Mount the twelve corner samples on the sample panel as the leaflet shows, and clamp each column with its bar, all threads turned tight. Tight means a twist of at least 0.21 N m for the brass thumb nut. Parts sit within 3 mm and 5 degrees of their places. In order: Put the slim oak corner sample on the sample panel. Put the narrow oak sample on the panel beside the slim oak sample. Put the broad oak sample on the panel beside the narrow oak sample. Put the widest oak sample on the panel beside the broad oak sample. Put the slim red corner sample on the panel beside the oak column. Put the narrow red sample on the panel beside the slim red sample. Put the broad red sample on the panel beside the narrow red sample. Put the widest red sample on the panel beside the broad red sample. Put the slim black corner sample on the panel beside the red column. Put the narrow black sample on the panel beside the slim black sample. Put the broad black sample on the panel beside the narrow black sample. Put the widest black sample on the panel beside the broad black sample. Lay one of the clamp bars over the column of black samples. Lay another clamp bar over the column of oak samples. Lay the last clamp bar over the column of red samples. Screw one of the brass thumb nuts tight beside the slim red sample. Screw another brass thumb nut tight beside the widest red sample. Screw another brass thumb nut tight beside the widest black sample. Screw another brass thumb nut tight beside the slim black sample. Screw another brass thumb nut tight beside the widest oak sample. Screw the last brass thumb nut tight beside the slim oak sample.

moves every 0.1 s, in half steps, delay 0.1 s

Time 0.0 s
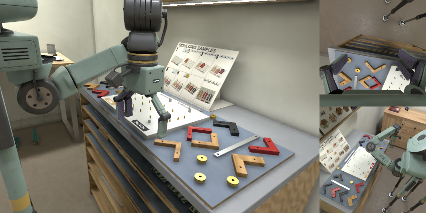C522 R491557358500600500428500570120e480522443

hold
B504502494
B514506480
B526511463
B534514451
B536515448
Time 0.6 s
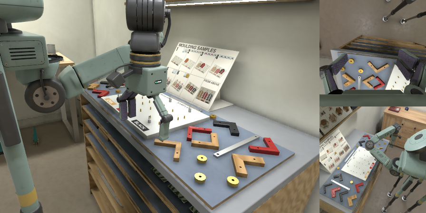C522 R494557356500600500434500575120e487522442

B530512457
B518507474
hold
hold
hold
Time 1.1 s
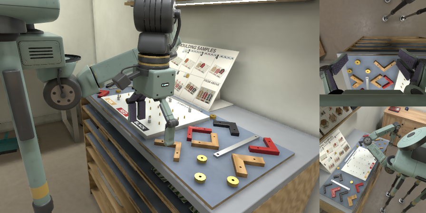C522 R497557353500600500442500582120e502522439

hold
hold
hold
R508504511500492500500
R518510522500480500460
R531518537500466500460
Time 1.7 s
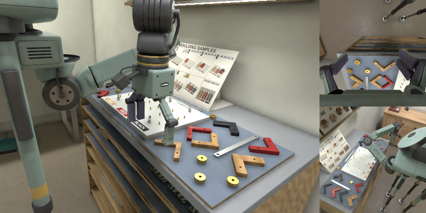C522 R497557353500600500440500580120e501522440

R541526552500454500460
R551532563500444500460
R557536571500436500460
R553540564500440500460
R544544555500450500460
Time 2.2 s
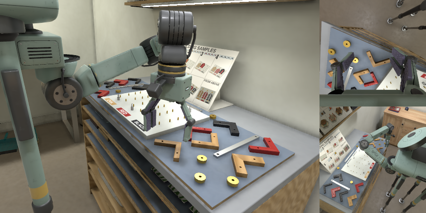C522 R509564368500600500412500547091e495524455

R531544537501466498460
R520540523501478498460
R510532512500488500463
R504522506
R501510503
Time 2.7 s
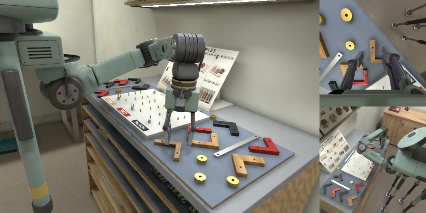C522 R517575377500600500402500518045e491528463

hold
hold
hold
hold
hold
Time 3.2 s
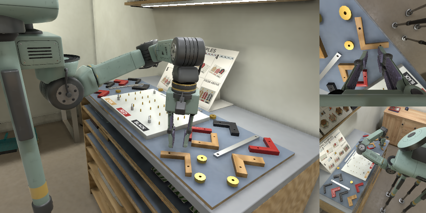C522 R517576377500600500402500518026e491529463

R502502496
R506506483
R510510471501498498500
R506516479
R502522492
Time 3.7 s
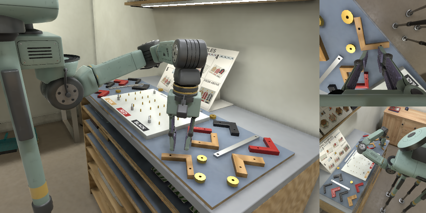C522 R518578374500600500402500518026e493529460

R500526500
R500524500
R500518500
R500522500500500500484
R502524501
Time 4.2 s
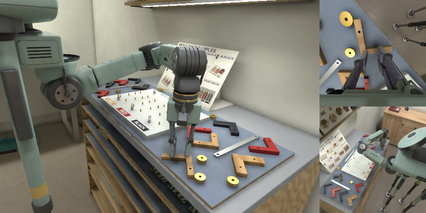C522 R518581373500600500402500517026e494530460

hold
hold
hold
hold
R507520499
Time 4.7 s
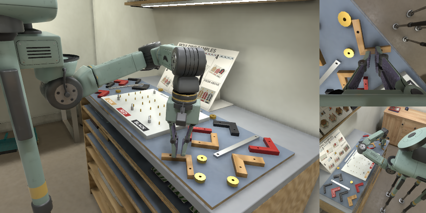C522 R517582373500600500402500518011e494531460

R507510499
R505498498
R504484500
R500474500
R500480500
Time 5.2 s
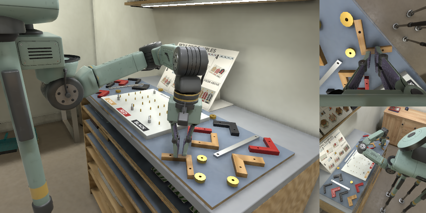C522 R518581373500600500402500517010e494530460

hold
hold
R500500500500500500516
hold
hold
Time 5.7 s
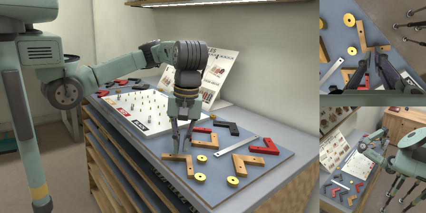C522 R518578373500600500401500517012e494528459

hold
hold
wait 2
R500494500
R500484500
R500482500
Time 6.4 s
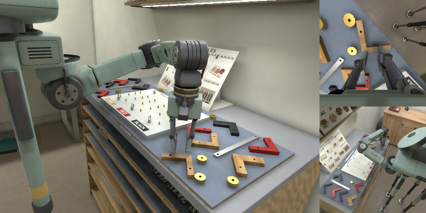C522 R518578373500600500401500517026e494528459

R499490502
R499500502
R500508500
R500510500
hold
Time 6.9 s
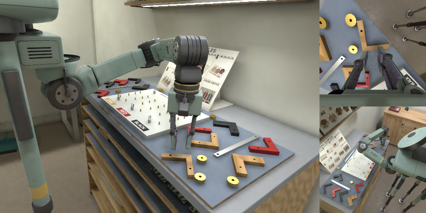C522 R518576373500600500401500517026e493527459

hold
hold
R503492490499498502500
R509484478499496502500
R517484457500492500500
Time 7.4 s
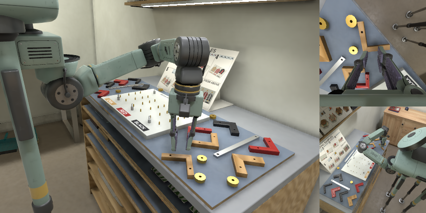C522 R519575372500600500401500516026e494527459

R523492440500490500500
R524500438500490500500
R520508447500490500500
R512514466
R506516483
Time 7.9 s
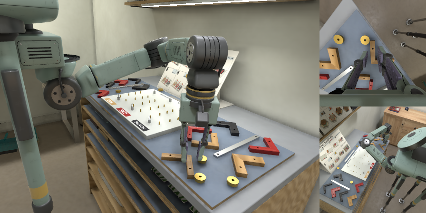C522 R524575358499600500400499508026e500525445

R503510495
hold
R500500500
hold
R500498500500498500500
R500492500
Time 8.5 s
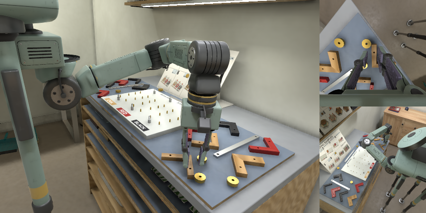C522 R524576357499600500400499508026e501526444

R500486500
R500492500501500498500
R501502498
R501508498
R500510500
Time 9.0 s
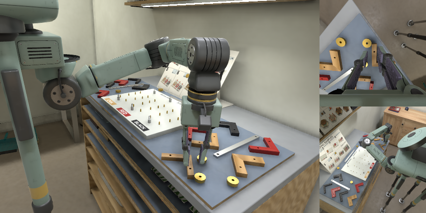C522 R525575357500600500400500507026e501525443

R500508500
hold
hold
hold
R495504515498500499500
R493510528
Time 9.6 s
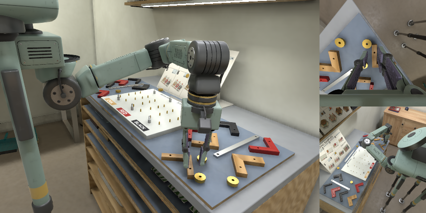C522 R525576357500600500400500507026e501525443

R496518522
R498524508
R500526500
R500524500
R500518500
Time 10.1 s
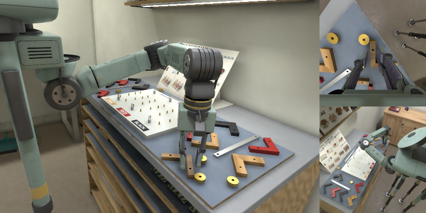C522 R524581361500600499400501507026e500528448

R500514500
hold
hold
R500500500500500500484
hold
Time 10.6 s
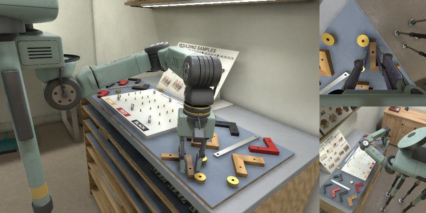C522 R524584360500600499400501507026e500529448

hold
hold
hold
hold
R500498500500500500494
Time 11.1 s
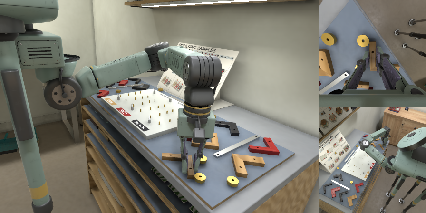C522 R524584360500600499400501507016e500529448

R500488500
R500476500
R500470500
R500470500
R500482500
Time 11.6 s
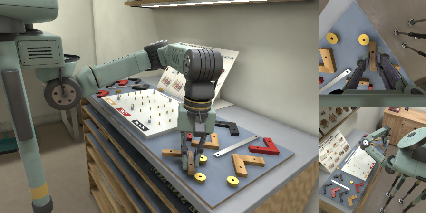C522 R524580361501600499400501507015e500527448

hold
hold
R499486502
R498470508
R494460526500502500500
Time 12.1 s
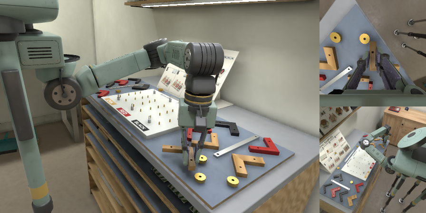C522 R524577361500600499400500507015e499526448

R488460547
R481470573502502501500
R478482594502502501500
R475492604501504503500
R474498606
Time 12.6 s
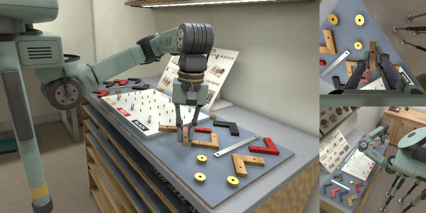C522 R520568376501600500400501509015e491523461

R473500607502502501500e436532584
R473500609502502501500e420514581
R473502607501504503500e406494572
R473500609e404502566
R473500609502504501500e399502559
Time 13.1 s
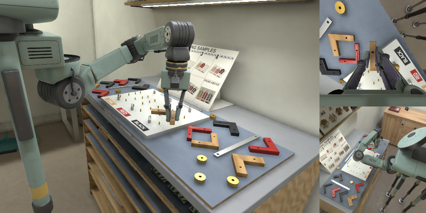C522 R513568404500600499401500512015e471527482

R474500610e393494549
R475500608502502501500e396502542
R473500607502502501500e395498532
R473500607502504501500e396496524
R474500606e397486514
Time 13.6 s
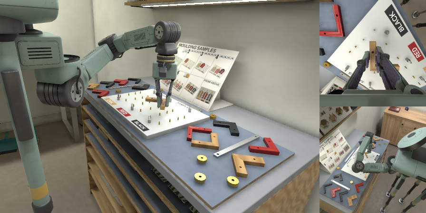C522 R506568434500600499401500514015e442528495

R474500610502504501500e405498511
R474500610e416508507
R473500607500502500500e420496498
R474500606502502501500e427492495
R475504599502504501500
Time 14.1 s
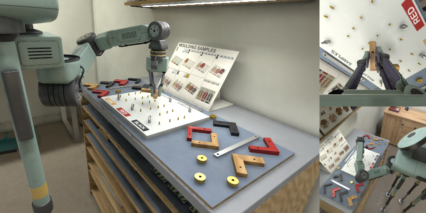C522 R499568463500600499402500517015e417527498

R479512588e454510497
R485524571e460492491
R489530548e472492493
R494528526503502499500
R497522510
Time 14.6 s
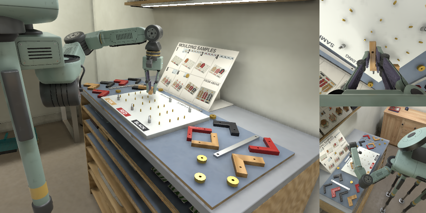C522 R493572484499600500402500519015e406528496

R499514502
hold
hold
hold
R488498514500498500500
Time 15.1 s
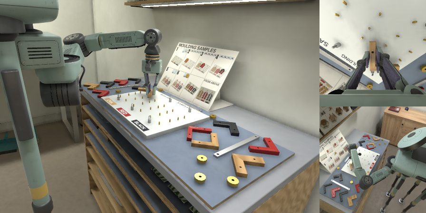C522 R493576485500600500402500520015e405529497

R476500526498496499500
R481500520
hold
hold
hold
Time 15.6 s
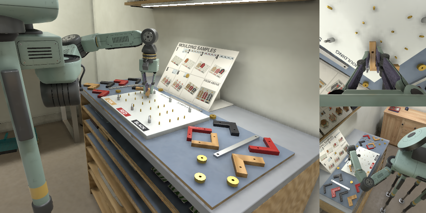C522 R490576489500600499402501518015e401530496

hold
R500502500
R500506500502498501500
R498510499
R500510500
R500508500
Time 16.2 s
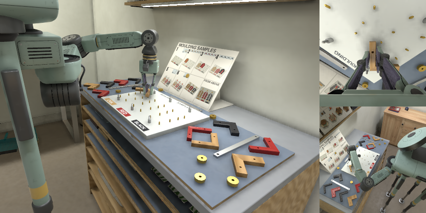C522 R490577489500600500402500517015e401530496

R500508500
R500508500
R500510500
R500510500
R500508500
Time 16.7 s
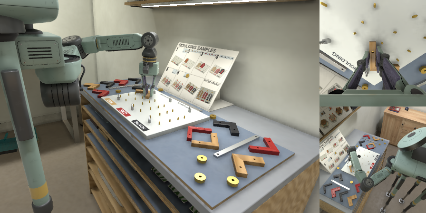C522 R490579489500600500402500517015e401532497

R500506500
hold
R500500500
hold
hold
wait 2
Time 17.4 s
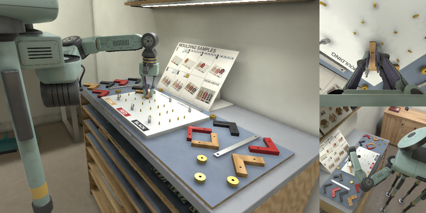C522 R490580489500600500402500517015e401532497

hold
R500500500500500500510
R500500500499500502503
R500498500
R500484500
R501470498
R503460495
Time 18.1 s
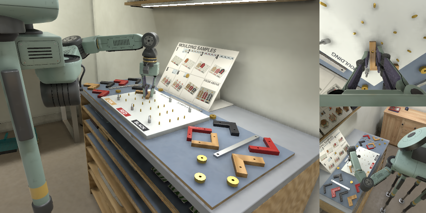C522 R490579489499600500402499517019e401531497

R509458487500500500512
R523466467
R537476447
R550488431
R558494419
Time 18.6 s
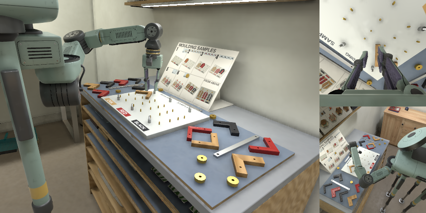C522 R494569482499600500402499517030e407525496

R561498412
R563500409
R562500410
R561500412
R564500411499502497500e598506486
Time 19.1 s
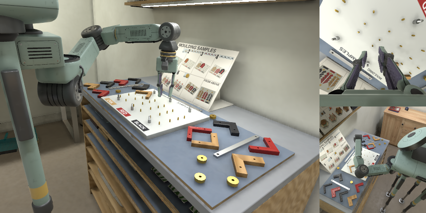C522 R510569459499600500402499517031e429519495

R561500412e601512481
R562500410
R561500412
R562500410
R564500411e595510453
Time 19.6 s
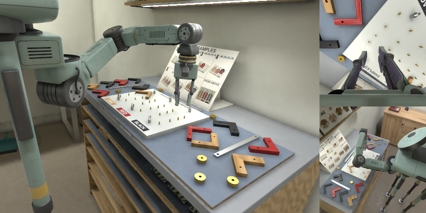C522 R527568435499600500402499518031e455518488

R564500411e599524449
R560502416
R554508422
R549514428
R537526449
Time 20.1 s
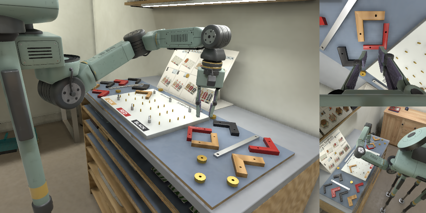C522 R543569412499600500402499518031e479521473

R525534468
R512530484
R505522494
R501512498
hold
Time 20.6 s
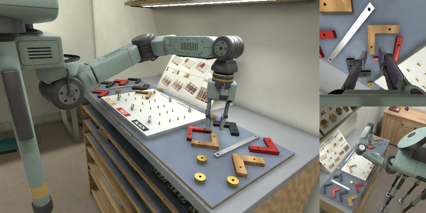C522 R549576404499600500402499518031e486524467

hold
R503510504
R506522505
R505532503500498500500
R500532500
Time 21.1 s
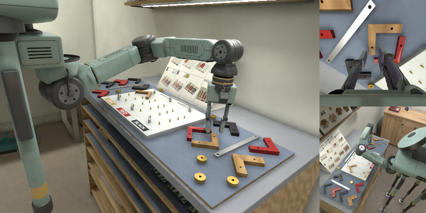C522 R550579404500600500402500518031e486525468

R498526499
R500518500
hold
hold
R500500500500500500484
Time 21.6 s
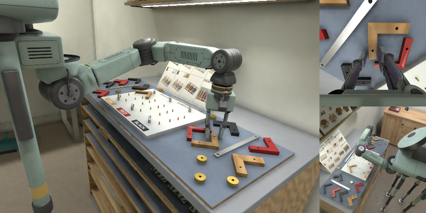C522 R550585404500600500402500517031e487528468

hold
hold
hold
hold
hold
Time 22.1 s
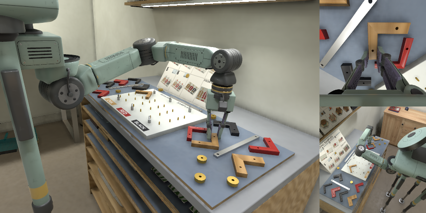C522 R550585404500600500402500517021e487528468

R500498500
R500488500
R500476500
R500470500
R500470500
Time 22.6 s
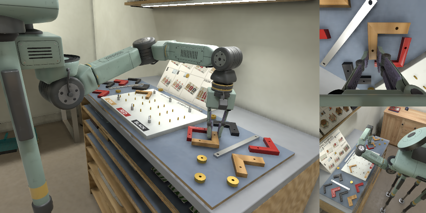C522 R550582404500600500402500517020e486527468

R500480500
R500494500
hold
hold
R498486504
R494470508500496500500
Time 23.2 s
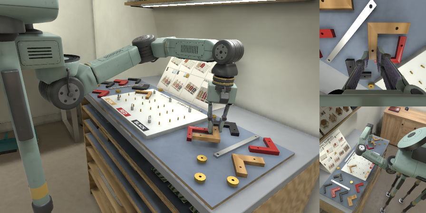C522 R550578404500600500402500517020e486525467

R481460520500490500500
R469460536500482500500
R452470556499472502500
R438482572499466502500
R432492578499464502500
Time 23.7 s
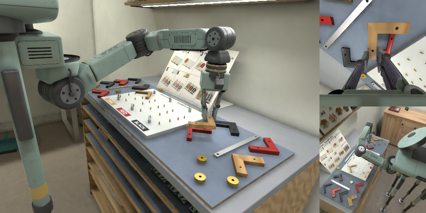C522 R544569412500600500400500504020e478520473

R431498580499462502500
R432500578501462503500
R429500581502460501500e411512549
R429500581502460501500e412530550
R430500582499460502500
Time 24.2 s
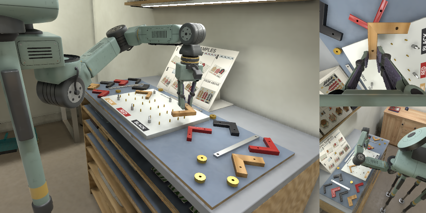C522 R525568433501600500405501470020e454519488

R430500582499462502500
R431500580501462503500
R431502580501462503500
R430500582499462502500
R431500580500462500500
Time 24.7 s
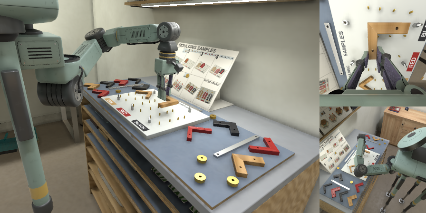C522 R506568454500600500422500438020e428523496

R431500580502460501500e397494491
R431500580501462503500e401490484
R430500579499462502500e407498481
R432500578500462500500
R432500578502462501500
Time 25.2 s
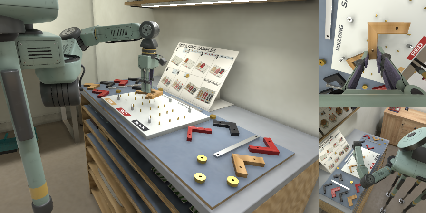C522 R488568476500600499449499414020e400523494

R436504575502464501500
R441512569499466502500
R453524555499474502500
R466532537502482501500
R484528519502490501500
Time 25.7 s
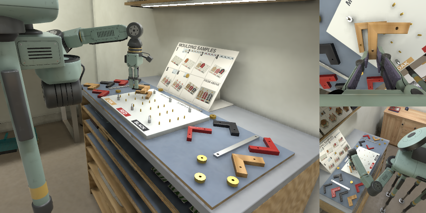C522 R471571495500600499478499403020e383527489

R494522508
R499512502
hold
R500500500
hold
hold
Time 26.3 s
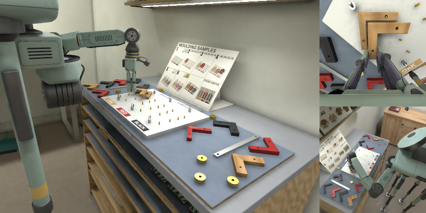C522 R469576497500600500482499402020e381529488

R500502500
R500506500
R500510500
R500508500
R500508500
R500508500
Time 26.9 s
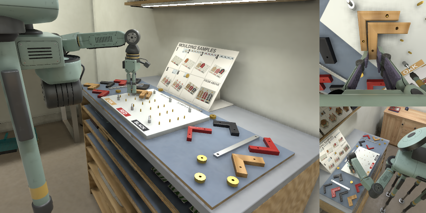C522 R469578497500600500482499402020e380530488

R500510500
R500508500
R500508500
R500508500
hold
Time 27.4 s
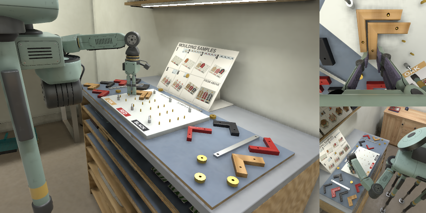C522 R469580497500600499482499402020e380531489

hold
R500504500500500500510
R500504500500500500504
R500500500
R500488500
R501472498
R504458496
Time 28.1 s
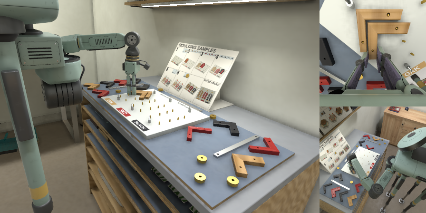C522 R469579497500600500482500402023e380531488

R511456487500500500513
R524464470
R539474452
R555486434
R566494421
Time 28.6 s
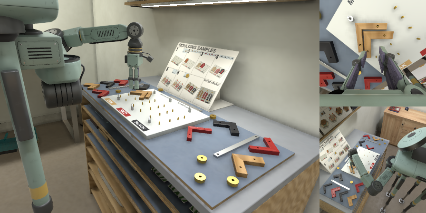C522 R474570491500600500482500402037e385524489

R568498418
R569500416e581490520
R569500416e593504524
R571500415e598496515
R571500415e604500511
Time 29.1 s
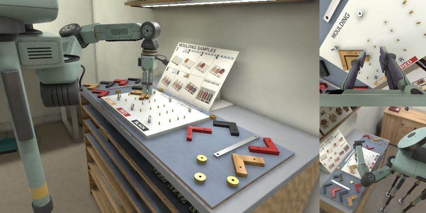C522 R492569469499600500482500402037e406519494

R568500418e606510508
R570500417e606500497
R570500417e602488484
R569500416e609508483
R569500416499498497500e609514478
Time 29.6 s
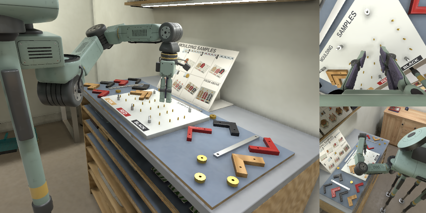C522 R511569446499600500482500402037e435518493

R570502418
R570500417
R569500416e592494450
R570500414e602520448
R570500417e597524443
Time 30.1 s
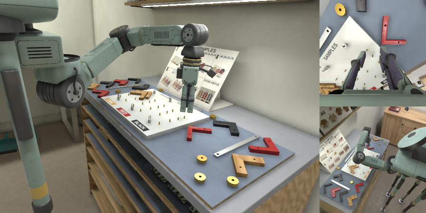C522 R530569424500600500483500401037e463518483

R571500415e588510434
R571500415
R570500417
R570500418
R571500415
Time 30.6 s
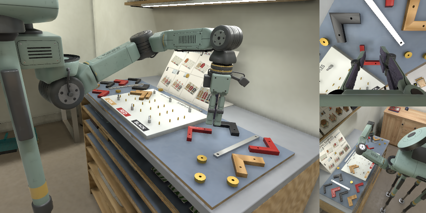C522 R549569401499600500483500401037e486521465

R571500415501500498500
R570500418
R565506423
R558514433
R545524449
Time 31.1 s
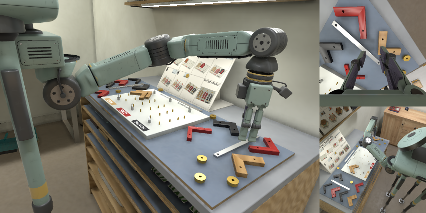C522 R567569379499600500483500401037e502523439

R532532467
R518530487
R507522495
R503512499
hold
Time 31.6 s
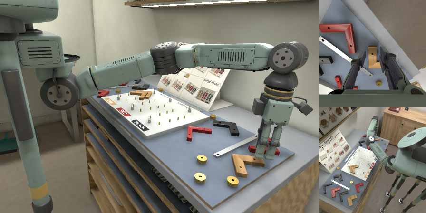C522 R574576370500600500483500401037e506528428

hold
hold
hold
R501510503
R501522503
R501530503
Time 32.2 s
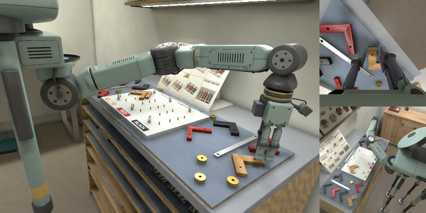C522 R574577370500600500483500401037e506528429

R500530500
R500524500
R500516500
hold
hold
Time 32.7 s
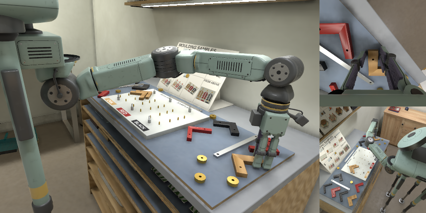C522 R574584371500600500483500401037e507531430

R501500498500500500484
hold
hold
hold
hold
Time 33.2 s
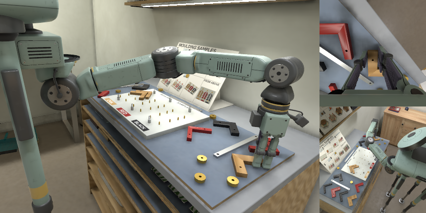C522 R574584370500600500483500401027e507531430

hold
R500498500500500500494
R500488500
R500476500
R498470499
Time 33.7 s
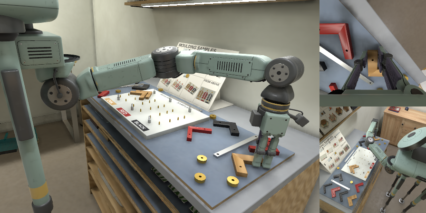C522 R574583370500600500483500401026e507531430

R500472500
R499482502
hold
hold
hold
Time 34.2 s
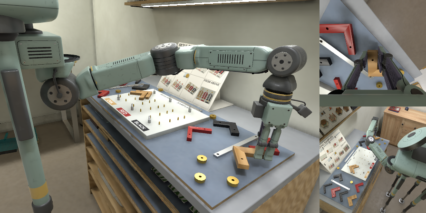C522 R574578371500600500483500401026e506528429

R499486502
R496472504500502500500
R483462516500508500500
R469462531500514500500
R453468550500522500500
R439478564499528502500
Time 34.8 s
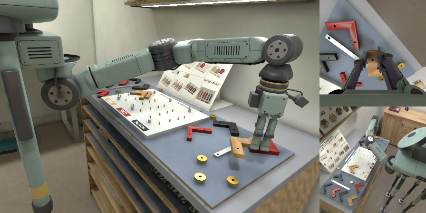C522 R571571374501600500478500403026e504524434

R430490574499532502500
R426496577499532502500
R423500578501534503500
R427500575500534504500
R426500577500534504500e441514582
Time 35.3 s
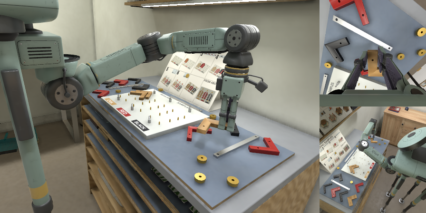C522 R553568393501600500451500413026e491521459

R424500576501534503500e438518579
R423500578501534503500
R425500579501534503500
R425502579501534503500
R426502577499534502500
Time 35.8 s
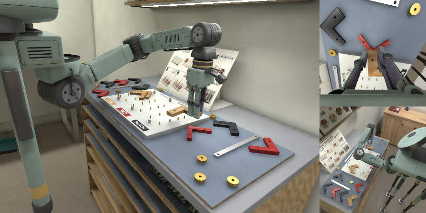C522 R533568413501600500427501432026e474525480

R427500575499534502500e405500551
R425500579501534503500e398498548
R423498578501534503500e395496540
R426500577501534503500e392498533
R426500577501534503500e387496524
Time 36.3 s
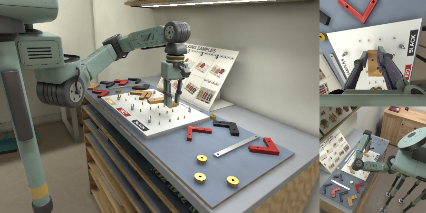C522 R513568434501600500409501458026e448527494

R427500575501532503500e388502518
R424500576499534502500e381502510
R427500575499534502500e384500500
R426500577501534503500e379496491
R426502577502532501500e385494481
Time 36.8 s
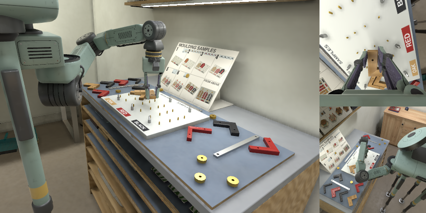C522 R493568454500600499401500488026e416528498

R434506570502530501500e394500479
R440512562502528501500e411502476
R455524547501520503500e433500478
R471530532499514502500e458506486
R485528517
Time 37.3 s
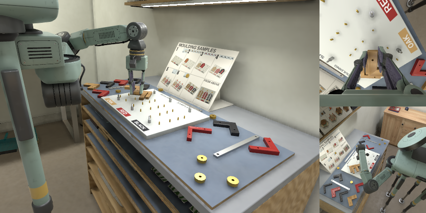C522 R476571471500600500401500514026e390528492

R495522506
R497512501
hold
hold
hold
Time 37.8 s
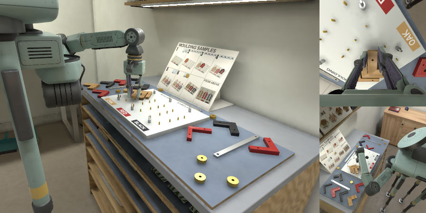C522 R474575474500600500401500517026e387530492

R500502500
R499506502503502499500
R499508502
R500508500
R500510500
R500510500
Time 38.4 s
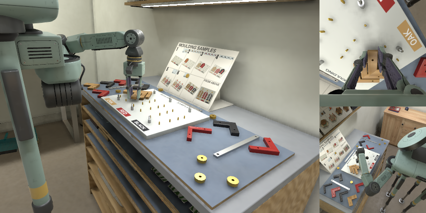C522 R474577474500600501402500518026e387531492

R500508500
R500508500
R500508500
R500508500
R500506500
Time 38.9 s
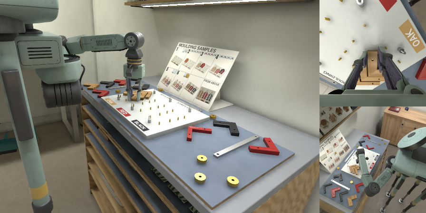C522 R474580474500600501402500518026e387532492

R500504500
R500500500
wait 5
R500500500500500500510
R500500500500500500504
R500494500
R500480500
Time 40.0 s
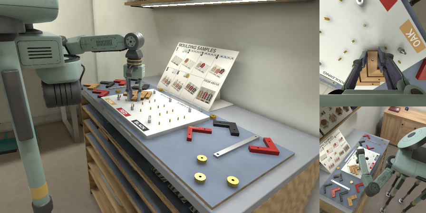C522 R474580474500600501402500518030e387533492

R497466501
R494458504
R482462513500500500513
R463468529e458480472
R443480543e434480458
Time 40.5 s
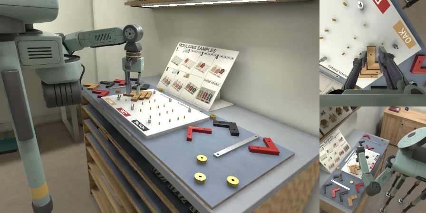C522 R472571475500600501402500518031e385530491

R426488555e427498455
R418494562e420496445
R414500565e426500443
R412500566e434496440
R413500566e442496442
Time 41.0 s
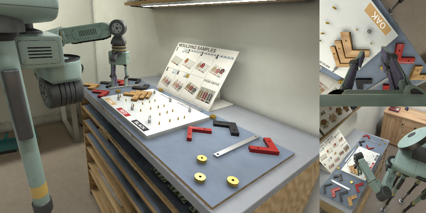C522 R453568490500600501402500518043e365528477

R413500566499498502500e452498449
R413500564e461486447
R414500565e468486453
R414500565e474504467
R418504562e478518480
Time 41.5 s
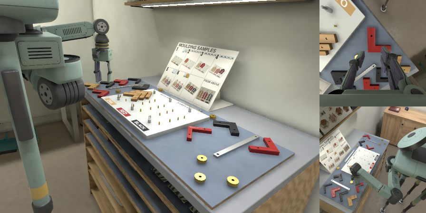C522 R429568507500600500401500517043e353526463

R425510557e484520488
R438518549e487520491
R456530534
R473534522
R488528512
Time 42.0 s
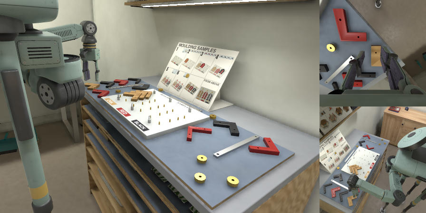C522 R411572521500600500401500517043e348532459

R497518505
hold
hold
hold
R501510498
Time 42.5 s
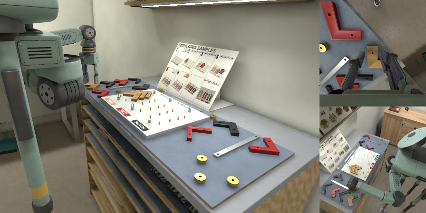C522 R409576523500600500401500517043e347534459

R501522498
R500532500
R500534500
R500526500
R500516500
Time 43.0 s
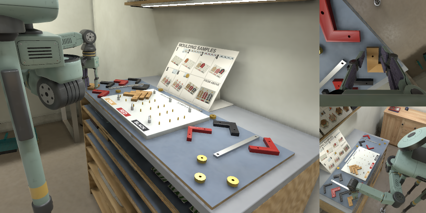C522 R409582522500600500401500517043e347537459

R500508500
hold
hold
R500500500500502500485
hold
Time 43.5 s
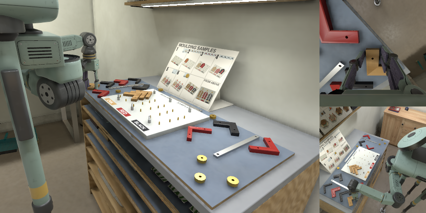C522 R409585522500600500401500517043e346538459

R500500500500500500500
hold
hold
hold
R500496500500500500494
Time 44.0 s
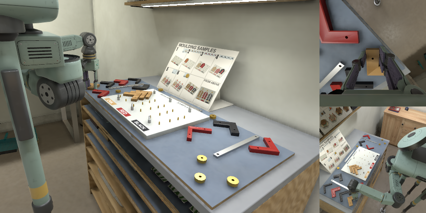C522 R409585522500600500402500518033e346538459

R500488500
R500478500
R500470500
R500470500
R500480500
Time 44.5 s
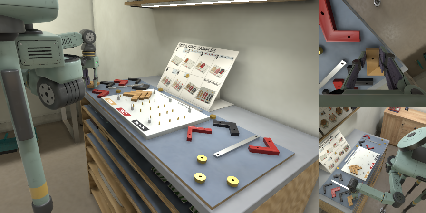C522 R409580522500600500402500518033e347536459

hold
hold
hold
R503486499
R507472495
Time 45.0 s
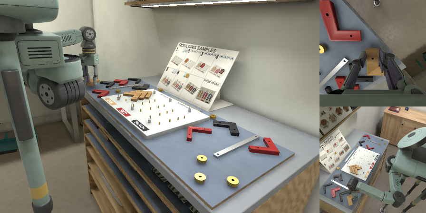C522 R409578522500600500402500518033e347535459

R518462482
R531460469
R551468452
R564480438e512474504
R572492431e513472504
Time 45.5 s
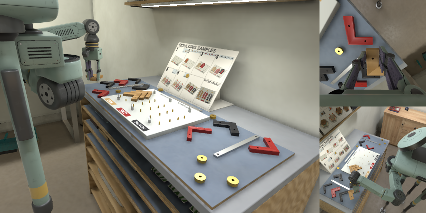C522 R418569514499600501402499518033e349530460

R578496425
R578500425
R577500426
R578500425
R579500423
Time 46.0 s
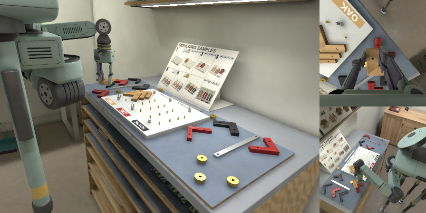C522 R438568494499600501402499518033e354523463

R578500425e546492547
R576500428e553494551
R571506433
R563514440e555492543
R548524452e547516545
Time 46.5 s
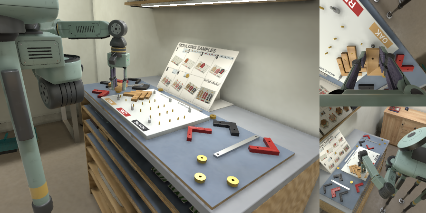C522 R458569475499600501402499518033e367518474

R533530470e534520535
R520528483
R508522493
hold
R500504500
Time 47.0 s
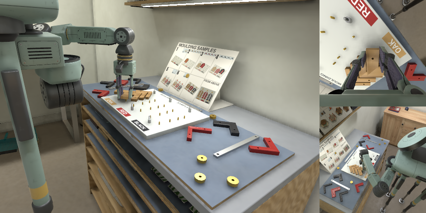C522 R464576469500600500402500518033e375520481

hold
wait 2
R500502500
R499506502
R499508502500498500500
R500510500
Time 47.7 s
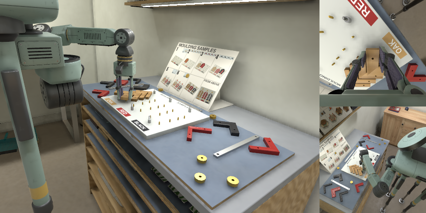C522 R464577469500600500402500517033e375521482

R500508500
R500508500
R500508500
R500508500
R500508500
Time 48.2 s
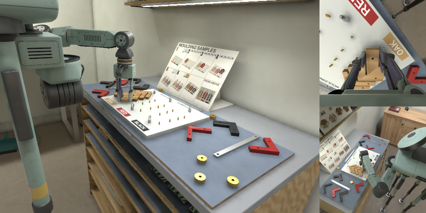C522 R464579469500600500401500517033e375522482

R500508500
R500506500
hold
hold
R500500500
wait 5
R500500500500500500510
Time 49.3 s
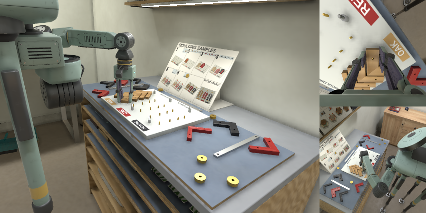C522 R464580469500600500401500517033e375522482

R500500500500500500504
R500492500
R500478500
R503466499
R507458495500496500500
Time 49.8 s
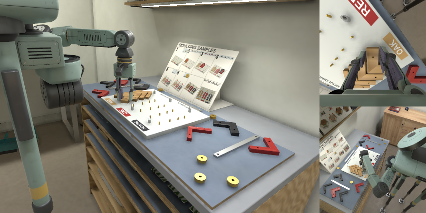C522 R464577469500600500401500517037e375522482

R521460484500488500488e528480507
R541470471500476500500e556490528
R562482457500464500500e587502545
R579490445500454500500e610500548
R589496437500450500500e624490539
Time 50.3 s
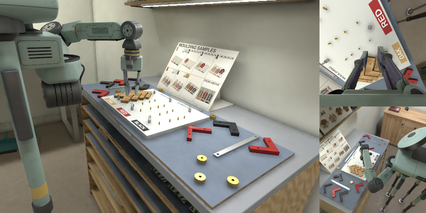C522 R475569462500600500400500496025e386519487

R591500434500448500500e633496533
R590500435500446500500e636510527
R590500435499446497500e632510514
R589502437499448497500e625506500
R590500435499446497500e625508491
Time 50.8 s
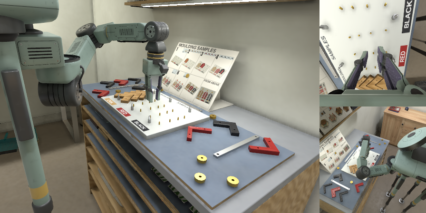C522 R499568444499600500414499450025e422518494

R590500435499446497500e620502479
R587500436501448498500e613502471
R590500435501448498500e610502463
R589502437499448497500e606510457
R588504439499448497500e597516457
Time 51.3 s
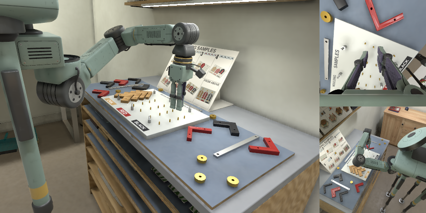C522 R523568427499600500448500415025e454519488

R579510445499454497500e581508453
R564520456499462497500
R546530469499472497500
R529534483501484498500
R514528494500492500500
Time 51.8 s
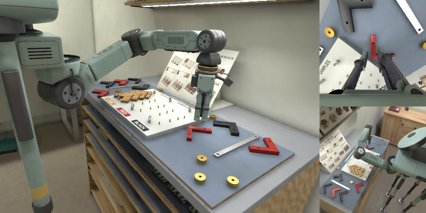C522 R540573414499600500480500402025e474520477

R505518498
hold
hold
R499500502
hold
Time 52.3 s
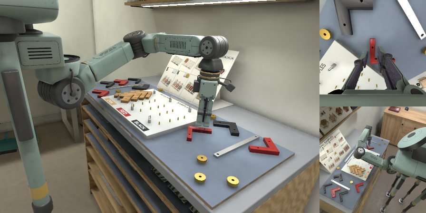C522 R541577414499600500482500402025e476522476

R500506500499500497500
R500516500
R500526500
R500532500
R500530500
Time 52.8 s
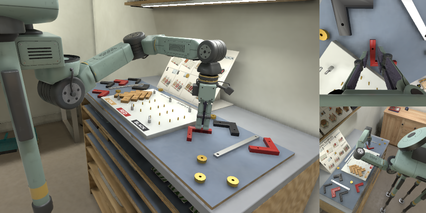C522 R541581414500600500482500402025e476523477

R500520500
R500512500501500498500
hold
hold
hold
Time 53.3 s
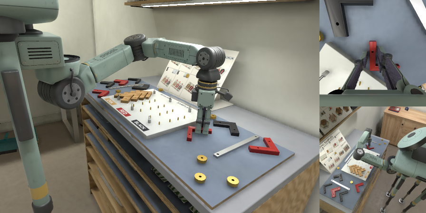C522 R541585414501600500482500402025e476525477

R500500500500500500484
hold
hold
hold
hold
hold
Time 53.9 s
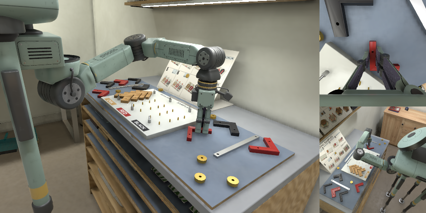C522 R541585414501600500482500402016e476525477

R500494500
R500482500
R500472500
R500468500
R500476500
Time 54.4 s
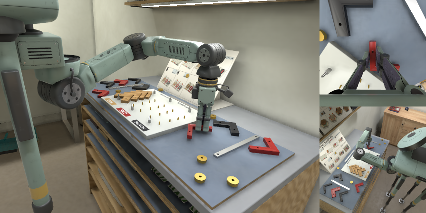C522 R541581414501600500482500402015e476524477

R500488500
hold
hold
R498486504500502500500
R496472507500506500500
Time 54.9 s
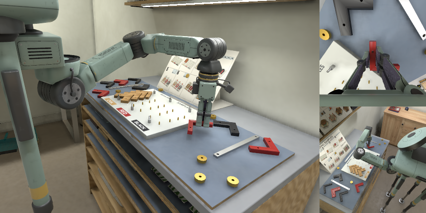C522 R541578414501600500482500402015e476522476

R486462520500518500500
R476460535500532500500
R464468554499550502500
R456482565501562503500
R450492573501570503500
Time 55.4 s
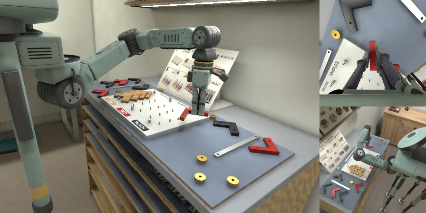C522 R536569421501600499460500408015e469521481

R447498574501570503500
R449500575500570500500e430522541
R448500577500572500500e424512536
R449500575501572503500e421500528
R450502573501570503500e424500523
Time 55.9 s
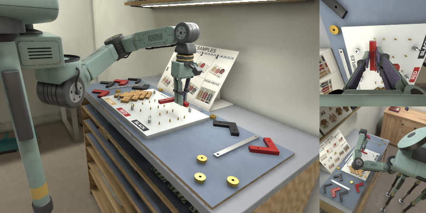C522 R523568441501600499412500452015e450528493

R452506570502568501500e422496517
R455514565502564501500e428502515
R463524551502550501500e446518514
R475530537499534502500e465528512
R488530521499520502500e479514505
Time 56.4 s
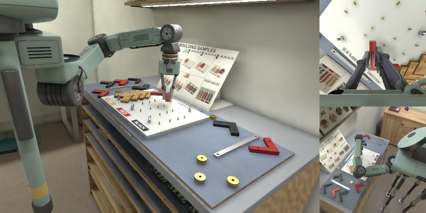C522 R511571459500600500400500509015e431529498

R496522507e488498501
Re494492499
R500502500
hold
hold
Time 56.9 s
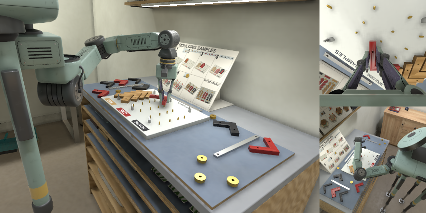C522 R509576462499600499402500517015e428530499

R500502500
R500504500
R500508500501500498500
R500508500
R500508500
R500508500
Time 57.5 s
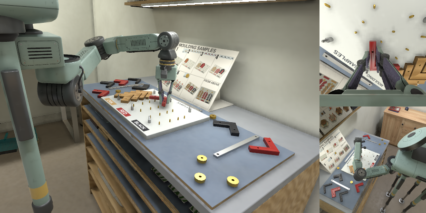C522 R509577462500600500401500517015e428531499

R500508500
R500508500
R500510500
R500510500
R500508500
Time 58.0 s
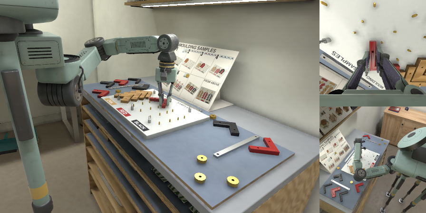C522 R509579462500600500401500517015e427532499

hold
R500500500
hold
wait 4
R500500500500500500510
R500500500500500500503
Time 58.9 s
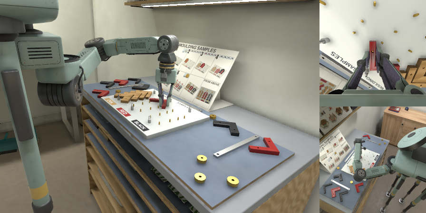C522 R509580462500600500401500517015e428533499

R500494500
R500482500
R501468498
R504458496500498500500
R513458487500492500512
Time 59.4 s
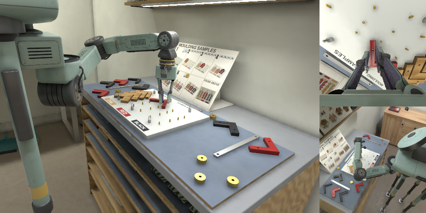C522 R509575461500600500401500517018e428531499

R529468470500482500500
R545478453500472500500
R555488443500466500500
R560494438500464500500
R560498438500462500500
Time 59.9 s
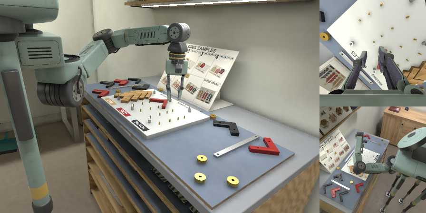C522 R519569451500600500400500495031e439523494

R560500438500462500500e574482468
R562500439500462500500e580504470
R560500438501464498500e579508468
R561500436501462498500
R561500436501462498500
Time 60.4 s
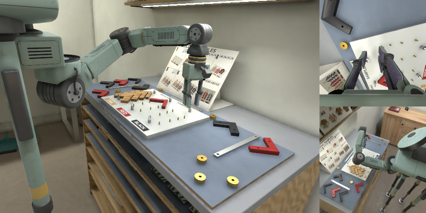C522 R536568434499600500408499461030e460520486

R560500438499464497500e567502455
R559500440499464497500e569518456
R560502438498462499500e568512449
R560502438500462500500e560500443
R560500438501464498500
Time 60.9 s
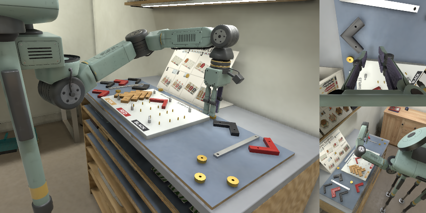C522 R552568417499600500427499431030e479521472

R560500438501464498500
R559500440501464498500
R560500438499462497500
R562500437499462497500
R562502439501464498500
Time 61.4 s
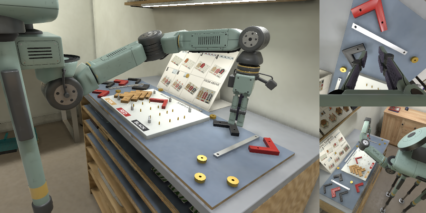C522 R568568400499600500455499411031e494520454

R559508440501464498500
R552518445501468498500
R540528460499474497500
R529534474499482497500
R514528489
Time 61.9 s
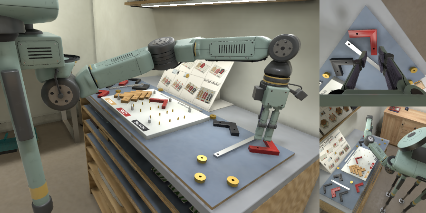C522 R581573386499600500483499402030e504524433

R506520496
hold
R499502502500500500500
hold
R500500500
R502504501
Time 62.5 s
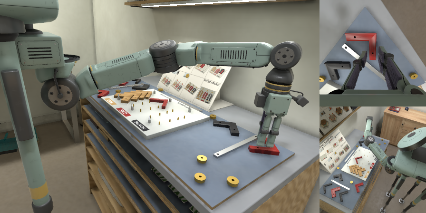C522 R582576386500600500484500401030e505527431

R502514501
R502524501501498498500
R502532501
R501530498500500500500
R500522500
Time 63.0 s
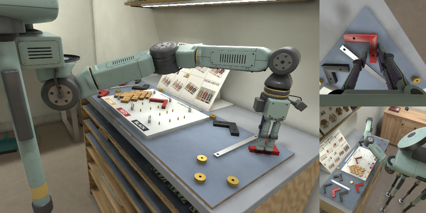C522 R583581386501600500485500401030e505528433

R500514500
hold
hold
R500500500500500500484
hold
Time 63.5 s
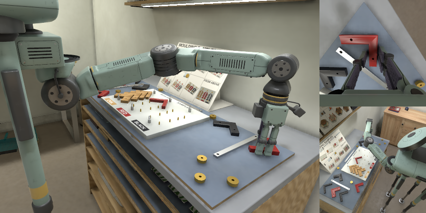C522 R583584386500600500485500401031e506530433

hold
hold
hold
hold
hold
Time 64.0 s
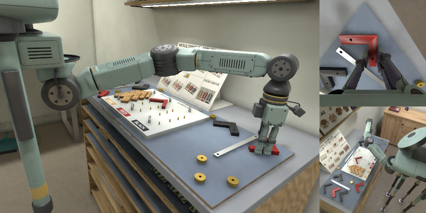C522 R583584386500600500485500401020e506530433

R500490500
R500478500
R498470499
R498470499
R501478498
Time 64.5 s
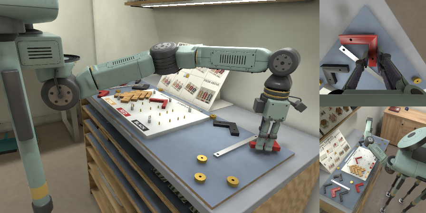C522 R583580386500600500485500401020e505528432

hold
hold
R499500502
hold
R500488500
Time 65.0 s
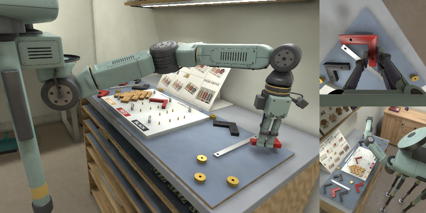C522 R583578386500600500485500401020e505527431

R500476500
R495464497500502500500
R486458493500506500500
R472464484500510500500
R460478478500514500500
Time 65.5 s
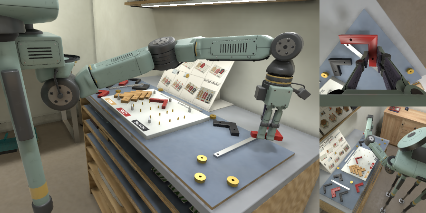C522 R580570384500600500482500402020e504524431

R456496476500518500500
R458512477501518503500
R464532478499514502500
R473548482499510502500
R482554491499506502500
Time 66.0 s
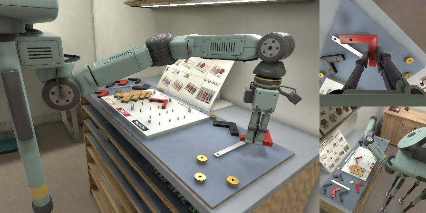C522 R570573378501600500468500405020e502522437

R491550496500504500500
R496536498
R498526499
R500514500
hold
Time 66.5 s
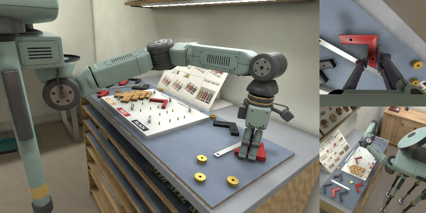C522 R568583377500600500466500406020e503526440

R500500500
hold
hold
R500502500
R501506498
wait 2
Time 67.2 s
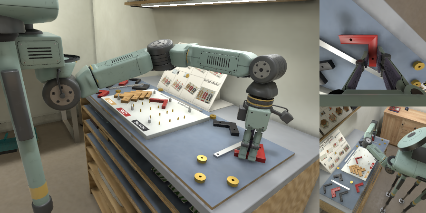C522 R568584377500600500466500406020e503527440

R500500500
hold
R500500500499500502510
R500500500499500502506
hold
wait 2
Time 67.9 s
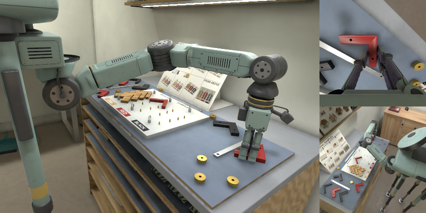C522 R568584377500600500466500406026e503527440

R500488500
R500474500500502500500
R502462501500508500500
R504460504500516500500
R511466510500532500500
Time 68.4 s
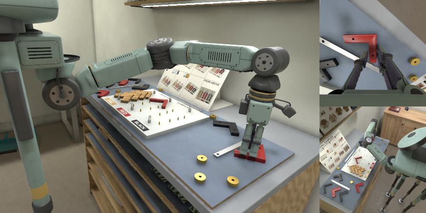C522 R568579377500600500462500407027e503525439

R517474515500552500500
R522484518500566500500
R523494516500568500500
R523498516500570500500
R522500518500572500500
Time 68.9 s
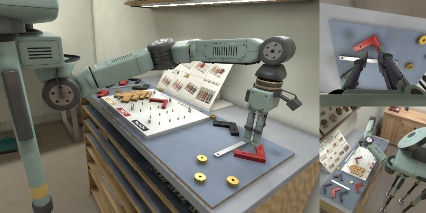C522 R573574381499600500421499439026e503526437

R522500518501572498500
R524500519501572498500
R524500519500572500500
R522502518500570500500
R520506514500560500500
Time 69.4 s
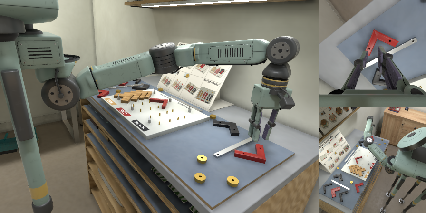C522 R580573386499600500400499501026e505528434

R516510512500548500500
R512514508501534498500
R506514505501520498500
hold
R500502500500502500500
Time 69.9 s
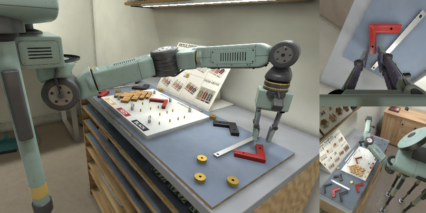C522 R583576389500600500406500535027e506531433

hold
R500500500
hold
R500510500
R500520500
R502528501
R502532501
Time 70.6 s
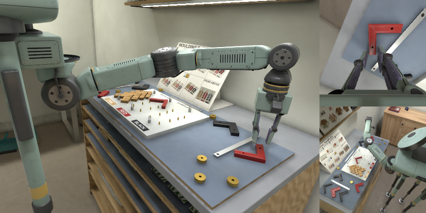C522 R583578389500600500406500535027e506532434

R500528500
R500518500
R500508500
R500504500
R500502500498500499488
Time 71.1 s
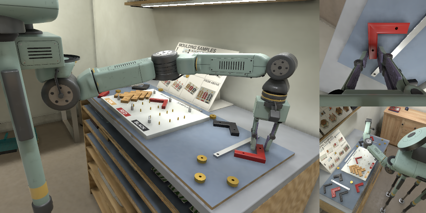C522 R583584389500600500406500535026e507535435

hold
R500500500500500500500
hold
hold
hold
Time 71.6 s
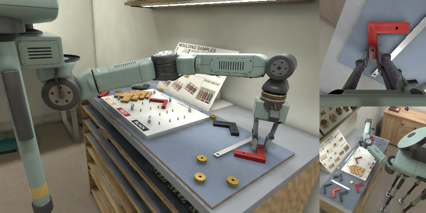C522 R583584389500600500406500534020e506535435

hold
R500490500
R500478500
R500470500
R500470500
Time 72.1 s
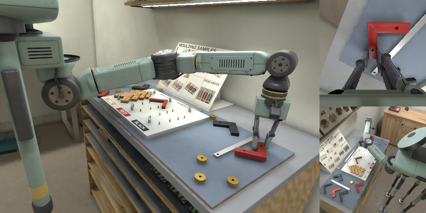C522 R583581389500600500406500535020e506534435

R500478500
hold
hold
hold
R496486503500498500500
R492470507500496500500
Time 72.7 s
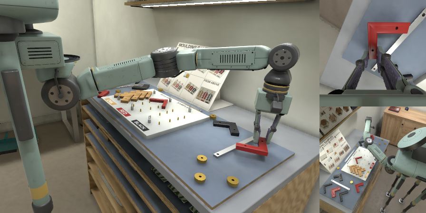C522 R583578389500600500406500535020e506532434

R479458519500488500500
R464458531500480500500
R446470547499472502500
R433480558499466502500
R429492563499462502500
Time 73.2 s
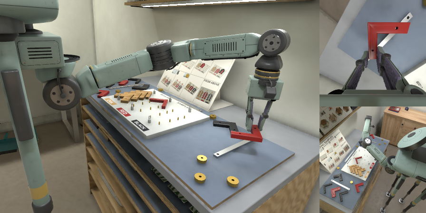C522 R575569395501600500402501521020e501526444

R427498562499460502500
R424500563499460502500
R427500562499462502500
R426500564500462504500
R427500562500462504500
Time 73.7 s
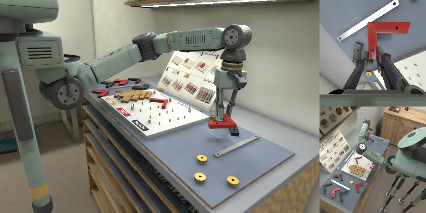C522 R556568412501600500401501485020e485522467

R427500562499460502500
R427500562499460502500
R426500564499460502500
R429500563499462502500
R428500565499462502500
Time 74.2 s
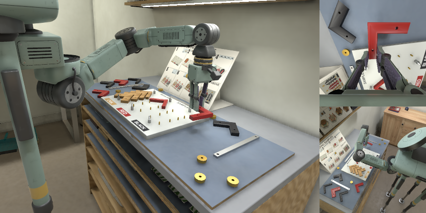C522 R536568428501600500413500451020e465519483

R426500564501462503500e419514542
R427500562501460503500e420522539
R429500563499460502500
R428500565499460502500
R426500564499462502500
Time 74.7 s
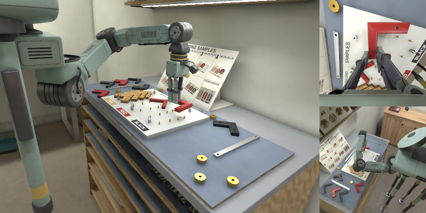C522 R517568445500600500436500423020e441521493

R428500560499462502500
R430500561502462501500
R430504561502462501500
R433512558499466502500
R446522547499472502500
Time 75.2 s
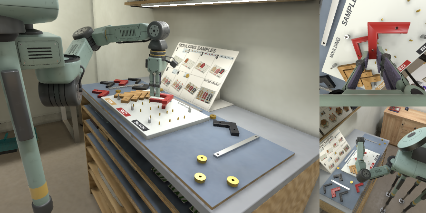C522 R497568462501600500467500406020e414522496

R462530532499480502500
R479530519502488501500
R492524507
R499512502
R500504500500500500500
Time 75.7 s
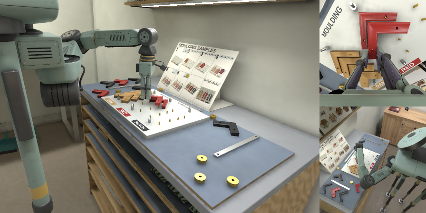C522 R488575470500600500483500402020e402526495

hold
hold
R500502500
R500506500
R499508502
R500508500
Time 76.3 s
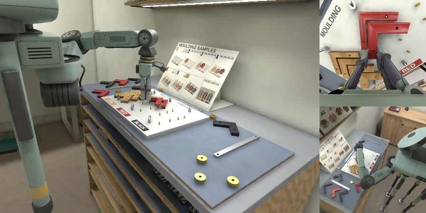C522 R488576470500600500483500402020e402526495

R500508500
R500508500
R500508500498500499500
R500508500
R500510500
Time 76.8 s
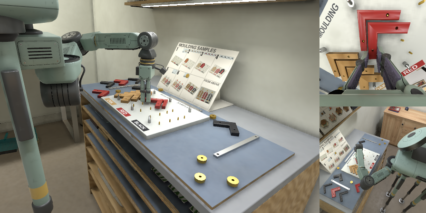C522 R488578470500600499483499402020e402528496

R500510500
R502506501
hold
hold
R500500500
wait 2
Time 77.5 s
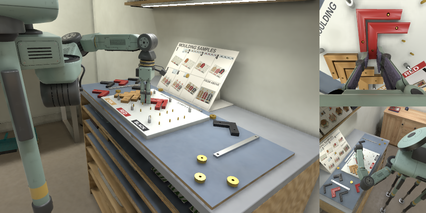C522 R488580470500600499483499402020e402528496

hold
R500500500500500500510
R500500500500500500504
R500496500
R500484500
R499470502
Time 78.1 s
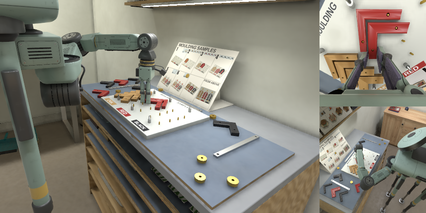C522 R488579470500600499483499402024e402528496

R496460504
R484460510500500500513
R463468520
R441476533
R422486544
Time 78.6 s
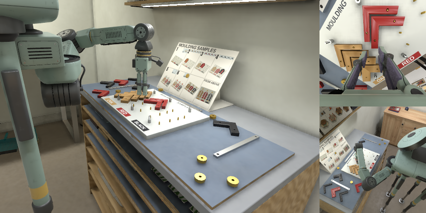C522 R483570473500600499483500402033e398525494

R411494549e404502459
R407500552e401498448
R404500553501500503500e408498443
R409500553e417492438
R408500555e422504441
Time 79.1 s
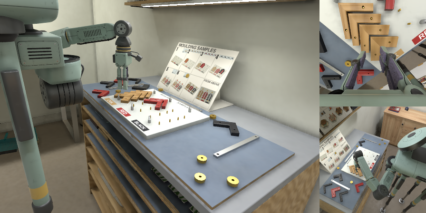C522 R458569487500600499483500402037e373528483

R404500553e430494434
R404500553e436496435
R407500552e447508445
R409504553e458498446
R415510549e464490446
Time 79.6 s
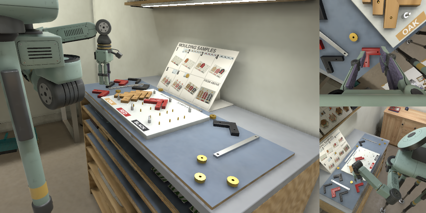C522 R433569501500600499482499402037e354528466

R431516540502500501500
R449528531
R466534519
R485528508
R496518503
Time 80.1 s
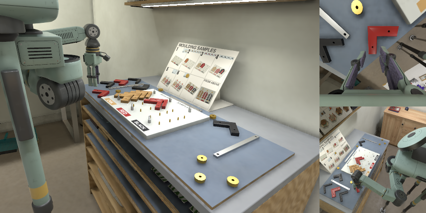C522 R419575509500600500482500402037e347531457

R502508501
hold
hold
R498510499
R498522499
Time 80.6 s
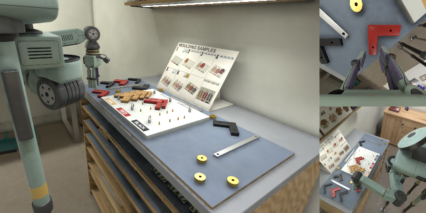C522 R419577509500600500482500402037e347532457

R500530500
R500530500
R500524500
R500516500
R500508500
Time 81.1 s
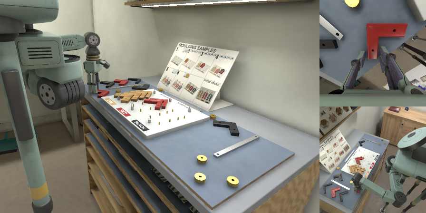C522 R418584509500600500482500402037e346535457

hold
hold
R500500500500500500484
hold
hold
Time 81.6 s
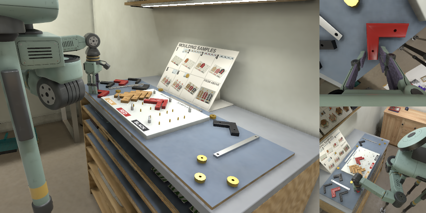C522 R418585509500600500482500402035e346536457

hold
hold
hold
R500498500500500500494
R500488500
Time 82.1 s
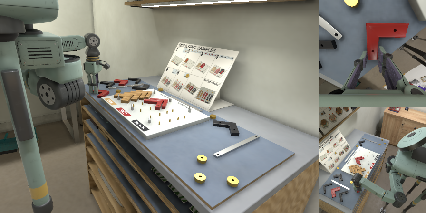C522 R418585509500600500482500402026e346536457

R500476500
R500470500
R500470500
R500480500
hold
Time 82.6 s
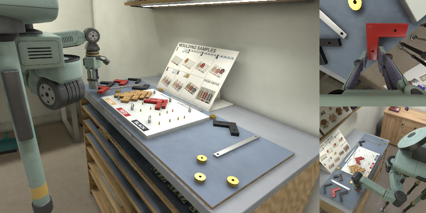C522 R418578509500600500482500402026e346533457

hold
R503486499
R507472495
R521462486
R537462474
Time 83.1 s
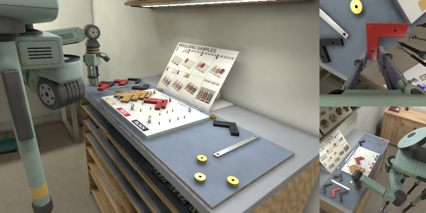C522 R419574508500600500482500402026e347531457

R558470460
R574482445
R584490439
R587498436
R590500435
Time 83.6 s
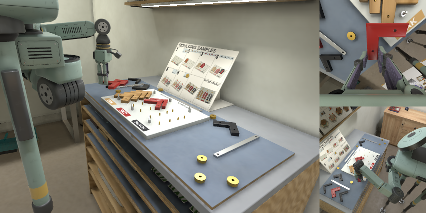C522 R437568496499600500483500402026e354523463

R587500436e554492554
R590500435e558494558
R589502437e569484554
R587500436e580494560
R587500436e589500560
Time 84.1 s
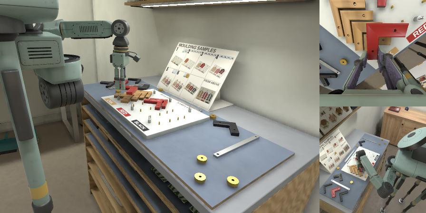C522 R461568479499600500483500402026e369518476

R582506443e591512559
R572512449e584508546
R554524462e561506530
R537530474e545518527
R521528486e528532525
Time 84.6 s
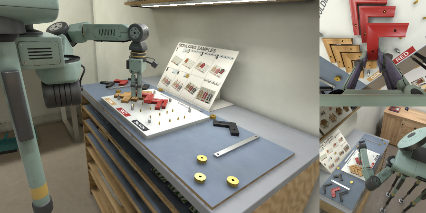C522 R479572465499600500482500402026e392518489

R507522495e513532518
R501512498e502520510
R500504500
hold
hold
hold
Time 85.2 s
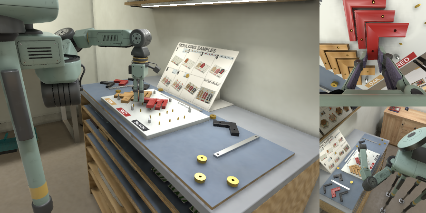C522 R481576464500600500482500402026e396524493

R500502500
R500506500
R500508500
R500508500
R500508500
R500510500
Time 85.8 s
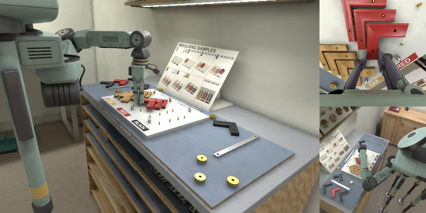C522 R481578464500600500482500402026e396525493

R500510500
R500508500
R500508500
R500508500
hold
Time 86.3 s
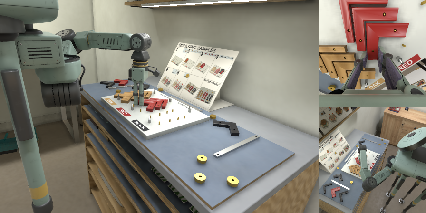C522 R481580464500600500482500402026e396526493

R500502500499498502500
hold
hold
R500502500500500500510
R500502500500500500504
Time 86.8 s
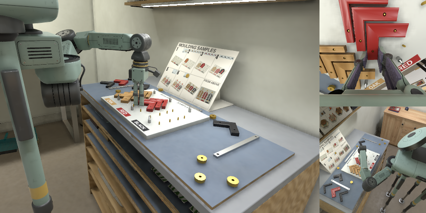C522 R481580464499600500483499401026e396526494

R500494500
R500480500
R499466502500502500500
R496458507500504500500
R491458522500510500513
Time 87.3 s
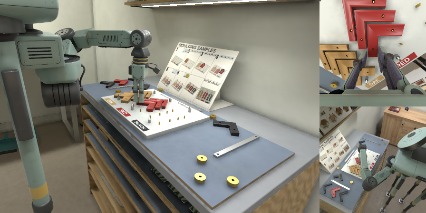C522 R481575464500600500482500402030e396524493

R483468543500522500500
R474480565499534502500
R467490584499544502500e457512488
R461496597500552500500e451510482
R458498598502554501500e456502480
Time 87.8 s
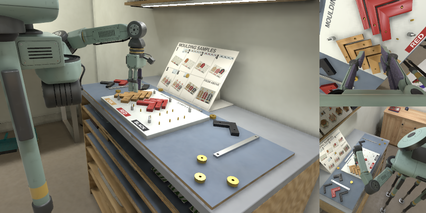C522 R475569480499600499454499411043e389527491

R460500598502554501500e460492478
R462500599501552498500e467496481
R461500601501552498500e476508490
R458502602502554501500e483498489
R459502600502554501500e492498494
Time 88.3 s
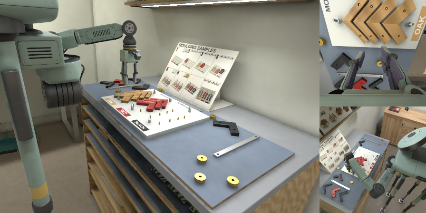C522 R464568507500600499418499443043e379528487

R459500600502554501500e496496496
R461500601503554499500e503492499
R462500599503554499500e510502507
R464504596503552499500e513514513
R468512587502546501500
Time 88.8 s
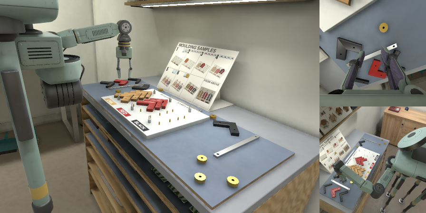C522 R453569534500600499400500490043e379528487

R472520571502538501500
R481530551502528501500
R488534532504516502500
R496528516504508500500
R500516504
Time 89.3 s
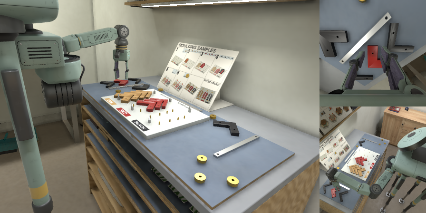C522 R447575548499600499401499517043e382533490

R500508500
R503502499500500500500
hold
R500500500
R500506500
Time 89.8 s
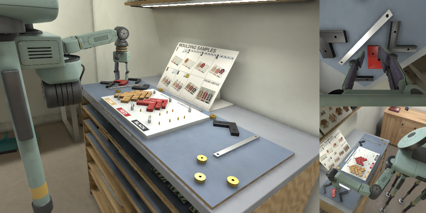C522 R447577548500600500402500518043e381535490

R500514500
R500524500
R500532500
R500530500
R500520500
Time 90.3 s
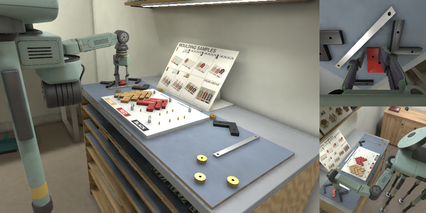C522 R447582548500600500402500518043e380537490

R500510500
hold
hold
R498500499500500500485
hold
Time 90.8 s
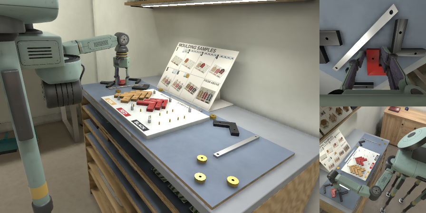C522 R447584548500600500402500517043e380538490

R500500500
hold
hold
hold
R500498500500500500494
R500488500
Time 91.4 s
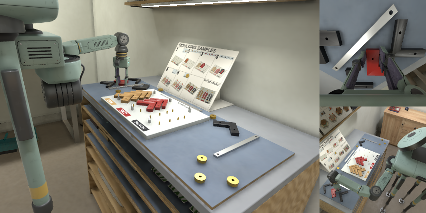C522 R447584548500600500402500517033e380538490

R500478500
R500470500
R500470500
R500480500
hold
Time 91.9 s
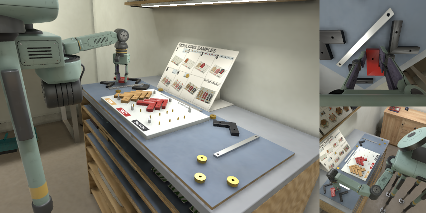C522 R447579548500600500402500517033e380536490

hold
R500500500
R501498498
R502486496
R504472493
R508460479e500456487
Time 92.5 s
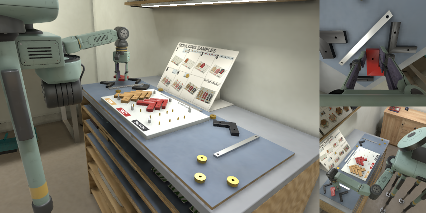C522 R447576548500600500402500517033e381535490

R514458458e494450481
R522466433e486462479
R530480412
R534490401
R533496398
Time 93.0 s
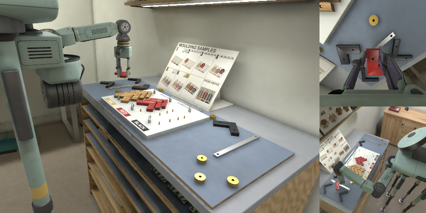C522 R453568532500600501402499517033e378525485

R533500398
R536500395
R537500393e502500501
R536500397
R536500395
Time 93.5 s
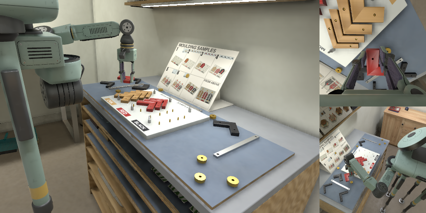C522 R462568504500600501402499517033e376523483

R536500395
R536500395
R536500397
R536498395e543488517
R536500397e556510532
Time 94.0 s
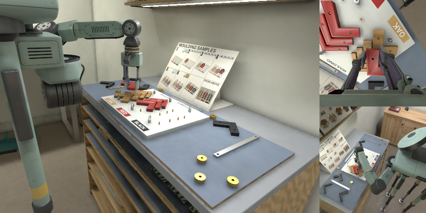C522 R471568476499600501401499517033e381518484

R536500395e565502530
R536502397e575498528
R535504403e581500527
R531512415e583510526
R523522436e571522524
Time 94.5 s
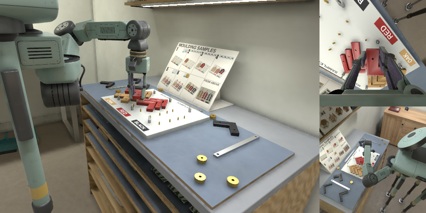C522 R481568450499600501402499517033e400517491

R514530453e552520517
R508530475
R504522491
R502512496
hold
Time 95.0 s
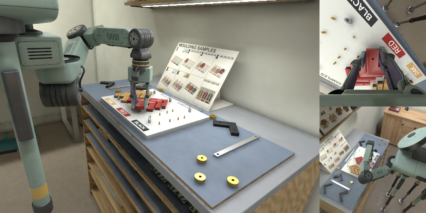C522 R484575441500600500402500517033e411520495

hold
hold
R499502502
R499506502502500501500
R500508500
R502508501
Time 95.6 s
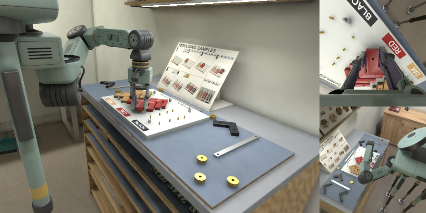C522 R483576441499600501402499517033e411521495

R500508500
R500508500
R500510500
R500510500
R500508500
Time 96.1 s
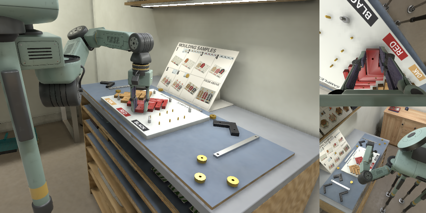C522 R483579441499600501402499517033e412521495

R500508500
R500506500
R500500500
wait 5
R500500500500500500510
R500500500500500500504
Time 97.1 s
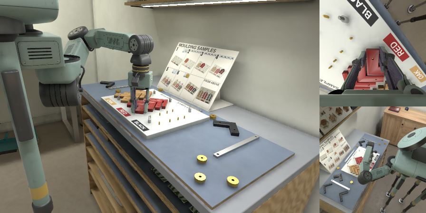C522 R483580441500600501402499517033e412522495

hold
R500492500
R500478500
R500464504
R499458511500500500488
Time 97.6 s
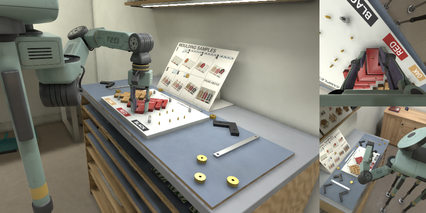C522 R483578441500600501402499517037e412521495

R497464528
R495472551
R489484575
R488492592
R490496602
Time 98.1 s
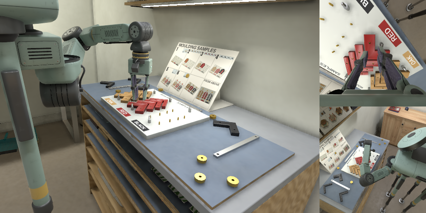C522 R482569452500600500402500517025e404523495

R488500606e446504487
R487502607e448486479
R487500607e462498486
R489500608e475516496
R489500608e479496492
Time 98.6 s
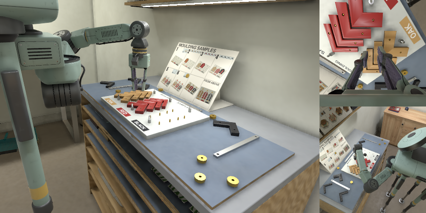C522 R479568480500600500402500517025e392527492

R488500606e484480488
R489500604e492492494
R490500606e501508503
R490500606e508510506
R489500608
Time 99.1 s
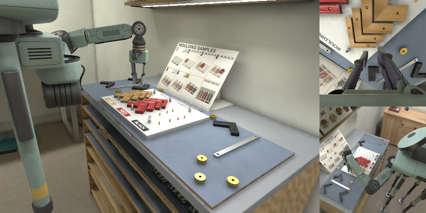C522 R476568508500600500402500517025e389527491

R490502606
R489502608
R489500608503500499500
R489500608
R490500605
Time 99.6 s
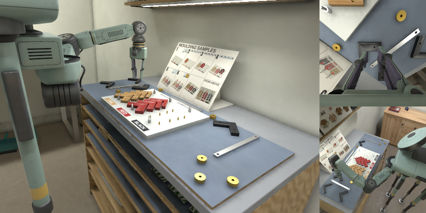C522 R472568537500600499402500517025e396530495

R490506600
R491512589
R494522575
R497530552
R500532531
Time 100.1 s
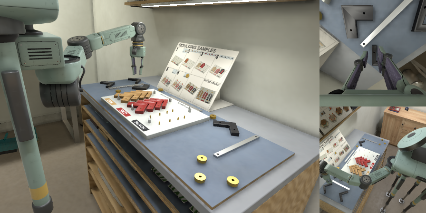C522 R469571561500600499402500517025e409532498

R502526514
R503516504
hold
R500502500500500500500
hold
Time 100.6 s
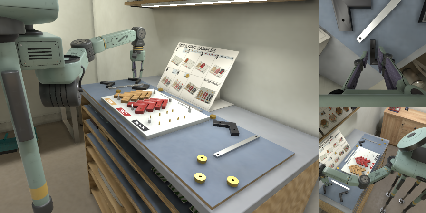C522 R469577566500600500402500518025e410535499

hold
R502506501
R502516501
R502526501
R499532502
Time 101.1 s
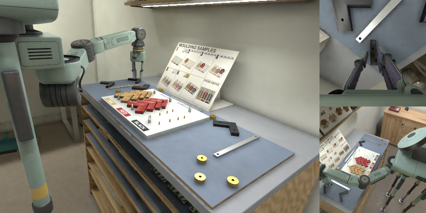C522 R469578566500600500402500518025e410536499

R500528500
R500522500
R500512500
hold
hold
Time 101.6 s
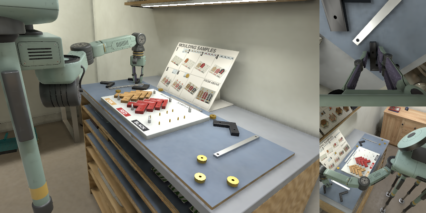C522 R469585566500600500402500518025e409539500

R500500500498500499484
hold
R500500500
hold
hold
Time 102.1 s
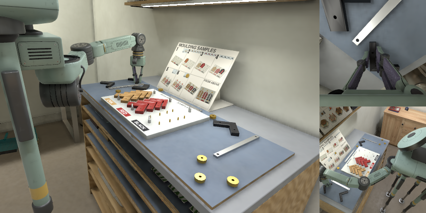C522 R469585566500600499402500517016e409539500

hold
R500496500
R500486500
R500476500
R500470500
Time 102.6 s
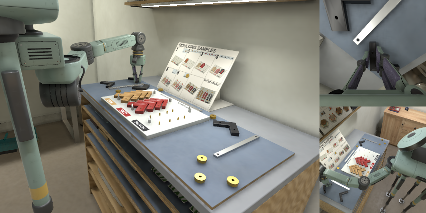C522 R469583566500600499402501517015e409538500

R500470500
R500482500
hold
hold
R502486496
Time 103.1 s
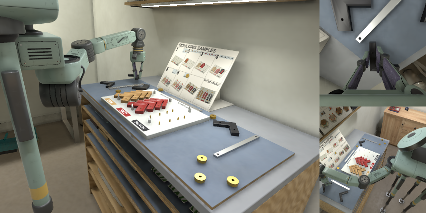C522 R469578566500600499402501517015e411535499

R504472493
R511462479
R518462460
R528468436
R536478419
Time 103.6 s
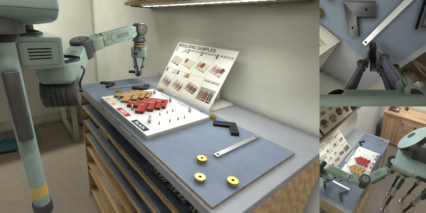C522 R472570560500600500402500518015e410532498

R542490407
R541498404
R543500401
R544500401
R544500401
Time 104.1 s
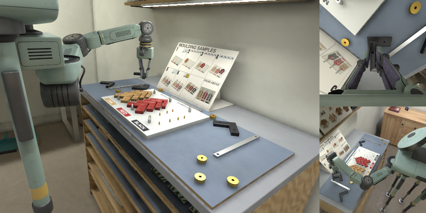C522 R483568534500600501402500518015e404529496

R544500403
R544500401
R544500403
R544500401
R544500401499500502500
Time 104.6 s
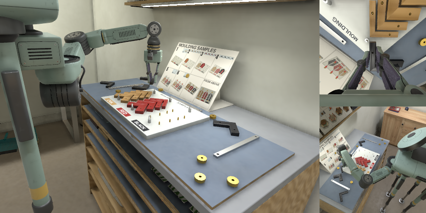C522 R494568508500600500402500517015e406527496

R544500403
R544500401
R545500404
R545500404e552478494
R544500401
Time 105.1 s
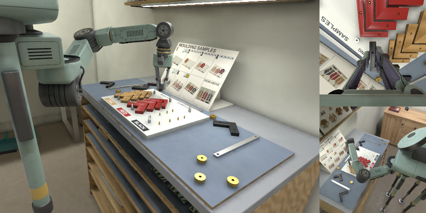C522 R506568482499600500402499517015e417523496

R544500403
R544500401
R544500401e574498490
R541500404e578514492
R544500403e581508485
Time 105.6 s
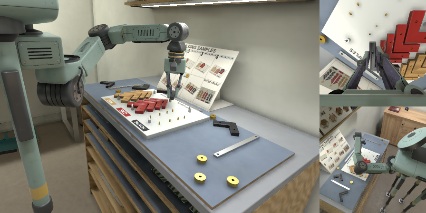C522 R518568456499600500402499517015e435518493

R540506410
R535512421
R528522440
R520530461
R511530479
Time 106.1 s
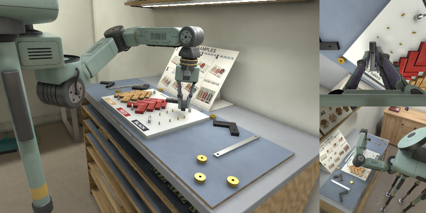C522 R527572435499600500402499517015e454519488

R502522492
R499510497
hold
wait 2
R501504503
R502510501501500498500
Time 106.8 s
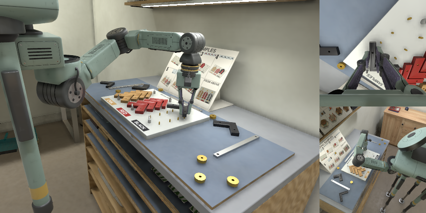C522 R528576433499600500402499517015e456520488

R500512500
R500510500
R500508500
R500508500
R500508500
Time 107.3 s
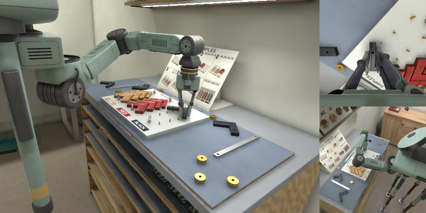C522 R528578433500600500402500517015e456522488

R500508500
R500508500
R500508500
hold
R500504500500500500500
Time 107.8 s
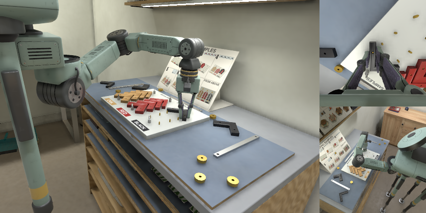C522 R528580433500600500402500517015e456522489

R500500500
hold
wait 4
R500500500500500500510
R500500500500500500503
R500492500
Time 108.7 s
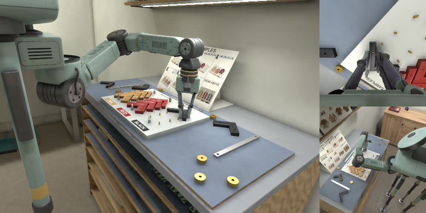C522 R528580433500600500402500517017e456522489

R500478500
R496464503
R493458505500498500500
R482460518500492500512e479496507
R466468537500486500500e464518522
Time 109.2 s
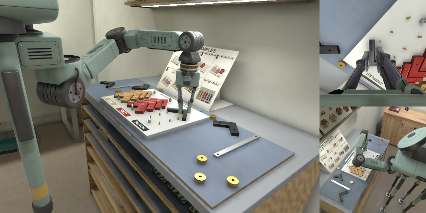C522 R527574434500600500401500517018e455520488

R449480557500480500500e440522531
R437490569499474502500
R429496576499470502500
R424500581500468500500
R424500581500470500500e392502511
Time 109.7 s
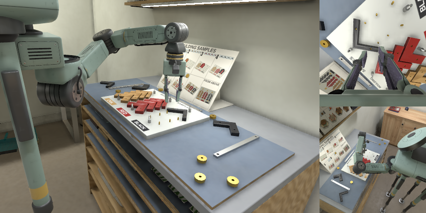C522 R513568449501600500400501497030e437523495

R425500579501470503500e393492500
R425500579501470503500e395496495
R428500578499470502500e403508492
R424500581499470502500e403512488
R425500579502470501500
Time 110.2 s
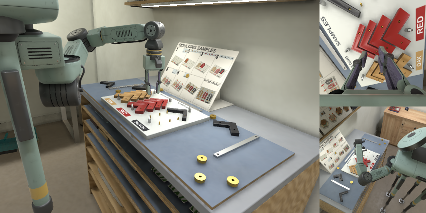C522 R493568470501600500405501469030e408524496

R425500579502470501500
R424500581501470503500
R426500582499470502500
R427500580502470501500
R428502578502470501500e439494465
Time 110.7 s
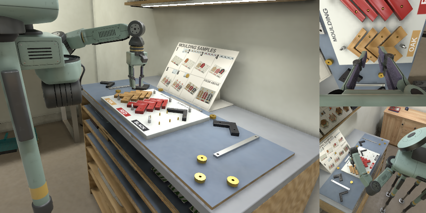C522 R473568492501600499417500444030e385529490

R425500579502470501500e444488463
R424500581500470500500e453494468
R424500581500470500500e461502474
R426500582501470503500e470508480
R428500578501470503500e477506484
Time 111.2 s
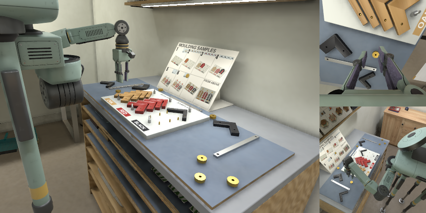C522 R453569513501600499436500423030e370529482

R428500578502470501500
R425500579502470501500
R425500579502470501500
R427500580502470501500
R430504577502472501500
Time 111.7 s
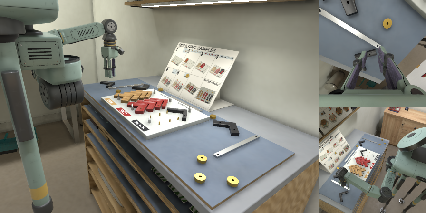C522 R433568534501600499460500408030e366530478

R436510571502474501500
R450520556502478501500
R466530541502484501500
R480534526502492501500
R492528512502496501500
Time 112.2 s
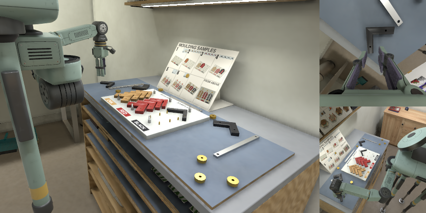C522 R417572551501600499481499402030e366532480

R498516504
hold
hold
hold
R501510498
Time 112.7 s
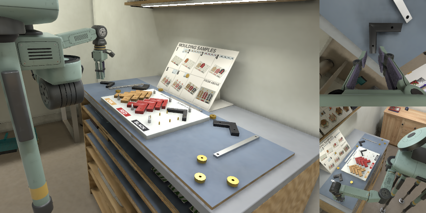C522 R416576553500600500483500402030e366534480

R501522498
R500532500
R500532500
R500526500
R500518500
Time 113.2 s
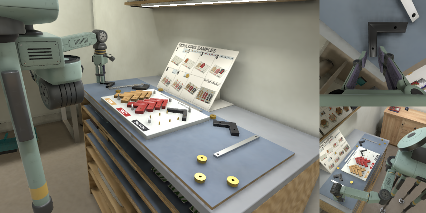C522 R416583552500600500483500402030e365537480

R500508500
hold
R500500500500500500484
hold
hold
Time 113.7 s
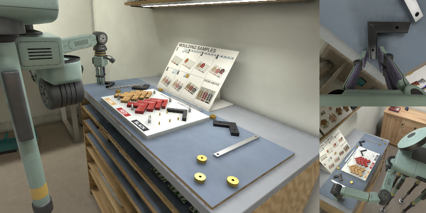C522 R416585552500600500483500402026e364538480

hold
hold
hold
R500498500
R500488500
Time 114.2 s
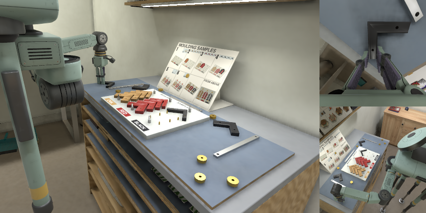C522 R416585552500600500483500402020e364538480

R500476500
R500468500
R500472500
R502482501
hold
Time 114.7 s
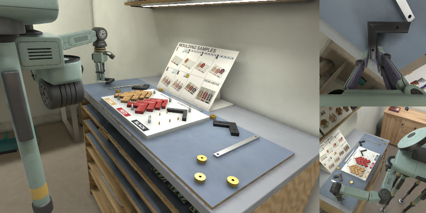C522 R416578552500600500483500402020e365535480

R500498500
hold
R500498500
R502486496
R506470492
R517460479
R532460462
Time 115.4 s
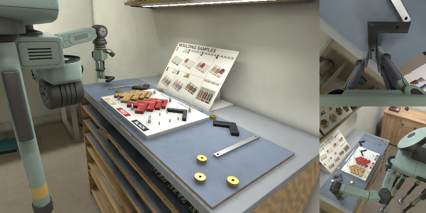C522 R417575552500600500483500402020e366533479

R549470442
R562482424
R568492418
R570498412
R570500414
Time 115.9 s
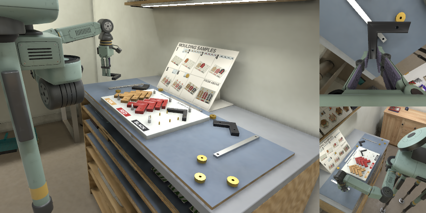C522 R431568535500600501483501402020e365528477

R571500415
R575500412
R572500413
R571500415
R572500413
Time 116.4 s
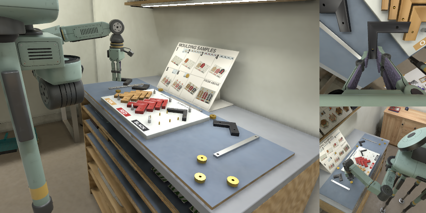C522 R449568512500600501483501402020e368525478

R572500413
R572500413
R572500413498500499500e558488531
R575500412e570500539
R574500414e575492533
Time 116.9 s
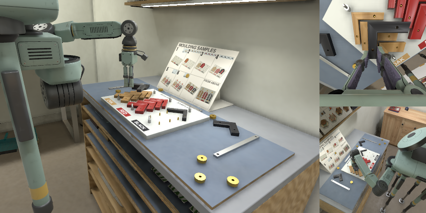C522 R469568489500600501483501402020e379519483

R572500413498500499500e581496534
R573498411e592502535
R572500413e601512535
R571500415e607510527
R571502415e609498514
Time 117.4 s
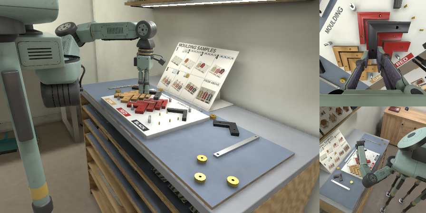C522 R488568465499600500483500402020e403519492

R566506421e608510511
R562512426e602512506
R548522444
R533530461
R518528478
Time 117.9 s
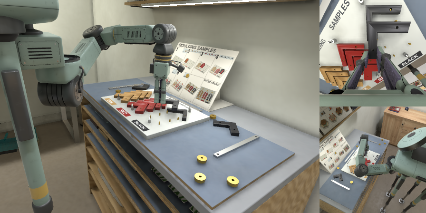C522 R505571445499600500483500402020e430520494

R506524492
R503512499
R500504500
hold
hold
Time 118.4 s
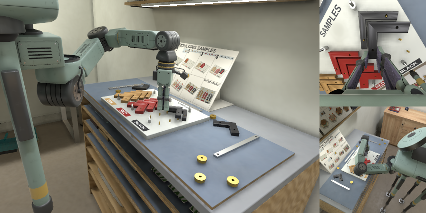C522 R507576442500600500483500402020e434521495

R499500502
R499504502
R502508501
R502508501
R500508500
R498508499
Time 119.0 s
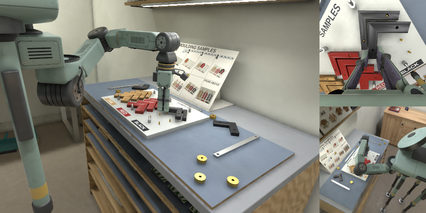C522 R507577442500600500483500402020e434521495

R500508500
R500510500
R500510500
R500508500
R500508500
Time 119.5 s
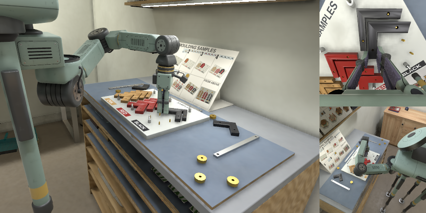C522 R507579442500600500483500402020e434522495

hold
R500500500
hold
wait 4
R500500500500500500510
R500500500500500500504
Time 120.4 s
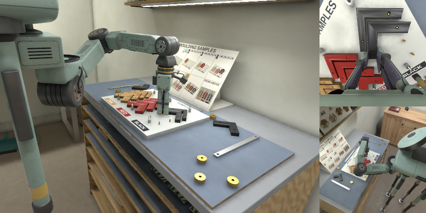C522 R507580442500600500483500402020e434522495

hold
R500492500
R500478500
R502466501
R505458498500500500513
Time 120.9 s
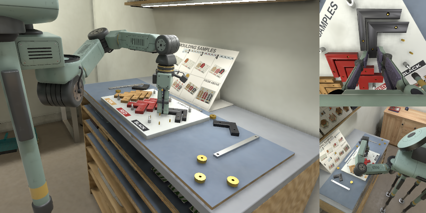C522 R507578442500600500483500402024e434522495

R521460495
R543470490
R567480482e573508487
R585488477e596522483
R596496474e598516473
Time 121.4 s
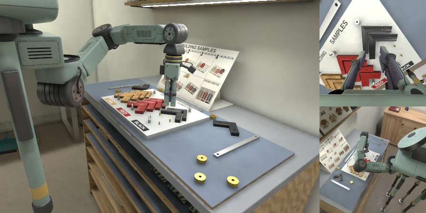C522 R516569440500600500483500402037e443519492

R601500472
R600500474
R600500474
R595506476
R588512477
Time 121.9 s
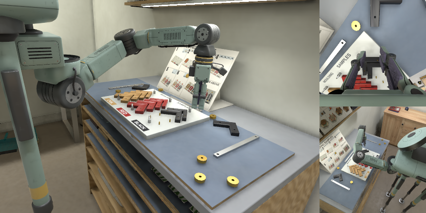C522 R542568433499600500483499402037e468521482

R569522483
R548530488
R528532494
R513526497
R503516499
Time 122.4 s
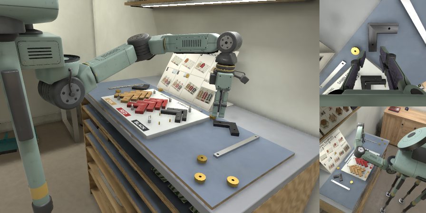C522 R558574429499600500483500402037e481525473

hold
hold
R500502500
R502512501
R502522501
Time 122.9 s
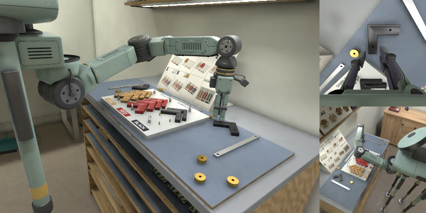C522 R559576429500600500483500402037e481526473

R500530500
R500534500
R500528500
R500516500
R500506500
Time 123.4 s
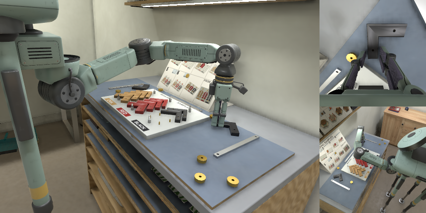C522 R559584429500600500483500402037e481529474

R500502500
R500502500498502499484
hold
R500500500500500500500
hold
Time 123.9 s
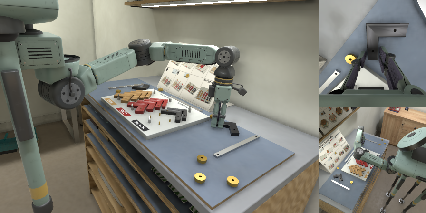C522 R559585429500600499482499402032e481530475

hold
hold
R500498500500500500494
R500488500
R500476500
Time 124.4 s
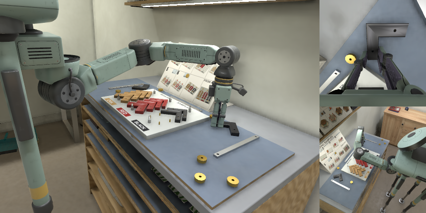C522 R559585429500600499482499402026e481530475

R500470500
R500470500
R500480500
hold
hold
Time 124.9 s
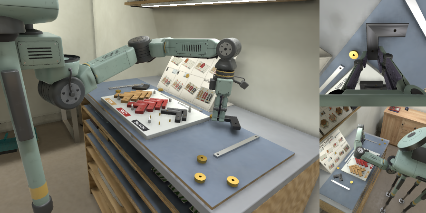C522 R559578429500600499482499402026e481527474

hold
R498488499
R493474501
R479464503
R462462505
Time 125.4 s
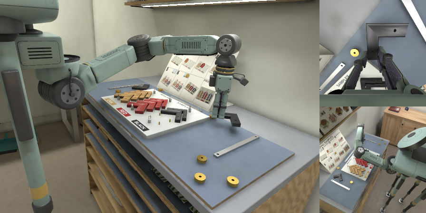C522 R558574429500600499482500402026e480525474

R440468508
R421478510
R407488512
R400496513
R397500514
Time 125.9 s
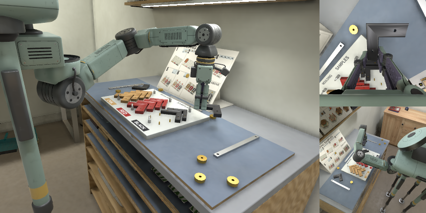C522 R538568431501600500482500402026e467520482

R399500515
R400500513
R403502512e424512532
R410510511
R421516510
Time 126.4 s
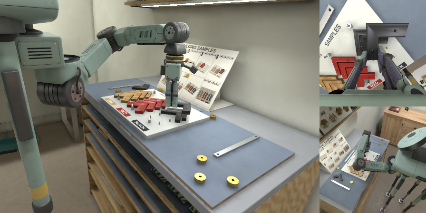C522 R512568435501600500482500402026e445520492

R440526508
R462530505
R481528502
R493520501
R497510501
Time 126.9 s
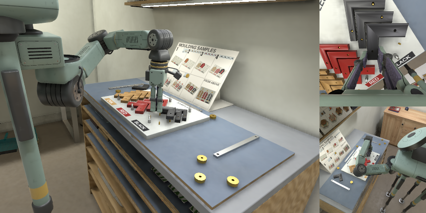C522 R501575436500600500482500402026e433524496

R500504500
hold
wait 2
R500502500498500499500
R499506502
R499508502
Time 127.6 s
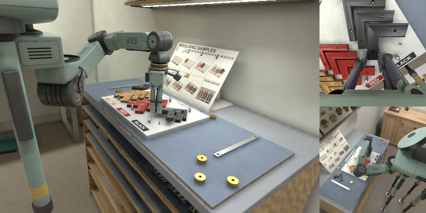C522 R500576436500600499482499402026e433525496

R500508500
R500508500
R500508500
R500508500
R500508500
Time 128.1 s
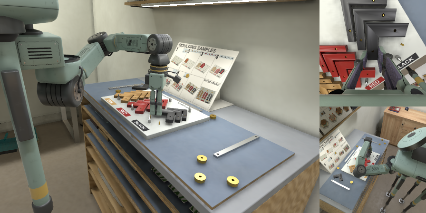C522 R500578436500600499482499402026e433526497

R500510500
R500508500
hold
R500502500
hold
hold
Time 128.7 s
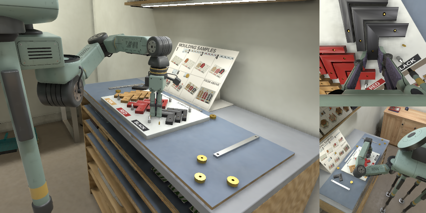C522 R500580437500600499482499402026e433527497

R500502500500500500510
R500502500500500500504
R500494500
R500480500
R499466502
R499456506
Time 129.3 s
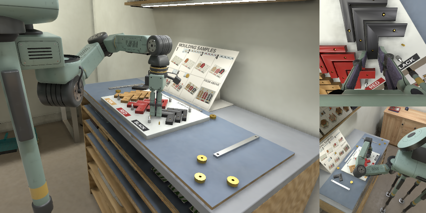C522 R500578436500600499482499402030e433526497

R494458521500498500513
R485468544
R475480568
R471490586
R466494599e416514503
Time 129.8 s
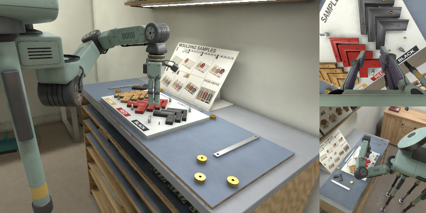C522 R497569445501600499483499401042e424526497

R464498603e414500493
R464500603e420500489
R464500605502500501500e424490482
R465500601e435494483
R465500601e450506489
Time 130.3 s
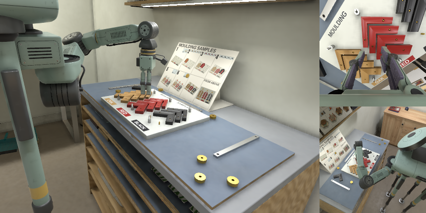C522 R488569473501600498483498402043e402527496

R465502601e458510490
R465500603e460488482
R464500603e468486484
R464498603
R464502603
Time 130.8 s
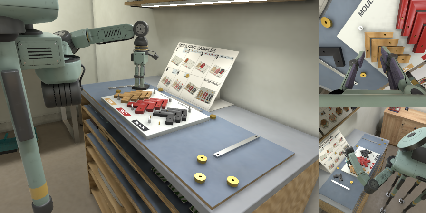C522 R478568500500600498483498402043e390527492

R465502601
R468504596
R472510589504500502500
R478520572e502504501
R484530550e499494497
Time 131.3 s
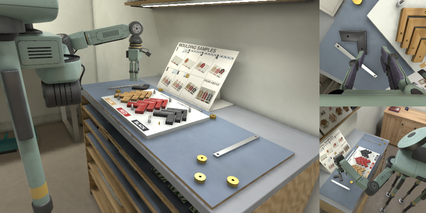C522 R469570526500600499483499402043e389530492

R491532531e496492496
R496526516
R500516504
R500508500
hold
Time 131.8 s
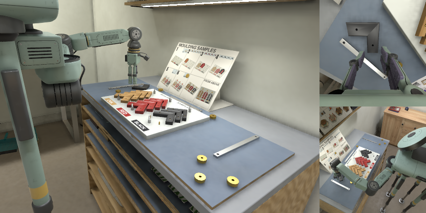C522 R466576534500600499483499402043e388530492

hold
hold
R500510500501500498500
R500520500
R500528500
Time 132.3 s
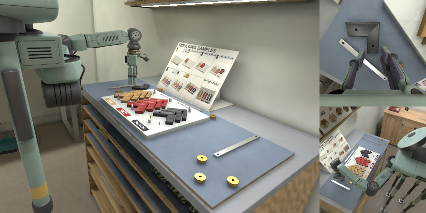C522 R466578534500600500483500401043e388531492

R501532498
R500526500
R500516500
hold
hold
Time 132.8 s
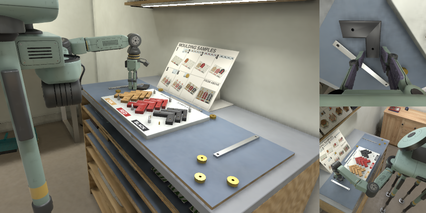C522 R466584534500600500483500401043e387534493

hold
R500500500500500500485
hold
hold
hold
hold
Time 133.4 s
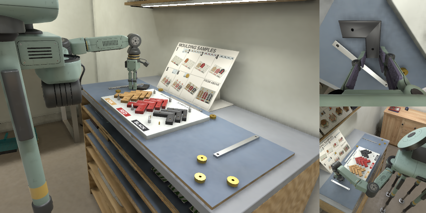C522 R466584534500600500483500401034e387534493

hold
R500494500
R500484500
R502472501
R502468501
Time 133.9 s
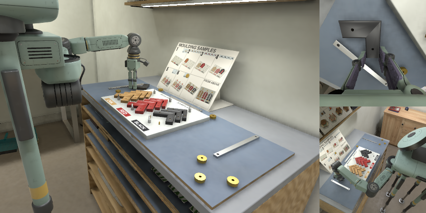C522 R466583534500600500483500401033e387533492

R500474500
hold
hold
hold
R502486496
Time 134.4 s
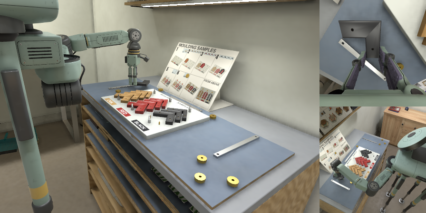C522 R466578534500600500483500402033e388531492

R503470490500496500500
R506458474500490500500
R512458454500484500500
R520468427500474500500
R527482409500466500500
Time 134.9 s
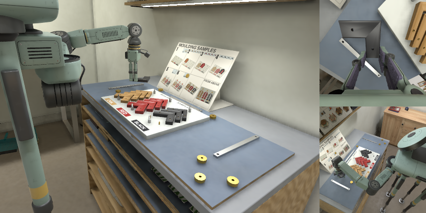C522 R468570529501600500490500401033e387526491

R530492399498462499500
R530498394498462499500
R530500394497462501500e508486497
R532500395498462499500e515498505
R533502393498460499500e520494505
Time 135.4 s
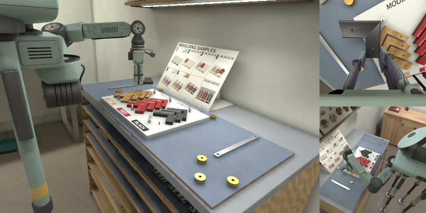C522 R476568502500600501523501403033e387519487

R531500393498460499500e528500512
R531500393498460499500e537496512
R532500395498462499500e546500516
R532500395498462499500e556506521
R533500393498460499500e567506522
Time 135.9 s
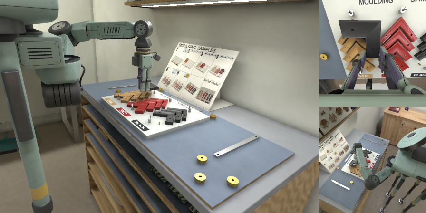C522 R484568474500600501556501417033e396518490

R531500393497460501500e578504519
R530500394498462499500e584504515
R530500394498462499500e591500510
R531500397498462499500e597496502
R532500395498460499500e606494494
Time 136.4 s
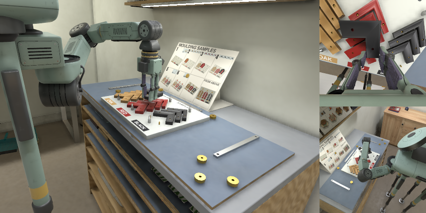C522 R492568446500600501582501443033e417518494

R532500395498460499500e616506491
R529504401498464499500e613510484
R527512409498466499500e608516480
R521522430498474499500e580510479
R515530452498482499500e549500482
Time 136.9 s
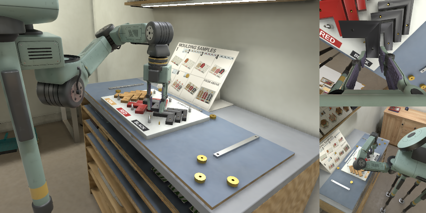C522 R500569419500600501596500474033e447519490

R506530474500490500500e525498490
R503522490500496500500
R501512498498498499500
hold
hold
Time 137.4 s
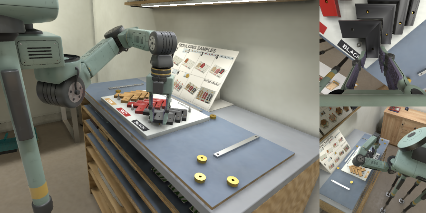C522 R502575412500600500598500482033e454519488

R500500500
R502506501
R503510499
R501510498500498500500
R500508500
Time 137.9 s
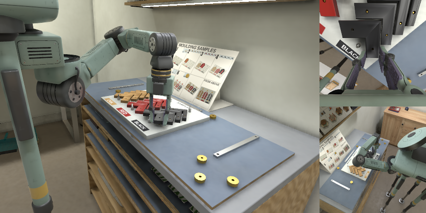C522 R502576412500600500598500482033e454519488

R500508500
R500508500
R500508500
R500508500
R500508500
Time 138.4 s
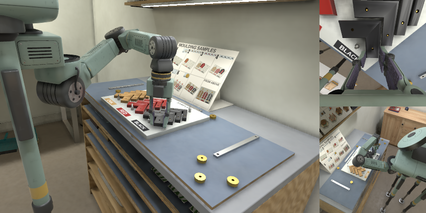C522 R503579412500600500599500483033e455520488

R500508500
hold
R500500500
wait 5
R500500500500500500510
R500500500500500500504
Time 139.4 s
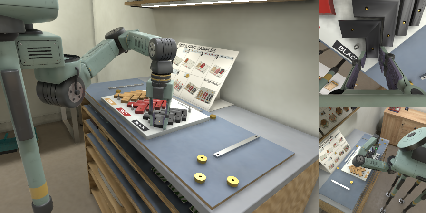C522 R502580412500600500599500483033e455520488

hold
R500490500
R500478500
R503466499500502500500
R508460497500504500488
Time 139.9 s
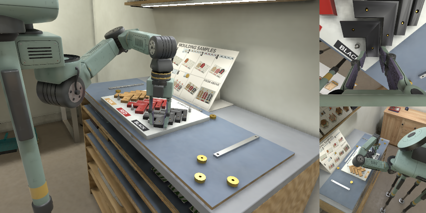C522 R503577412500600500599500483037e454519488

R525462495500508500500
R546472489500514500500
R570484486502522501500
R588490481500528500500
R596496478500530500500e575518461
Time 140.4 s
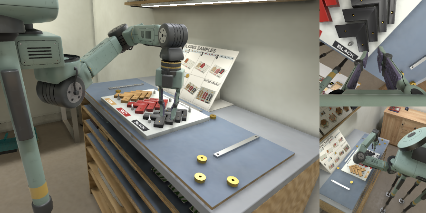C522 R512569410500600500596500473025e461517484

R598500477501530498500
R598502477501532498500
R600500478499532497500
R603500477499534497500
R603500477501534498500
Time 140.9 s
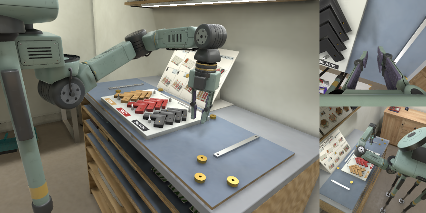C522 R538568404499600500584501446025e480521471

R601502476501532498500
R598504477499530497500
R590512480499530497500
R577520485502526496500
R557530488502518496500
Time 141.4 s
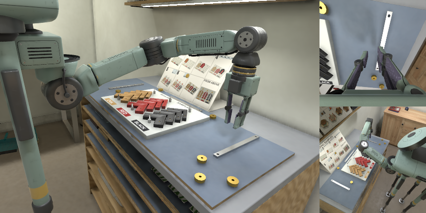C522 R564569398499600500565501424025e496526454

R538538492499512497500
R520536496499506497500
R510526498
R503514499
hold
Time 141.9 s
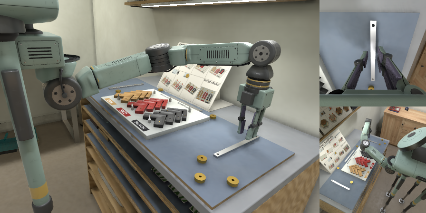C522 R573577396500600500557500418025e501530448

hold
hold
R500508500
R501518498500502500500
R500526500
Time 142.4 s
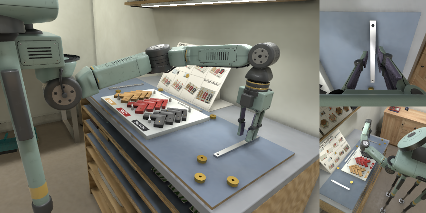C522 R573579396500600500557500418025e501531448

R500526500
R502520501
R502514501
hold
R498502499
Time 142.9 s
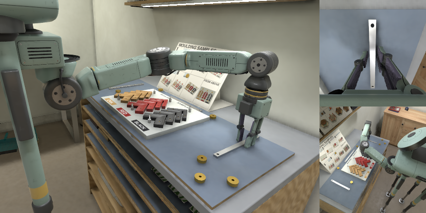C522 R574584396500600500557500418025e501534449

R498500499500500500484
R500500500
hold
hold
hold
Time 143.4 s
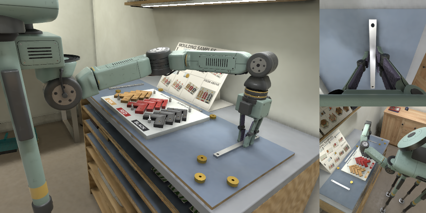C522 R573585396500600500557500418016e501534449

hold
R500498500
R500488500500500500504
R500476500
R500468500
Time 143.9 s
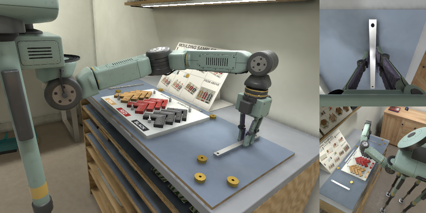C522 R573583396500600500557500418015e501533449

R500470500
R500482500
hold
hold
R497484501
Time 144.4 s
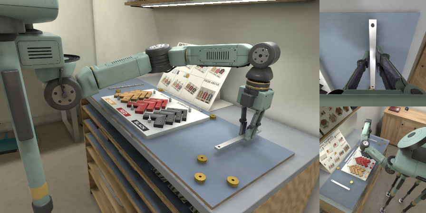C522 R573578396500600500557500418015e501531448

R494470504
R485458513
R470456525
R448462541
R432474556e452490574
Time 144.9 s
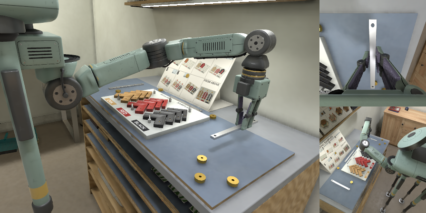C522 R569569400501600500557500418015e498527451

R422488562e444500582
R418496566
R415500567
R415500567
R414500569
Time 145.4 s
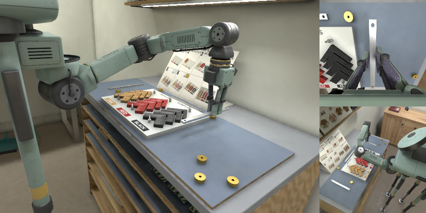C522 R547567417501600500557499418015e482525472

R414500569
R421502564
R429504558e429518548
R441506547
R453510537
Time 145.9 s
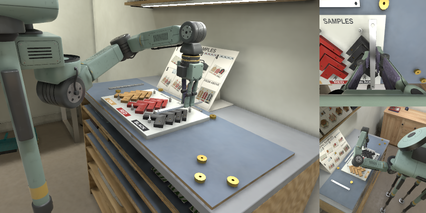C522 R527567433501600500557500418015e460527488

R471514523
R485514513499498502500
R496512504
R499510502
R500506500
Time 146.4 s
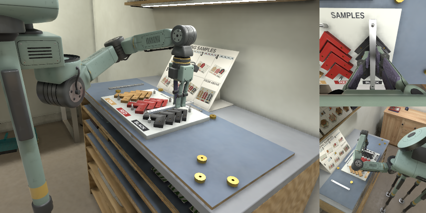C522 R521571438500600500557500418015e452530493

R500504500
hold
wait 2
R500502500
R499504502500502500500
R499508502
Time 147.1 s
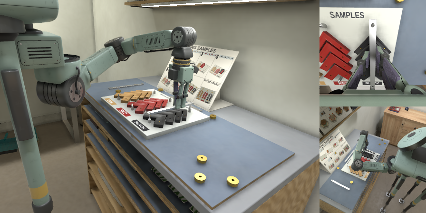C522 R521572438500600500558500418015e452530493

R500510500
R498510499
R498508499
R500510500
R502510501
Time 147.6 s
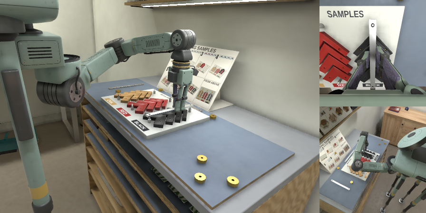C522 R521574438500600500557500418015e452532494

R500510500
R500510500
R500508500
hold
R500500500
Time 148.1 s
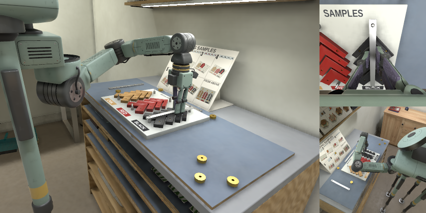C522 R521577438500600500557500418015e452533494

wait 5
R500500500500500500510
R500500500500500500503
R500498500
R500486500
R498472504500500500507
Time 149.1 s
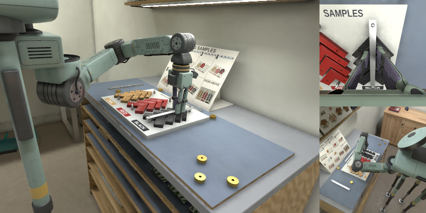C522 R521576438500600500557500418018e452533494

R489468517
R480470535e460472505
R466478559e433468509
R456486579e418488517
R451494590e412506519
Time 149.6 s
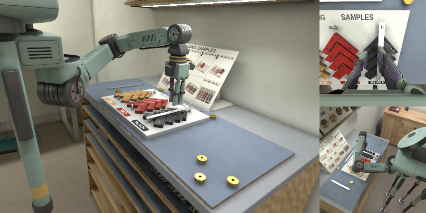C522 R517569445500600500557500418025e443527495

R448500595e403492510
R447500599502502501500e404492504
R448498595
R447500597
R445502598e419492491
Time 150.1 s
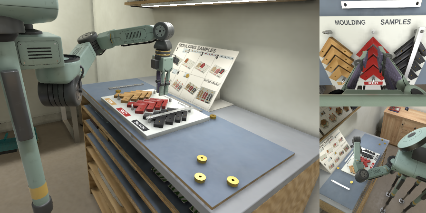C522 R503568470501600500556500417025e419528498

R446500596e424488487
R446498596e436500489
R448502595e446510491
R448502595e451486482
R447500597e455484482
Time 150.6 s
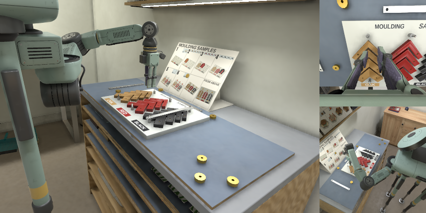C522 R489569496500600500556500417025e400528496

R448498595502502501500
R447500597
R447502594
R448500595
R450502591
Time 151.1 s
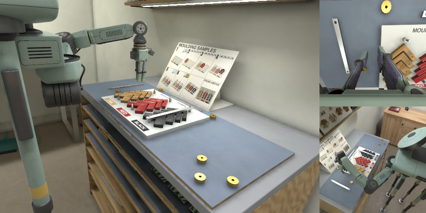C522 R474569522500600500555500417025e391529493

R454510584
R460520572
R473532554
R483538534
R494534517
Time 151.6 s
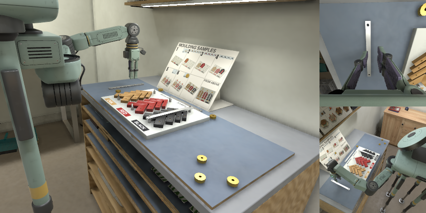C522 R462572543500600500555500417025e390532493

R499524506
R502514501
hold
hold
hold
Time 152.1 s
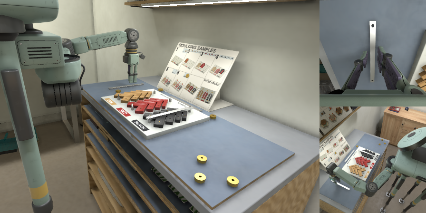C522 R462578545500600500555500417025e389535494

R500508500500502500500
R500516500
R500524500498500499500
R500526500
R500522500
R500514500
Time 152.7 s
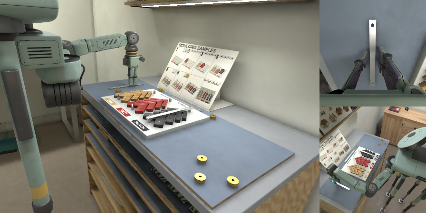C522 R462583545500600500555500416025e389537494

hold
hold
R500500500500500500484
hold
hold
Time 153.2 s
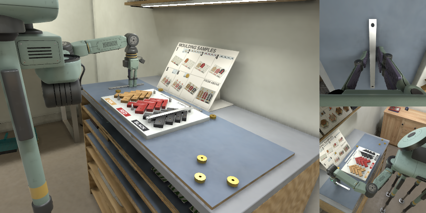C522 R462584545500600500555500416024e388538494

hold
hold
hold
R500498500
R500488500
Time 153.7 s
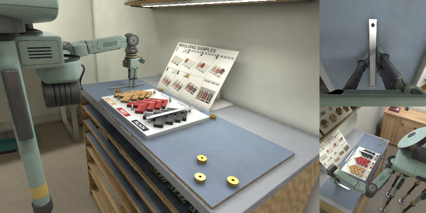C522 R462584545500600500555500416015e388538494

R500476500
R500470500
R500470500
R500480500
hold
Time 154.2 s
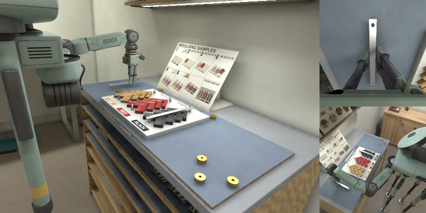C522 R462579545500600500555499416015e389535494

hold
hold
R501486498
R504470493
R508458479
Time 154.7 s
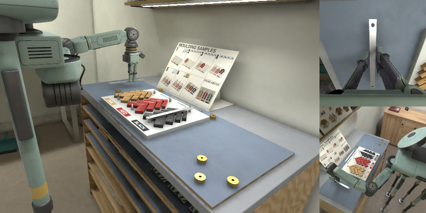C522 R462576545500600500555500416015e389534494

R515456461
R524464438
R532474418499498502500
R537488407
R538496401
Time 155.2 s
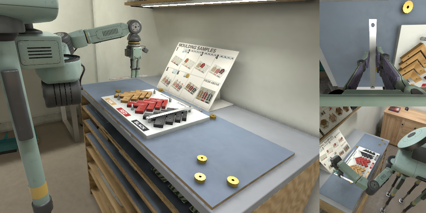C522 R468567530500600501556501417015e389528492

R540500397498498499500
R540500397
R538500405
R536502413497498501500
R528506429
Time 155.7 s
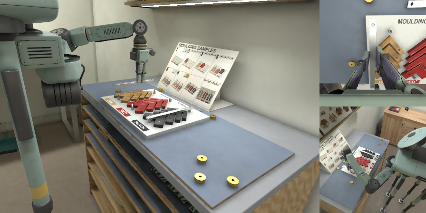C522 R478567504500600501557501418015e390525491

R523512444e517502506
R512514466
R507514481
R504512491
R503510499
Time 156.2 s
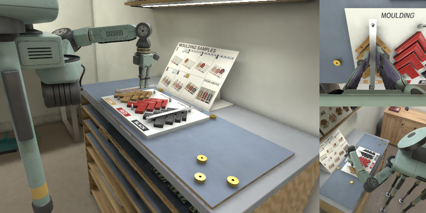C522 R482570493499600500557500418015e393524492

R500506500
hold
R500500500
hold
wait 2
R499502502
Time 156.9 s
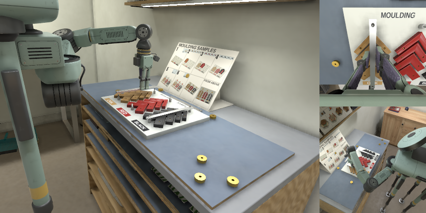C522 R483571493500600500557500418015e394525492

R499506502
R500508500
R500508500
R500510500
R500510500
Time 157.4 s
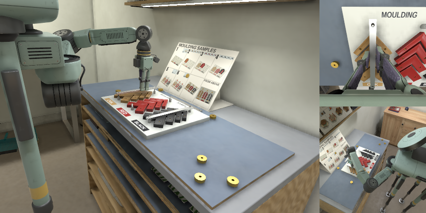C522 R482573493500600500557500418015e393525493

R500512500500500500500
R500510500
R500508500
R500508500
R500508500
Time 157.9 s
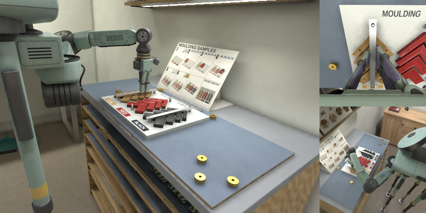C522 R482576493500600500557500418015e393527493

hold
hold
R500502500500500500510
R500502500500500500503
R500498500
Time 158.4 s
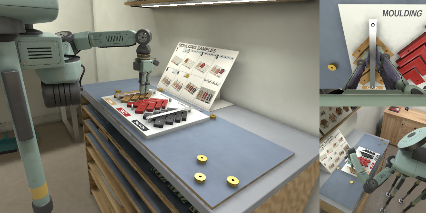C522 R482577493500600500557500418019e393527493

R500486500
R505474498500504500504
R521468493500516500500
R540470486500530500500
R562478479502550501500
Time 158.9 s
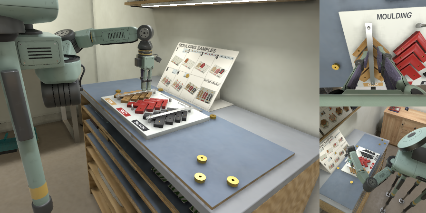C522 R485571492500600500550500413022e395525493

R580488475500564500500
R588494472500570500500
R588498470501572498500
R589500468501572498500
R591502469501574498500
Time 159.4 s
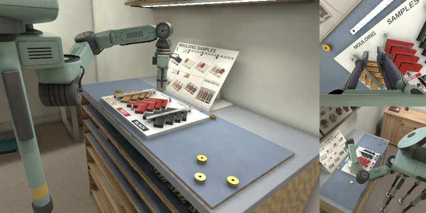C522 R507569485500600500492500400023e417526497

R591502469501574498500
R588502470501572498500
R583510472500568500500e581502485
R575520475498562499500e567494482
R558530482499548497500
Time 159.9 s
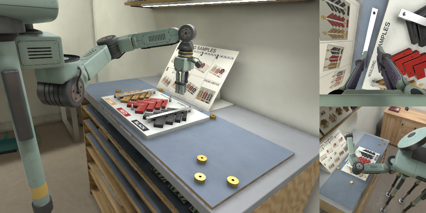C522 R531570477499600500432499427023e443529496

R537538489502530496500
R518534495501516498500
R505524498
R502512501
R500504500
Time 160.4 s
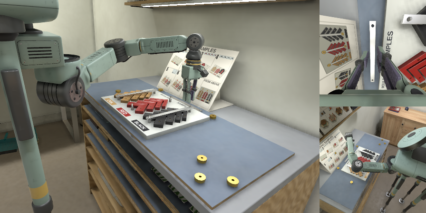C522 R538578474500600500418500442023e451532494

hold
hold
R500508500
R500518500
R502524501
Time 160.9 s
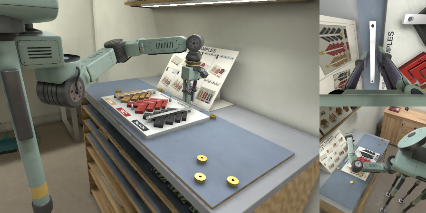C522 R538579474500600500419500442023e451532494

R499524502
R500520500
R500514500
hold
hold
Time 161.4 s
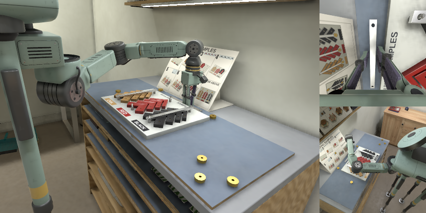C522 R538584474500600500419500442023e451535495

R500500500500500500487
hold
hold
hold
hold
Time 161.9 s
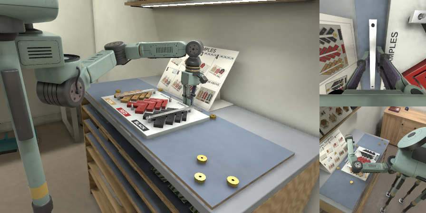C522 R538584474500600500419500442016e451535495

hold
R500498500
R500488500
R500476500
R500470500
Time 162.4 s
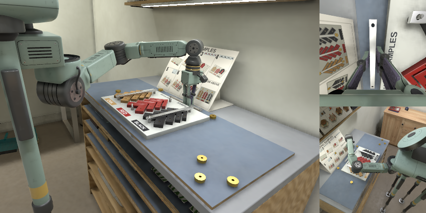C522 R538583474500600500419500442015e450535495

R500470500
R500480500
hold
hold
hold
R497488501
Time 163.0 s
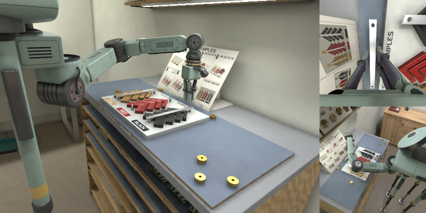C522 R538578474500600500419500442015e451532494

R496474500502496501500
R487460498502484501500
R477458493500470500500
R462464490500456500500
R453474488500442500500
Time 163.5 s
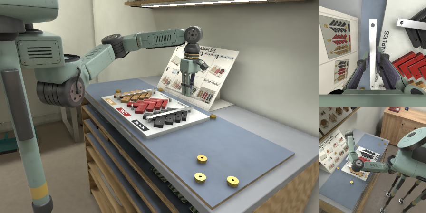C522 R534570473500600500429500430015e449527494

R446486487500434500500
R445494486500432500500
R445498489499432502500
R445500486499430502500
R445500486499432502500
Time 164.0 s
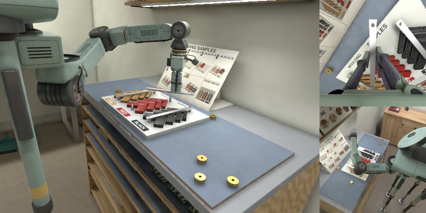C522 R520567470500600501482501402015e435520494

R445500486499432502500e453502505
R446500487500432500500e454508506
R450504489499436502500e453498501
R456506489499446502500e464510505
R464508491499458502500e474518507
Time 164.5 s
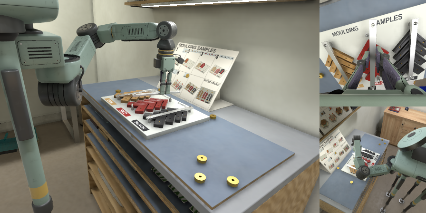C522 R506568466500600501542501409015e422518494

R478512496499472502500e481514506
R490512497500486500500
R496512498500494500500
R500510500
R500508500
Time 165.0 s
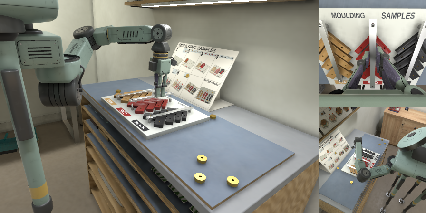C522 R502571465499600501557501418015e417521495

hold
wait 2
R500502500
R500504500498500499500
R500508500
R500510500
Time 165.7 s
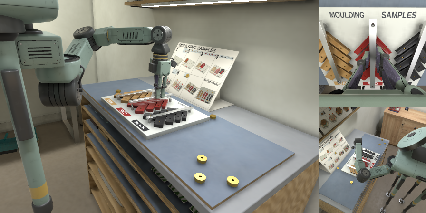C522 R502572465500600500557500418015e417522496

R500510500
R500508500
R500508500
R500510500
R500510500
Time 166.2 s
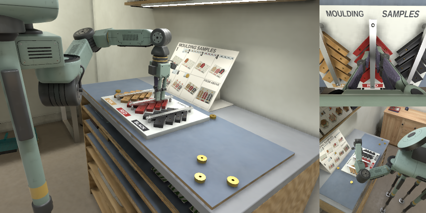C522 R501575465500600500557500418015e417523496

R500510500
R500508500
hold
hold
R500500500
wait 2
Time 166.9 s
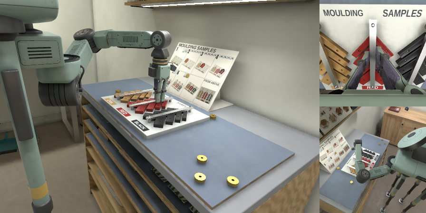C522 R502576465500600500557500418015e417524497

hold
R500500500500500500510
R500500500500500500503
R500496500
R500484500
R506474496500498500512
R520470492500494500500
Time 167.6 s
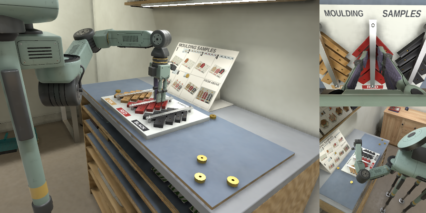C522 R502575465500600500557500418025e417523496

R541472485500490500500
R566480475500484500500
R585486468500480500500e597502493
R596494465500478500500e609514492
R596500463500476500500e604504480
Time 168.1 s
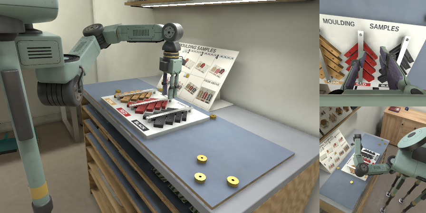C522 R515569460500600500566500425037e432519494

R599500462501476498500
R599500462501476498500
R599500462501476498500
R594504464501478498500
R588510468501480498500
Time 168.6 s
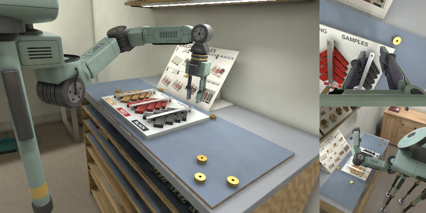C522 R541569450499600500581501442037e459518485

R571520475501484498500
R551530483502488496500
R532534489502492496500
R516530495
R504520500
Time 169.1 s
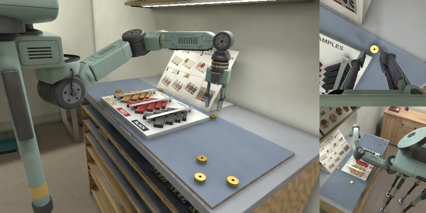C522 R558574444499600500588501453037e475521477

hold
hold
hold
R500510500500498500500
R502520501
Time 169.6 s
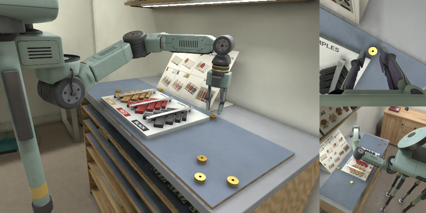C522 R559577444500600500589500454037e475522477

R502528501
R500528500
R500522500
R500514500498500499500
R500508500
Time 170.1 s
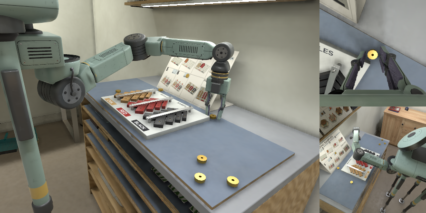C522 R559583444500600500589500454037e475525478

hold
hold
R500500500500500500481
hold
hold
hold
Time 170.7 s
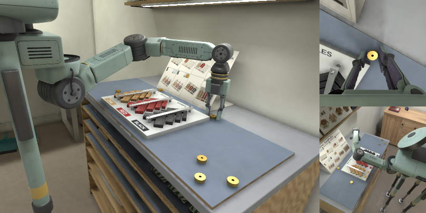C522 R559584444500600500589500454029e475526478

hold
hold
hold
R500498500500500500504
R500492500
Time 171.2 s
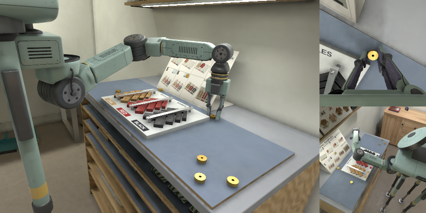C522 R559584444500600500589500454025e475526478

R500482500
R500474500
R500468500
R500474500
hold
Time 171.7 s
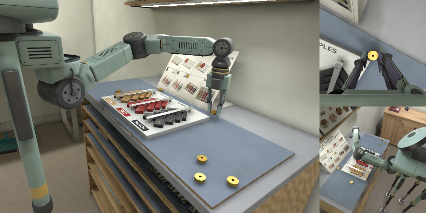C522 R559578444500600500589499454025e475523477

R500498500
hold
hold
R497486501
R494470504500496500500
R482458513500484500500
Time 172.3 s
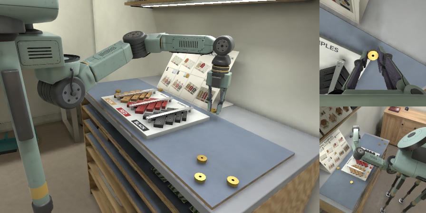C522 R559577444500600500589500454025e475522477

R468458524500472500500e471482514
R448464537500456500500e453496532
R433474549499442502500e435498541
R421488557499434502500e419490542
R417496559499432502500e417498541
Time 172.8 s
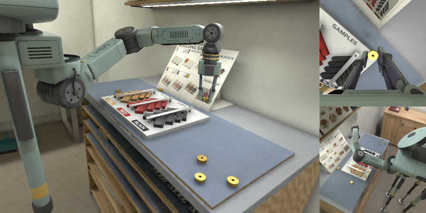C522 R548567452501600500599499485025e464519483

R415500563499428502500e412510541
R418502562499430502500e412504532
R420502558501432503500e412490521
R429504549501438503500
R441510542499448502500
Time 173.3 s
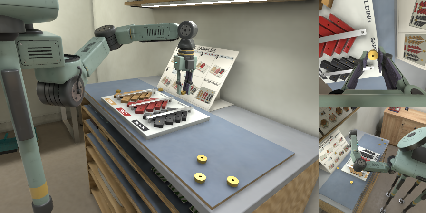C522 R526567468501600500588499547025e440518492

R454516535499460502500
R471516522500476500500
R487516509500490500500
R496512503500496500500
R500508500
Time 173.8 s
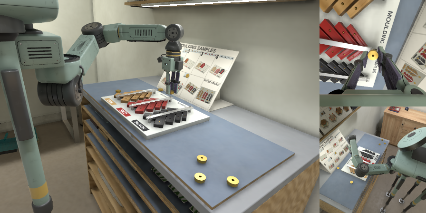C522 R516570475500600500569500572025e427517494

hold
hold
hold
R499502502
R499504502
R500508500
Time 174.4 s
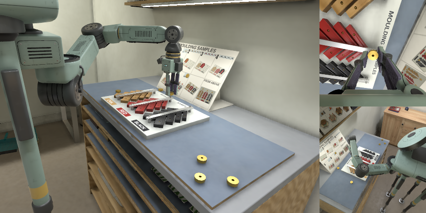C522 R515572475500600500569500572025e427517494

R500508500
R500506500
R500504500
R500504500
R500500500
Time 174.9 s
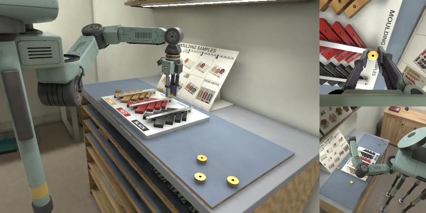C522 R515573475501600500569500572025e427518494

hold
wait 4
R500500500500544500492
R499500502500588500500
R499500502500608500500
R501500503500608500500
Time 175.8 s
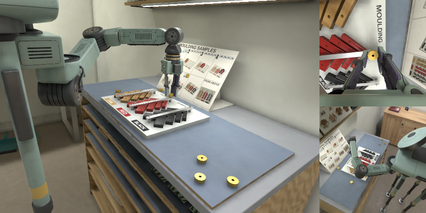C522 R516573475500600500592500538025e427521495

R502500501500606500500
R502500501500608500500e513538511
R502500501500604500500
R501500503500604500500e504506502
R502500501500606500500
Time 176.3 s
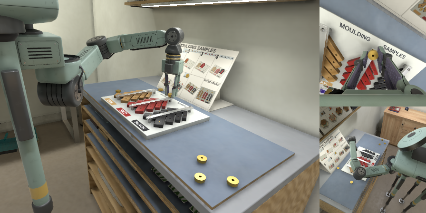C522 R516573475500600500583500444025e430530498

R502500501500608500500e502502501
R502500501500610500500e499492497
R500500500501608498500
R500500500501604498500e498498499
R502500501500608500500e498494499
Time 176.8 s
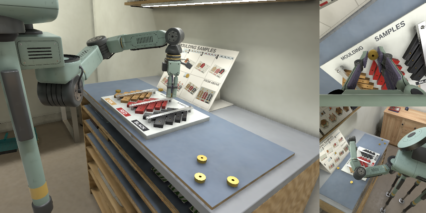C522 R516573475500600500499500400025e430531498

R502500501500608500500
R500500500500608500500e501494498
R500500500500606500500
R500500500500608500500e500502500
R500500500500606500500e499490497
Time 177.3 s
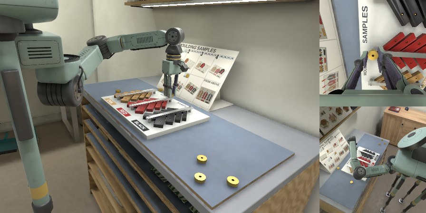C522 R516573475500600500416500446025e431530498

R500500500500608500500
R500500500500608500500e498496499
R500500500500606500500e496494498
R500500500501604498500
R500500500500606500500e499504502
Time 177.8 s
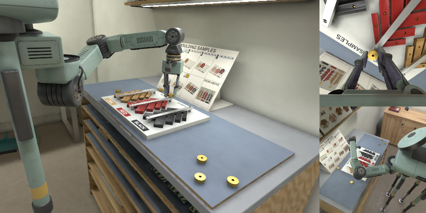C522 R516573475500600500409500541025e430529498

R500500500500608500500e498494499
R500500500500606500500
R499500502500608500500
R499500502500600500510
R500500500500566500500
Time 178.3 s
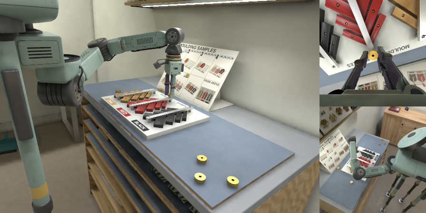C522 R516573475500600500484500599025e431533499

R500500500500530500500
R500500500498508499500
hold
R500500500500500500500
hold
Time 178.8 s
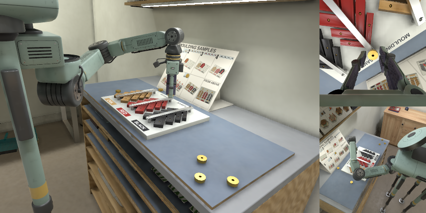C522 R516573475500600500506500600035e432536499

hold
hold
R500500500500454500500
R500500500500408500500
R500500500500392500500
R500500500500388500500e489462490
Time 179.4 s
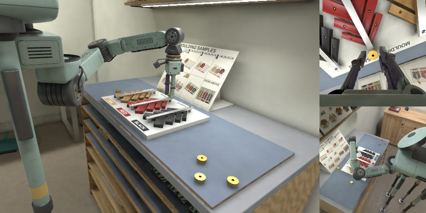C522 R516573475500600500474500597035e431533499

R500500500500388500500
R500498500500388500500
R502500501500388500500
R500500500500388500500
R499500502500390500500e496488496
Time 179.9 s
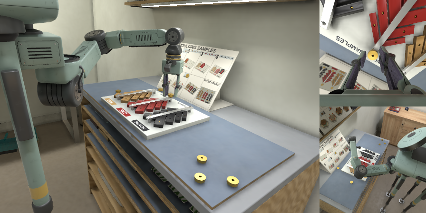C522 R516573475500600500404500526035e429523496

R499500502501388498500
R500500500501390498500e497500501
R500498500500390500500e501504503
R500500500500390500500e503508504
R500500500500390500500e500502500
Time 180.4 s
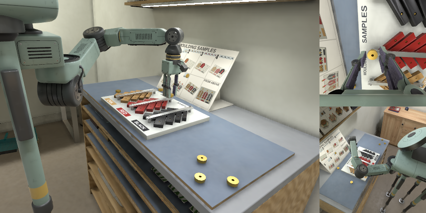C522 R516573475500600500428500431035e428521495

R500500500500388500500e499494497
R500500500500388500500e500500500
R500500500500388500500e497500501
R500502500500390500500e499504502
R500500500500390500500e496494498
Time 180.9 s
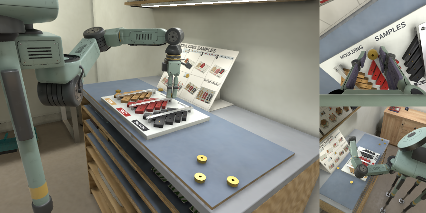C522 R516573475500600500522500402035e428521495

R500500500500388500500e499504502
R500500500500390500500e500500500
R500500500500388500500e501508503
R500498500500388500500e498498499
R500500500500388500500e500500500
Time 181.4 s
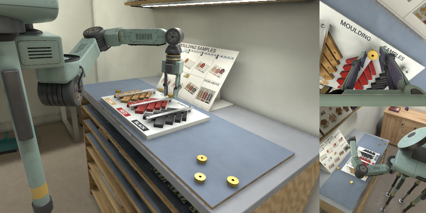C522 R516573475500600500595500468035e428521496

R500500500500386500500e500498500
R500500500500398500500
R500500500500436500500
hold
hold
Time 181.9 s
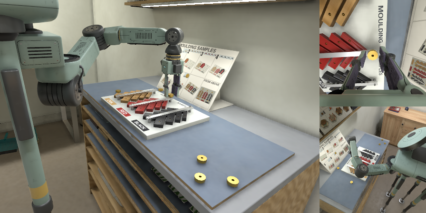C522 R516573475500600500584500554035e428519495

R500500500500500500483
hold
hold
hold
hold
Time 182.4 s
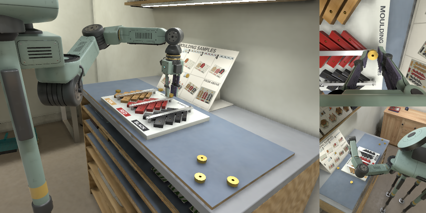C522 R516573475500600500583500556026e427519494

hold
R500500500500508500492
R500500500500544500500
R500500500500582500500
R500500500500598500500e509540513
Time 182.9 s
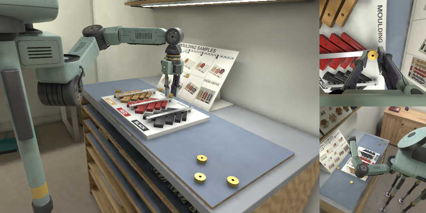C522 R516573475500600500590500544025e428520495

R500500500500604500500
R500500500500606500500
R500500500500604500500
R498500499500602500500
R498500499500604500500e502502501
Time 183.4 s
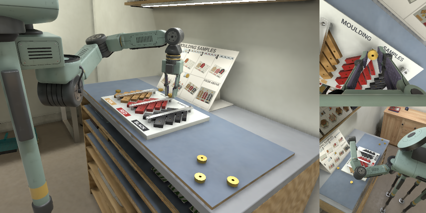C522 R516573475500600500588500453025e430529498

R498500499500604500500
R498500499500606500500e498496499
R500500500500604500500e499492497
R498500499500606500500
R500500500500604500500e498496499
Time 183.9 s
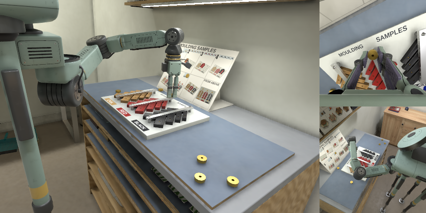C522 R516573475500600500512500401025e430530498

R498500499500602500500
R500500500500604500500e504508502
R500500500500604500500e501494498
R500500500500604500500
R500500500502602501500e502504501
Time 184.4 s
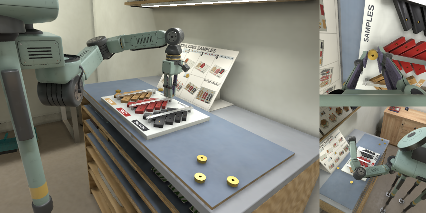C522 R516573475500600500424500435025e430530498

R500500500500604500500e496492498
R500500500500602500500
R500500500500606500500e498496499
R500500500500604500500e496492498
R500500500500604500500
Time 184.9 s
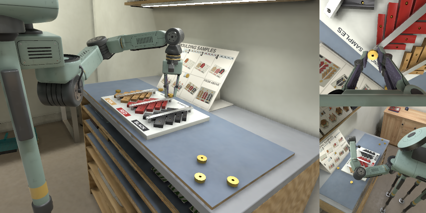C522 R516573475500600500403500524025e430530498

R500500500500604500500e502504501
R500500500500604500500e498496499
R500500500500604500500
R500500500500602500500
R500500500500598500510
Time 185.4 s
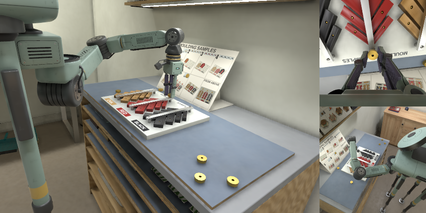C522 R516574475500600500464500593025e430531499

R500500500500564500500
R500500500500528500500
hold
hold
R500500500500500500500
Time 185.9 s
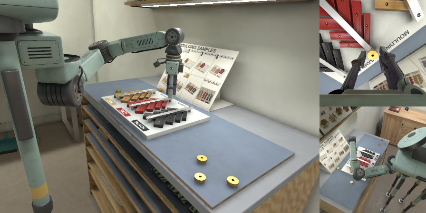C522 R516574475500600500514500599035e432535499

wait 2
R500500500500456500500
R500500500500410500500e489472495
R500500500500392500500
R500500500500392500500
R500500500500390500500
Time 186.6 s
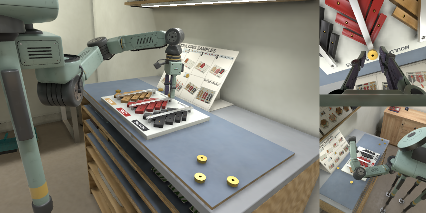C522 R516574475500600500463500593035e431531498

R500498500501392498500
R500500500500392500500
R500500500500394500500
R500500500500392500500e496486496
R500498500500392500500
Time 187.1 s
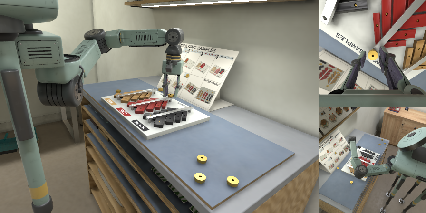C522 R516574475499600500402499518035e429522496

R500500500500392500500e500500500
R499500502501394498500e497504501
R500502500501392498500e498498499
R500500500500392500500e502502501
R500500500500392500500
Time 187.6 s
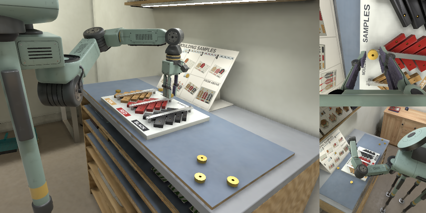C522 R516574475500600500432500427035e428521495

R500500500500392500500e499504502
R500498500500394500500
R500500500500390500500e499504502
R499500502500392500500e499504502
R500502500500394500500e501508503
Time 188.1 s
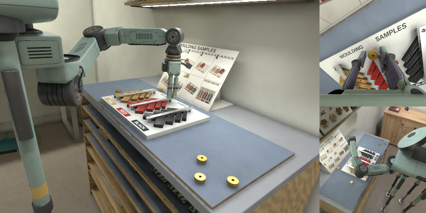C522 R516573475500600500525500403035e428521495

R500500500500394500500e500502500
R501500498500390500500e501496498
R500500500500392500500e502502501
R500500500500392500500
R500500500500394500500e499504502
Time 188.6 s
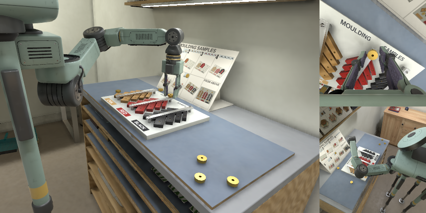C522 R516574475500600500595500469035e428521496

R500498500500394500500e500500500
R500500500500392500500e500502500
R500500500500400500500e500500500
R500500500500436500500
hold
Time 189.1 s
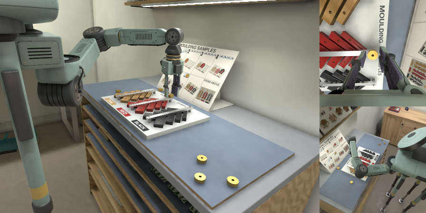C522 R516574475500600500579500561035e428521495

hold
R500502500500500500482
hold
R500500500
hold
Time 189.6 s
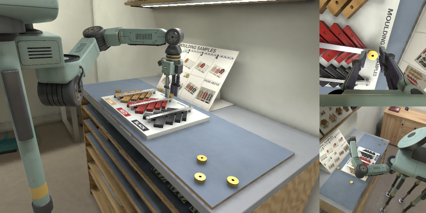C522 R516574475500600500572500569031e428520495

hold
hold
hold
hold
R500500500500508500500
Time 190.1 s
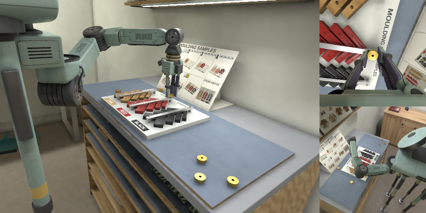C522 R516574475500600500572500569025e428520495

R500500500500544500500
R500500500500584500500e507534513
R500500500500604500500
R500500500500608500500
R500500500500608500500
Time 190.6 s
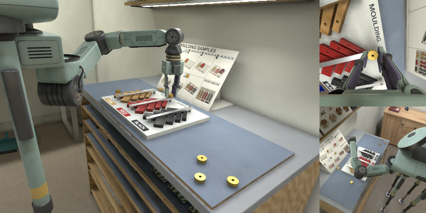C522 R516574475500600500597500525025e429526497

R500500500500608500500
R500500500500606500500e502504501
R500500500500608500500
R500500500500608500500e501496498
R500500500500608500500e499492497
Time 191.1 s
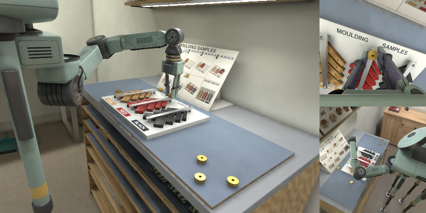C522 R516574475500600500574500432025e430531498

R500500500500608500500
R500500500500608500500e500498500
R500498500500606500500
R500500500500606500500e502504501
R500500500500606500500e499492497
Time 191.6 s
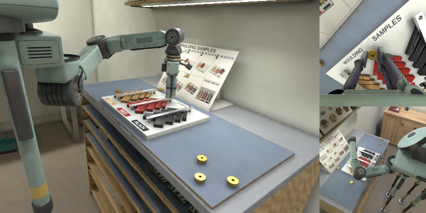C522 R516574475500600500482500402025e430531498

R499500502500606500500
R499500502500608500500e500500500
R500500500500608500500e499492497
R500500500500608500500
R500500500500608500500e498496499
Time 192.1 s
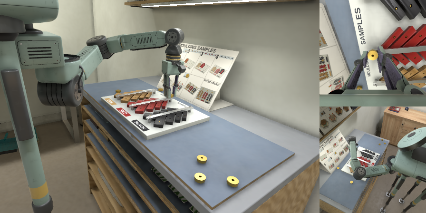C522 R516574475500600500408500461025e430530498

R499498502500606500500
R499500502500606500500e499504502
R500498500500608500500e496492498
R500500500500606500500
R500500500500610500500e498498499
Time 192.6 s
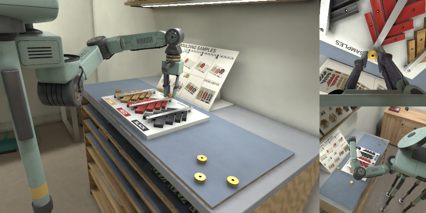C522 R516574475500600500417500555025e430530498

R500500500500610500500e496492498
R500500500500608500500
R500498500500600500510
R500498500500568500500
R500500500500530500500
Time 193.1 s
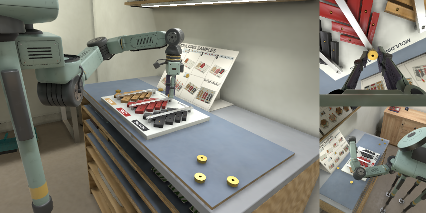C522 R516574475500600500501500600027e431532499

hold
hold
hold
R500500500500454500500
R500500500500410500500
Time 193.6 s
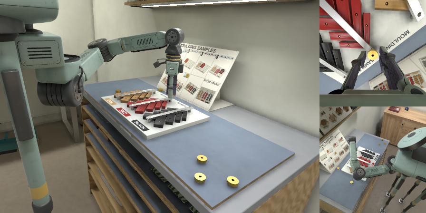C522 R516574475500600500514500599035e431533499

R500500500500392500500
R500500500500392500500e489464490
R500500500501392498500
R500500500500392500500
R500500500498394499500
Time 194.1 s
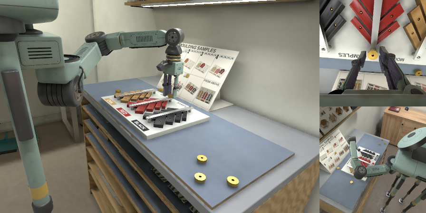C522 R516574475500600501428500570035e429525497

R499500502500392500500e496486496
R500498500500392500500e499492497
R500500500500392500500e500500500
R500500500500392500500e499502502
R500500500500392500500e501508503
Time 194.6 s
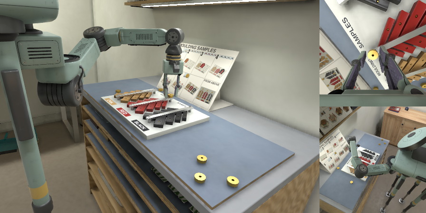C522 R516574475500600500403500477035e428521495

R500500500500390500500e499504502
R500500500500392500500e498496499
R500500500500390500500e500500500
R500500500500392500500
R500500500500390500500e502504501
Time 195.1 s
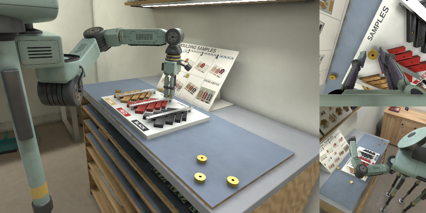C522 R516574475500600500467500406035e428522496

R500498500502392501500e499502502
R500502500500390500500e499504502
R500500500500388500500e498498499
R500500500500392500500e496494498
R500500500500394500500e500500500
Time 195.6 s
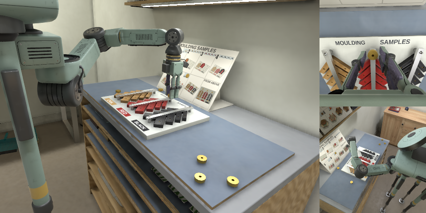C522 R516574475500600500563500423035e428521495

R500500500500390500500e500500500
R500500500500392500500e501508503
R500500500500390500500
R500500500500394500500e502504501
R500500500500392500500e502502501
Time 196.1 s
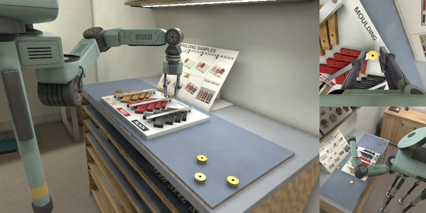C522 R516574475500600500599500512035e428521495

R500502500500398500500
R498500499500436500500
R500498500500476500500
hold
R500500500500502500483
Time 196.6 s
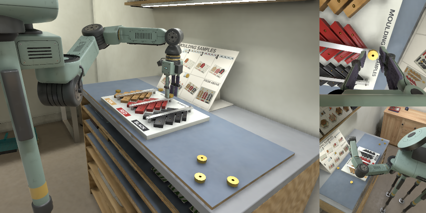C522 R516574475500600500569500573035e427518494

hold
hold
hold
hold
hold
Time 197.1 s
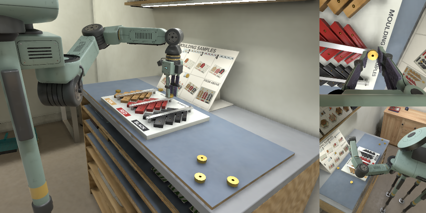C522 R516574475500600500569500572026e427518494

R500500500500506500492
R500500500500544500500
R500500500500584500500
R500500500500604500500e511540514
R500500500500606500500
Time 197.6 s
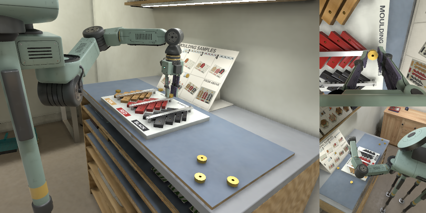C522 R516574475500600500588500547025e428521495

R500500500500610500500
R500500500500608500500
R500500500499610502500
R500500500500608500500e504502500
R498500499500608500500
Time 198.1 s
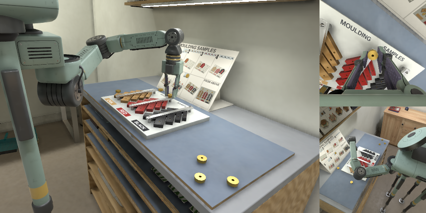C522 R516574475500600500587500451025e430531498

R498500499500610500500e500500500
R498500499500608500500e501496498
R498500499500608500500
R500500500500606500500e498494499
R500500500500608500500
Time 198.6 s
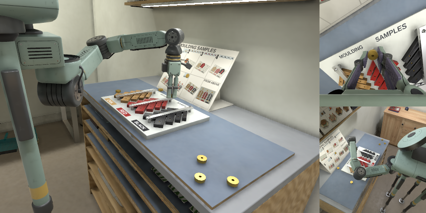C522 R516574475500600500506500400025e430531498

R500500500500608500500e502504501
R499500502500610500500e496494498
R499500502500608500500
R499500502500606500500e500500500
R500500500500608500500e498494499
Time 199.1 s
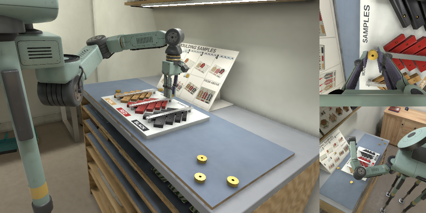C522 R516574475500600500419500442025e430531498

R500500500500608500500
R499500502500606500500e498496499
R499500502501606498500
R499500502501608498500e501512503
R500500500500610500500e498496499
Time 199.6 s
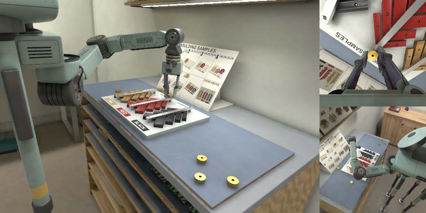C522 R516574475500600500407500536025e430530498

R500500500500608500500e498496499
R500500500500608500500
R500500500500608500500
R500500500500600500510
R500500500500566500500
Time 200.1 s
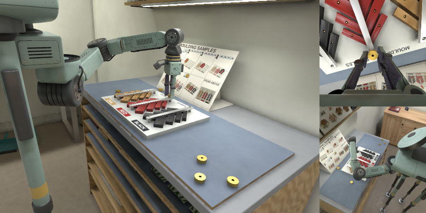C522 R516574475500600500481500598025e431534499

R500500500500528500500
R500500500500508500500
hold
hold
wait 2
R500500500500454500500
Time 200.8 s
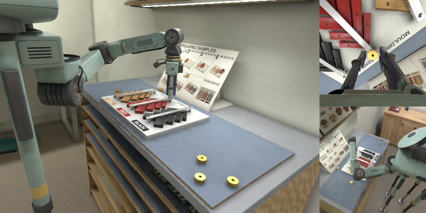C522 R516574475500600500513500599035e432536500

R500500500500410500500
R500500500500390500500e490466493
R502500501500388500500
R502500501500388500500
R500500500500390500500
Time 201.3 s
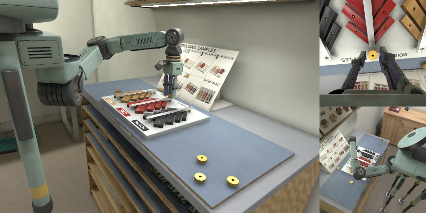C522 R516574475500600500443500582035e430530498

R500500500500392500500
R500500500500392500500
R500500500500390500500
R500498500501390498500e496488496
R500500500501390498500e497502501
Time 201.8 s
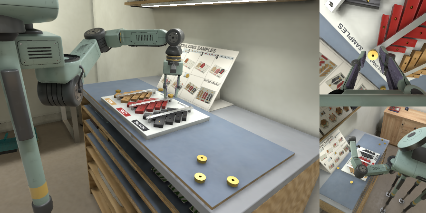C522 R516574475499600500400499494035e429521495

R500500500498390499500e498508504
R500500500498390499500
R500500500500392500500e500502500
R500500500500390500500e500502500
R500500500500388500500e502504501
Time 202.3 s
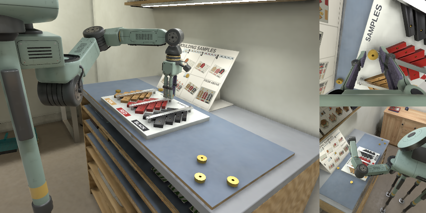C522 R516574475500600500452500412035e428521495

R499500502500388500500e500498500
R500500500500390500500e501506503
R500500500500390500500e502502501
R500500500500390500500e501496498
R500500500500388500500e500500500
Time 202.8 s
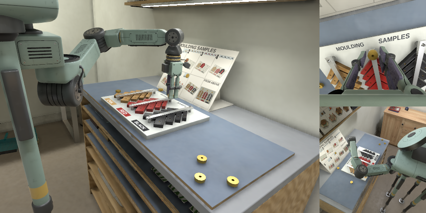C522 R516574475500600500550500413035e428522496

R498500499500390500500
R500500500500390500500e502502501
R500500500500398500500e502504501
R500502500500434500500
R500500500500476500500
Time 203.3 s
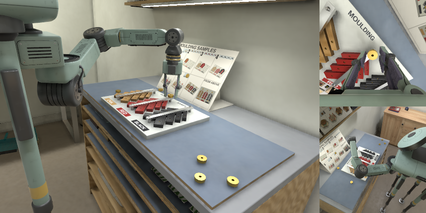C522 R516574475500600500600500496035e428521496

R500498500
R500500500500500500482
hold
hold
hold
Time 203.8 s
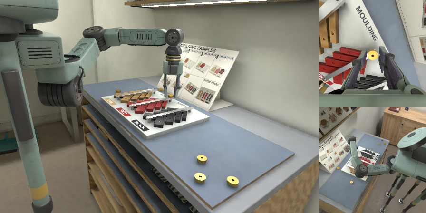C522 R516574475500600500600500507030e428520495

hold
hold
R500500500500508500500
R500500500500544500500
R500500500500584500500
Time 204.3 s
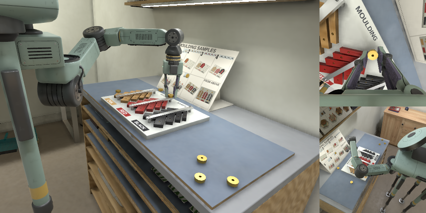C522 R516574475500600500600500504025e428521495

R500500500500602500500
R500500500500604500500
R500500500500604500500e510538512
R500500500500606500500
R500500500500606500500e504506502
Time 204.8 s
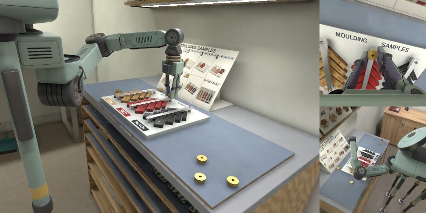C522 R516574475500600500567500426025e430529498

R500500500500606500500
R500500500500604500500e502504501
R500500500500604500500e499492497
R500500500500608500500
R500500500500608500500e501496498
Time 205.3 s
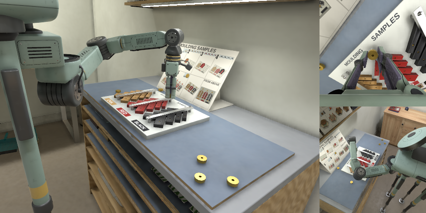C522 R516574475500600500476500403025e430531498

R500500500500606500500e499490497
R500500500500606500500
R502500501500606500500e502504501
R500500500500608500500e501496498
R500500500500606500500
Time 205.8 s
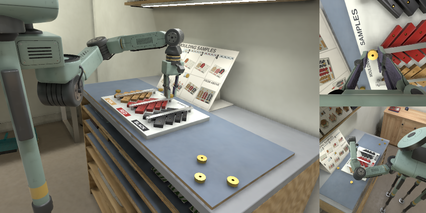C522 R516574475500600500405500468025e430531498

R500500500500602500500e501494498
R502500501500588500500e497486496
R500500500500572500500
R502500501500552500500
R500500500500534500500
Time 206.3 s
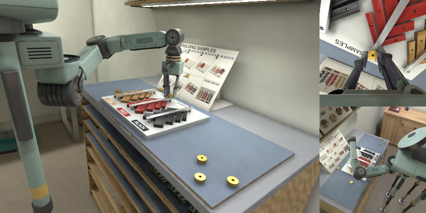C522 R516574475500600500413500549025e430530498

R500500500500518500500
hold
hold
R500500500500502500510
hold
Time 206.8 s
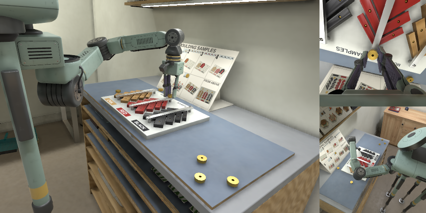C522 R516574475500600500422500562025e431532499

hold
hold
R500498500
R503488495500498500500
R503476486500492500500
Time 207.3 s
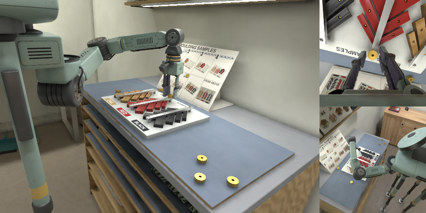C522 R516574475500600500422500563035e431532499

R505474462500478500500
R511478438500462500503
R516486414500448500500
R517492399500440500500
R518496393500436500500
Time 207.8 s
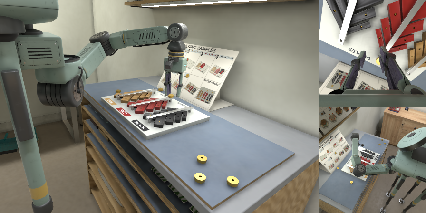C522 R518569462500600500408500540038e436525496

R518500393500434500500e555468474
R518500393500434500500e566486475
R518500393498436499500e575506475
R519500389498434499500e583514472
R518500391500434500500e581502462
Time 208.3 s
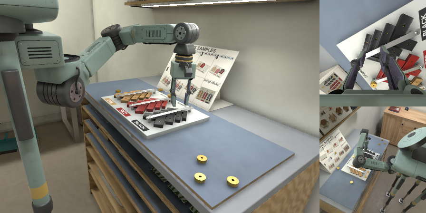C522 R523568433500600500402500481038e452518488

R519500391500434500500e580498455
R518500393498434499500e573498452
R519500391498432499500e578502443
R518500393500434500500e574500436
R519500389500434500500e575502430
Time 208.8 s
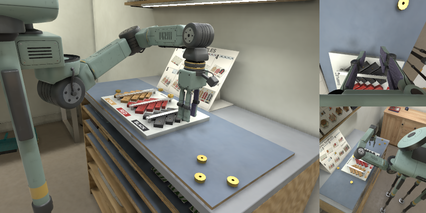C522 R528568404499600500431500428038e474518475

R519502395499436497500e567502428
R518506402499440497500e561512432
R514514413498446499500e553520437
R511526432498458499500e540518451
R508534457498472499500
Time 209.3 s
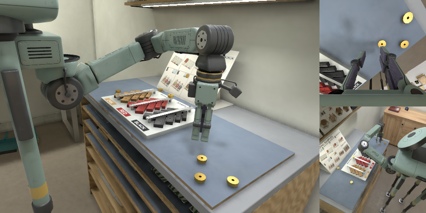C522 R532570376499600500481500402038e492520456

R504532479500486500500
R502524492500494500500
R501512498
R500504500
R500500500
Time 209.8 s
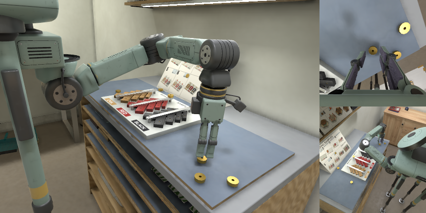C522 R533576370499600500495500400038e496522452

hold
R500502500
R500510500499500497500
R501520498
R501526498
R500530500
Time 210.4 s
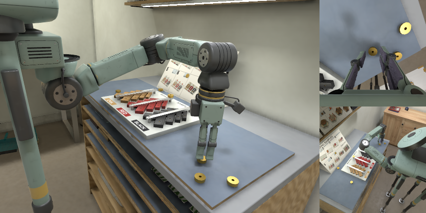C522 R534579370500600500495500400038e496523452

R499524502
R500514500
R498506499
hold
R500500500
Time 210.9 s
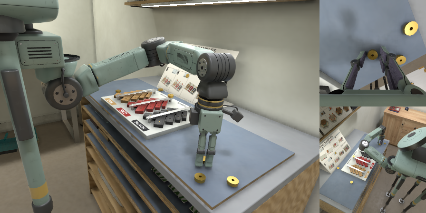C522 R533584370500600500495500400038e497525453

R502500501500500500480
hold
hold
hold
hold
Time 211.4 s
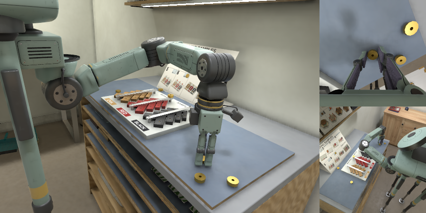C522 R534584370500600500495500400026e497525453

hold
R500498500
R498488499
R498476499
R500470500
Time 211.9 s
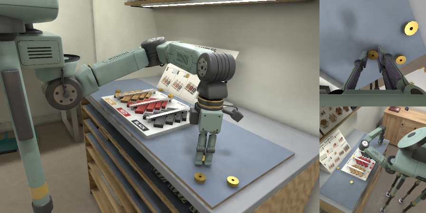C522 R533583370500600500495500400025e496525453

R502470501
R500482500
hold
hold
hold
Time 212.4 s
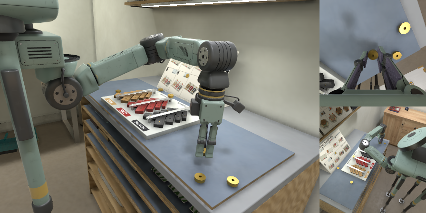C522 R533577370500600500495500400025e496522452

R499486502
R497472505500496500500
R490460515500488500500
R479458530500478500500e476482526
R463462548500462500500e472504547
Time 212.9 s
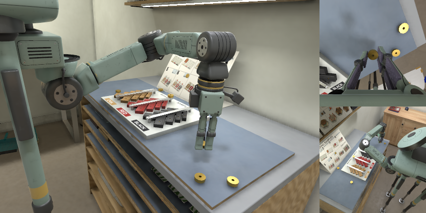C522 R532571372501600500501500400025e494520453

R450474565500448500500e460506563
R443488574499442502500
R438494581501436503500
R437498582501434503500e417484573
R436500584501434503500e426514573
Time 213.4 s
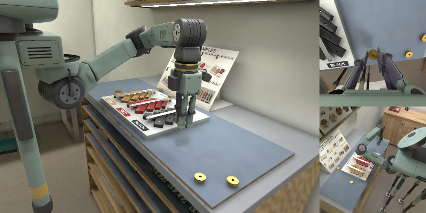C522 R518566391501600500550499413025e480518470

R436502584501434503500e421518568
R436502584501434503500e406506563
R434500583499432502500e389496557
R437500582499434502500e382494549
R437500582501434503500e378494540
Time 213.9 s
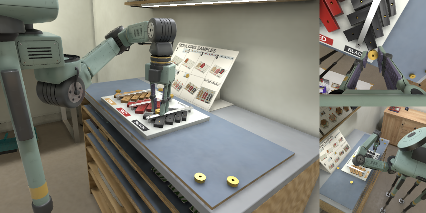C522 R500566413501600499591498458025e455519488

R437500582501434503500e376500530
R436500584501434503500e370506523
R437502582501436503500e368504510
R442504576500440500500e367494494
R449506566500446500500
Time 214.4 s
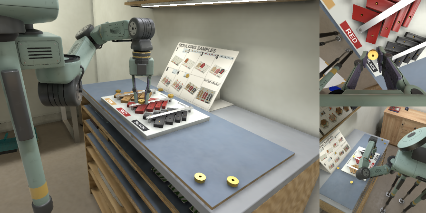C522 R484566435501600500599499516025e421520495

R457510555501456503500
R468514542501466503500
R480516526500480500500
R489516513500490500500
R497512505
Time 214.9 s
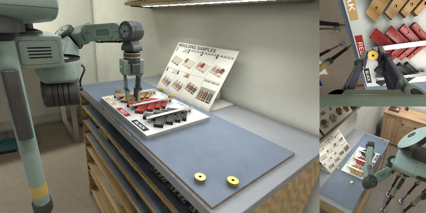C522 R475570446501600500589499546025e398521492

R502506501
hold
hold
R500500500
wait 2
R498504499
R498508499
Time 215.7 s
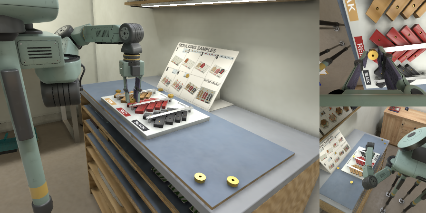C522 R475571447500600500588500547025e398522492

R498508499
R500506500
R500506500
R500506500500500500504
R500500500
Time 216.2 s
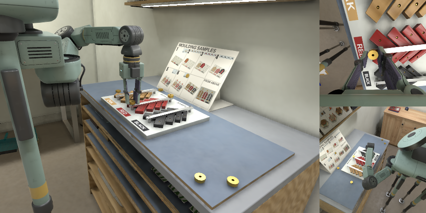C522 R475573446500600500588500547025e397522493

hold
hold
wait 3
R499500502500544500492
R499500502500588500500
R499500502500604500500e518540518
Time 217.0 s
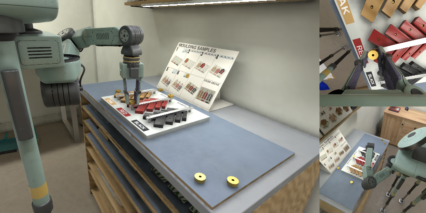C522 R475573446500600500597500526025e398524494

R499500502500604500500e506514505
R499500502500606500500e499504502
R499500502500608500500e502504501
R499500502500606500500e498498499
R499500502500606500500e496496498
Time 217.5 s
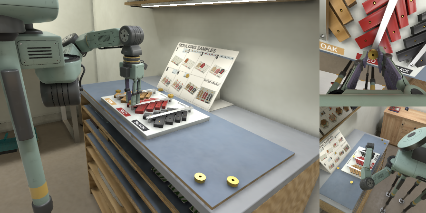C522 R475573447500600499575500434025e401530496

R499500502500604500500e500500500
R499500502500608500500e502502501
R500500500500608500500e500498500
R500500500500606500500e499494497
R500500500500608500500e500500500
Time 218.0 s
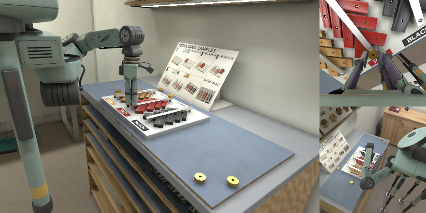C522 R475573447500600500487500401025e401530496

R500500500500608500500e502500501
R500500500500608500500e500496500
R500500500500608500500e499494497
R500500500500608500500e503500499
R500500500500608500500e504504502
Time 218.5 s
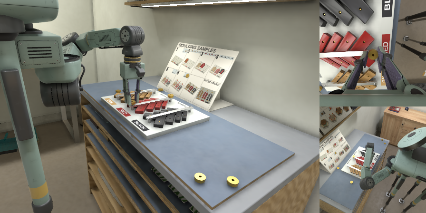C522 R475573447500600500410500457025e401529496

R500500500500606500500e504504502
R500500500500606500500e505506503
R500500500500606500500e504506502
R500500500500608500500e498498499
R500500500500606500500e496496498
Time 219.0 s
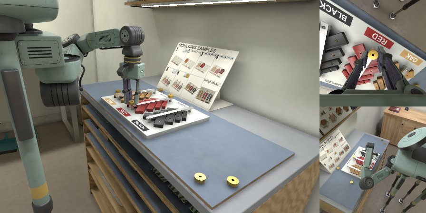C522 R475573446500600500414500552025e402530497

R498500499500608500500e498498499
R498500499500608500500e499504502
R498500499500606500500e498500499
R498500499500606500500e508518506
R499500502500600500510
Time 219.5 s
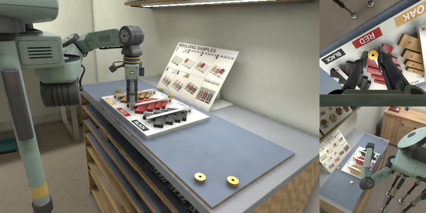C522 R475573446500600500496500600025e402530497

R499500502500568500500
R500500500500530500500
hold
R500500500
Re497492496
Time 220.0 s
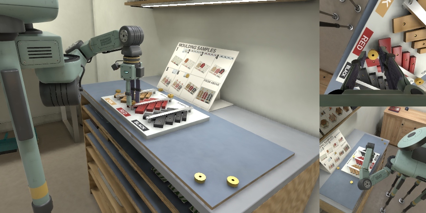C522 R475573446500600500537500593035e406538499

R500500500500500500500
hold
hold
R500500500500454500500
R500500500500408500500e469440478
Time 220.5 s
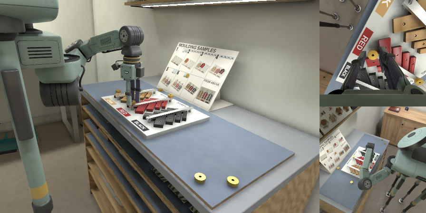C522 R475573446500600500533500594035e405537499

R500498500500392500500
R500500500500390500500e465428467
R500500500500388500500e475448474
R500500500500388500500e485472486
R502500501498388499500e494492495
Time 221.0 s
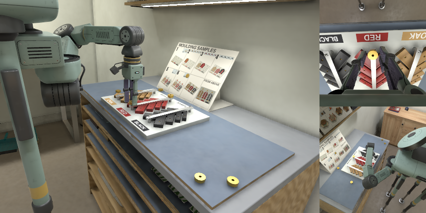C522 R475573446499600501437499578035e398520492

R502500501498390499500e498500499
R500500500500388500500e502508505
R500500500500388500500e503508504
R500500500500390500500e499498497
R500500500500386500500e496494496
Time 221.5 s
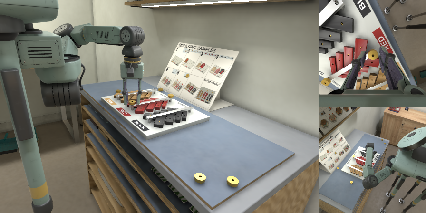C522 R475573446500600500401500486035e397520492

R499500502500390500500e499498497
R499500502500390500500e498500499
R500500500500390500500e501506503
R498500499502388501500e499502502
R500500500502388501500e498496499
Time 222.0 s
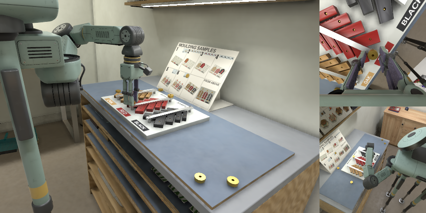C522 R475573447500600499461499408035e397519491

R500500500500388500500e498498499
R500500500500390500500e498500499
R500500500500388500500e501506503
R500500500500388500500e500502500
R500500500500388500500e498496499
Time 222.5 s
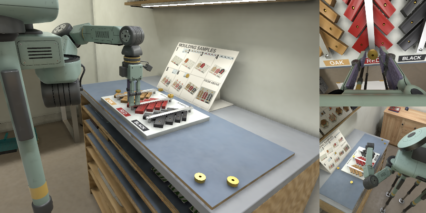C522 R475573447500600500559500420035e396519491

R500500500500390500500e500498500
R500500500500390500500e503506504
R500500500500388500500e504506502
R500500500500394500500e498492495
R500500500500434500500
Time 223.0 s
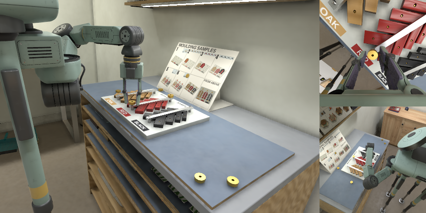C522 R475573447500600500600500509035e396520491

R498500499500476500500
hold
R500500500500500500482
hold
hold
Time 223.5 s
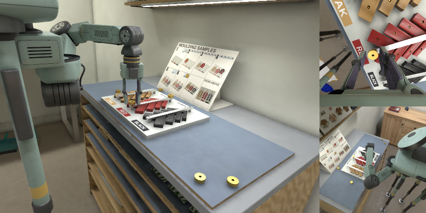C522 R475573447500600500596500529034e395518490

hold
hold
hold
R502500501500508500500
R502500501500544500500
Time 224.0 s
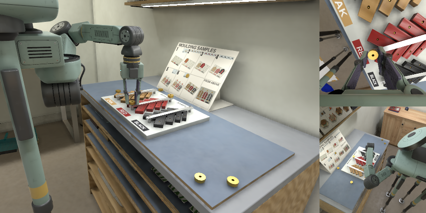C522 R475573447500600500596500528025e395518490

R502500501500582500500e527558531
R502500501500600500500
R500500500500608500500e527550522
R500500500500608500500e513524511
R501500498500606500500e507508504
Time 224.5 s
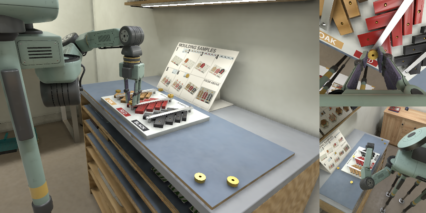C522 R475573447500600500587500451025e401529496

R501500498500604500500e498496499
R501500498500606500500e499494497
R501500498500604500500e500500500
R501500498500604500500e502502501
R501500498500606500500e498496499
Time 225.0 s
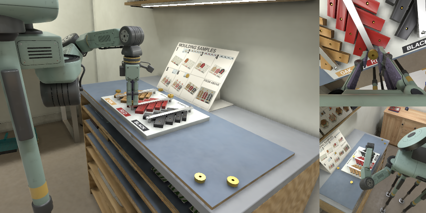C522 R475573447500600500509500400025e401530496

R501500498500604500500e496494498
R500500500500606500500e501498498
R498500499500604500500e500502500
R498500499500606500500e504506502
R498500499500606500500e506506501
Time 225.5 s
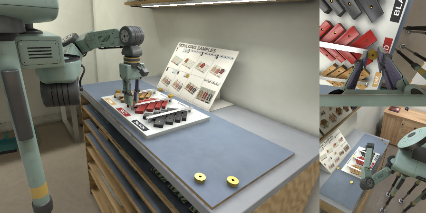C522 R475573447500600500422500437025e401530496

R498500499500604500500e504506502
R498500499500604500500e499496497
R498500499500606500500e497492496
R498500499500606500500e501498498
R498500499500606500500e502504501
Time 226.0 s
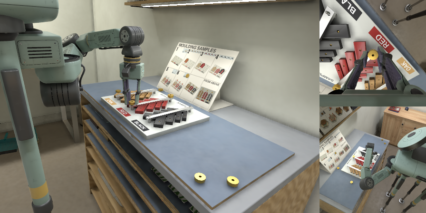C522 R475573446500600500404500528025e401530496

R500500500500608500500e498498499
R499500502500604500500e497494496
R499500502500604500500e498498499
R499500502500606500500e502502501
R499500502500606500500e515526510
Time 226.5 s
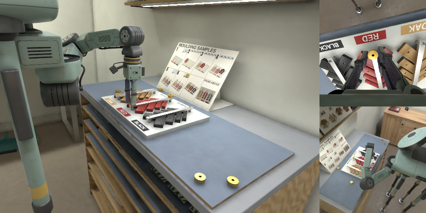C522 R475573446500600500470500596025e401530496

R500500500500604500500
R500500500500600500510
R500500500500568500500e525542512
R500500500500528500500
R500500500500508500500
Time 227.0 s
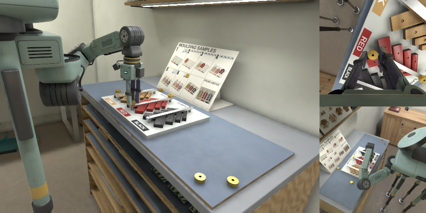C522 R475573446500600500546500589032e408540500

hold
hold
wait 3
R500500500500454500500
R500500500500410500500e464442482
R500498500500394500500
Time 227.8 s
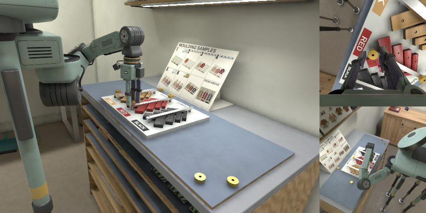C522 R475573446500600500536500593035e407539500

R500498500500394500500
R501500503500392500500e464430469
R500500500500392500500
R500500500501390498500e480464481
R500500500501390498500e494500499
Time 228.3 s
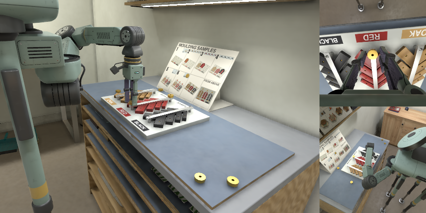C522 R475573447499600500442499581035e398520492

R501500503498392499500e499508502
R500500500498392499500e497498496
R500500500500390500500e497494496
R500500500500392500500e500500500
R500500500500392500500e499504502
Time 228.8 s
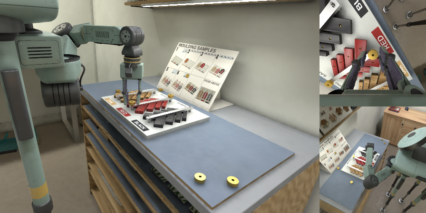C522 R475573447500600500400500494035e396519491

R500500500500392500500e502510505
R500500500500392500500e501504503
R500500500500392500500e498498499
R497500501500392500500e498502499
R497500501500392500500e500504500
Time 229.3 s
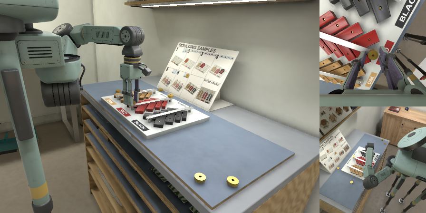C522 R475573447500600500452500412035e397519491

R500500500500390500500e499496497
R501500498500392500500e500492496
R500500500500392500500e501498498
R500500500500392500500e502502501
R500500500500392500500e504508504
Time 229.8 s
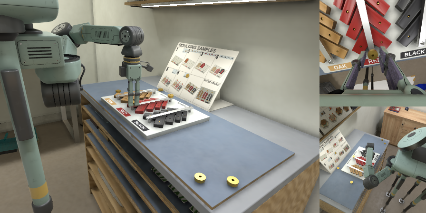C522 R475573447500600500547500412035e396519491

R500498500500394500500e503504504
R500500500500392500500e500498500
R500500500500392500500e501498498
R500500500500392500500e500502500
R500500500500400500500e496492496
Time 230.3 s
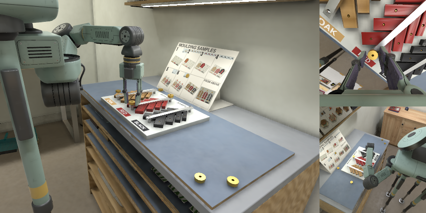C522 R475573447500600500600500493035e396520491

R500500500500436500500
R500500500500476500500
hold
R500500500500500500482
hold
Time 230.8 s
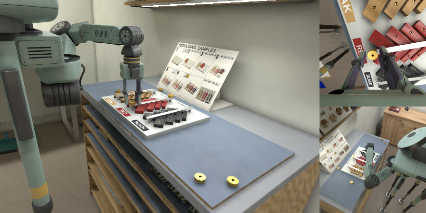C522 R475573447500600500591500541035e396518490

hold
hold
hold
R502500501
R502500501500508500500
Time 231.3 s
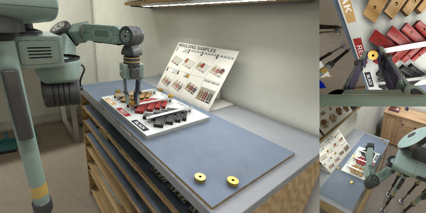C522 R475573447500600500591500541025e396517490

R502500501500546500500
R502500501500586500500e526560533
R502500501500606500500
R502500501500608500500e523544521
R502500501500608500500e506512505
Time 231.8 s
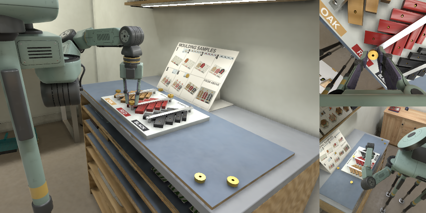C522 R475573447500600500599500490025e400527495

R502500501500610500500e504506502
R500500500500610500500e502504501
R500500500500608500500e501498498
R500500500500608500500e498498499
R500500500500606500500e502502501
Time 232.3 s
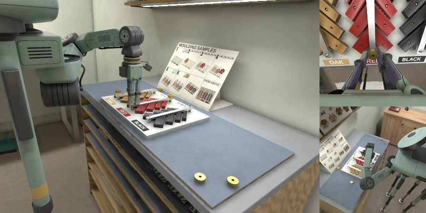C522 R475573447500600500544500410025e401529496

R500500500500608500500e502502501
R500500500500608500500e501498498
R500500500500608500500e499496497
R498500499500610500500e500502500
R497500501500608500500e503502499
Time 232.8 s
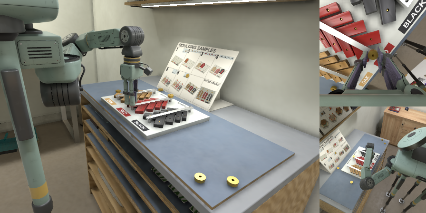C522 R475573447500600500449500414025e401529496

R497500501500608500500e499496497
R499500502502608501500e499492497
R499500502502608501500e502500501
R499500502500608500500e502504501
R499500502500610500500e498498499
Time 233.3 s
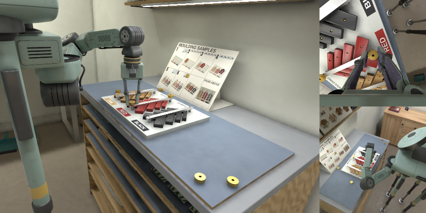C522 R475573446500600500400500496025e401529496

R499500502500610500500e498498499
R499500502502608501500e504510506
R499500502501610498500e501510503
R501500503500610500500e499502502
R501500503500606500500e502502501
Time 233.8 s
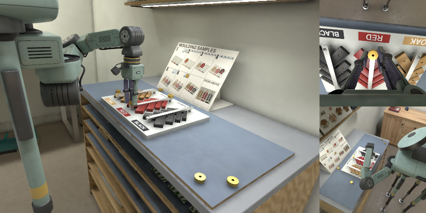C522 R475573446500600500444500583025e402531497

R501500503501608498500e502506501
R501500503501610498500e513530511
R501500503501602498510
R501500503500568500500
R500500500500530500500
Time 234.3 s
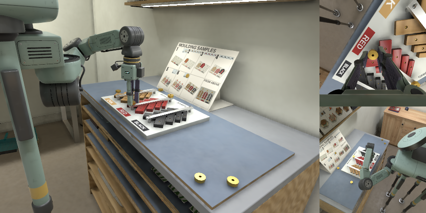C522 R475573447500600500537500593028e405537499

R500500500500508500500
hold
hold
hold
R500500500502454501500e480462490
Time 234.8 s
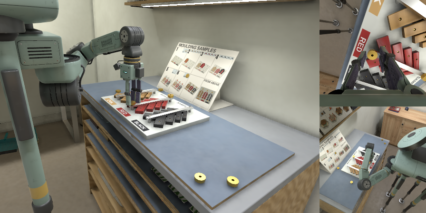C522 R475573447500600500550500587035e406540500

R500500500502410501500
R498498499500392500500e460428473
R498500499498388499500
R500500500501388498500
R501500498500388500500e478454476
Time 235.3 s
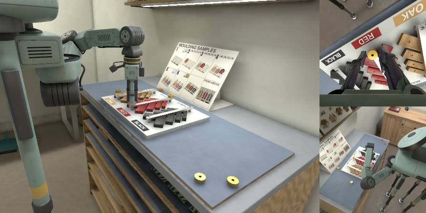C522 R475573447500600500480500598035e399525494

R500500500500390500500e492482489
R500500500498388499500e499508502
R500500500500392500500e498506504
R500500500500392500500e498498499
R501500498500392500500e500500500
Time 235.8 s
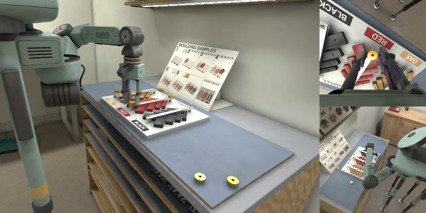C522 R475574447500600500405500533035e397520491

R500500500500388500500e499502502
R500500500500392500500e498498499
R500500500500390500500e496494496
R500500500500390500500e498500499
R500498500500388500500e503508504
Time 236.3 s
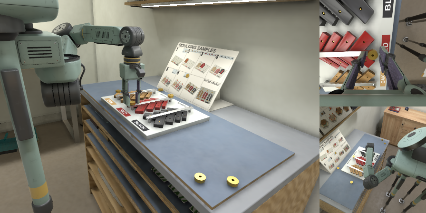C522 R475574446500600500422500438035e396519491

R500500500500390500500e504508504
R500500500500390500500e501498498
R500500500500390500500e497494496
R500500500500390500500e496498498
R500500500500390500500e500500500
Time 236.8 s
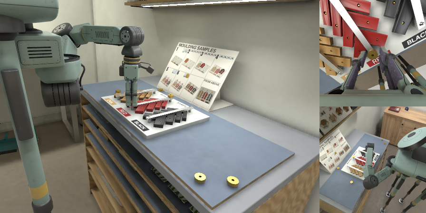C522 R475573446500600500513500401035e396519491

R500500500500388500500e503506504
R500500500500390500500e502502501
R500500500500388500500e499498497
R500500500500390500500e501498498
R500500500500392500500e502500501
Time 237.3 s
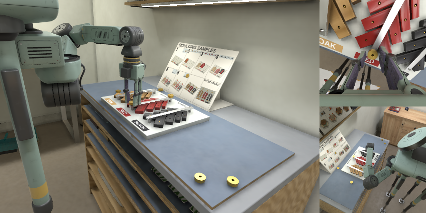C522 R475573446500600500592500460035e396519491

R500500500500392500500e497486492
R500500500500398500500e492476485
R500500500500434500500
R500500500500474500500e499496497
hold
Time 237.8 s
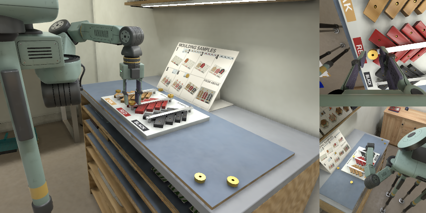C522 R475573446500600500589500545035e395516489

R500500500500500500482
hold
hold
hold
hold
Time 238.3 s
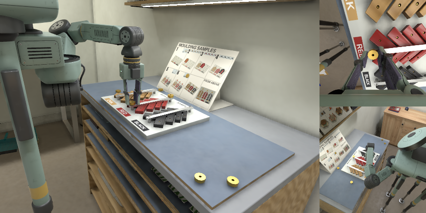C522 R475573446500600500588500547026e395516489

hold
R502500501500508500500
R502500501500546500500
R502500501500586500500
R502500501500604500500
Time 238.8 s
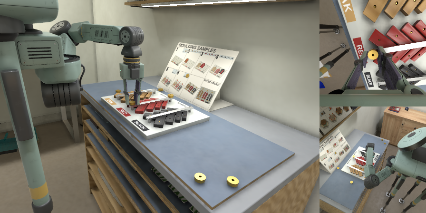C522 R475573446500600500594500534025e396519491

R502500501500610500500
R502500501498610499500e518542518
R502500501498608499500e504512504
R503500499500610500500e499500502
R503500499501612498500e502504501
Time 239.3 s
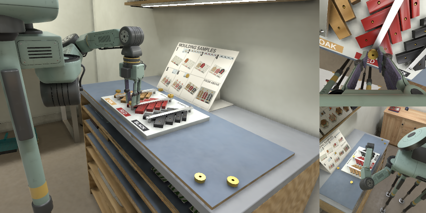C522 R475574447500600500580500441025e401530496

R501500498500612500500e501504503
R501500498500612500500e497498501
R501500498498610499500e499496497
R501500498498608499500e503502499
R501500498500612500500e504504502
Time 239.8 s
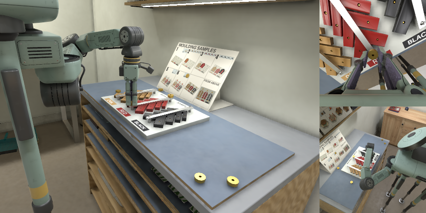C522 R475574447500600500492500400025e401530496

R501500498500610500500e502500501
R501500498500608500500e500496500
R501500498500610500500e502500501
R499500497499612502500e505504503
R499500497499608502500e500496500
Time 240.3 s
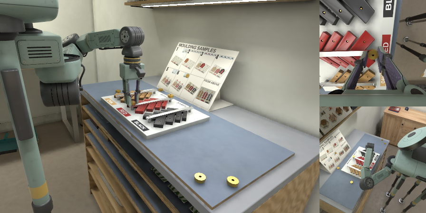C522 R475574447500600500411500455025e402530497

R498500499499608502500e498494499
R498500499500610500500e502504501
R498500499499610502500e504504502
R498500499499610502500e501496498
R498500499500610500500e496496498
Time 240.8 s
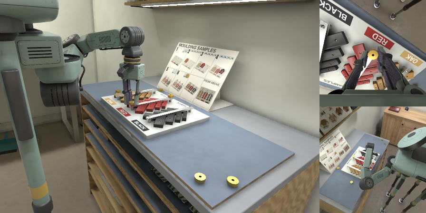C522 R475574447500600500414500551025e402531497

R500500500500610500500e500500500
R500500500500608500500e504504502
R500500500500610500500e515526510
R499500502500608500500
R499500502500604500510
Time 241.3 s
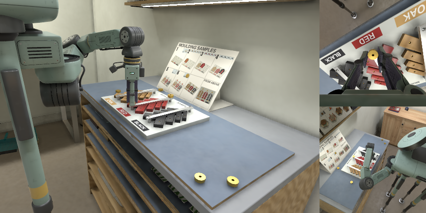C522 R475574446500600500498500600025e403533497

R500500500500568500509
R500500500500528500500
R500500500500508500500
hold
hold
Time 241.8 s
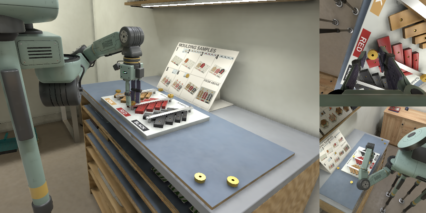C522 R475574447500600500548500588034e409543500

hold
hold
R500500500500454500500e478464491
R500500500500408500500
R500500500500390500500
R500500500500392500500e464432473
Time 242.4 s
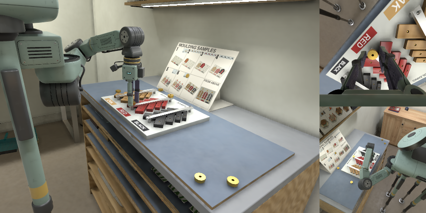C522 R475574446500600501507499600034e405536499

R500500500500390500500
R500498500500388500500
R500500500498390499500e478458478
R499500502498392499500e489486490
R500500500500388500500e497508505
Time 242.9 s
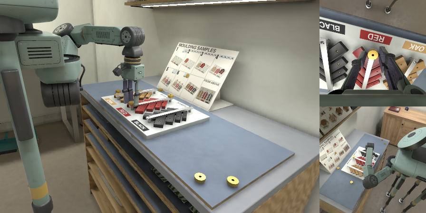C522 R475574446499600500419499559034e397520492

R500500500500390500500e501506503
R500500500501390498500e499500497
R498500499500390500500e498500499
R500500500500390500500e499504502
R500500500500390500500e496498498
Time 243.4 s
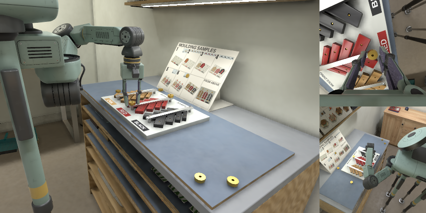C522 R475574446500600499408500461034e397520492

R500500500500392500500e496494496
R500500500500390500500e498498499
R500500500500390500500e500502500
R500500500500392500500e503508504
R500500500500390500500e502502501
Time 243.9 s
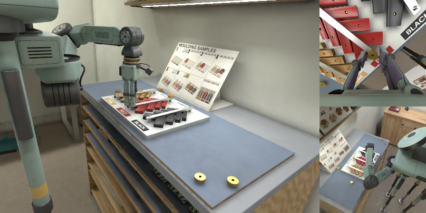C522 R475574446500600500485500401034e396519491

R500500500500392500500e498496499
R500500500500390500500e501498498
R500500500500390500500e500502500
R500500500500392500500e499496497
R500500500500398500500e499496497
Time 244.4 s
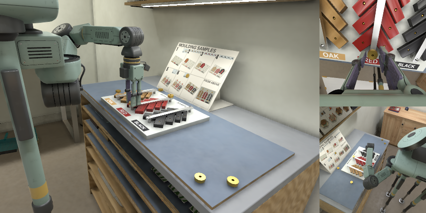C522 R475574446500600500576500435034e396520491

R500500500500434500500
R500500500500476500500
hold
R500500500500500500483
hold
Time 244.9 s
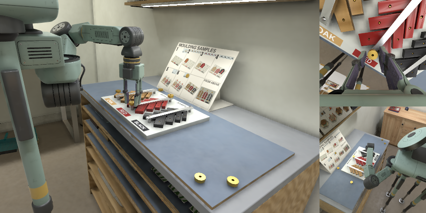C522 R475574446500600500595500469034e396518490

hold
hold
hold
hold
R502500501500508500500
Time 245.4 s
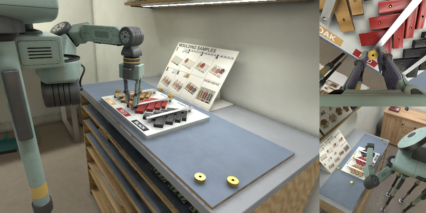C522 R475574447500600500595500469025e396518490

R503500499500542500500e517532520
R503500499500580500500
R503500499500600500500
R501500498500602500500e521546521
R501500498500602500500e511522510
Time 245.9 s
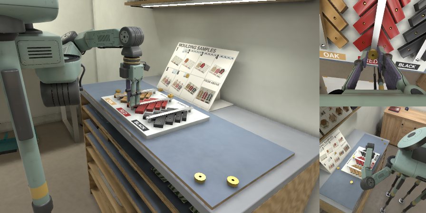C522 R475574447500600500562500422025e400528495

R501500498500604500500e503508504
R501500498500602500500e498496499
R501500498500604500500e497492496
R501500498500606500500e504504502
R501500498500602500500e504504502
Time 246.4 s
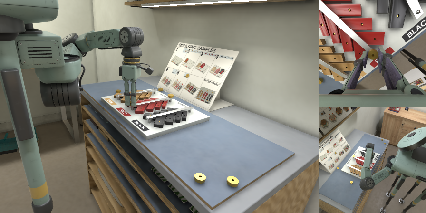C522 R475574447500600500473500404025e401530496

R501500498500604500500e500498500
R501500498499604502500e502498501
R498500499499606502500e502500501
R498500499500602500500e502504501
R498500499500604500500e502504501
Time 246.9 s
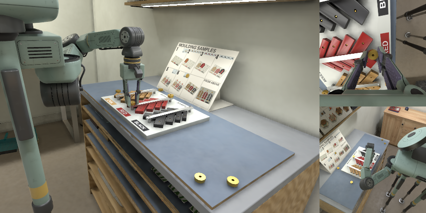C522 R475574447500600500406500466025e402530496

R498500499500604500500e500502500
R498500499500604500500e497494496
R498500499500600500500e498490495
R500500500500588500500e498496499
R500500500500570500500e506512505
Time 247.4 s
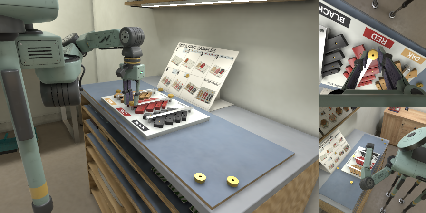C522 R475574446500600500416500555025e401530496

R499500502500552500500e504504500
R499500502500534500500e495486493
R499500502500518500500
hold
hold
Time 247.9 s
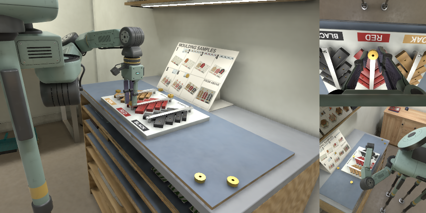C522 R475574446500600500440500580025e401529496

R500500500502510501500
R500500500502520501500
R502500501500516500500
hold
hold
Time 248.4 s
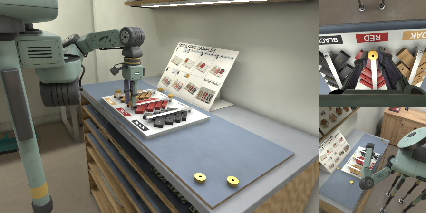C522 R475574446499600500448500585025e402531497

R502500501500518500500
R502500501500532500500e499502502
R502500501501526498500
hold
hold
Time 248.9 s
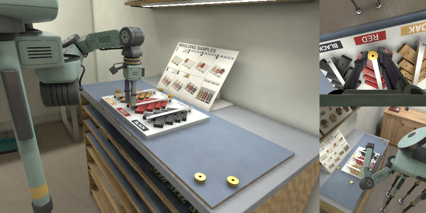C522 R474574446499600500461500592025e402531497

R500500500500500500500
hold
hold
hold
R500500500500500500510
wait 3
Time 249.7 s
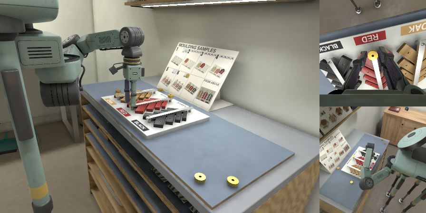C522 R474574446499600500462500592034e402531497

hold
R504490496500498500500
R510478489500494500500
R520474468500480500500
R532478444500464500503
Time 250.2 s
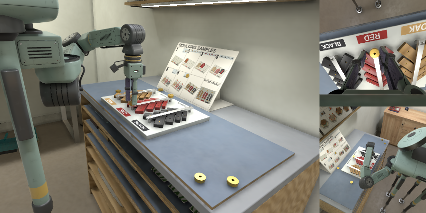C522 R476571445499600500458500591035e404529497

R542486425500450500500e572424480
R552492410498440499500e605444483
R555498402499438497500e630472486
R557500403499436497500e639488480
R555500402498436499500e639496471
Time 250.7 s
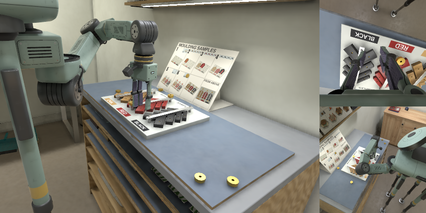C522 R489568422500600501420499560038e428514492

R556500401498434499500e639502459
R556500401498436499500e632508450
R556500401499436497500e628514441
R556500401499436497500e624522434
R555502402499436497500e616530428
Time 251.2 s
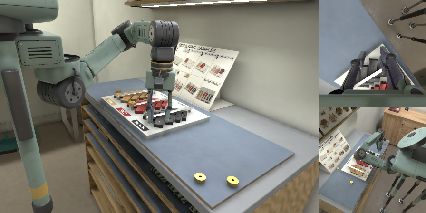C522 R504568396500600501400500503038e464514480

R555502402498436499500e603526419
R556502401498436499500e590522413
R557502399501434498500e576506406
R556502401501434498500e563502404
R554506409499440497500e555512411
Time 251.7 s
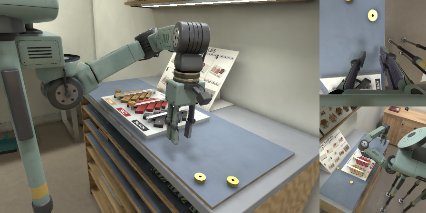C522 R518568369499600501415500447038e491518457

R549512415499444497500e545514418
R536524436498456499500e528506438
R528534453498468499500e519508458
R517534475499482497500
R508530488
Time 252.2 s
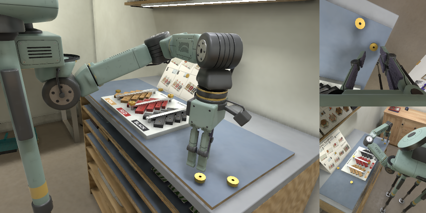C522 R528573352499600501444500417038e501520438

R501516498
hold
hold
hold
R500512500500498500500
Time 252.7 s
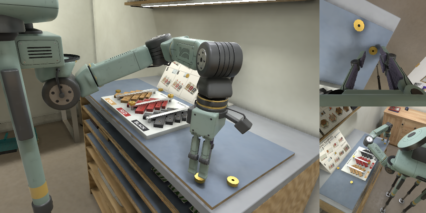C522 R529576351500600500445500417038e502522437

R498522499499496502500
R500530500
R500530500
R500526500
R500516500
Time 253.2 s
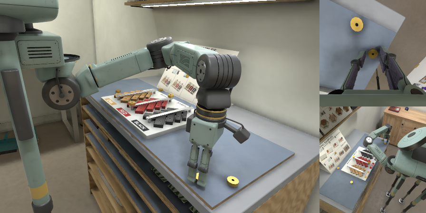C522 R529583351499600500446500416038e503524437

hold
R499502502
R500500500498500499481
R500500500
hold
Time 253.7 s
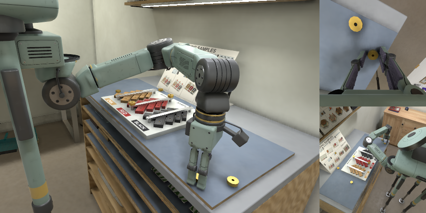C522 R529584351500600499446499416034e503525438

hold
hold
hold
R500498500500500500493
R500488500500500500504
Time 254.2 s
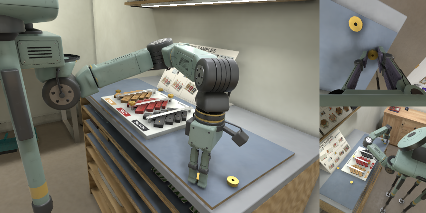C522 R529584351500600499446499416025e503525438

R500476500
R500470500
R500470500
R500482500
hold
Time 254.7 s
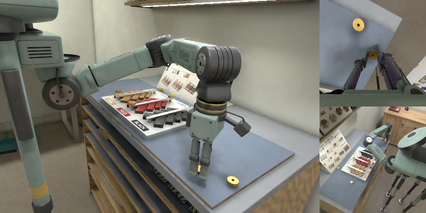C522 R529578351500600499446499416025e502523438

R500500500
hold
R500496500
R499484502500498500500
R497472505500494500500
R491460518502482501500e489486513
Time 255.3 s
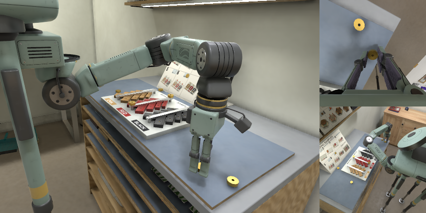C522 R528575351500600499447499415025e502522438

R483456534502468501500e490502529
R472462556500450500500e479498552
R465476570500438500500e463480566
R460488576502430501500e460488572
R460496576502428501500e463506571
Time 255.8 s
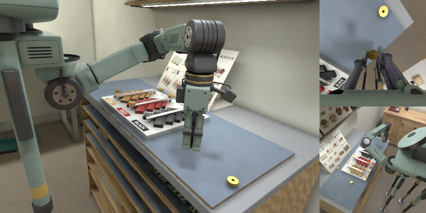C522 R522566364501600499486499401025e496519448

R462500577501430503500e454500571
R461500579501430503500e440486571
R460500576502430501500e444498568
R460500576502428501500e447512567
R462502577501428503500e437504565
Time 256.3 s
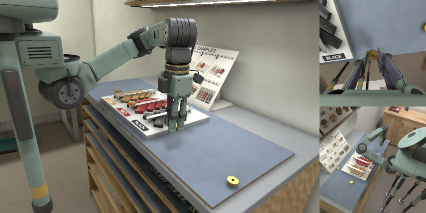C522 R511566385501600500550500413025e482518467

R462502577501430503500e421488559
R460500576501430503500e412484557
R460500576500430500500e404486553
R462500577500428500500e404488546
R464504572501432503500
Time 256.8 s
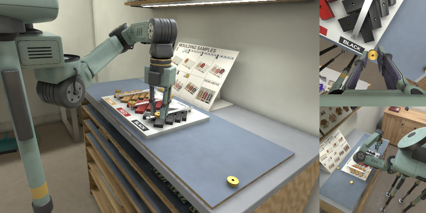C522 R501566406501600500592499462025e461516484

R467510562501442503500
R475514550502456501500
R485516530502472501500
R492518516500484500500
R497514505
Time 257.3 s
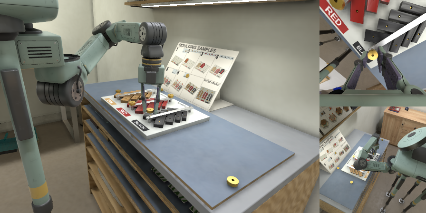C522 R494570419500600500600500504025e441515491

R499506502
hold
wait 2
R502504501
R502508501
R500508500
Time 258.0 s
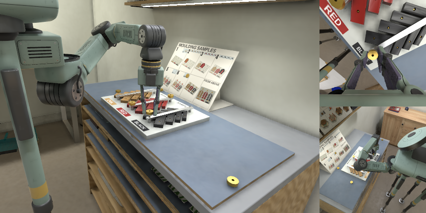C522 R494571419500600500600500505025e440515491

R500506500
R500506500
R500506500
R500506500
R500500500
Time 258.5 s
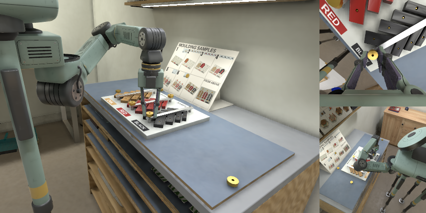C522 R494573419500600500600500505025e440516491

hold
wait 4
R500500500500544500492
R500500500500588500500
R500500500500602500500e535562515
R500500500500606500500
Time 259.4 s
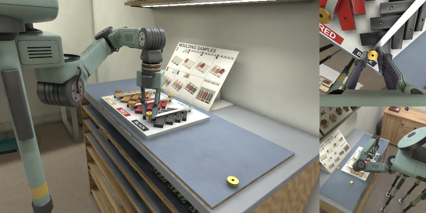C522 R494573419500600500593500464025e443521493

R500500500500604500500e517532506
R500500500500604500500e508514502
R500500500500604500500e504508502
R500500500500608500500e502504501
R500500500500608500500e497498501
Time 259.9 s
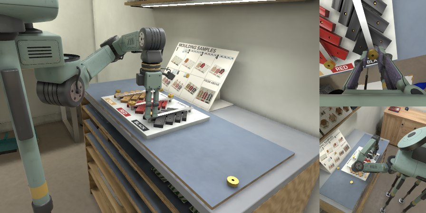C522 R494573419500600500523500403025e448530495

R500500500500606500500e497498501
R500500500500606500500e498498499
R500500500500608500500e500500500
R500500500500606500500e500500500
R500500500500608500500e501498498
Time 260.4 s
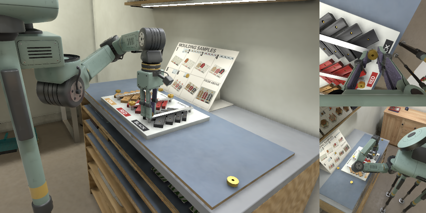C522 R494573419500600500431500427025e447529495

R500500500500606500500e504508502
R500500500500604500500e503502499
R500500500500604500500e496492500
R500500500500606500500e500500500
R500500500500606500500e500500500
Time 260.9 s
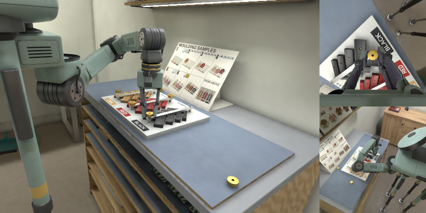C522 R494573419500600500401500517025e447529495

R500500500500604500500e502504501
R500500500500606500500e503502499
R500500500500606500500e498496499
R500500500500606500500e500500500
R500500500500606500500e503502499
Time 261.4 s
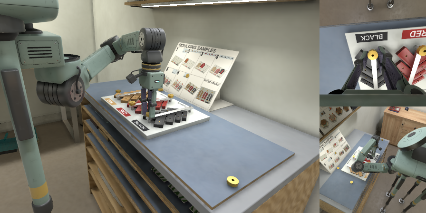C522 R494573419500600500458500591025e448530495

R500500500500606500500e496492498
R500500500500606500500e507508499
R500500500500606500500
R500500500500602500510e530550502
R500500500500568500500
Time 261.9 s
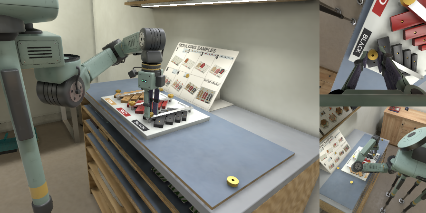C522 R494573419500600500552500585025e450533495

R500500500500530500500
hold
hold
hold
hold
R500500500500456500500
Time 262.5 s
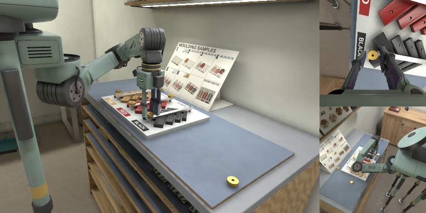C522 R494573419500600500570500572035e452538495

R500500500500410500500
R500500500500394500500e464438496
R500500500500392500500
R500500500500390500500
R500500500498394499500e475462492
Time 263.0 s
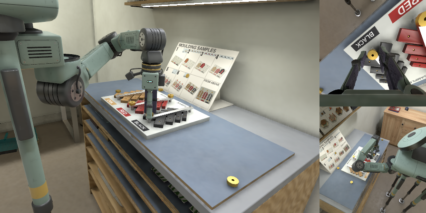C522 R494573419500600501494499600035e446526494

R500498500498394499500e480474495
R500500500500392500500e494492499
R500500500500392500500e502504501
R500500500500392500500e499504502
R500500500500392500500e499502502
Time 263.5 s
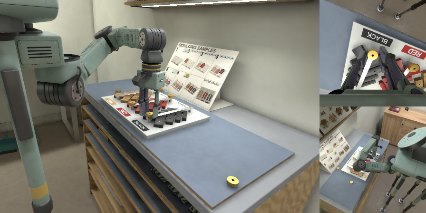C522 R494573419500600500412500548035e442520493

R500500500500394500500e503508504
R500500500500390500500e497498501
R500500500500392500500e496494498
R500500500500390500500e500502500
R500500500500392500500e504508502
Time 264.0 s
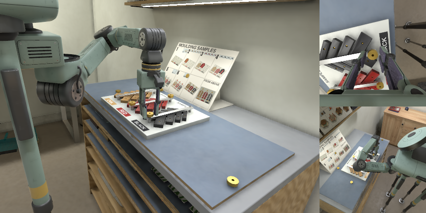C522 R494573419500600500412500452035e442520493

R500500500500394500500e496494498
R500500500500394500500e498496499
R500500500500392500500e502502501
R500500500500390500500e502502501
R500500500500392500500e501500498
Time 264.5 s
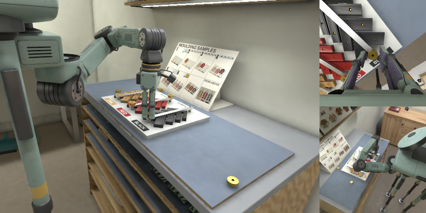C522 R494573419500600500493500400035e442520493

R500500500500392500500e504506500
R500500500500392500500e499496497
R500500500500390500500e497492496
R498500499500392500500e503502499
R500500500500392500500e501498498
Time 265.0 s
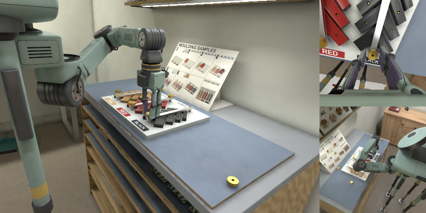C522 R494573419500600500581500442035e442519493

R500500500500394500500e497492496
R500500500500398500500e488476492
R500500500500438500500
R500500500500478500500
hold
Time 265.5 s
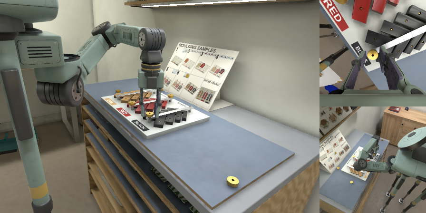C522 R494573419500600500599500515035e440516491

R500500500500500500482
hold
hold
hold
hold
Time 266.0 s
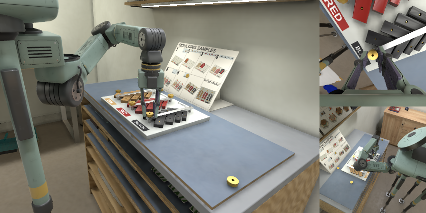C522 R494573419500600500599500516026e440515491

hold
R500500500500508500500
R500500500500546500500
R500500500500586500500e528554516
R500500500499608502500
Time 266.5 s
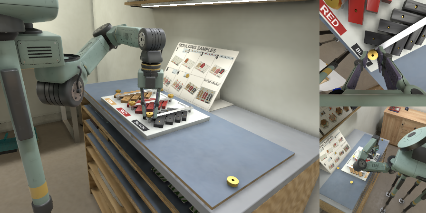C522 R494573419500600500600500493025e441517492

R500500500500612500500
R500500500500610500500e521538506
R500500500500610500500e504508502
R500500500500610500500e502504501
R500500500500610500500e503504499
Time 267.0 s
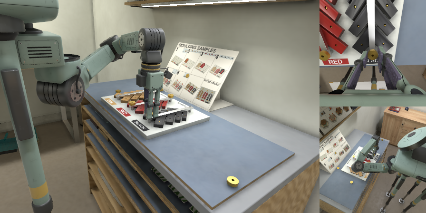C522 R494573419500600500545500411025e447529495

R500500500500610500500e498496499
R500500500500610500500e503502499
R500500500500612500500e503504499
R500500500500610500500e498496499
R500500500500610500500e503502499
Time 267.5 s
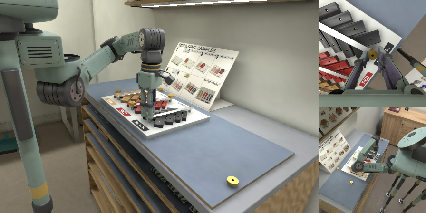C522 R494573419500600500447500415025e448530495

R500500500500610500500e503502499
R500500500500610500500e498496499
R500500500500612500500e496494500
R500500500500614500500e497498501
R500500500500610500500e503502499
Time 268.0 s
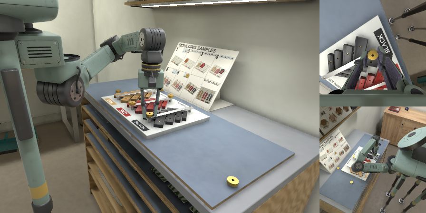C522 R494573419500600500400500501025e447530495

R500500500500610500500e503502499
R500500500500610500500e500500500
R500500500500612500500e500498500
R500500500500610500500e502502501
R500500500500610500500e502502501
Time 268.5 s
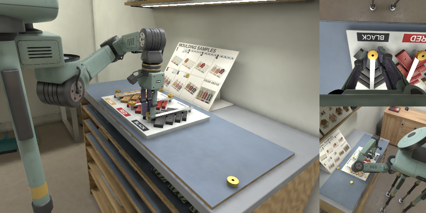C522 R494574419500600500449500586025e448530495

R500500500500612500500e500500500
R500500500500610500500e500500500
R500500500500610500500e500500500
R500500500500612500500e512522504
R500500500500604500510
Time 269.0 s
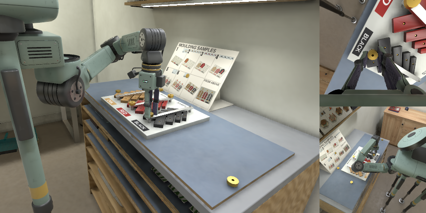C522 R494574419500600500548500588025e448530495

R500500500500568500500
R500500500500530500500
hold
hold
hold
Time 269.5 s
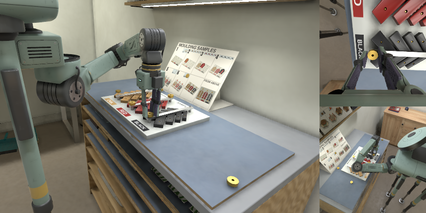C522 R494574419500600500580500561030e452537495

hold
hold
hold
R500500500500456500500
R500500500500414500500e470448498
R500500500500396500500
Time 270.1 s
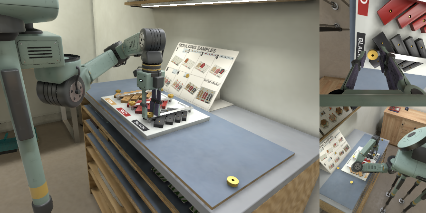C522 R494574419500600500565500576035e451535495

R500500500500392500500
R500500500498394499500e463440488
R500498500498394499500e472460493
R500498500500394500500e487484498
R500500500500396500500e497500501
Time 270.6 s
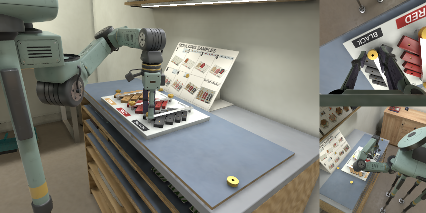C522 R494573419500600500472500596035e442520493

R500500500500394500500e503510504
R500500500500394500500e497498501
R500500500500396500500e496496500
R500500500500396500500e501506503
R500500500500396500500e499500502
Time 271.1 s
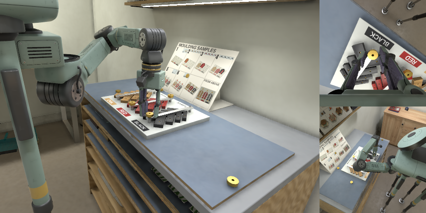C522 R494573419500600500405500530035e442520493

R500500500500396500500e498496499
R500500500500394500500e502504501
R500500500500394500500e498498499
R500500500500392500500e496494498
R500500500500394500500e502504501
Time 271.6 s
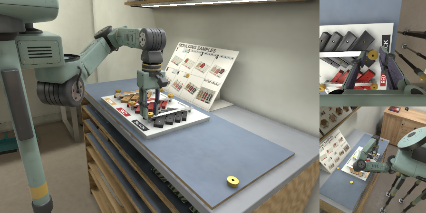C522 R494573419500600500421500438035e442520493

R500500500500394500500e505510503
R500500500500394500500e501498498
R500500500502394501500e501496498
R500500500502392501500e504502500
R500500500500394500500e498496499
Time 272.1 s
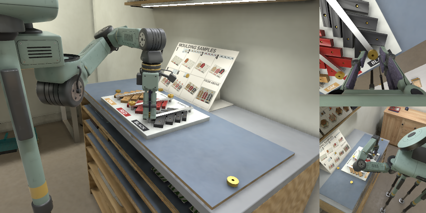C522 R494573419500600500508500400035e442520493

R500500500500396500500e497498501
R498500499500396500500e501506503
R500500500500396500500e502506501
R500500500500396500500e500500500
R500500500500402500500e489482495
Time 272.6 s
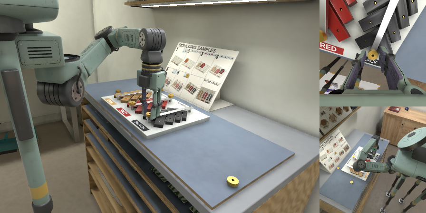C522 R494574419500600500587500451035e442520493

R500500500500438500500
R500500500500478500500
hold
R500500500500500500483
hold
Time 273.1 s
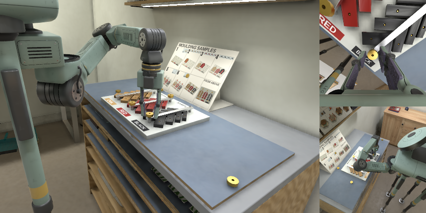C522 R494574419500600500599500487035e441517492

hold
hold
hold
hold
R500500500500508500492
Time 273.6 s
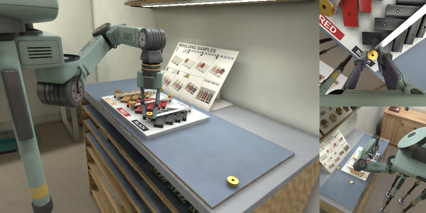C522 R494573419500600500599500487025e441517492

R500500500500544500500
R500500500500582500500
R500500500500602500500e535562515
R500500500500604500500
R500500500500604500500e518530504
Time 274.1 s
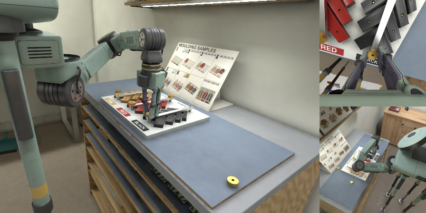C522 R494573419500600500574500433025e445526494

R502500501500606500500e502504501
R502500501500606500500e502504501
R502500501500606500500e500500500
R500500500500604500500e496492500
R500500500500604500500e500500500
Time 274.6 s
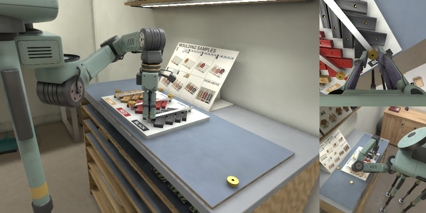C522 R494574419500600500486500401025e448530495

R500500500500606500500e500500500
R500500500500604500500e502504501
R500500500500604500500e500502500
R500500500500606500500e493492501
R500500500500606500500e500500500
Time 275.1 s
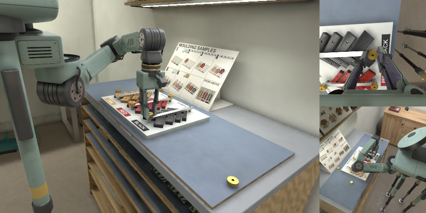C522 R494574419500600500410500456025e448530495

R500500500500604500500e502504501
R500500500500604500500e500500500
R500500500500606500500e504506500
R500500500500606500500e503504499
R500500500500606500500e497492496
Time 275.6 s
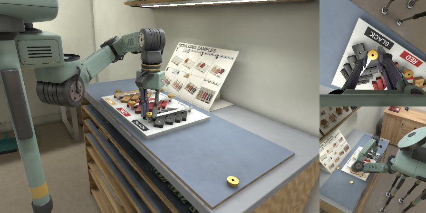C522 R494574419500600500413500550025e448530495

R500500500500604500500e501500498
R500500500500606500500e500500500
R500500500500606500500e502504501
R500500500500606500500e500500500
R500500500500606500500e496492498
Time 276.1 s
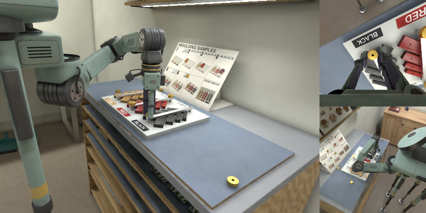C522 R494574419500600500492500600025e448530495

R500500500500606500500e504508502
R500500500500604500500
R500500500500600500510
R500500500500566500500
R500500500500528500500
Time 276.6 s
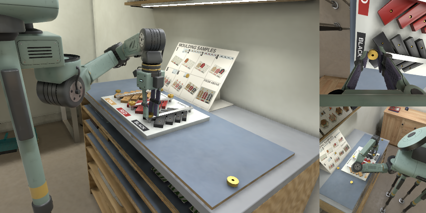C522 R494574419500600500575500566026e451537495

hold
hold
R500500500500500500500
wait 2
R500500500500456500500e482470500
R500500500500410500500
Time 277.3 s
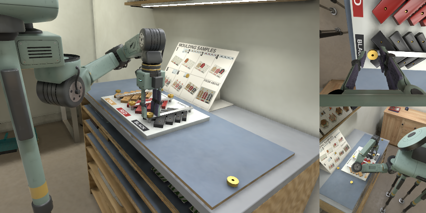C522 R494574419500600500577500563035e453539495

R499500502500392500500
R500500500500392500500
R500500500500392500500e463434488
R500500500500392500500e468442488
R500500500500392500500e483470494
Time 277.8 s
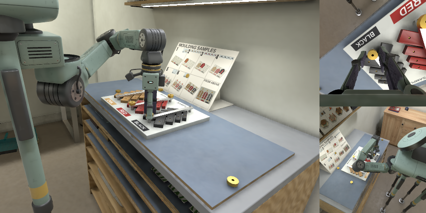C522 R494574419500600500490500600035e444523493

R500500500498392499500e497502501
R500500500498390499500e503512504
R500500500500392500500e498498499
R500500500500392500500e498496499
R500500500500394500500e502504501
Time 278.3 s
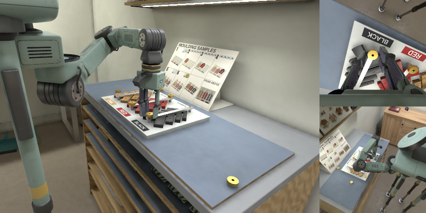C522 R494574419500600500411500545035e442520493

R500500500500392500500e502504501
R500500500500392500500e500502500
R500498500500394500500e500498500
R500500500500394500500e500498500
R500500500500392500500e500500500
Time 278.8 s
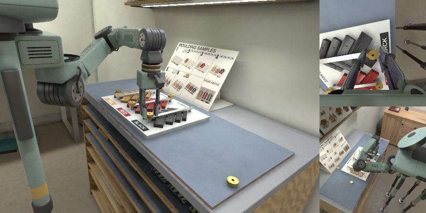C522 R494574419500600500414500450035e442520493

R500500500500392500500e504508502
R500500500500390500500e498498499
R500500500500392500500e496494498
R498500499500392500500e502502501
R500500500500394500500e504510504
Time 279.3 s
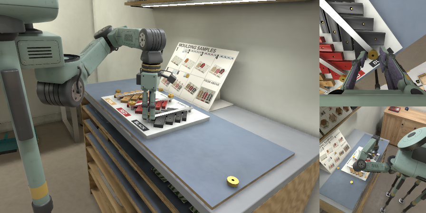C522 R494574419500600500495500400035e442520493

R500500500500392500500e498496499
R500500500500394500500e496496498
R500500500500394500500e502504501
R500500500500392500500e502504501
R500500500500392500500e500500500
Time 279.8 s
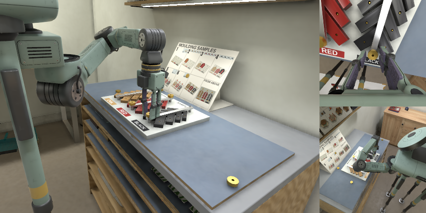C522 R494574419500600500582500443035e442520493

R500500500500402500500
R500500500500438500500e490478493
R500500500500474500500
hold
R499500502500500500482
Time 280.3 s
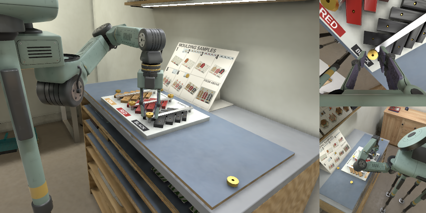C522 R494574419500600500600500498035e441517492

R500500500
R500500500
hold
hold
hold
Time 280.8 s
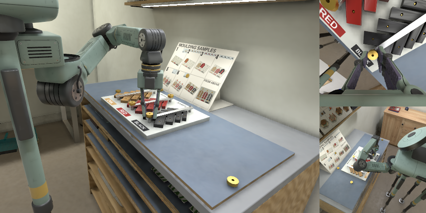C522 R494574419500600500600500497025e440517492

hold
hold
R500500500500508500500
R500500500500544500500
R500500500500584500500
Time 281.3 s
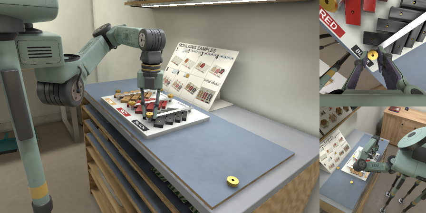C522 R494574419500600500600500492025e441518492

R500500500500606500500e536564513
R500500500500608500500
R500500500500606500500e516528504
R500500500500606500500e500500500
R500500500500608500500e497498501
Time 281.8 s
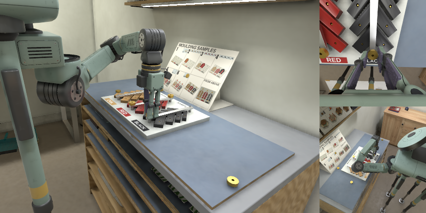C522 R494574419500600500551500414025e447530495

R500500500500608500500e500498500
R500500500500608500500e500498500
R500500500500608500500e504508502
R500500500500606500500e499502502
R500500500500608500500e496494500
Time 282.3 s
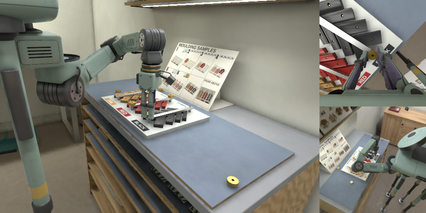C522 R494574419500600500455500411025e448530495

R500500500500608500500e503502499
R500500500500606500500e499500502
R500500500500608500500e496492500
R500500500500608500500e500500500
R500500500500606500500e500500500
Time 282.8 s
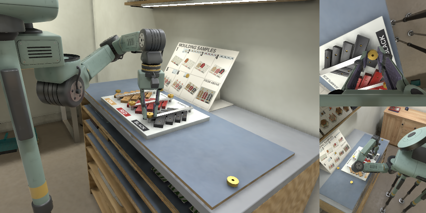C522 R494574419500600500401500489025e447529495

R500500500500608500500e504506500
R500500500500608500500e502504501
R500500500500608500500e496492498
R500500500500608500500e500500500
R500500500500606500500e502504501
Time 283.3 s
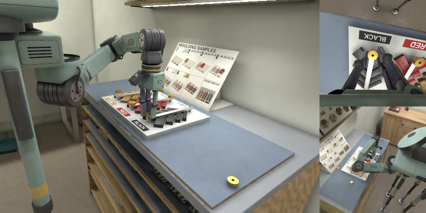C522 R494574419500600500436500577025e447529495

R500500500500608500500e503502499
R500500500500608500500e500500500
R500500500500606500500e498498499
R500500500500606500500
R500500500500606500500e525546504
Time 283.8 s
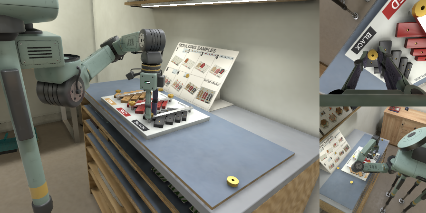C522 R494574419500600500531500595025e448530495

R500500500500600500510
R500500500500566500500
R500500500500530500500
hold
R500500500
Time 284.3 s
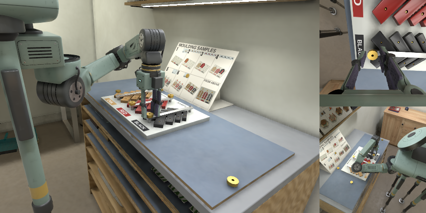C522 R494574419500600500580500561035e453540495

R500500500500500500500
hold
R500500500500492500500
R500500500500454500500
R500500500500414500500e471448499
R500500500500392500500
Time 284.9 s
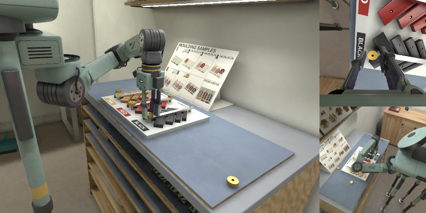C522 R494574419500600500564500577035e452538495

R500500500500390500500
R500500500498390499500
R500500500498390499500
R500498500500392500500e481466493
R500498500500390500500e493488496
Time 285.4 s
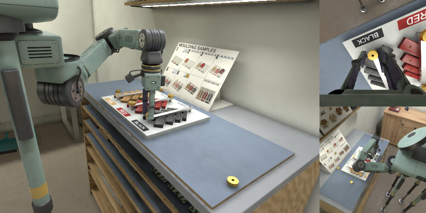C522 R494574419500600500468500595035e443522493

R500500500498388499500e496498500
R500500500500390500500e499500502
R500500500500390500500e504506502
R500502500500390500500e505510503
R500500500500390500500e498496499
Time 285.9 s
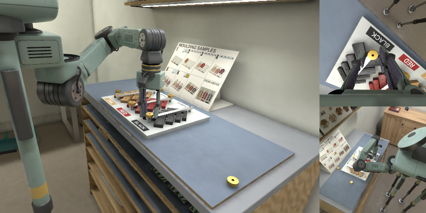C522 R494574419500600500402500521035e442520493

R500500500500390500500e496494498
R500500500500390500500e500502500
R500500500500390500500e502504501
R500500500500390500500e500500500
R500500500500388500500e502504501
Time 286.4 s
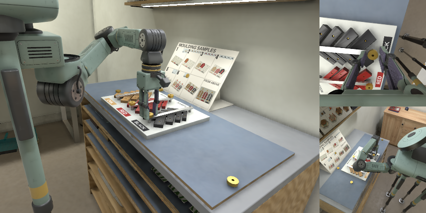C522 R494574419500600500431500428035e442520493

R500500500500388500500e498496499
R500500500500390500500e496494498
R500500500500390500500e500502500
R500500500500388500500e504508502
R500500500500390500500e502502501
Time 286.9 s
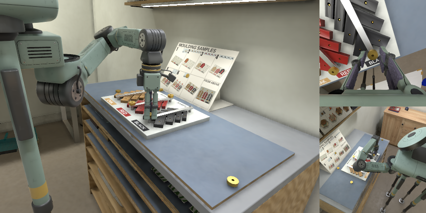C522 R494574419500600500526500403035e442520493

R500500500500396500500e504506502
R500500500500436500500
R500500500500476500500
hold
R500500500500500500483
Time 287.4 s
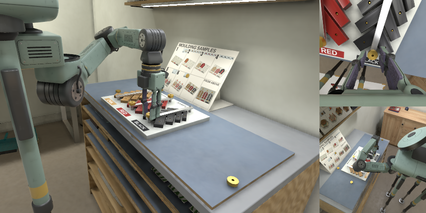C522 R494574419500600500576500435035e442520493

hold
hold
hold
hold
hold
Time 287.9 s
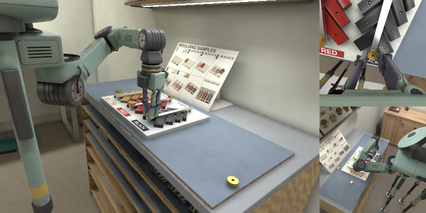C522 R494574419500600500576500435025e442520493

R500500500500508500492
R500500500500546500500e517530506
R500500500500586500500
R500500500500606500500
R500500500500608500500e518530504
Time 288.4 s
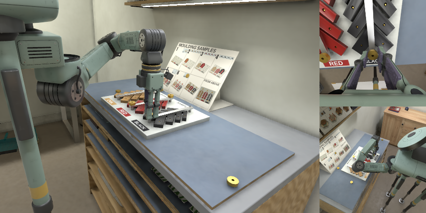C522 R494574419500600500542500409025e445526494

R500500500500610500500e504506500
R500500500500612500500e500500500
R500500500500612500500e500500500
R500500500500610500500e500500500
R500500500500612500500e503502499
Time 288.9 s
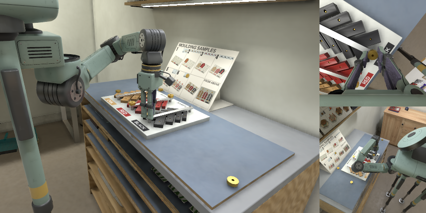C522 R494574419500600500445500416025e448530495

R500500500500612500500e499500502
R500500500500612500500e497496501
R500500500500612500500e500500500
R500500500500612500500e499502502
R502500501500610500500e500500500
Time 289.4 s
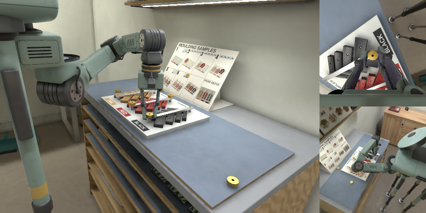C522 R494574419500600500400500505025e448530495

R502500501500608500500e499502502
R502500501500608500500e497498501
R502500501500592500500e502504501
R502500501500570500500e495494502
R502500501500552500500e495494502
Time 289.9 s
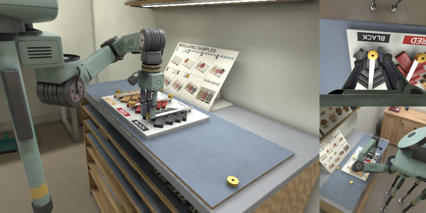C522 R494574419500600500443500582025e448530495

R502500501500534500500
R502500501500518500500
hold
hold
R502500501500502500510
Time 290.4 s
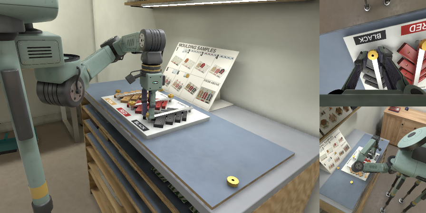C522 R494574419500600500461500592025e448530495

hold
hold
hold
R499498497
R503488495500496500500
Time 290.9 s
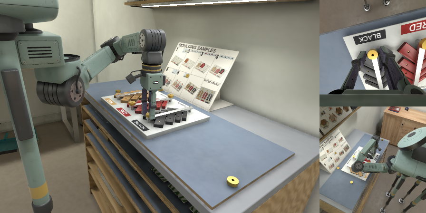C522 R494574419500600500462500593035e448530495

R508476488500486500500
R523474471500468500500
R537478453500450500500
R548486439500436500500e558448455
R552492432501428498500e574468450
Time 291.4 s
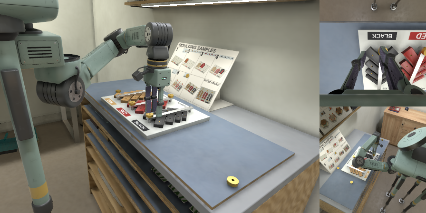C522 R500569412500600500438500578035e453522490

R553498430499426497500e581492449
R553500430498426499500e581504449
R554500431498426499503e579506445
R554500431499426497500e576510442
R554502431501426498500e566502439
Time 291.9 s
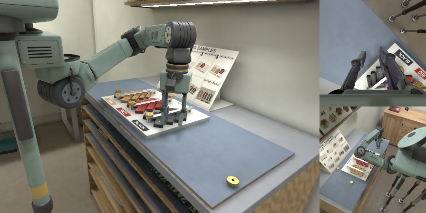C522 R514568393500600500402500521038e474518475

R553502428500424500500e563506435
R553500430499426497500e553500435
R554500431499424497500e552504432
R554500431499426497500e550508431
R554502431498426499500e543502427
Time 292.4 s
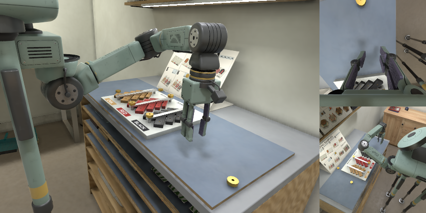C522 R529568374500600501412500453038e491519457

R553502430498426499500
R554500431499426497500e531498424
R554506431501426498500e536516424
R549516437501432498500e529514427
R538528450499444497500e520512445
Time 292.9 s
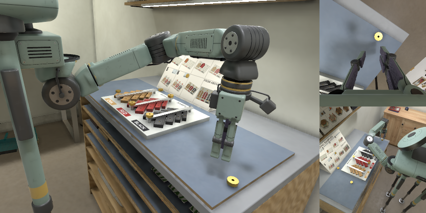C522 R543569355499600501461500408038e501520437

R529534465499462497500
R516532481498478499500
R506526492
hold
R502504501
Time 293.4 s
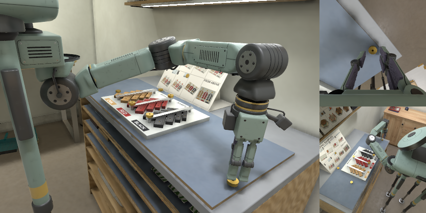C522 R548576349499600500485500401038e505523427

R502500501500500500500
hold
R500502500500498500500
R500510500501488498500
R500520500501480498500
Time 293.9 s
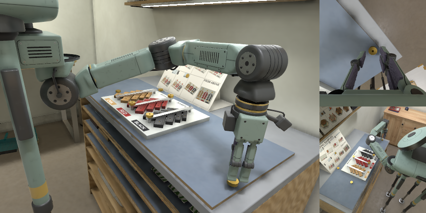C522 R548577349500600500487500401038e505523427

R500528500500486500500
R500530500
R500526500
R500516500
hold
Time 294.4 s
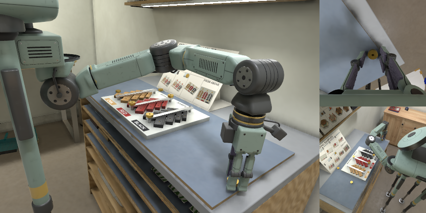C522 R548583349500600500495500400038e506526428

hold
R500500500500498500480
hold
hold
hold
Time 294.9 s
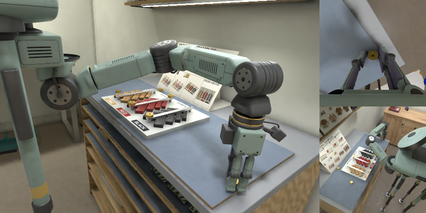C522 R548584349500600500496500400032e506526428

hold
hold
hold
hold
R500498500
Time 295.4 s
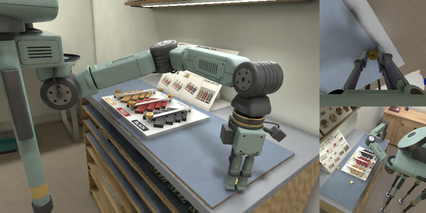C522 R548584349500600500496500400025e506526428

R500488500
R500476500500500500504
R500470500
R500470500
R500482500
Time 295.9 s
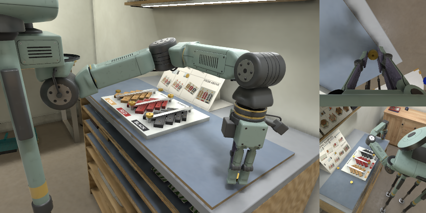C522 R549579349500600500496500400026e505524428

R500492500
hold
hold
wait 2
R499488502
R498472508500496500500
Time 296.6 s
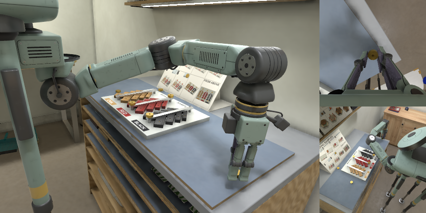C522 R549577349500600500496500400026e505523427

R496458522500486500500
R494456539500476500500
R491464563500460500500e480488555
R489474586500446500500e479502574
R487490598500438500500
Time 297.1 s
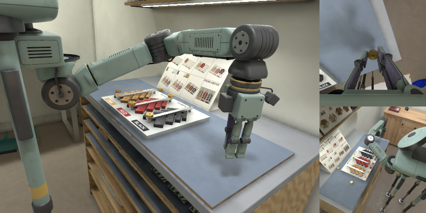C522 R547567359501600500519500402026e501518434

R486496605499434502500
R485500606501432503500e458502584
R485500606501434503500e460516581
R487502607502432501500e453508577
R486500605502434501500
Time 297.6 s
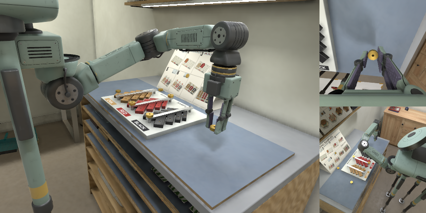C522 R543567388500600500572500431026e491519458

R484498604502434501500
R485500606500432500500
R486500605500434500500e442508558
R486500605499434502500e447524556
R487500603499434502500e446512547
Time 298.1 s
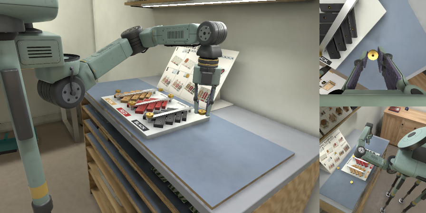C522 R539566416501600500599499487026e474518475

R487500603502434501500e438496539
R485502598502438501500e442492531
R487504585502446501500e449494526
R491510572502456501500
R494514553502468501500
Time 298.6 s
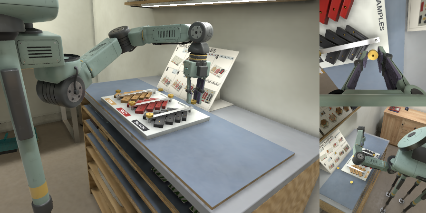C522 R535567442500600500591500542026e459519486

R496516531500480500500
R497516514500490500500
R499512506
R501506503
R500502500501500498500
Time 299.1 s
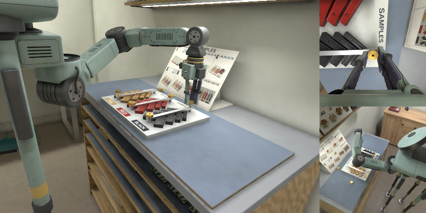C522 R535571448499600500584500554026e455520488

hold
hold
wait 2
R501502498499500502500
R503506499497500501500
R503506499
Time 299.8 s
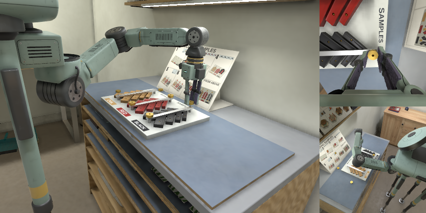C522 R535571448500600500584500554026e455520488

R500506500
R500506500
R500506500
R500504500
R500500500
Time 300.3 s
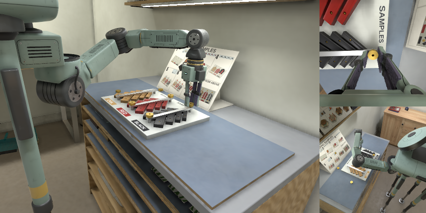C522 R535573448500600499584501554025e455521489

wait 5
R500500500500544500492
R500500500500588500500
R500500500500604500500
R500500500500608500500
R500500500500608500500
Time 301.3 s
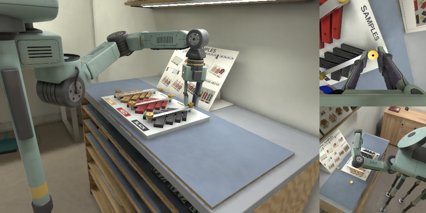C522 R535573448499600500600501506025e456525490

R502500501500608500500e510536507
R502500501500606500500e505514503
R502500501500608500500e501496498
R502500501500608500500
R502500501500608500500e500500500
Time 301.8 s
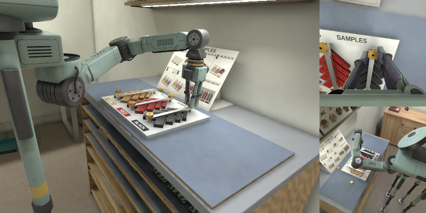C522 R535573448499600500559501420025e458529491

R502500501500608500500e498494499
R502500501500608500500
R502500501500606500500e500500500
R503500499500608500500e498494499
R503500499500610500500
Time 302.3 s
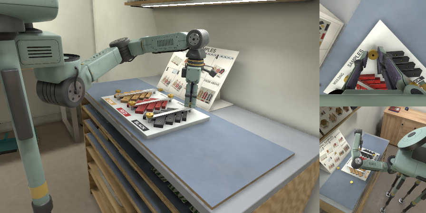C522 R535573448500600501465501406025e458530491

R503500499500608500500e497500501
R503500499500606500500e496492500
R501500498500608500500
R501500498500606500500e500500500
R501500498500608500500e496494500
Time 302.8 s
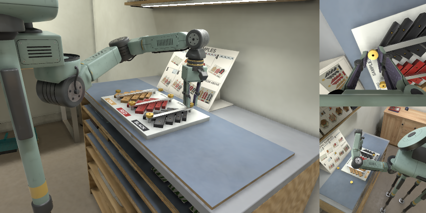C522 R535573448500600501402501478025e458530491

R501500498500608500500
R501500498500610500500e500500500
R501500498500608500500e498494499
R501500498500608500500
R500500500500608500500e500500500
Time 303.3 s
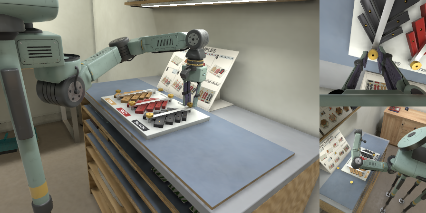C522 R535573448501600500429501570025e457530491

R500500500500608500500e499490497
R500500500500606500500
R500500500500600500510
R500500500500568500500
R500500500500528500500
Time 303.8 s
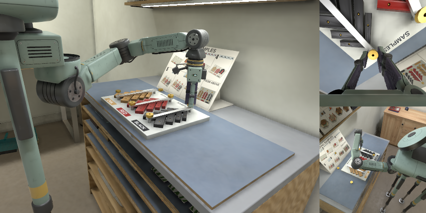C522 R535573448500600499519501598026e458532491

hold
hold
hold
hold
R500500500500458500500
R500500500500414500500
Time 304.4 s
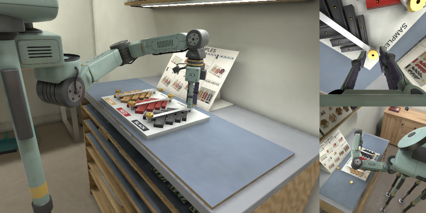C522 R535573448500600499531501595035e458533491

R500500500500398500500
R500500500500398500500
R500500500500396500500
R502500501500394500500e488464492
R500500500500396500500
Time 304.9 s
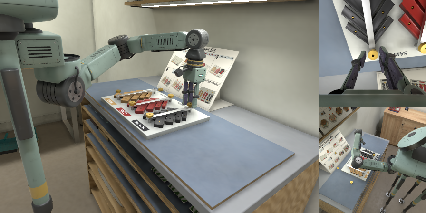C522 R535573448500600500446500584035e456527490

R500498500500394500500
R500498500500394500500e498494499
R499500502500396500500
R499502502498394499500e496494498
R500500500500394500500e499504502
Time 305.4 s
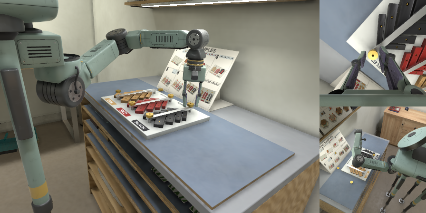C522 R535573448500600500400500504035e455521489

R500500500500394500500
R500500500500398500500e501506503
R500498500500394500500
R500500500500394500500e498496499
R499500502500394500500e502504501
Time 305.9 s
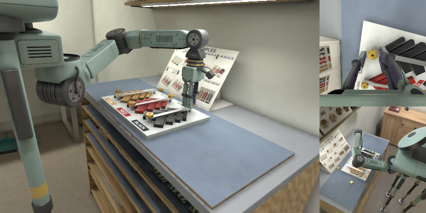C522 R535573448500600500440500420035e455521489

R498502499500396500500
R500500500500396500500e502504501
R500498500500394500500e502504501
R500500500500396500500e498498499
R500500500500398500500e500500500
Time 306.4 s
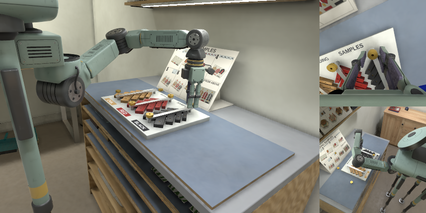C522 R535573448500600500533500406035e455521489

R500500500500396500500e500498500
R500502500500396500500e501506503
R500500500500396500500e500502500
R501500498500394500500e502506501
R500498500500394500500e502502501
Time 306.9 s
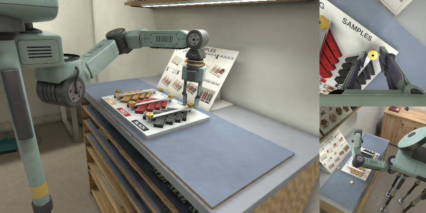C522 R535573448500600500596500473035e455521489

R500500500500404500500
R500500500500438500500
R500500500500478500500
hold
R500500500500500500482
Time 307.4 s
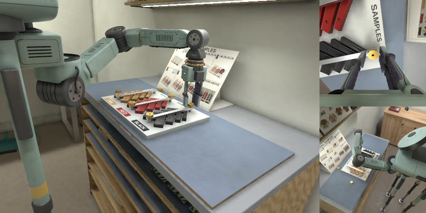C522 R535573448500600500592500539035e455519488

hold
hold
hold
hold
hold
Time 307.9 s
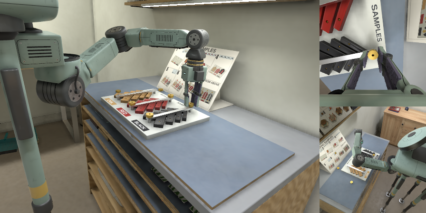C522 R535573448500600500592500539026e455519488

R502500501500508500500
R502500501500544500500
R500500500500582500500
R500500500500602500500e508536511
R502500501500606500500
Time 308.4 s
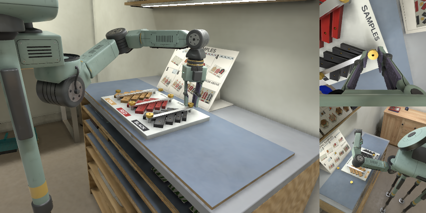C522 R535573448500600500600500509025e455522489

R502500501500604500500
R502500501500604500500
R500500500500604500500
R501500498500606500500e499504502
R501500498500606500500
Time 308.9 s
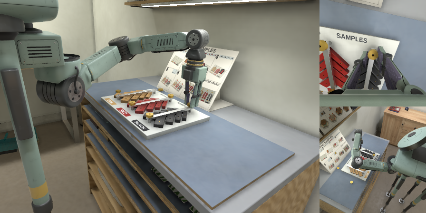C522 R535573448500600500564500423025e457530491

R501500498500606500500
R501500498500604500500e498496499
R501500498500606500500e496490498
R501500498500608500500
R501500498499608502500e500498500
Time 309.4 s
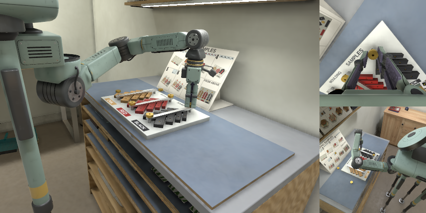C522 R535573448500600500472500404025e457530491

R501500498499604502500e498492499
R499500497500606500500
R499500497498606499500e498496499
R499500497499604502500
R498500499500606500500
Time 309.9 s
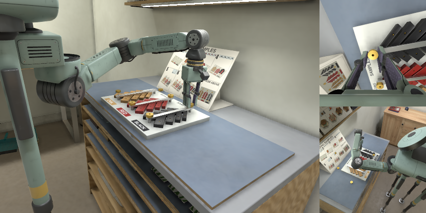C522 R535573448500600500405500469025e457530491

R498500499500604500500e498494499
R498500499499606502500
R498500499500606500500e502506501
R498500499500606500500e498494499
R498500499500606500500e499490497
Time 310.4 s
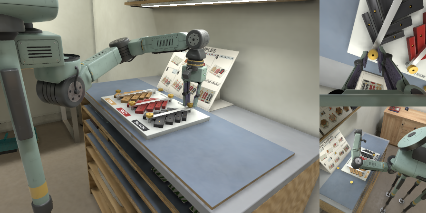C522 R535573448500600500421500561025e458531491

R500500500500606500500
R500500500502606501500
R500500500500604500500
R500500500500600500510
R500500500500566500500
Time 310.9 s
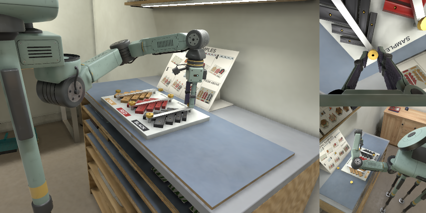C522 R535573448500600500507500600025e459533491

R500500500500528500500
hold
R500500500
hold
hold
hold
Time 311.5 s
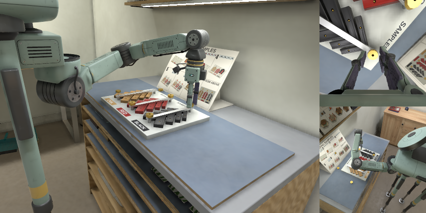C522 R535573448500600500536500593035e459535492

hold
R500500500500456500500e485454495
R500500500500410500500
R499498502500392500500
R502500501500392500500
R502500501500390500500e496482496
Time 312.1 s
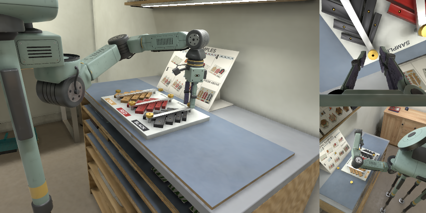C522 R535573448500600500476500597035e457527490

R500500500500390500500
R499500502498394499500
R499500502498390499500
R500500500500392500500e494482495
R500500500500394500500e504508502
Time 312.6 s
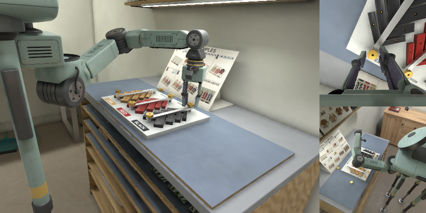C522 R535573448500600500405500531035e455521489

R500500500500392500500
R500500500500392500500e501506503
R500498500500390500500e501506503
R500502500500392500500e498496499
R499500502500392500500e500502500
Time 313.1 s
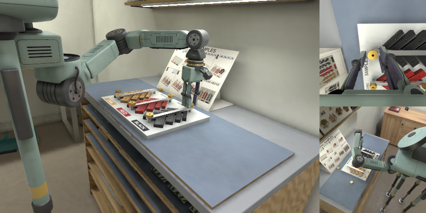C522 R535573448500600500423500436035e455522489

R498500499500392500500
R500500500500392500500e500498500
R500500500500390500500e502502501
R500500500500392500500e500498500
R500500500500390500500e500502500
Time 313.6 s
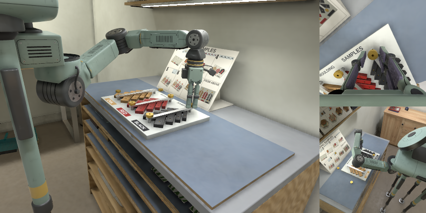C522 R535574448500600500513500401035e455521489

R500500500500390500500
R500500500500392500500e502504501
R500498500500392500500e502504501
R500502500500394500500e502504501
R500500500500394500500e502502501
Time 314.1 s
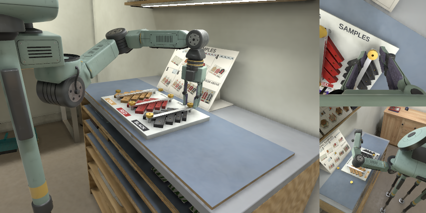C522 R535573448500600500591500459035e455521489

R498500499500392500500e500498500
R500500500500392500500e502504501
R500500500500398500500
R500500500500438500500
R500500500500474500500
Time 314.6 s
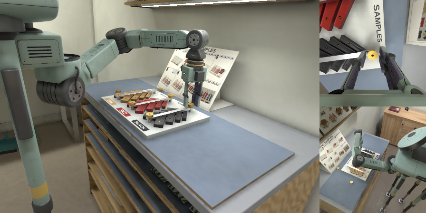C522 R535574448500600501587500550035e455521489

hold
R500500500500500500482
hold
hold
hold
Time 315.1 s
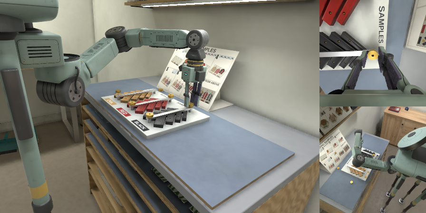C522 R535573448500600500584500554026e455519488

R502500501
hold
R502500501500508500500
R502500501500546500500
R502500501500586500500e508534511
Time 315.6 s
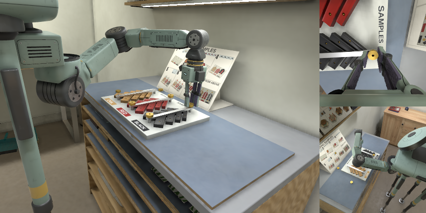C522 R535573448500600500587500548025e455519488

R502500501500604500500
R502500501500608500500
R502500501500610500500
R502500501500610500500
R503500499500608500500
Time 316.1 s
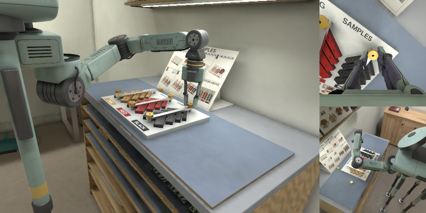C522 R535574448500600500590500456025e457528491

R501500498500610500500e502504501
R500500500500608500500
R500500500500608500500e502506501
R500500500500608500500e499494497
R500500500500610500500
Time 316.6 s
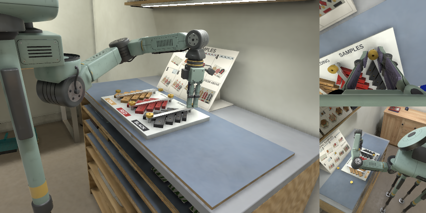C522 R535574448501600500511500401025e458531491

R500500500500608500500e502506501
R500500500500610500500e498492499
R498500499500608500500
R498500499500608500500e502506501
R498500499500608500500e501496498
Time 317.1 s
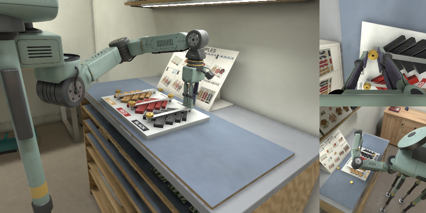C522 R535574448500600500422500438025e457530491

R500500500500608500500
R499500502500608500500e502506501
R499500502500606500500e496490498
R499500502500610500500
R499500502500610500500e498494499
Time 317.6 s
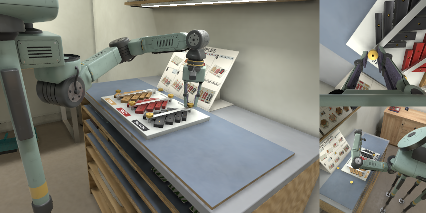C522 R535574448500600499405500532025e458530491

R499500502500610500500e498492499
R499500502501608498500
R499500502501606498500e500502500
R501500503500606500500e496490498
R501500503500608500500
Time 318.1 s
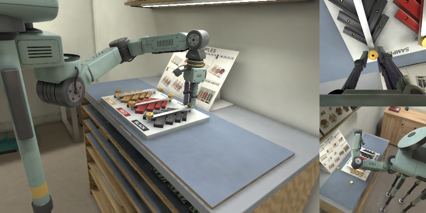C522 R535574448500600500477500597025e458530491

R501500503500602500510
R501500503500568500500
R500500500500530500500
hold
hold
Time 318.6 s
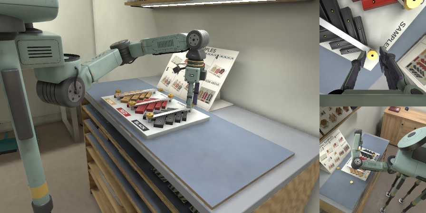C522 R535574448499600500537500593035e459533491

hold
R500500500500456500500
R500500500500410500500
R500500500501392498500
R500500500500392500500
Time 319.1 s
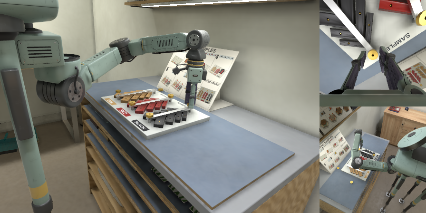C522 R535574448500600500496500600035e458531491

R500500500500392500500
R500500500500392500500
R500500500500390500500e489462490
R500500500500392500500e491468491
R500498500500390500500e496492498
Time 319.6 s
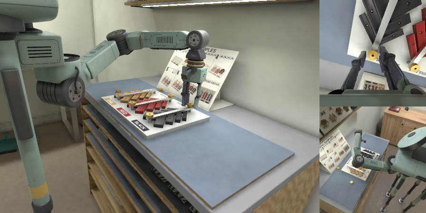C522 R535574448500600500414500550035e455522489

R500500500500390500500
R502500501500392500500e501508503
R500500500500392500500
R500500500500392500500e501506503
R499498502500392500500e501506503
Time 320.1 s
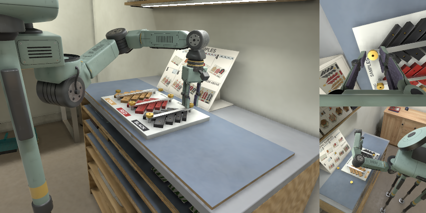C522 R535574448500600500412500453035e455521489

R500500500500392500500
R500502500500390500500e500500500
R500500500500390500500
R500500500500392500500e500502500
R500498500500392500500e502504501
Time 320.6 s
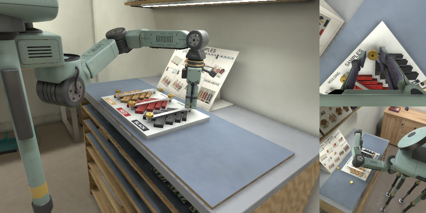C522 R535574448500600500493500400035e455520489

R500500500500390500500e500500500
R500500500500388500500e502502501
R498500499500390500500
R500502500500390500500e502506501
R500500500500392500500e502504501
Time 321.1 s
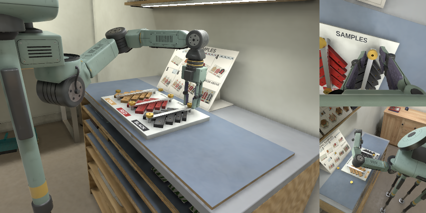C522 R535574448500600500581500441035e455520489

R500500500500390500500e502504501
R499498502500390500500e500500500
R500500500500390500500
R500500500500398500500
R500500500500434500500
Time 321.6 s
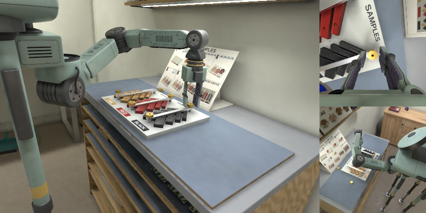C522 R535574448500600500593500537035e454520489

R500500500500476500500
hold
R500500500500500500483
hold
R500500500
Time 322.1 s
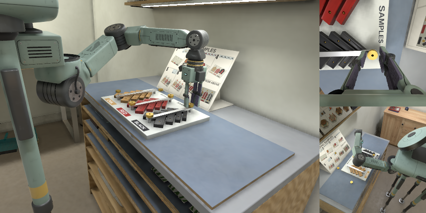C522 R535574448500600500584500554033e454517487

hold
hold
hold
R502500501498508499492
R502500501498546499500
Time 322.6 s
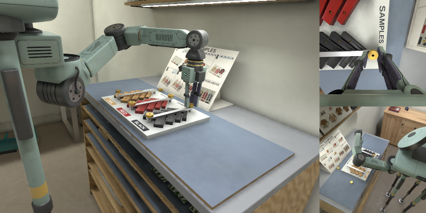C522 R535574448500600500584500554025e454517487

R502500501500586500500e510534512
R502500501500604500500
R502500501500608500500
R503500499500608500500
R503500499500608500500
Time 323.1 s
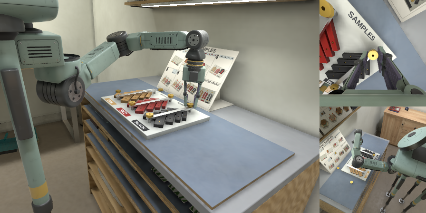C522 R535574448500600500597500475025e456524490

R503500499500608500500
R501500498500610500500
R501500498500608500500e504510502
R501500498500610500500e502504501
R501500498500608500500
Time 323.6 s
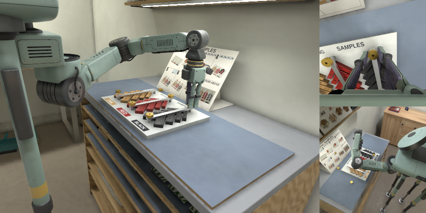C522 R535574448500600500531500405025e457530491

R501500498500606500500e498496499
R500500500500608500500
R500500500499610502500e504508500
R500500500499610502500e499490497
R500500500500610500500
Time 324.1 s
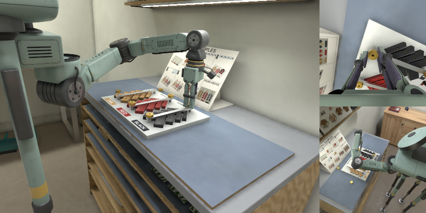C522 R535574448500600500436500423025e458531491

R500500500500608500500
R500500500500608500500e498494499
R500500500500608500500
R500500500500608500500
R499500502500610500500e498496499
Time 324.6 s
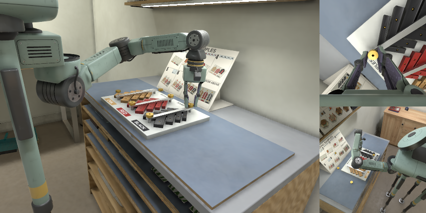C522 R535574448500600500401500512025e458530491

R499500502500608500500e496488498
R499500502500608500500
R499500502500608500500e498494499
R499500502500608500500
R501500503500608500500
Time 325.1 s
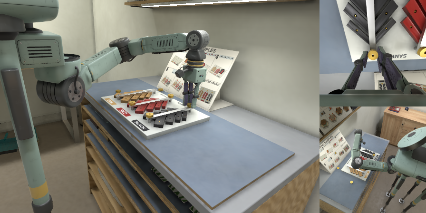C522 R535574448500600500456500590025e458530491

R501500503500610500500
R502500501500600500510
R502500501501566498500
R502500501501528498500
R500500500500508500500
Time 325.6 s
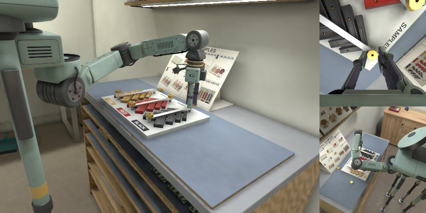C522 R535574448501600500535499594033e459535492

hold
hold
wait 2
R500500500500456500500e494484499
R498500499500410500500
R497500501500392500500
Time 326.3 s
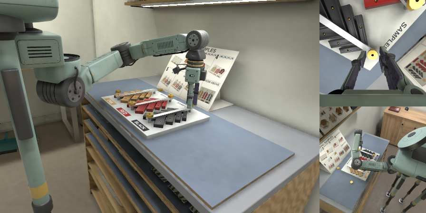C522 R535574448500600500525500597035e459534492

R500500500500392500500
R500500500500388500500
R500500500498390499500
R497500501500390500500
R500500500500390500500
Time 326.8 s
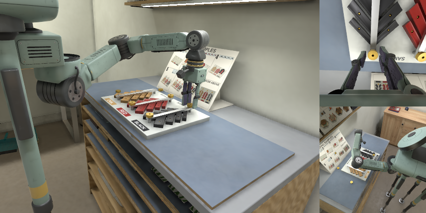C522 R535574448500600500432500573035e457527490

R501498498500392500500
R500500500500392500500e494480495
R500500500500390500500e496492498
R500500500500392500500e496496500
R500500500501390498500e499504502
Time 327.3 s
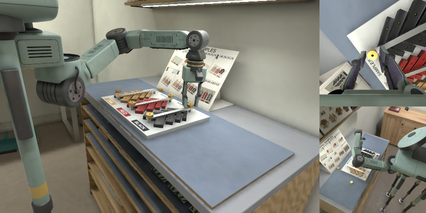C522 R535574448499600500402499481035e455521489

R500500500501392498500
R500500500500390500500e501506503
R500498500500390500500
R500500500498390499500e501506503
R500500500500392500500e501506503
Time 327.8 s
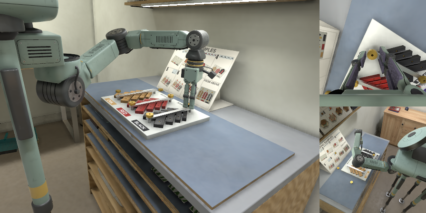C522 R535574448500600500465500406035e455520489

R500502500500394500500e501500498
R500500500500392500500e500502500
R500498500500392500500
R500500500500392500500e502504501
R500500500500390500500e502504501
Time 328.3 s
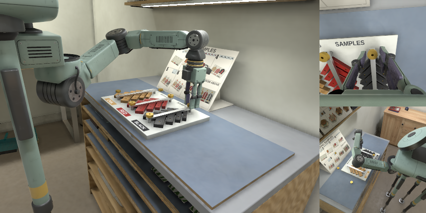C522 R535574448500600500560500420035e455520489

R500502500500400500500e502502501
R500500500500436500500
R500500500
hold
R500500500500500500483
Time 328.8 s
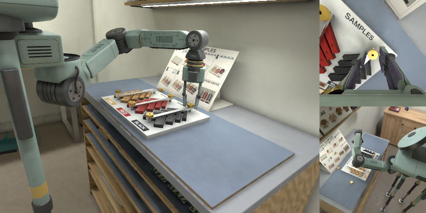C522 R535574448500600500597500477035e455521489

hold
hold
hold
hold
hold
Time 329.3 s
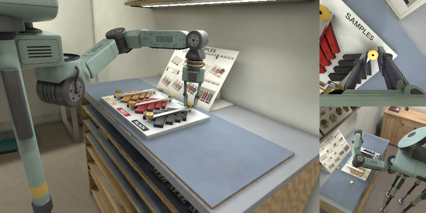C522 R535574448500600500597500477026e455521489

R500500500500508500491
R500500500500542500500
R500500500500580500500e510530507
R500500500500600500500
R503500499500602500500
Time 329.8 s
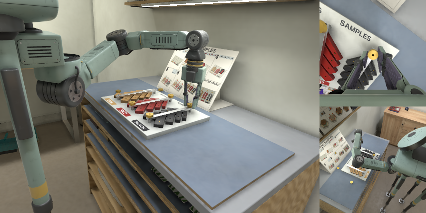C522 R535574448500600500586500449025e455524490

R501500498500602500500
R501500498500604500500
R501500498500602500500
R501500498500602500500e500500500
R501500498500602500500
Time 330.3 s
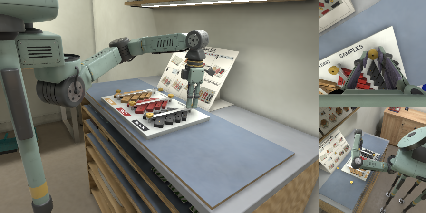C522 R535574448500600500508500400025e458531491

R501500498500602500500e502504501
R501500498500602500500e499490497
R501500498500604500500
R499500497500604500500
R499500497500604500500e498496499
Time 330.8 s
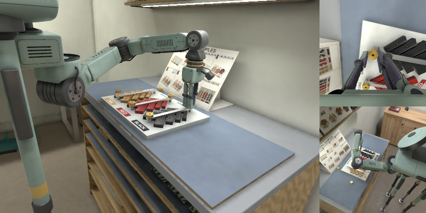C522 R535574448500600500424500435025e457530491

R499500497500604500500
R499500497500604500500e502506501
R499500497499602502500e498492499
R499500497499602502500e499488497
R498500499500588500500
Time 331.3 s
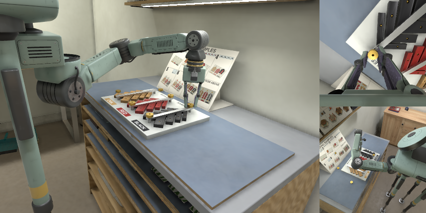C522 R535574448500600500403500525025e458531491

R498500499500570500500
R498500499500552500500
R498500499500534500500e498494499
R500500500500518500500
hold
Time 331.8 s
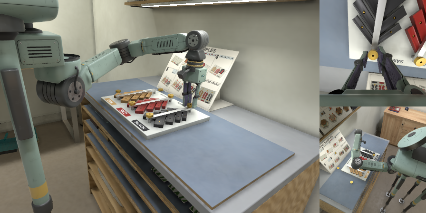C522 R535574448500600500433500574025e458531491

hold
R500500500500518500500
R500500500500534500500
R502500501500528500500
R502500501
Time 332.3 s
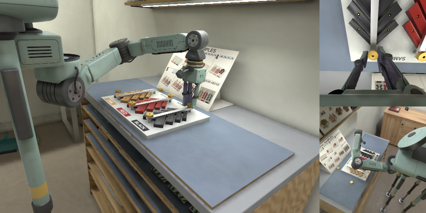C522 R535574447500600500444500583025e458532491

hold
hold
R502500501500516500500
R502500501500528500500e496490498
R502500501501522498500
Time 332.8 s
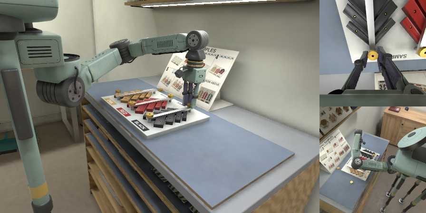C522 R535574448500600500451500587025e458532491

hold
hold
R500500500500500500500
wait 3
R500500500500500500510
hold
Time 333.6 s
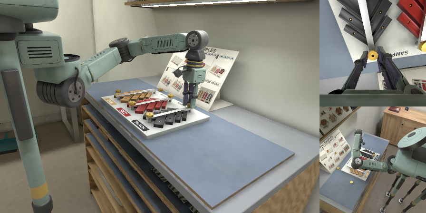C522 R535574448500600500459500591025e457531491

hold
hold
hold
R498490504500498500500
R495478506500492500500
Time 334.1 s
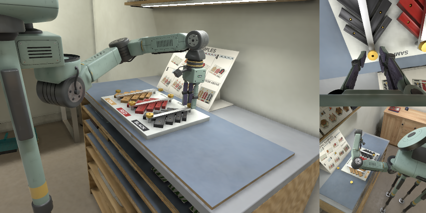C522 R535574448500600500459500591035e457531491

R479472516500474500500
R462476528500454500503
R449484539500438500500
R442492545500428500500
R441496547500426500500
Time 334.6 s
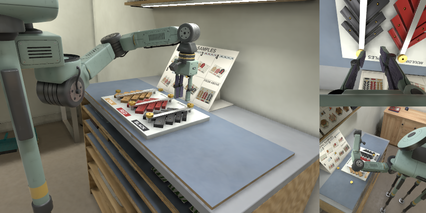C522 R526568455500600500428500569038e448526493

R442498545499428502500
R440500544499428502500
R439500546500426500500
R438500548500424500500
R439500546499424502500
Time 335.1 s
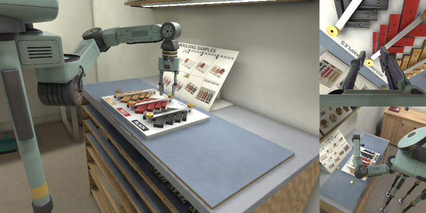C522 R510568467501600500400501508038e427522496

R439500546499424502500
R439500546500426500500
R439500546500426500500e428502491
R439500546499426502500e435510492
R441500547499426502500e435498483
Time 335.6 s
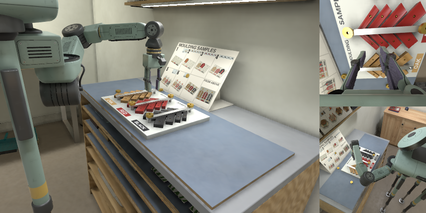C522 R493568479501600500419501442038e406519494

R441500547502428501500e435486474
R438500548502426501500e436486472
R439500546500424500500e442510482
R440500544500426500500e447516485
R439500546499428502500
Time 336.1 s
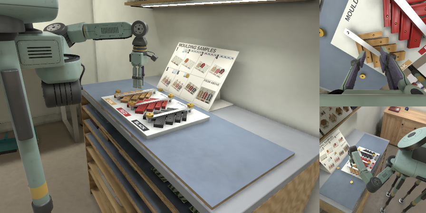C522 R477568492501600500475500403038e389519488

R439500546499426502500
R439500546500426500500
R442500545502428501500e457494470
R439500546502426501500e461514480
R442506545500428500500e464516482
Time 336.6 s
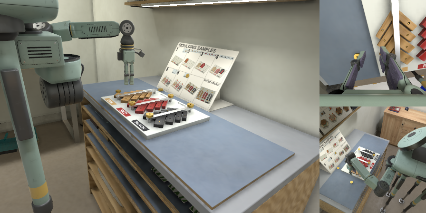C522 R461568504500600500542500409038e375518481

R442512545500428500500
R454522535499442502500
R465532525499458502500
R481532515502476501500
R492526507
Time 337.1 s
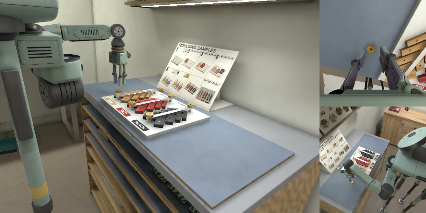C522 R448574513500600499582500443038e367520476

R499514502500498500500
R500506500500500500500
hold
hold
R500510500500498500500
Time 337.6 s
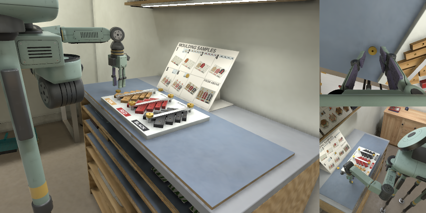C522 R448576514500600500583500445038e366522475

R500520500
R498528499
R501528498
R500524500
R500514500
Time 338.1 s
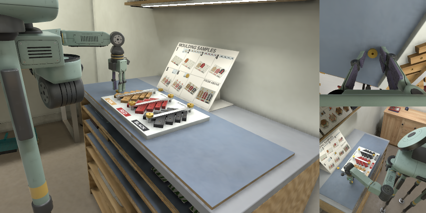C522 R448582514500600500584500445038e366524476

R500506500
R500502500
hold
R500500500500500500481
hold
hold
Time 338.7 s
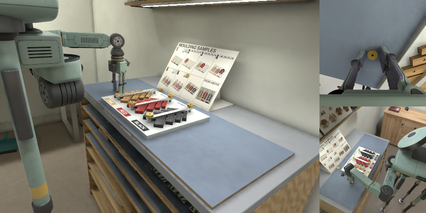C522 R448584514500600500584500445037e366525476

hold
hold
hold
R500498500500500500493
R500488500500500500504
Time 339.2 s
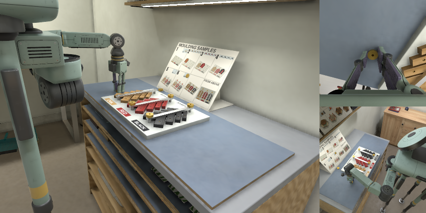C522 R448584514500600500584500445025e366524476

R500476500
R500470500
R500470500
R500482500
hold
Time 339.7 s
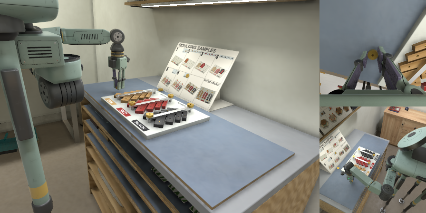C522 R448578514500600500584500445025e366522475

hold
R501486498500498500500
R500472496500494500500
R503460486500484500500e499496497
R504456473500470500500e498500499
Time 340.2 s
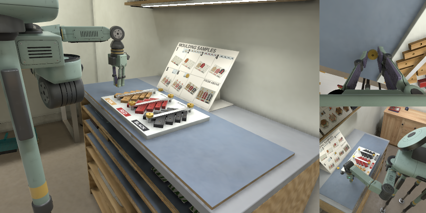C522 R448574513500600500585500447025e366520475

R507464459500454500500e497490492
R510474449500440500500e496494494
R511488441498432499500e496496494
R511496441498432499500e496504498
R512498439498430499500e498496495
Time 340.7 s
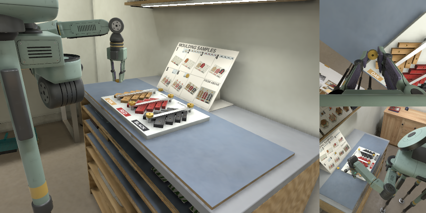C522 R450566502500600501599500489025e365519473

R511500441498430499500e499500497
R511500441497432501500e500492496
R511500441498432499500e502500501
R511502441500432500500e504506506
R511506445498436499500e504504506
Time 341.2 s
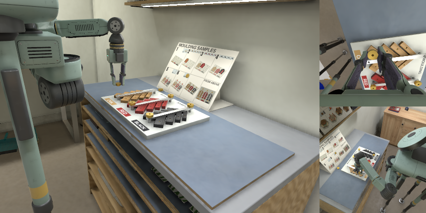C522 R453566486500600501586499551025e365518472

R510510453498444499500e504490497
R507514463497456501500e503492499
R504516478498474499500e503512508
R503516490500488500500e502522514
R500512496500494500500e502516510
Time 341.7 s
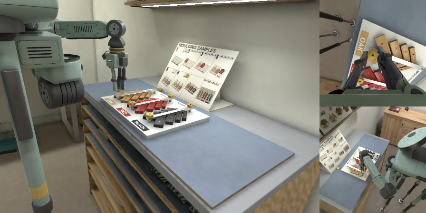C522 R456569474500600500555500583025e366518473

R499506497
R500502500
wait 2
R500500500
hold
R500502500
R499506502
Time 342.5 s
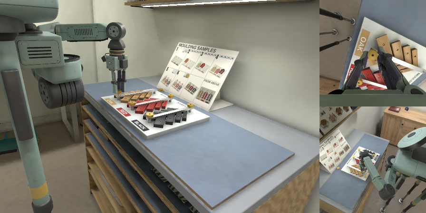C522 R456571474500600500553500585025e366521474

R499508502
R500506500
R500504500
R500506500
hold
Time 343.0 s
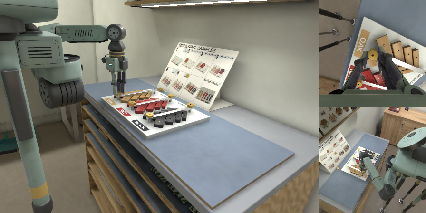C522 R456573474500600500553500585025e365521475

R500500500
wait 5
R500500500500544500492
R500500500500588500500
R500500500500606500500e510542525
R500500500500606500500e507528517
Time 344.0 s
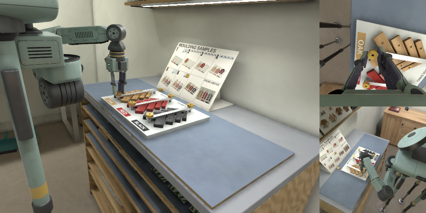C522 R456573474500600500577500564025e366526478

R500500500500606500500e504510506
R500500500500608500500e501496498
R500500500500606500500e499496497
R500500500500606500500e501496498
R500500500500606500500e502500501
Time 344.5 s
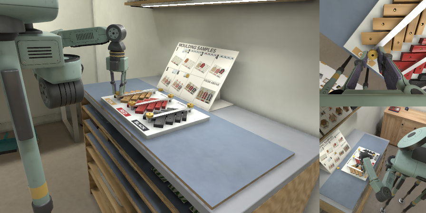C522 R456573474500600500596500472025e367529479

R500500500500608500500e502500501
R499500502500608500500e503498499
R499500502500608500500e503498499
R499500502500606500500e502500501
R500500500500608500500e502500501
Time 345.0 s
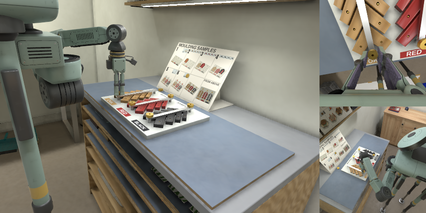C522 R456573474500600500529500404025e367529479

R500500500500606500500e502500501
R500500500500604500500e502500501
R499500502500608500500e500500500
R499500502500606500500e500500500
R501500503500608500500e497502501
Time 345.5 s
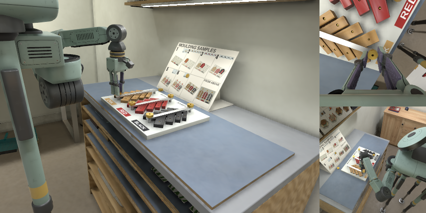C522 R456573474500600500436500423025e367529480

R502500501500606500500e500498500
R502500501500606500500e500498500
R500500500501608498500e500504500
R500500500501608498500e498504499
R500500500500608500500e500502500
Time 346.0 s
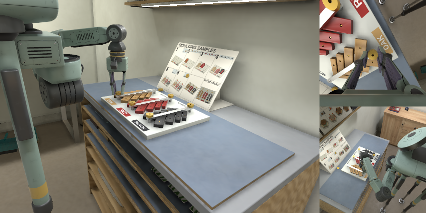C522 R456573474500600500401500511025e367530480

R502500501500608500500e497502501
R502500501500608500500e499502502
R500500500500608500500e504520511
R500500500500600500510
R500500500500568500500
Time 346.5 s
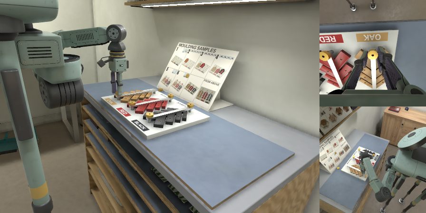C522 R456573474500600500455500589025e368531481

R500500500500528500500
R500500500500508500500
hold
hold
hold
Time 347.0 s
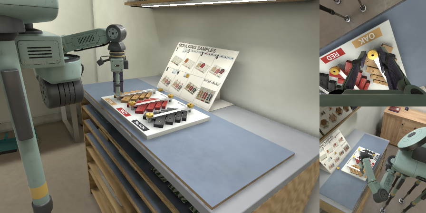C522 R456573474500600500485500599035e369537483

hold
R500500500500456500500e490468484
R500500500500410500500
R500500500500390500500
R500500500500392500500e485438463
R500500500500394500500
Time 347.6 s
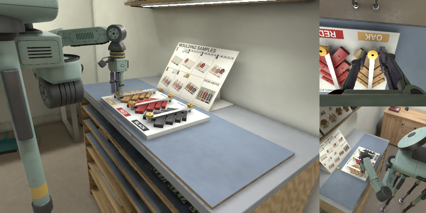C522 R456573474500600500430500572035e367528479

R500498500501390498500e492464476
R500500500501392498500e496492494
R500500500499392497500e497500496
R500500500498390499500e500502500
R500500500500392500500e502506505
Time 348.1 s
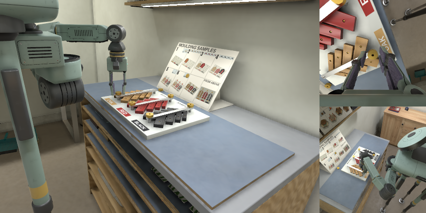C522 R456573474500600500402500479035e365519474

R500500500500392500500e502508505
R500500500500392500500e500502500
R500500500500390500500e501498498
R500500500500392500500e501496498
R500500500500394500500e499494497
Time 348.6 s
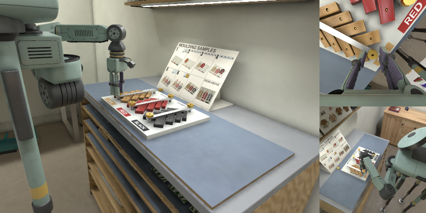C522 R456573474500600500466500406035e366520474

R500500500500390500500e501496498
R500500500500390500500e501504503
R500500500500390500500e500508504
R500500500500392500500e502502501
R500500500500392500500e500500500
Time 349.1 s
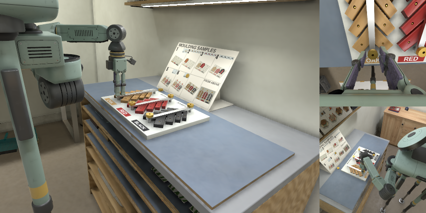C522 R456573474500600500561500421035e366520474

R500500500500390500500e501504503
R500500500500390500500e502494496
R500500500500392500500e498494495
R500500500500392500500e502502501
R500500500500390500500e502508505
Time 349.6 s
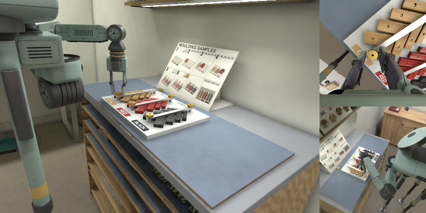C522 R456573474500600500600500509035e365519473

R500500500500390500500e502494496
R500500500500390500500e501490494
R500500500499400502500e501494498
R500500500500436500500e502500501
R500500500500474500500
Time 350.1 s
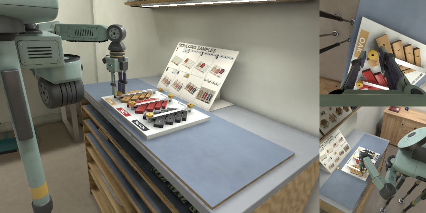C522 R456573474500600500550500587035e366519473

hold
R500500500500502500482
R500500500500502500500
hold
hold
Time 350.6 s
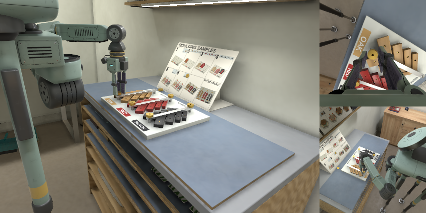C522 R456573474500600500546500589027e365519473

hold
hold
R500500500500508500500
R500500500500546500500
R500500500500586500500
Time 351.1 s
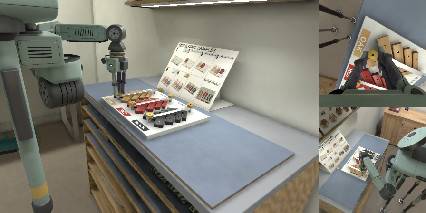C522 R456573474500600500552500586025e366519473

R500500500500606500500
R500500500500608500500e509538522
R500500500500612500500e504510506
R500500500500612500500e502510505
R500500500500610500500e501506503
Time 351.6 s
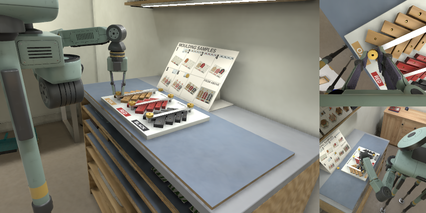C522 R456573474500600500600500505025e367529479

R500500500500610500500e499496497
R500500500500612500500e499494497
R500500500500610500500e500500500
R500500500500608500500e499504502
R500500500500610500500e499504502
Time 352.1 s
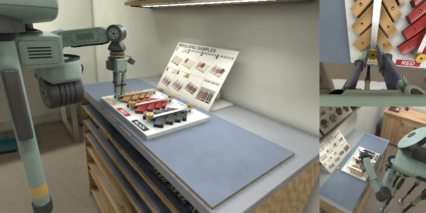C522 R456573474500600500557500418025e367529479

R500500500500612500500e500500500
R500500500500610500500e497494496
R500500500500610500500e499504502
R500500500500610500500e501506503
R500500500500610500500e499498497
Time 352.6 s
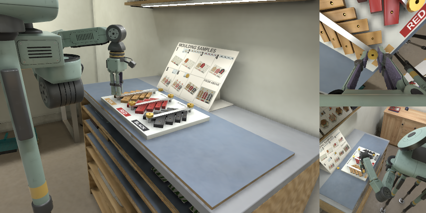C522 R456573474500600500459500409025e367530480

R500500500500610500500e498492495
R500500500500610500500e501506503
R500500500500610500500e501504503
R500500500500612500500e500500500
R500500500500612500500e500500500
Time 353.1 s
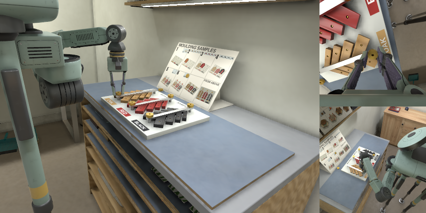C522 R456573474500600500401500488025e367530480

R500500500500608500500e500500500
R500500500500612500500e500500500
R500500500500610500500e502500501
R500500500500612500500e502502501
R500500500500612500500e507522513
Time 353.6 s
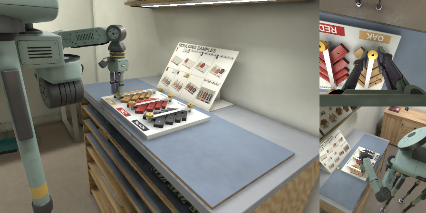C522 R456573474500600500437500578025e367530480

R500500500500604500510
R500500500500566500500
R500500500500528500500
hold
hold
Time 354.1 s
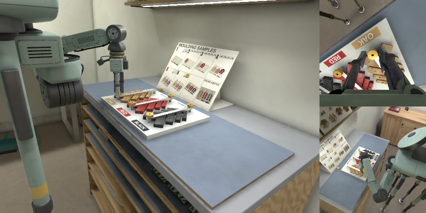C522 R456573474500600500496500600035e369538484

hold
R500500500500500500500
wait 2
R500500500500456500500e492470485
R500500500500410500500
R500500500500390500500
R500500500500390500500e485434463
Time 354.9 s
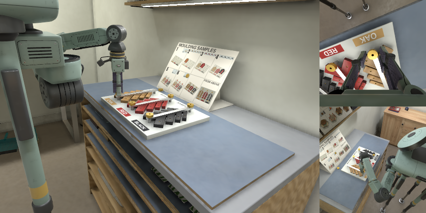C522 R456573474500600500465500594035e368532481

R500500500500390500500
R500498500500390500500e492462476
R500500500498390499500e495494493
R499500502501390498500e496504498
R499500502500392500500e498500499
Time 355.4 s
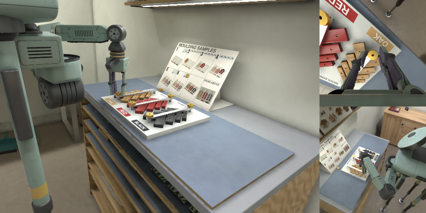C522 R456573474500600500402500519035e366520474

R500500500500392500500e499496497
R500500500500392500500e500494496
R500500500500392500500e499498497
R500500500500394500500e496506503
R500500500500392500500e500508504
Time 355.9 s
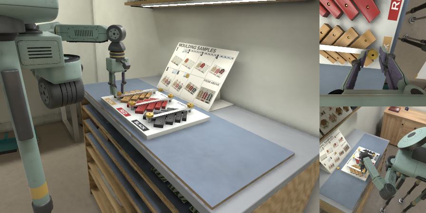C522 R456573474500600500432500427035e365519473

R500500500500392500500e499502502
R500500500500392500500e500498500
R500500500500392500500e499496497
R500500500500392500500e500494496
R500500500500390500500e499496497
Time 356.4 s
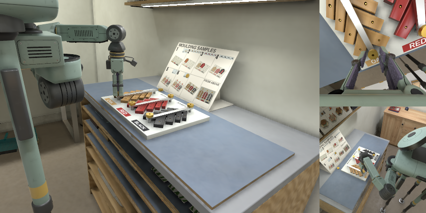C522 R456573474500600500525500403035e365520474

R500500500500390500500e501504503
R500500500500392500500e500508504
R500500500500394500500e500502500
R500500500500394500500e500498500
R500500500500392500500e502506505
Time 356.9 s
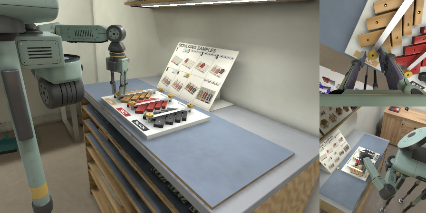C522 R456573474500600500595500470035e365520474

R500500500500390500500e501496498
R500500500500390500500e501490494
R500500500500388500500e500498500
R500500500500400500500e501490494
R500500500500438500500
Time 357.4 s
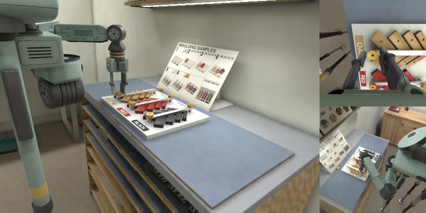C522 R456573474500600500576500565035e365519473

R498500499500476500500
hold
R500500500500500500483
hold
hold
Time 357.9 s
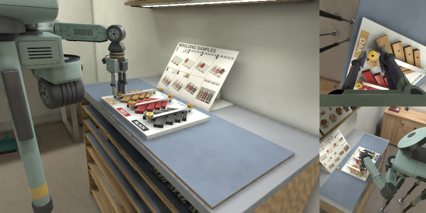C522 R455573474500600500554500584035e365517472

hold
hold
hold
R500500500500508500492
R500500500500546500500
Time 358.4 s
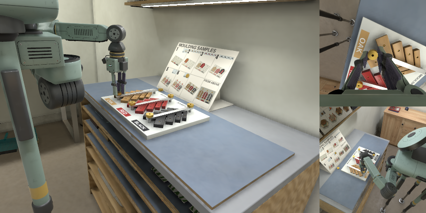C522 R455573474500600500554500584025e365517472

R500500500500586500500
R500500500500604500500e511566541
R500500500500608500500e511562537
R500500500500610500500e506534519
R500500500500608500500e500502500
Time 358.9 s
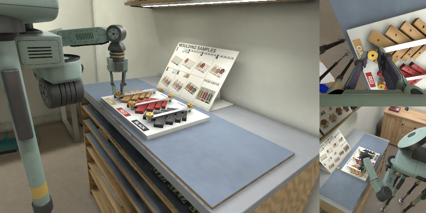C522 R456573474500600501597500526025e367529479

R500500500500608500500e500502500
R500500500500610500500e502502501
R498500499500608500500e500494496
R498500499500608500500e496492494
R498500499500608500500e502504501
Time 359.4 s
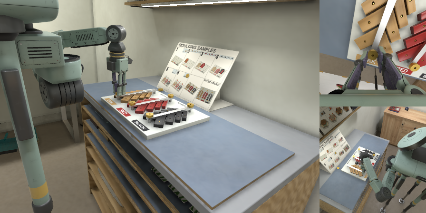C522 R456573474501600500574500433025e367530479

R498500499500610500500e502502501
R498500499500608500500e499496497
R497500501500608500500e502504501
R497500501500608500500e502504501
R499500502500608500500e501494498
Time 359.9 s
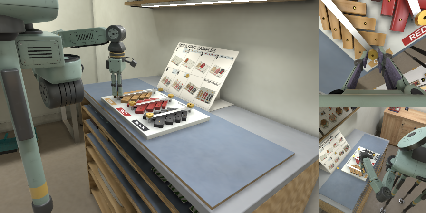C522 R456573474501600500483500401025e367530480

R499500502500606500500e501494498
R499500502500608500500e500500500
R499500502500608500500e500500500
R499500502500608500500e500500500
R499500502500608500500e500500500
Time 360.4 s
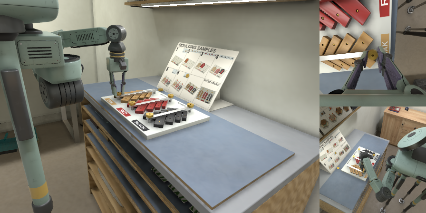C522 R456573474500600499408500461025e367530480

R499500502500610500500e497502501
R499500502500610500500e501502503
R499500502500610500500e500498500
R499500502501608498500e498494495
R501500503501608498500e502514505
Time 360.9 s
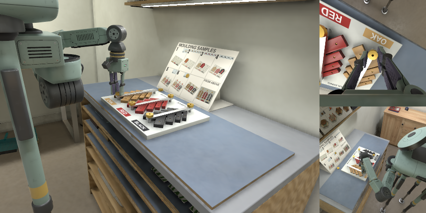C522 R456573474500600499418500557025e367530480

R501500503500608500500
R502500501500602500510e514556529
R502500501500568500500
R500500500500530500500
R500500500500508500500
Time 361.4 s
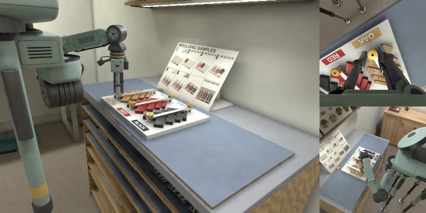C522 R456573474500600500492500600033e370538484

R500500500
hold
R500500500500500500500
R500500500500492500500
R500500500500456500500e489472486
R500500500500414500500
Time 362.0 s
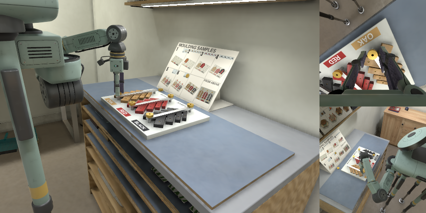C522 R456573474500600500494500600035e370538484

R498500499500396500500e481438466
R500500500501392498500
R500500500501392498500
R500498500500388500500e491456473
R500498500500390500500e496476485
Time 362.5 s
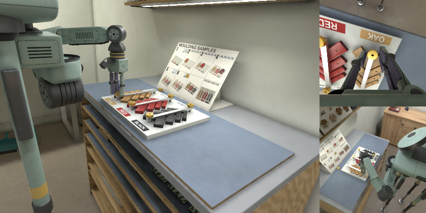C522 R456574474500600500417500556035e366523476

R500500500500390500500e496492494
R500500500501390498500e497498496
R500500500500390500500e497496496
R500500500500390500500e499496497
R500500500500392500500e496506503
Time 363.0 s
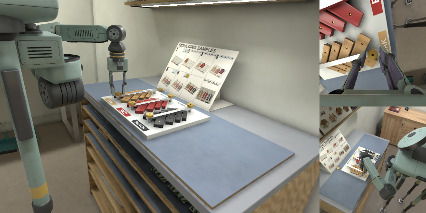C522 R456573474500600500409500459035e366519474

R500500500500390500500e500508504
R500500500500390500500e499502502
R500500500500392500500e500500500
R500500500500392500500e501504503
R500500500500390500500e500508504
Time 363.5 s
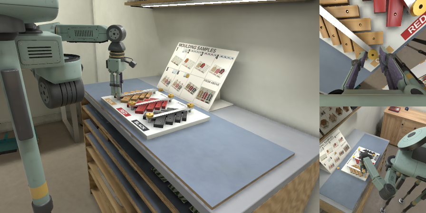C522 R456573474500600500487500401035e365520474

R502500501500392500500e500492496
R500500500500392500500e500494496
R500500500500392500500e500502500
R500500500500392500500e500500500
R500500500500392500500e500500500
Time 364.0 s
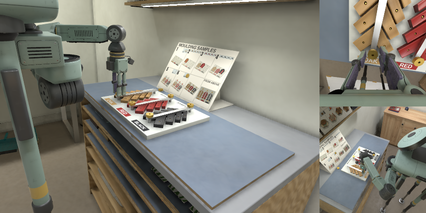C522 R456573474500600500578500437035e365520474

R500500500500388500500e501504503
R500500500500390500500e503506504
R500500500500392500500e502500501
R500500500500390500500e501498498
R500500500500388500500e500484491
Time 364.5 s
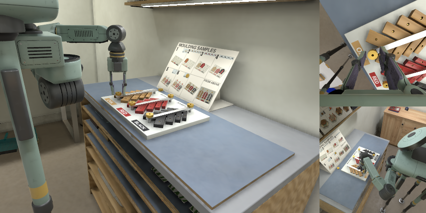C522 R456573474500600500595500532035e365520474

R500500500500398500500e499488493
R498500499500436500500
R500500500500474500500
R500500500
R500500500500500500482
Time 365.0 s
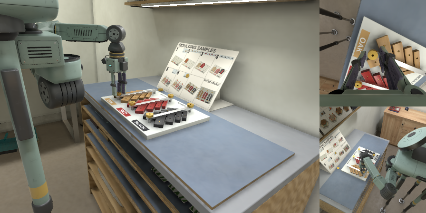C522 R456573474500600500552500586035e365518472

hold
hold
hold
hold
hold
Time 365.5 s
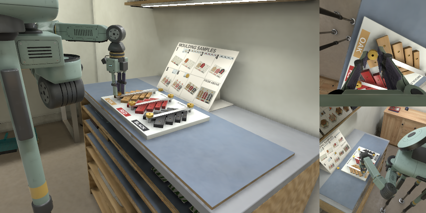C522 R455573474500600500552500586025e365518472

R501500498500508500500
R501500498500546500500e505534522
R500500500500586500500
R500500500500606500500
R501500498500610500500e512544526
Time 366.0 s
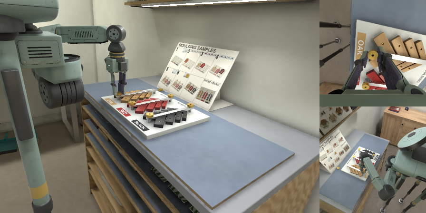C522 R456573474500600500576500565025e366524476

R501500498500610500500e507520513
R501500498499610502500e504502504
R500500500499610502500e502498501
R500500500500608500500e500502500
R498500499500610500500e498502499
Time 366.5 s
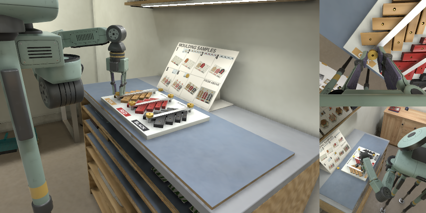C522 R456573474500600500595500469025e367530480

R498500499499610502500e499492497
R498500499499608502500e502500501
R498500499500608500500e504504502
R498500499500612500500e499496497
R498500499500608500500e502502501
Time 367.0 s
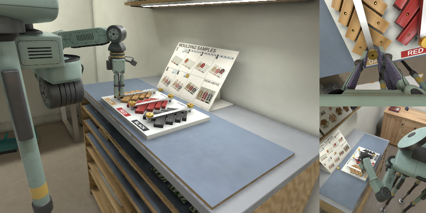C522 R456574474500600500524500403025e367530480

R498500499500610500500e502504501
R499500502500608500500e499496497
R499500502500610500500e498490495
R499500502500608500500e501504503
R499500502500610500500e501506503
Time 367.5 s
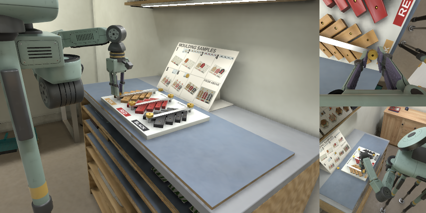C522 R456574474500600500431500428025e367529479

R499500502500610500500e499496497
R499500502500608500500e502502501
R499500502500606500500e502502501
R499500502500610500500e499496497
R499500502500608500500e499496497
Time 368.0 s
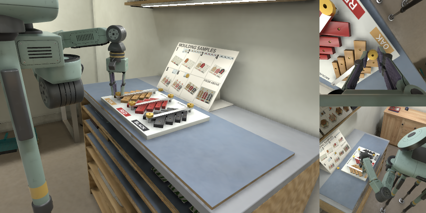C522 R456574474500600500402500521025e367530480

R502500501500610500500e499500502
R502500501500608500500e505522513
R502500501500608500500
R502500501500602500510e516560530
R502500501501568498500
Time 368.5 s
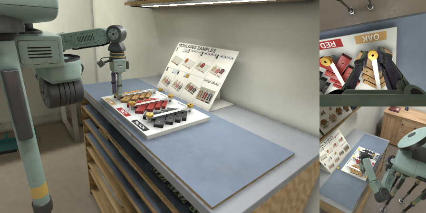C522 R455574474500600500466500594025e369535482

R500500500500528500500
R500500500500508500500
R500500500
hold
hold
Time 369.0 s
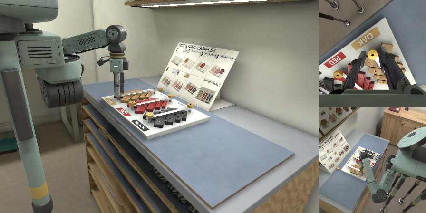C522 R456574474500600500497500600035e370541485

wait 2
R500500500500454500500e491470487
R500500500500410500500
R500500500500390500500e481434466
R500500500500390500500
R500500500500390500500e486434462
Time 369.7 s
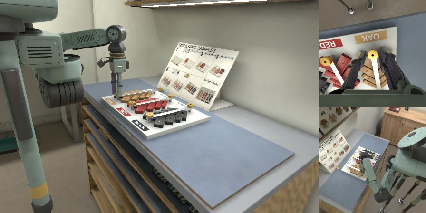C522 R456574474500600500448500585035e368531481

R501498498499392497500
R500498500501392498500e494470481
R500500500500390500500e498490495
R500502500498392499500e499498497
R500500500500390500500e498500499
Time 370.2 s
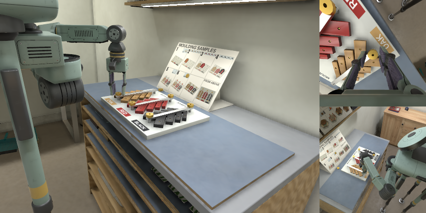C522 R456574474500600500400500500035e366520474

R499498502500388500500e500506504
R500500500500390500500e502508505
R500500500500390500500e499504502
R500500500500392500500e498500499
R500500500500390500500e499496497
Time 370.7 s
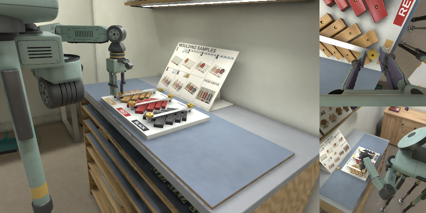C522 R456574474500600500447500415035e366520474

R500500500500392500500e500494496
R500500500500392500500e499498497
R500500500500390500500e499504502
R500500500500392500500e500508504
R500500500500390500500e501504503
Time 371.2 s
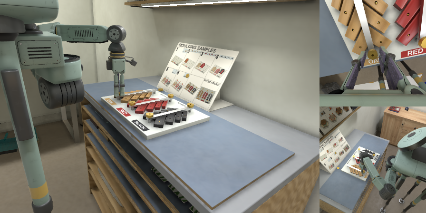C522 R456574474500600500544500410035e366520474

R500500500500390500500e500500500
R500500500502390501500e501494498
R500500500502392501500e500492496
R500500500500396500500e500500500
R500500500500434500500
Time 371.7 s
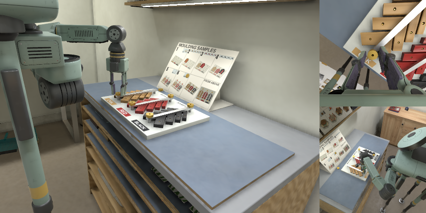C522 R456574474500600501599500490035e366519474

R500500500500476500500
hold
R500500500500500500483
hold
hold
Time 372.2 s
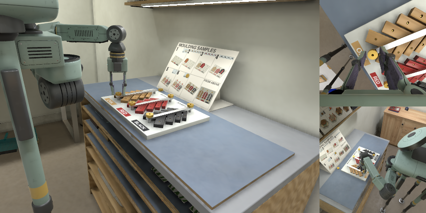C522 R456574474500600500598500519034e366519473

hold
hold
hold
R500500500500508500492
R500500500500544500500
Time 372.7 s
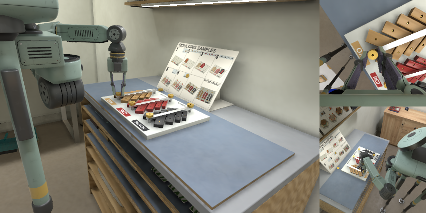C522 R456574474500600500598500519025e366519473

R500500500500584500500
R500500500500604500500
R500500500500610500500e506542523
R500500500500608500500e502512505
R500500500500606500500e501506503
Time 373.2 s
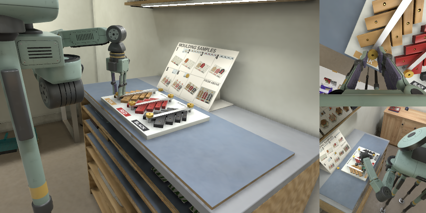C522 R456574474500600501586500450025e367529479

R500500500500608500500e500502500
R500500500500606500500e499496497
R500500500500606500500e501506503
R500500500500608500500e502502501
R500500500500606500500e500492496
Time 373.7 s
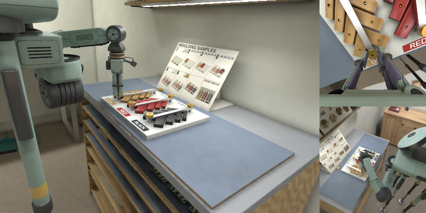C522 R456574474500600500505500400025e367530480

R500500500500608500500e504502502
R500500500500608500500e504502502
R500500500500610500500e501496498
R500500500500608500500e504502502
R500500500500606500500e502500501
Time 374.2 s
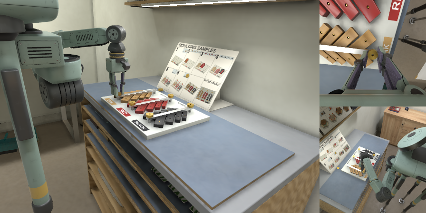C522 R456574474501600500419500441025e367530479

R500500500500590500500e502500501
R500500500500570500500e499486493
R500500500500552500500
R500500500500534500500e505502503
R500500500500518500500
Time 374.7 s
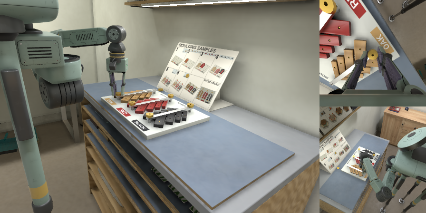C522 R456574474500600500401500512025e367529479

hold
hold
R500500500500502500510
hold
hold
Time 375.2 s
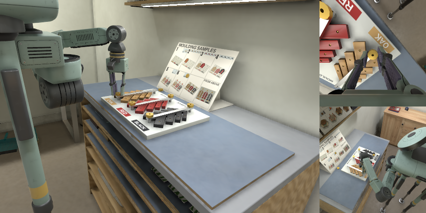C522 R456574474500600499402500519027e367530479

hold
R502498501
R504488504
R512478512
R529474532502502501500
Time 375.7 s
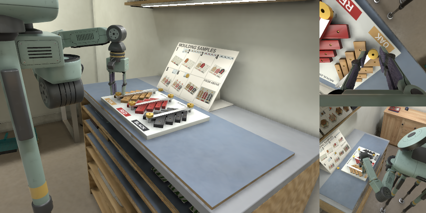C522 R456573474500600499402500520035e367530480

R546480552502504501500
R564488570500506500500
R573494579500506500500e571490537
R577498583500506500500
R575500582503504499500
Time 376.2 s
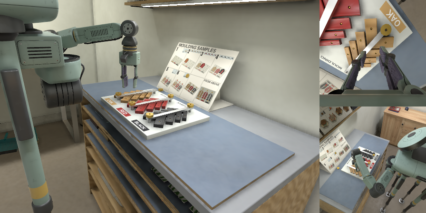C522 R469568489500600499403500523035e381526488

R576500585503504499503
R576500585503506499500
R575502582503506499500
R577502583504506497500
R571506578504506497500
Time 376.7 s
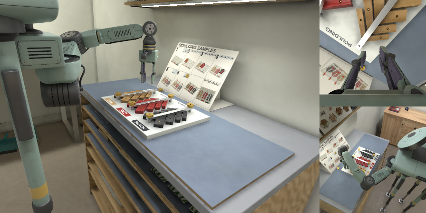C522 R490568511499600499404499528035e403527496

R564514570
R548528553503504499500
R533536537
R517534520
R507524508
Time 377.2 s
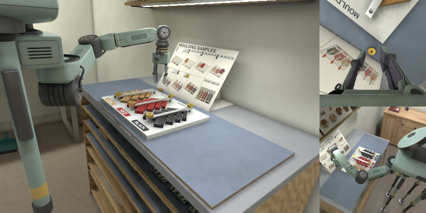C522 R504573527499600499405499532038e421530499

R501512503
hold
R500500500
hold
R500502500
R499510502500504500500
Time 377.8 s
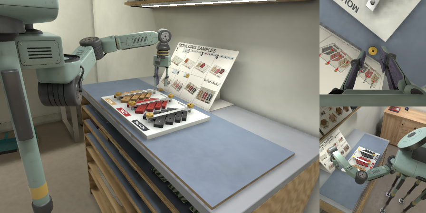C522 R505576528500600500405500532038e421532499

R499520502498508499500
R500528500
R500530500
R500524500
R500516500
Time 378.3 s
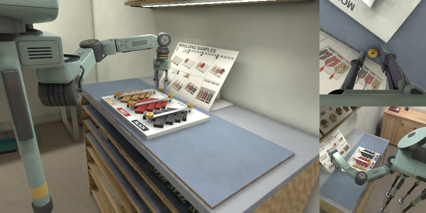C522 R505582528500600500406500535038e420535500

R500508500
hold
hold
R500500500500500500480
hold
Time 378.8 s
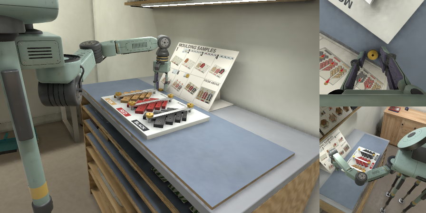C522 R505584528500600500406500535038e420536500

hold
hold
hold
hold
R500498500
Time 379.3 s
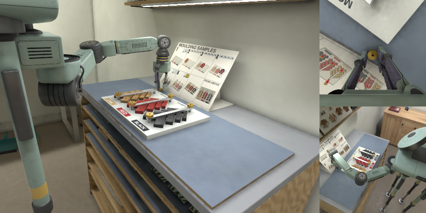C522 R505584528500600500406500535025e420536500

R500488500500500500504
R500476500
R500468500
R500470500
R500482500
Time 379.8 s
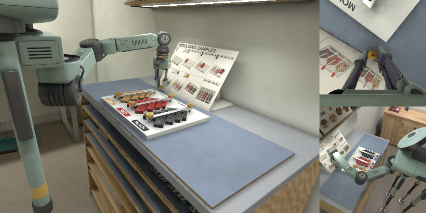C522 R505579528500600500406500535025e421534500

hold
hold
hold
R500486500500498500500
R499470497500494500500
R498458495500482500500
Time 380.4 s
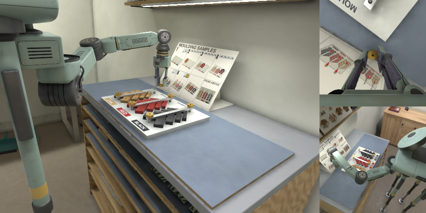C522 R505576528500600499406500535025e421532499

R498456495502468501500
R497464492500450500500
R497476487500436500500
R495488487500430500500
R494496486500428500500
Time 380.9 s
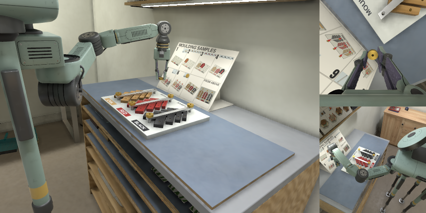C522 R504567526500600500400500499025e421526497

R494500486500428500500
R495500487500430500500e490478493
R496498485500428500500
R495498487498428499500
R495500487498428499500
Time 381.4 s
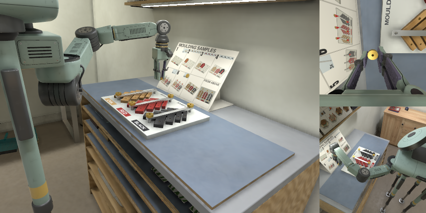C522 R503566522500600501422500438025e418521496

R495500487500428500500
R495500487500428500500e493494496
R495500487500426500500e493506501
R495500487498428499500e494498499
R496498485500428500500e493490496
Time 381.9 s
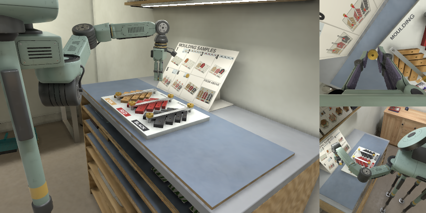C522 R502566519500600500478500402025e416519495

R494498486500430500500e492506503
R495500487500428500500e492508503
R495502487497426501500
R496500485499428502500e495496497
R495500487500430500500e493506501
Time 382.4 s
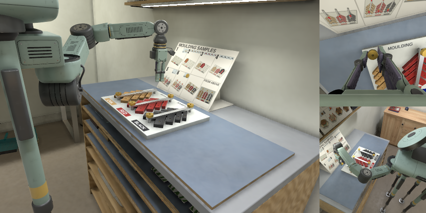C522 R501566515500600500544500410025e414518494

R495500488500430500500e490498497
R495498487500428500500e491500500
R496498485500426500500e494508504
R495500487500428500500
R495502487499428502500
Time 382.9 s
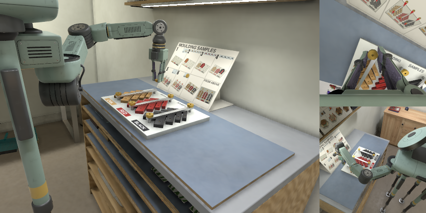C522 R500566511500600500590500457025e412519494

R496498485500428500500e494500499
R494500486500428500500e492510503
R493502487500428500500e492500498
R495498487500428500500e495504502
R496498485498428499500e495504502
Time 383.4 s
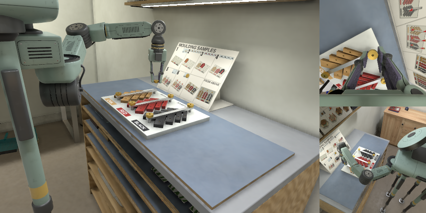C522 R498567508500600500597500522025e410518493

R496502485498428499500e493496496
R495502487500428500500e496504500
R495502487500432500500e496506503
R496510489500442500500e494498499
R497514492500452500500
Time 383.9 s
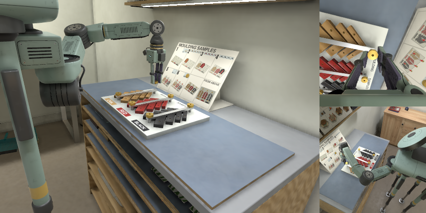C522 R497567504500600500564500577025e408519494

R498516495500470500500
R499516497500486500500
R501512498
R500506500
R500502500500500500500
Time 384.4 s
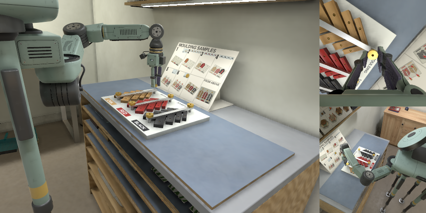C522 R497571503500600500542500591025e407518493

hold
hold
R500502500
R500506500
R500508500499500502500
R500508500
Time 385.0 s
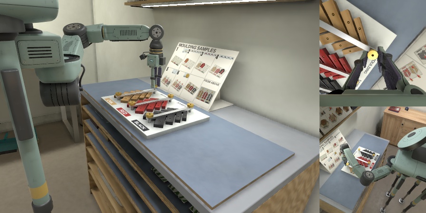C522 R497572503500600500542500591025e407518493

R500506500
R500506500
R500506500
R500500500
hold
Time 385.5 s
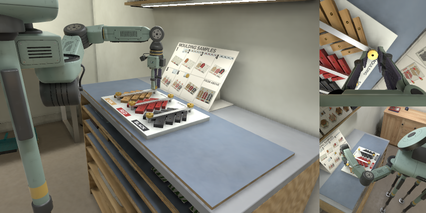C522 R497573503500600500542500591025e407519494

hold
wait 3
R501500498500544500492
R501500498500588500500
R500500500498604499500
R500500500498608499500
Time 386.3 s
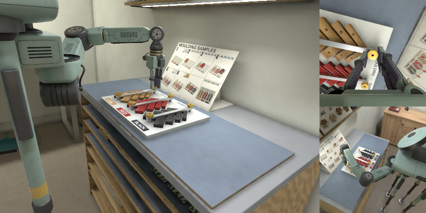C522 R497573503500600500575500567025e407521495

R498500499500608500500
R498500499500606500500
R500500500498608499500
R500500500500608500500e501510503
R500500500500608500500
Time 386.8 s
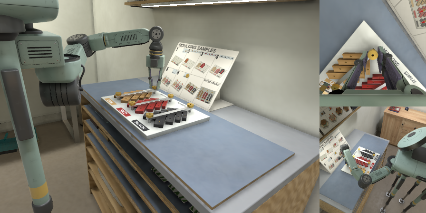C522 R497573503500600500596500473025e408529498

R500500500500606500500
R500500500500606500500e496494498
R500500500500606500500
R500500500500606500500
R500500500500608500500e498498499
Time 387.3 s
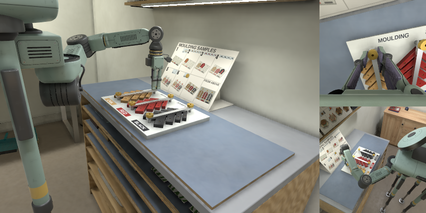C522 R497573503500600500531500405025e408530498

R500500500500610500500e497488496
R500500500500606500500e500500500
R500500500500606500500e501494498
R500500500500608500500
R500500500500606500500e505506503
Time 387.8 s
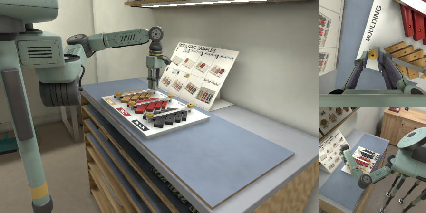C522 R497573503500600500436500423025e408530498

R500500500500606500500e501492498
R500500500500608500500
R500500500500606500500e501496498
R500500500500606500500e499492497
R500500500500606500500
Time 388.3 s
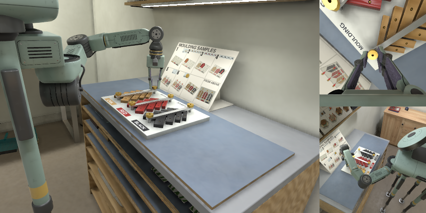C522 R497573503500600500401500510025e408530498

R500500500500608500500e502502501
R500500500500606500500e499492497
R500500500500608500500
R500500500500602500510
R501500498500566500500
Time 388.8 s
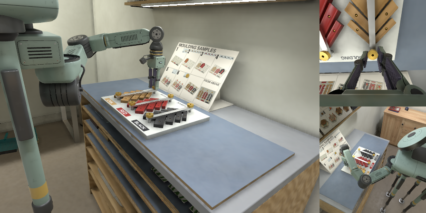C522 R497573503500600500455500589025e408531498

R501500498500528500500
R500500500500510500500
hold
hold
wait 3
R500500500500454500500
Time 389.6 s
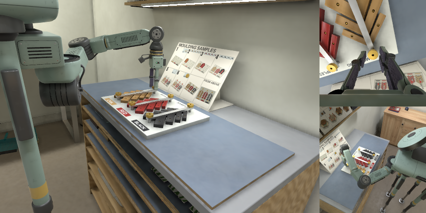C522 R497573503500600500475500597035e409533499

R500500500500410500500
R499500502500392500500
R499500502500392500500e492466489
R500500500500392500500
R500498500500392500500
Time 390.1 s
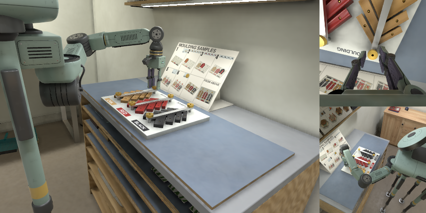C522 R497573503500600500417500556035e408527497

R500500500500390500500
R500500500500392500500
R498500499500394500500e497492496
R498498499500392500500
R500500500500392500500e499506502
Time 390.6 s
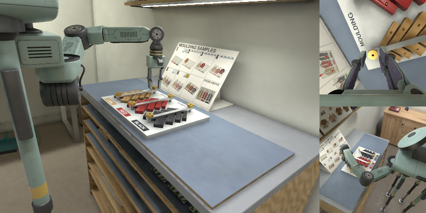C522 R497573503500600500408500461035e407521494

R500500500502390501500e502502501
R500502500500392500500e499506502
R500498500500390500500e497502501
R500500500500390500500e498498499
R500500500500392500500e500500500
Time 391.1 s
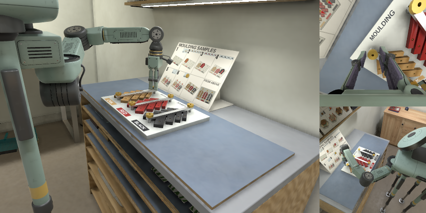C522 R496573503500600500483500401035e407521494

R498500499500392500500e499496497
R500500500500392500500e499506502
R500500500500392500500e500500500
R500500500500392500500e502502501
R500500500500392500500e502500501
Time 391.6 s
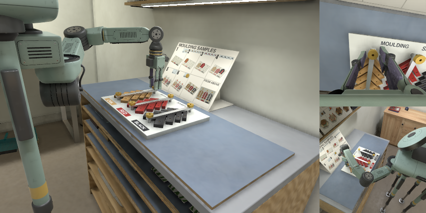C522 R496573503500600500574500433035e407521494

R501500498500392500500e501496498
R500500500500390500500e502502501
R500500500500390500500
R500500500500394500500e501504503
R500500500500392500500e501504503
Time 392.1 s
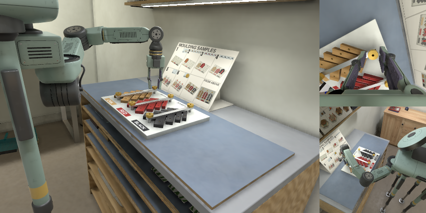C522 R496573503500600500596500527035e407520494

R500502500500392500500
R500500500500398500500
R500498500500436500500
hold
hold
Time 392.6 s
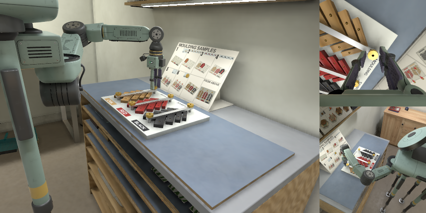C522 R496573503500600500542500591035e407516492

R500500500500500500483
hold
hold
hold
hold
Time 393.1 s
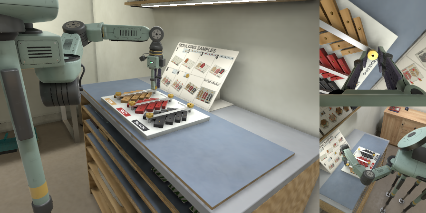C522 R496573503500600500540500592026e407516492

hold
R500500500500508500492
R500500500500546500500
R500500500500586500500
R500500500498602499500e501540516
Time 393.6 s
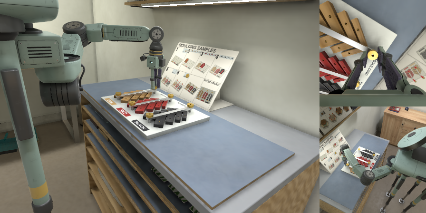C522 R496573503500600500553500585025e407517493

R500500500500608500500
R500500500500608500500
R500500500500608500500
R498500499500610500500
R498500499500610500500
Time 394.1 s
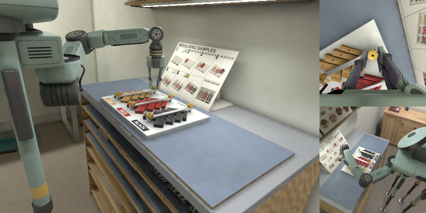C522 R497573503500600500600500503025e407527497

R498500499500608500500e503510504
R498500499499610502500e502502501
R498500499499606502500
R498500499500608500500e498496499
R498500499500610500500
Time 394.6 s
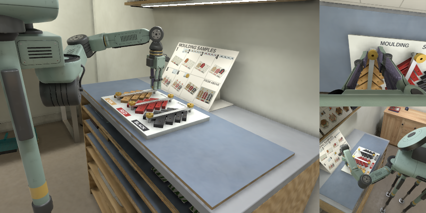C522 R497573503500600500556500417025e408531498

R498500499499608502500e502502501
R498500499499608502500e497490496
R498500499500610500500
R497500501500608500500e501508503
R497500501500608500500e501494498
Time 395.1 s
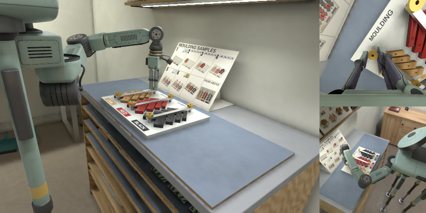C522 R497573503500600500459500409025e408530498

R497500501502606501500
R497500501502610501500e504506502
R499500502500610500500e501494498
R499500502500610500500
R499500502502608501500e496494498
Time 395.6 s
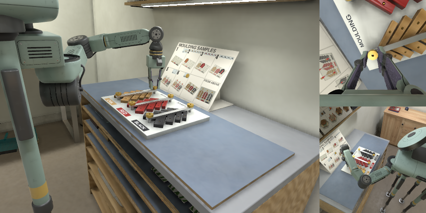C522 R497573503500600500401500485025e408530498

R499500502500608500500e497488496
R499500502500610500500
R499500502502608501500
R500500500500608500500
R500500500500602500510
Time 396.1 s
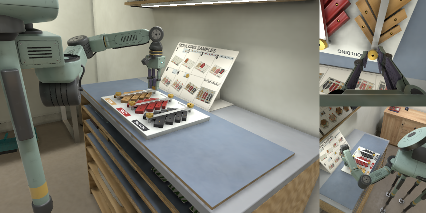C522 R496573503500600500434500576025e408532498

R500500500500566500500
R500500500500528500500
R500500500500508500500
hold
hold
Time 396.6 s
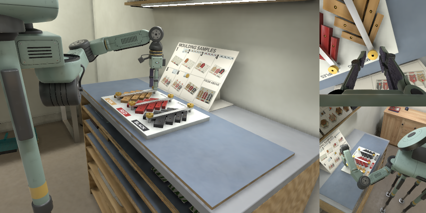C522 R496573503500600500480500598035e409536499

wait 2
R500500500500456500500e488454488
R500500500500412500500
R500498500500392500500
R502502501501394498500
R502500501500392500500
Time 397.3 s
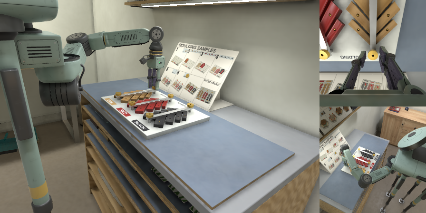C522 R496573502500600500435500576035e408528497

R498500499500390500500e497478492
R500500500500392500500
R500500500500392500500
R500498500500392500500e497482492
R500498500500390500500e499508502
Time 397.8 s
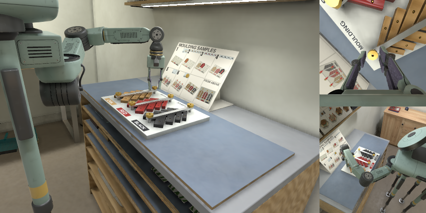C522 R497574503499600500401499486035e407521494

R500502500500390500500
R502502501500394500500e499504502
R500498500500394500500e499504502
R500500500500390500500e498498499
R499500502500390500500e499504502
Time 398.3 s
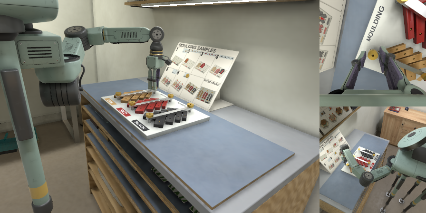C522 R497573503500600499458499409035e407521495

R500500500500390500500
R500502500500392500500e499506502
R498500499502394501500e500502500
R500500500500394500500e499504502
R500498500500390500500e500500500
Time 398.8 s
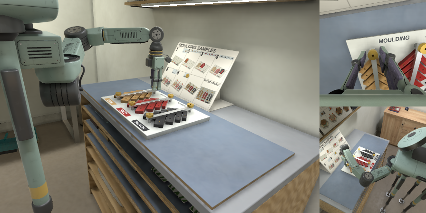C522 R497574503500600500554500416035e407521495

R500500500500392500500e498498499
R500500500500392500500e499504502
R500500500500394500500
R500500500500392500500e502504501
R500500500500394500500e499506502
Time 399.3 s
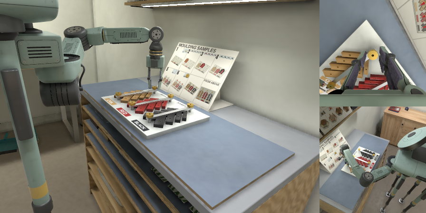C522 R497574503500600500600500501035e407521494

R500502500500392500500e501506503
R500500500500392500500e500498500
R501500498500400500500
R500500500500438500500
R500498500500478500500
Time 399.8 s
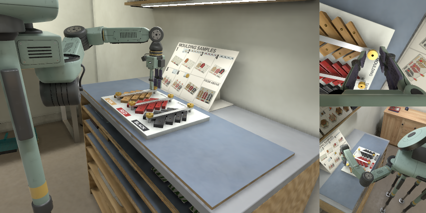C522 R497574503500600500554500584035e407520494

hold
R500500500500500500482
hold
hold
hold
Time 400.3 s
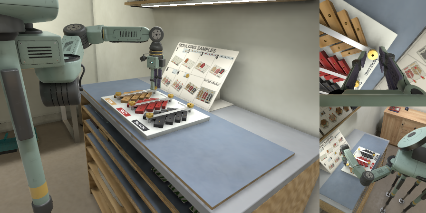C522 R497573503500600500546500589031e407519494

hold
hold
R500500500500508500500
R500500500500544500500
R500500500500584500500e502536514
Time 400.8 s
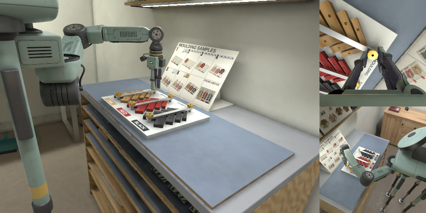C522 R497574503500600500548500588025e407519494

R500500500500604500500
R500500500500608500500
R500500500500608500500
R500500500500610500500
R500500500500610500500
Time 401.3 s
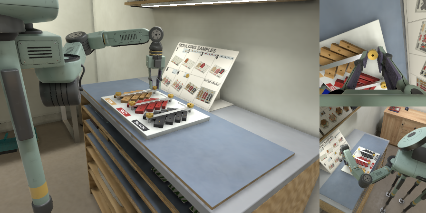C522 R497574503500600500598500518025e407528497

R500500500500608500500e500500500
R500500500500606500500
R500500500500606500500e504506502
R500500500500606500500e501494498
R500500500500608500500
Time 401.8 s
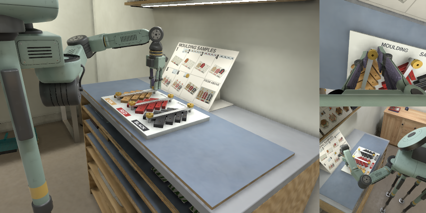C522 R497574503500600500568500427025e408531498

R500500500500608500500e498496499
R500500500500610500500e501492498
R500500500500610500500
R500500500500608500500e502502501
R500500500500608500500e499492497
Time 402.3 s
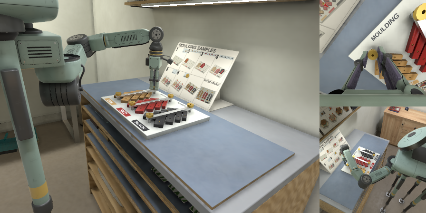C522 R497574503500600500475500403025e408531498

R500500500500608500500
R500500500500608500500e500502500
R500500500500610500500e501494498
R500500500500608500500
R500500500500608500500e502502501
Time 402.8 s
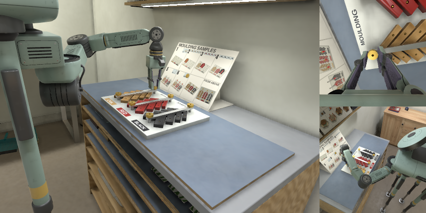C522 R497574503500600500405500468025e408530498

R500500500500606500500e496494498
R500500500500608500500
R500500500500610500500e497504501
R500500500500608500500e495492497
R500500500500606500500
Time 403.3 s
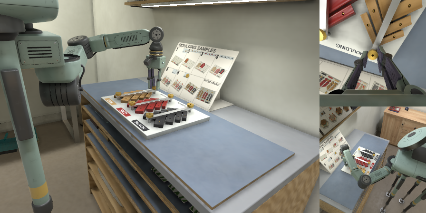C522 R497574503500600500422500563025e408531498

R500500500500602500510
R500500500500568500500
R500500500500528500500
hold
hold
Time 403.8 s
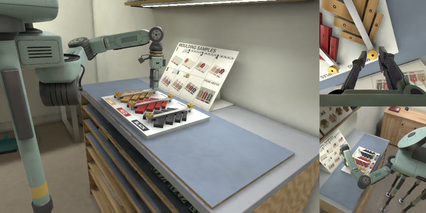C522 R497574503500600500482500598035e409533499

hold
hold
R500500500500456500500
R500500500500412500500
R499500502500394500500
R499500502500392500500e492468489
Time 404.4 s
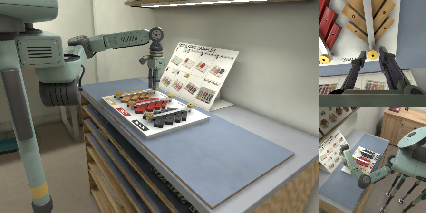C522 R497574503500600500444500583035e408531498

R500500500501390498500
R500498500501392498500
R500500500500392500500
R500500500500394500500
R500500500500392500500e498488495
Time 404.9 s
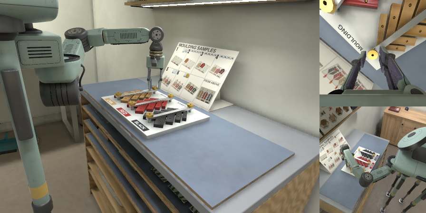C522 R497574503499600500400499498035e407523495

R500498500500392500500
R500500500500390500500e499504502
R500500500501394498500e498508504
R500502500501392498500e500500500
R499500502500394500500e500502500
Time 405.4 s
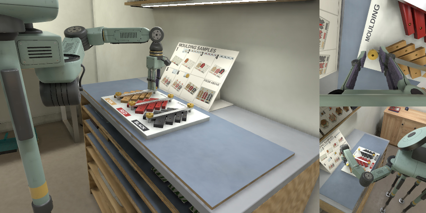C522 R497574503500600500448500415035e407521495

R498498499500390500500
R500500500500392500500e499506502
R500500500500392500500
R500502500498392499500e501506503
R500498500500392500500e499504502
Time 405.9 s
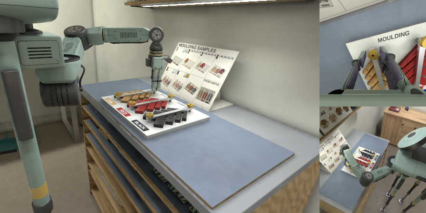C522 R496574503500600500544500410035e407521494

R501500498500392500500e500500500
R501500498500392500500e501504503
R500500500500390500500
R500500500500390500500e501506503
R500500500500392500500
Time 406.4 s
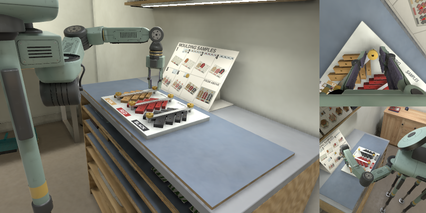C522 R496574503500600500599500488035e407521494

R500502500500392500500e499494497
R499498502500390500500e500502500
R500500500500390500500
R500500500500400500500
R500498500500436500500
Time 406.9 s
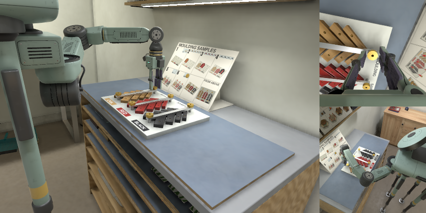C522 R497574503500600500564500577035e407520494

R500500500500476500500
R500502500
R500500500500500500482
hold
R500500500
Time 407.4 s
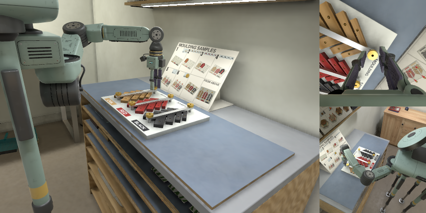C522 R496574503500600500548500588033e407517493

hold
hold
hold
R500500500500508500500e502510505
R500500500500544500500
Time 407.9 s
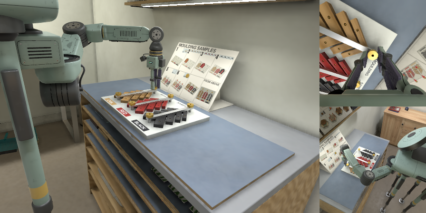C522 R496574503500600500548500587025e407517493

R500500500500584500500
R500500500500604500500
R500500500500606500500
R500500500500606500500
R500500500500608500500
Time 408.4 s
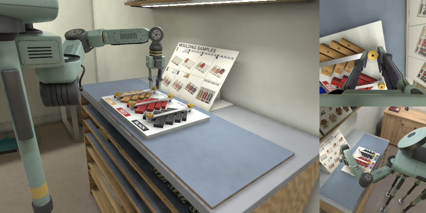C522 R497574503500600500597500525025e407524496

R500500500500608500500
R500500500500608500500
R498500499500608500500e502502501
R498500499500608500500
R498500499500606500500e501508503
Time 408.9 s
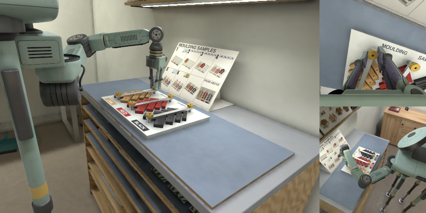C522 R497574503500600500574500433025e408530498

R498500499500608500500e503496499
R498500499500606500500
R497500501500606500500e504506502
R497500501500606500500e499490497
R497500501502606501500
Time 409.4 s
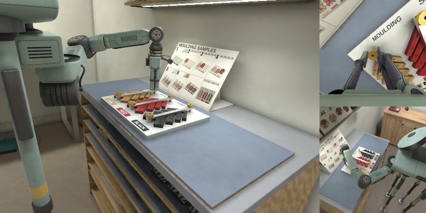C522 R497574503500600500484500401025e408531498

R497500501502608501500e504506502
R499500502500604500500e499494497
R499500502500606500500
R499500502500606500500e499506502
R499500502500606500500e496492498
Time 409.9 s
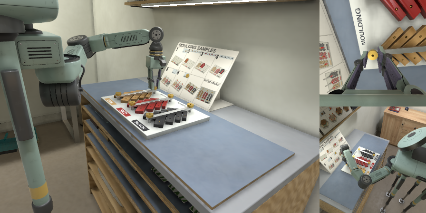C522 R497574503500600500409500459025e408531498

R499500502500608500500
R499500502500608500500e499506502
R499500502500606500500e497492496
R499500502500608500500
R499500502500606500500
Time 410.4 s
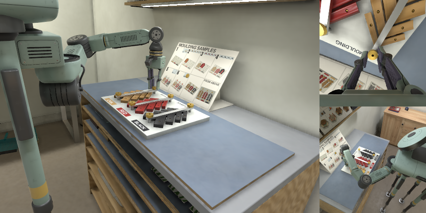C522 R496574503500600500416500554025e408530498

R499500502500608500500
R501500503500602500510
R501500503500564500500
R500500500501526498500
R499500497500508500500
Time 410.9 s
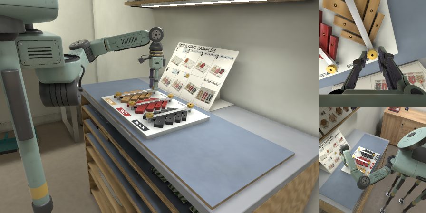C522 R497574503500600500480500598033e409536499

R500500500500502500500
hold
hold
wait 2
R500500500500456500500e496482496
R498500499500410500500
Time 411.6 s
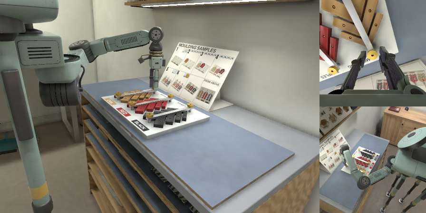C522 R497574503500600500481500598035e409536499

R498500499500392500500
R501500498500392500500
R500500500500392500500
R500500500500390500500
R500500500500392500500
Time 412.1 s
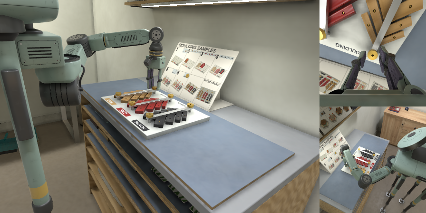C522 R496574503500600500410500544035e408529497

R500500500501390498500
R500500500501390498500
R500500500498392499500e495482493
R501500498498392499500e499494497
R500500500500394500500e501494498
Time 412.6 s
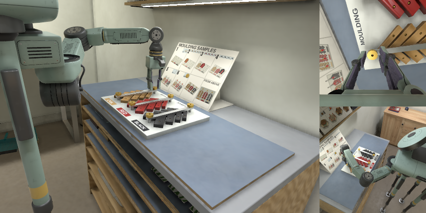C522 R496574503500600500415500447035e407522495

R500498500500392500500e499504502
R500498500500392500500
R500502500500392500500e504504502
R500500500500390500500e502502501
R500500500500392500500e501506503
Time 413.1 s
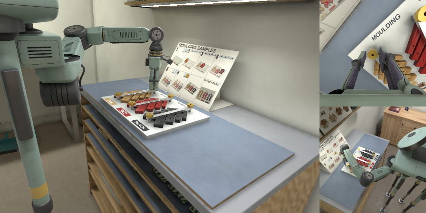C522 R496574503500600500499500400035e407521495

R500500500500390500500e500500500
R500500500500390500500
R500500500500390500500e500500500
R500498500500392500500e502502501
R500502500500392500500e501506503
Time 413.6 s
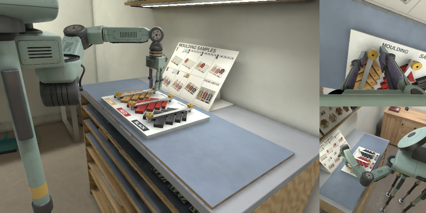C522 R496574503500600500584500446035e407521494

R500500500502392501500e502502501
R500500500500400500500
R500500500500438500500
R500500500500476500500
hold
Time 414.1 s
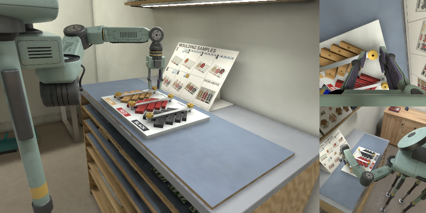C522 R496574503500600500596500529035e407520494

R500500500500500500482
hold
hold
hold
hold
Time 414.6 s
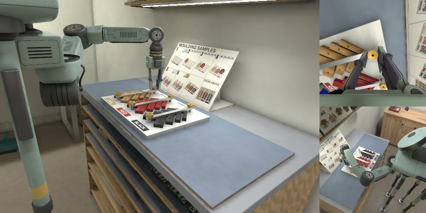C522 R497574503500600500595500531026e407519494

hold
R500500500500508500500
R500500500500544500500
R500500500500584500500
R500500500500604500500
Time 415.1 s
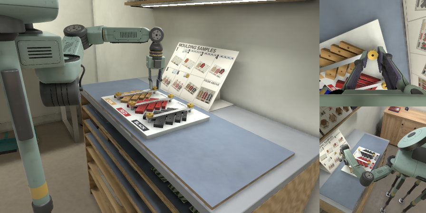C522 R497574503500600500598500518025e407521494

R500500500500608500500
R500500500500608500500
R500500500500608500500
R500500500500610500500
R500500500500610500500e501508503
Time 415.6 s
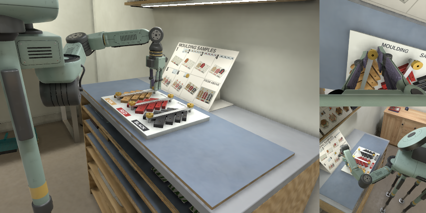C522 R497574503500600500570500428025e407529497

R500500500500608500500
R500500500500610500500e503510504
R500500500500608500500e499492497
R500500500500610500500
R500500500500608500500e503512504
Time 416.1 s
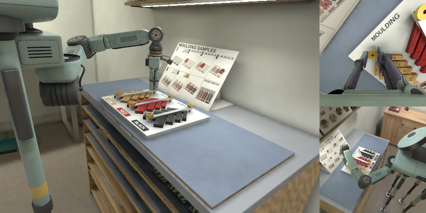C522 R496574503500600500476500403025e408530498

R500500500500608500500e501494498
R500500500500606500500
R500500500500608500500e502502501
R500500500500592500500e497486496
R500500500500570500500
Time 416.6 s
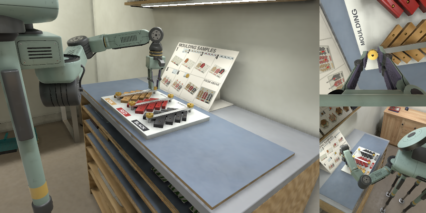C522 R497574503500600500405500468025e408531498

R500500500500552500500
R500500500500536500500
R501500498500518500500
hold
R500500500500504500500
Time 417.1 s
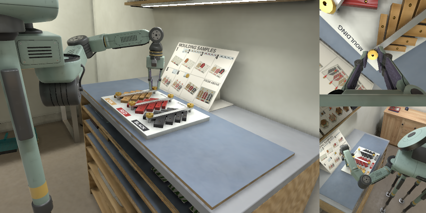C522 R497574503500600500400500509025e408531498

hold
hold
R500500500500502500510
hold
hold
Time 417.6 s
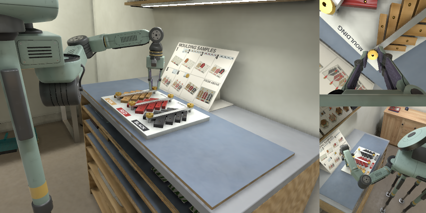C522 R497574503500600500400500510026e408531498

hold
R500498500
R500486500
R498470499
R497446496
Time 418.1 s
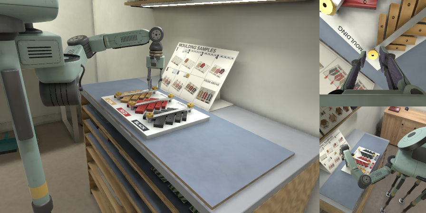C522 R497573503500600500401500510035e408531498

R496430496500500500540
R487422491500500500540
R475426483500500500540
R463438475500500500540e471464481
R455448469500500500540
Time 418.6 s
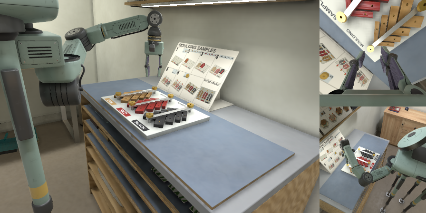C522 R493555501500600500401500510046e407522495

R455460469500500500540
R461472474499500502540
R473482482499500502540
R484488488499500502539
R492496494
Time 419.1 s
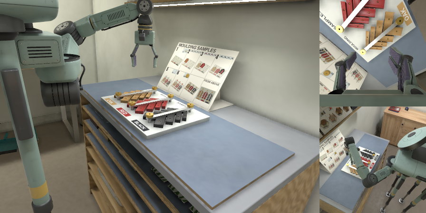C522 R483545493500600500401500510090e399517491

hold
hold
R500500500
hold
hold
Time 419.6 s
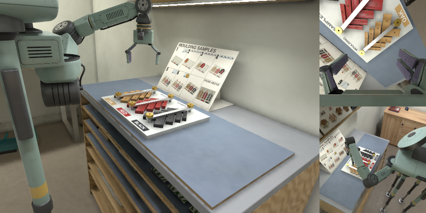C522 R482545493500600500401500510120e398517491

hold
hold
hold
hold
hold
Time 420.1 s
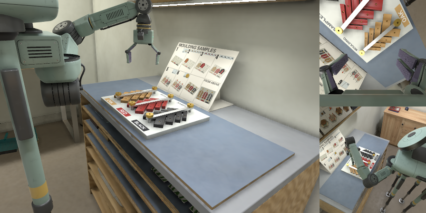C522 R482545493500600500401500510120e398517491

hold
hold
hold
hold
hold
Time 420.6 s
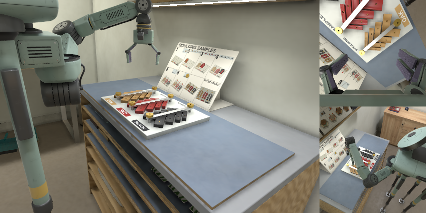C522 R482545493500600500401500510120e398517491

done
